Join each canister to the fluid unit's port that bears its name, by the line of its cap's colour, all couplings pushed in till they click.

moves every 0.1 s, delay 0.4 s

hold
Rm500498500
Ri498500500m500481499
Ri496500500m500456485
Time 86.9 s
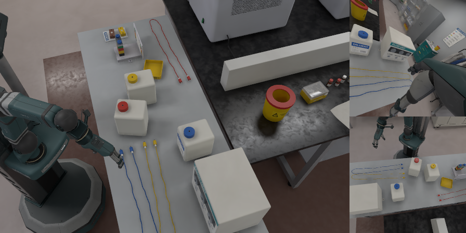C556 R437778392500600501590500457096t515488623i521606624m504606625e333754437

Ri495500500m501445462
Rm502459456
Ri498500500m502483469
hold
Rm500499494
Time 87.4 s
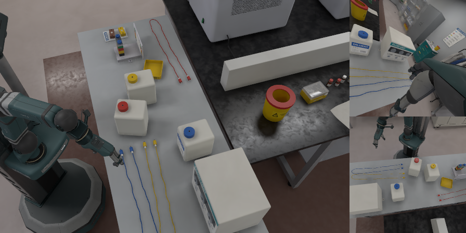C556 R437778392500600501590500457086t515488623i518605624m504572617e333754437

Rm500500496
R500499500m500500497
R500496500e500496500
R500492500e500491500
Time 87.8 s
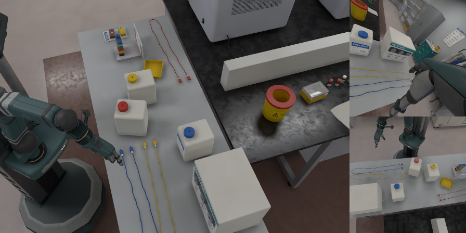C556 R437778392500600501590500457072t515488623i516605624m506544578e333754437

R500488500e500487500
R500484500e500484500
R500480500e500481500
R500477500e501480500
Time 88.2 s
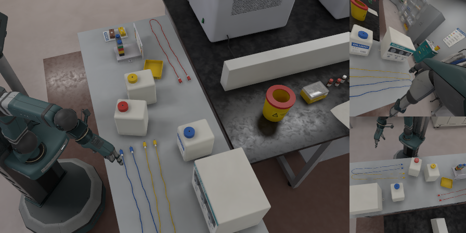C556 R437777392500600501590500457072t515488623i516605624m506544575e333754437

R500476500e501480499
R500477500e501480500
R500479500e500480500
R500481500e500480500
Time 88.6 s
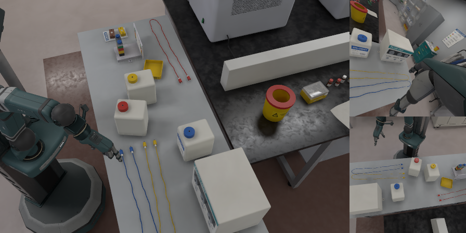C556 R437769392500600501590500457072t515488623i516605624m506544575e333747437

R500481500e500480500
R500479500e500480500
R500480499e500480500
R500480499e500480500
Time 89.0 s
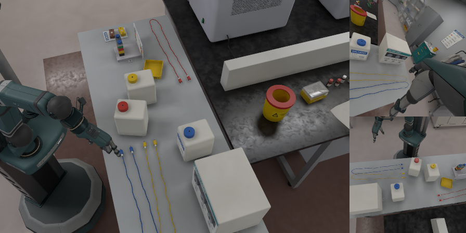C556 R437759392500600501590500457072t515488623i516605624m506544575e333738437

R500481500e499480500
R500479500e500480500
R500479500e500480500
R500481500e499480500
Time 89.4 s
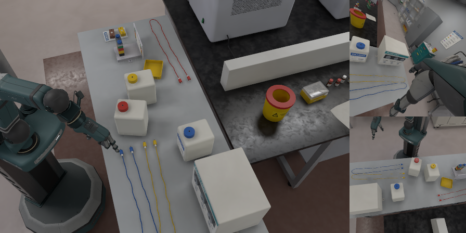C556 R437750392500600501590500456072t515488623i516605624m506544575e333729437

R500482500e499480500
R499479500e500480500
R500479500e500480500
R500481500e500480500
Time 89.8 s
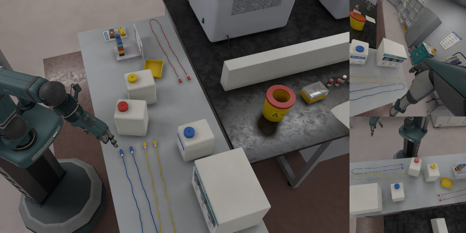C556 R437741392500600501590500457072t515488623i516605624m506544575e333720436

R500481500e500480500
R500480500e500480500
R500480500e500480500
R500480500e500480500
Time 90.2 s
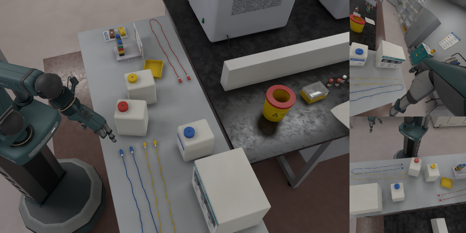C556 R437732392500600501590500457072t515488623i516605624m506544575e333711437

R500480500e500480500
R500480500e500480500
R500480500e500480500
R500480500e500480500
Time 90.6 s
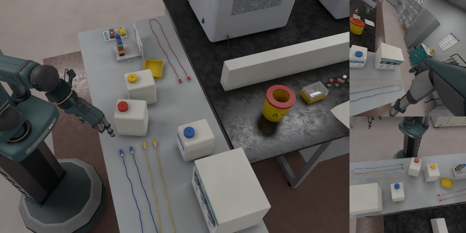C556 R437724392500600501590500457072t515488623i516605624m506544575e333702437

R500480500e500480500
R500481500e499480500
R500481500e499480500
R500482500e499480500
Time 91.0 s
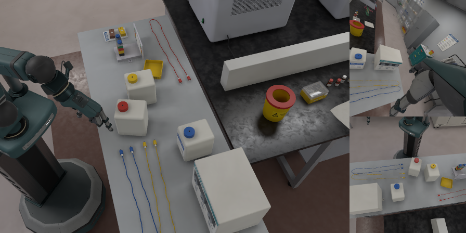C556 R437715392500600501590500457072t515488623i516605624m506544575e333694437

R500485500e498480501
R500489499e498483501
R500493499e499491500
R499497500
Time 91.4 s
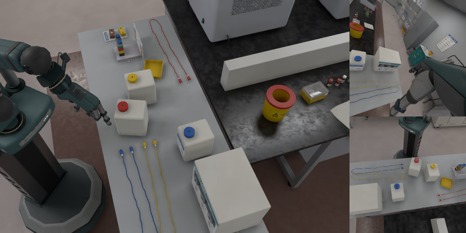C556 R437706392500600501590500457072t515488623i516605624m506544575e333685437

hold
hold
R500499500
hold
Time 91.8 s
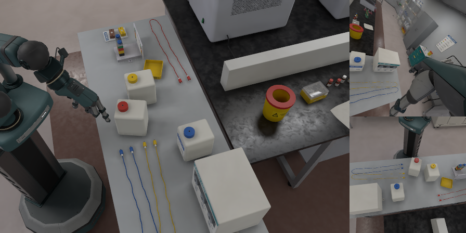C556 R437702392500600501590500456072t515488623i516605624m506544575e333678437

R501502501t500505501i500495501
R505512504502502498500t500512501i500489501
R509525509504504496500t500513501i500486501
R513535513504504496500t500511498i499487494
R517541516504503496500t500510492i500487486
R519544518505502496500t500513484i500488483
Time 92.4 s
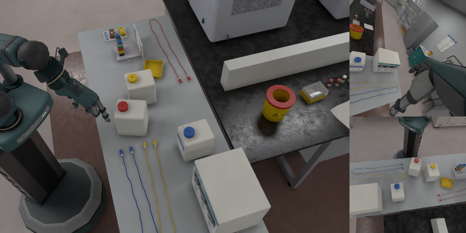C556 R437703393501600501590500456067t515491624i516602625m506544575e333678437

R519544520505502496500t500511485i501490489
R519544520504501497500t501511490i501491496
R519543520504501497500t500503498i500499499m500500499
R519544519504501498500t501513496i502490496m500500497
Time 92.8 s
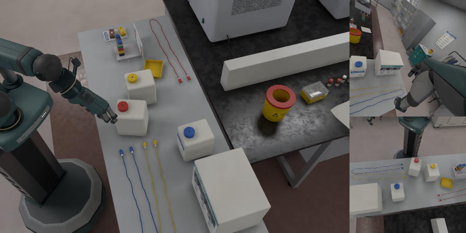C556 R444719399507599507587497451040t516507620i515582615m506544575e331678438

R519544518504501498500t500504499i500497500m500499500
R518545518505501498500m500500501
R517545518505502497500t500498500i500499501m500500501
R516546518505503497500i500501500
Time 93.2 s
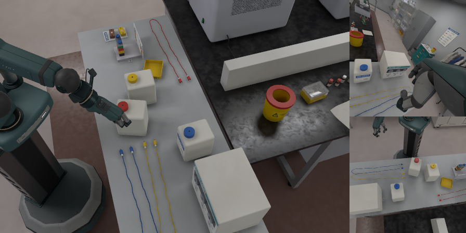C556 R452739407512598514586497449025t516519608i516573608m506544574e335678438

R515546517506503497500
R514545518506504496500
R512543517506504496500
R511539515506504497500
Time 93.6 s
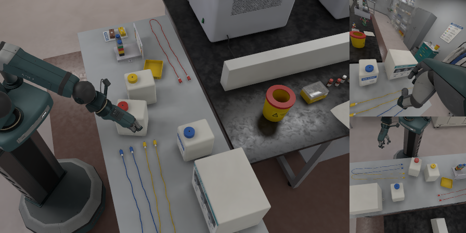C556 R461759415515597520585498447018t516523606i517569608m506543574e344680436

R510534512505504497500
R509528510505503497500
R507522508504503498500
R503512505
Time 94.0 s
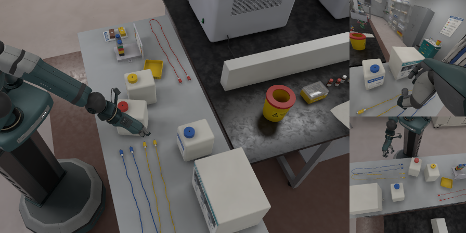C556 R467779422521594528582499442019t516523606i517570608m506543574e355684436

R501503501501501499500
hold
hold
R500500500
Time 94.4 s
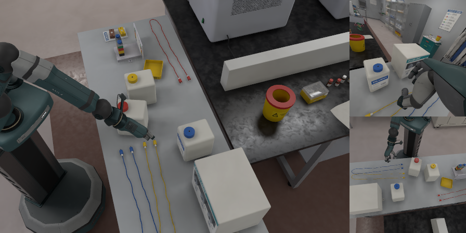C556 R471790427525591533579500438019t516523606i517570608m506543574e364689435

B507500499
B519500496
B532500493
B543500490
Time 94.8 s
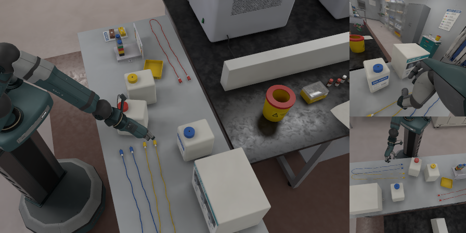C556 R471790427526591533578500438019t516523606i517570608m506543574e364689435

B553499489
B559499487
B561499488
B561499489
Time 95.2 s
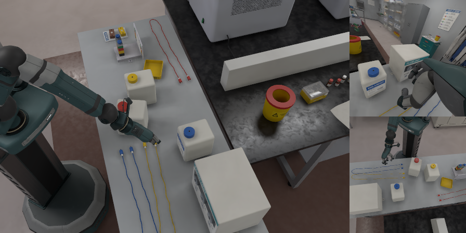C556 R479790420527591533578500437019t516523606i517570608m506543574e371689431

B558499489
B552500490
B543500492
B531500493
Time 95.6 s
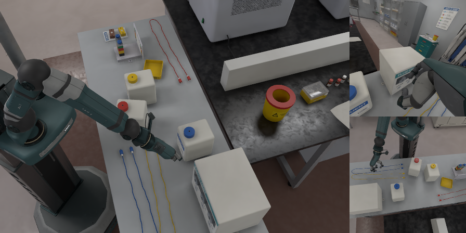C556 R501790401528591532575500434019t516523606i517570608m506543574e392689418

B519500495
B507500499
B502500506
B503500517
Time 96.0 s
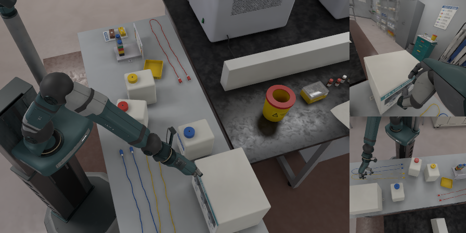C556 R519790386529591531573500432019t516523606i517570608m506543574e412689405

B507500529
R502501500 B510500539
B512500548
B514501556
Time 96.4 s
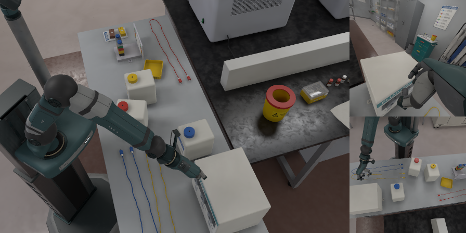C556 R522790386529591531574500432019t516523606i517570608m506543574e416689402

R499500501 B516501563
R500500501 B517501568
B518501573
B519501576
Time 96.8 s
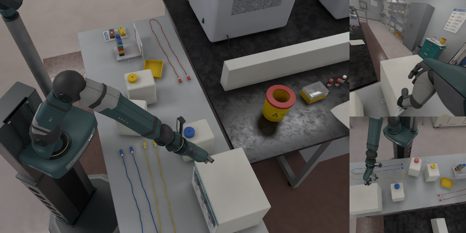C556 R529790404525591535582500442019t516523606i517570608m506543574e421689406

B520501578
B520501579
B520501578
B519501575
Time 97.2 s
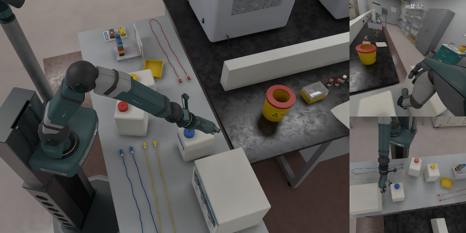C556 R535790438517591539592500461019t516523606i517570608m506543574e429689416

B518501571
B517501566
B515501559
B512501551
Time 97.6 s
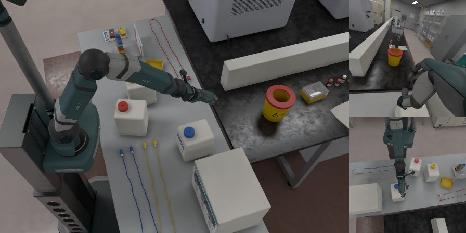C556 R535790475507591542599500484019t516523606i517570608m506543574e436689429

B510501541
B508501531
R501500499 B506500520
B503500510
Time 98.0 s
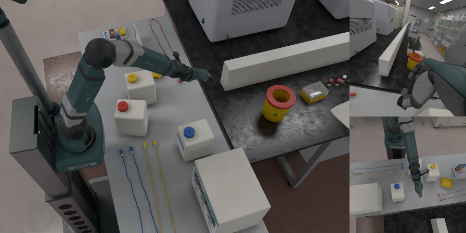C556 R527790504499591542600500503019t516523606i517570608m506543574e440689441

R500500499
hold
hold
hold
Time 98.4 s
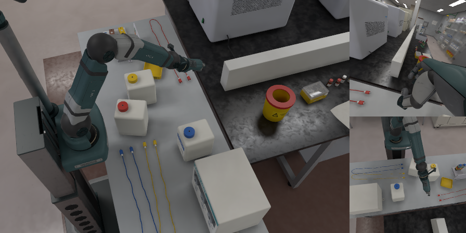C556 R522790517495591542599500512019t516523606i517570608m506543574e441689447

R497512507500498499500t501502500
R493526515500496499500t501505499i501495498m500500499
R492535523500495499500t500503500i500497500m500500501
R491539527499494499500t500505499i501494498m500500499
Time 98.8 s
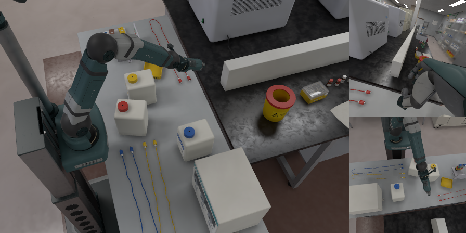C556 R522790517495591542599500512019t516523606i517570608m506543574e441689447

R489540528499494500500t500500501i500500501m500500501
R489540529499494501500t501504499i501495499m500500499
R489541529499494501500t500498501i499502501m500500501
R490542528499495500500
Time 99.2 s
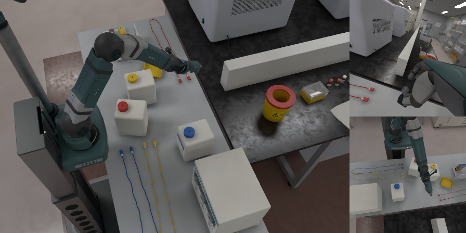C556 R519802524494591541598499518014t517526606i517567607m506543574e445693453

R490543526500495500500
R489542525500496500500
R489541524501496500500
R490540524502497500500
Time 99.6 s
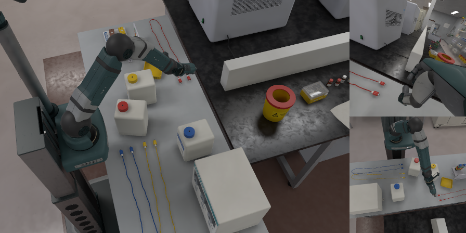C556 R515820537489592538596500527011t517528606i518565607m506543574e451705464

R492538521502498500500
R493534517
R495529511501499500500
R497525507501500500500
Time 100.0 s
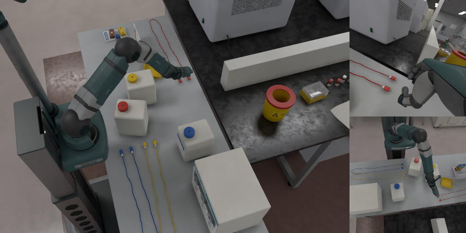C556 R510839548486592538594500533014t517526606i517567607m506543574e456719475

R499521504501500500500
R500515501
R500508500
hold
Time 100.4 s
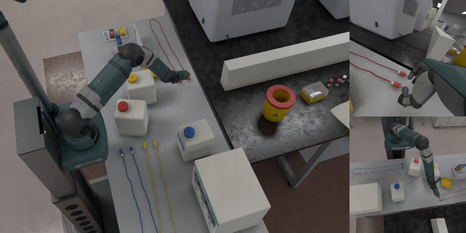C556 R508853554485591539594500535014t517526606i517567607m506543574e457733482

hold
hold
R503506514500499500500
R505513526500498500500
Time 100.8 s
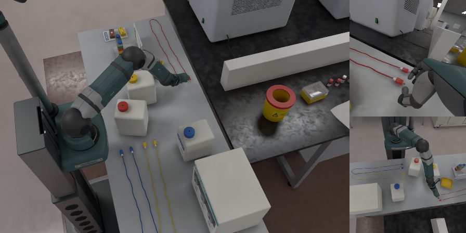C556 R507859555485591539594500535014t517526606i517567607m506543574e458739484

R504517519
R502516506
R500514500
R500511499
R500508500
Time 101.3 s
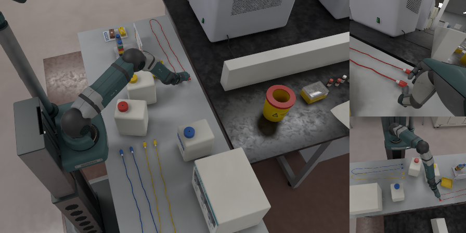C556 R508862561484591539593500537014t517526606i517567607m506543574e458745486

R500505500
hold
hold
Rt500505501i501496501
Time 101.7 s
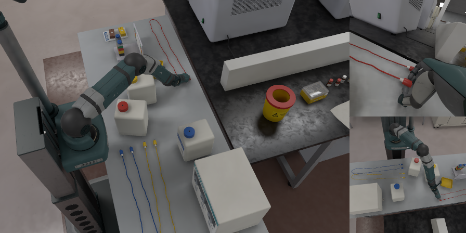C556 R509868563484591539593500537014t517526606i517567607m506543574e459751487

hold
Ri501495500
Ri500495500
Rt499502500i500495500
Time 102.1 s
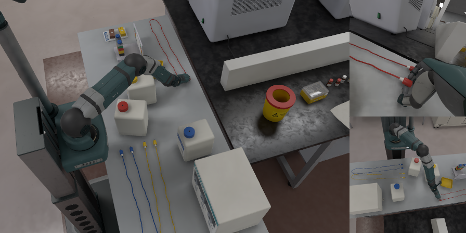C556 R509868563484591539593500537014t518526606i517567607m506543574e459752487

Rt499502500i500495500
Rt499499500i500499500
Rt500510495i502490494m500500498
Rt502520489i504482488m500500497
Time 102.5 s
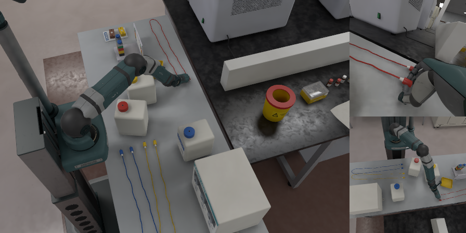C556 R509868563484591539593500537007t518530606i518562608m506543574e459752487

Rt503526485i505478484m500500497
Rm500500497
Rt502525485i505477485m500500497
Rm500500497
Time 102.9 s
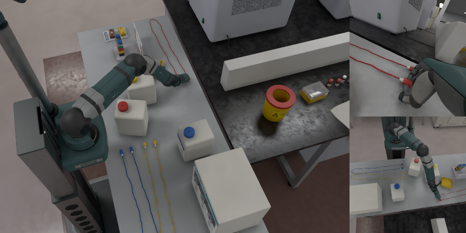C556 R509868563484591539593500537005t518531606i518559607m506543574e459752487

Rm500500497
hold
R499501498i505476484m500500497
R496494493498501503500
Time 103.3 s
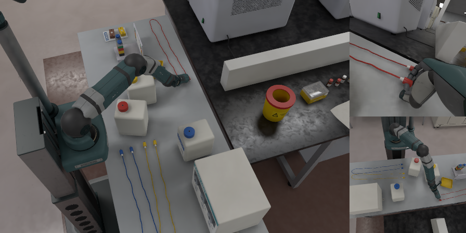C556 R509869563484591539593500537002t519534605i519558606m506544569e459752487

R491488486495503507500
R488486475493505509500t503522485i505477483m500501498
R487488464492505510500t503519488i504480486m500501498
R489487458492505508500t503520487i505478485
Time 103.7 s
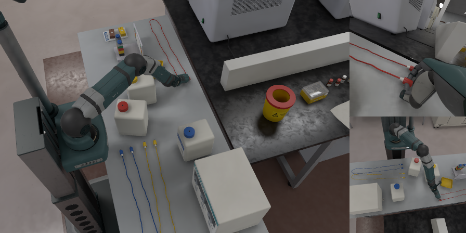C556 R509868562485591539593500537002t518534605i519559607m506544566e459751487

R492484456492504507500t503523485i505476483m500501499
R492485455492503506500t503524484i505475482
R491488454493503505500i506476482
R490493453494504505500
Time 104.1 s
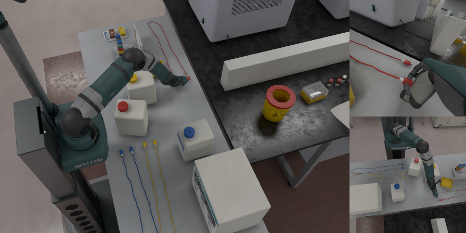C556 R504864552476591533594514531002t518534606i519559608m506544563e458740485

R490498452494505505500
R489502453495505505500
R488505453496506505500
R487508453497508505500
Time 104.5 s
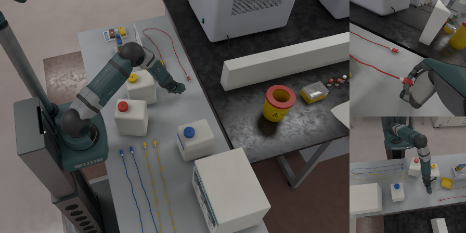C556 R499858532469592525594525523003t518534606i519559608m506545563e459726477

R486510454498510504500t503522486i505478484
R486510455500511503500t503524484i506476482
R487510458501512502500t503522485i505477483
R488510463501511501500t503519489i505480487
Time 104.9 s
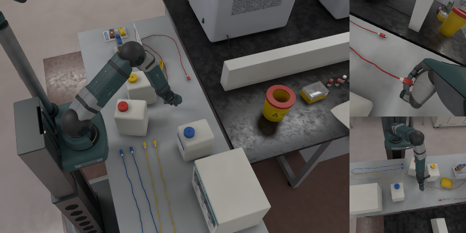C556 R494858511465591521593533513003t518534606i518559607m506545563e461720471

R490511468501509501500t502517490i504481488m500500499
R494511474500507501500t501514493i503484491
R497509478500506500500t501510495i503487493
R498507483500504500500
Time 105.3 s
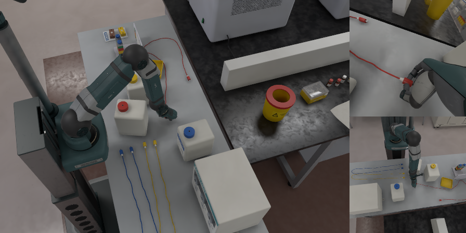C556 R487862492465589527593538497003t518534606i518559607m506545562e465719465

R498507487500503500500t502513493i501486491
Rt503516491i498484489m500500501
R498505497499501502500t503519489i500483489
Rt503522485i504481488
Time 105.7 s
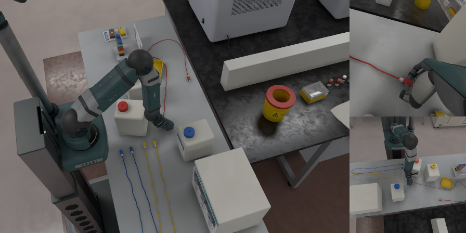C556 R484866481468589532592538487003t518533606i521558608m506545562e469722461

Rt503525483i505480486
Rt503527481i505478484
hold
hold
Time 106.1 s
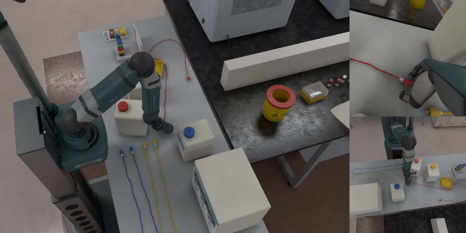C556 R484867478470589534592537485004t518532607i519557606m506545562e471722459

hold
hold
Rt502521487i503483489
Rt501508496i501494497
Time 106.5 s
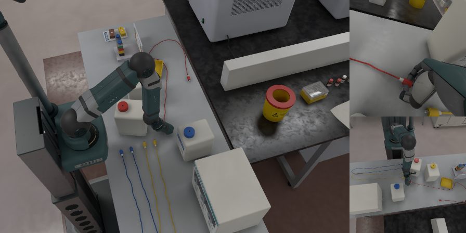C556 R485867477470589533592537485003t518532607i519557606m506545563e471722459

Rt500499500i500501500
Rt500497499i499503500
Rt500496499i499506501
Rt499489498i498516502m500499505
Rt499489498i497520503m500498507
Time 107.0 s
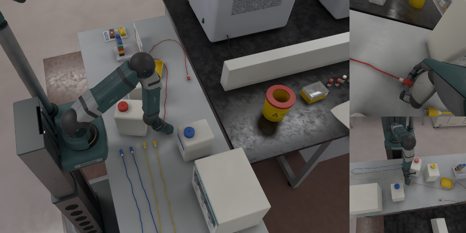C556 R485867477470589533592537485004t517532608i519557606m506545563e471722459

Rt499493498i496522504m500498507
Rt500501500i495522505m500500506
Ri495520504m500500505
Ri495519504
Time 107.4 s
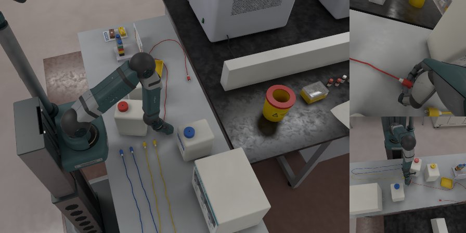C556 R484867477469589533592537485011t517525608i520557603m506545564e471722459

Rt500501500i495518505
R497506507499499503500
R499496507497494504500i495516505
R500486508494488505500
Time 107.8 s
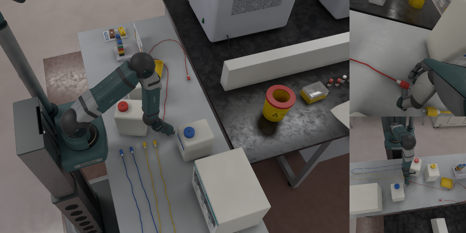C556 R485866476470589533592536485020t517521607i518569604m506543572e471722458

R501484509491482506500i497506502
R500487508490478506500i501491499
R500492507490475507500i502486498
R502496505490474507500i502488497
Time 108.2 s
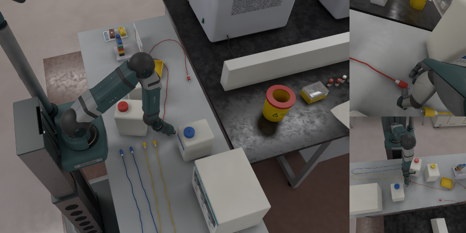C556 R485865475469590530592536488025t517522607i515580609m506543574e470720457

R503499504491475507500
R502500504492475508500
R502500503492475508500
R503501503493475509500
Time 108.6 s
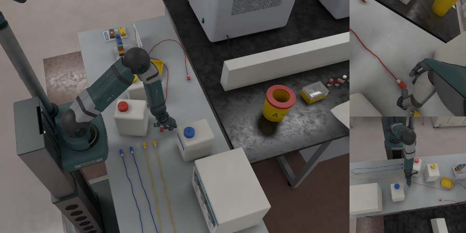C556 R485860477455589505589544511024t517522607i516578610m506543574e466714457

R503501502494475509500
R502501502495475510500
R502501502496476511500
R502501503496476511500
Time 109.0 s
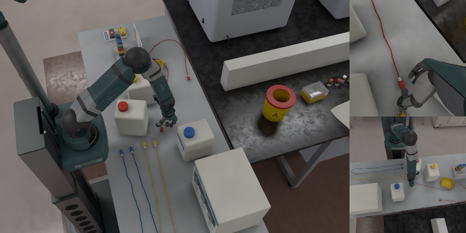C556 R486859477449582475574557537021t517522607i517572608m506543574e467717460

R503500502497475511500
R503499502498476512500
R502498502498476513500
R502498502499476514500
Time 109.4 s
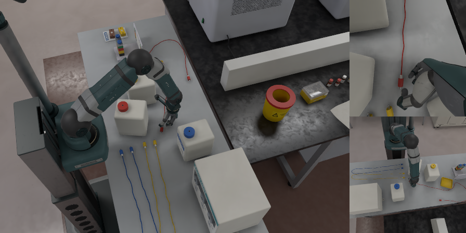C556 R487859477452571449546570555021t517522607i517572608m506543574e468723463

R502497502500477514500
R501497503500477514500
R500497503501477515500
R500497503501478516500
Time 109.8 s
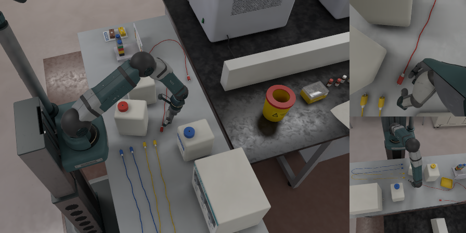C556 R488858478462561431509577563021t517522607i517572608m506543574e470730467

R500496504502478516500
R500496504503479517500
R500496504503479517500
R501497505504480518500
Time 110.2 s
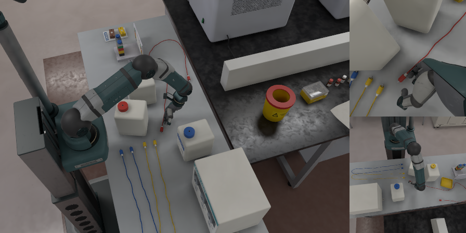C556 R489856478476555420470574560021t517522607i517572608m506543574e471737470

R501497506504480518500
R500497506505481518500
R500497506505482518500
R500498506506483519500
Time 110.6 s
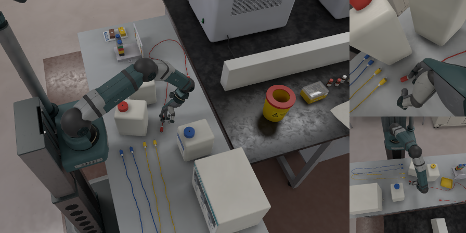C556 R490855480490554417435559547021t517522607i517572608m506543574e471745474

R500501505506485517500
R500504504505488515500
R500506504504490513500
R500509503504492511500
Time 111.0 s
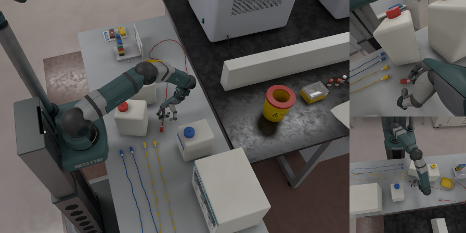C556 R491853483498559420410534528021t517522607i517572608m506543574e470754476

R500512502503494509500
R499512501502496506500
R499508501501498503500
hold
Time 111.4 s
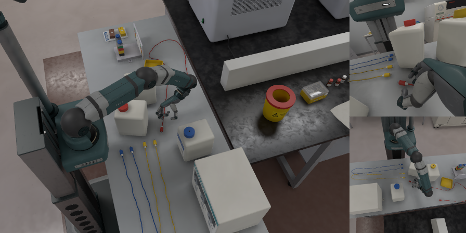C556 R491855485498566425401510511021t517522607i517572608m506543574e469763478

hold
hold
R492502492
R484504484
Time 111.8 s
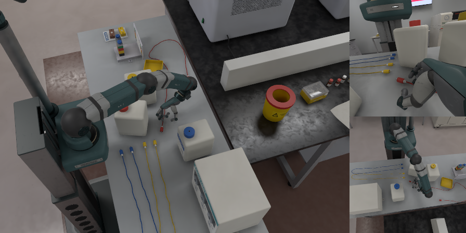C556 R491859485497568427400500504021t517522607i517572608m506543574e469772478

R481504480
R483504482500501500500
R490509489
R498514496
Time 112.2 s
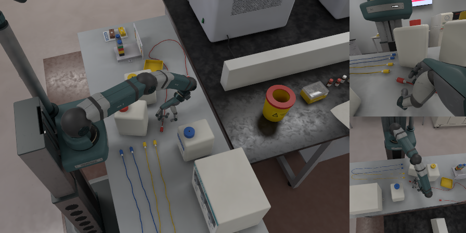C556 R490860484497568427400500504021t517522607i517572608m506543574e469770478

R500515499
R500511500
R500508499
R500504500
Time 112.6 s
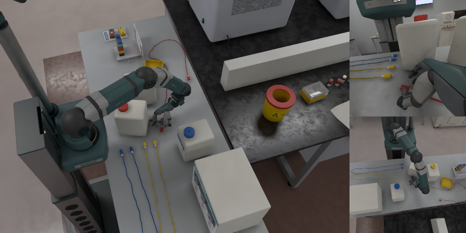C556 R483863478497568427400500505021t517522607i517572608m506543574e469763478

R500502500
Rt499501499i500496499
R500502500t500506498i501491497m500500497
Rt500511497i502487496
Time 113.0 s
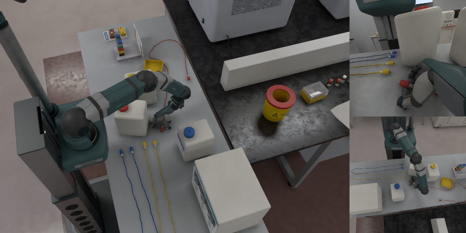C556 R483868477496568427400500505021t517522607i517572607m506543574e469768478

Rt500509498i501491498m500500497
Rt501512497i502490497m500500497
Rt502519492i503484492m500500497
Rt503524488i504480488m500500497
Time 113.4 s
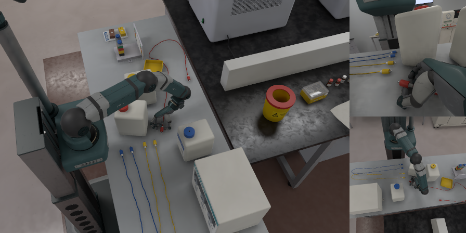C556 R483868477496568427400500505017t517524606i517568606m506543573e469768478

Rt503524487i504479488
Rt503525486i504478487m500500497
Rt503525485i505477485
Rt503526484i505476483m500500497
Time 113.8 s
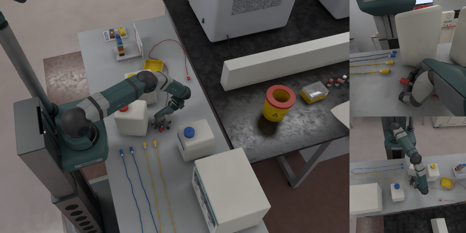C556 R483868477496568427400500505005t518532605i519560605m506544571e469768478

Ri506475482
hold
Rt503526482m500500497
hold
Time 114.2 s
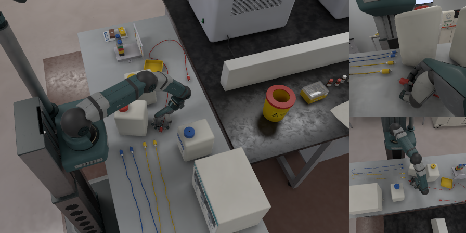C556 R483868477496568427400500505004t518534605i518560607m506545569e469768478

hold
R501493501501501496500t503525483i506474481m500500498
R504480503503503491500
R511471508506504486500m500500498
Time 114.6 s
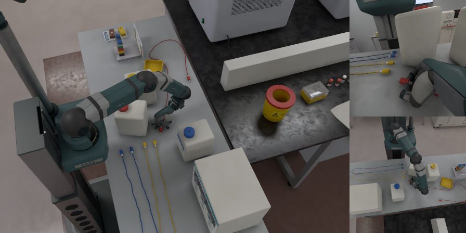C556 R483868477496568427400500505003t518534606i518560608m506545567e469768478

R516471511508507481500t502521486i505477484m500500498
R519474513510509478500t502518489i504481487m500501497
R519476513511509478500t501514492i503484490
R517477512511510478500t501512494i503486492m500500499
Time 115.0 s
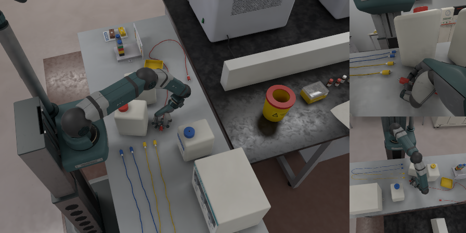C556 R484864478499570428400506507003t518535606i518560608m506545564e470760478

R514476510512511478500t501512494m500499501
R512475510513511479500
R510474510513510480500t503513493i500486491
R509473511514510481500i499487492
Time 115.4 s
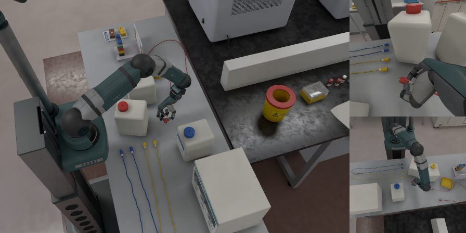C556 R492853484515577438409535521003t518535606i519560608m506546561e467738475

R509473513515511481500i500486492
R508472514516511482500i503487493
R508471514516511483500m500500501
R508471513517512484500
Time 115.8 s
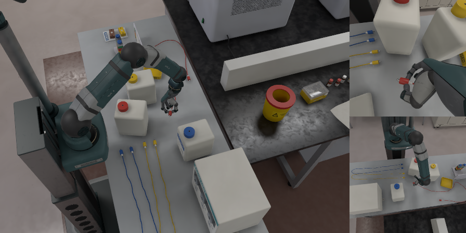C556 R498842489531580448429556543003t517534606i521559608m506545562e461718469

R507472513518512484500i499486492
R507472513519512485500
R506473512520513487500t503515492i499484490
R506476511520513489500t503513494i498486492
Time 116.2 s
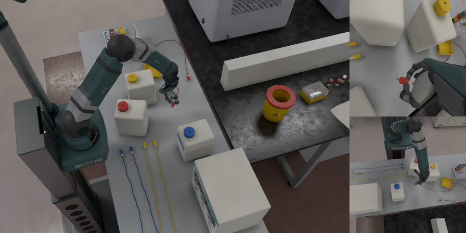C556 R502830495546579460455559567003t518534606i522559609m506545562e451703462

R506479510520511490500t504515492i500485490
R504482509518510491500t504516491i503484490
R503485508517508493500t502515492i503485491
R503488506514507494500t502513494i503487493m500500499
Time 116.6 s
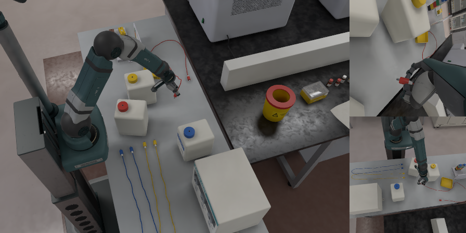C556 R506817501557577473483544588003t517534606i522559609m506545563e443693455

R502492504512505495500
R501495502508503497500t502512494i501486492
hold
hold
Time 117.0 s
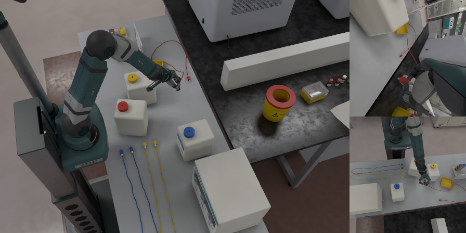C556 R508809506564575485502519598003t519534605i518559608m506545563e439690452

Rt504513493i494487491m500500501
hold
hold
Rt503513494i503488494 B497500500
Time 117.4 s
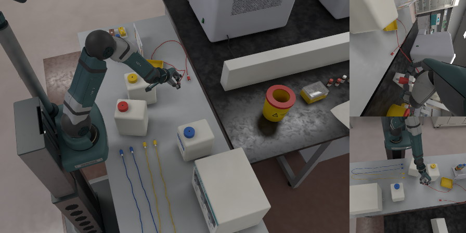C556 R509806507567574490508506599002t518534606i528558608m506545562e439689451

B488500500
B476500500
Rt501513494i500486492 B464500500
R498498499501500499500 B454500499
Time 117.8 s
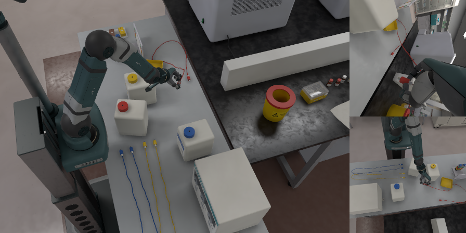C556 R509806507567574490508507599003t520534606i518559608m506545563e439690451

B447500499
Ri495486491 B441500498
B437500498
B436500499
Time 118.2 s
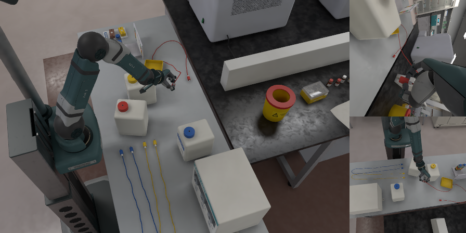C556 R500807504567574490507507599003t520534606i524559609m506545563e430690448

Rt503514493i500487493 B438500499
B441500499
B446500499
B454500499
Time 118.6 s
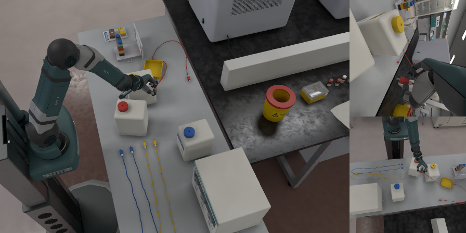C556 R477807496567573490508506599003t519534606i520559609m506545563e406690440

B464500500
B475500500
B487500500
hold
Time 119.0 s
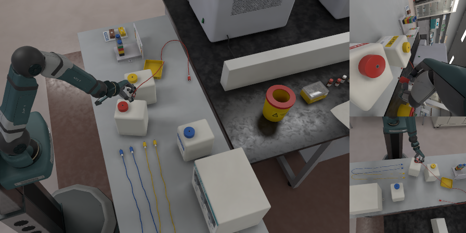C556 R452806487567573490508506599003t522534606i518559609m506545563e381690431

hold
Rt499512493
hold
hold
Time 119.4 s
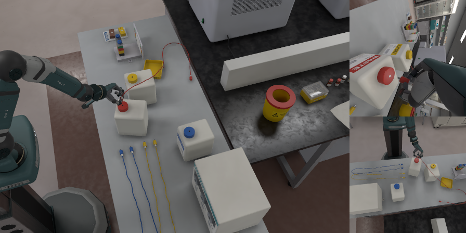C556 R440806483567573490508506599003t522534606i518559609m506545563e370690427

hold
hold
hold
hold
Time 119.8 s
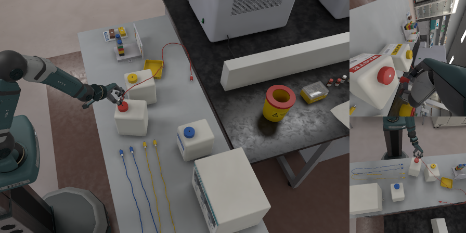C556 R441806483567573490508506599003t522534606i518559609m506545563e370690427

hold
hold
hold
hold
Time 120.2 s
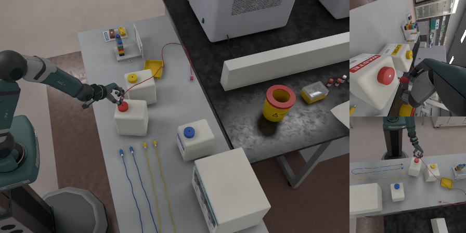C556 R441806483567573490508506599003t522534606i518559609m506545563e370690427

Rt499512494i503487492
hold
hold
hold
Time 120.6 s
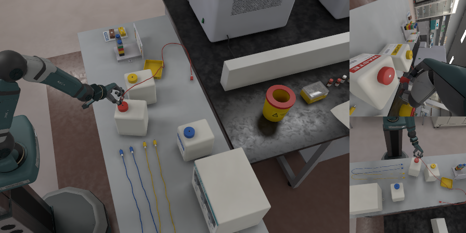C556 R441806483567573490508506599003t522534606i518559609m506545563e370690427

hold
hold
hold
hold
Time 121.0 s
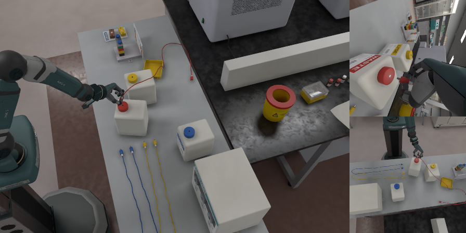C556 R441806483567573490508506599004t520534606i522559609m506545563e370690427

hold
hold
hold
hold
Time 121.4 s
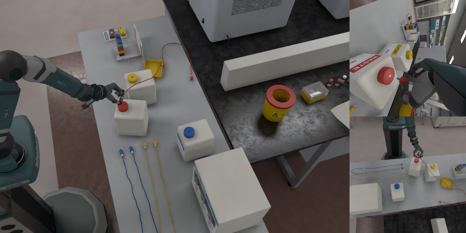C556 R441806483567573490508506599004t520534606i522559608m506545563e370690427

hold
hold
hold
hold
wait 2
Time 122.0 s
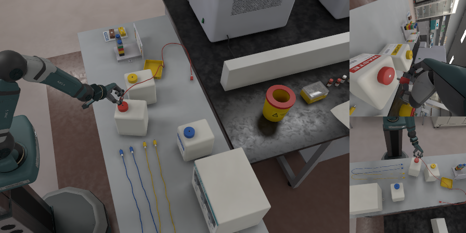C556 R441806483567573490508506599004t520534606i522559608m506545563e370690427

hold
hold
hold
Rt502514493i499487492
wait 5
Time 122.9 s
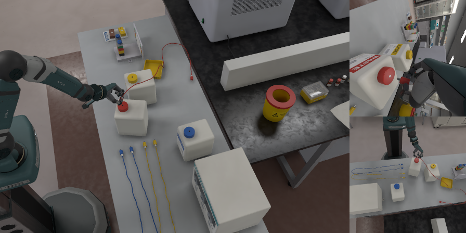C556 R441806483567573490508506599004t520533606i522559608m506545563e370690427

hold
hold
hold
hold
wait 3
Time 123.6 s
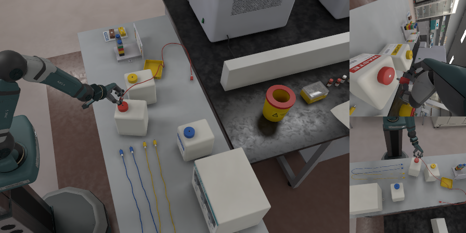C556 R441806483567573490508506599004t520533606i523559608m506545563e370690427

hold
Rt503514492
hold
hold
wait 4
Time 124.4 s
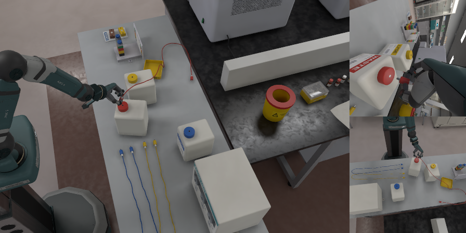C556 R441806483567573490508506599004t521533606i523559608m506545563e370690427

hold
hold
hold
hold
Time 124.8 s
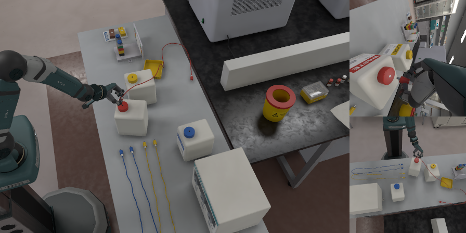C556 R441806483567573490508506599004t522533606i523559608m506545563e370690427

hold
hold
hold
hold
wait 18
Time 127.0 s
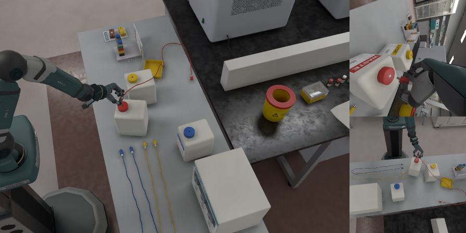C556 R441806483567573490508506599004t522533606i523559608m506545563e370690427

hold
R499501500500498496500
R498502500500495492500
R498503500500494490500
R499503500500494490500
R498503500499495491500
R498502500499496492500
R499502500500497494500
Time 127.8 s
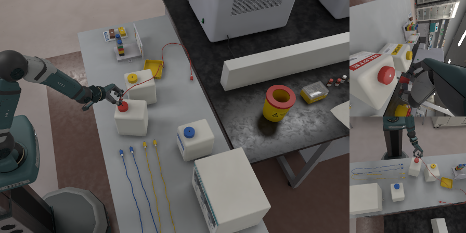C556 R441807483573568493504506600004t522533606i523559608m506545563e370690428

R499502500500498495500
Rt501515491i498487493
hold
hold
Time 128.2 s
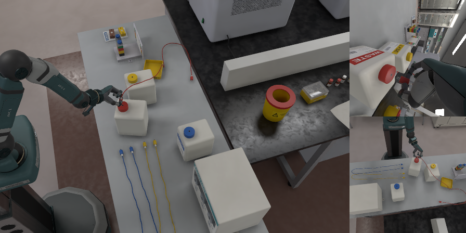C556 R440807483582558498498507600004t522533606i523559608m506545563e372692430

hold
Ri494487492
hold
hold
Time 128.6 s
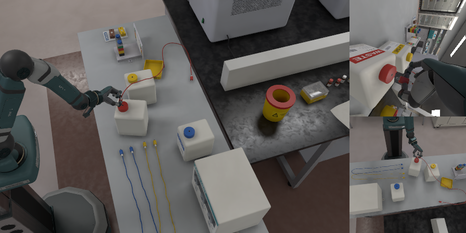C556 R440808483583555499497507600003t522533606i527558608m506545563e373693431

Rt501514493i501489495
hold
hold
hold
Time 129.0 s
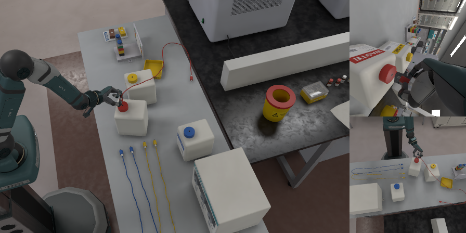C556 R440808483583555499497507600003t523534605i518559608m506545563e373693431

Rt498512494i502487493
hold
hold
hold
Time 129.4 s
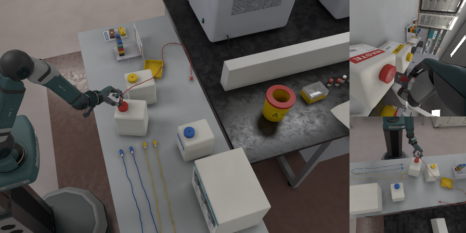C556 R440808483583555499497507600002t524535605i519560610m506545563e373693431

hold
hold
hold
hold
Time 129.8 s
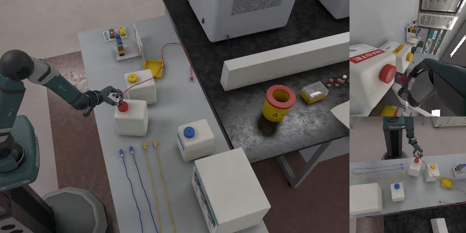C556 R440808483583555499497507600002t523535605i518560610m506545563e373693431

hold
Rt498512494i503487492
hold
Ri501486491
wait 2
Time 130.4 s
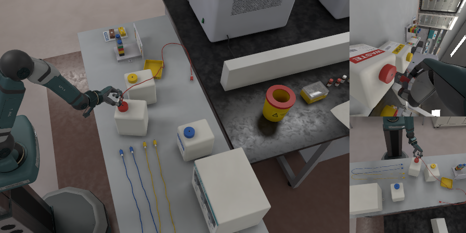C556 R440808483583555499497507600002t523535605i518560610m506545563e373693431

hold
hold
R500500500503500497500t499511494i503488493
R500500500506500494500t499510495
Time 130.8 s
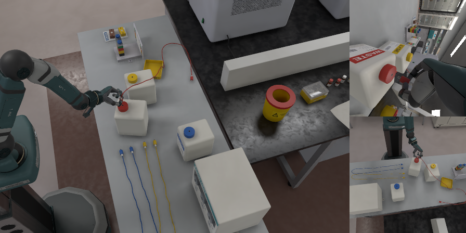C556 R440808483583555499497507600003t522535606i518560609m506545563e373693431

R500500500508500492500i502489493
R500500500509500492500t499509495
R500500499509500492500i500489494
R500500499508500492500t499509496i501490495
R500500500506500493500
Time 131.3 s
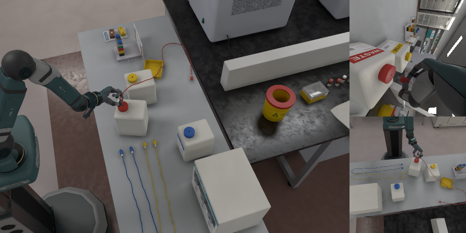C556 R440808484586551501497502600003t521534606i520560609m506545563e374694433

R500500500505500495500
R500500499505500496500
R500500499504500496500
hold
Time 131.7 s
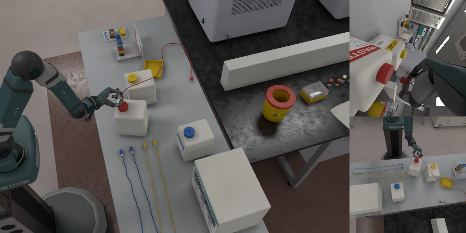C556 R440807484591540507497490599003t520534605i518560609m506545563e379699437

hold
hold
R499503500497500503500
R499506500494500505500
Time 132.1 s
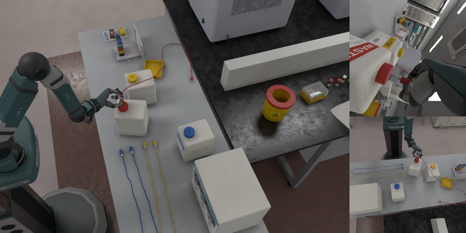C556 R441807484594533509496483599004t519534606i518560609m506545563e382703439

R499506500494500506500
R499506499494500506500
R499506499
R500506500
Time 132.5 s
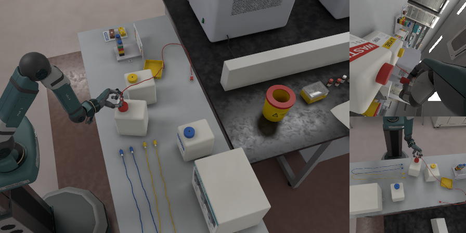C556 R440808484594534509496485599004t519534606i518560609m506545563e382703439

R500506501
R500505500
R500505499
R499505499
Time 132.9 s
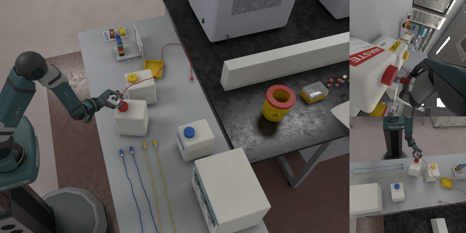C556 R440811483591542506497492600004t519534606i518560609m506545563e380701438

R499506499i502489494
R499506498t501512495i503487493
Rt502513493i503486491
R499504499t503515492i503484490
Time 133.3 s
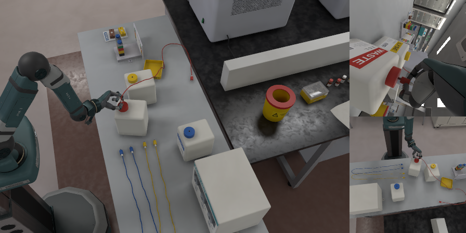C556 R440813483591541506497492600004t519534606i518560609m506545563e382703439

Rt503516491i501482488
R500503499t503518490i502480487
Ri504481488
R500502500499500502500t503516492i503482489
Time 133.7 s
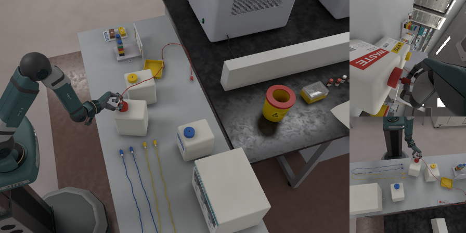C556 R440814483591541506497492600003t517535605i521560609m506545563e382704440

R501502500500502507500t504515493i503484490
R501501500500503511500t504514493i503485491
R501501500500503512500t504513494
R500502499500504512500
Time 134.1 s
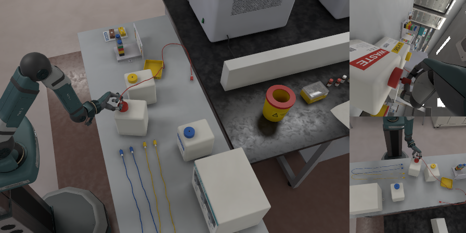C556 R440814483591541506497492600003t517535605i518560608m506545563e383704440

R500502499501504512500i501486491
R499502499501505512500t503512494
R499503499501505512500
R499503499500504510500t502512494i498485491
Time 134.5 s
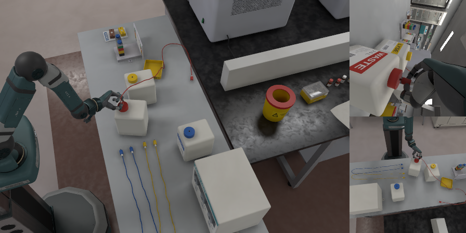C556 R440814483585553503502492600003t517535605i520560609m506545563e380700437

R498502498500502506500
hold
hold
R499501500
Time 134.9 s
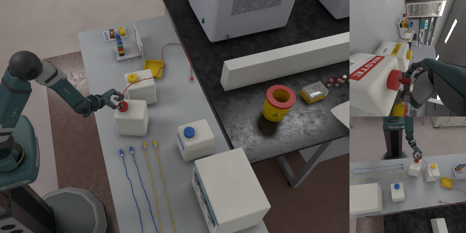C556 R440815483574567499511490599003t517535605i524560609m506545563e377697434

hold
R498503499t504518490i504481487
R497505499t504519489i504479486
R496507498
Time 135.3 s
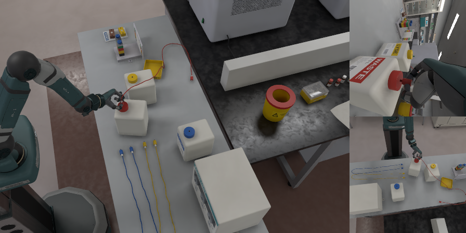C556 R440815483571570497513491599003t516534605i518560608m506545563e377696434

R496508497t505519489
R496510497i504479486
R496511497
R495511496
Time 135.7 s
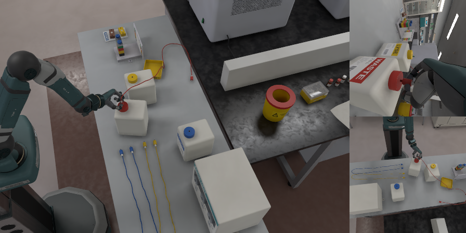C556 R439815483571570498513490599003t515535605i518560608m506546562e377696434

R495512495
R495512495
Rt505520489i505476484
hold
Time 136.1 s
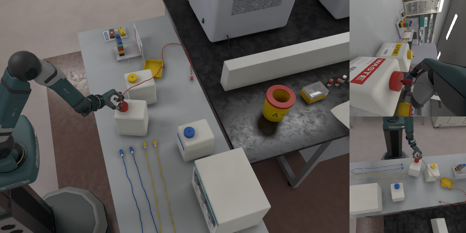C556 R439816483572570498513489599003t514535605i518560609m506546562e378697434

Rt503514492i503486491
hold
Rt500498503i499499502m500498512
Rt501500503i500499502
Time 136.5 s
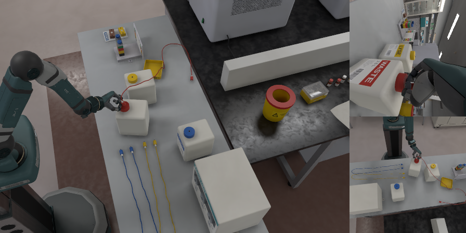C556 R438819482571571497513491599000t517541603i520552605m506545563e378698435

Rt501501502
Rt501500500i500499499
Rt501501499i501497498m500500497
Rt501501500i501498499
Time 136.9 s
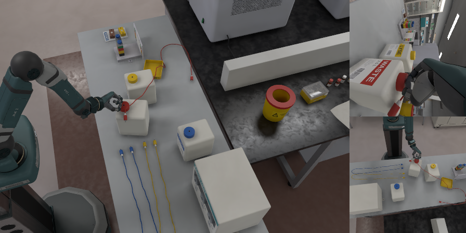C556 R438819482571571497513491599000t517542604i519552606m506544565e379698435

Ri500498499m500500497
Rm500500497
Rt501500500
R501498500499500500500i500499499
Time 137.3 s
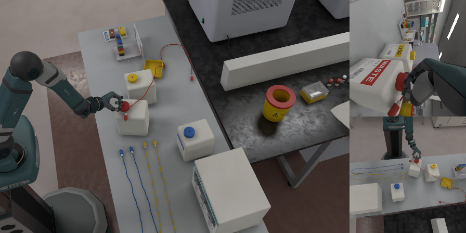C556 R438819482571571497513491599000t517541605i519552607m506543574e378698435

R501488500496498501500t500495501i499504500m500500501
R502478500491496501500t500489502i499512501m500500502
R503480500485493503500t499486502i498516501m500500502
R504488499480491504500t500488502m500500502
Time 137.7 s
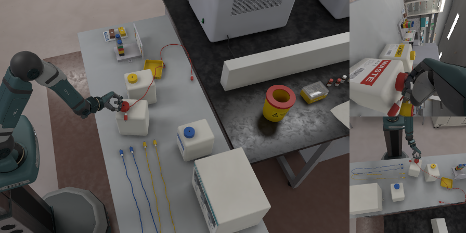C556 R438819482571571497513491599000t517541605i519552607m506543569e378698435

R506497500478489505500t500494500m500500504
R505502499478488507500t500498499
R503503498478487508500
R502503498479486508500i500500499
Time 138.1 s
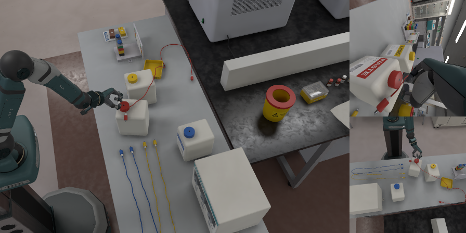C556 R438812481569571492507505600007t517531607i518563608m506543571e373692430

R502503498480485509500
R502502498480484510500
R501501498481484511500
R501501498482484512500
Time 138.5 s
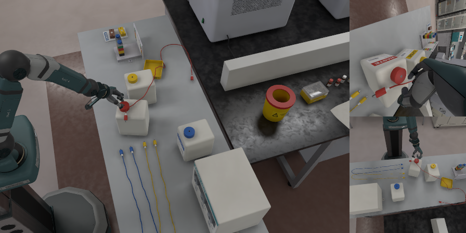C556 R440812480565573480487537592016t517525607i517569608m506543574e372691429

R502500498483483512500
R503499499485483513500
R505499499486483514500
R506499499487482515500
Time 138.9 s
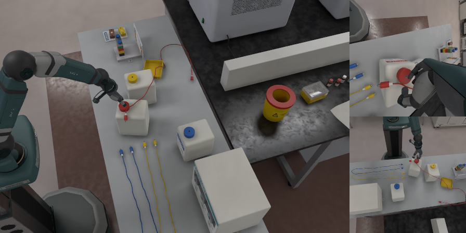C556 R441813479560575473460558571015t517525606i517568607m506543575e376695433

R507498499488482516500
R507498499489482516500
R505497498490483517500
R504497498491485517500
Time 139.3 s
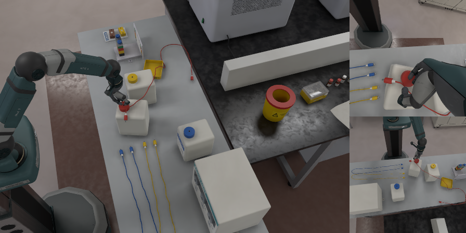C556 R442813479552580470433561542015t517525606i517568607m506543575e382702438

R502498498493487516500
R501499498495488514500
R500501498496490512500
R500504498496493511500
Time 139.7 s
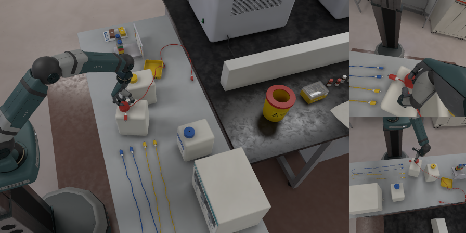C556 R444812478540586469412545511016t517525606i517568607m506543575e390713443

R500508499497494508500
R499509500499496506500
R499505500499498503500
hold
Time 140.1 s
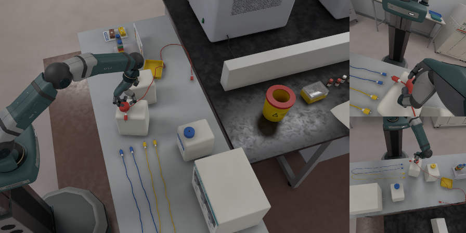C556 R445811477526591468404525491016t517525606i517568607m506543575e395724447

hold
R499501499
R498503495
R497505491500501499500
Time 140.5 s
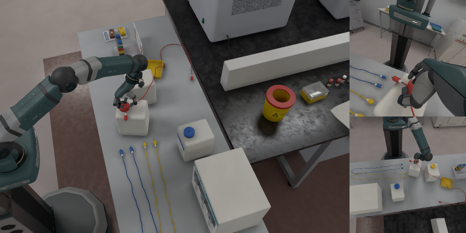C556 R444814477519592467402515484016t517525606i517568607m506543575e398731449

R497509489500502499500
R497512489
R498514493
R499513498500500500500
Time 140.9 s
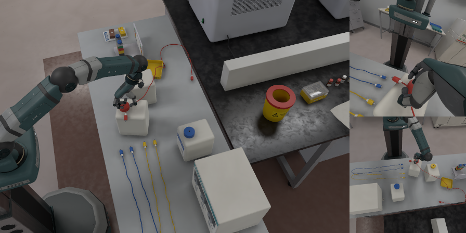C556 R444815476519592467402515484016t517525606i517568607m506543575e398730448

R500511500
R500507500
R500504500
R500503500
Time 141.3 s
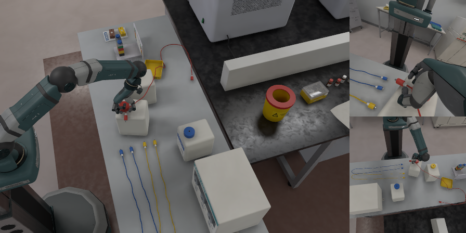C556 R442820472519592467402516486016t517525606i517568607m506543575e398729447

Rm500501500
hold
hold
Rt500505500i500495500
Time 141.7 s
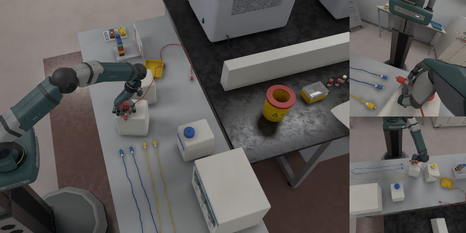C556 R442823472519592467402516486015t517525606i517568607m506543574e398731447

hold
hold
Ri500495500
Rt500501500
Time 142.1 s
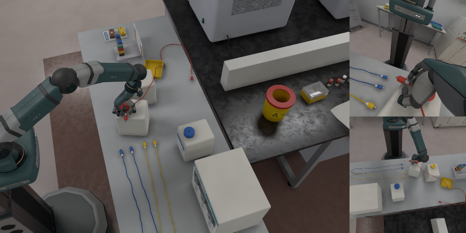C556 R443824472519592467402516486016t517525606i517568607m506544574e399731447

Rt501502500i501495500
Rt501503500i501495500
Rt500504500i500495500
Ri500495500
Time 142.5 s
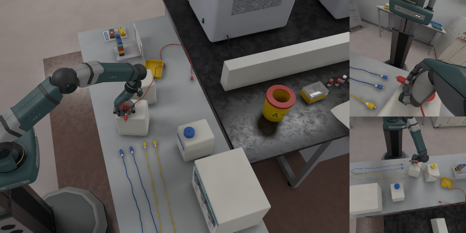C556 R443824472519592467402516486008t517530606i518563608m506544574e399731447

Rt500503500i501495500
Rt500503500i501495500
Rt500499499i500499499
Rt501508496i501492495m500500499
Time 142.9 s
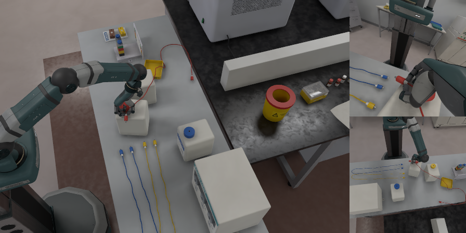C556 R443824472519592467402516486002t518533607i519557608m506544574e399731447

Rt502516490i503485489m500500497
Rt503521487i505481486
Rm500500497
Rm500500497
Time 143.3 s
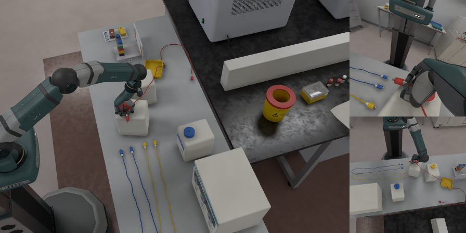C556 R443824472519592467402516486000t517535607i519554609m506544574e399731447

Rt503521486i505480484m500500497
Rm500500497
hold
Rm500500497
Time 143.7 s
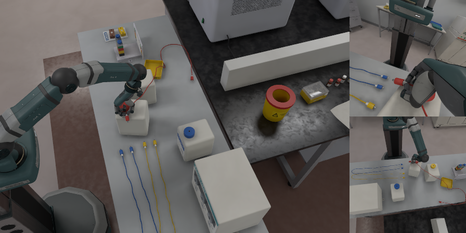C556 R442824472519592467402516486000t518536606i519553608m507544571e399731447

R500493500500502498500
R500479501501504495500
R500472501503507489500t502518489i504482487m500500497
R499476501506512483500t502514492i503486491
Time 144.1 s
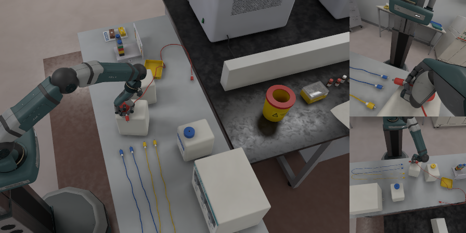C556 R442824472519592467402516486000t518536607i519553609m507544567e398731447

R499484502508515480500t501511494i502489493m500500497
R500489504510516480500t502512493i503488492m500501499
R501492504511516480500t502514492i503486490
R501492504512517481500t502517490i503484488
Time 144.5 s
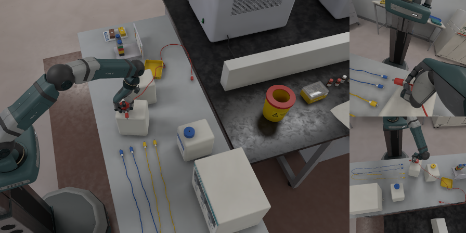C556 R443817473526591468403525493000t518536607i519553609m507544565e395722445

R500490505513517483500t502518489i504483487
R500490505514517483500t503520487i505481485
R499491505516517484500t503522485i505479483
R497491506517516485500
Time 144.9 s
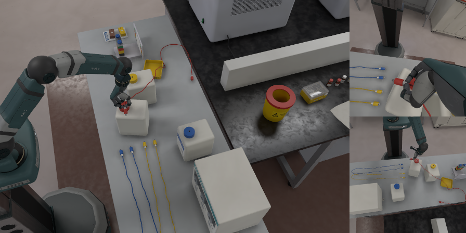C556 R443811474546584471417552520000t518536607i519553609m507545562e386706439

R496491506518516487500
R496492507519517488500t502519489i504482487
R496493507520517490500t502515491i503485490m500500499
R495493507521516491500t502514492i503486491
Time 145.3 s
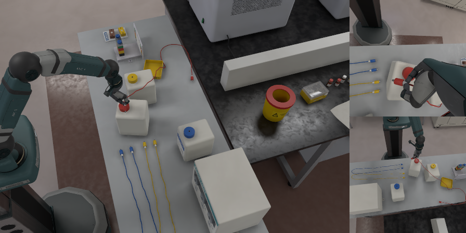C556 R444807477559576474442563552000t517536607i519553609m507545562e377696432

R496493507521515492500t502516491i503484489
R497493506522515494500t503518489i504483487m500500501
R497494506521513495500t503520487i504481485
R498496506519511496500t504522485i505480483
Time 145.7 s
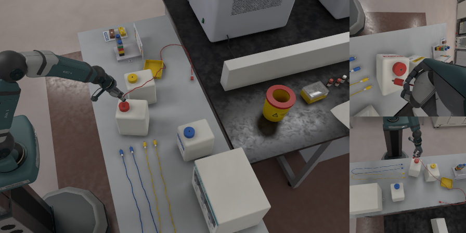C556 R443803479567571478470552580000t517536607i519553609m507545562e370689427

R499499505517509496500t503521486i505480484
R499504504515507497500t503517489i504483488m500500499
R499508502511505498500t502513492i503487491
R499510501508503499500t502512493i503488492
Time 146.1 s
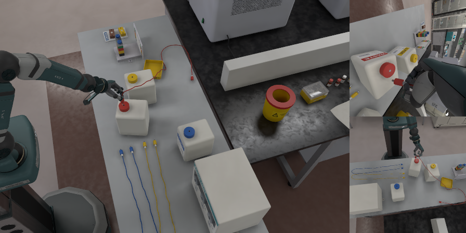C556 R441800482570570486495525597000t517536607i519553609m507545562e366687424

R500509501505502499500
Rm500500501
hold
hold
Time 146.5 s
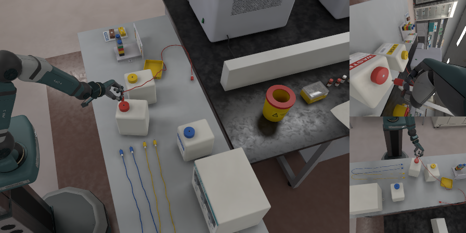C556 R441801484571570493506503600000t517536607i519553609m507545562e368688426

hold
hold
R499506499502501500500
R498511498504502500500
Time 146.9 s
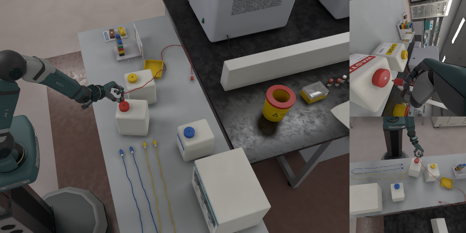C556 R441804484572569495508499600000t517536607i519553609m507545562e370689427

R498511498
R499508499
R500506500
R500505500
R500505499
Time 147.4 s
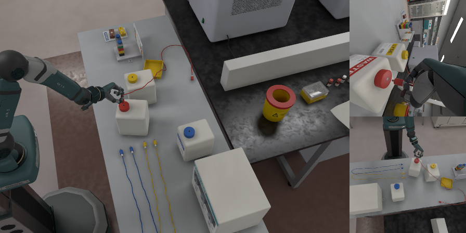C556 R440806484572569496510496599000t517536607i519553609m507545562e371691429

R499505499
R498506498500500500500t502513493
R499507498t502515492i503485490
Rt504517490i504483488
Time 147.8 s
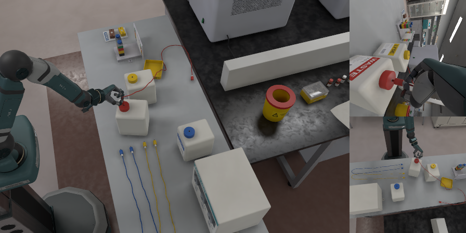C556 R440809484572569496510495599000t517536607i519553609m507545562e373692430

R500506499t504519489i504481486
Rt505520487i505479484
Rt505522486i505478482
hold
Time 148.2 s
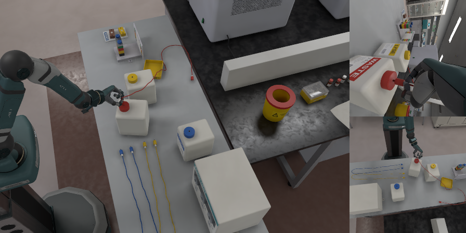C556 R440810484572569497510494599000t516536607i519554610m507545562e374693431

R501502499
R502495500
R503493501500500500500
R503495501t505520487i505480484
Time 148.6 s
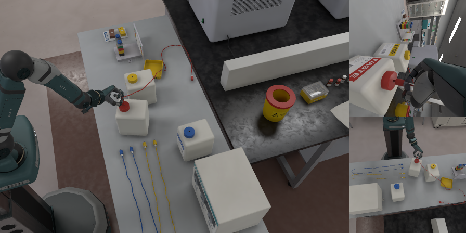C556 R440810484572569497510494599000t515536607i519554610m507545562e374693431

R502500501t505517490i504483488m500500499
R501503501t504513493i503487491
R500504500t504511494i503488492
R499506499
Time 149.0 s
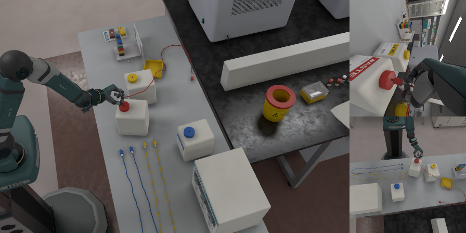C556 R440809484572569496510495599000t515537607i519553609m507545562e373692430

R498508498t503513492i503487490m500500501
R498509498t503516491i503485489
R498507498t504518489i504483487
R499503499i503485489
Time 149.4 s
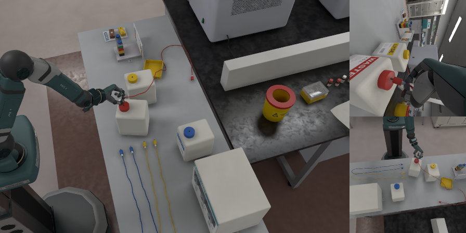C556 R441809485572569497510494599000t516537607i519552609m507545562e373693431

Rt503516491i503486490
Rt503518488i503486488
Rt504520487i504484487
Rt504519487i504485487
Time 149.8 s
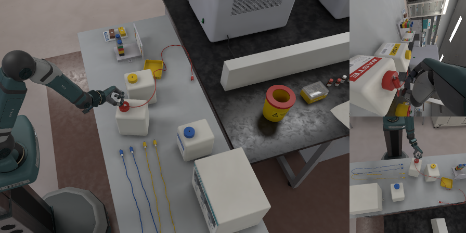C556 R440811484572569496510495599000t517539606i520549607m507545562e374694432

hold
Rt504518488i504485488
Rt503514491i503489491m500501498
Rt502510494i502493494m500501497
Rt502506496i502496496
Rt501502498i501500499
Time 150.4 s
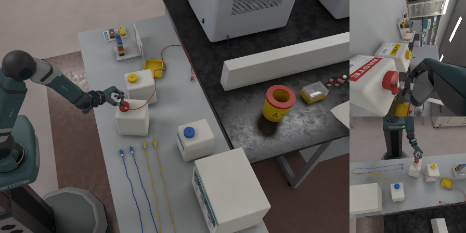C556 R440811484572569496510495599000t517540606i520549607m507545562e375694432

R500493500501502504500t501499499i500502500
R500482500504506510500t500490502i497511502m500498506
R500479498506511515500t499482501i497520501m500498511
R500485497507514519500t499482502i497521501m499498512
R501492498507517521500t499488501i497514500m499499509
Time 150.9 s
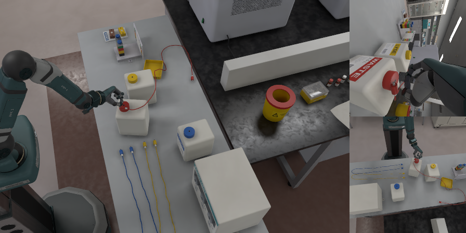C556 R440811484572570496511495599000t517540605i522550607m507546560e375694432

R501496499507518521500t500495500i498505500
R501498499507518520500t500499499m500500502
R500500498506519520500
R500501498506520520500
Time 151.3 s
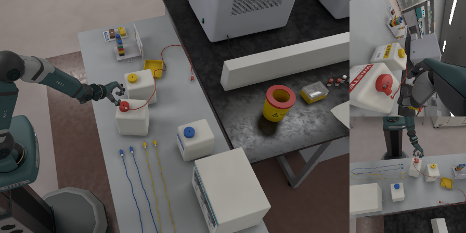C556 R440805483552585493530490595020t517522607i518571608m506543571e369689426

R501501499505520519500t500501500
R501501499505521518500i500499499
R501500498504522517500
R501500498503522517500i500499500
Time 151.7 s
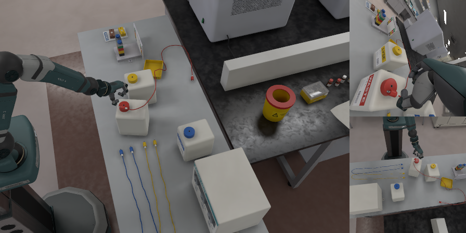C556 R438805483521597492558495581023t517520606i517574608m506543574e369688424

R500501499503522516500
R501500499502523516500
R501499498501523516500
R501499498501524515500
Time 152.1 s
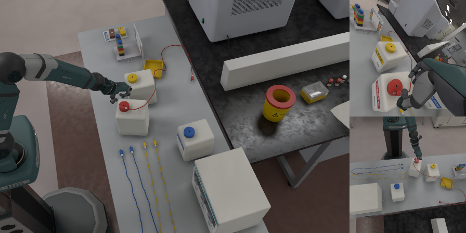C556 R438805482491600497581509558022t517521606i517573607m506543574e371689425

R501500499500524514500
R501499499499524514500
R501499499498524513500
R501499498497525513500
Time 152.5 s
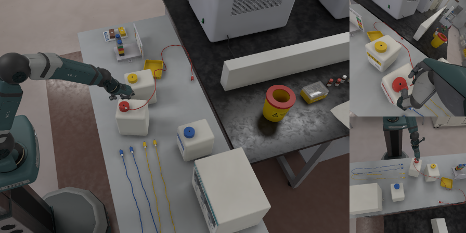C556 R437805482468595507592529528022t517521606i517572608m506543574e373691426

R501499498496525512500
R500500499495525511500
R500500499494525511500
R501500499493525510500
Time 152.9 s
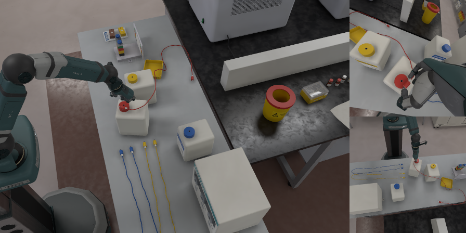C556 R436804482455587521588548493022t517521606i517572608m506543574e376693427

R501500499493525509500
R501500498492525509500
R501500499490525508500
R501501499489525507500
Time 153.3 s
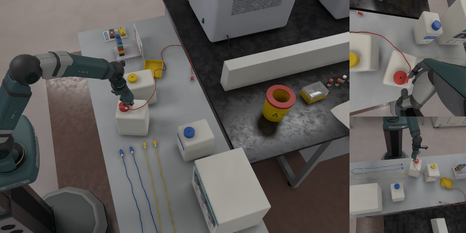C556 R436804482450580533568560458022t517521606i517572608m506543574e380696430

R501501499489525507500
R501500499488525506500
R501499500487524505500
R501499500486524505500
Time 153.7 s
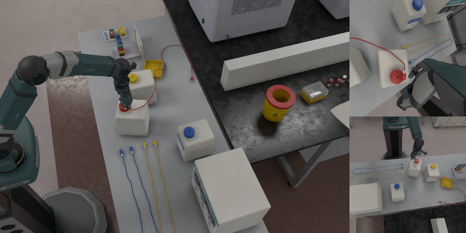C556 R437804482455579541538559429022t517521606i517572608m506543574e384700432

R502500500485523504500
R502500500484522503500
R502500499483522502500
R502502499484520501500
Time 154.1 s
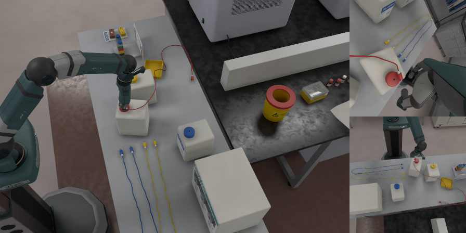C556 R438804482464583541503545411022t517521606i517572608m506543574e388706436

R502504500485517500500
R501506500487514500500
R501509500489512500500
R501511500491509500500
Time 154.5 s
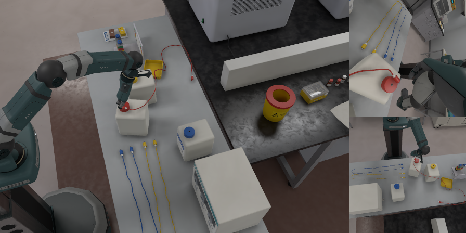C556 R439804481472591531470522407022t517521606i517572608m506543574e393715441

R500513500493507500500
R500510499495504500500
hold
hold
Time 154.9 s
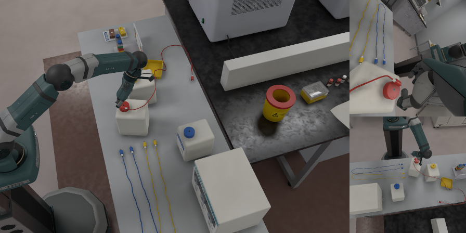C556 R440807481477596518451505413022t517521606i517572608m506543574e396724445

R500500500
Rt500501500i500499500
R497503499501498501500t500502499i500497499
R492506496502496503500t501509498i502491497m500500498
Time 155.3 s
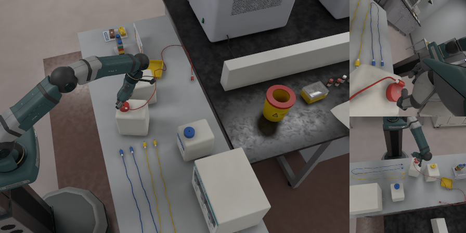C556 R440810480478597514446500416022t517521606i517572608m506543574e398729447

R491511496502495503500t501504499i501496498m500500499
R495515498502497502500t501510498i502491497m500500497
R499516500501498501500t500499501i500500501m500500501
R501514500t500497501i499504502m500500502
R501510500500500500500
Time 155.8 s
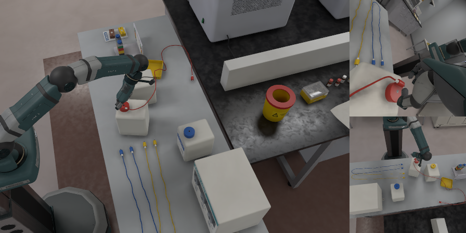C556 R438812480476596514449500414017t517524606i517569607m506543574e398728447

R500506499
hold
R500501500
hold
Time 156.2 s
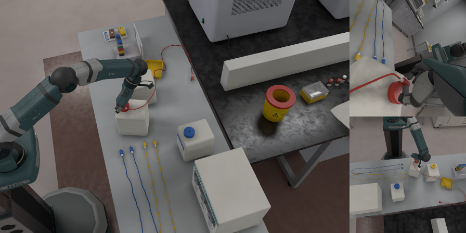C556 R437818480473595515452500412012t517528605i518565606m506543573e398730448

hold
Rt500500501i500499501
Rt500504501i500496501
Ri500495500
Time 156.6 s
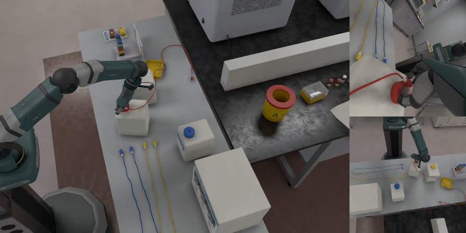C556 R437820479473595515452500412016t518525606i517569607m506543574e399731448

Rt500504500i501495500
Ri501495500
Rt500502500i500495500
Rt500497500i500495500
hold
Rt500505498i501494497m500500498
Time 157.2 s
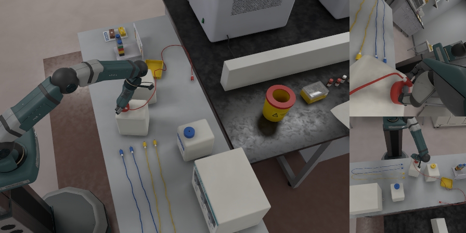C556 R437820480473595515452500412010t517529606i518565608m506543574e398731448

Rt501514495i502489493m500500497
Rt502518492i503486490m500500497
Rt501511495i502490494m500500497
Rt501507498i501492497m500500497
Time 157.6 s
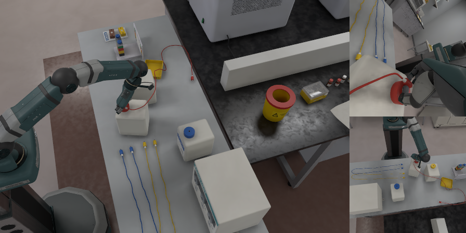C556 R437820479473595515452500412008t517528606i518560608m506543574e399731448

Rt501506498i501493497m500500497
Rm500500497
Ri502491495m500500497
R501497500501499500500
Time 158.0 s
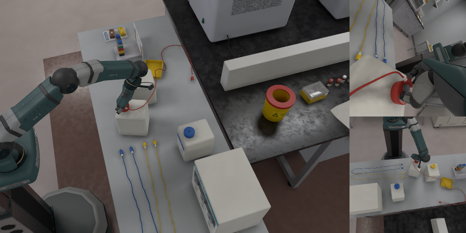C556 R437820479473595515452500412003t517533605i519558607m506543571e399731448

R503487501506494501500m500500497
R506480502512489502500
R509483503516484502500
R513489505518481502500m500501499
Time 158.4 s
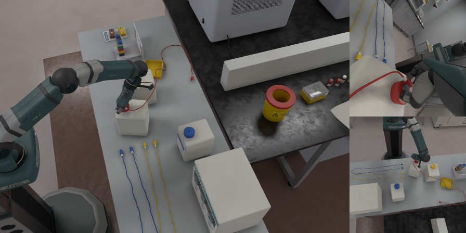C556 R437820480473595515452500412003t518533606i519559608m506543567e398731448

R514494506518479501500
R514495506518478499500
R513495505518478498500
R514495504517477497500m500501499
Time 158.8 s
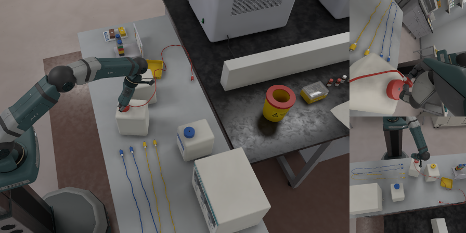C556 R439813481468591525466514407003t518533606i519559608m506543564e397725445

R516497503516477496500
R519498501515477494500
R522500499515477493500t500507497i502490495
R526504496513476493500t500508496i502488494
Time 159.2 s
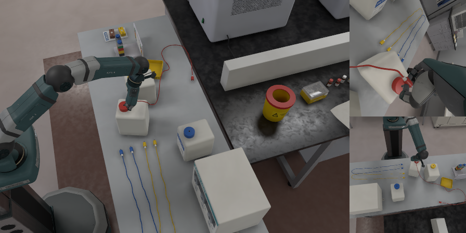C556 R445811484458583537497540408004t518533606i519559608m506544563e397721442

R532510495512475493500t500510494i502487492
R536517495510475492500t501512493i502485491
R539525496508476492500t501514492i502484490
R539532497507477492500t501514492i502483489
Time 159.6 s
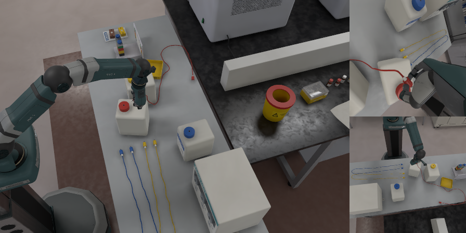C556 R453810484450577539531558425004t518533606i519559608m506545562e398718438

R536539500505477493500i504483490
R530543501504476493500
R523547503503475493500
R517549504502474493500
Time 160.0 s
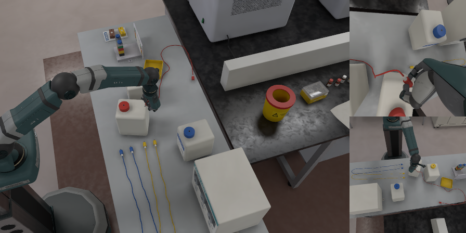C556 R468817482445578531562563452003t518534605i518559608m506545562e404726436

R511550503502474493500
R506548502501475493500
R503543499500479494500
R501537495500483495500
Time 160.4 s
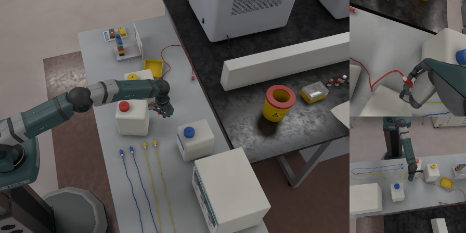C556 R482835481444582515580558483003t518534605i518559608m506545562e412748436

R501528490500488496500t500511494i503485491
R502520487500493497500t500507497i502489494m500500499
R502514487500496498500t500504498i502492496
R501509490
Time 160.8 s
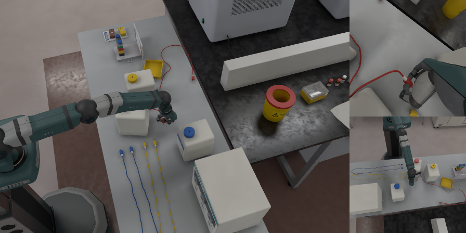C556 R485856481450587496585550515003t518534605i518559608m506545562e412767437

R500505495500500499500t500505497i502491495m500500501
Rt499508496i501490495
R499504498t500510495i501489494
Rt500512494i502488493
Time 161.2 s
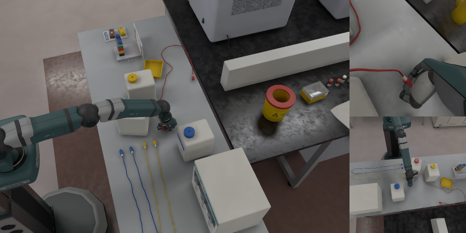C556 R486865476455589489585546526004t518533606i518559608m506545562e413770435

Rt500508496i501491496
Rt500502499i500498499
Rt501498500i499501500
Rt501496500i500504500
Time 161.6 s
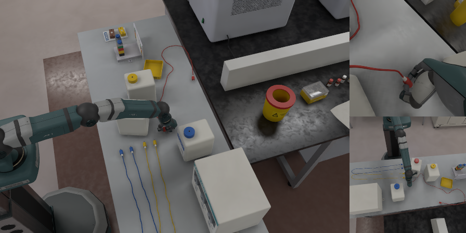C556 R487866475457590490586544527004t518533606i519558607m506545563e413768434

Rt499494500i499508500m500500501
Rt498488501i497515501m500499505
Rt498488501i497517501m500498507
Rt499496499i496517502m500498508
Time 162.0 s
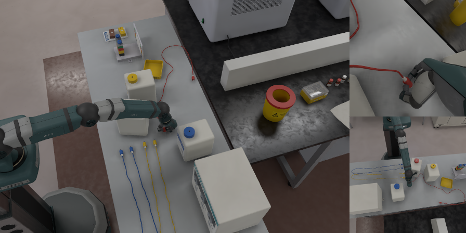C556 R487866474457590490586544527005t518532607i519559607m506545563e414768434

Rt500502499i497515502m500500506
Ri497513502m500500504
Ri497511503
hold
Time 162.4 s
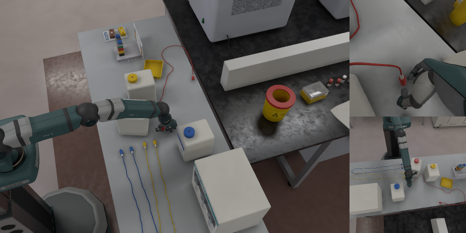C556 R486865474457590490586544527020t517520608i518566605m506544567e414767434

R498501500499500502500m500500501
R498487499499498502500i498508503
R497470498498496502500i498505502
R493456494497492503500i500495500
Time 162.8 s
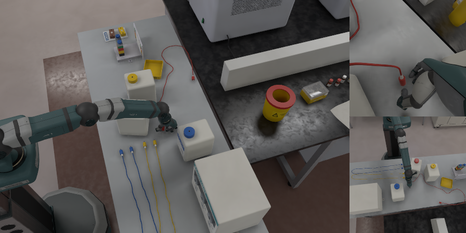C556 R487865474458590490586543527021t517522607i517573606m506543573e414767434

R488453489495488505500i501492499
R486454484495486506500i501492499
R483456481495486506500i501496499
R479458479496486506500
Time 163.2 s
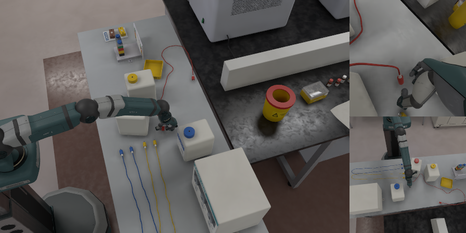C556 R486859474457590488585544529025t517522607i515581609m506543574e414759434

R476460480496485506500
R473462482496484507500
R470466485496484507500
R467471487497483506500
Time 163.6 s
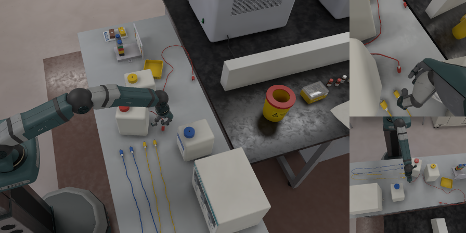C556 R480839467455585473574552542021t517522607i517572608m506543574e411740432

R465476488498483506500
R464483487498484507500
R463488486498484507500
R462491486498483508500
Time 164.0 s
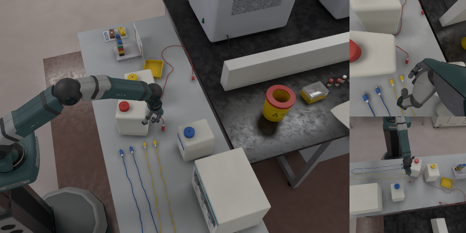C556 R469823459456580459558560555020t517522607i517572608m506543574e405723429

R460493485498484509500
R459493485498485509500
R460490485498485510500
R461487486497486511500
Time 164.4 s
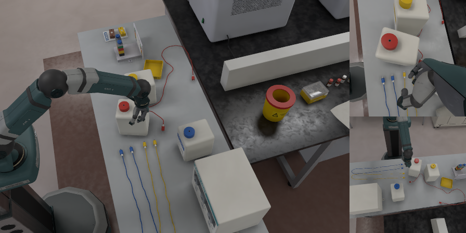C556 R453814453462575446537566565020t517522607i517572608m506543574e397710427

R464486488497488511500
R469485490498489510500
R475486492498490508500
R481489494498492507500
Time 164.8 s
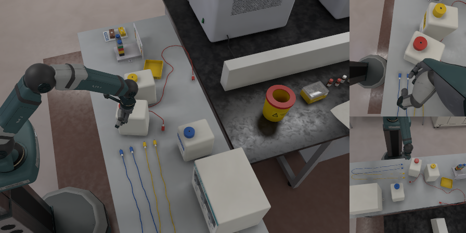C556 R436810446467569435512571569020t517522607i517572608m506543574e390701426

R488493496498494506500
R495497498
R499499499
hold
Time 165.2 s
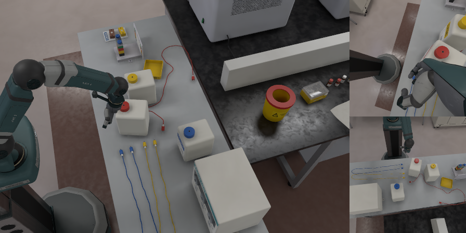C556 R422804441470563428490573568020t517522607i517572608m506543574e383696424

R500500499500500500500
B501500500
R500500500 B508500500
B519500500
B531500500
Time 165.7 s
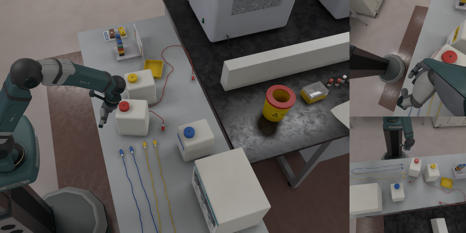C556 R419802440471560426483573566020t517522607i517572608m506543574e382695425

B542500500
B551500500
B557500500
B561500500
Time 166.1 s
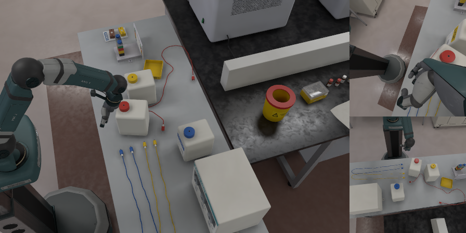C556 R421802441471560426483573566020t517522607i517572608m506543574e386695426

B564500500
B564500501
B561500501
B556500500
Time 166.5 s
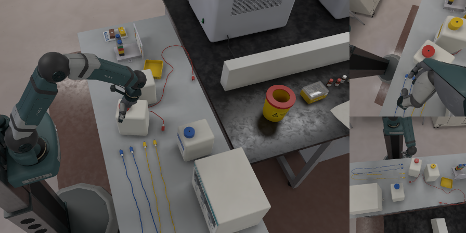C556 R442802448471560426483573566020t517522607i517572608m506543574e406695433

B549500500
B540500500
B529500500
B518500500
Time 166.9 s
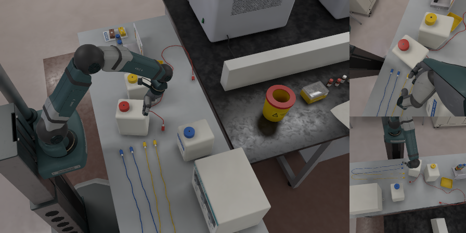C556 R469802458471560426482573566020t517522607i517572608m506543574e432695442

hold
hold
R498500500500499500500t500499500i500501500 B500500500
R500506503500493504500
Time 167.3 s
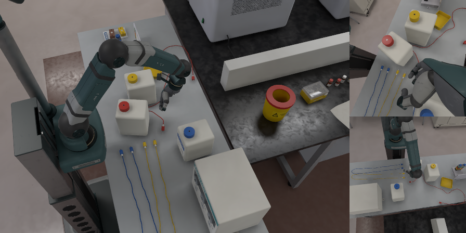C556 R486802463471560426482573566020t517522607i517572608m506543574e450695447

R502514507501487508500
R501521511501482511500
R499526513502479514500
R502530515502478515500
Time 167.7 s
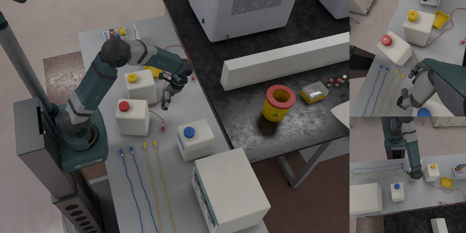C556 R487802464471560425482573566021t517522607i517572608m506543574e451695448

R505533517502479516500
R506535518502479517500
R507537518503480518500
R507539519504480518500
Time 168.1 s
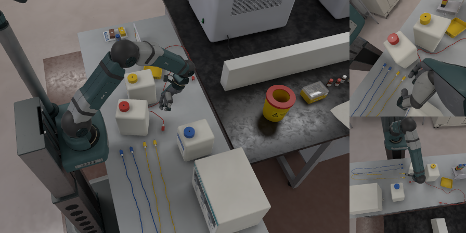C556 R488810468482558421454567559022t517521607i517573608m506543574e458705456

R506540519505480518500
R503538517506482517500
R500535514506483517500
R498530512506485516500
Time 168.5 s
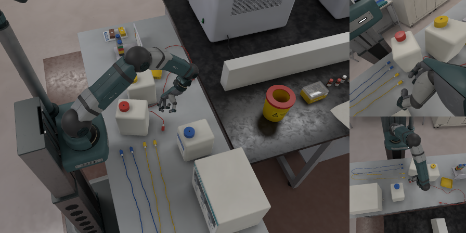C556 R491825476492558419423548542022t517521607i517573608m506543574e467725468

R496527511505487514500
R496525508504490511500
R498524505503493508500
R499520503502496505500
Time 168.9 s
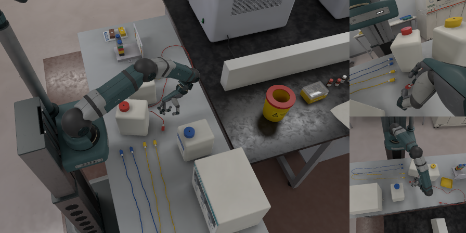C556 R493842483498563423404521520022t517521607i517573608m506543574e470749476

R499515501501498503500
R499508500
hold
hold
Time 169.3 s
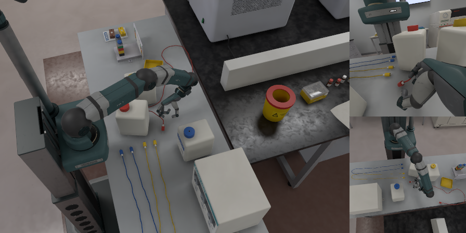C556 R492854487498568427400503505022t517521607i517573608m506543574e469767478

R500500500
R499500499
R494501491
R488502482500501500500
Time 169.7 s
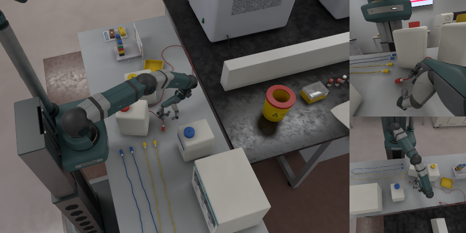C556 R492858487498568427400500503022t517521607i517573608m506543574e468773478

R485501478500502500500
R485502480
R491508488500501500500
R498514495
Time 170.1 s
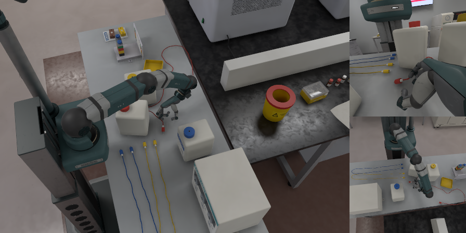C556 R491859486497568427400500503022t517521607i517573608m506543574e469770478

R501514499
R500512500
R499508500
R500504500
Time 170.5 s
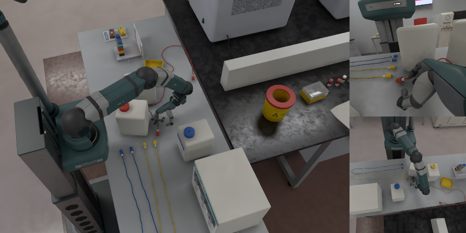C556 R485860478496568427400500505022t517521607i517573608m506543574e470762478

R500502500
hold
hold
hold
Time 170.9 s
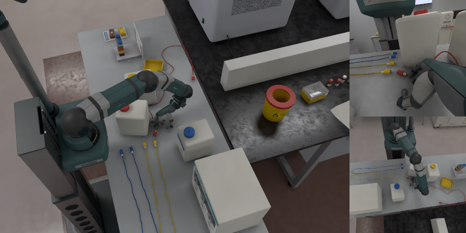C556 R485866478496568427400500505022t517521607i517573608m506543574e470767477

hold
R500493500501500500500
R501485501503499500500
R502481504507495500500
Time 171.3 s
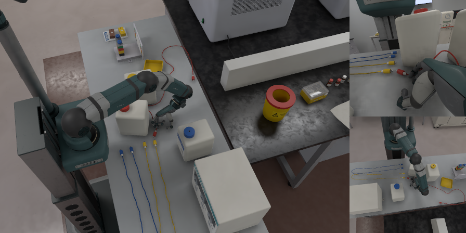C556 R485866478496568427400500505022t517521607i517573608m506543574e470768477

R503482508511492501500
R504486510512491501500
R504491510511492500500
R502496506
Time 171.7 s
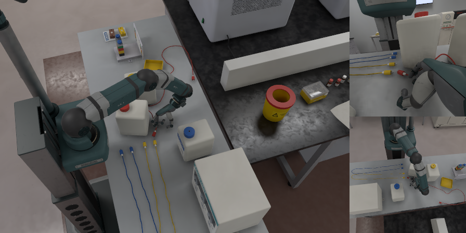C556 R485863478497570428400500505022t517521607i517573608m506543574e470763477

R501499502502499500500
R500500500
R500500499500500500500
R500499500t499495500i499505499
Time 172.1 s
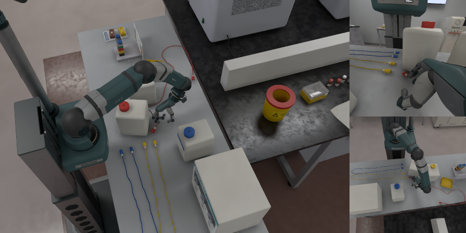C556 R487858483504581441400500493022t517521607i517573608m506543574e469752478

R499498501503497501500t499489509i498514513
R498497501506494502500t499484516i498519518
R498496501507494502500t500485515
R498496501507494502500t501491508
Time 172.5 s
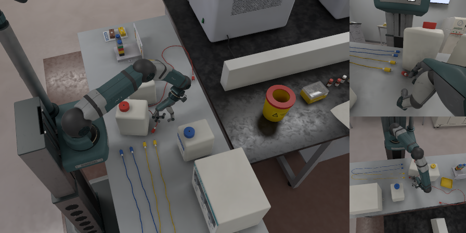C556 R487857483505582443400500492022t517521607i517573608m506543574e468751478

R498496502507493502500t501495503
R498496502507493502500
R498497501506493502500
R498497501506493502500t498499500
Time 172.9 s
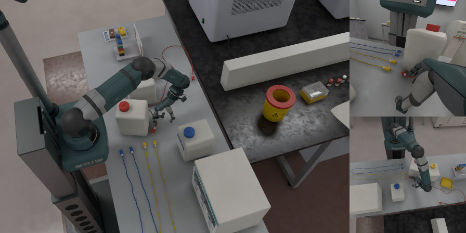C556 R486856484507586449401499485048t516505622i514593625m506543574e468747478

R498498502506493502500
R497499501506493502500t499500500
R498499501507493502500
R498499501507493502500
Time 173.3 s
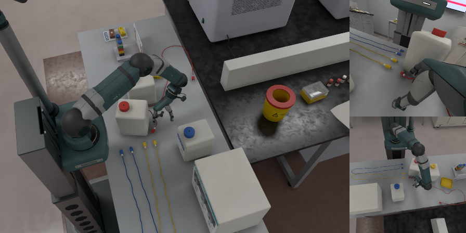C556 R485855485509591459403498475053t517501625i515593626m506543574e466741478

R498499502506493501500
R498499502506494501500
R499500501504496501500
R500500500
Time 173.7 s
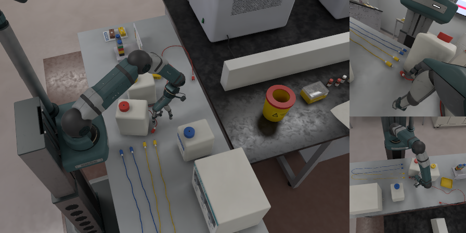C556 R485855486510595470407498464053t515500625i515593626m506543574e465737478

hold
hold
hold
hold
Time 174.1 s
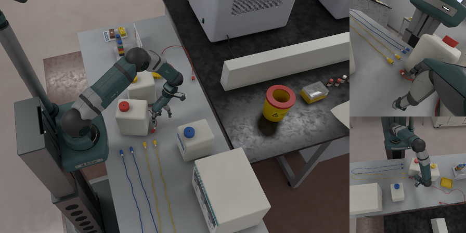C556 R484854487511597478410500456053t515500625i515593626m506543574e464734477

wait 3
R500507499
R500514499
R500516499
R500515498
R501510498500501500500
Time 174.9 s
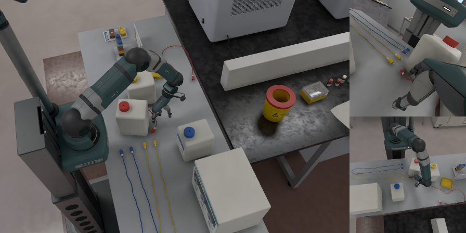C556 R484855487511597478410500456053t515500625i515593626m506543574e464734477

R502506498
R505503498499502500500
R510501498498505499500
R514500497497507498500
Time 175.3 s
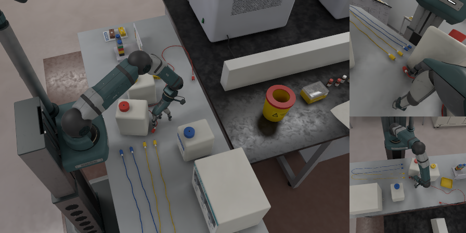C556 R484861487510597478410500456053t515500625i515593626m506543574e465739478

R516500497496508499500
R517500498496508499500
R516501498496508498500
R514500499496507498500
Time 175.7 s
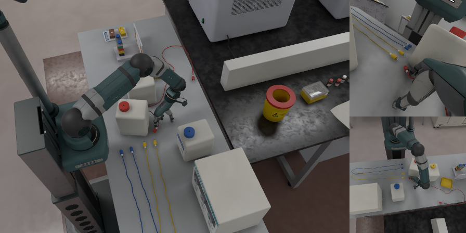C556 R487863486510596475408500461053t515500625i515593626m506543574e467742477

R512500499496507499500
R510500499496505499500
R506501500497504499500
R502500500
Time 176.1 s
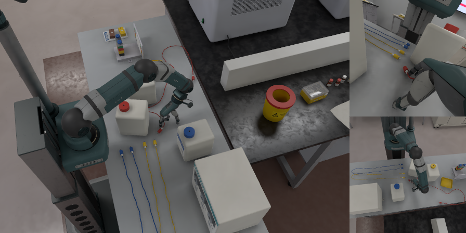C556 R494863484508594468404499473053t515500625i515593626m506543574e471747475

hold
hold
hold
R495501499500499500500
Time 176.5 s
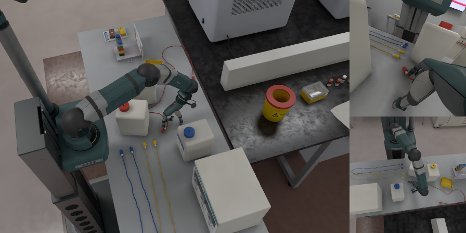C556 R498863483507593463402499480053t515500625i515593626m506543574e473752474

R490501497
R489501495
R491500492
R495500491
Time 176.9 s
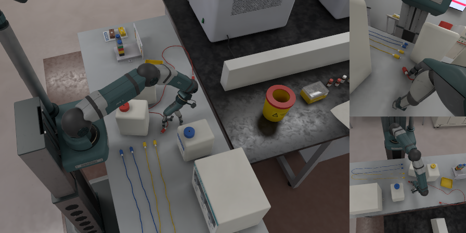C556 R498863483507593463402500480053t515500625i515593626m506543574e473752473

R500501492500501500500
R505500493500502500500
R509500493500503500500
R511500493500503500500
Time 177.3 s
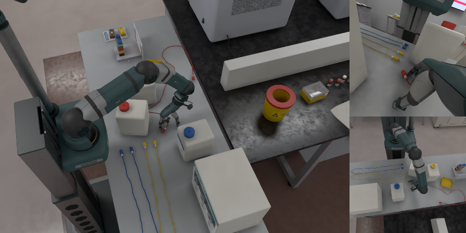C556 R493863481507593463402500479053t515500625i515593626m506543574e472749474

R510500493500503500500
R508500495500503500500
R506500497
hold
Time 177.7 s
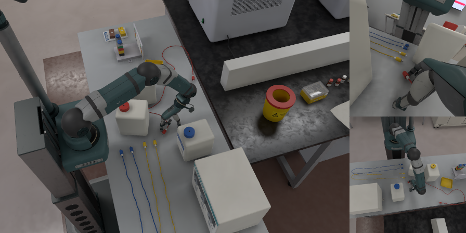C556 R496863478506593463401500483053t515500625i515593626m506543574e473748471

R501500500
R500500500
hold
R499499500500501499500t500503500i500497499
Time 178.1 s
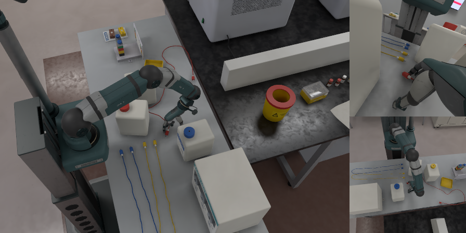C556 R499863475505593463401499486053t515500625i515593626m506543574e476750469

R497497499499503496500t500507495i500490489
R494496498499505493500t500511487i501489486
R493495498498507490500t500512483i501490484
R492493498498510489500t501510487i502490491
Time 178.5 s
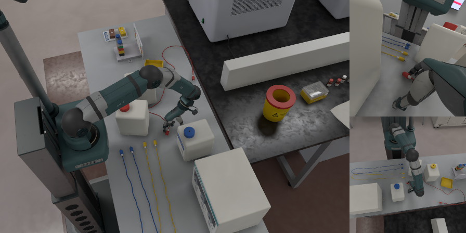C556 R499863475505593463401500486053t515500625i515593626m506543574e476750469

R493494498498510489500t500502498i500499499
R494495498499510489500t500507498i501493497m500500498
R495496497499509490500t500503498i500497499m500501500
R497496498499509492500t500501497
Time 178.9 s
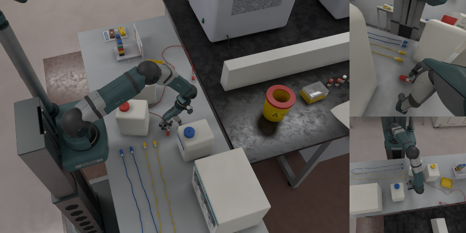C556 R497861475512591460401511495032t516514611i516578610m506543574e474743469

R498497498499508493500t501501499m500500501
R499498499500506494500t501505498i501494498m500500499
R499499499500505495500t500502500i500501500m500499500
R500500499500504497500t500504499i500497499m500500499
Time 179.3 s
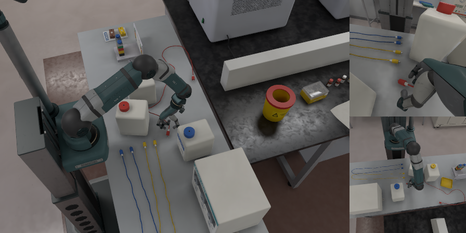C556 R494859474520587456404527509023t516520607i517572607m506544574e471735469

R500500499500502498500t500499500i500503501m500500501
Ri500502501
hold
hold
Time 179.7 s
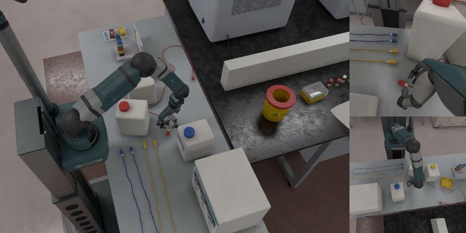C556 R494858474523585453408535518019t517522606i517570607m506543574e470731468

R497505498503499497500i500499500
R495510495506498494500t500503500i500496499m500500499
R497511495505498494500t500501501i500499500m500500499
R500511496503499496500t500505499i500495498m500500498
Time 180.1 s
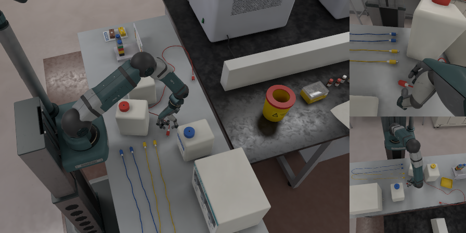C556 R494858473524585453409536519021t517522606i517572608m506544574e470730468

R502511498502500498500t500499500i500500501m500500501
R502508498t500503499i500496499m500500499
R501505498t500499501i500502501m500500501
R500503499
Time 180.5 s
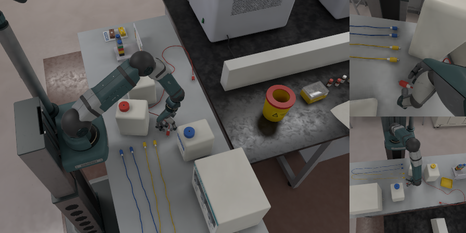C556 R493862472531586459411541520018t517523606i517570607m506544574e469728467

hold
Rt500499500i499503501
hold
Ri499503501
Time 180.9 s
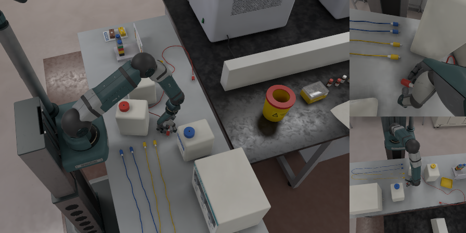C556 R493865471532586460412542521016t517525606i517568607m506544573e471730467

hold
R498503502499500501500t501505500i500497501
R501503502497500504500
R502502502496500505500i501496501
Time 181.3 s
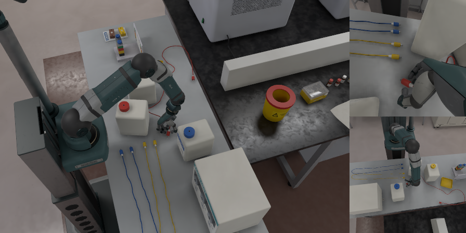C556 R494865471531586460411542521017t517524606i517569607m506544574e471730466

R501502503498500503500t500502500i500495500
R499501502i501495500
Rt500502500i500495500
Rt500502500i500495500
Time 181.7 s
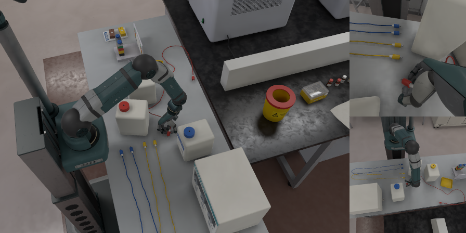C556 R494865470528586458410538519012t517528606i517567608m506544574e472732466

Rt500501500i500497500
Rt500505498i501494497m500500499
Rt502514493i503486492m500500497
Rt503522488i505480487
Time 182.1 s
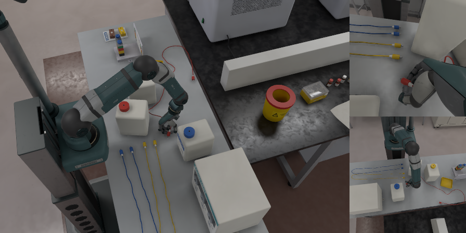C556 R494866471526586457409537519008t517530607i518562608m506544574e472734467

Rm500500497
Ri504481488m500500497
hold
R500492502501501498500t502521488m500500497
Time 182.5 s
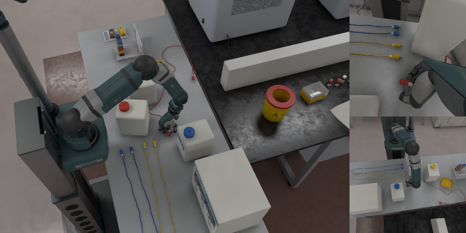C556 R494866471526586457409537519005t517532606i519559607m506544573e472734467

R501479504502503494500t503521488
R501470509504506489500
R502467515507510484500i505480486m500500497
R502468518510512481500
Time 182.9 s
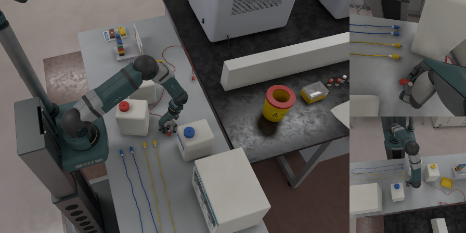C556 R494865471527586457409538519004t518533606i518559608m506545572e472734467

R502468519512513481500
R501466517513514482500
R501464515514515484500
R502462515515515485500
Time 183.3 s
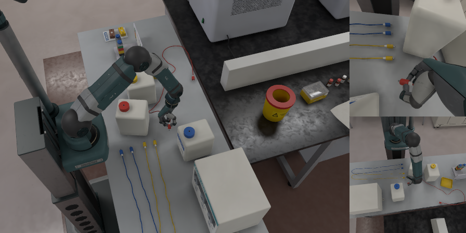C556 R496852476539583460421552533004t518533606i518559608m506546572e466720465

R504461515516515487500
R505462514516516488500
R505464514518515489500
R505466515519514489500
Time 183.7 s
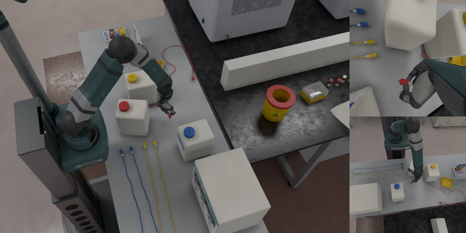C556 R497837484553578466447561559004t518533606i518559608m506546571e454704460

R505469517520513490500
R505472518520512491500
R505474518520511492500
R505477518520509492500
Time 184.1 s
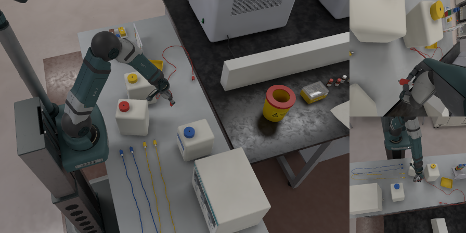C556 R499820491560575473475550583004t518533606i518559608m506546571e443692453

R504480517518507493500
R503485514515505495500
R503489511513504496500
R502493506509503497500
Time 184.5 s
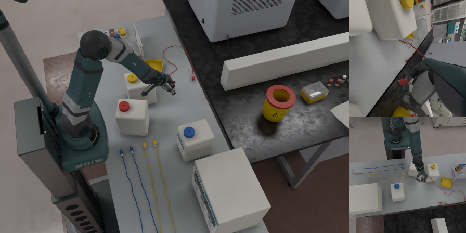C556 R502808499566573484497524597004t518533606i518559608m506546571e435687448

hold
hold
hold
hold
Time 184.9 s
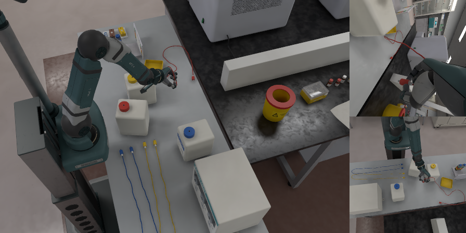C556 R504801505571571494506502600004t518533606i518559608m506546571e434686447

hold
R500500501
hold
hold
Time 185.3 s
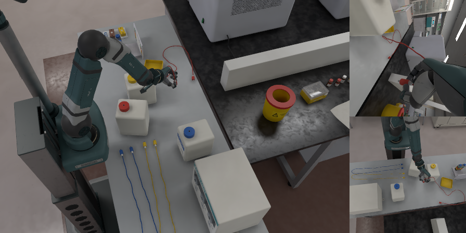C556 R504801505571570495506501600004t518533606i518559608m506546571e434686447

hold
B496500500
B487500500
B474500500
B462500500
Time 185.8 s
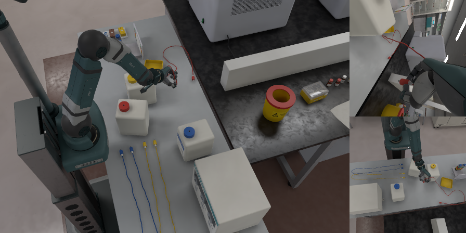C556 R504801505571570495506501600004t518533606i518559608m506546571e434686448

B452500501
B444500501
B439500501
B438500500
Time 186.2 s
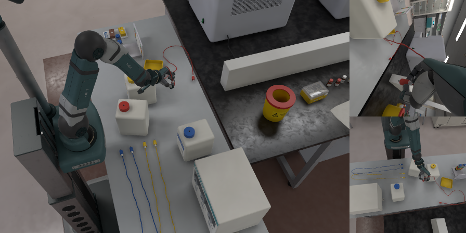C556 R499802504571570495506501600004t518533606i518559608m506546571e429686446

B439500500
B444500500
Ri505479486m500500497 B450500501
B459500501
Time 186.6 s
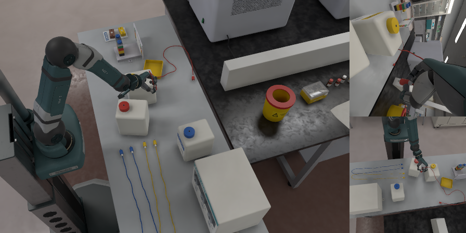C556 R476801496571570495506501600004t518533606i518559608m506546571e406686438

R501501500 B470500500
R501501500500500500500 B483500500
hold
hold
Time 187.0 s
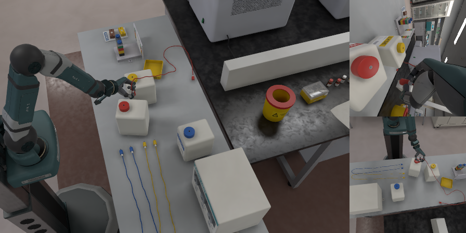C556 R452801488571570495506501600005t518533606i518559608m506546571e382686430

hold
hold
hold
hold
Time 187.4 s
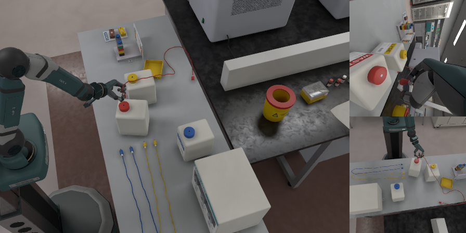C556 R443801485571570495506501600005t518533606i518559609m506547570e374686427

hold
hold
hold
hold
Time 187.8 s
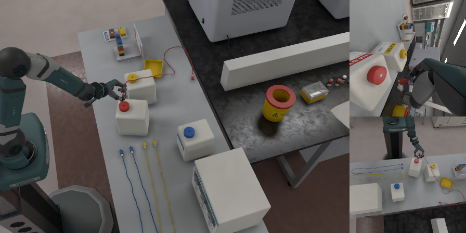C556 R444801485571570495506501600005t518533606i518559609m506547570e374686427

hold
R497507498499501503500
R495514497499502506500
R495516497499502506500
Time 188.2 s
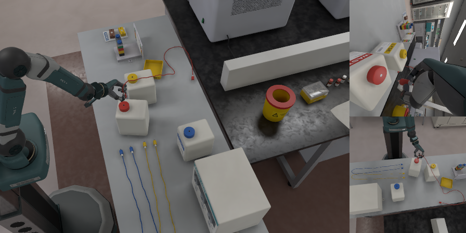C556 R444801485571570495506501600005t518533606i518559609m506547570e374686427

R495514498499502505500
R495511498499501504500
R497508498499501504500
R498504499
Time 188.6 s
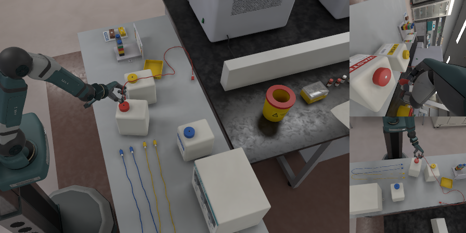C556 R442805484567574493508502600005t518533606i518559609m506547570e375687428

hold
R500500500
hold
hold
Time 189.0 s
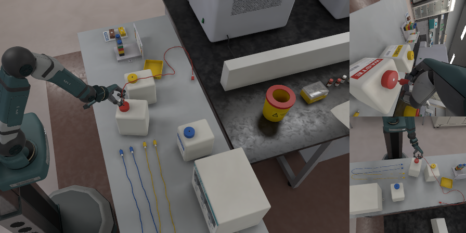C556 R441810484562578491510504599005t518533606i518559609m506547570e377688430

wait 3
R500503500501501500500
R500505499502501500500
R499506499
R499506500
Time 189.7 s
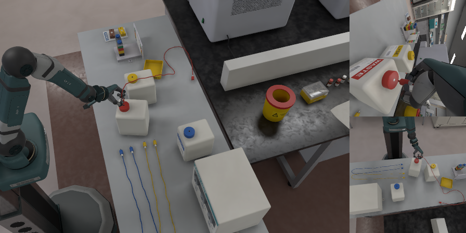C556 R441810484562578491510504599005t518533606i518559609m506547570e377688430

R500505500
R501503500
R500503500
R499504499
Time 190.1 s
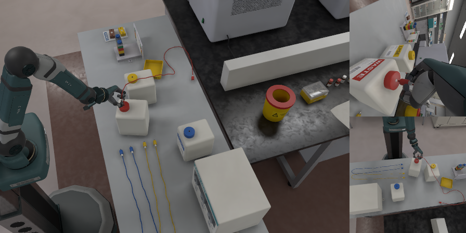C556 R440812483562578491511503599005t518533606i518559609m506547570e379689431

R499504499
R499505499
Rt503521488m500500497
hold
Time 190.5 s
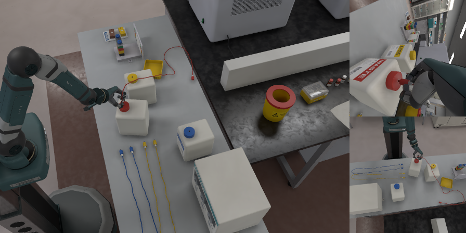C556 R441814484562578491511503599005t518533606i518559609m506547570e380690433

hold
Rt503523486i505477483m500500497
Rt504524486
R499505498t504524485
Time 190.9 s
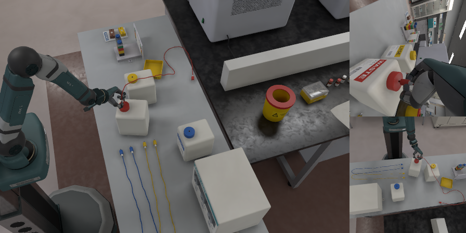C556 R440814484563578492511502599005t517533606i518559609m506548569e380691433

R499506497
R498507497
R498508496
hold
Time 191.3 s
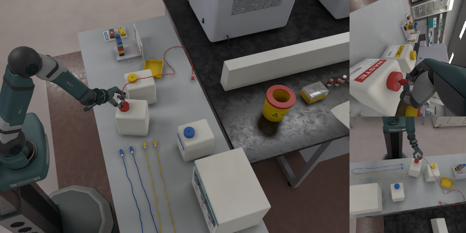C556 R440814484563578492511502599005t517533606i518559609m506548568e380691433

hold
R499506497499500501500
hold
hold
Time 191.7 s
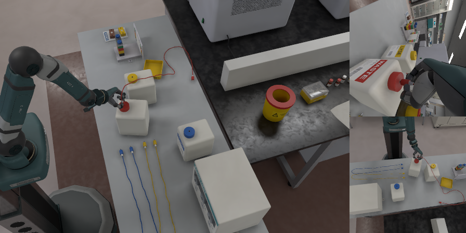C556 R440815484563577492511502599005t516534606i518560609m506549568e381691434

R501504497
R502503498
R501504497
R501506497
R500507496
R500509496
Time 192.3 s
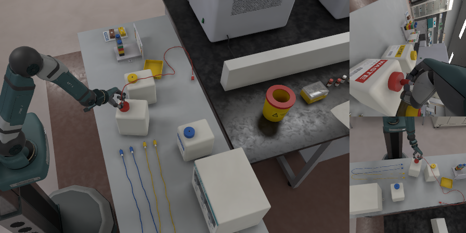C556 R440815484562578492511502599005t516534606i518560609m506549568e381691434

R500510496
R500511495499500501500
hold
hold
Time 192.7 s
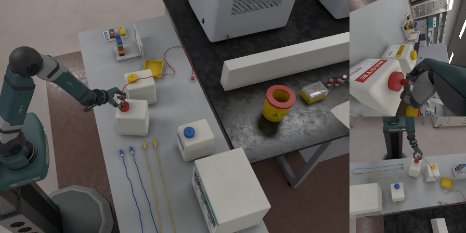C556 R440815483563578492511502599005t517534605i518560609m506549568e381691434

hold
R499508496
hold
Rt505523487i506475482
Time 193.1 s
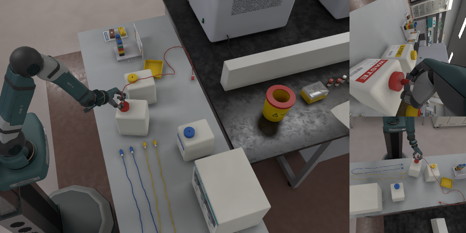C556 R440816483563578492511501599005t516534605i518560609m506549567e381692434

hold
hold
hold
R497508494
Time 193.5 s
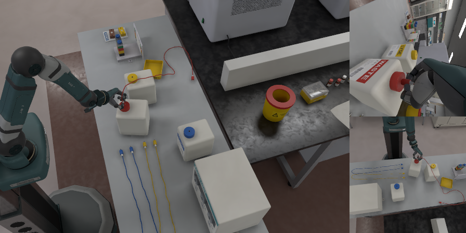C556 R441816484563578492511501599005t516534605i518561609m506549567e382692434

R496509494
hold
R495509493
hold
hold
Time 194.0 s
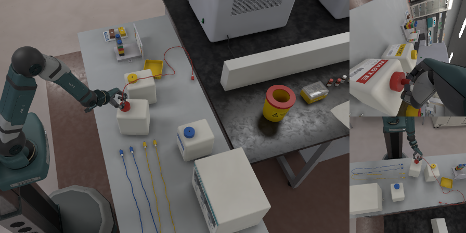C556 R441817484563577492512501599005t516535605i518561609m506549567e382692434

hold
R496510492
hold
hold
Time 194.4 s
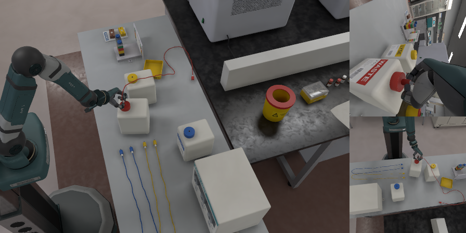C556 R441816484563577492512501599005t515535605i518561609m506549567e382692434

hold
hold
hold
hold
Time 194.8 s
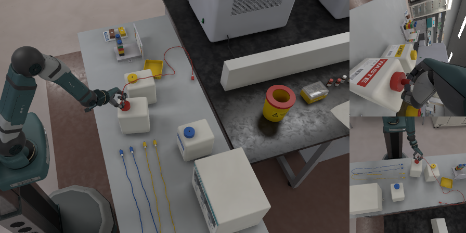C556 R441816484563577492511501599005t515535605i518561609m506549567e382692434

hold
hold
hold
hold
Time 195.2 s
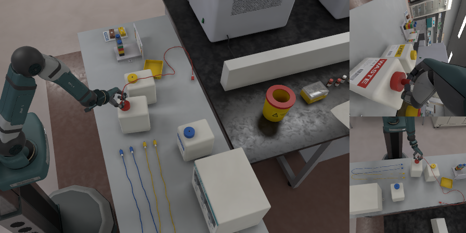C556 R441816484563577492512500599005t515535605i518561609m506549567e382692434

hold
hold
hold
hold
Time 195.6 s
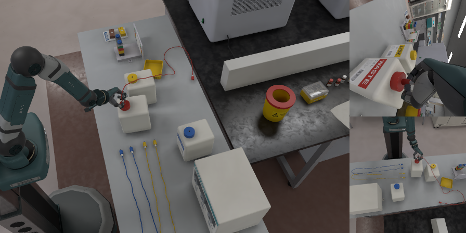C556 R441816484563577492511500599005t515535605i518561609m506549567e381692434

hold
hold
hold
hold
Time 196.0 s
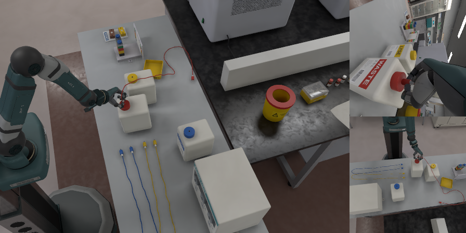C556 R441816484563577493511500599005t515535605i518562609m506549567e381692434

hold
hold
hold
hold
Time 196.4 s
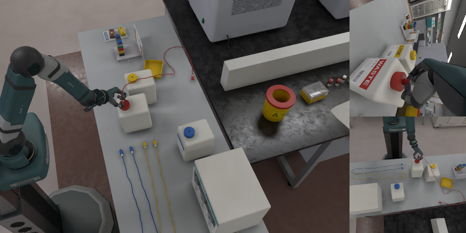C556 R441816484563577493511500599005t515535605i518562609m506549567e381692434

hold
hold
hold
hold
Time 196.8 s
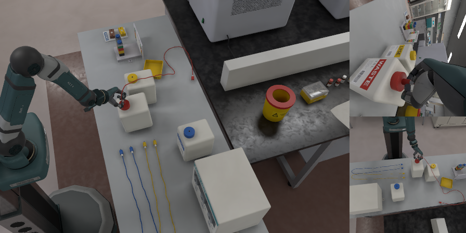C556 R440816484563577493511500599005t515535605i518562609m506549567e381692434

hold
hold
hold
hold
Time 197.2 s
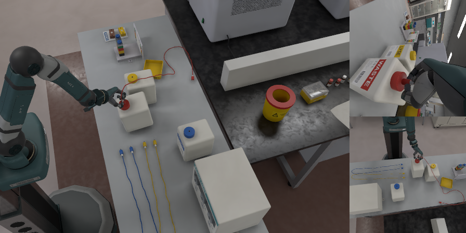C556 R440815484563577493511500599005t515535605i518562609m506549567e381692434

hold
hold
R501512492
R502510494
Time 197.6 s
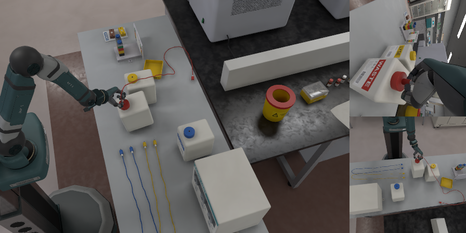C556 R440815484563577493511500599005t515535605i518562609m506549567e381692434

R503508496
R503505496
R503503495
R502502494
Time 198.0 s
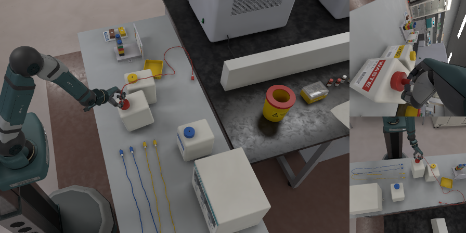C556 R440815485563578493511500599005t515535605i518562608m506549567e381692434

R501502494
R501502495
R500502495
hold
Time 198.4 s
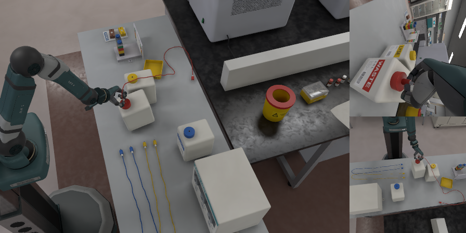C556 R441815486562578492511501599005t516535605i518562609m506548567e381692434

hold
R501499496t504520488i506475483
R502497496t504519489i506476484
R504496497t503518490i505477485
R504496498t502517490m500499498
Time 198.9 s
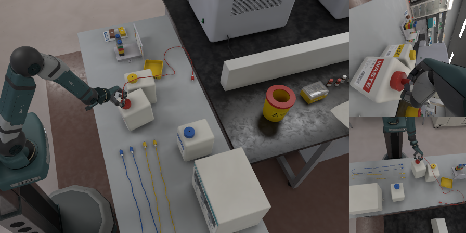C556 R442815485562578492511502599005t516535605i518562609m506548567e381692434

R504496499500500500500i505479486
R503497500t502517491
R502497500500500500500t501517490m500499499
R503499502i504481487m500499499
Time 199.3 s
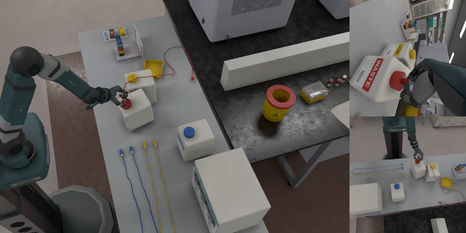C556 R443814485562578491511502599005t518535606i518561610m506548567e381691433

R502500502
R502501502
R502501502m500499498
R502501502
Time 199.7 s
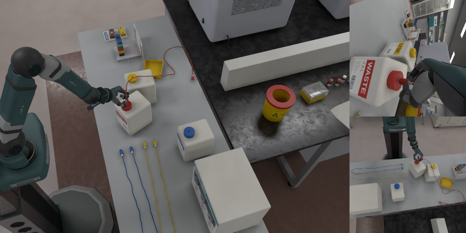C556 R444815485562578490512503599004t519534606i518559609m506547566e382692434

hold
hold
hold
R501500501t502520489i504480486m500499500
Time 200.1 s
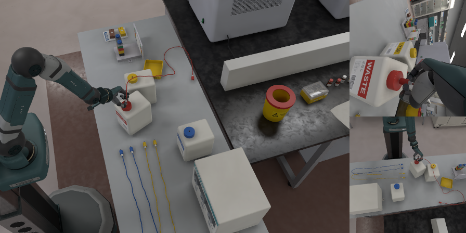C556 R444815485562578490512503599004t519533606i519558609m506547564e382692434

R499500500t502524486i505477483
R498501499t502524485i505477482
R497504498
R497506497t503524485i506476482
R496509496
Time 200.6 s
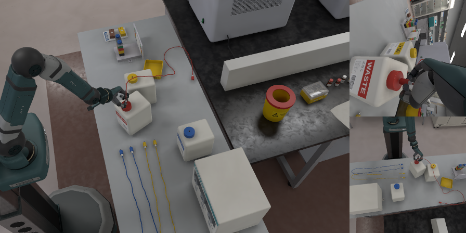C556 R444815485562578490512503599004t519533606i519558609m506546563e382692434

R496511496
R496511495
R496510495499500501500
R496511495
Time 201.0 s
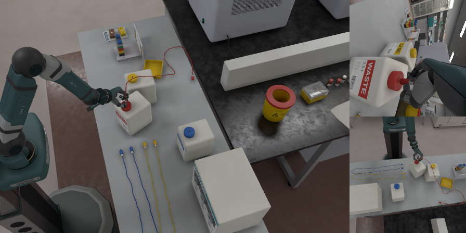C556 R444816484563577491512502599003t517534606i518559609m506545563e382692434

hold
R496510495
R497508497
R499505498
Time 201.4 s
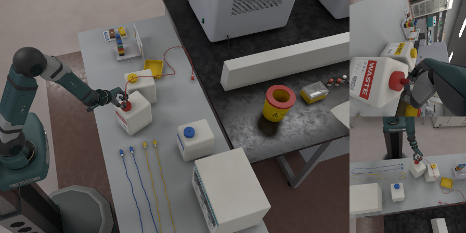C556 R443816484563577491512501599003t517535605i518560610m506545563e383693435

R500503499
R501502500
R501501500
hold
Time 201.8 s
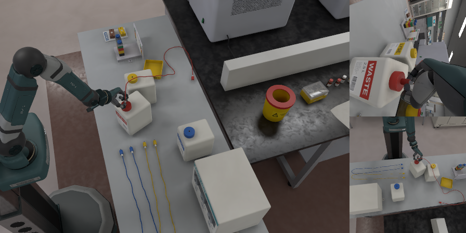C556 R443816484563578491512501599003t516535605i518560610m506545563e383693435

hold
R500500501t504522487i506476483
R501498501
R501497501t503521488i505478484
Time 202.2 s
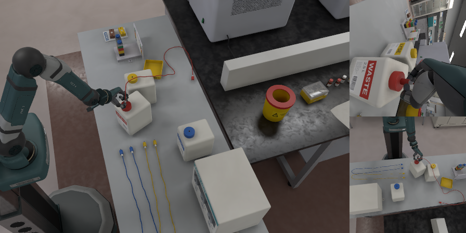C556 R444816484562578491512502599003t517534606i518559610m506545563e383693434

R501496501
Rt502520488i505479485
R501497501
hold
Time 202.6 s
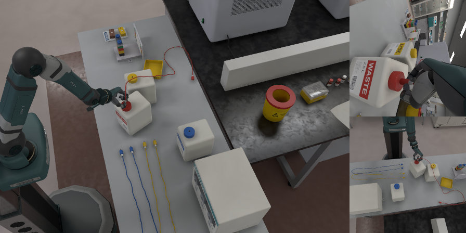C556 R444816484562578491512503599003t518534606i518559609m506545563e382693434

hold
R500499500t502517490i504482487
R499500499t501507497i502493493m500499504
Rt499494500i499507498m500499509
Rt499491500i499512499m500501508
Rt498488501i498513499m500500508
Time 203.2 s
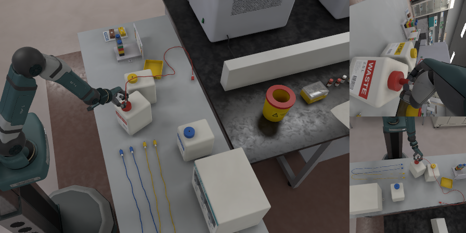C556 R444816485562578490512503599003t518534606i518559609m506545563e382692434

R497501500i499508500m500500508
R487499496498499503500t500496500i500502500m500500507
R474496492496498506500i500499500
R467487491496499509500t500501500m500500501
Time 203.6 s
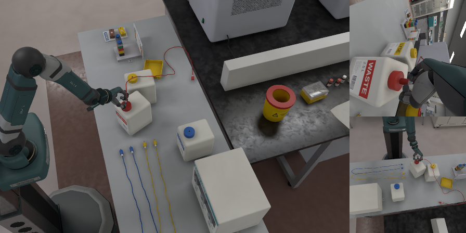C556 R444816484562578491512503599010t518529606i518565608m506544569e382692434

R466477492497502512500m500500498
R475471496500506513500m500500497
R487469501503510512500
R496471505505513511500
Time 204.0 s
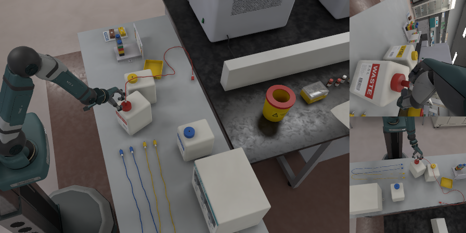C556 R438815483559580489510506599021t517522606i517572608m506544577e378690432

R502475506507514509500
R506479507508514507500
R508481507509514507500
R509483508509514507500
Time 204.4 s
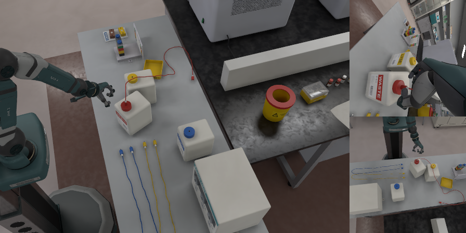C556 R426803481544589485517508598020t517522607i517572608m506544575e366682422

R510485509509513506500
R511487509509513506500
R512488510510513506500
R514490510510513506500
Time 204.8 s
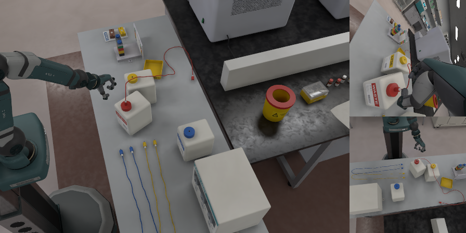C556 R428794484529595489537499593020t517522607i517572608m506544575e362680417

R515491511511513505500
R515493512511513505500
R515495513510512505500
R516496513509510505500
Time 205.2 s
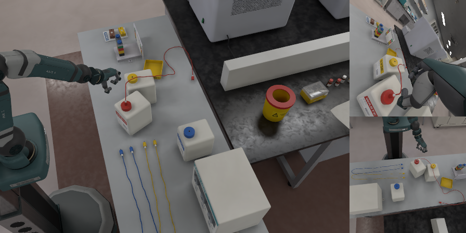C556 R432788488519598498556491582020t517522607i517572608m506544575e362680417

R515498511508509504500
R513499509507508503500
R510499508506506503500
R506499505
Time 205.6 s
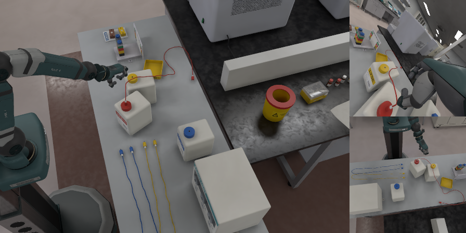C556 R438784494511599511572484568020t517522607i517572608m506544575e365681419

R502500501501501500500
hold
hold
B501500500
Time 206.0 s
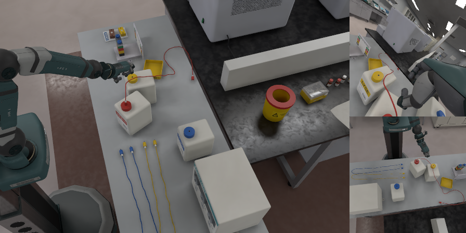C556 R444784499507598520580482557020t517522607i517572608m506544575e369683422

B507500500
B518500500
B531500500
B542500500
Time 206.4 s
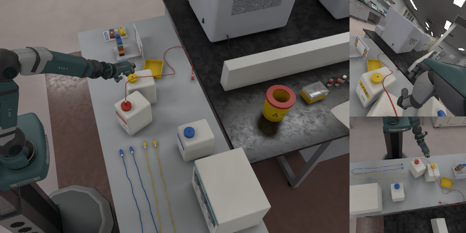C556 R444784499507597521581482556020t517522607i517572608m506544575e369683422

B551500501
R501500501 B557500501
B561500500
B562500500
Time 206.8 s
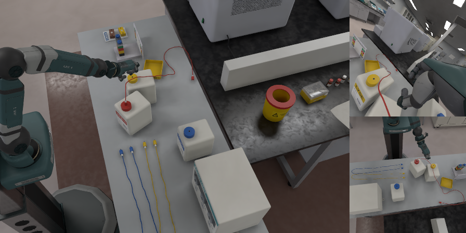C556 R451783501508597521581481556020t517522607i517572608m506544575e376683425

B561500500
B556500500
B549500500
B540500501
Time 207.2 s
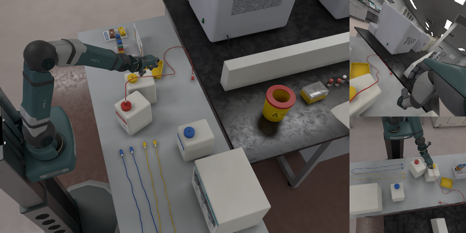C556 R474784510507597521581482556020t517522607i517572608m506544575e399683433

B528500500
B515500500
hold
hold
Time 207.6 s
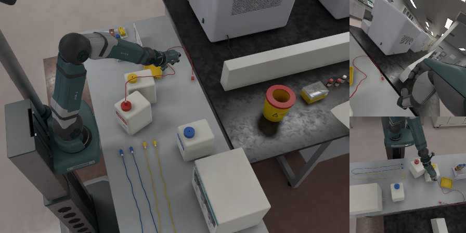C556 R498784518507597521581482556020t517522607i517572608m506544575e423683441

hold
hold
hold
hold
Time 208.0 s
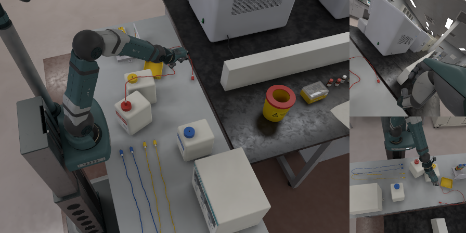C556 R506784521507597521581482556020t517522607i517572608m506544575e430683444

hold
R503509505503503503500t500501500i500498500
R507521511506506505500t500507498i501493498m500500498
R510531517507508506500t500503499i500497499m500500499
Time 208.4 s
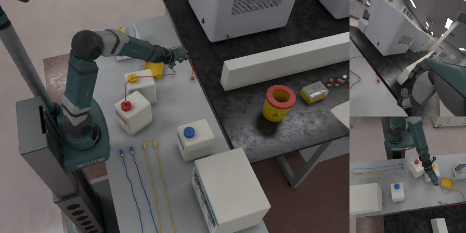C556 R505784521507597521581482556020t517522607i517572608m506544575e430683443

R512538521508509507500t501509497i501492497m500500497
R512541523508508507500t501500500i500498500m500500501
R511542523508507506500t500497501i499503501
R511542523507506505500i499505502
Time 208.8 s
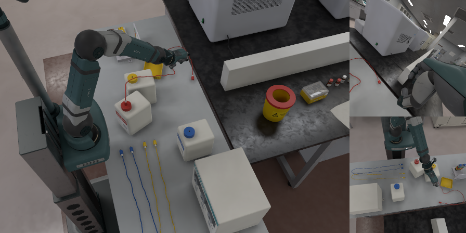C556 R507788523505597525584482552017t517524606i517569607m506544574e434685447

R511543522506505505500
R512543522505505505500
R513543522505505504500
R512542522505504504500
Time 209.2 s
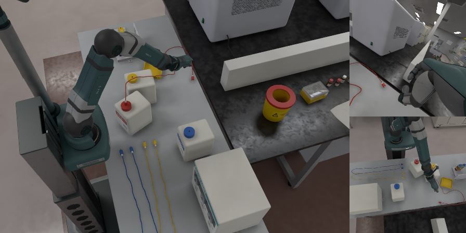C556 R512805533499593536591486539012t517528605i518565606m506544574e445696459

R512542522504504504500
R512540523504504504500
R512538523504504504500
R511535520504504504500
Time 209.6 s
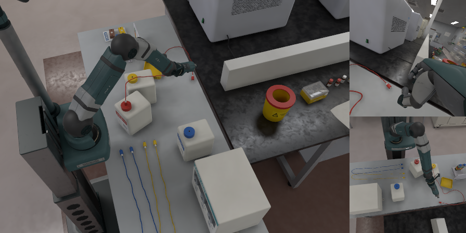C556 R517824544495590543595491531016t517525606i517569607m506544574e455711471

R510531516504504504500
R508527511503504503500
R505524506502502502500
R503519503501501501500
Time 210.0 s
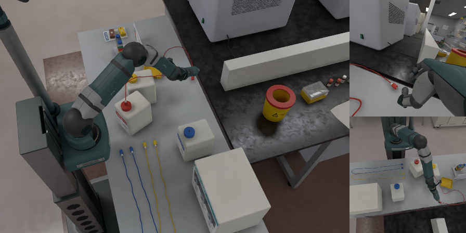C556 R522842554491587549597496525016t517525606i517569607m506544574e462730479

R502514501501501500500
R501508500
hold
hold
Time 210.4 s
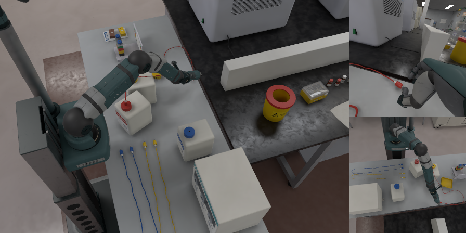C556 R525855560490584553598500520016t517525606i517569607m506544574e464744483

hold
hold
R500499499
hold
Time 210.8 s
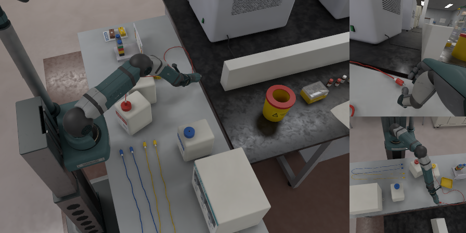C556 R525859560490584553598500519016t517525606i517569607m506544574e465748483

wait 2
R505505516498498500500
R509510528497496500500
R506515520497497500500
R502516507
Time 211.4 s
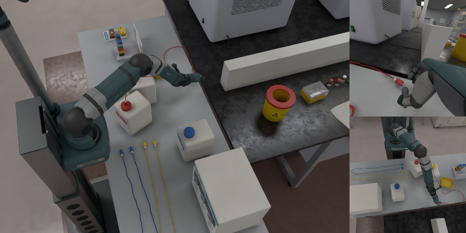C556 R525859560490584553598500519016t517525606i517569607m506544574e465748483

R500514500
R500511499
R500508500
R500505500
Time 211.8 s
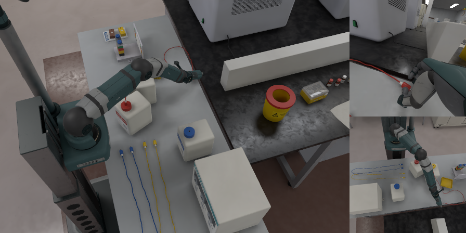C556 R528864568488586550597501523016t517525606i517569607m506544574e465757485

hold
hold
Rt500503500i500497500
Rt500505500i500496500
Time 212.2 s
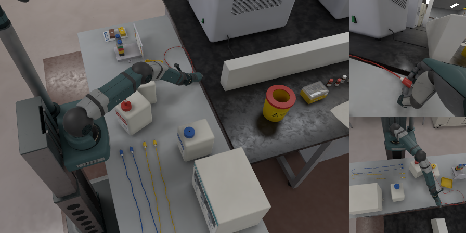C556 R528868568488586550597501523016t517525606i517569607m506544574e465762485

Ri500495500
Ri500496500
Ri500496500
Rt500502500i500496500
Rt500502500i500496500
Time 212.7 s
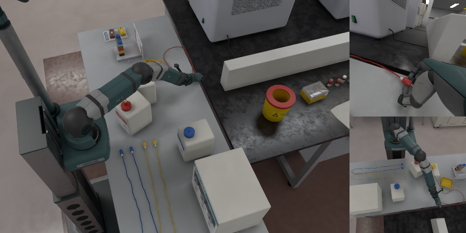C556 R528868568488586550597500523013t517527606i517567607m506544574e465763485

Rt500501500i500500501
Rt501504498i501496498m500500499
R500501500t501511495i502490494m500500497
Rt502515493i503486492
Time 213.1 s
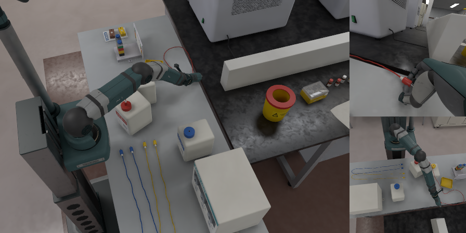C556 R528868568488586550597500523008t517530606i518562607m506544574e465763485

Rt501510496i502490495m500500497
Rt501511496i501489495m500500497
Rm500500497
Rt501510496m500500497
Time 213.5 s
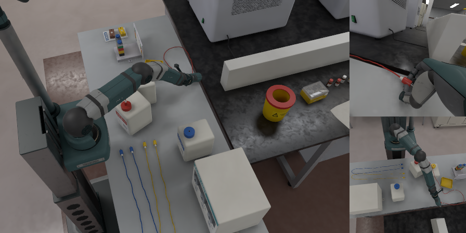C556 R528868568488586550597500523005t518532605i518560607m506544573e465763485

Rt501506498i501493497m500500497
Rm500500497
R499497498t501507497i501492496m500500497
R496489493499500501500t501509496i502490495m500500497
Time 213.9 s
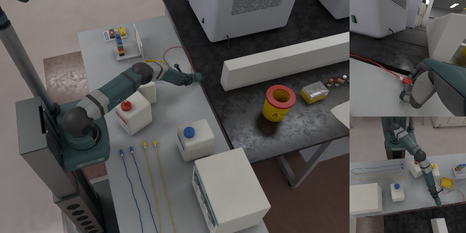C556 R528868568488586550597500523003t517533605i518560607m506544569e465763485

R492483486497500502500t501506497i501492496
R486485475495501504500t501507497m500501498
R482490465494501505500t502509496i502490495
R480493460494501504500t502511494i503488493
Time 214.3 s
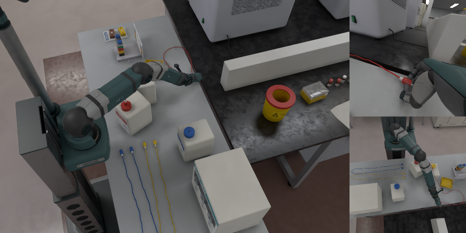C556 R528868567488586550597500523004t517533606i518560608m506544565e465762485

R479494458494500504500t502513493i503486492
R480495457494500503500t502514493i502485491
R480496456494501503500t502515493i501483490
R481497455495502504500t503515493
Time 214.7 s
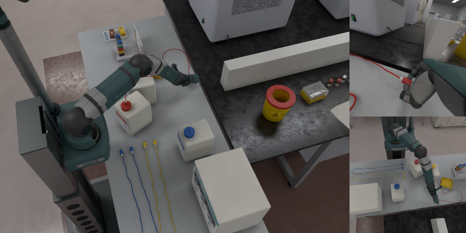C556 R522862557484588545597507522004t517533606i518560608m506545562e465747483

R481498455495503504500
R481499455496503504500
R482500454496504504500
R482501455496504504500
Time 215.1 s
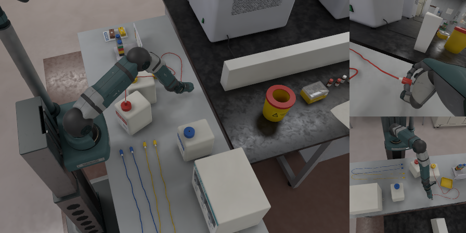C556 R513860538480591538597513520003t517534605i521559608m506545562e464733478

R482502455495504505500
R481503455495504506500
R482504456495504505500
R483506458494504506500
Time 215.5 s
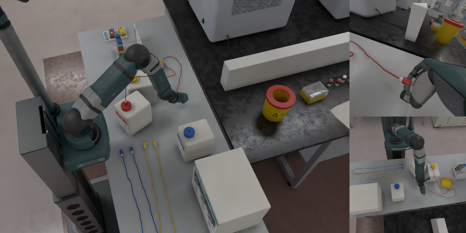C556 R504859518477591534597519514003t517534605i518559608m506545562e465725472

R485508462495503506500t503513494i503485491
R488509466496503505500
R491509470497504504500t503512495i503487492
R495509474498504502500t502507497i501490494
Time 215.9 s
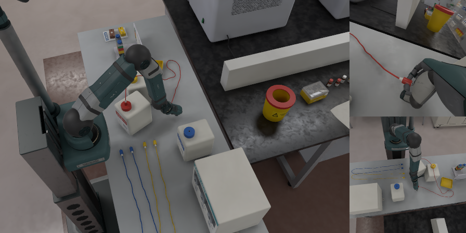C556 R495861498473592529596527506003t517534605i518559608m506545562e467720466

R498509478499504501500t502505498i498492495
R498507484499503501500
R499505489499502501500
R499504494t501508497i501491495
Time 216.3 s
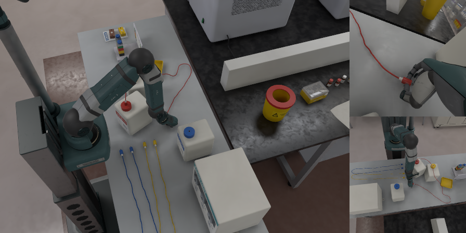C556 R489864483468591525594534499003t518534605i522559608m506545562e470720461

Rt501510495i501490494
Rt501512494i502488493
Rt502514492i503487492
Rt502515492i503486492
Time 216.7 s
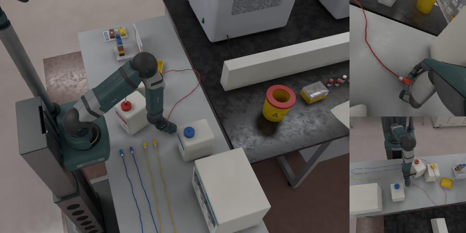C556 R488867476468591526594534494004t519533606i519559607m506545562e473722458

Rt502517491i503485491
hold
hold
hold
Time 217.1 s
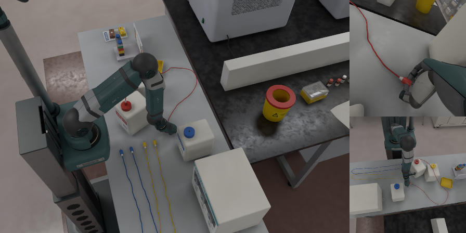C556 R488867475468591525594534494004t519533606i518559607m506545562e473722458

Rt502516492
Rt501508497i501493497
Rt500499500i500501500
Rt500497500i500502500
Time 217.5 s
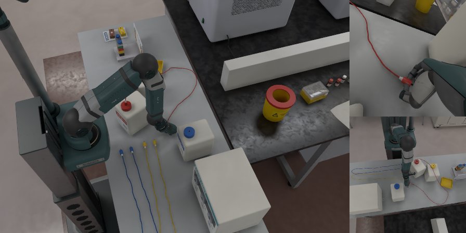C556 R488867475468591526594534494004t518533606i519559607m506545562e473722457

Rt500496500i500504500
Rt499490501i498513501m500499503
Rt498480505i496529509m500498507
Rt498477514i495546518m500498508
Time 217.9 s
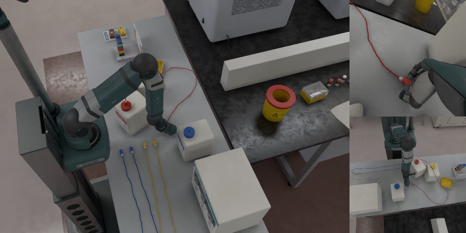C556 R488867475468591526594534494005t518532606i520559607m506545562e473722457

Rt499479516m500499507
Rt501488511m500500505
Rt500496504m500501503
Rt499499501i497545503m500501502
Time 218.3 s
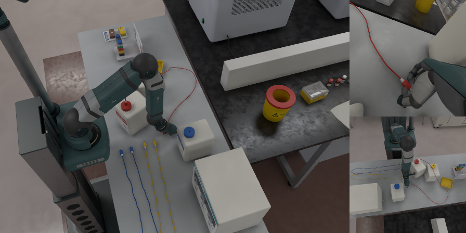C556 R488866475468591526594534494019t517521609i519564607m506544565e473721457

Rt498500500i497548501
Ri497552498
Ri497556496
Ri497558494
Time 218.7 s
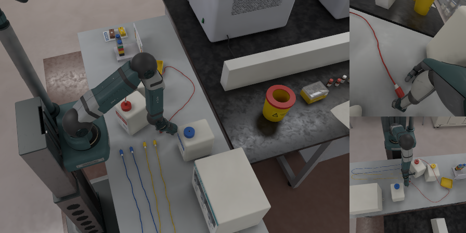C556 R490864474470592526594533494037t517500624i517563620m506543573e473719456

Ri498560493
R496507506498497504500i498562491
R496494508495494506500
R497489512492489510500i498558490
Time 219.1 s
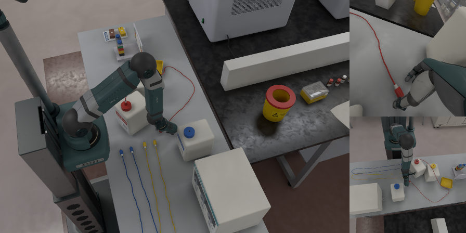C556 R489864474470592526594533494038t515501624i517564621m506544574e472719456

R494495516489483514500
R492500519487480517500i500521490
R491501520487480518500i503506497
R491501521486480520500i507495504
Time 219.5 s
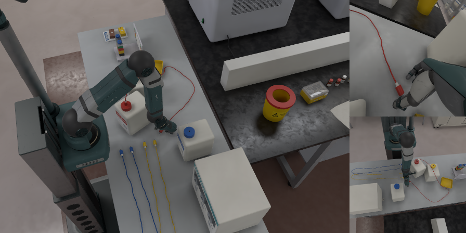C556 R488861475466591522593536497048t515501624i516584625m506544574e470716456

R490501520486479522500i508484510
R490502516485478523500i509476513
R493502510485478525500i509470514
R497499505485479526500i509473510
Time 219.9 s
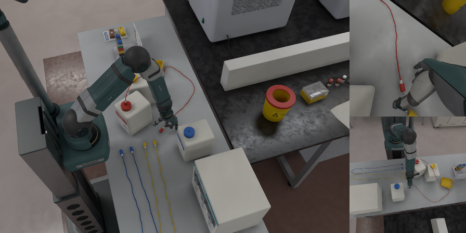C556 R486857478446584496583554513070t515500624i509627611m506544574e467714459

R501492505487481526500i505482504
R501487508489483524500i499493501
R499485513490483523500i497501499
R498486516491484522500
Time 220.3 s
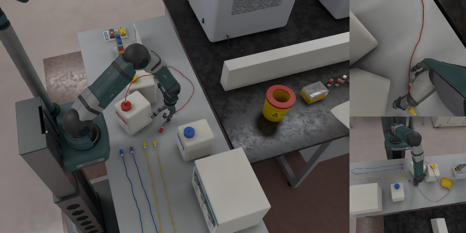C556 R480854488432564465561576522059t515501624i515605623m506544574e466721469

R498488516492486521500
R498491514493488518500i499501500
R496494513494490516500
R492497511495491513500
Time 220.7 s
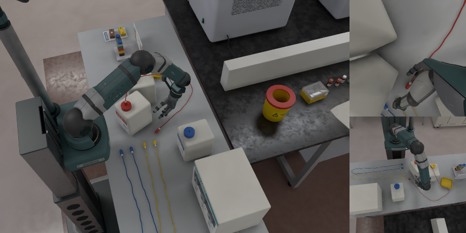C556 R479847492428531438524595519052t515500624i517590626m506544574e468738476

R489500508496492510500
R490501505498495506500
hold
R499501500
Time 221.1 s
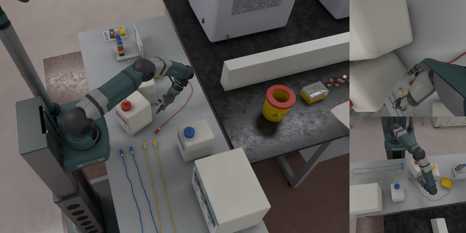C556 R479842497436505423494599511053t515500624i515593625m506544574e467756482

R500501500500500500500
hold
R497500498500499501500
R493501495501498503500
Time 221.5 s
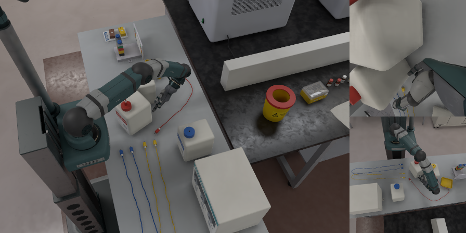C556 R475842500443496418484598507053t515500624i515593625m506544574e465763485

R493502492501498503500
R495502490501499503500
R498502489501499504500
R498502487501499504500
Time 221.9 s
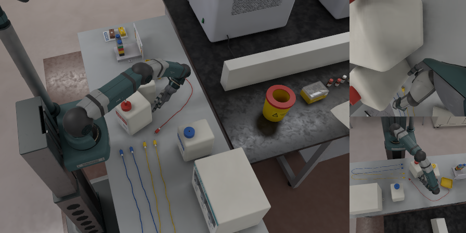C556 R475842500443495418483598506053t515500624i515593625m506544574e465763485

R496502484501500504500
R494502482500500504500i499500500
R492502481499500505500
R490501482
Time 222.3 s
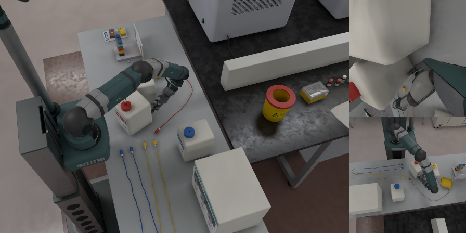C556 R473843496445495416478597508053t515500624i516593625m506544574e465760485

R489500483498501503500
R488500482498501502500
R488500482498501502500
R488500483498501502500i502500501
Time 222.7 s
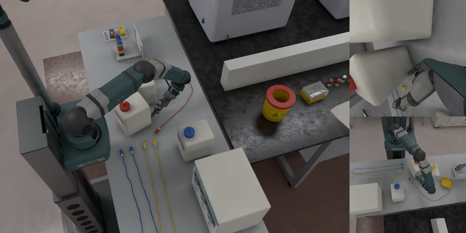C556 R474844490445495416474596511053t515500624i514593625m506544574e467758483

R488500484498501502500i503500501
R488500483497502502500i504500501
R487500482
R488499483498501502500i504499500
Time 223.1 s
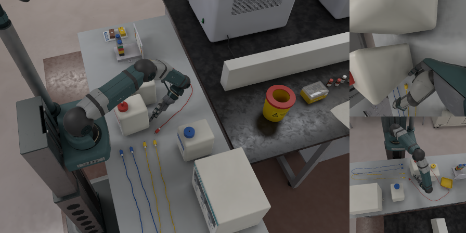C556 R472844484443495418473596513053t515500624i513593625m506544574e469753480

R489499486499501502500i505499500
R490499488
R492499492
R494499494i504497501
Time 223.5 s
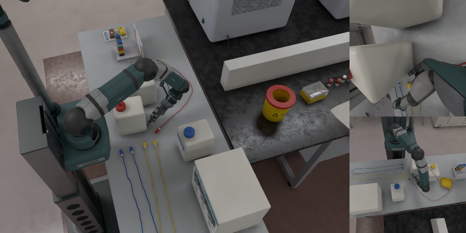C556 R469844479441494419474596513053t515500624i513594625m506544574e470749478

hold
hold
Ri505496502
hold
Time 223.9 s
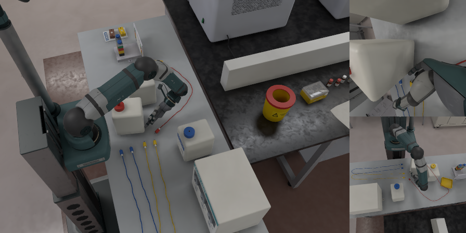C556 R467844475440495420474596513054t515500624i514595625m506544574e470746477

Ri505495501
hold
hold
Ri502497501
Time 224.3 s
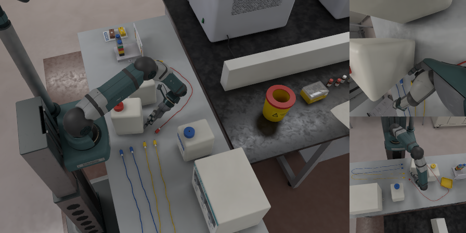C556 R466844475440494420473596512054t515500624i515595625m506544574e470746478

hold
Rt500501500i500497500
R507500502502499503500t501506497i498491491
R518501508505497505500t500511490i497491486
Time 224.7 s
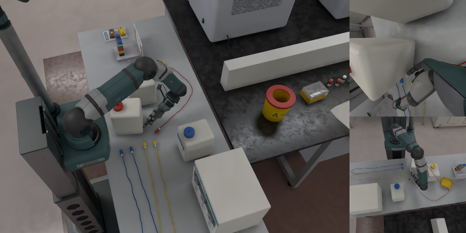C556 R466844475440493420473595512053t515500624i517592626m506544574e470747478

R522502510509493509500t501513483i499491483
R517502508513489513500t500509485i500492489
R510502506516486514500t500504492i501497495
R506503505516485515500t500503497i501498499
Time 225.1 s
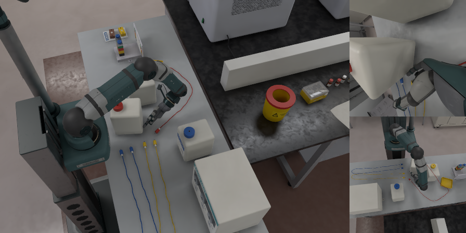C556 R467843475441493420471595513048t515502624i517587624m506544574e471748477

R505503503516485515500i501497499
R504504503516486515500t500506499i501492498m500500498
R503504503516485515500t500502500i500498500m499500500
R502504503516485515500i499502501m500500501
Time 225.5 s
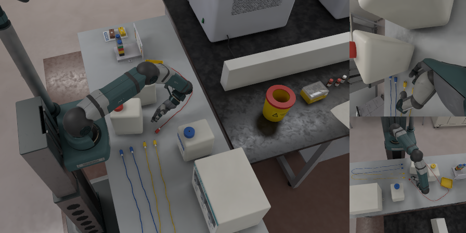C556 R475845478454500411453585524029t516516607i516576608m506544574e471754478

R502503503516485515500
R503503503516486515500
R504502502516486515500
R504502500517486515500
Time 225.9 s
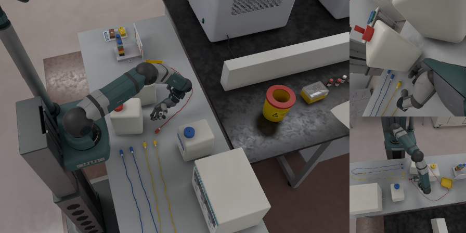C556 R477847479474515405429564530022t516520606i517570606m506544573e470757480

R504502500517486515500
R504501501514489512500
R502500501507494506500
hold
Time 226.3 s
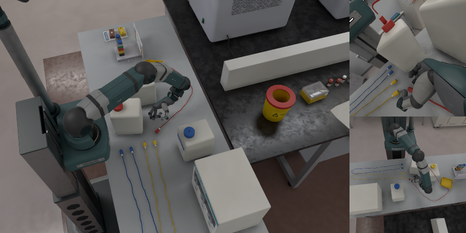C556 R480849480489535407411539525024t516520607i516574608m506544574e469757481

hold
R499505497503498502500
R498510494506496505500
R498512493507495506500
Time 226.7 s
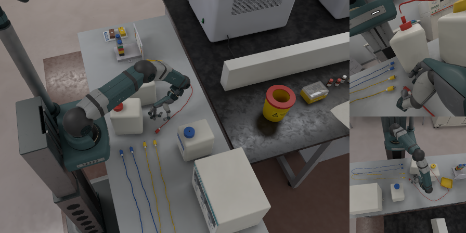C556 R481850481496551414403519516024t516520607i516574608m506544575e469755481

R498512493507495506500
R497512493507495505500
R497512493507496505500
R498512493507496505500
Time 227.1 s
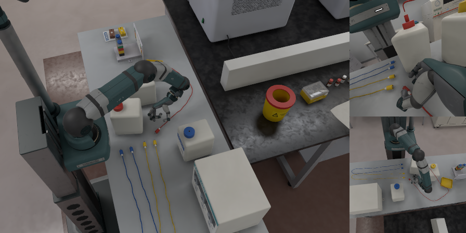C556 R481852480497555417402515513024t516520607i516574608m506544575e469755481

R498512493506496505500
R498514496504497504500
R499516498
R500514500
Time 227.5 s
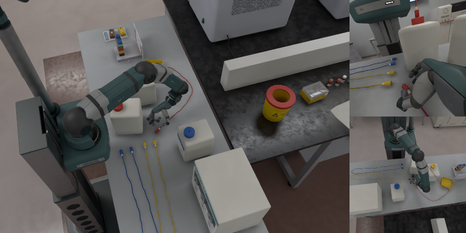C556 R480858477498563423400506507024t516520607i516574608m506544575e470756480

R500511500
R500508500
R499505500
R500503500
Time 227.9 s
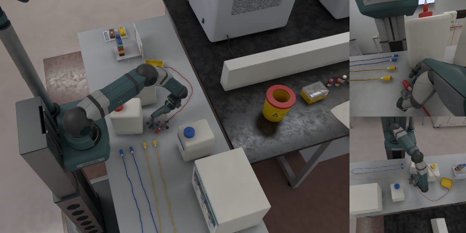C556 R479865475498568427400500503024t516520607i516574608m506544575e470760480

Rt499500500
Ri499501501
hold
Rt499504500i500496501
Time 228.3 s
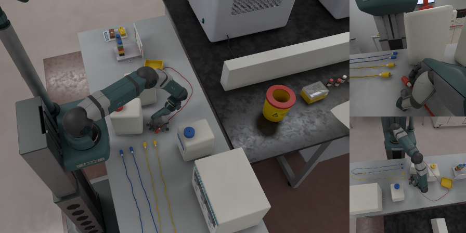C556 R479868475498568427400500503024t517519606i517574607m506544575e470763480

hold
Ri500496501
Rt499504500i500496500
Ri500495500
hold
Rt499503500i500496500
Ri500496501
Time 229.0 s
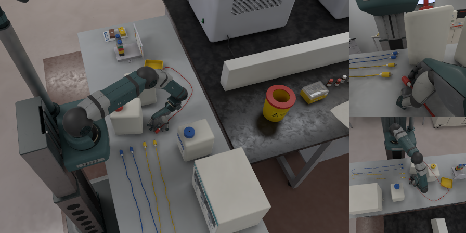C556 R479868475497568427400499503020t518522606i517571607m506544575e470763479

Rt499503500i500496501
Rt499503500i500496501
Rt500504500i501496500
Ri501495500
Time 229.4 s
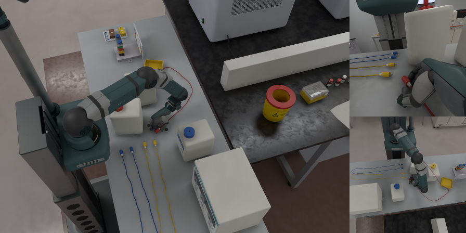C556 R479868475497568427400500503015t518525606i518566607m506544575e470763479

Rt499504500i500495500
Ri500495500
Rt499502499i500498499m500500499
Rt501509495i502491494m500500497
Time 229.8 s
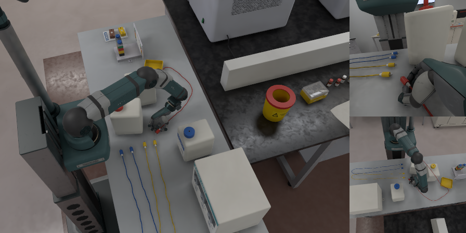C556 R479868475497568427400500503009t518529606i518562607m506544575e470763479

Rt501517491i503485490
Rt502519490i504483489m500500497
Rt502517491i503486492m500500497
Ri502487494m500500497
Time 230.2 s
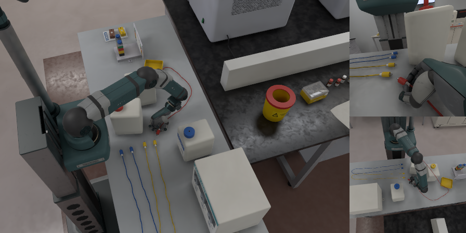C556 R479868475497568427400500503005t518531606i518558608m506544574e470763479

Rt502514492i503487493m500500497
Rt502516490i503485491m500500497
Rt502517489i503484490m500500497
Rt502518489m500500497
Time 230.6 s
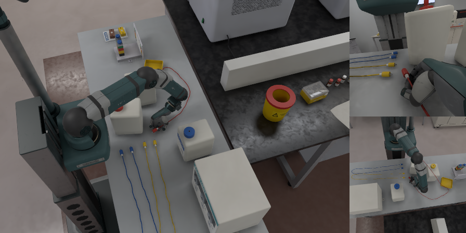C556 R479868475497568427400499503000t518540603i520551604m506545571e470763479

Ri504483488m500500497
R500500500500500500500t503519487i504483487m500500497
Rm500500497
Rt503520487i504482487
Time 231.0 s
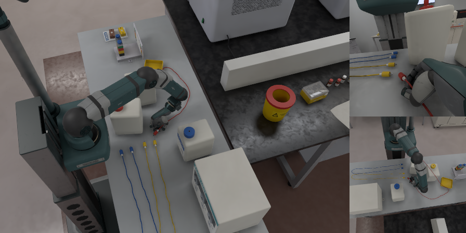C556 R479868475497568427400499503000t518540605i520550606m506545568e470763479

Rm501500498
hold
Rt503520486i504482486m500500499
hold
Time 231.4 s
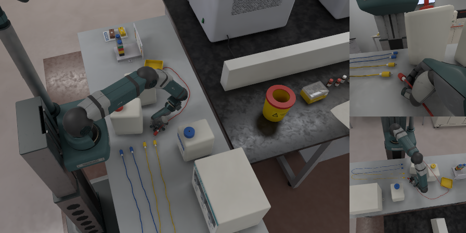C556 R479868475497568427400499503000t518540605i520550607m506545565e470763479

Ri504482485
hold
hold
hold
hold
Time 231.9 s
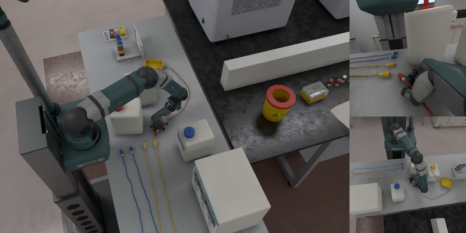C556 R479868475497568427400499503000t518540606i520549607m506545563e470763479

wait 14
Rt502518488i503485488m500500501
Rt500505496i500499496m500500502
Rt499489500i498517500m500499506
Rt498482501i497523501m500499506
Rt498482501
Rt498485501i498511501m500500503
Rt499489501i499506501m500500506
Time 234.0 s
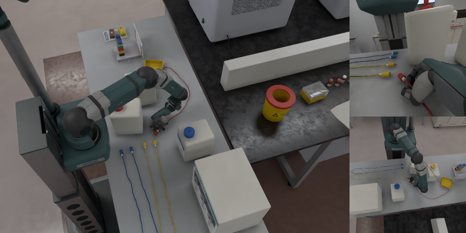C556 R479868475497568427400499503000t518540605i519551606m506545564e470763479

Rt499492501i499505501
Rt499496500i500501500m500500503
Rt499505499i501496499m500500499
Rt499511497i501490497m500500497
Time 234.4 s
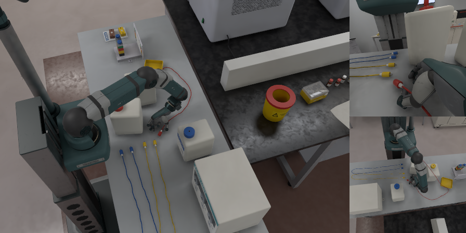C556 R479868475497568427400499503021t517522606i517571607m506544570e470763479

Rt500517496i502485495m500500497
Rt500500501i499504502m500500501
Rt499494502
Rt498490503m500500503
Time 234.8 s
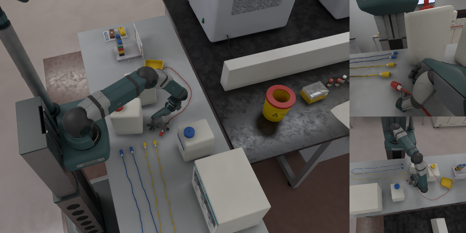C556 R479868475497568427400499503023t518519606i517571606m506544574e470763479

Rt498493502i499505501m500500502
Ri499504501
Rt498496501
Rm500500499
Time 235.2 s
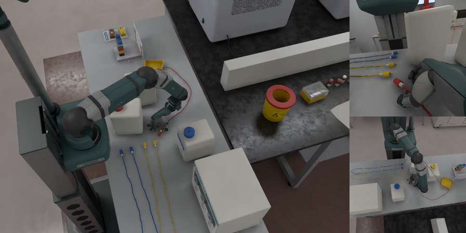C556 R479868475497568427400499503018t518524606i517569607m506544574e470763479

hold
R503502500500501500500
R507502500500502500500t497499500
R510502500500502500500
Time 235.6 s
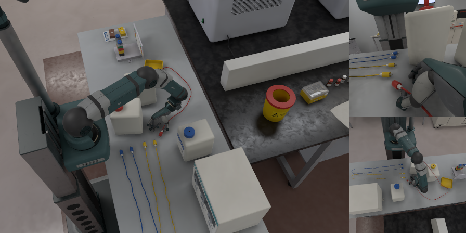C556 R479868475497568427400499503023t518520607i517572607m506544575e470763479

R510502499500502500500t497500500
R507502499
Ri500499501
hold
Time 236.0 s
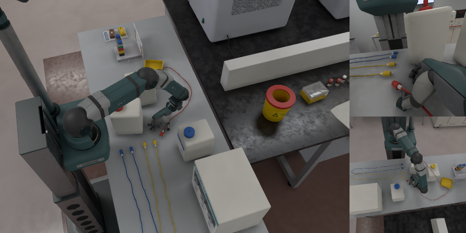C556 R481868475497568427400500504024t517520607i516574607m506544574e471764479

Rt498499500
R500502500t497495501i499504501
R501501501499500500500t495484510i499513512
R501500502t494481512i498516513
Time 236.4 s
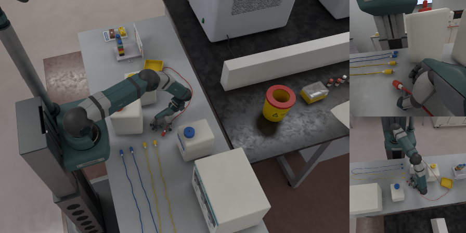C556 R483868475495568427400500506023t516521606i517574608m506544574e472765477

R501501503t493484509i499516511
R500503503t493489504i497516506
R501503504i497514503
R501502505500500499500t491496500i497511501
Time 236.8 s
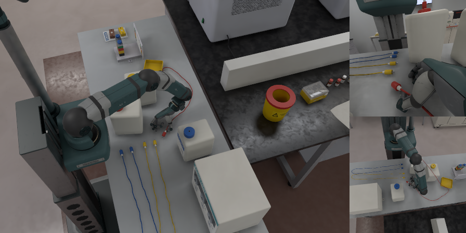C556 R484866475495568427400500506030t516515612i517576614m506544574e472765477

R501501504t492498499i497507499
R501501503t493501498i497503498
R501501502i496500498
Rt495503499i497497498
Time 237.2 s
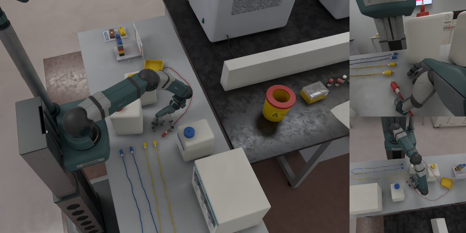C556 R484865477495568426400500506048t516504619i517590623m506544574e472765478

Rt494502499i497495498
Rt495502499i498494498
Rt497501499i500494499
R500500499t501506497i501490492
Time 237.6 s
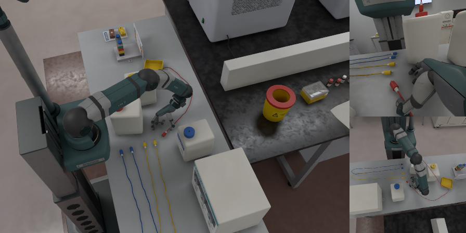C556 R485865478496568426400501506051t512503617i515595621m506544574e471765478

R500495497501500501500t504517490i503485489
R501491493t505516491i503488491
R502492487500503501500t502506498i500497501
R503498482500505500500t502511496i502489495m500500497
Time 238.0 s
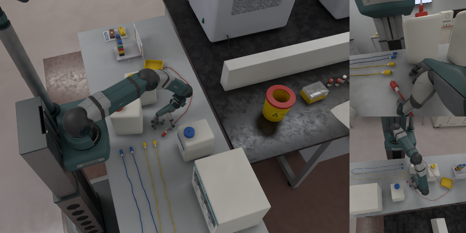C556 R485865478496568426400501506046t512505616i513588618m506544574e471765478

R504502482500505500500t501502498i500498498m500500501
R503504486500504500500t501502500i502493495m500500499
R501508492t500497500i499504501m500500502
R500511498t500498499
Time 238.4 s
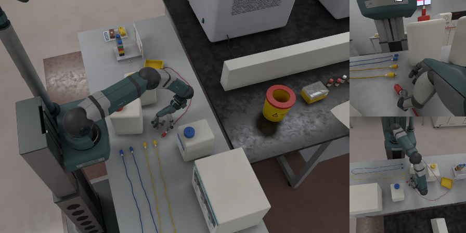C556 R485862474493568427400500508025t515519609i516575611m506544574e473761477

R500511501m500500501
R499510500
R500507500
R500504500
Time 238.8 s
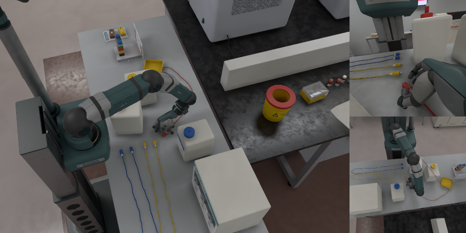C556 R486865469490568428401500513019t516523608i517570607m506544574e476761473

hold
hold
R502503499500501500500t500504501i500496501
R503503498
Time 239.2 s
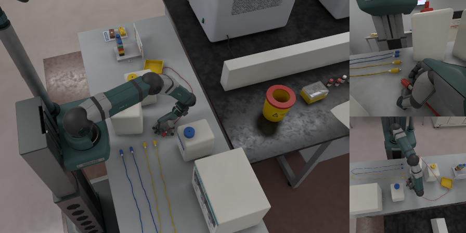C556 R486868469490568428401500513021t517522606i517573607m506544574e476765473

R503503498i500496501
Rt499502500i500495500
R500503499
Rt499502500i500495500
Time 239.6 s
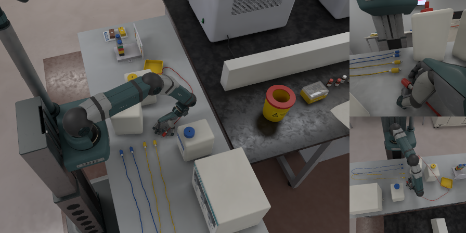C556 R486868469490568428401499514019t518524606i517571607m506544574e476765473

Rt499497501i500496501
Ri500496501
Ri500496501
Ri500496500
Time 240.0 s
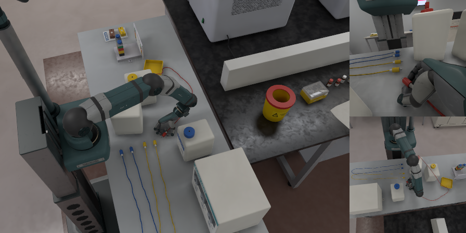C556 R487868468489568428401499514014t518526606i518566607m506544574e476765472

Rt499498500i501496500
Ri500496500
Ri500496500
Ri500496501
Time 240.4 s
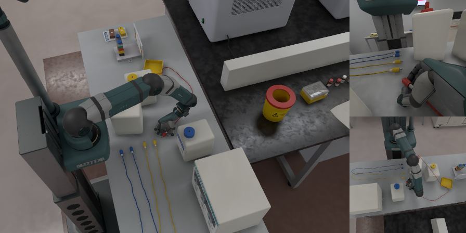C556 R487868468489568428401499514013t518525606i518562607m506543574e476765472

R500502500i500496501
R500501500i500500501
R500499500499501499500t499509498i501494496m500500498
Rt501520493i503485489m500500497
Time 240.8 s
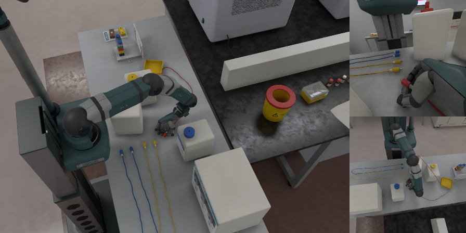C556 R487868468489568428401499514011t518525606i518558607m506543574e476765472

Rt502523490i504482486m500500497
Rt502517493i503485490m500500497
Rt502518491i504482488m500500497
Ri504481487m500500497
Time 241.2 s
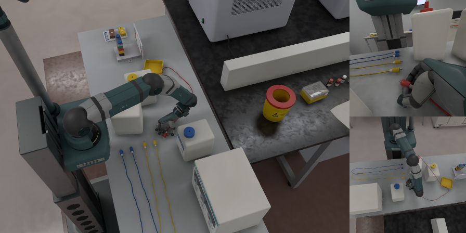C556 R487868468489568427401500515007t517527606i519555607m506544573e476765472

Rt502518490i505478486m500500497
hold
Rt501515492i504480488m500500497
R500499500i505480487m500500497
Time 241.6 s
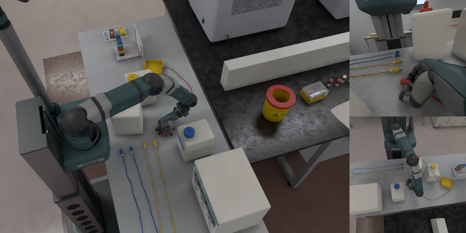C556 R487868468489568427401500515004t518532606i518557609m506545569e476765472

R499489499503500497500t501517490i505478485m500500497
R497477498507499492500t501513492i504481487m500500497
R496471495511500487500t501511494i504483490
R495470491513500484500t501513493i504481488m500501499
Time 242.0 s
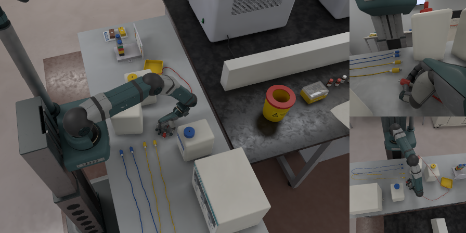C556 R487867468489568427401500515004t518532607i518557610m506545566e476765472

R494473487514501482500t501515491i505479486
R494477484515502480500t501517490i505477484
R495481480515504479500t502519488i506476482
R497483475514507479500t502521486i506474480
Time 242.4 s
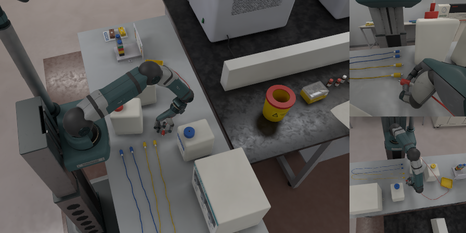C556 R486858467501577436402513515004t518532607i518557610m506545563e475746471

R500486469512512479500
R503489464509516480500t502521487
R505492462507520484500
R507494461504523487500
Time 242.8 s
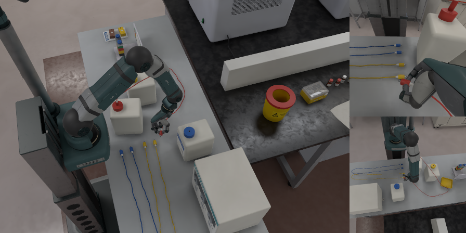C556 R485849460524585454411539525004t518532607i518557610m506545562e468717462

R508495462503525490500
R508495463502526492500
R508495465501527493500
R509496467501527494500t501517489i505477483
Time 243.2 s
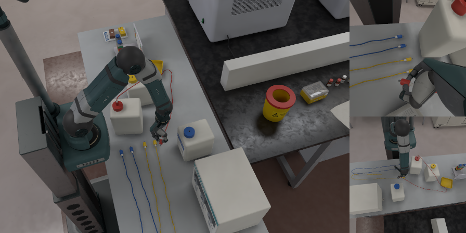C556 R487844444536582456435556552004t518533607i518557610m506545562e463703446

R508496468501527496500t501513492i504480487m500500499
R508496470501527496500t500508495i503484491
R508496471501528496500i503484490
R507496472501528496500
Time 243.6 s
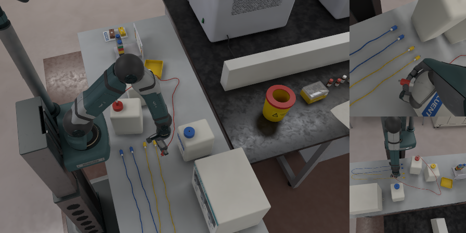C556 R490842428526580445468560573004t518533607i518557610m506545562e463699433

R507496473501527496500
R507496475502527496500
R507496476502527496500
R506496477502527496500
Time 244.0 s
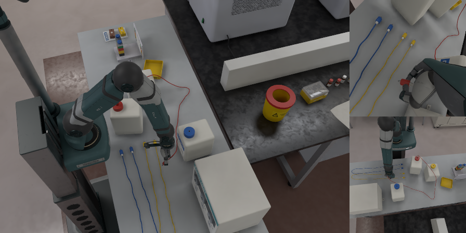C556 R492840414505580440505560580004t518532607i519557611m506545562e463698424

R505496478502527495500
R505497478502527495500
R505497479503527495500
R505497480503527494500
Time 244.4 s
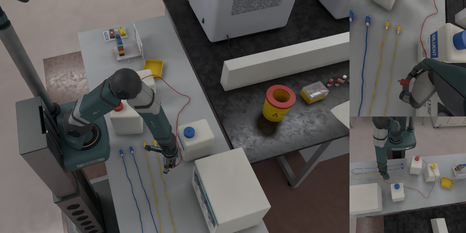C556 R494839404486582444541557572004t518532607i519557611m506545562e462697416

R504497481503527494500
R504498481503527493500
R505498481503527493500
R504498481504526493500
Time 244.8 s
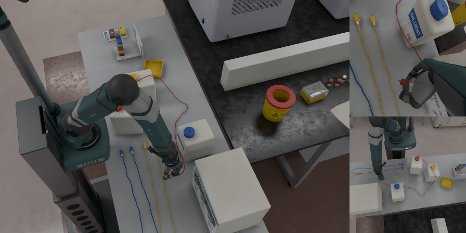C556 R496838395471585457571550550004t518532607i519557611m506545562e460697410

R504499482504526492500
R504500482504526491500
R504501482504526490500
R505502483504525490500
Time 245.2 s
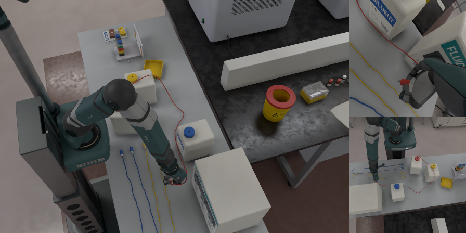C556 R498837388465590475590540518004t518532607i519557611m506545562e458696404

R505502483504525489500
R505503483505525488500
R505504484505524488500
R506506484505523487500t501510494i503483488m500500501
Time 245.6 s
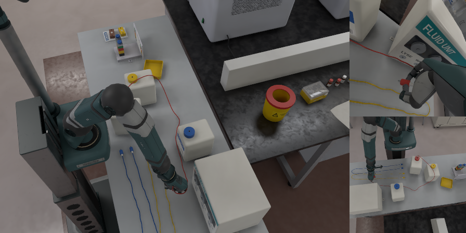C556 R500837381472596494595527482004t518532607i519557611m506545562e457697400

R506508485505523485500t501509495i503483489
R506510486506523484500t501510495
R508512488506522484500t501512493i504481487
R509514488506520483500t501510494i504483489
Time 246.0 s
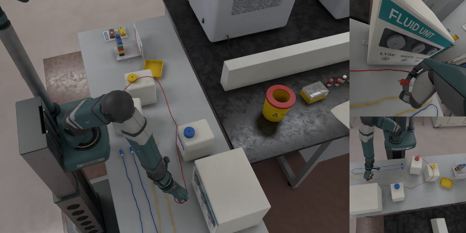C556 R503839374490599509585513449004t518532607i519557611m506545562e457699395

R510517489506519482500t501512493i504481487
R511518491507518481500t501514492i505479485
R512518494506515481500t501516490i505478483
R513517496505511482500t501514492i505479485
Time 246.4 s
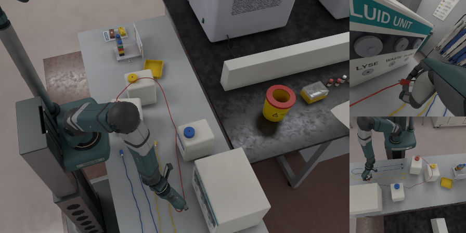C556 R508843369518597517565501424004t518532607i518557611m506545562e462705389

R515515499505508485500t501516491i505478484
R517512501504506487500
R516508502503503490500t501512494i504482488m500500499
R513505503501501493500t500508495i503484490
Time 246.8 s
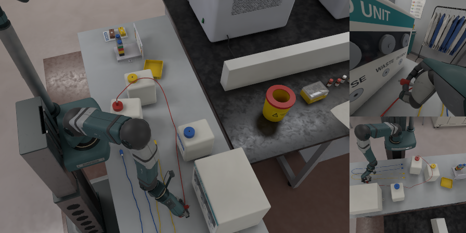C556 R514851366548586517544494410004t519532607i518557610m506545562e470719383

R507502502500500496500
hold
hold
hold
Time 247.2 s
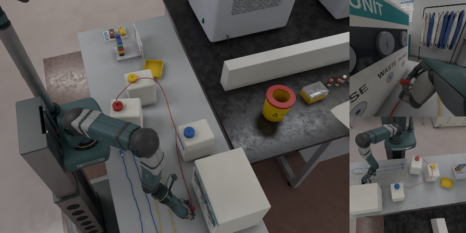C556 R522855366564575518536492407004t519532607i518557610m506545562e476731382

hold
hold
R499500500
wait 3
R501500501503501501500
R503500502506502502500
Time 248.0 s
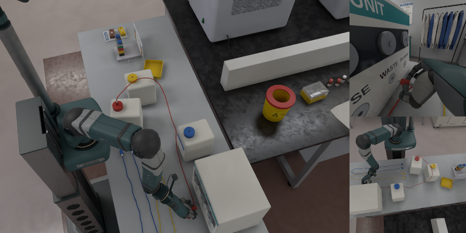C556 R523855366566573517535491407004t519532607i519557611m506545562e477733382

R503499502508503502500
R503499501508503503500
R503499501507503503500
R503499501506503502500
R504499502504502501500
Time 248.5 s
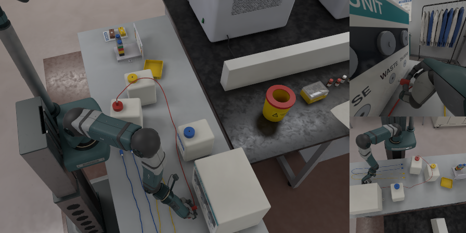C556 R523855367565573520534495406004t519532607i519557611m506545562e477732383

R505500502502500501500
R505500502501500501500
R505500501501500501500
R504500501501500500500
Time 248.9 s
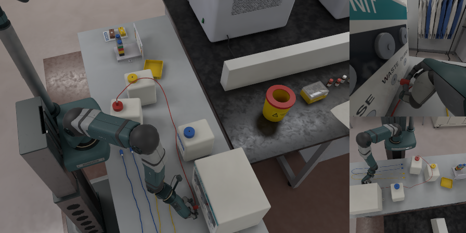C556 R525855368563573525529507405004t519532607i519557611m506545562e476729384

R504500502501500500500
R504499502
R504499502501500500500t502511495i503482488m500500501
Rt502513493i503480485
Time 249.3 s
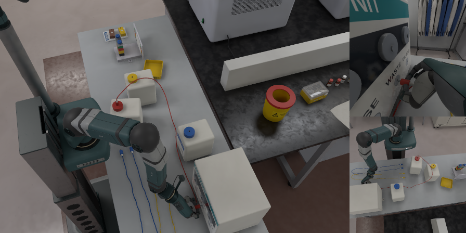C556 R527855369563573526529510405004t519532607i519557611m506545562e476728385

Rt502515492i504478484
Rt502517491i505477483
Rt503519489i506475481
Rt503522487i507473478
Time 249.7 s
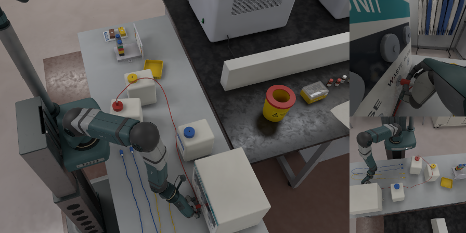C556 R527855369563573528529511405004t518532607i519557610m506545562e476728386

R505499501500500501500t503523486i507473477
R507499502501500501500i507472477
R509499503
R510499503500499500500t502523485
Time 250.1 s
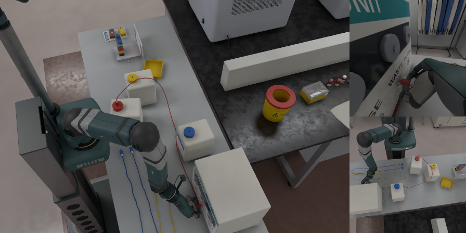C556 R528855369563573528529512405004t518532606i518557610m506545562e476728386

R509498503500499500500
R509498503500499500500
R509498504500499500500
hold
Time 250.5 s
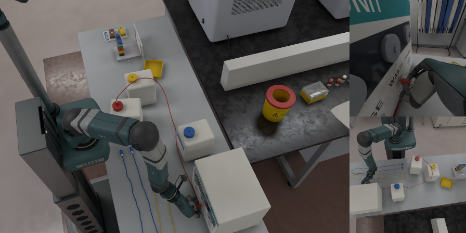C556 R528855370562573529528514405003t518533606i518558610m506545562e476727386

hold
R505499502
R504499500
R502500499498499500500
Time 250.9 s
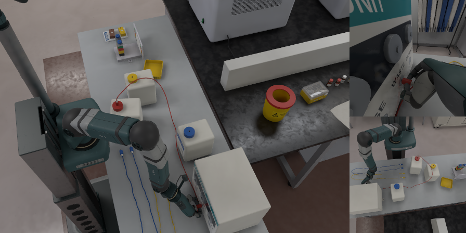C556 R529855370562573530528515405002t517535605i518560610m506545562e477727387

R501500499498499499500
R501500498
hold
R501500499499499500500
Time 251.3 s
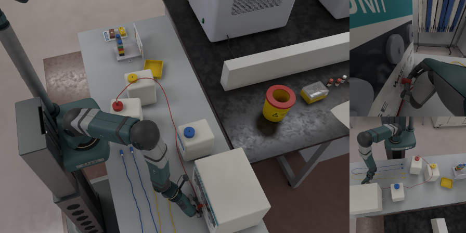C556 R530855371562573530528515405002t517535605i518560610m506545562e477727387

R501500498499500500500
hold
Rt502520487i507471478
R500500498t502519488i506472480
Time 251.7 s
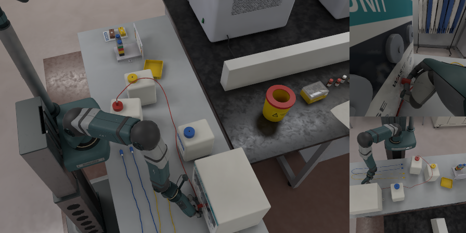C556 R530855370562573529529513405002t518535605i518559610m506545562e477728387

R499500497499500500500
R498500497t502518488i506474481
Rt501518488
R498500498i506475482
hold
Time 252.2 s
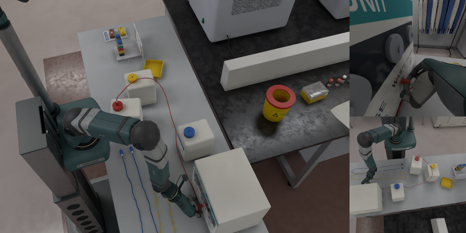C556 R529855370562573529529513405003t518534606i518559610m506545562e477728387

hold
Rt500510495i503486492
R499500498t500501500i500499500
Rt500498500i500502500
Rt500496500i500504499
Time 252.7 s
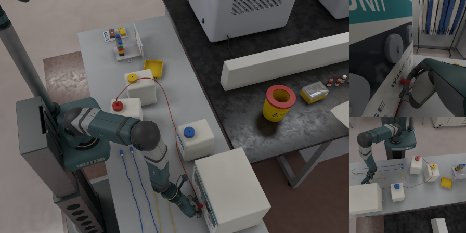C556 R529855370562573528529512405003t519533606i518558611m506545562e477728386

Rt499490499i499512497m500499503
R499498499t496483500i498519496m500499506
R494487498500501500500i498513497
R490475496499501500500t499495500m500500506
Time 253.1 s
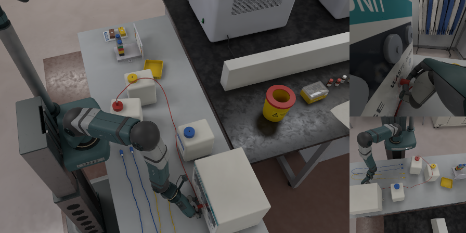C556 R529855369562573528529512405005t519532607i518560612m506545562e476728386

R489463495499501500500t500501499m500500505
R491455496499501499500i500499500m500499505
R495452497498500500500
R499451498498499500500
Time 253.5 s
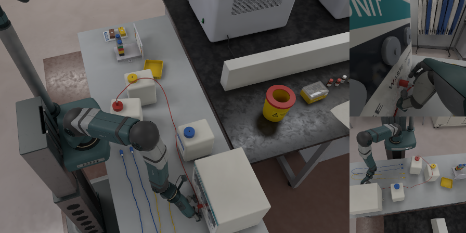C556 R528853369562573528528512405028t516517607i516576608m506544568e475725386

R503450498498498500500
R507451499498498501500
R512451500499497501500
R517453501499497501500
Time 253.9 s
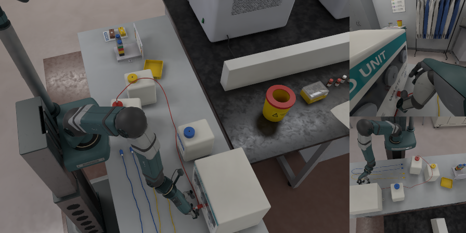C556 R524834367563574525527510404027t516518606i516576608m506543573e465709389

R523456503499496501500
R528460506499495500500
R532469511499495498500
R534479515500496496500
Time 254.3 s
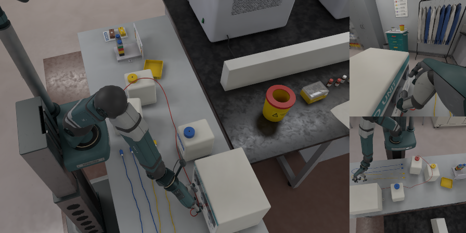C556 R527812366561575525530507405027t516518606i516576608m506543574e451693398

R530491513503498497500
R522499507505501499500
R513496498505503501500
R506491491503503502500
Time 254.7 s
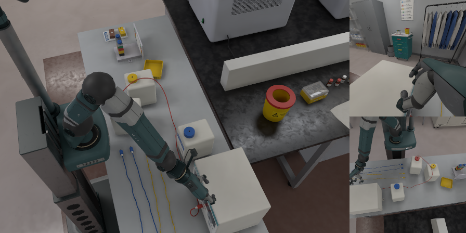C556 R538795368560575528536506407027t516518606i516576608m506543574e444688404

R501492492501501502500
R500497497
R500499500500500500500
R500500500
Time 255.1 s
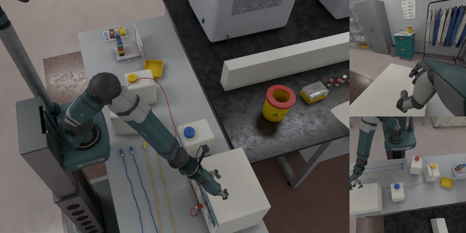C556 R548792371561573532536510407027t516518606i516576608m506543574e448689405

hold
B499500505
B498500513
B497500523
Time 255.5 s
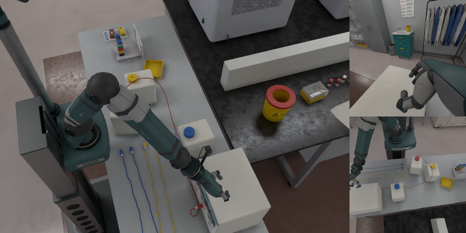C556 R549790369560573532535512407027t516518606i516576608m506543574e447689404

R500500501 B495500532
B494500541
B493500548
R499500501 B492500555
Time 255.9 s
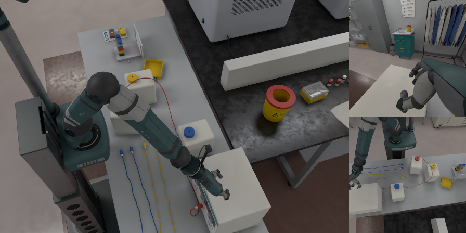C556 R549790372560573533536512408027t516518606i516576608m506543574e447689405

B491499562
B490499568
B489499571
B488499575
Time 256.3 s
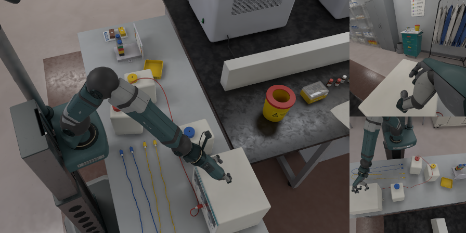C556 R551790390555573540547512413027t516518606i516576608m506543574e446689411

R500500500 B488499578
B488499580
R500500501 B488499580
B488499579
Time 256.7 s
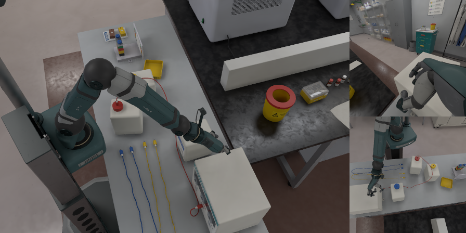C556 R549790421546573550564512424027t516518606i516576608m506543574e442689420

B489499577
B489499574
B489499570
B490499566
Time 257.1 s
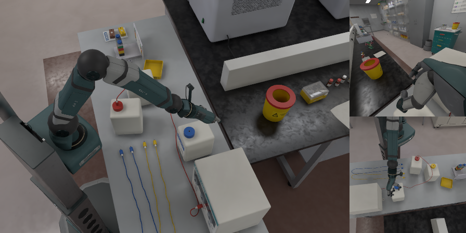C556 R539790456533573560580512442027t516518606i516576608m506543574e435689429

B491499560
R501500500 B492499553
B494499545
B495499538
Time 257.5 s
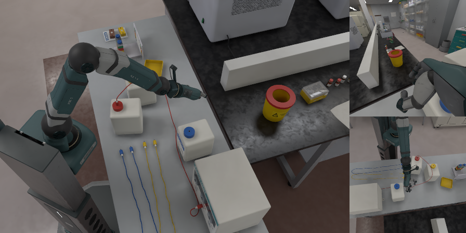C556 R522790487518573566592512462027t516518606i516576608m506543574e427689436

B496499530
R500500500 B497499520
B498500511
R501500500 B497500504
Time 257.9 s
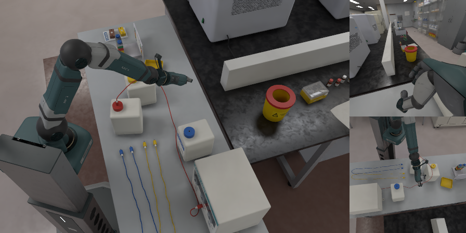C556 R505790505507573568597512477027t516518606i516576608m506543574e420689440

B491500500
B480500499
B468500498
B458500497
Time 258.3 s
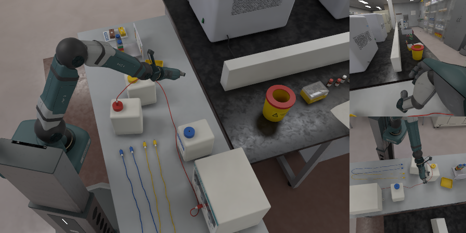C556 R498790512502573568598512484027t516518606i516576608m506543574e417689441

B450500497
B444500498
B439500498
B436500499
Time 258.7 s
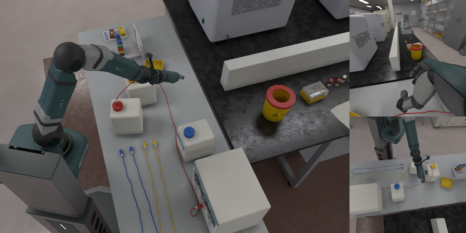C556 R496791505502573568598512484027t516518606i516576608m506543574e415689433

B435500499
B436500499
B439500499
R500500500 B445500500
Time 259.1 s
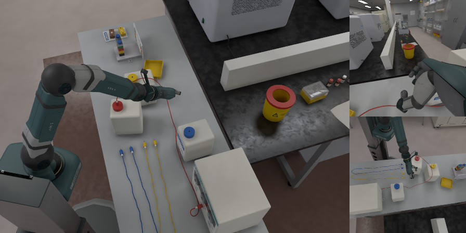C556 R492790481502573568598512484027t516518606i516576608m506543574e411689410

B452500500
B460500500
B469500499
B480500499
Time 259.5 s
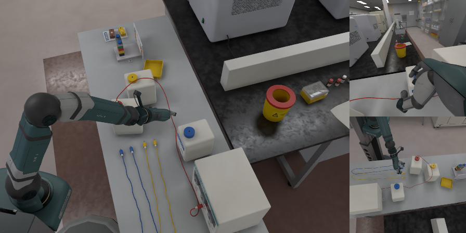C556 R487790452502573568598512484027t516518606i516576608m506543574e406689382

hold
hold
hold
hold
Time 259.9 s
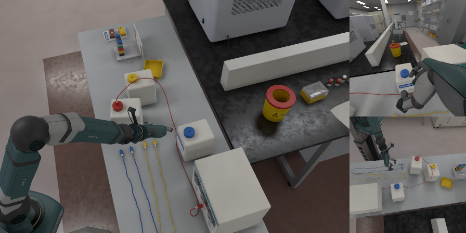C556 R483790434503573568598512484027t516518606i516576608m506543574e402689364

hold
hold
hold
hold
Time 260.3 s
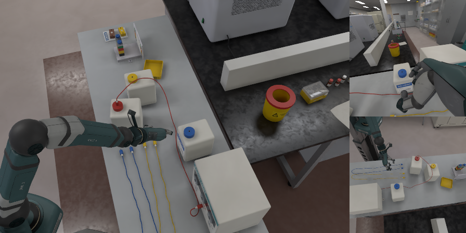C556 R484791433503573568598512483027t516518606i516576608m506543574e402689362

hold
R496514503501499499500i500501500
R492530507501498498500
R491541511501497498500
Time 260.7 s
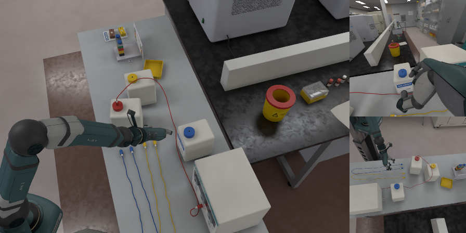C556 R483790433503573568598512483027t516518606i516576608m506543574e402689362

R492546512501496498500
R493549512500496497500
R494550512500496496500
R494551511501497497500
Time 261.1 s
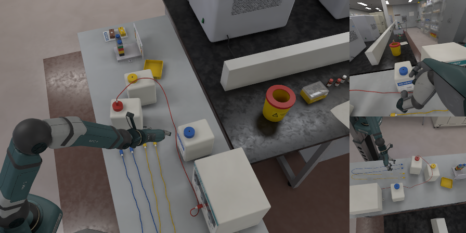C556 R481797434503573569598511485027t516518606i516576608m506543574e405691365

R492550510501497497500
R490549509502497497500
R488547510503497497500
R488542511503497498500
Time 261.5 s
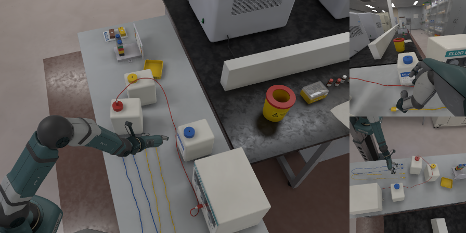C556 R478818439501572569599506491027t516518606i516577608m506543574e415704376

R490537510502498498500
R493532507502499499500
R495527504502499499500
R497521502
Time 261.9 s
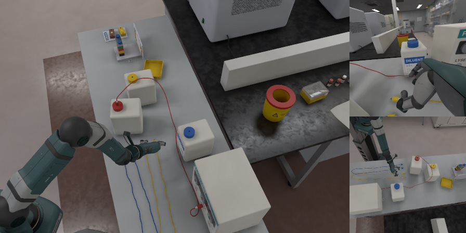C556 R474839444501570571600502496027t516518606i516577608m506543574e423721386

R499516501
R500508500
hold
hold
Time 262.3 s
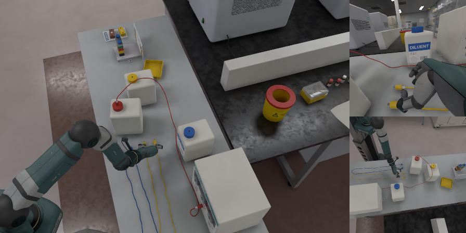C556 R471854448501568573600500499027t516518606i516577608m506543574e425735392

hold
hold
R508503510
R515506520500499500500
R517508523
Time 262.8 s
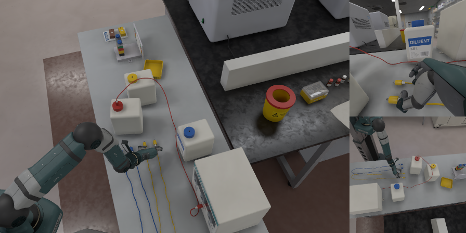C556 R470858448501568573600500499027t516518606i516577608m506543574e426739393

R516508521
R509511513
R503514504
R501514499499500500500
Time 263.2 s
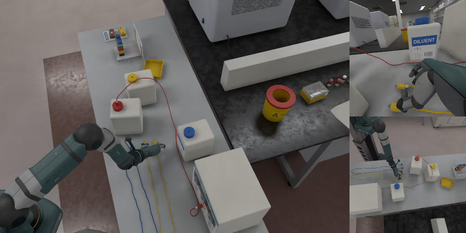C556 R475860453500568573600500500027t516518606i516577608m506543574e426742394

R500511499
R500508499
R500505500
R499504499500500500500
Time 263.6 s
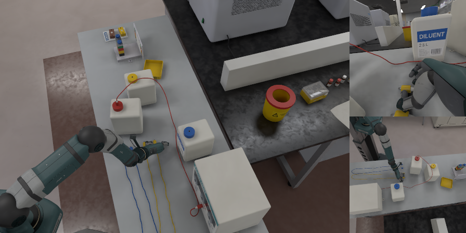C556 R478865458500568573600500500027t516518606i516577608m506543574e427749395

hold
hold
Rt500504500i500495500
hold
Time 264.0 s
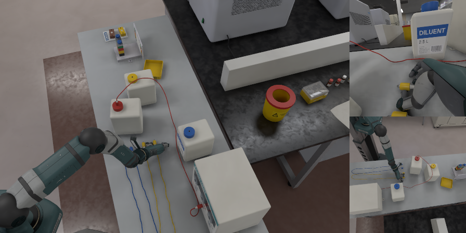C556 R478868458500568573600500500027t516518606i517576607m506543574e427752396

Rt500504500
Rt499503500i500496501
Ri500496501
Rt499502500i500496501
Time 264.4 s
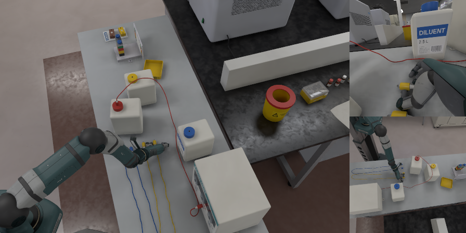C556 R478868458500568573600500500025t517519606i517574607m506543574e427752396

R499503500t499497500i500495500
Ri500495500
R499503500i500495500
Ri501496501
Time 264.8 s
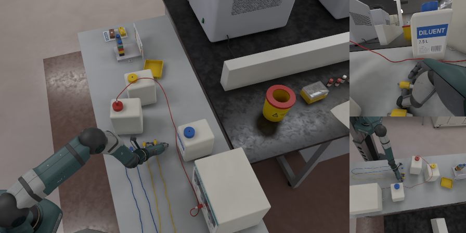C556 R478868458500568573600500500019t517522606i517570607m506543574e427752395

Ri501496501
Ri501495500
Ri500495500
Ri500495500
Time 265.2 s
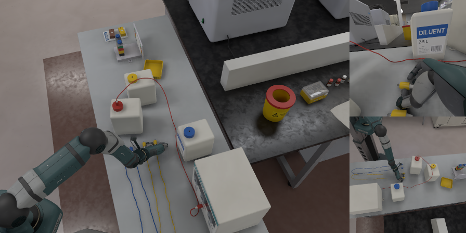C556 R479868458500568573600500500018t517520606i518564607m506543574e427752395

Ri500495500
Ri500495500
Ri501495500
Rt499502500i501498499
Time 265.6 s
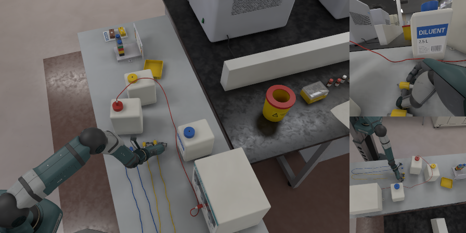C556 R478868458500568573600500500016t518520606i519559608m506543574e427752395

Rt500512498i502491494m500500498
Rt500520494i503484488m500500497
Rt501522492i504483487m500500497
Rt501521491i505480486m500500497
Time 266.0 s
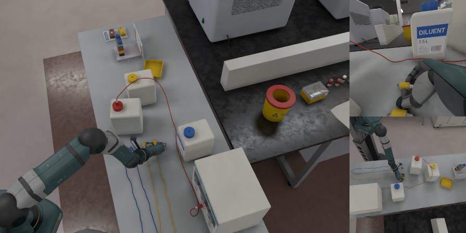C556 R478868458500568573600500500013t518520606i519553608m506543574e427752395

Rt501522488i505478483m500500497
Rt501522486i506476481m500500497
Rt501522485i506475480m500500497
hold
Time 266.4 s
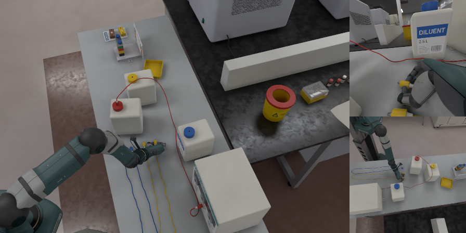C556 R478868458500568573600500500006t519528608i519553608m506544572e427752396

Rt500522485m500500497
R500503500
R502495497501502503500t500522485m500500497
R505484492503505506500
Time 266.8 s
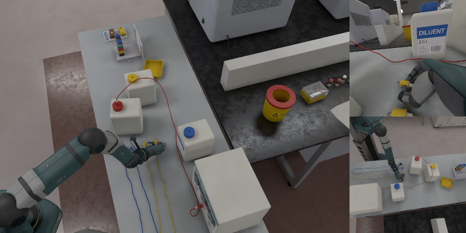C556 R478868458500568573600500500005t520530609i519554610m506544569e427752395

R509482485504509508500t500519487i506475481m500500497
R512490477505511509500t499515490i505478484m500500497
R514496473506513510500t498511492i504482487
R515498470507514510500t498510493i504483489m500501498
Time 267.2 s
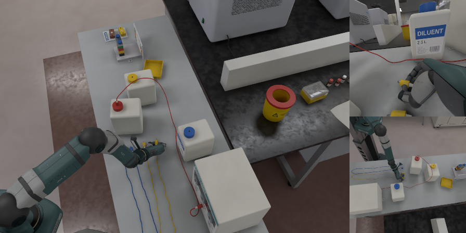C556 R479866457500567574600502498004t520531609i518555611m506544565e427751395

R513497467507514509500i504483488m500501500
R511495464507514508500
R512494462507515508500
R512494461507515508500
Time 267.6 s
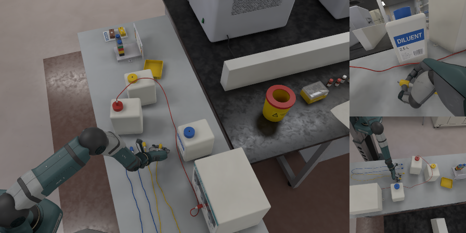C556 R484861447505561579597517481004t520531609i518555611m506545562e430744391

R512495461507515507500
R512495460507515507500
R512496461506515507500
R513497462506515507500
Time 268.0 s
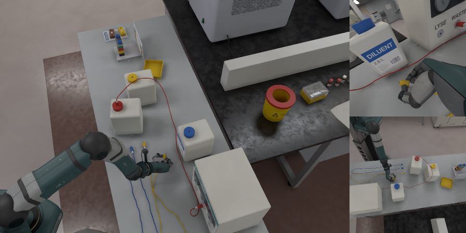C556 R490859431515553583587532463005t520531609i518555611m506545562e434740384

R514498465506515508500i504482488
R513498468506515509500
R514498471506514509500
R514499473506514509500
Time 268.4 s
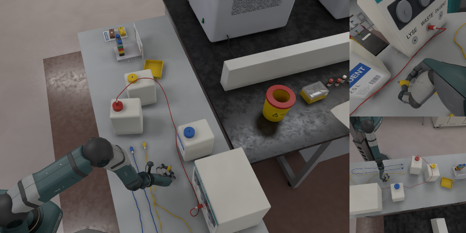C556 R495856414529547584573546449005t520530609i518555611m506545562e438736376

R514500475506514509500
R514500478505513509500
R515500480504512509500
R515500483504511508500
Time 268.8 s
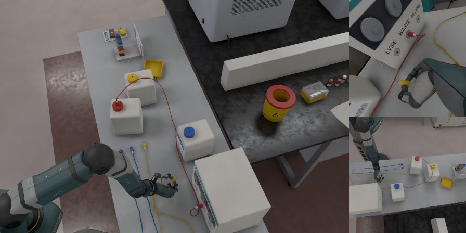C556 R501856401542543580553559440005t520530609i518555611m506545562e440733368

R517500488504510507500
R518500492503508506500
R518500496502506504500
R516500500501503502500
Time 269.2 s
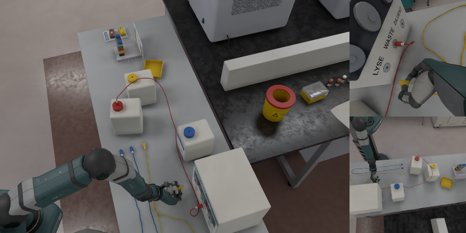C556 R508856391551543574532570437005t520530609i518555611m506545562e442731363

R510500501
R504500500500501500500
hold
R500500500500500500500
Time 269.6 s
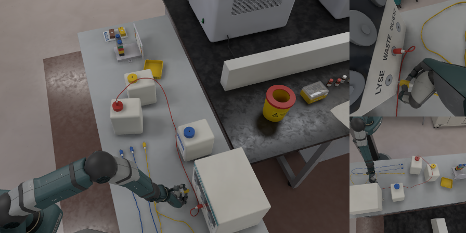C556 R515856389556544570520575437005t520530609i518555611m506545562e443732361

hold
R502498501
R504496502499499500500
R505496502
R506498502
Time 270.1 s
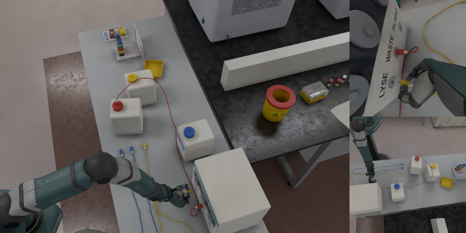C556 R517856389556544570519575437005t520530609i518555611m506545562e443733360

R506500502
R505500502
R504500502
R504499502
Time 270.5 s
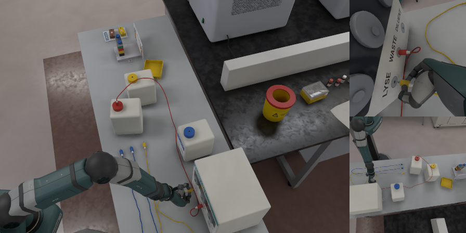C556 R519855389556545570519575437005t520530609i518555611m506545562e443733360

R505499502t500512492i505481487
R506499502t500514491i505478485
Rt501516489i506477482
R505499502t501518488i506475481
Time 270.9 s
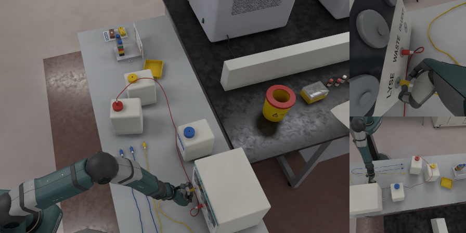C556 R521855390555545570519575437005t520531608i518555611m506545562e443734361

Rt502520486i507474478
Rt502521486i507473478
Rt502523484i507472476
R506499502t502524483i508471474
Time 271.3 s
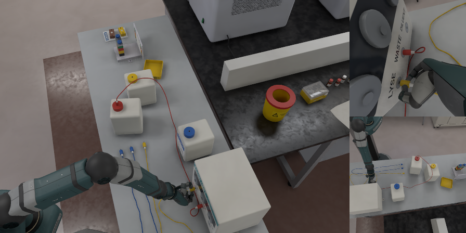C556 R521855390555545570519575436005t519531608i518555611m506545562e443734361

R508499503
R510498503
R511498504
R512497505
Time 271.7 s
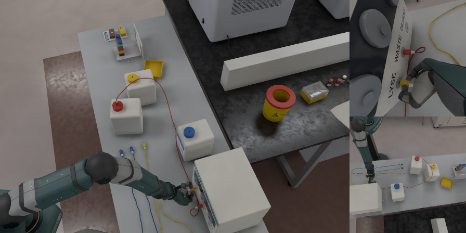C556 R521855390555545570520575436005t519531608i518555611m506545562e443734361

R512497505
R509497504
R510497504501500499500
hold
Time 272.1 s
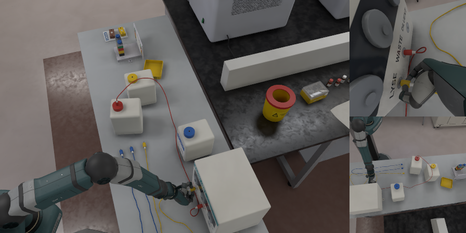C556 R522854391555545570519575436004t518532608i518556611m506546562e444734361

hold
R508498503
R506499502
R505500501
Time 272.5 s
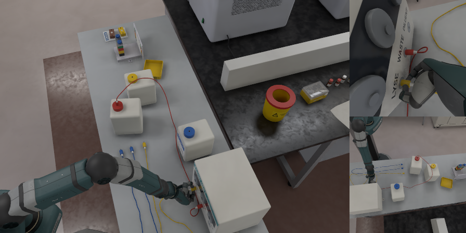C556 R523854391555545570519575437004t518532608i518556610m506546562e444735361

R503501500
R503501500500500500500
hold
hold
R502501499t501523483i507471475
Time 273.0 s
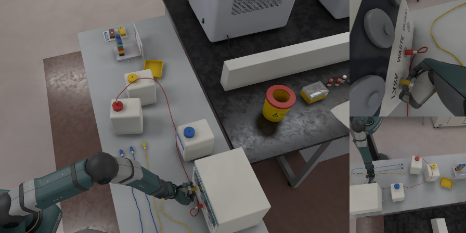C556 R523854391556545570520575437004t519532608i518556610m506546562e444735361

R501502499t501522485i507472477
R500502499t501521485i507472478
R499502498t501520486i507473479
hold
Ri506474479
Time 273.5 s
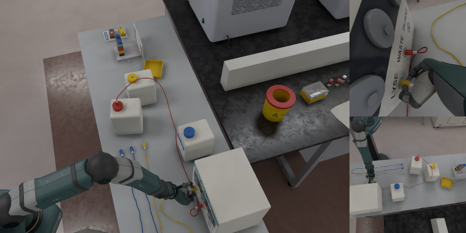C556 R523854391556545570520575436004t519531608i518556610m506546562e444735361

Rt501520486i506474480
hold
R500502499t501516491i505480486
Rt500506497i501492496
R500501500t500499500i500501500
Rt500497500i500503500
Rt500495499i500505499
Rt498487498i498519497m500499505
R499500500t495483500i498519497m500499506
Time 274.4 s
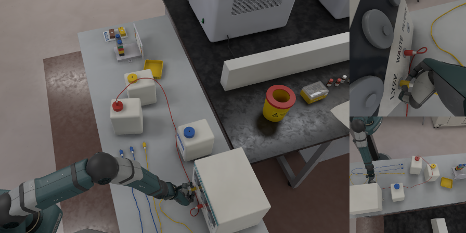C556 R523855390556545570520575437006t519530610i518555611m506546562e444735360

R491494497498497498500t496490499i498513498m500500506
R483489496496493495500t499501498i499504499m500500506
R482492505495490493500m500499505
R484497517494487493500i500499500m500499504
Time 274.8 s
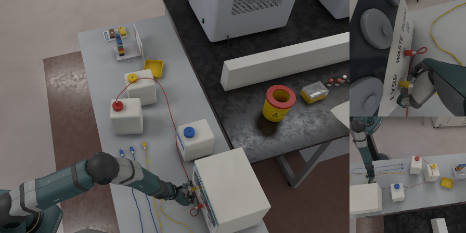C556 R523855390556545570519575437021t518520608i517568609m506545565e444735360

R485500525494485492500
R483501527494485492500t500501500m500500502
R480501528494485492500
R477501529494485492500
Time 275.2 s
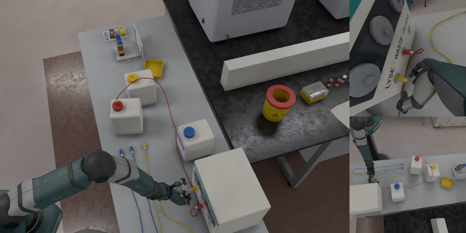C556 R516852392551545574533569435028t516517607i516576608m506544572e442730361

R475501530495485492500
R472500530495485492500
R470499529495485492500i500500499
R468499529495485491500
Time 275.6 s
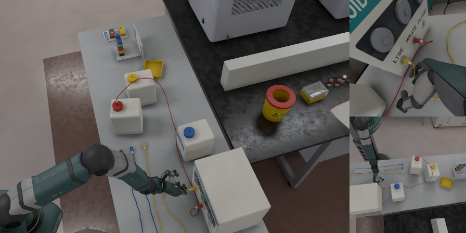C556 R508852403538547579555557439027t516518607i516575608m506544575e440731366

R467499529495485491500
R467498528495485491500
R467498528495485491500i500499500
R467499528495485491500m500500499
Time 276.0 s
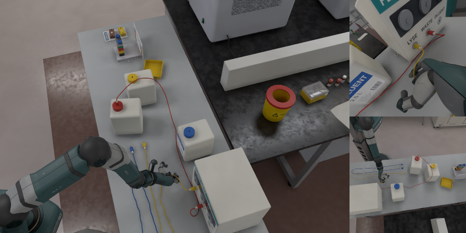C556 R495852416526550583574545450026t516518607i516575608m506544575e437731373

R468499527495485491500
R469499526494485491500i501494500
R470499525494485491500i501492500
R470500524494485490500i501489500
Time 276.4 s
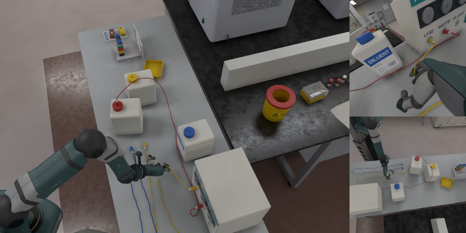C556 R481852427514554583589530465028t516518607i516579607m506544575e432731381

R472501523494486491500i502487500m499499500
R475504521494487492500
R483508512495490493500i500501500
R489511508497493494500
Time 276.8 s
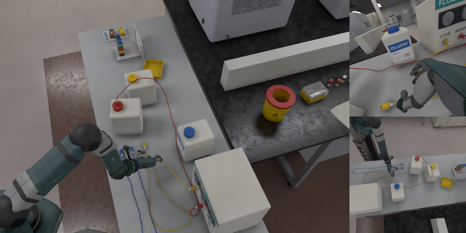C556 R469851436505560580597516483031t516518607i515584607m506544574e427731387

R492513506498495496500m501501500
R495514503
R498508501499499499500i500501500
R500502500
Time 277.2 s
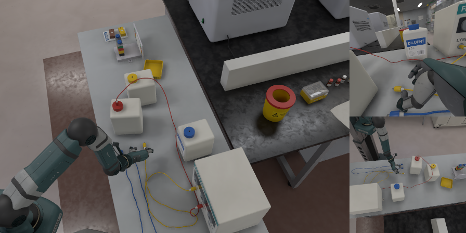C556 R460854443498566575600503499025t516518607i517573607m505543574e423733393

R500500500500500500500
R499500500
R500501502
R505503509
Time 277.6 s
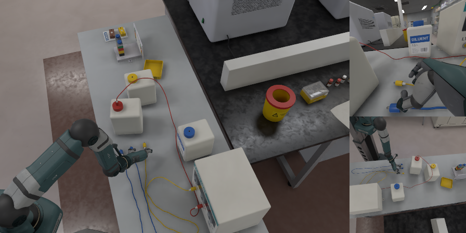C556 R458858444498567574600500503026t516518607i516575607m506544574e423738395

R511505517501499500500
R513506521
R512507520
R508511511
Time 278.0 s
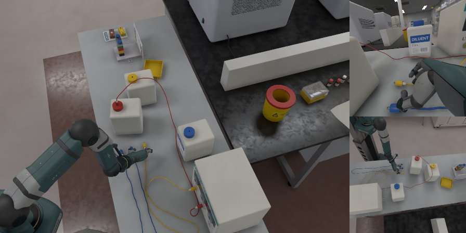C556 R458859445498567574600500503026t516518607i517575607m506544574e423738395

R503514503
R501514499
R501512499
R500508500
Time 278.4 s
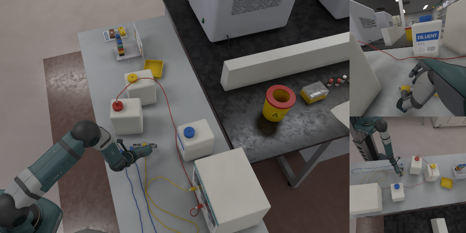C556 R463862454497567575600500504026t516518607i517575607m506544574e423742397

R500504500
hold
hold
Rt500505500i500495501
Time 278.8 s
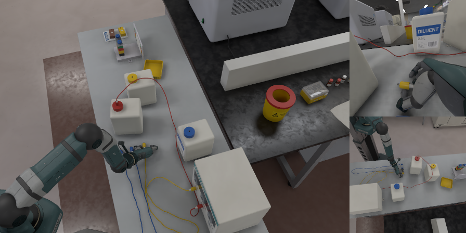C556 R464868454497567575600500504026t516518607i517575607m506544574e424748398

hold
Ri500495500
Ri500495500
Ri500495500
Rt499496500i500495500
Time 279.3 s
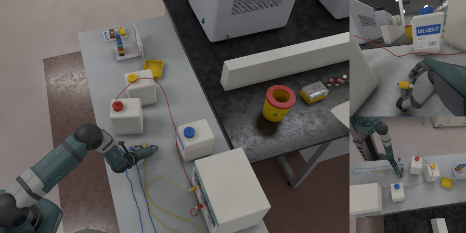C556 R464868454497567575600500504023t517520607i517573608m506544574e424749398

Ri501495500
Ri501495500
Ri500495500
Ri500495500
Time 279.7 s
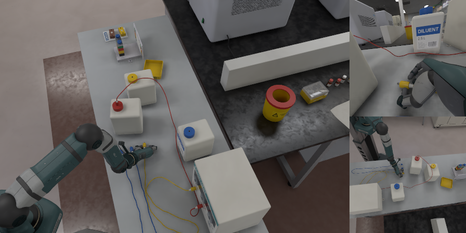C556 R464868454497567575600500504017t517523606i517567607m506544574e424749398

Ri500495500
Ri500495500
Ri500495500
Ri501495500
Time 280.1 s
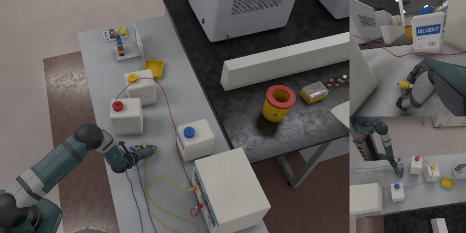C556 R464868454497567574600500504017t517520606i518561608m506544574e424749398

Ri501495500
Ri501495499
Ri500495499
Rt499500500i499500500
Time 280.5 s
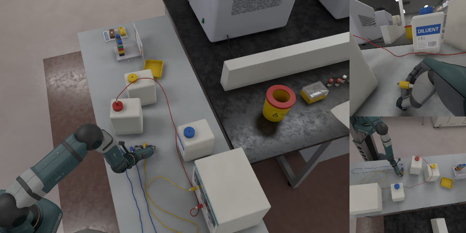C556 R464868454497567574600500504014t517520606i519555608m506544574e424749398

Rt500508498i502494496m500500499
Rt500517495i503487490m500500497
Rt502522492i503482485
Rt501522490i500480483m500500497
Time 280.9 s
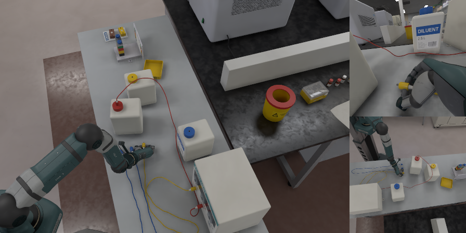C556 R464868454497567574600500504012t517520606i519550607m506544574e424749398

Rt501522488i504476480m500500497
Rt501521487m500500497
Rt501521487m500500497
hold
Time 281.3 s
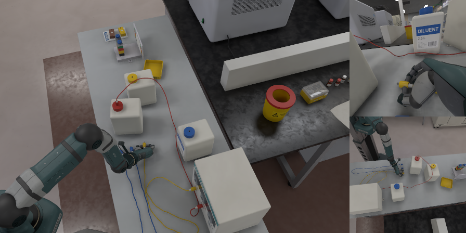C556 R464868454497567575600500504006t519527608i520553609m506544572e424749398

Rt500521486i506474478m500500497
hold
hold
R500503500m500500497
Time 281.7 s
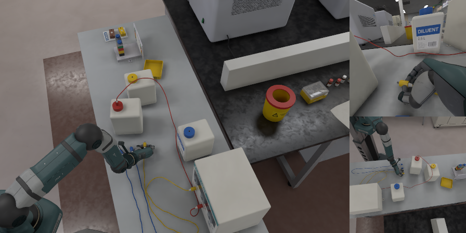C556 R464867454497567575600500504005t519529609i519554611m506545569e424749398

R500502500
hold
Rt501521485m500500498
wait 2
R501487501498498498500
R502471502496496495500
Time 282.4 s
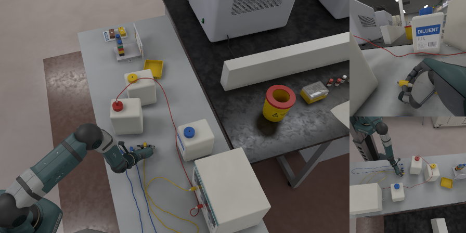C556 R464867454497567575600500504005t519530609i519554611m506545564e424749398

R505459503495494491500t500518487i506475478
R506456502493492488500t499514489i505477482m500501499
R507457504492491487500t499510492i504481486m500501498
R507460506492491487500t499508494i504483488m500501499
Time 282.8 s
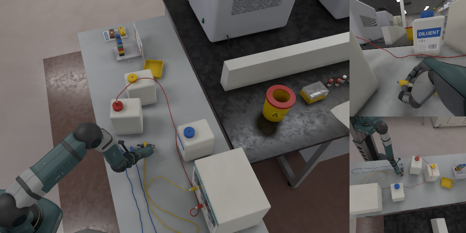C556 R465863454498568573600498506004t520530609i518555611m506545563e424747397

R506462507492491488500
R505462509492491488500i504482487m500499501
R503462512491491488500
R501462514491490489500
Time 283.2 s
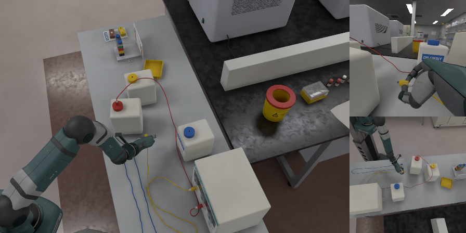C556 R468845455502576565597481518005t520530609i518555611m506546561e421731394

R499462517491490489500
R497463520491489490500
R495464524490489491500
R493465527490488492500
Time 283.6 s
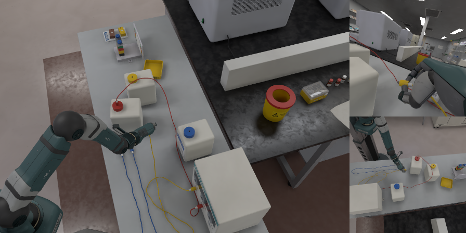C556 R470829459509583555588468535005t520530609i518555611m506545562e416718390

R492468529490488492500
R492470530490488492500
R492475530490488492500
R493478531490488492500
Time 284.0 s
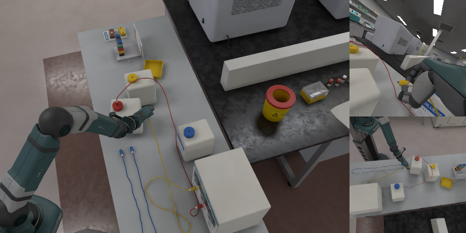C556 R469813467514589544576462553005t520530609i518555611m506545562e409708386

R494483532491488492500
R495487531491488491500
R496491531491488491500
R496493532492488491500
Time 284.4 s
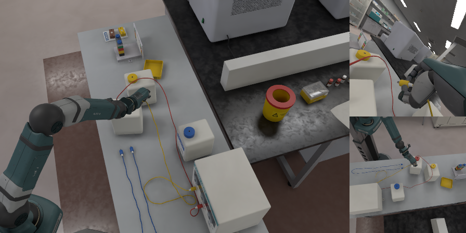C556 R466801480518593532559464572005t520530609i518555611m506545562e404704386

R495496533492488490500
R495498533492487490500
R494500533493488491500
R491502534493488491500t498509493i504481486
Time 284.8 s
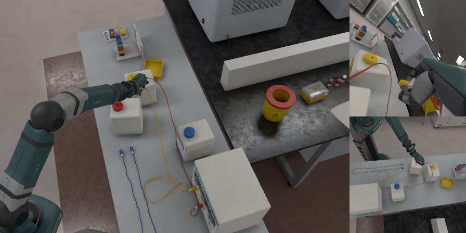C556 R465796493525594522540469586005t520530609i518555611m506545562e402707391

R489504532493487490500t499511492i505479485
R487505530494487490500t498509493i504481486
R484506527495487490500t498508494i504482487
R482507525495487490500t498509493i504481486
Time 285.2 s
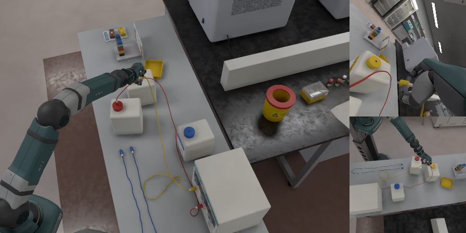C556 R463795508535592516519476595005t520530609i518555611m506545562e402716399

R482509521495487490500t498508494i504482487
R481510518496487490500
R483511515497489490500
R484513513497490492500
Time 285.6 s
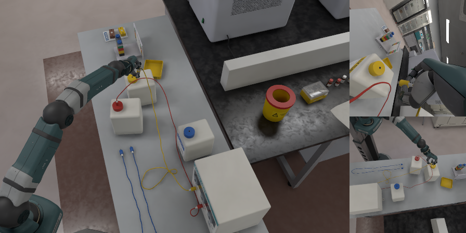C556 R457797520546588515497484599005t519530609i518555611m506545562e401728407

R487517509498492493500
R491518507498493494500
R494517504499495496500
R497515502499497498500
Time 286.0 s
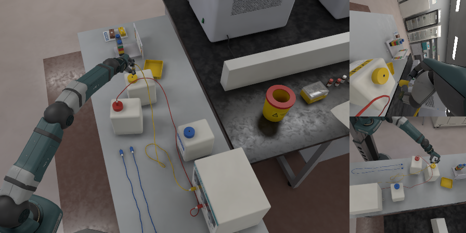C556 R450802528555581519477493597005t519530609i518555611m506545562e398737411

R499508500
hold
hold
R500500500
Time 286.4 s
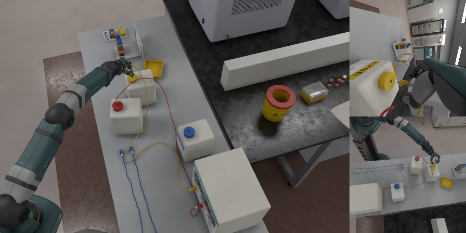C556 R447809531560577521468498595005t519530609i518555611m506545562e397743414

hold
R500501500
R501504500500499499500
R502506500
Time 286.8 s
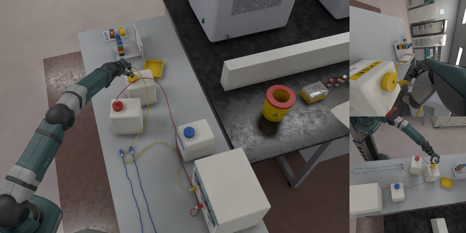C556 R447810531560577521468499595005t519530609i518555611m506545562e397744414

R502506501
R500505500
R500504499
R500504499
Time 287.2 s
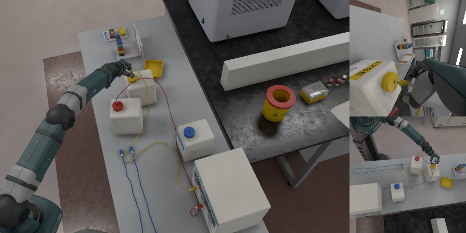C556 R447812531561576522467499594005t519530609i518555611m506545562e397744414

R500506499
R499507499
R499508499t499510493i504480485
R500508499t500512492i505478483
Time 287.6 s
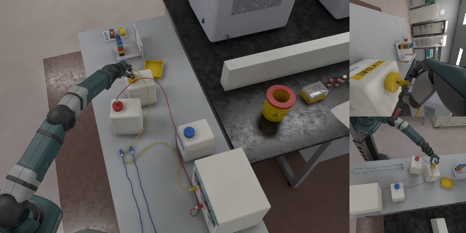C556 R447814531561576522467499594005t519530609i518555611m506545562e397746414

Rt501514491i506476482
Rt502516489i506474479
Rt502518488i507473478
Rt502519487i507473476
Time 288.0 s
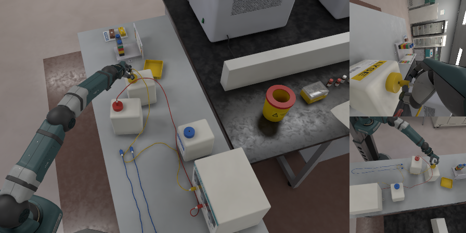C556 R447815531561576522467499594004t518531608i519556611m506545562e397746415

R501509498t502521486i507471475
R502512498t503521485i508471474
R502515497
R501519495
R500522495498500501500
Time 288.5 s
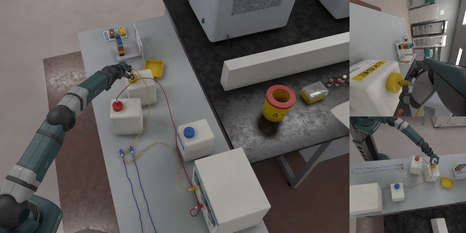C556 R447815531561576522467499594004t518531608i518555611m506545562e397746415

R500524495
R499521494
R498522493
R497522493
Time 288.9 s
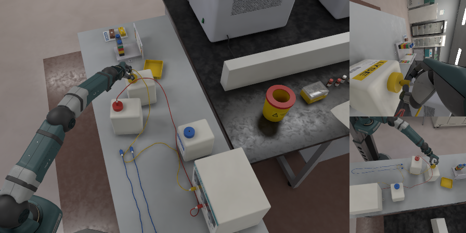C556 R447816530561576523467498595004t517532607i518557610m506545562e397746414

hold
R498518495
R499513497
R499509499
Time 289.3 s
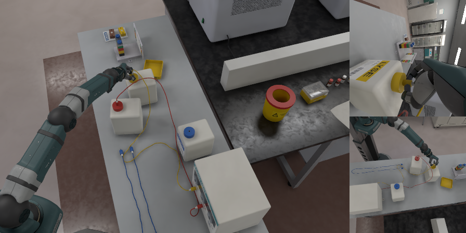C556 R448818530561576523468497595003t514535606i518560611m506545562e397747415

R499504501
R499502501
hold
R497503500
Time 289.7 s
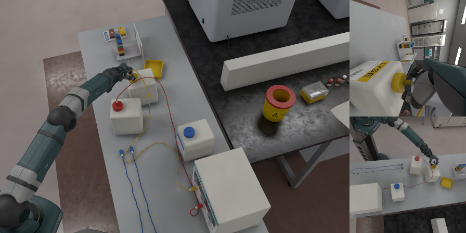C556 R448817530561576522468498595003t514535605i518560611m506545562e397747415

hold
hold
R498501502t505517488i508469475
R499498503t504516488i507469476
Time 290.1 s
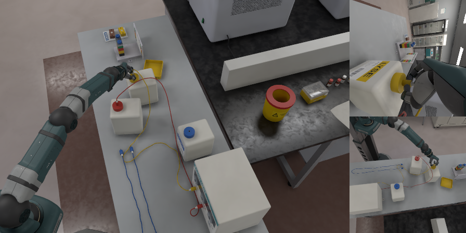C556 R449817531561577521468499595003t515534606i518559611m506545562e398749415

R499496504t504516489i507470477
R498495503i507471477
Ri507472477
Rt503517488
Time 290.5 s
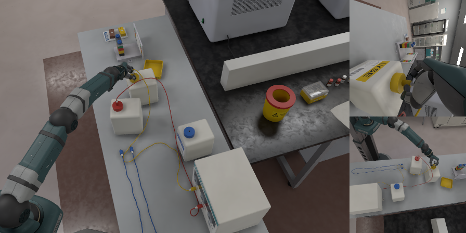C556 R449817531561577521468499595003t515533607i518558611m506545562e398750415

R496496502i506473478
hold
hold
hold
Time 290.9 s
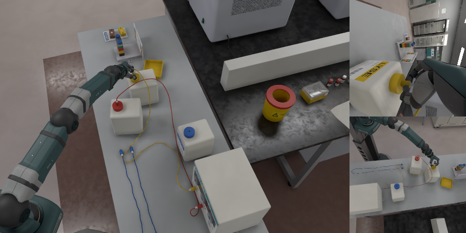C556 R450817532561577521468500595004t516532608i518556612m506545562e398752415

hold
hold
hold
hold
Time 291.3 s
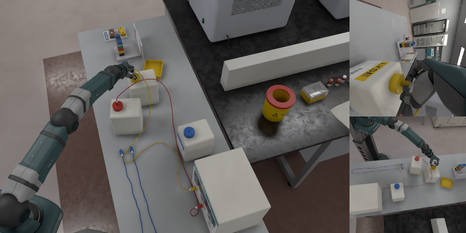C556 R450816532561577521468500595004t516531608i518556612m506545562e398752415

hold
hold
hold
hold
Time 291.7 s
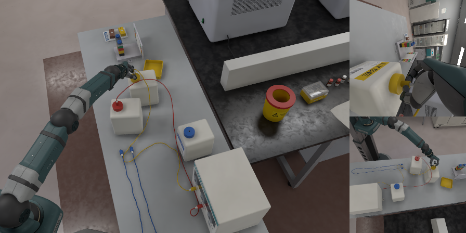C556 R450816532561577521468500595004t516531608i518556612m506545562e398751415

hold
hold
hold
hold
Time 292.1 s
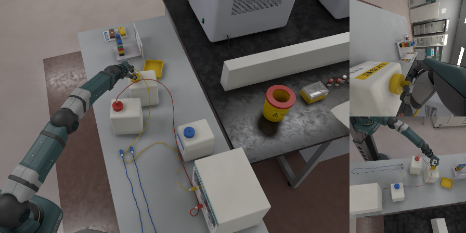C556 R450816532561577521468500595004t516531608i518556612m506545562e398751415

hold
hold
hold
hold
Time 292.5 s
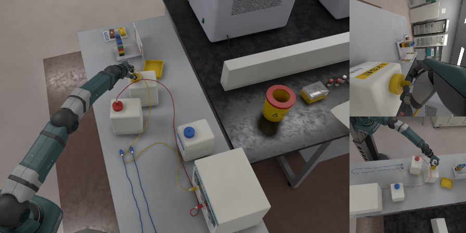C556 R450816531561577521468500595004t516531608i518556612m506545562e398751415

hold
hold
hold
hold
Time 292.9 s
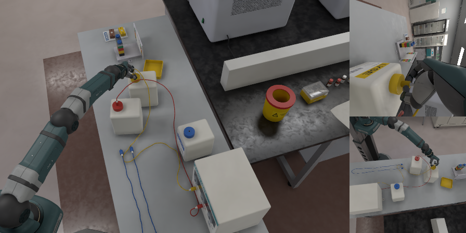C556 R450816531561577521468500595004t516531608i518556612m506545562e398751415

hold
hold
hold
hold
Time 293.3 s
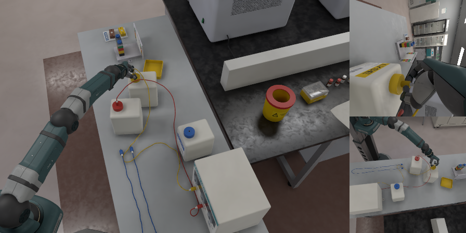C556 R450816531561577521468500595004t515531608i518556612m506545562e398751415

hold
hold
Rt505517488i506474477
hold
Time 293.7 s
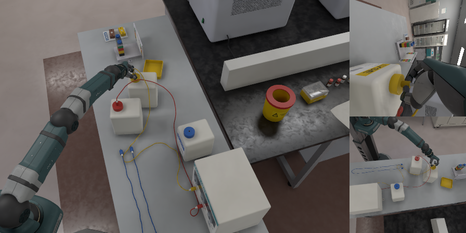C556 R450816531561577521468500595004t515531608i518556612m506545562e398751415

hold
hold
hold
hold
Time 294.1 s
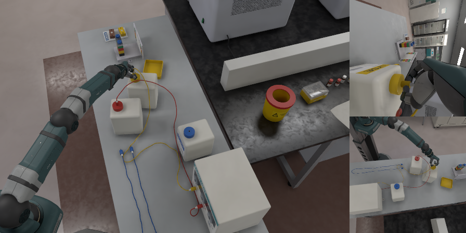C556 R450816531561577521468500595004t515531608i518556612m506545562e398751415

hold
hold
hold
hold
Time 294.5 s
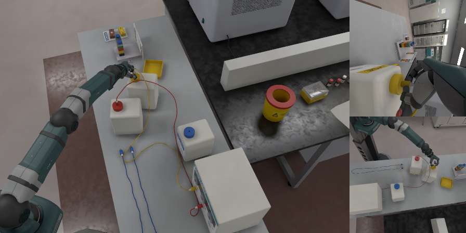C556 R450815531561577521468500595004t515531608i518556612m506545562e398751415

hold
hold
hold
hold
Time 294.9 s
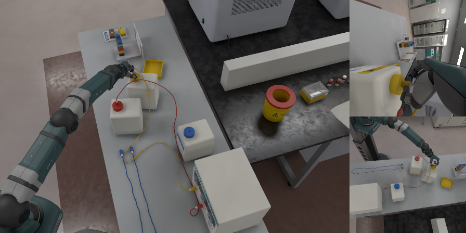C556 R450815531561577521468500595004t515531608i518556612m506545562e398751415

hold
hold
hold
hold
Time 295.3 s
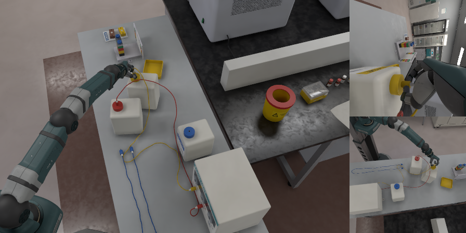C556 R450815531561577521468500595004t514531608i518556612m506545562e398751415

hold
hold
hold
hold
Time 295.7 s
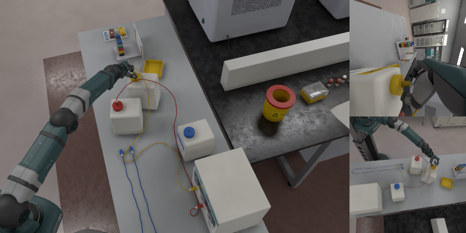C556 R450815531561577521468500595004t514531608i518556612m506545562e398751415

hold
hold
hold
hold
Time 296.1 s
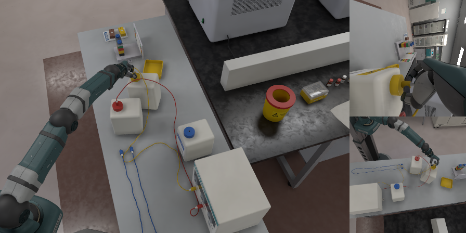C556 R450815531561576521468500595004t514531608i518556612m506545562e398751415

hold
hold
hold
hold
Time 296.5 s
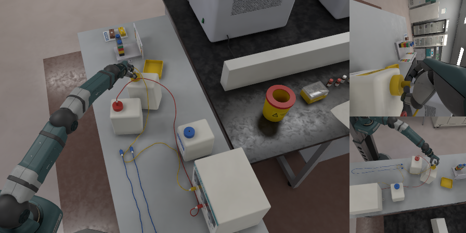C556 R450814531561576521468500595004t514531608i518556612m506545562e398751415

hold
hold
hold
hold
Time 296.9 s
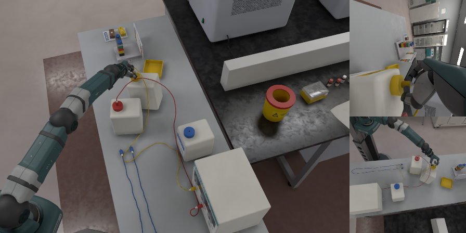C556 R450814531561576521468500595004t514531608i518556612m506545562e398751415

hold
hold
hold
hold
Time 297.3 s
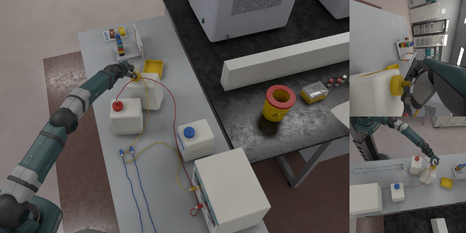C556 R450814531561576521468500595004t514531608i518556612m506545562e398750415

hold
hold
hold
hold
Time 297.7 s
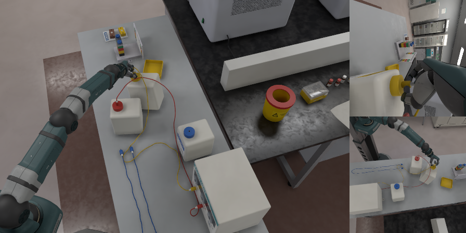C556 R450814531561576521468500595004t514531608i518556612m506545562e398750415

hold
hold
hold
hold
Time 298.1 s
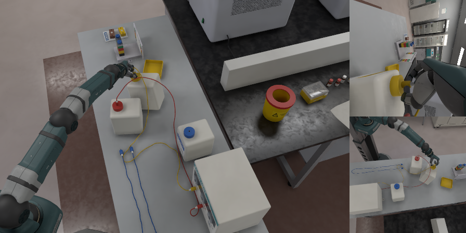C556 R450814531561576521468500595004t514531608i518556612m506545562e398750415

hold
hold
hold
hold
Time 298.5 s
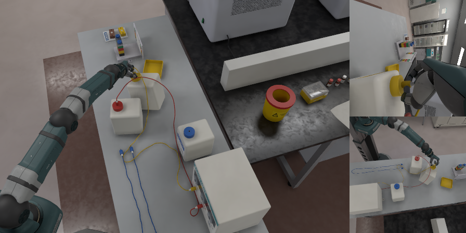C556 R450814531561576521468500595004t514531608i518556612m506545562e398750415

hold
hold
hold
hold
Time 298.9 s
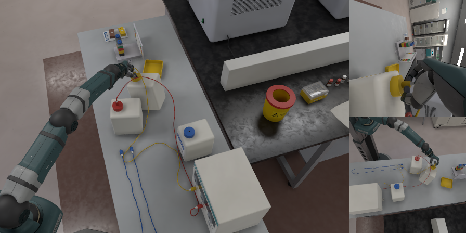C556 R450814531561576521468500595004t514531608i518556612m506545562e398750415

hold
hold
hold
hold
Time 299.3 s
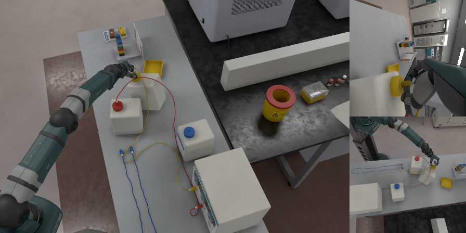C556 R450814531561576520468500595004t514531608i518556613m506545562e398751415

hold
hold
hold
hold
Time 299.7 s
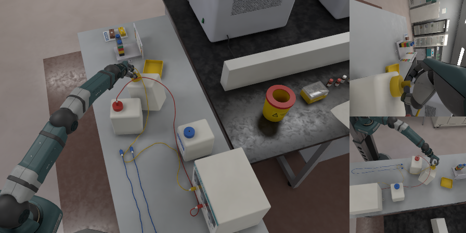C556 R450814531561576520468500595004t514531608i518556613m506545562e398751415

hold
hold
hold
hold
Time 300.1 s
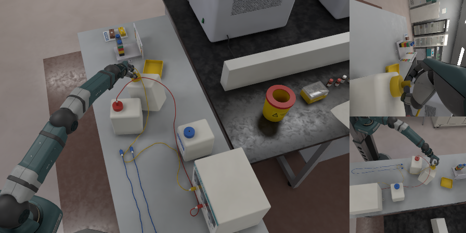C556 R450814531561576520468501595004t514531608i518556613m506545563e398751415

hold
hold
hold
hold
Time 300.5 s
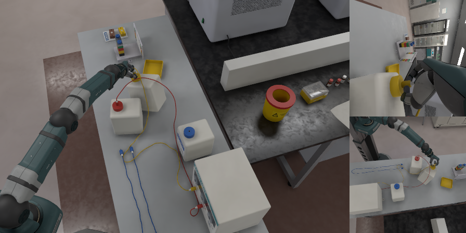C556 R450814531561576520468501595004t514531607i518557613m506545563e398751415

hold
R500504499501501501500t504515490i506474478
R506504492501502501500t504512492i505477481
R508504489501502500500t504509493i505478483
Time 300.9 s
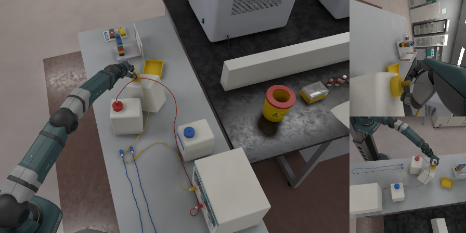C556 R450815531561576520468501595005t514531607i518557613m506545563e398751415

R508504489501502500500t504508494i504480485
R508504489501503501500t504507494i504482486
R510505488t503506495i504483488
R511505487500502500500
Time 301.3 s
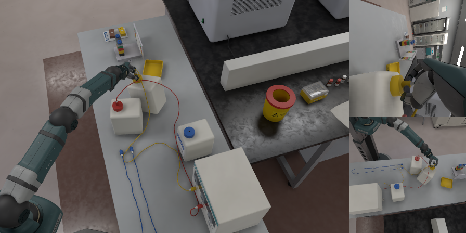C556 R453815528561577519470500595004t514531608i518556613m506545562e399747414

R510505488500502500500t503506495
R508505490500502500500t503505495i504484489
R507503493500502500500
R503502496
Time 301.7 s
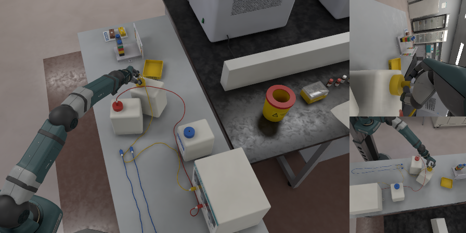C556 R458816522562576518473500596005t515530608i518555612m506545562e401741412

hold
hold
hold
R501501498t501503498i502490494
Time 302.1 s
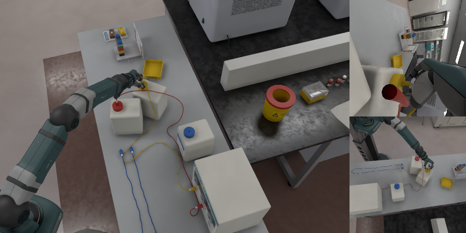C556 R461817518562576516476499597005t516530608i518555611m506545562e403738410

Rt500501499i500497499
Rt500498500i500501500
Rt500496500i500503500
R500501499t499494499i499507498m500500501
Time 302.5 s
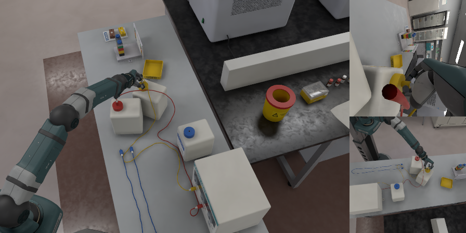C556 R461817518562576516476499597005t517530608i518555611m506545562e403738410

R500501499t498483502i498522496m500499506
Rt499488500i498520495m500498507
Rt500496498i499511497m500498508
Rt501503497i500500499
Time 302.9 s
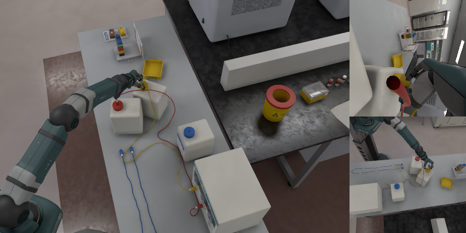C556 R462817517562577516476500597010t517527608i518559612m506545562e403738410

Rm500500504
Rm500501505
Ri500499500m500501506
Rm499502506
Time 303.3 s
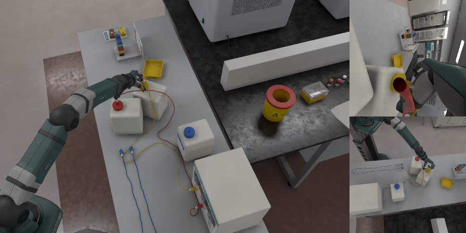C556 R462817517562577516476500597029t516516607i516578607m506542570e403738409

hold
R500499501
R497493500
R493486498500499500500m500501501
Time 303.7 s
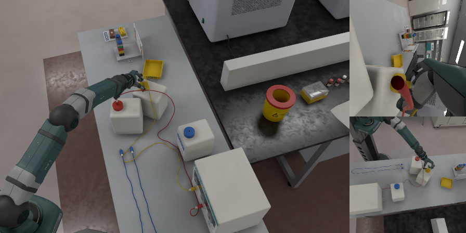C556 R461817517563576516476500597026t516518606i516576607m507543574e403738409

R488478497m501500498
R486472497500499500500m501499497
R488470497500499500500
R491475497
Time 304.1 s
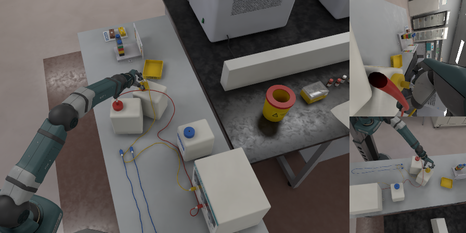C556 R461815517562577516476500597027t516518606i516576607m506544578e403736409

R495486499
R499496500
hold
R501500500500500500500
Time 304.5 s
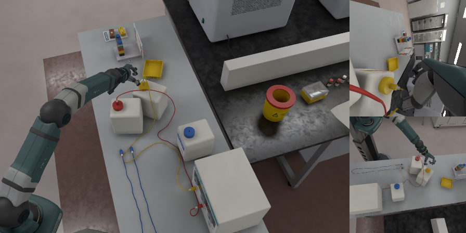C556 R455803515562576518474499596026t516518606i516576607m506544575e400726406

R500500500
hold
hold
R500500501
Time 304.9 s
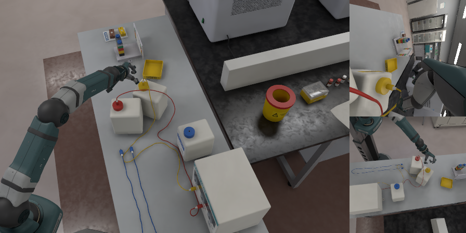C556 R455801515562576518473499596026t516518606i516576607m507543575e399724405

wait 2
R500487496501503503500t500502500i500498500
R501475491503506506500t501504500i501495500
R502476483505509508500t501504500
R503484478506511510500t500499500i500499500
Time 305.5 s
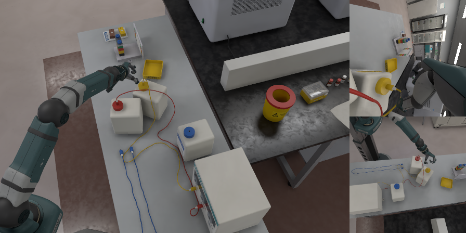C556 R455801515562577518473499596026t516518606i516576607m507543575e399724406

R504492476506512511500t500504499i500496499m500500498
R503497474506512511500t500502500i500499500m500500499
R502500473506512511500t500504499i501494498m500500499
R502502473506512511500t500499500i500500501m500500501
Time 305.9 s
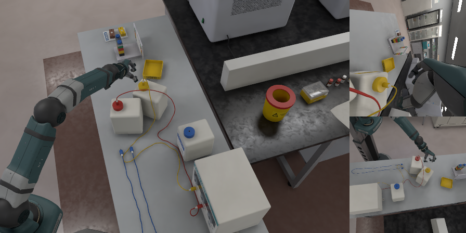C556 R455794511557580516482493598021t517521606i517572607m507543575e398717402

R501503473506512511500t500499501i499502501
R500503473505512512500t500499501i499503501
R499504472505512512500
R498506472506512512500
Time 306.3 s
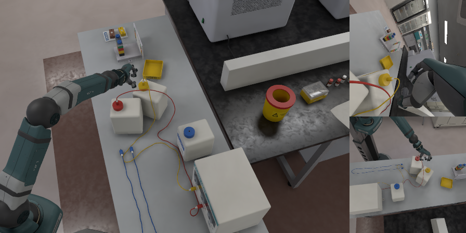C556 R455792500546587516502482598017t517524606i517569607m507544574e397708395

R497509472506512512500
R496511472506512511500
R495515471506512511500
R494519470506512511500
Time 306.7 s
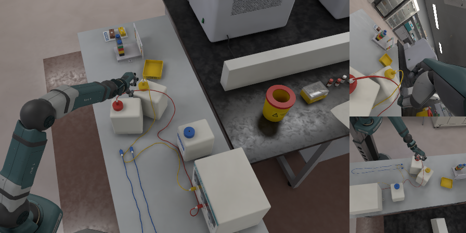C556 R454794488533593517523475594019t517523607i517570608m507544574e397702388

R494523470507512511500
R494528470507512510500
R495532470507512510500
R496534472508512510500
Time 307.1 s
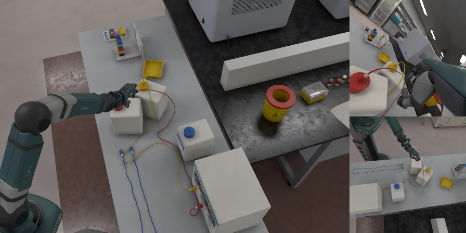C556 R451799476520596521545472585018t517523607i517570607m507544574e396698383

R497534476508512510500
R499534478508512510500
R500533482508512510500
R501531486508511510500
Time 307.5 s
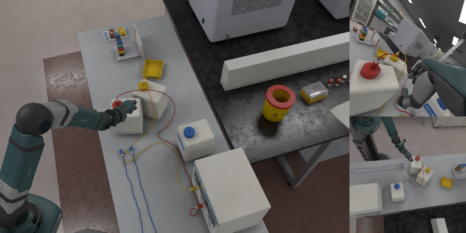C556 R448811463510595530564471571019t517523607i517570608m507544574e398698382

R501528489508511510500
R501526491509511511500
R501525494509511511500
R501524496509510510500
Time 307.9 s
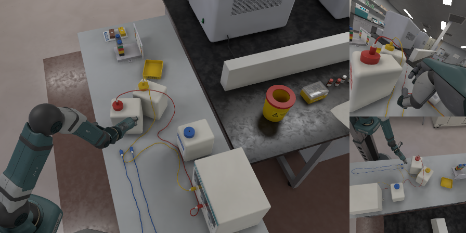C556 R447825454502591541580474555019t517523607i517570608m507544574e404705387

R500523498509510510500
R500522498509510510500
R500522499508509509500
R500523500507507508500
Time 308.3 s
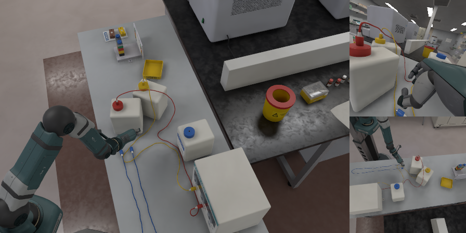C556 R447837451495585553591482537019t517523607i517570607m507544574e410714392

R500523500506506507500
R500522500505505506500
R500519499504504504500
R500515499503502502500
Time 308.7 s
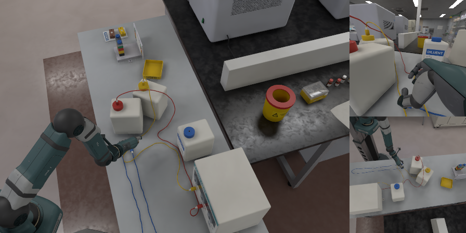C556 R446847451492575565597492522019t517523607i517570607m507544574e414725396

R500509500501501501500
R500503500
hold
hold
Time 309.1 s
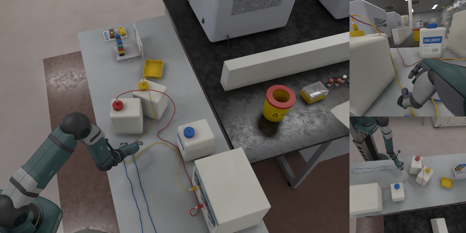C556 R446856451491569572599500513019t517523607i517570607m507544574e417735400

hold
hold
R501499500
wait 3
R503504509500499500500
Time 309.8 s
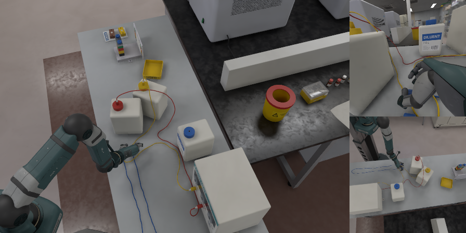C556 R446858451491568573599500513019t517523607i517570608m507544574e417737400

R505507518
R506509522500498500500
R506509521
R505511512
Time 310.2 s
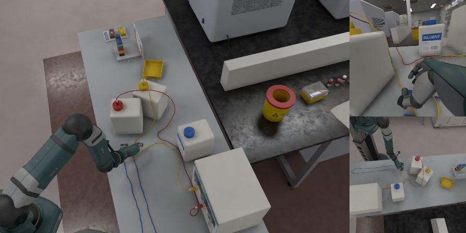C556 R447858452491568573599500513019t517523607i517570607m507544574e417737400

R502514503
R501513500
R500510500
R500505499
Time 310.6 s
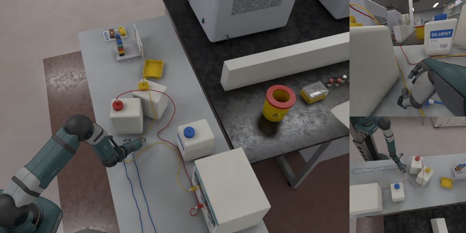C556 R449862461489568572599500515019t517523607i517570607m507544574e417742402

hold
hold
hold
R500502500t501505500i501495500
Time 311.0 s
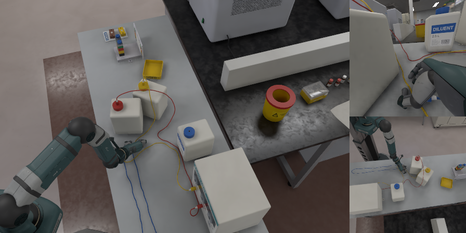C556 R449867461489568572599500515019t517523607i517570607m507544574e417747403

R500503500
R500503500i500495500
Ri500495501
hold
Rt500502500i501495501
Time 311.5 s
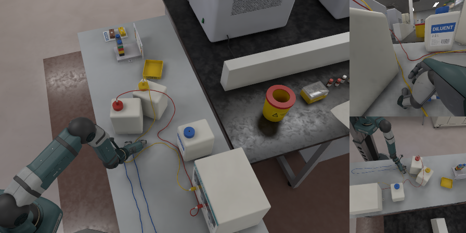C556 R449868461489568572599500515017t517524607i517569607m507544574e417748403

Rt500503500i501495500
Rt500503500i501495500
Rt499504500i500495500
Ri500495500
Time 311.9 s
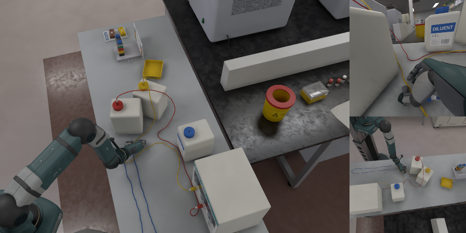C556 R450868461489568573599500515010t518528607i518563608m507543574e418748403

R499501500t499504500i500495500
R499500500t499504500i500495500
R499496500i501495499
R498491498t500504500i501495499
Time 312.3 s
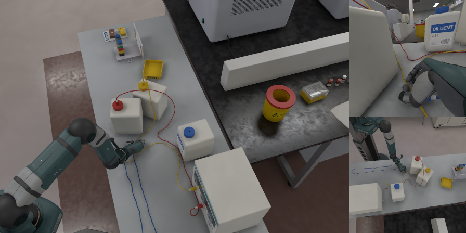C556 R450868461489568572599500515004t518532607i519557608m506544575e418748403

R498484496i501495498
R497479493t500505499
R496476490t500506499
R496477489500501500500t500502498i500498498
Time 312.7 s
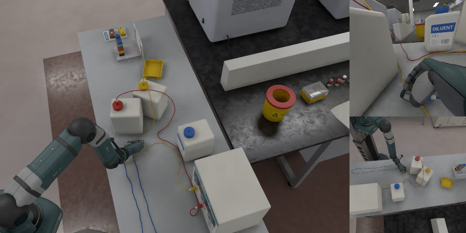C556 R450867460489568572599500515000t517536607i519552608m507544574e417747403

R497486494t501505497i501495496m500500498
R498495499t501507495i502492494m500500497
Rm500500497
Rt501508496m500500497
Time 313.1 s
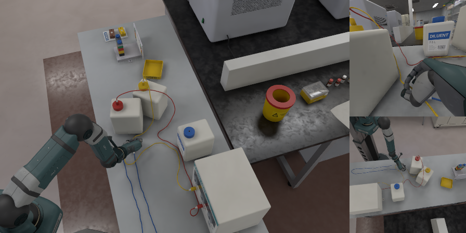C556 R448859457489568572599500514000t517538608i519550609m507544574e417738401

R500498499m500500497
R500486494m500500497
R500473488500501500500m500500497
R501464483500502499500m500500497
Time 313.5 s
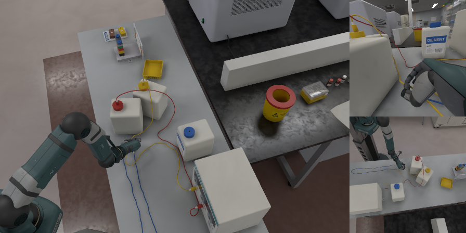C556 R448855456490568572599500514000t517538607i519550608m507544572e416734400

R504459481500502499500m500500497
R508458482499503499500m500500497
R512459483498503498500m500500497
R517461484498503497500m500501498
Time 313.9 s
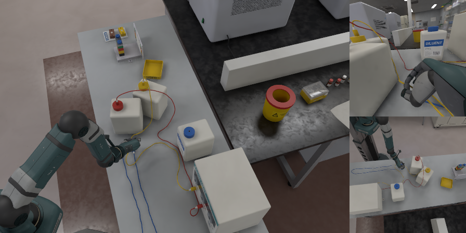C556 R448849453491568572599500513000t517538607i519550608m507544568e415728398

R522463485498503496500m500501498
R529467488497502495500
R534471492496502494500
R539480498495500493500
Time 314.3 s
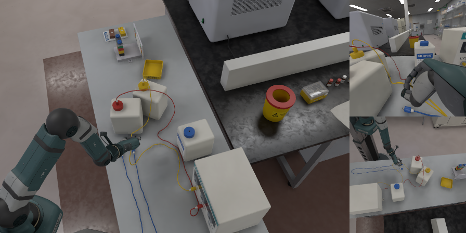C556 R451831445495569572600498509000t517538607i519550608m507544564e412711387

R542490505493498491500
R538506515492495490500
R531519522492493489500
R523529526493492489500
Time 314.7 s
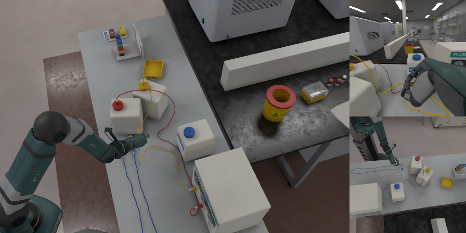C556 R463816439503573569599491506000t517538607i519550608m507545563e410701377

R516533528493491489500
R511535529493491490500
R509537529494492491500
R508538528494492491500
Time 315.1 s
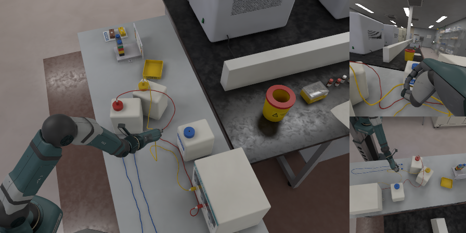C556 R479818445509579560596478514000t517538607i519550608m507545563e416707379

R507538528495492492500
R506538526495493493500
R506538522495494493500
R505535519496495494500
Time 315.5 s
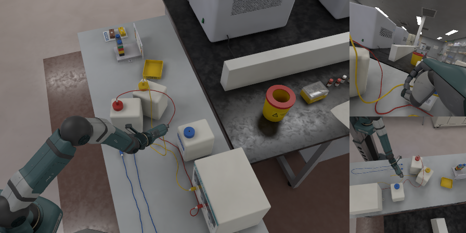C556 R486833457514584553589467530000t517538607i519550608m507545563e422724388

R503531515497496496500
R503525511498497497500
R502520508499498497500
R501511504
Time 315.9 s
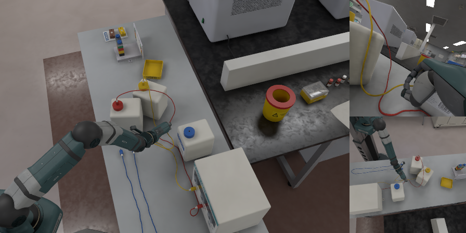C556 R490849468518586547581460542000t517538607i519550608m507545563e425742395

hold
R500500500
hold
R500501500
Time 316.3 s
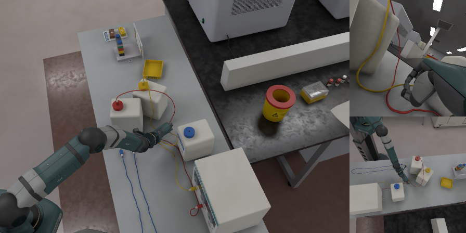C556 R491861473520587545577458548000t517538607i519550608m507545563e426755397

R500503500t500501500i500501499m500500502
R500506500t498486505i497518505m499499507
R500508500t497475506i496530505m499500507
R500508500t497478504i496528504m500499508
R500506500t498486501m500500506
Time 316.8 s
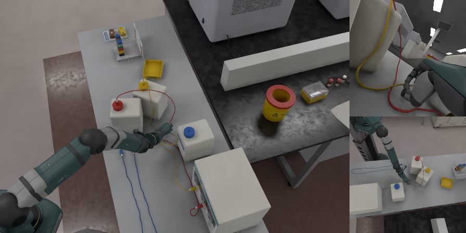C556 R491862474520587545577457548000t517538607i519550608m507545563e426757397

R499509498t498488500i500505500
R498510498t498488500m500500502
Rt497486500
Rt497485501
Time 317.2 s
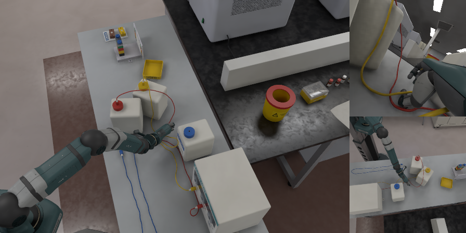C556 R492864474521587545577457547025t515521612i515577613m506544570e426759398

R498510498t498485501
Rt499484501
hold
R497510497t498484501
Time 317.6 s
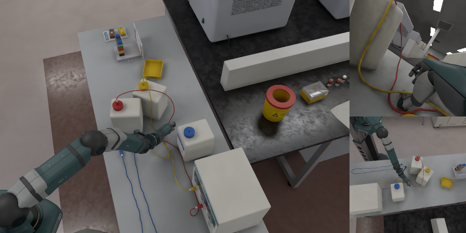C556 R492864474520587545577457547030t516518611i515582613m506544574e426759398

R497509496t498484501
R497506496t498484501
R497504495t497485500
R497500494
R496496492
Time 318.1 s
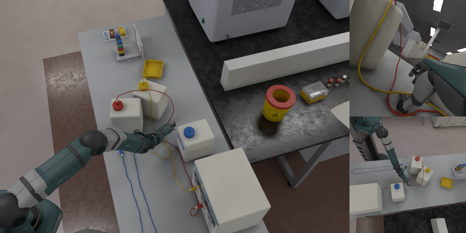C556 R492863474520587545577457548033t516515611i515582613m506544574e426759398

R496490491t497495499
R496481491500501500500t498500499
R494467492500500500500t501509501
R492459494t502510502
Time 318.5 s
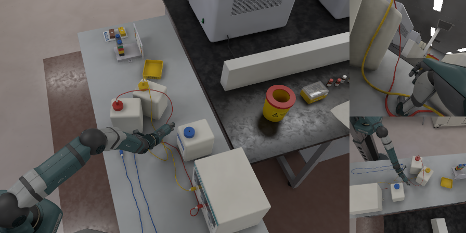C556 R491862472520587545577458548042t515506611i515582613m506544574e426756397

R494472497
R498490499
Rt501502500
hold
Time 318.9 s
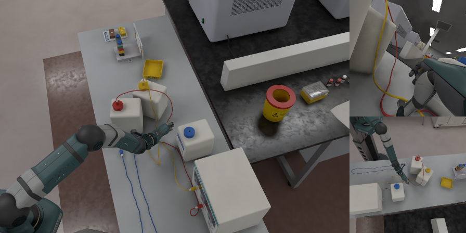C556 R489854469521587545577458547045t513503611i515582613m506544574e425746396

hold
R499504501500501504500t500499502i500503504
R499508503500503508500t501495510i500508512
R499509505499504512500t500493512
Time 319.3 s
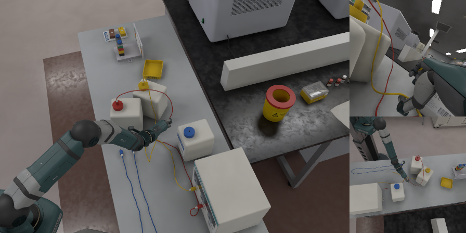C556 R487846468521587544577458547037t515511612i515582613m506544574e424739395

R499510505499505514500t501493509
R500511504499506514500t502498503
R500511503498506514500t502499500
R498509501498506513500t500500499
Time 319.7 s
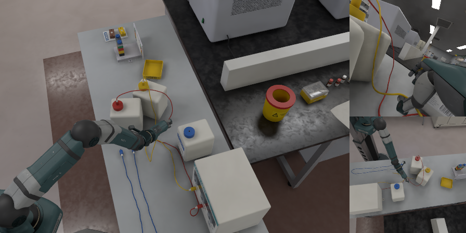C556 R487848468516588544581462546041t515509616i515587619m506544574e424740395

R497505500498506512500t498499500
R496501498499505509500t498500500
R495497496500505507500
R493492493501505505500
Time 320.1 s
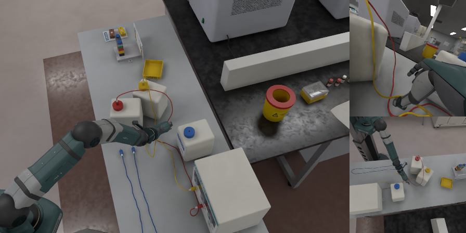C556 R486853470501591542590482539048t517504625i515590625m506544574e424742396

R491488490502505504500
R489483488504505503500
R488481488504504502500
R492487493503502501500
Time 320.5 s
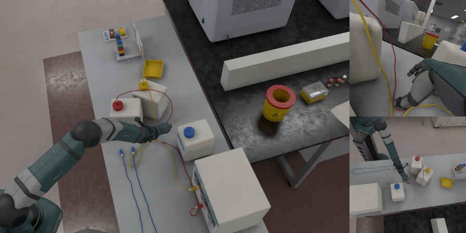C556 R484854470491591541595496531048t515503624i515590625m506544574e424741396

hold
hold
hold
R487498496499500503500
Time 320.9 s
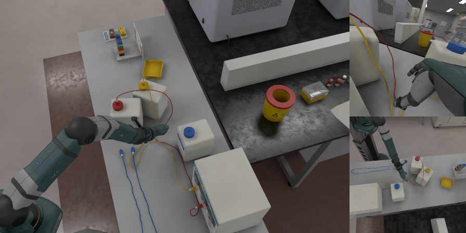C556 R479847465490588547597499524048t515504624i515590625m506544574e422731393

R472497492498501506500
R462498489498501508500
R457500487497502509500
R457505487496502510500
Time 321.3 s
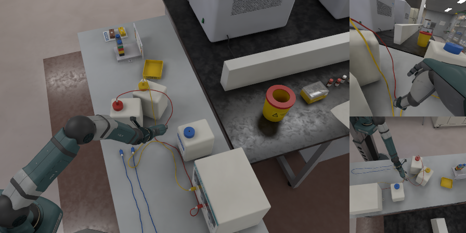C556 R479846465490587547597499524048t515504624i515590625m506544574e422730393

R458511488496501509500
R463516490496501508500
R469519492497501507500
R478522493497501505500
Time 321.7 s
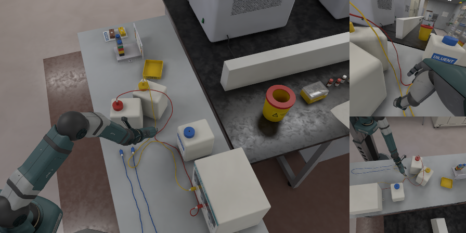C556 R463845460481587545597510522048t515504624i515590625m506544574e416722393

R485522494498501504500
R493519496
R498516497499500501500
R504509495499501501500
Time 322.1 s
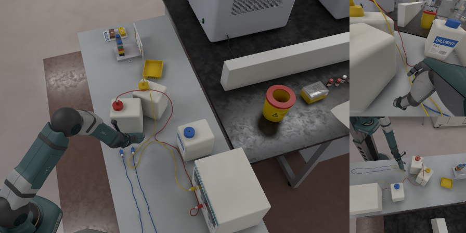C556 R447852455471586542596523519048t515504624i515590625m506544574e412721395

R509503492500502500500
R514500489500504500500
R518500487500505500500i499501500
R521500485500505500500
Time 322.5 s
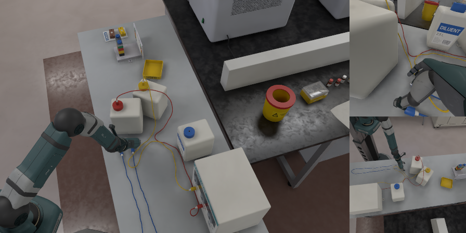C556 R443860453468586540595527517048t515504624i515590625m506544574e413727398

R524500484500506500500i499502500
R526500483500506500500
R526501483500506500500
R526501482500507500500
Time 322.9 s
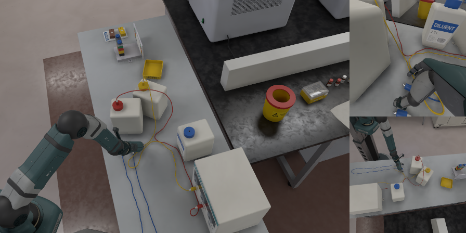C556 R448861449470586542596527512048t515504624i515589625m506544574e416727396

R526501480500507500500
R525501478500506500500
R524501477499506500500
R523501476500507501500
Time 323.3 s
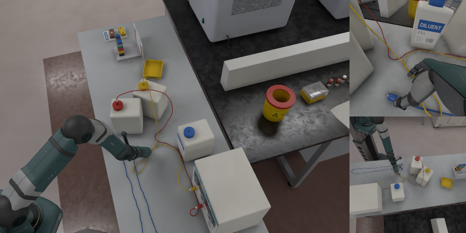C556 R459861442474586544596527504048t515504624i515590626m506544574e422727391

R521501476500507500500
R519501476500506500500
R516501478500505500500i500502499
R512501481500505501500
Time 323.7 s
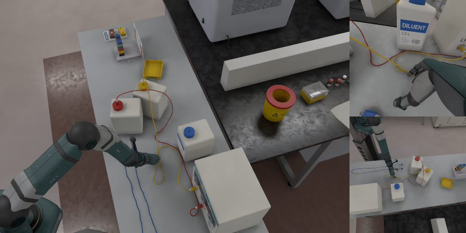C556 R470861432479586546596527494048t515504624i515590626m506544574e427728386

R508500485
R501496493i499502500
R494491502500499500500i499502500
R487483509500497500500i500500501
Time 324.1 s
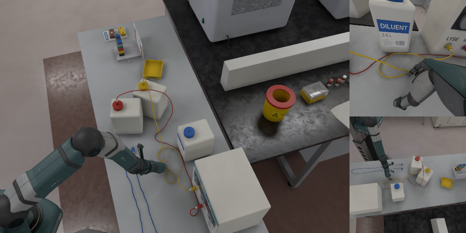C556 R478861423484586548595526485048t515504624i515590625m506544574e431728380

R483478511500496500500i500498500
R488485507
R495495503500499500500i500499500
hold
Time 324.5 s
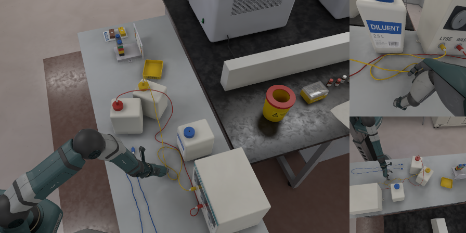C556 R479859419484586549595527483049t515504624i515592625m506544574e431726378

hold
hold
R493497501502499498500t500503498i500494493
R486495503504499495500t501509490i501488482
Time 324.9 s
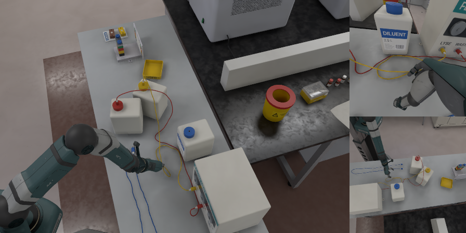C556 R474853422482586548595527487048t515504624i515590625m506544574e428720379

R481499505506498494500t501511483i501489483
R476505507507497493500t500508485i501491490
R473506510508496492500t500508491i500497498
R472504514508494491500t500503497i501497500
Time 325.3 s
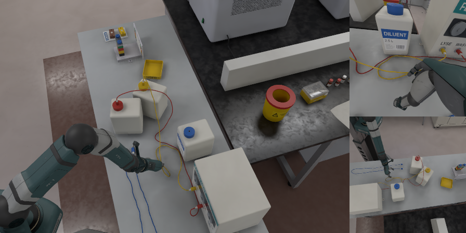C556 R473853423483586549596526488046t515504624i515588624m506544574e427720379

R470503515508494491500t500504499i500498500
R469502516509494492500i501496499m500500499
R471502515509495494500t500502500i500499500m499500500
R474502514508496496500t501503499i501496499m500500499
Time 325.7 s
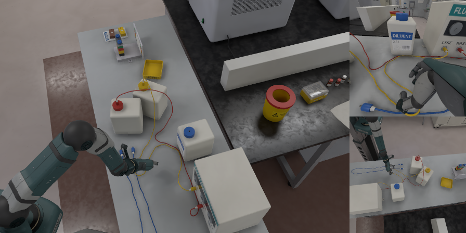C556 R464853426490582556599516494027t516517607i516575608m506544574e425721383

R477504511508497498500t501500500i500501500m500500501
R482507509507498498500
R488509506505499499500
R494510503
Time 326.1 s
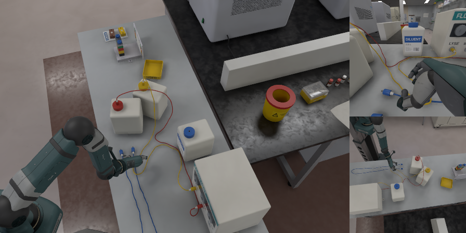C556 R451854433494575566600504504022t516521606i517572607m506544574e422727391

R498507502501500500500m500500499
R499503501
hold
hold
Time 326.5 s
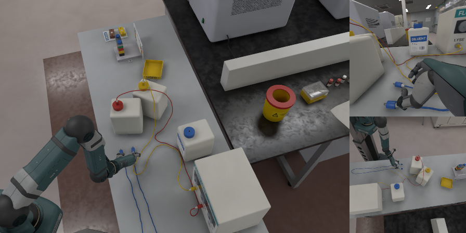C556 R444856437494569572600500507022t517521606i517572607m506544575e420734396

R506503509500500500500
R511506519501499500500
R513507523
R512508520501500500500
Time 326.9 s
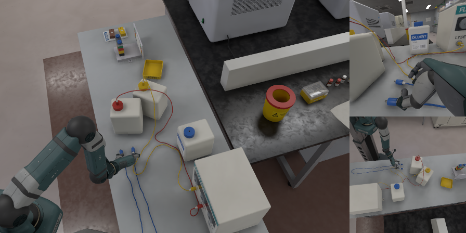C556 R443858437494568573600500508022t517521606i517572607m506544574e420737397

R508511512
R503514504
R501514500
R500511499
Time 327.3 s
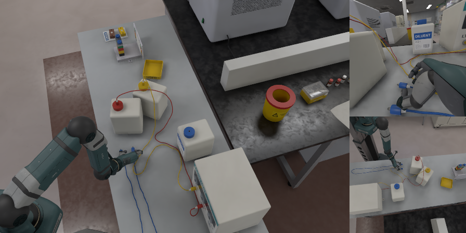C556 R447860444494567574600500508022t517521606i517572607m506544574e420739399

R500507499
R500505499
R500504500500500500500m500500501
hold
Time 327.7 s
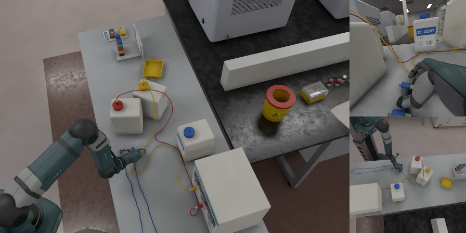C556 R449866447493567574600500508022t517521606i517572607m506544574e421745400

R499503500
Rm501501501
Rt500501500
Rt500505500i500495500
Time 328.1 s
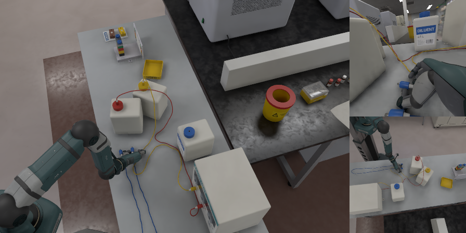C556 R449868447494567574600499509022t517521606i517572607m506543573e421747400

hold
Rt500504500
Ri500495500
Rt500502500
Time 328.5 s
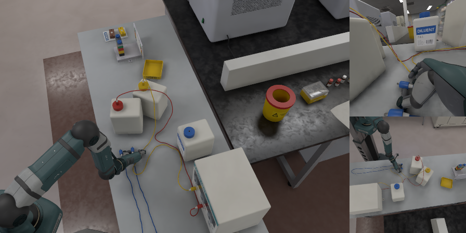C556 R449868447494567574600499509022t517521606i517572607m506543574e421747400

Rt500497500i501495500
Ri501495500
Ri501495500
Ri501495500
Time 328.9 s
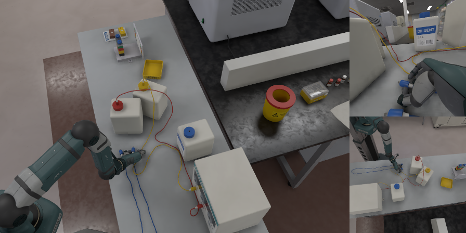C556 R449867447494567574600499509015t517526607i517568608m506543574e421747400

Ri500495500
Ri500495500
Ri500495500
Ri501495500
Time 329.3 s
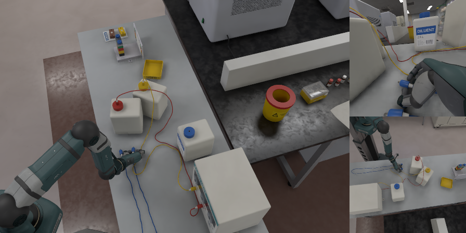C556 R450867447494567574600499509015t517523606i518563608m506543574e421747400

Ri501495500
Ri501495499
Ri501495499
Rt500506499i500495497m500500499
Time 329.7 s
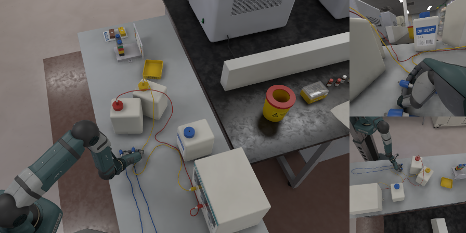C556 R449868447494567574600499509012t517523607i518557608m506543574e421747400

Rt501515495i502489492m500500497
Rt502523490i504482485
Rt502523489i505479483m500500497
Rt502522487i506476481m500500497
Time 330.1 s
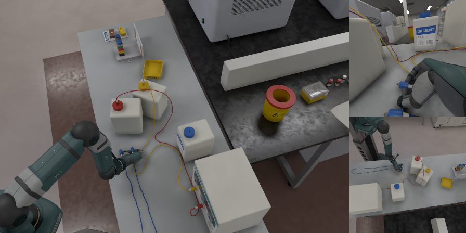C556 R449867447494567574600499509010t517523607i520552608m506543574e421747400

Rt502522486i506475479
Rm500500497
hold
hold
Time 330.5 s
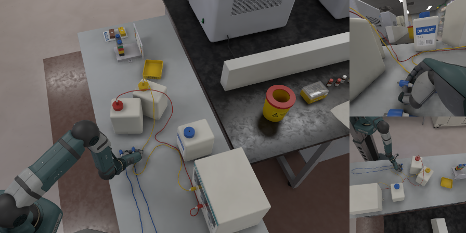C556 R450867447494567574600499509005t518529608i519554610m506544572e421747400

Rt501522485i507473477m500500497
R498503501
R498502501
Rm501500497
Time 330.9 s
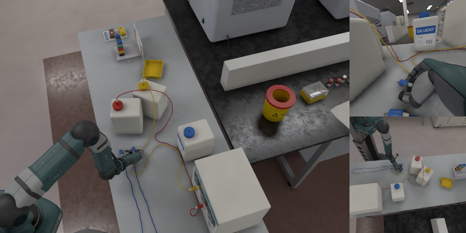C556 R449867447494567574600499509004t519531608i518555611m506545571e421747400

hold
R499501500
Rm500500497
hold
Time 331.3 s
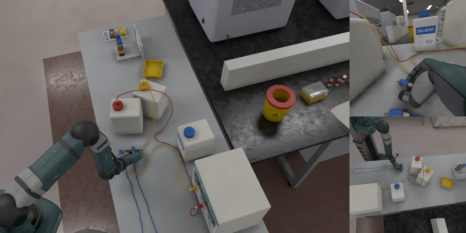C556 R449867447494567574600499509004t520531608i518555611m506545568e421747400

hold
hold
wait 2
R495488499498499501500
R490473497495497501500
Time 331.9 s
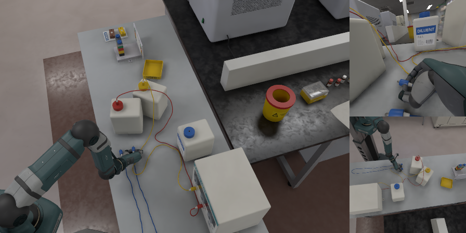C556 R449867447494567574600499509004t520531608i518556611m506546564e421747400

R485461495493495500500t500520486i506474478m500500498
R482456493491493498500t500516489i506476482
R486453493489491496500t500519487i506475480
R493453494488490494500t501521486i507473478
R501456496488490492500t501522485i507473477
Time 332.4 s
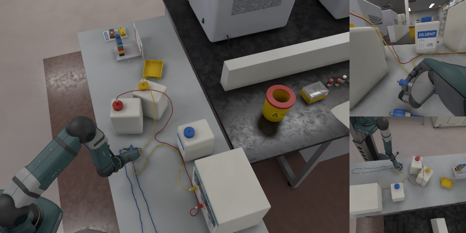C556 R446860446491570571599501511004t520531608i518556611m506545564e420739399

R508460498489490491500
R513465499489490491500t500520486i506474478
R516468500490490490500t500516489i506477482
R519471501490490489500t499512492i505480486m500500499
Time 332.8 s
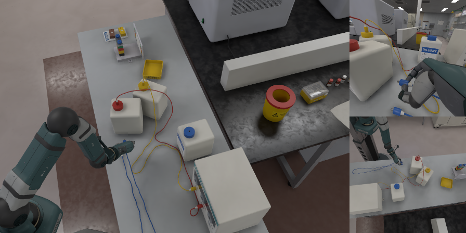C556 R442840442489582556597496525004t520531608i518555611m506545562e412716392

R521473501490490490500t499510493i504482488
R523475502490491490500
R524477501491491489500m500500501
R524479501491490489500
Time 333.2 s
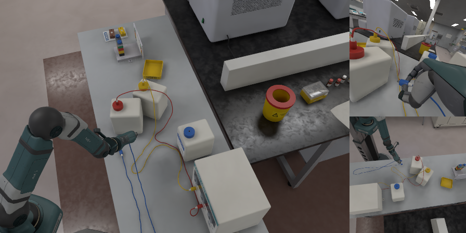C556 R448825441494591541591488540004t520531608i518556611m506545562e406701381

R525480502491490489500
R526481502491491489500
R526483502491491489500t499511493i505481487
R527484503490491489500t499512492i505480486
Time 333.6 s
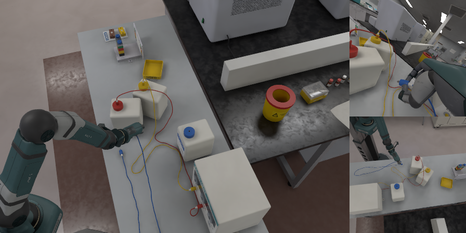C556 R459815441504596527581481555004t520531608i518556611m506545562e403696375

R528485503490491489500t499514491i505478484
R528487503490491489500t499515490i505477483
R529488503491491489500t500518489i506475481
R529490503491491489500t500520487i506474478
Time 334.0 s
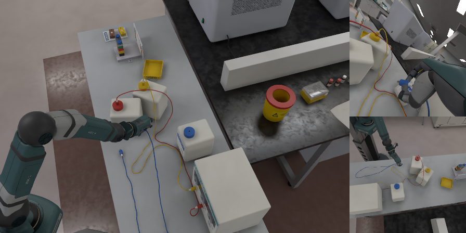C556 R470807441517597514568478569004t520531608i518556611m506545562e403694372

R530491503490491489500t501522485i507472476
R531492504490491489500
R531494504490491489500
R532496504490491489500t500521486
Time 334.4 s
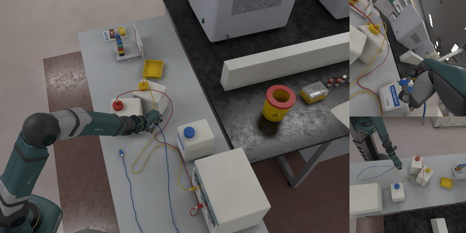C556 R483801442532595503554479582004t520531608i518556611m506545562e406695372

R533498505490491489500
R533501505490491489500
R532505505491492490500
R529510505492493491500
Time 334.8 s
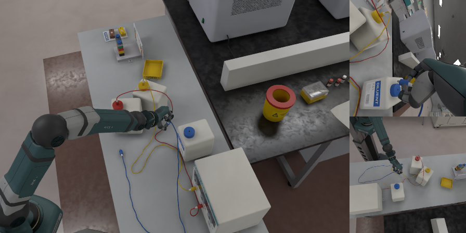C556 R498798444547588495538485591004t520531608i518556611m506545562e411699373

R526515505493494491500
R519520503495495493500
R512522502497497496500
R506519502498499498500t499520487i506473478
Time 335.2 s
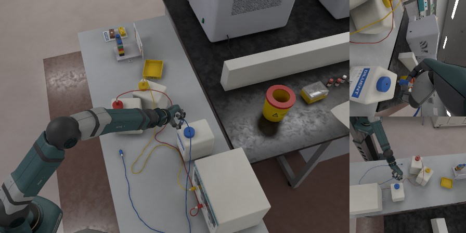C556 R512799446560579489525495597004t520531608i518556611m506545562e418707376

R502515501t499516490i506476482m500500499
R500508500t498511493i505480486
Rt498509494i504481487
R499500500500500500500
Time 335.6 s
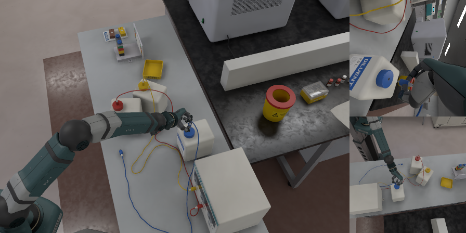C556 R520807447567573487518500598004t520531608i518556611m506545562e424716380

R500500500m500500501
R500501500
R499504501499499500500
R499506501497498500500
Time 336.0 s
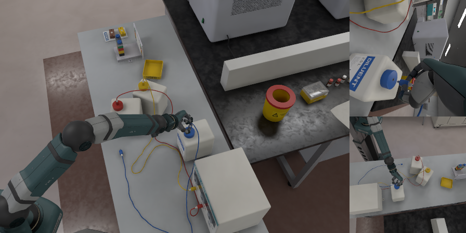C556 R521810447568573487518500598005t520531608i518556611m506545561e425719381

R499506501
R500505501
R500504500
R500504500
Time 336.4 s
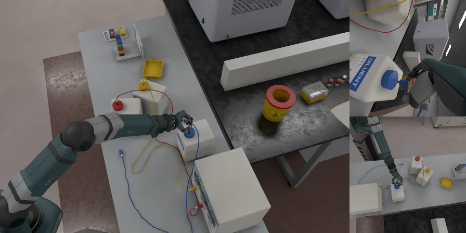C556 R520811447568572487517502599005t520531608i518556611m506545562e425719381

R499505500
R499506499
R499507499t499512492i504479485
R499508499t500514491i505478483
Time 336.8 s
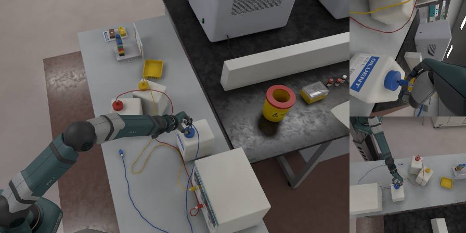C556 R520813447568572487516503599005t520531608i518556611m506545562e426721382

Rt500516490i505476481
Rt501518489i506474479
Rt502520487i507473477
Rt502521486i507472476
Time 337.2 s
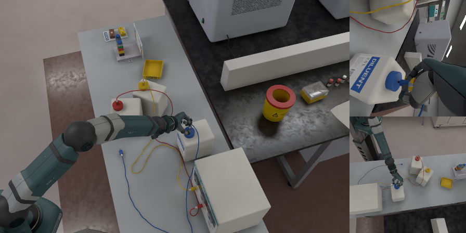C556 R520814447568572487516502599005t519531608i518556611m506545562e426721382

R499508498t502522485i507471475
R499510498t502523485i508471474
R499513497
R499516496i508470473
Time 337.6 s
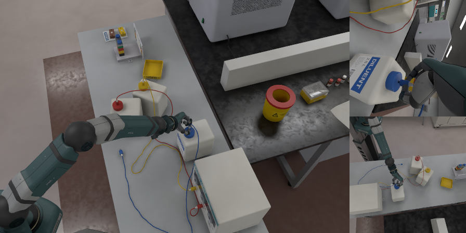C556 R520814447568572487516502599004t518531608i518556611m506545562e426721382

R497518495
R496520494t503523484i508469474
R497519495
R495518494
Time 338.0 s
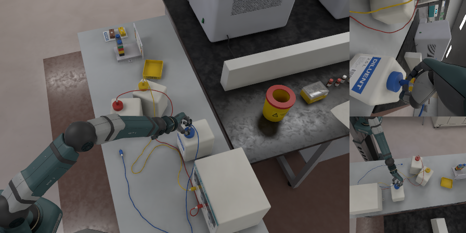C556 R520815447568572488516502599004t518532607i518557611m506545562e426722382

R494519494498500502500
Rt505520486
R496518495
R497513496
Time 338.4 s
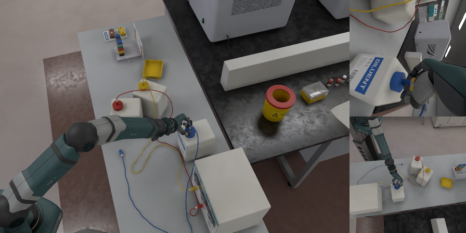C556 R520817447569571488517501599003t516534606i518559611m506545562e427722382

R499508498
R501503500
R501498500
R499496500
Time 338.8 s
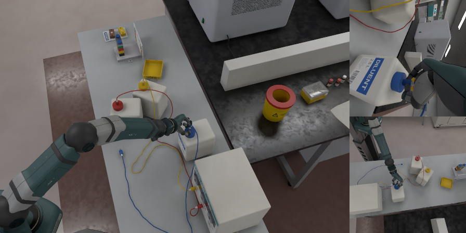C556 R520817447569572488517500599003t514535605i518560611m506545562e427723382

R498494500
R498494500
hold
hold
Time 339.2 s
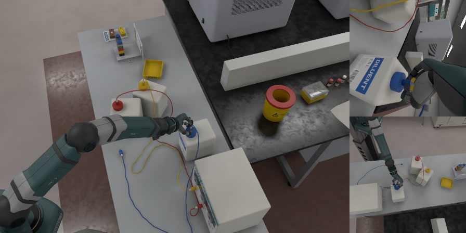C556 R521817447567573487517502599003t516534606i518559611m506545562e427723382

hold
R498498501t501512494i504481489
R498500501t499500500i500499500
Rt500498500i500503500
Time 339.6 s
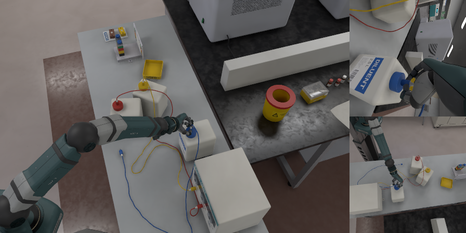C556 R521816447567573487517503599003t517534607i518558612m506545562e427723382

Rt501496500i500504499
Rt500492499i499512497m500499503
Rt498482500i498518496m500498507
R499499500t498485499i498514497m500498507
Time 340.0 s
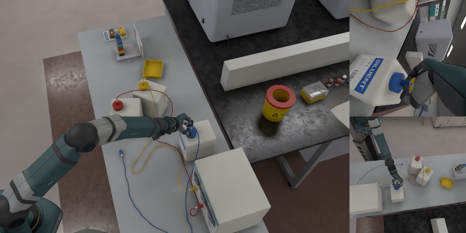C556 R521816447568572487517503599005t516532608i517559613m506545562e427723382

R497497499t500495499i499506498m500499507
R494493500500499500500m500500505
R490489502i500499499
R485484503500498500500m500501502
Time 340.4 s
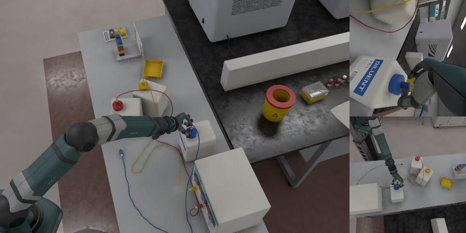C556 R521816448568572487516503599025t515518608i516574609m506544567e427723382

R482481503500498500500m500500501
R488487502
hold
hold
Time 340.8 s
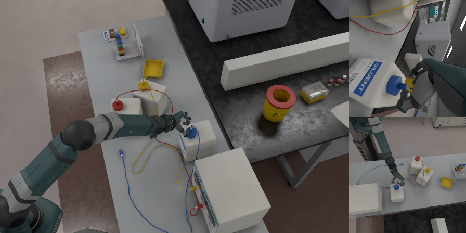C556 R517813448568572488515503599028t516517607i516576608m506543573e425720382

hold
hold
hold
R499500500
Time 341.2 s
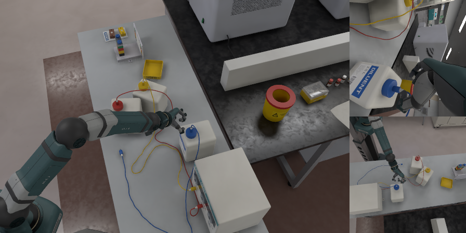C556 R513808449568572489514502599027t516517607i516576608m506543574e421714381

hold
R499500500
hold
hold
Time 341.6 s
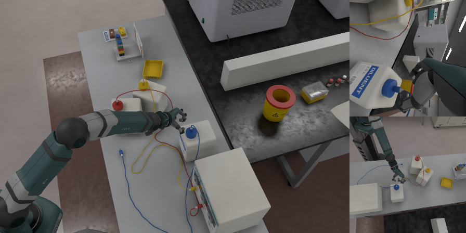C556 R513808449568573489514503599027t516517607i516576608m506543574e422715381

R487497497502502503500t500501500
R475496494505505506500i500499500
R470501493508507509500
R471511494509509511500
R473517496510510512500
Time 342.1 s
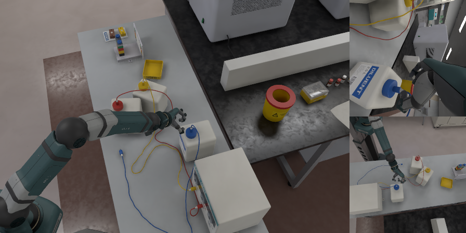C556 R513808449568573489513502599027t516517607i516576608m506543574e421714381

R473519497510510512500
R472518497510510511500
R472517496510510511500
R471517496511510511500
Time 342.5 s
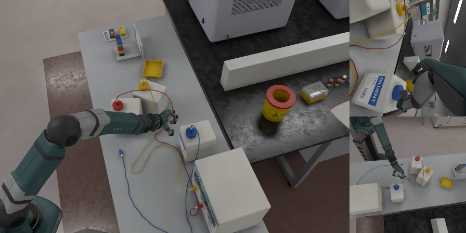C556 R501810446557581491524494597026t516518607i516575608m506543574e417708379

R470517496511510510500
R468517496511510510500
R467518495511510510500
R467519494511509510500
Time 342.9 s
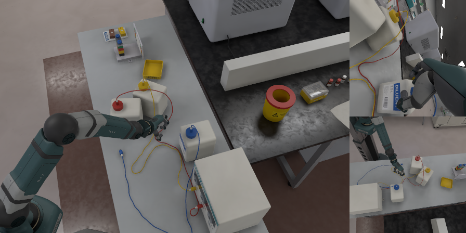C556 R488818445542591497540484590026t516518607i516575608m506543574e415707380

R467519494511509511500
R468520494512510511500
R470520493512510510500
R472520492511509510500
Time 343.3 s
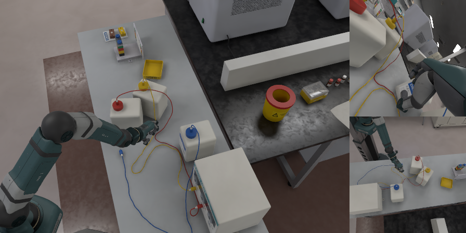C556 R474826444528596509556477579026t516518607i516575608m506543574e413707382

R473518492511509510500
R475517492511510511500
R477516492511510511500
R478515492511509510500
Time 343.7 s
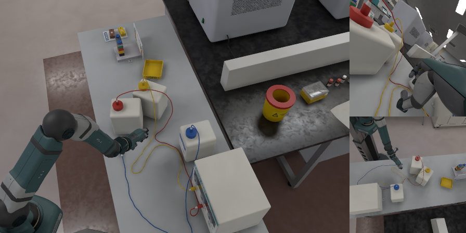C556 R459835441515596523571473565026t516518607i516575608m506543574e413709385

R480514492511509510500
R481512493511509511500
R481511493511509511500
R482511494511509511500
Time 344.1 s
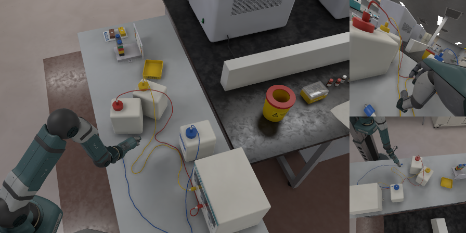C556 R448842438504592538583476550026t516518607i516575608m506543574e414715389

R483511494511509511500
R485511495510508510500
R488512496508507509500
R490513497507506508500
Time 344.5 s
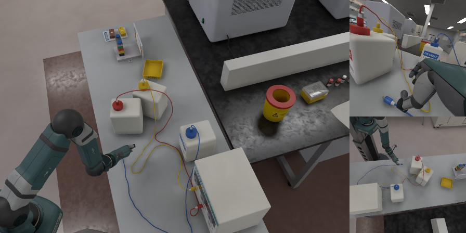C556 R439847436496584554593483534026t516518607i516575608m506543574e415721394

R492514498506505507500
R495515499504503505500
R497514499503502503500
R499508499
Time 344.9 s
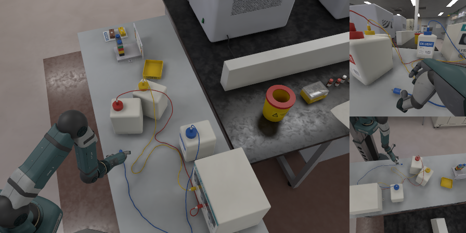C556 R432852434491574566598494520026t516518607i516575608m506543574e415729398

R500503500
hold
hold
hold
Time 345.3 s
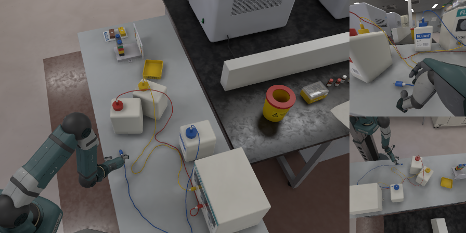C556 R430858433489568572599500515026t516518607i516575608m506543574e416737401

hold
hold
R501500499
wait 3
R505503510
R510505520501500501500
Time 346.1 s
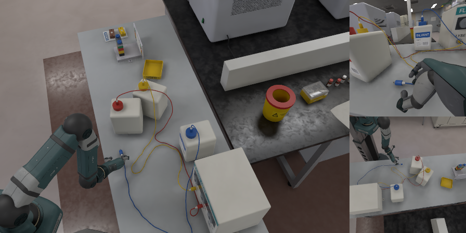C556 R430859433489568572599500514026t516518607i516575608m506543574e417738401

R512506523
R512507521501500500500
R507510513
R503514504
R501514500
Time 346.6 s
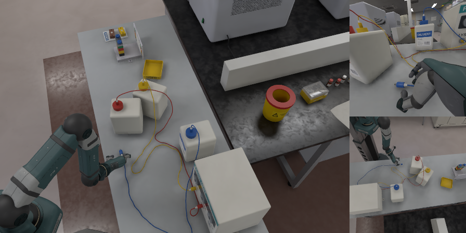C556 R432860438489568573599501514026t516518607i516575608m506543574e416739402

R500512500
R500508500
R500505499500500500500
hold
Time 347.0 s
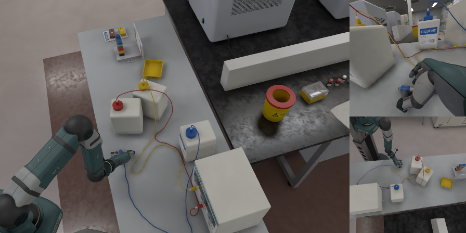C556 R435864444489567574599501515026t516518607i516575608m506543574e416744403

hold
Rt500505500i500496501
hold
Ri500495501
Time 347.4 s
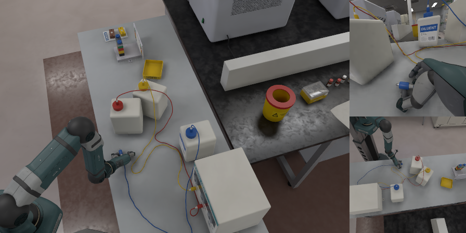C556 R435868444489567574599500515026t517518607i517575607m506543574e417747404

R499502500i500495500
Ri500495500
Rt499502499i500495500
Rt500504500i501495501
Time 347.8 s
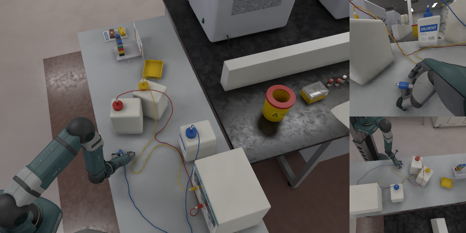C556 R435868443489567574599500515022t517521607i517572607m506543574e417747404

Rt500504500i500496501
Rt500504500i500495500
Rt500504500i500495500
Rt500504500i500495500
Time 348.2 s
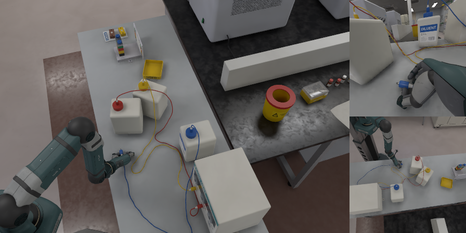C556 R435868443489567574599500515017t517523607i517567607m506543574e417747404

Rt500498500i501495500
Ri500495500
Rt500504498i501497498
Rt501514495i502490494m500500498
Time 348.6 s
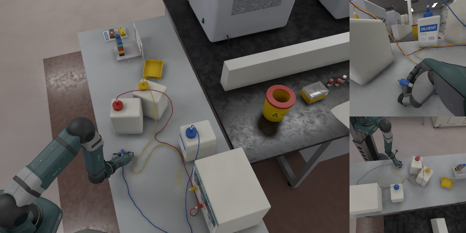C556 R435868443489567574599500515010t518528607i518561608m506543574e417747404

Rt502522490i504484489m500500497
Rt502523488i504481487m500500497
Rt502523487i504480486m500500497
Ri505480486m500500497
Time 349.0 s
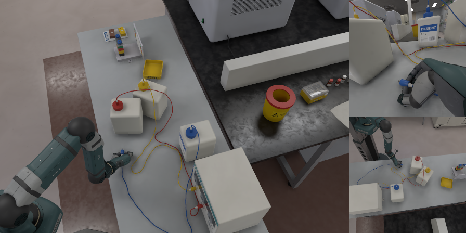C556 R435868443489567574599500515008t518527606i518557608m506543574e417747404

Ri505479485
Rt502522487m500500497
hold
hold
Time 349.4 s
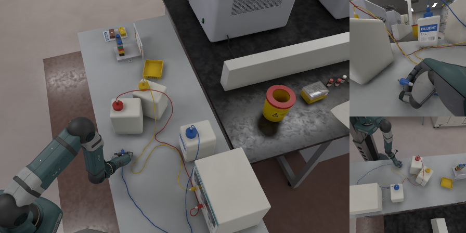C556 R435868443489567574599500515004t518532606i519557608m506545572e417747404

hold
Ri505478485m500500497
R499501501
R500500501
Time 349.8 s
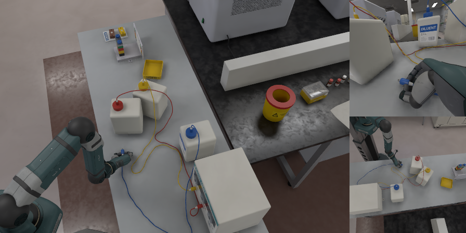C556 R435868443489567574599500515004t518533606i518558608m506546571e417747404

Rt502522487m500500497
hold
hold
Ri505477484m500500498
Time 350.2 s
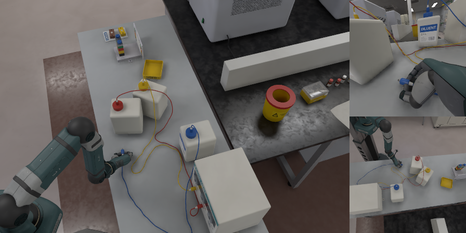C556 R435868443489567574599500515004t518533606i518558609m506546568e417747404

R500499500
R502488499499500499500
R506473497497500499500t502519489i504479486m500499498
R514464490495501499500t501515492i503483489m500500498
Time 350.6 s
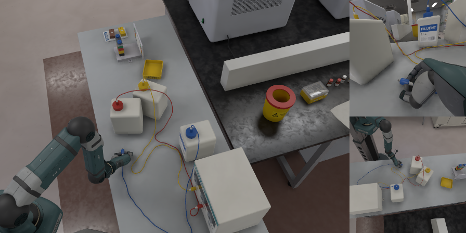C556 R435868443489567574599501515004t518533606i518558609m506546566e417747404

R522461484495503499500t501511494i503486492m500500498
R527465478495506500500t501511495i502487493m500500498
R530470473496508501500m500499499
R532475469497510503500
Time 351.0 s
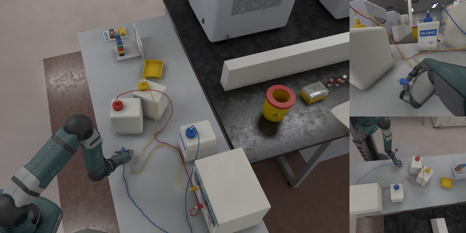C556 R437860442490569571599500514004t518533606i519558609m506546564e417740402

R533480466499512504500
R533484464501514505500t502513493i500484490m500500501
R532487463502516506500i499485491
R530490463502516507500t502514492i501484489
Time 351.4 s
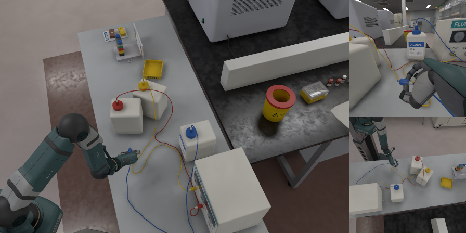C556 R449845432496574567600501504004t518533607i521558610m506546562e419722390

R528493463503516507500t502517491i503482488
R526495464503516507500t502519489i503480486
R525496465504516506500
R524498465504516506500t502516491i504482488
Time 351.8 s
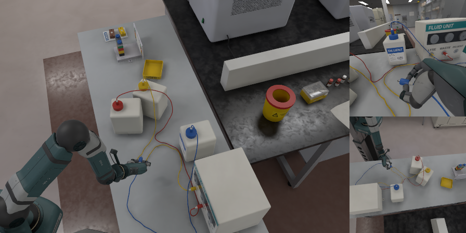C556 R463839416505573569598510482004t518533607i520558610m506545562e423713378

R523499465504516506500t502512494i503486492m500500499
R523499464505516506500
R522500464505516505500
R521502464505516505500
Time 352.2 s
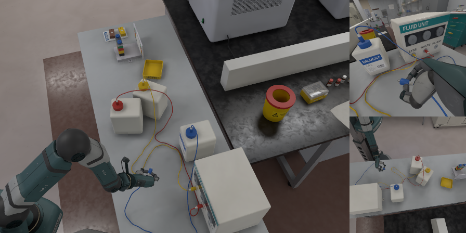C556 R474837401514569571589522461004t517533606i518558609m506545563e426709367

R521504464505516506500t501511495i503487492m500500501
R521505463505516505500
R521505462505516505500
R522507462505516505500
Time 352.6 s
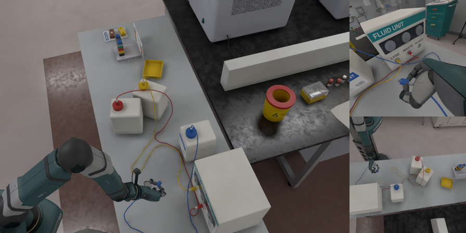C556 R484836386526565571575533443004t518533606i518558609m506545562e429709359

R523510462505516505500t501513493i501485490
R526513462505516504500t502515492i502483489
R529515461505516504500t502518490i502481487
R531518465504514503500t503520489i504479486
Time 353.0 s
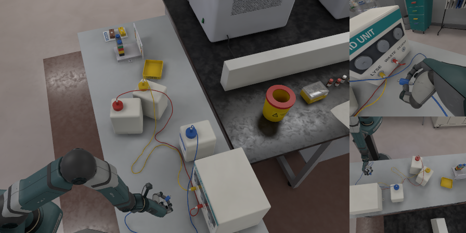C556 R494838370537562569556544430004t518533607i520558610m506545563e432710351

R533521471503511502500t503521487i505478484
R534520480502507501500t503522486i505477483
R533517488501504501500
R530512495
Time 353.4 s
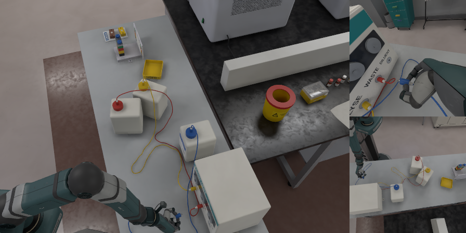C556 R506844354549559564535553423004t518533606i518558609m506545563e438715342

R526508500
R521505502
R516502503t502521488i505478484
R508501502t501517491i504481487m500500499
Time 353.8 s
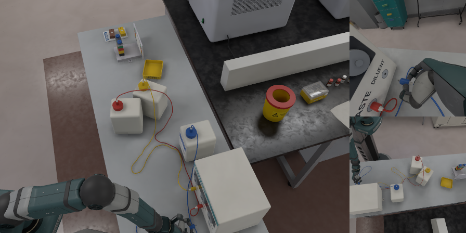C556 R521853347554559561527556422003t518533606i518558609m506545563e444727338

Rt501513493i503484490m500500498
Rt501510495i503487492m500500499
hold
Rm500500501
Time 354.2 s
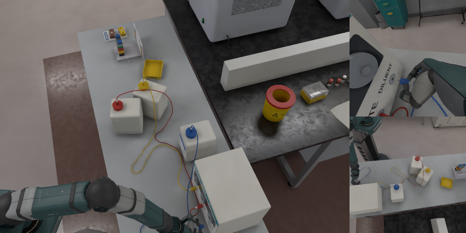C556 R529855348554558561527556422003t518533606i518558609m506545563e447733338

hold
hold
hold
hold
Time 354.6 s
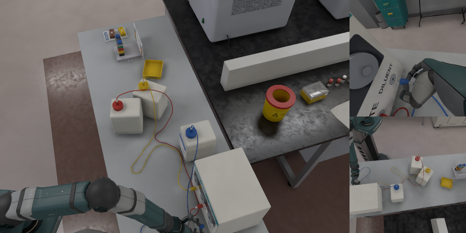C556 R529855348554558561527556422004t518533607i520558610m506545561e447733338

R501500501501501502500
R502500502502502504500
R502500502502503505500
R502500501502503505500
R504499502
R506500502
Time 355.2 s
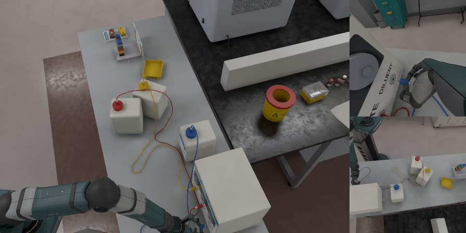C556 R529855349553559561525558422004t518533607i520558610m506545562e447733339

R506500502500500501500
R505500501
R504499501
R504499501
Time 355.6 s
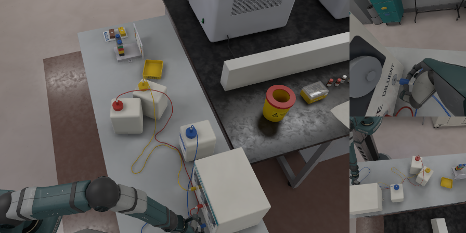C556 R531855350552560560519561423004t518533607i520558610m506545562e447733339

R505499502t502512494i501485491
R505499502t503514493i502483490
Rt503516492i502481488
R504499502t503518490i503480486
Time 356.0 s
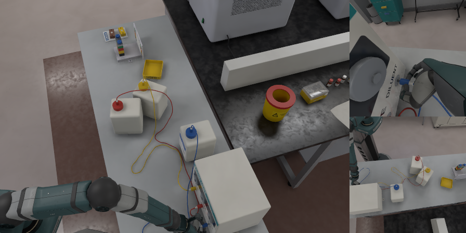C556 R533855350551561561519561423004t518533606i520558610m506545562e447735339

Rt504520488i505478485
Rt504522487i505477483
R504499501t504523486i506476482
R506499502t504525485i506475481
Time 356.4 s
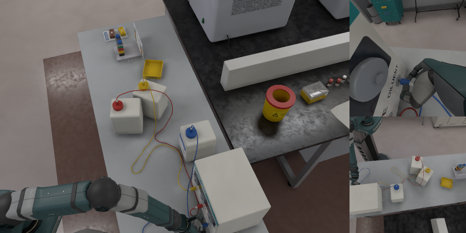C556 R533855350552561561519561423004t517533606i518558609m506545562e447735340

R508499503
R509498504
R509498504
R510497504500500499500
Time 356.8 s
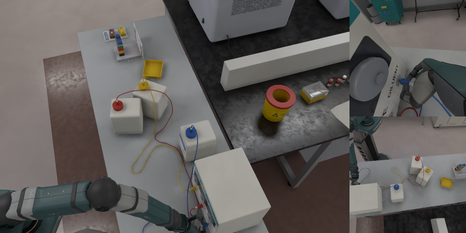C556 R533855350551561561519561423003t517533606i518558609m506545562e447735340

R511497505
hold
R510497505
hold
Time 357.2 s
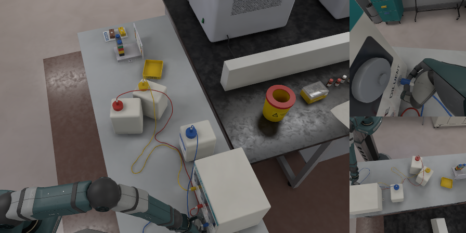C556 R534855351551561561518561423003t516534606i518558609m506545562e448736340

hold
R508498503
R507499502
R505500501
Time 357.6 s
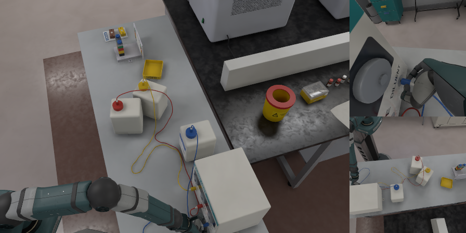C556 R534854351552560561518562423003t516534606i518559609m506545562e448736340

R504500501
R504500501
hold
hold
R502500500t504525484i506474480
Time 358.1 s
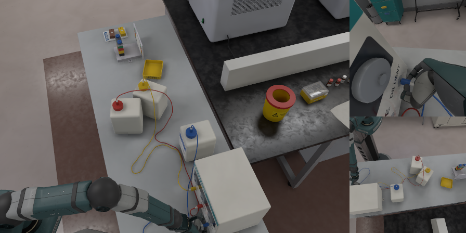C556 R534855351552560561519561423003t516534606i518558609m506545562e448736340

R501500499
R503500500
R506499501
R507498502t505525483
R509497503
R510497504
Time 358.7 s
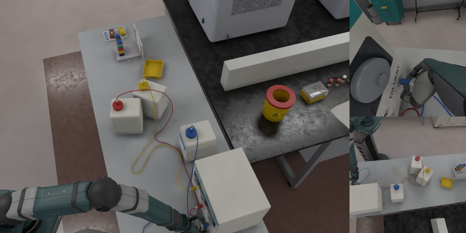C556 R534855351552560561519561423003t516534606i518558609m506545562e448735340

R511497505
R512497505
hold
hold
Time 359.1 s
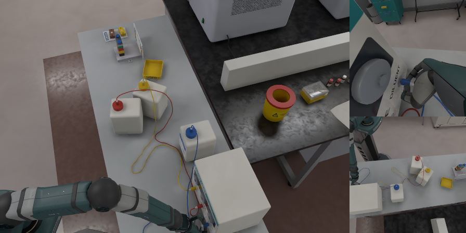C556 R535854350552560561519561423003t515534606i518559609m506545562e448736340

hold
hold
R506498502t506524485i506474481
R503500501t506522486i506475482
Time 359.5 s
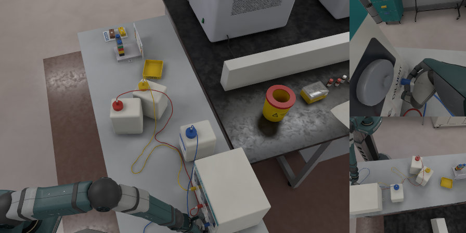C556 R536854351552560561518562423003t515534606i518559609m506545562e448736340

R501501500t505522486
R500501500t505521486i506476483
R499501500t504521487i505477484
R498501499
hold
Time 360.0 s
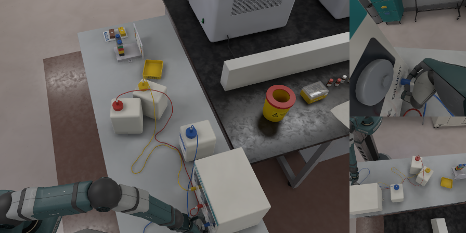C556 R535854351552560561519561423003t516534606i518559609m506545562e448736340

Rt503519488i504479486
Rt503521487i505478485
hold
Rt502516491i503482489
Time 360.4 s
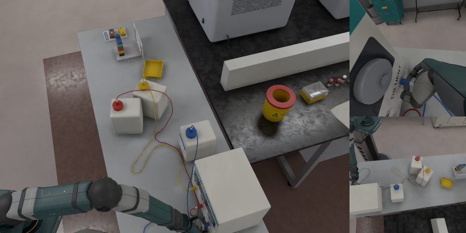C556 R535855351552560561519561423003t517534606i518558609m506545562e448736340

Rt501506497i502493497
R500501499t500499500i500501500
Rt500497501i499503500
R500501499t500495500i499505499
R499501499t499485499i498517498m500499505
R498499499t497478507i497525508m500499506
R493492496t499476515i498525516m500500506
R487484492499500499500t500482515i499515514m500500506
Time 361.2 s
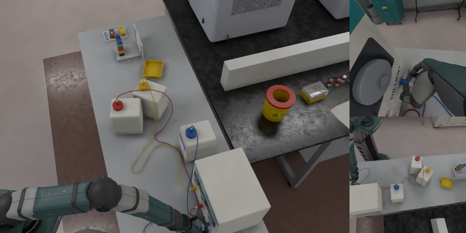C556 R535855350552560561519561423006t517532607i518560610m506545562e448736340

R478476492499499497500t502491509m500499505
R470471495498498496500t501498503i500502502m500499504
R466469504497495495500t500499501
R465470513496492495500m500500502
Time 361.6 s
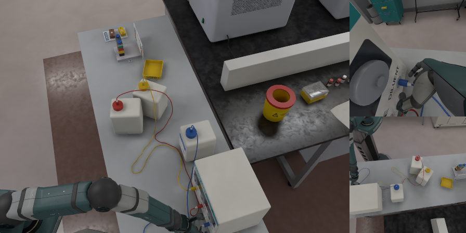C556 R533854349552560560519561423040t515510615i515586619m506544568e447734339

R466472521496489494500t499499500m500500501
R468474527495488494500
R471477533495487494500
R473480538495486495500
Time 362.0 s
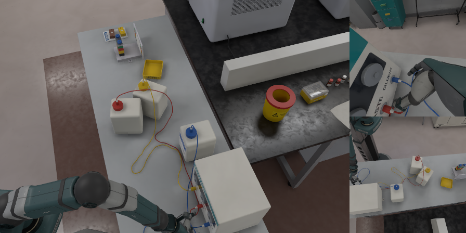C556 R521842348553559561525557422052t516501624i515593625m506544573e440719338

R476483542495485495500
R479485543495484495500
R481488544495484495500
R483490545495484495500
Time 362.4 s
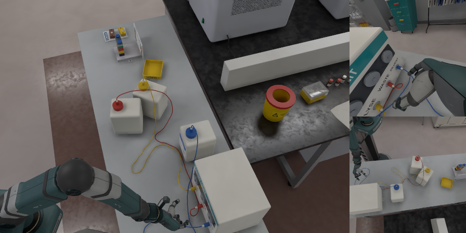C556 R507830358548559565544548424053t515500624i515593626m506544574e431707343

R485493546496484495500
R486494546496484495500
R486496546496484495500
R487497546496485495500
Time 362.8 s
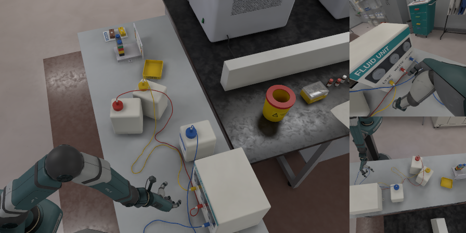C556 R497823376536562570564538433053t515500624i515593626m506544574e425701350

R488498547496485495500
R488499548496484494500
R487500548496485494500
R488500546497487495500
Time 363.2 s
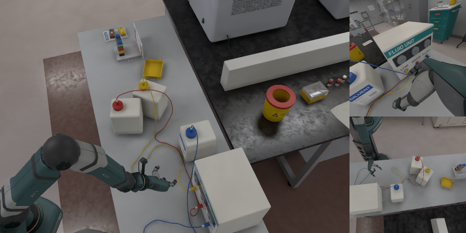C556 R491821395524565573581528448053t515500624i515593626m506544574e421700358

R489500541498489497500
R490500536499491497500
R491500530499493498500
R492500524500495499500
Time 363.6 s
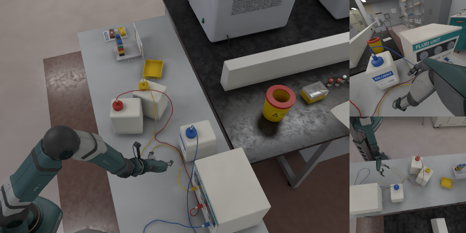C556 R486820416513568572593518467053t515500624i515593626m506544574e419702367

R494500515500497500500
hold
hold
hold
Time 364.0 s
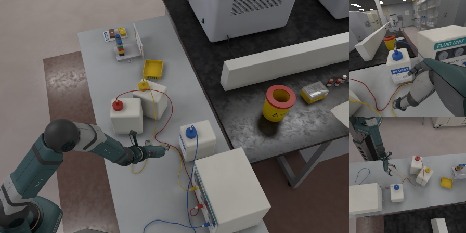C556 R482821431505570572597513481053t515500624i515593626m506544574e418705373

B504500500
B516500500
B532500500
B545500500
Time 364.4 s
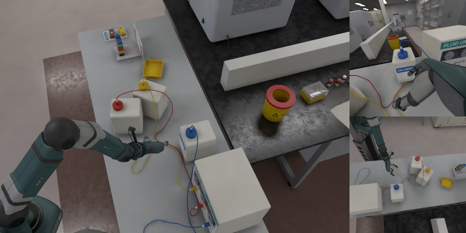C556 R480821435503570572598513483053t515500624i515593626m506544574e417705375

B551500500
B549500500
B540500500
B526500500
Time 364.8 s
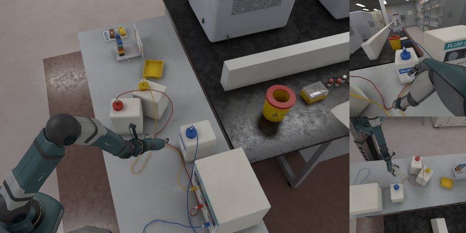C556 R481820441503569572598513483053t515500624i515593626m506544574e418705382

B511500500
hold
hold
hold
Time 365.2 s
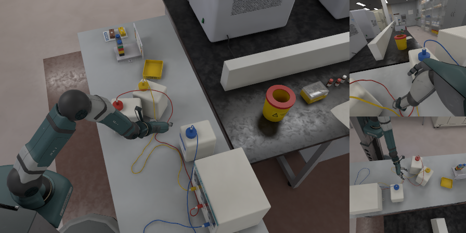C556 R486821463503570572598513483053t515500624i515593626m506544574e422705402

hold
hold
hold
R503509508500499500500
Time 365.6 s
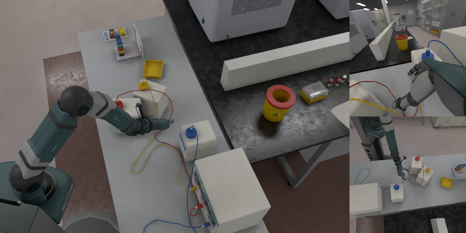C556 R486821465503570572598513483053t515500624i515593626m506544574e423705405

R507520518500498500500
R509529523500498500500
R508534524500497500500
R505536524500497499500
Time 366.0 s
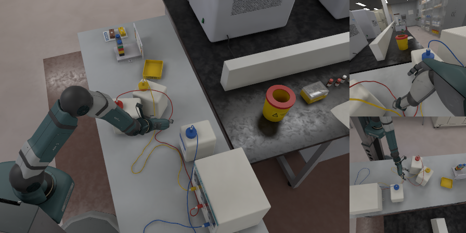C556 R486821465503570572598513483053t515500624i515593626m506544574e423705405

R502536523500497499500
R499534520500497499500
R497530516500497499500
R495525513500498500500
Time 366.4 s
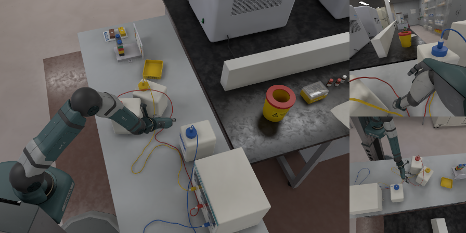C556 R489832474501570572598513487053t515500624i515593626m506544574e428717412

R494520511500498500500
R494516509500498500500
R494512509500498499500
R499506512499497499500
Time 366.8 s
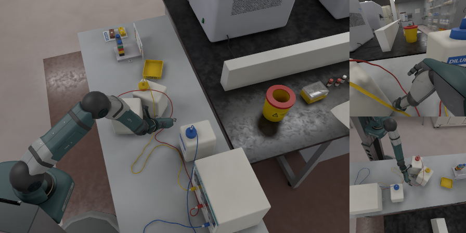C556 R489847483498570571599512492053t515500624i515593626m506544574e431731419

R504500516497496499500
R505498516497496498500
R504498515497496498500
R505500515497496498500t507502501
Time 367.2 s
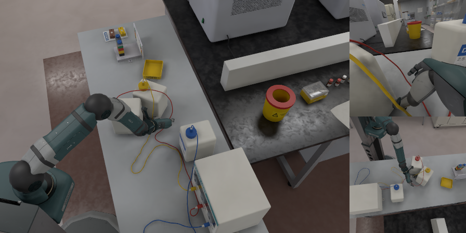C556 R487855488496570571599512495053t515500624i515593626m506544574e432738423

R507502516497496497500t513502502
R508503516497496497500t519502503
R510503516498497497500t524503504
R511503516498497497500t529505504
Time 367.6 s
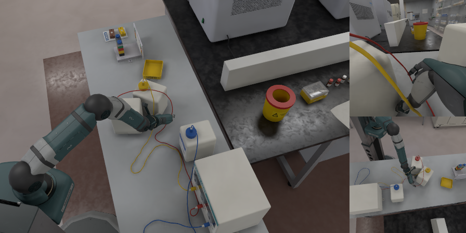C556 R487854493493573568600510500054t505499623i515593626m506544574e431740424

R511504516499498497500t533507505
R512503515499498497500t537509505
R512503514499498497500t540510504
R512502514500499497500t541512504
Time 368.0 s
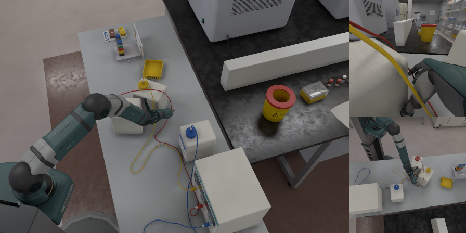C556 R487853499489578562599507509056t494497620i515593626m506544574e429741426

R512502513500499498500t542513503
R512501507t541512501
hold
hold
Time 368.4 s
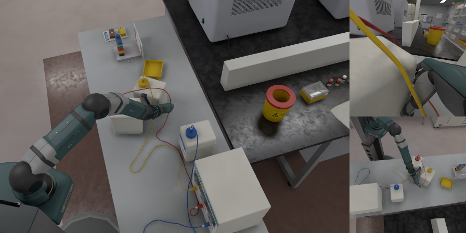C556 R486854506487582556598504517056t495497621i515593626m506544574e428743428

R508495498t520504498
Rt516503498
Rt514502498
R505493493501503501500t512502499
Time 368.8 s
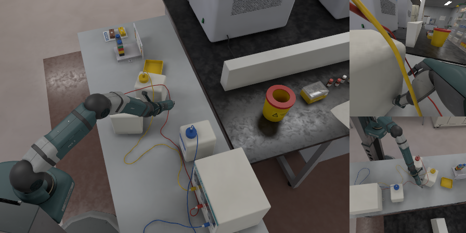C556 R487855510487583554598502520048t521505625i515593626m506544574e428746429

R505488483502505502500t509501499
R505482471501506502500t503500500
R505476463499506503500t489496501
R503469462497505504500t484495501
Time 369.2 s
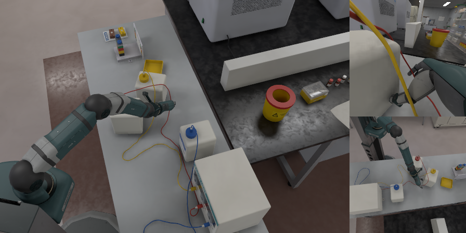C556 R488855509488583555598502519049t528504624i515593626m506544574e428746429

R502464463495504505500t485496501
R501463470492502506500t488498500
R501465479490499506500
R501470489490497506500
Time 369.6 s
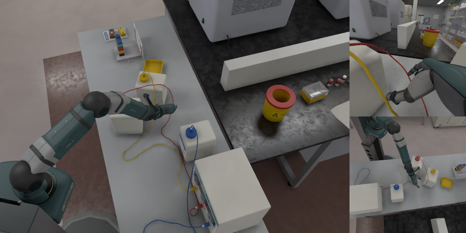C556 R490847498490582557599504512050t534504624i515593626m506544574e429735424

R502476496491497505500
R503482500493497504500
R502486502494497503500
R501492502496498502500
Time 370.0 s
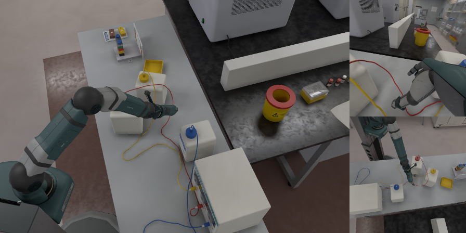C556 R491832485485586549599513508053t517500625i515593626m506544574e427718415

R500497501
hold
hold
hold
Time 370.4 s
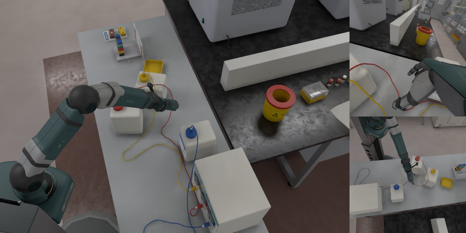C556 R491823484478590538597520510053t516500625i515593626m506544574e425714413

B505500497
B518500489
B533499479
R502502503 B545499472
B552499469
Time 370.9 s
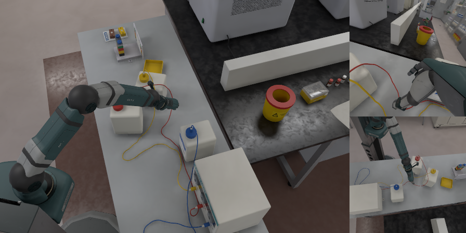C556 R491823484477590537597521511053t516500625i515593626m506544574e425714413

B555498466
B552498466
B545499473
B533499482
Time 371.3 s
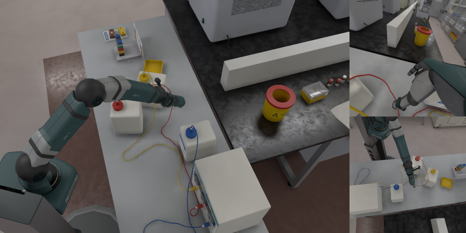C556 R501823490479590538598521505053t516500625i515593626m506544574e431714422

R498499499 B518500489
hold
hold
hold
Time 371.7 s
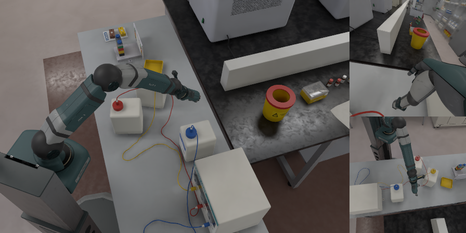C556 R520823499482590540598521496053t516500625i515593626m506544574e443714438

hold
hold
hold
R500499499
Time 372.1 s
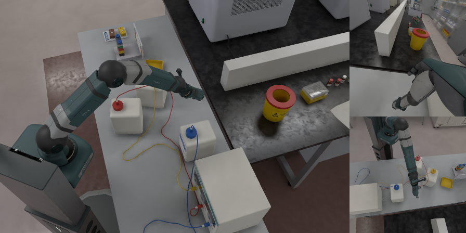C556 R523823500483590540598521494053t516500625i515593626m506544574e446714441

hold
hold
hold
R499505512499498502500
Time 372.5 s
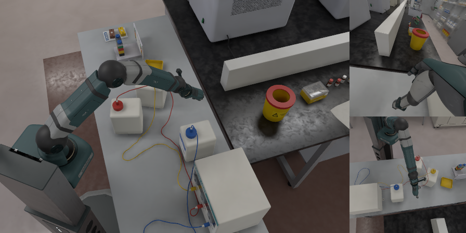C556 R523823500483590540598521494053t516500625i515593626m506544574e445714441

R497511526497495504500
R496517535495493505500
R494521538495493505500
R491525537495493506500
R488528535494493506500
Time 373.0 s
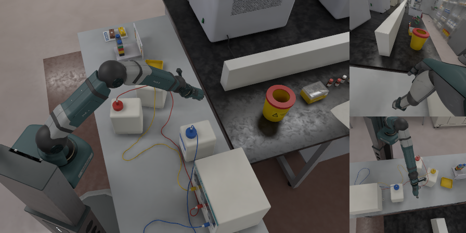C556 R523823502482590539597522495053t516500625i515593626m506544574e446716442

R486531531495493505500
R485533526495494505500
R484531520496495504500
R484529517497495503500
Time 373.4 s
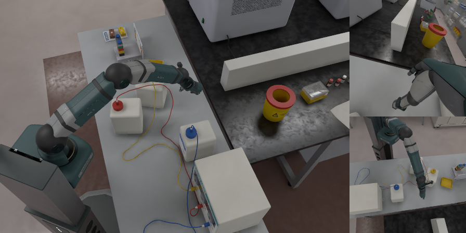C556 R520833517470591530595530503053t516500625i515593626m506544574e448730452

R485525513497496503500
R486520509498497502500
R487515506499498501500
R488510505
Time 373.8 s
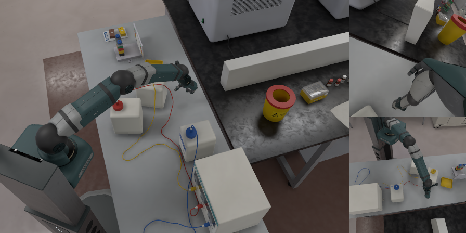C556 R513846528461590519592538509053t516500625i515593626m506544574e449748460

R489506503500499500500
R489502503500498500500
R488499505500498500500
R487499507500498500500
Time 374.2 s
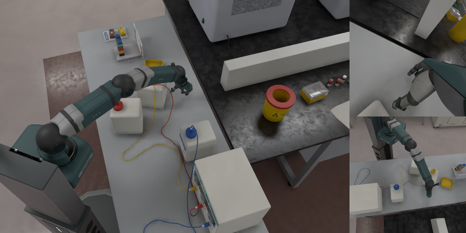C556 R507856532457589514590542513053t516500625i515593626m506544574e447757463

R487500508500497500500
R486503509
R485505509500498500500t508491500
R485506508500498500500t512486500
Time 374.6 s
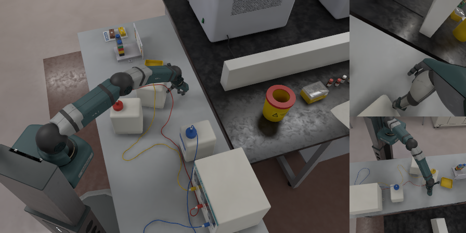C556 R502857534456589513590542515052t514502625i515593626m506544574e445755464

R487507505t517482500
R490508503t520478500
R492508501500501500500t522475499
Rt525473498
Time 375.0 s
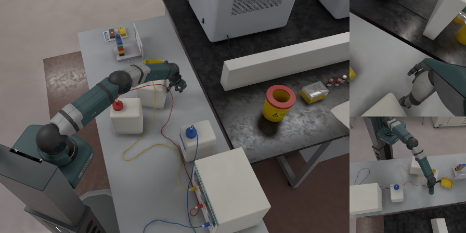C556 R499855537456589511589542518040t503513624i515593626m506544574e444754466

Rt527471497
R495506499t527471496
R496505498t524472495
R499503497t520474494
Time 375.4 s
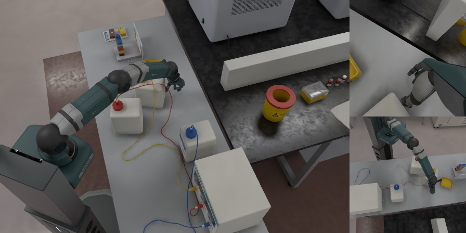C556 R497855539455589510588542520040t502514624i515593626m506544574e443754467

R499500498t515475493
Rt510477493
R499498499500501500500t505479493
Rt501482494
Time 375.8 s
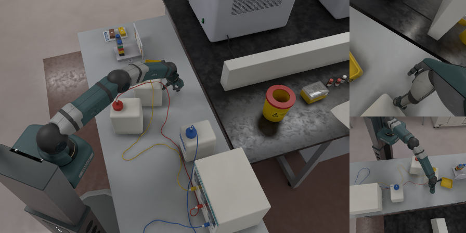C556 R495857539455589510588542520050t519504625i515593626m506544574e442755467

Rt498486495
R497499500t494491497
Rt492494498
Rt491495498
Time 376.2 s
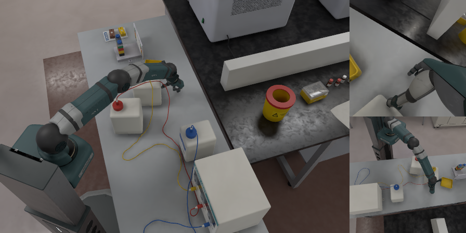C556 R496857539456589511589542519058t530495623i515593626m506544574e443755467

R497500500t492495498
Rt491496498
Rt492496499
Rt497496499
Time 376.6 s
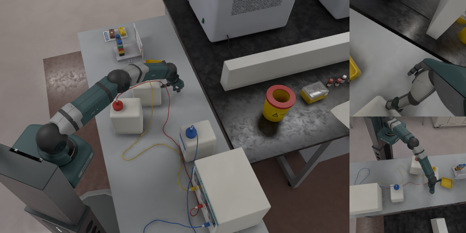C556 R496857539456589511589542519061t528492622i515593626m506544574e443754467

Rt496497499
Rt499497499
R501499500t496497499
R506495503500500500500t499497499
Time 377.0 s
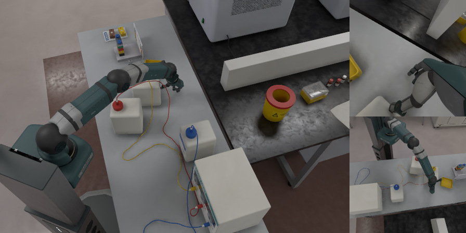C556 R495857539456589511589542519062t520491621i515593626m506544574e442754467

R512489506500501500500t497499500
R516476508t499508504
R517462509500501500500t499511504
R513453507501501499500t501510503
R507449505502500498500t503505501
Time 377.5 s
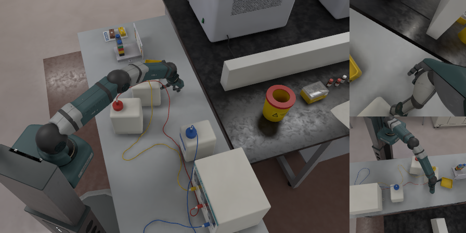C556 R496856539455589511589542519064t516489620i515593626m506544574e443755467

R502448503502500498500t500502501
R499449502502500498500
R495449502503499497500
R492449501503499497500t499500500
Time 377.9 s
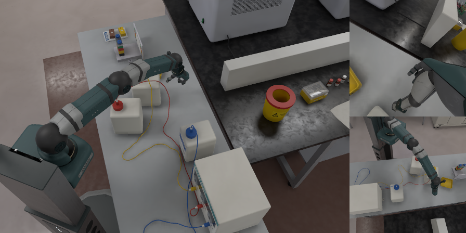C556 R503841542456589512589542517055t515498624i515593626m506544574e444755466

R488450500503499497500
R484451500503498497500
R481453500503498497500
R479455499504497497500
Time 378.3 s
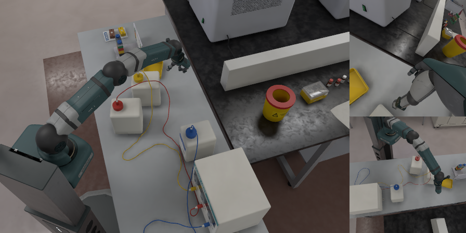C556 R503819544460590516591537520053t516500625i515593626m506544574e441737464

R478461499504497497500
R478466499504497497500
R479472500503497497500
R482478500503498498500
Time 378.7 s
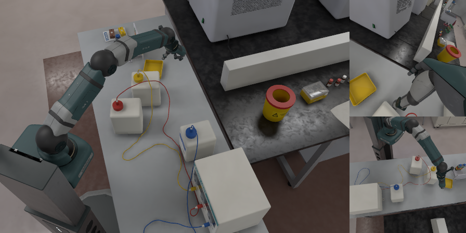C556 R497797544463591519592532524053t515500625i515593626m506544574e434718459

R485484500502498498500
R488488500502498499500
R493493500
hold
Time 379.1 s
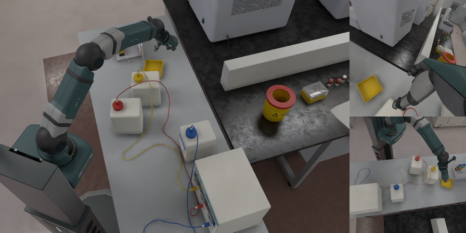C556 R488782544467592523592525530053t515500625i515593626m506544574e425705453

R500500501500500500500
hold
hold
hold
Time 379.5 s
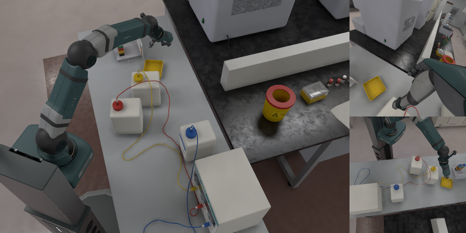C556 R483776543469592525592522532053t515500625i515593626m506544574e421700450

hold
hold
hold
hold
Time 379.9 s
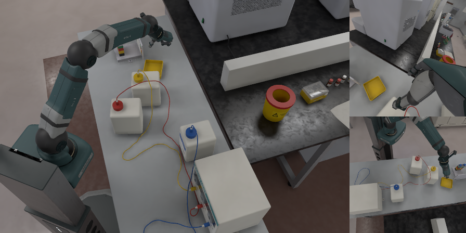C556 R483776544469592525592522532053t515500625i515593626m506544574e421700450

hold
hold
hold
hold
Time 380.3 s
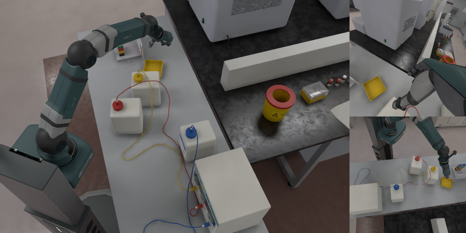C556 R483776544469592525592522532053t515500625i515593626m506544574e421700450

hold
hold
hold
hold
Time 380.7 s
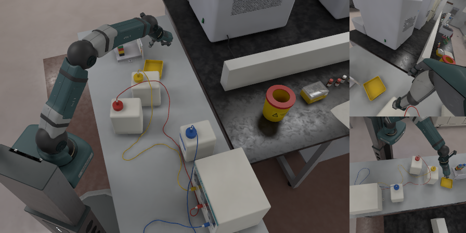C556 R483776544469592525592522532053t515500625i515593626m506544574e421700450

done
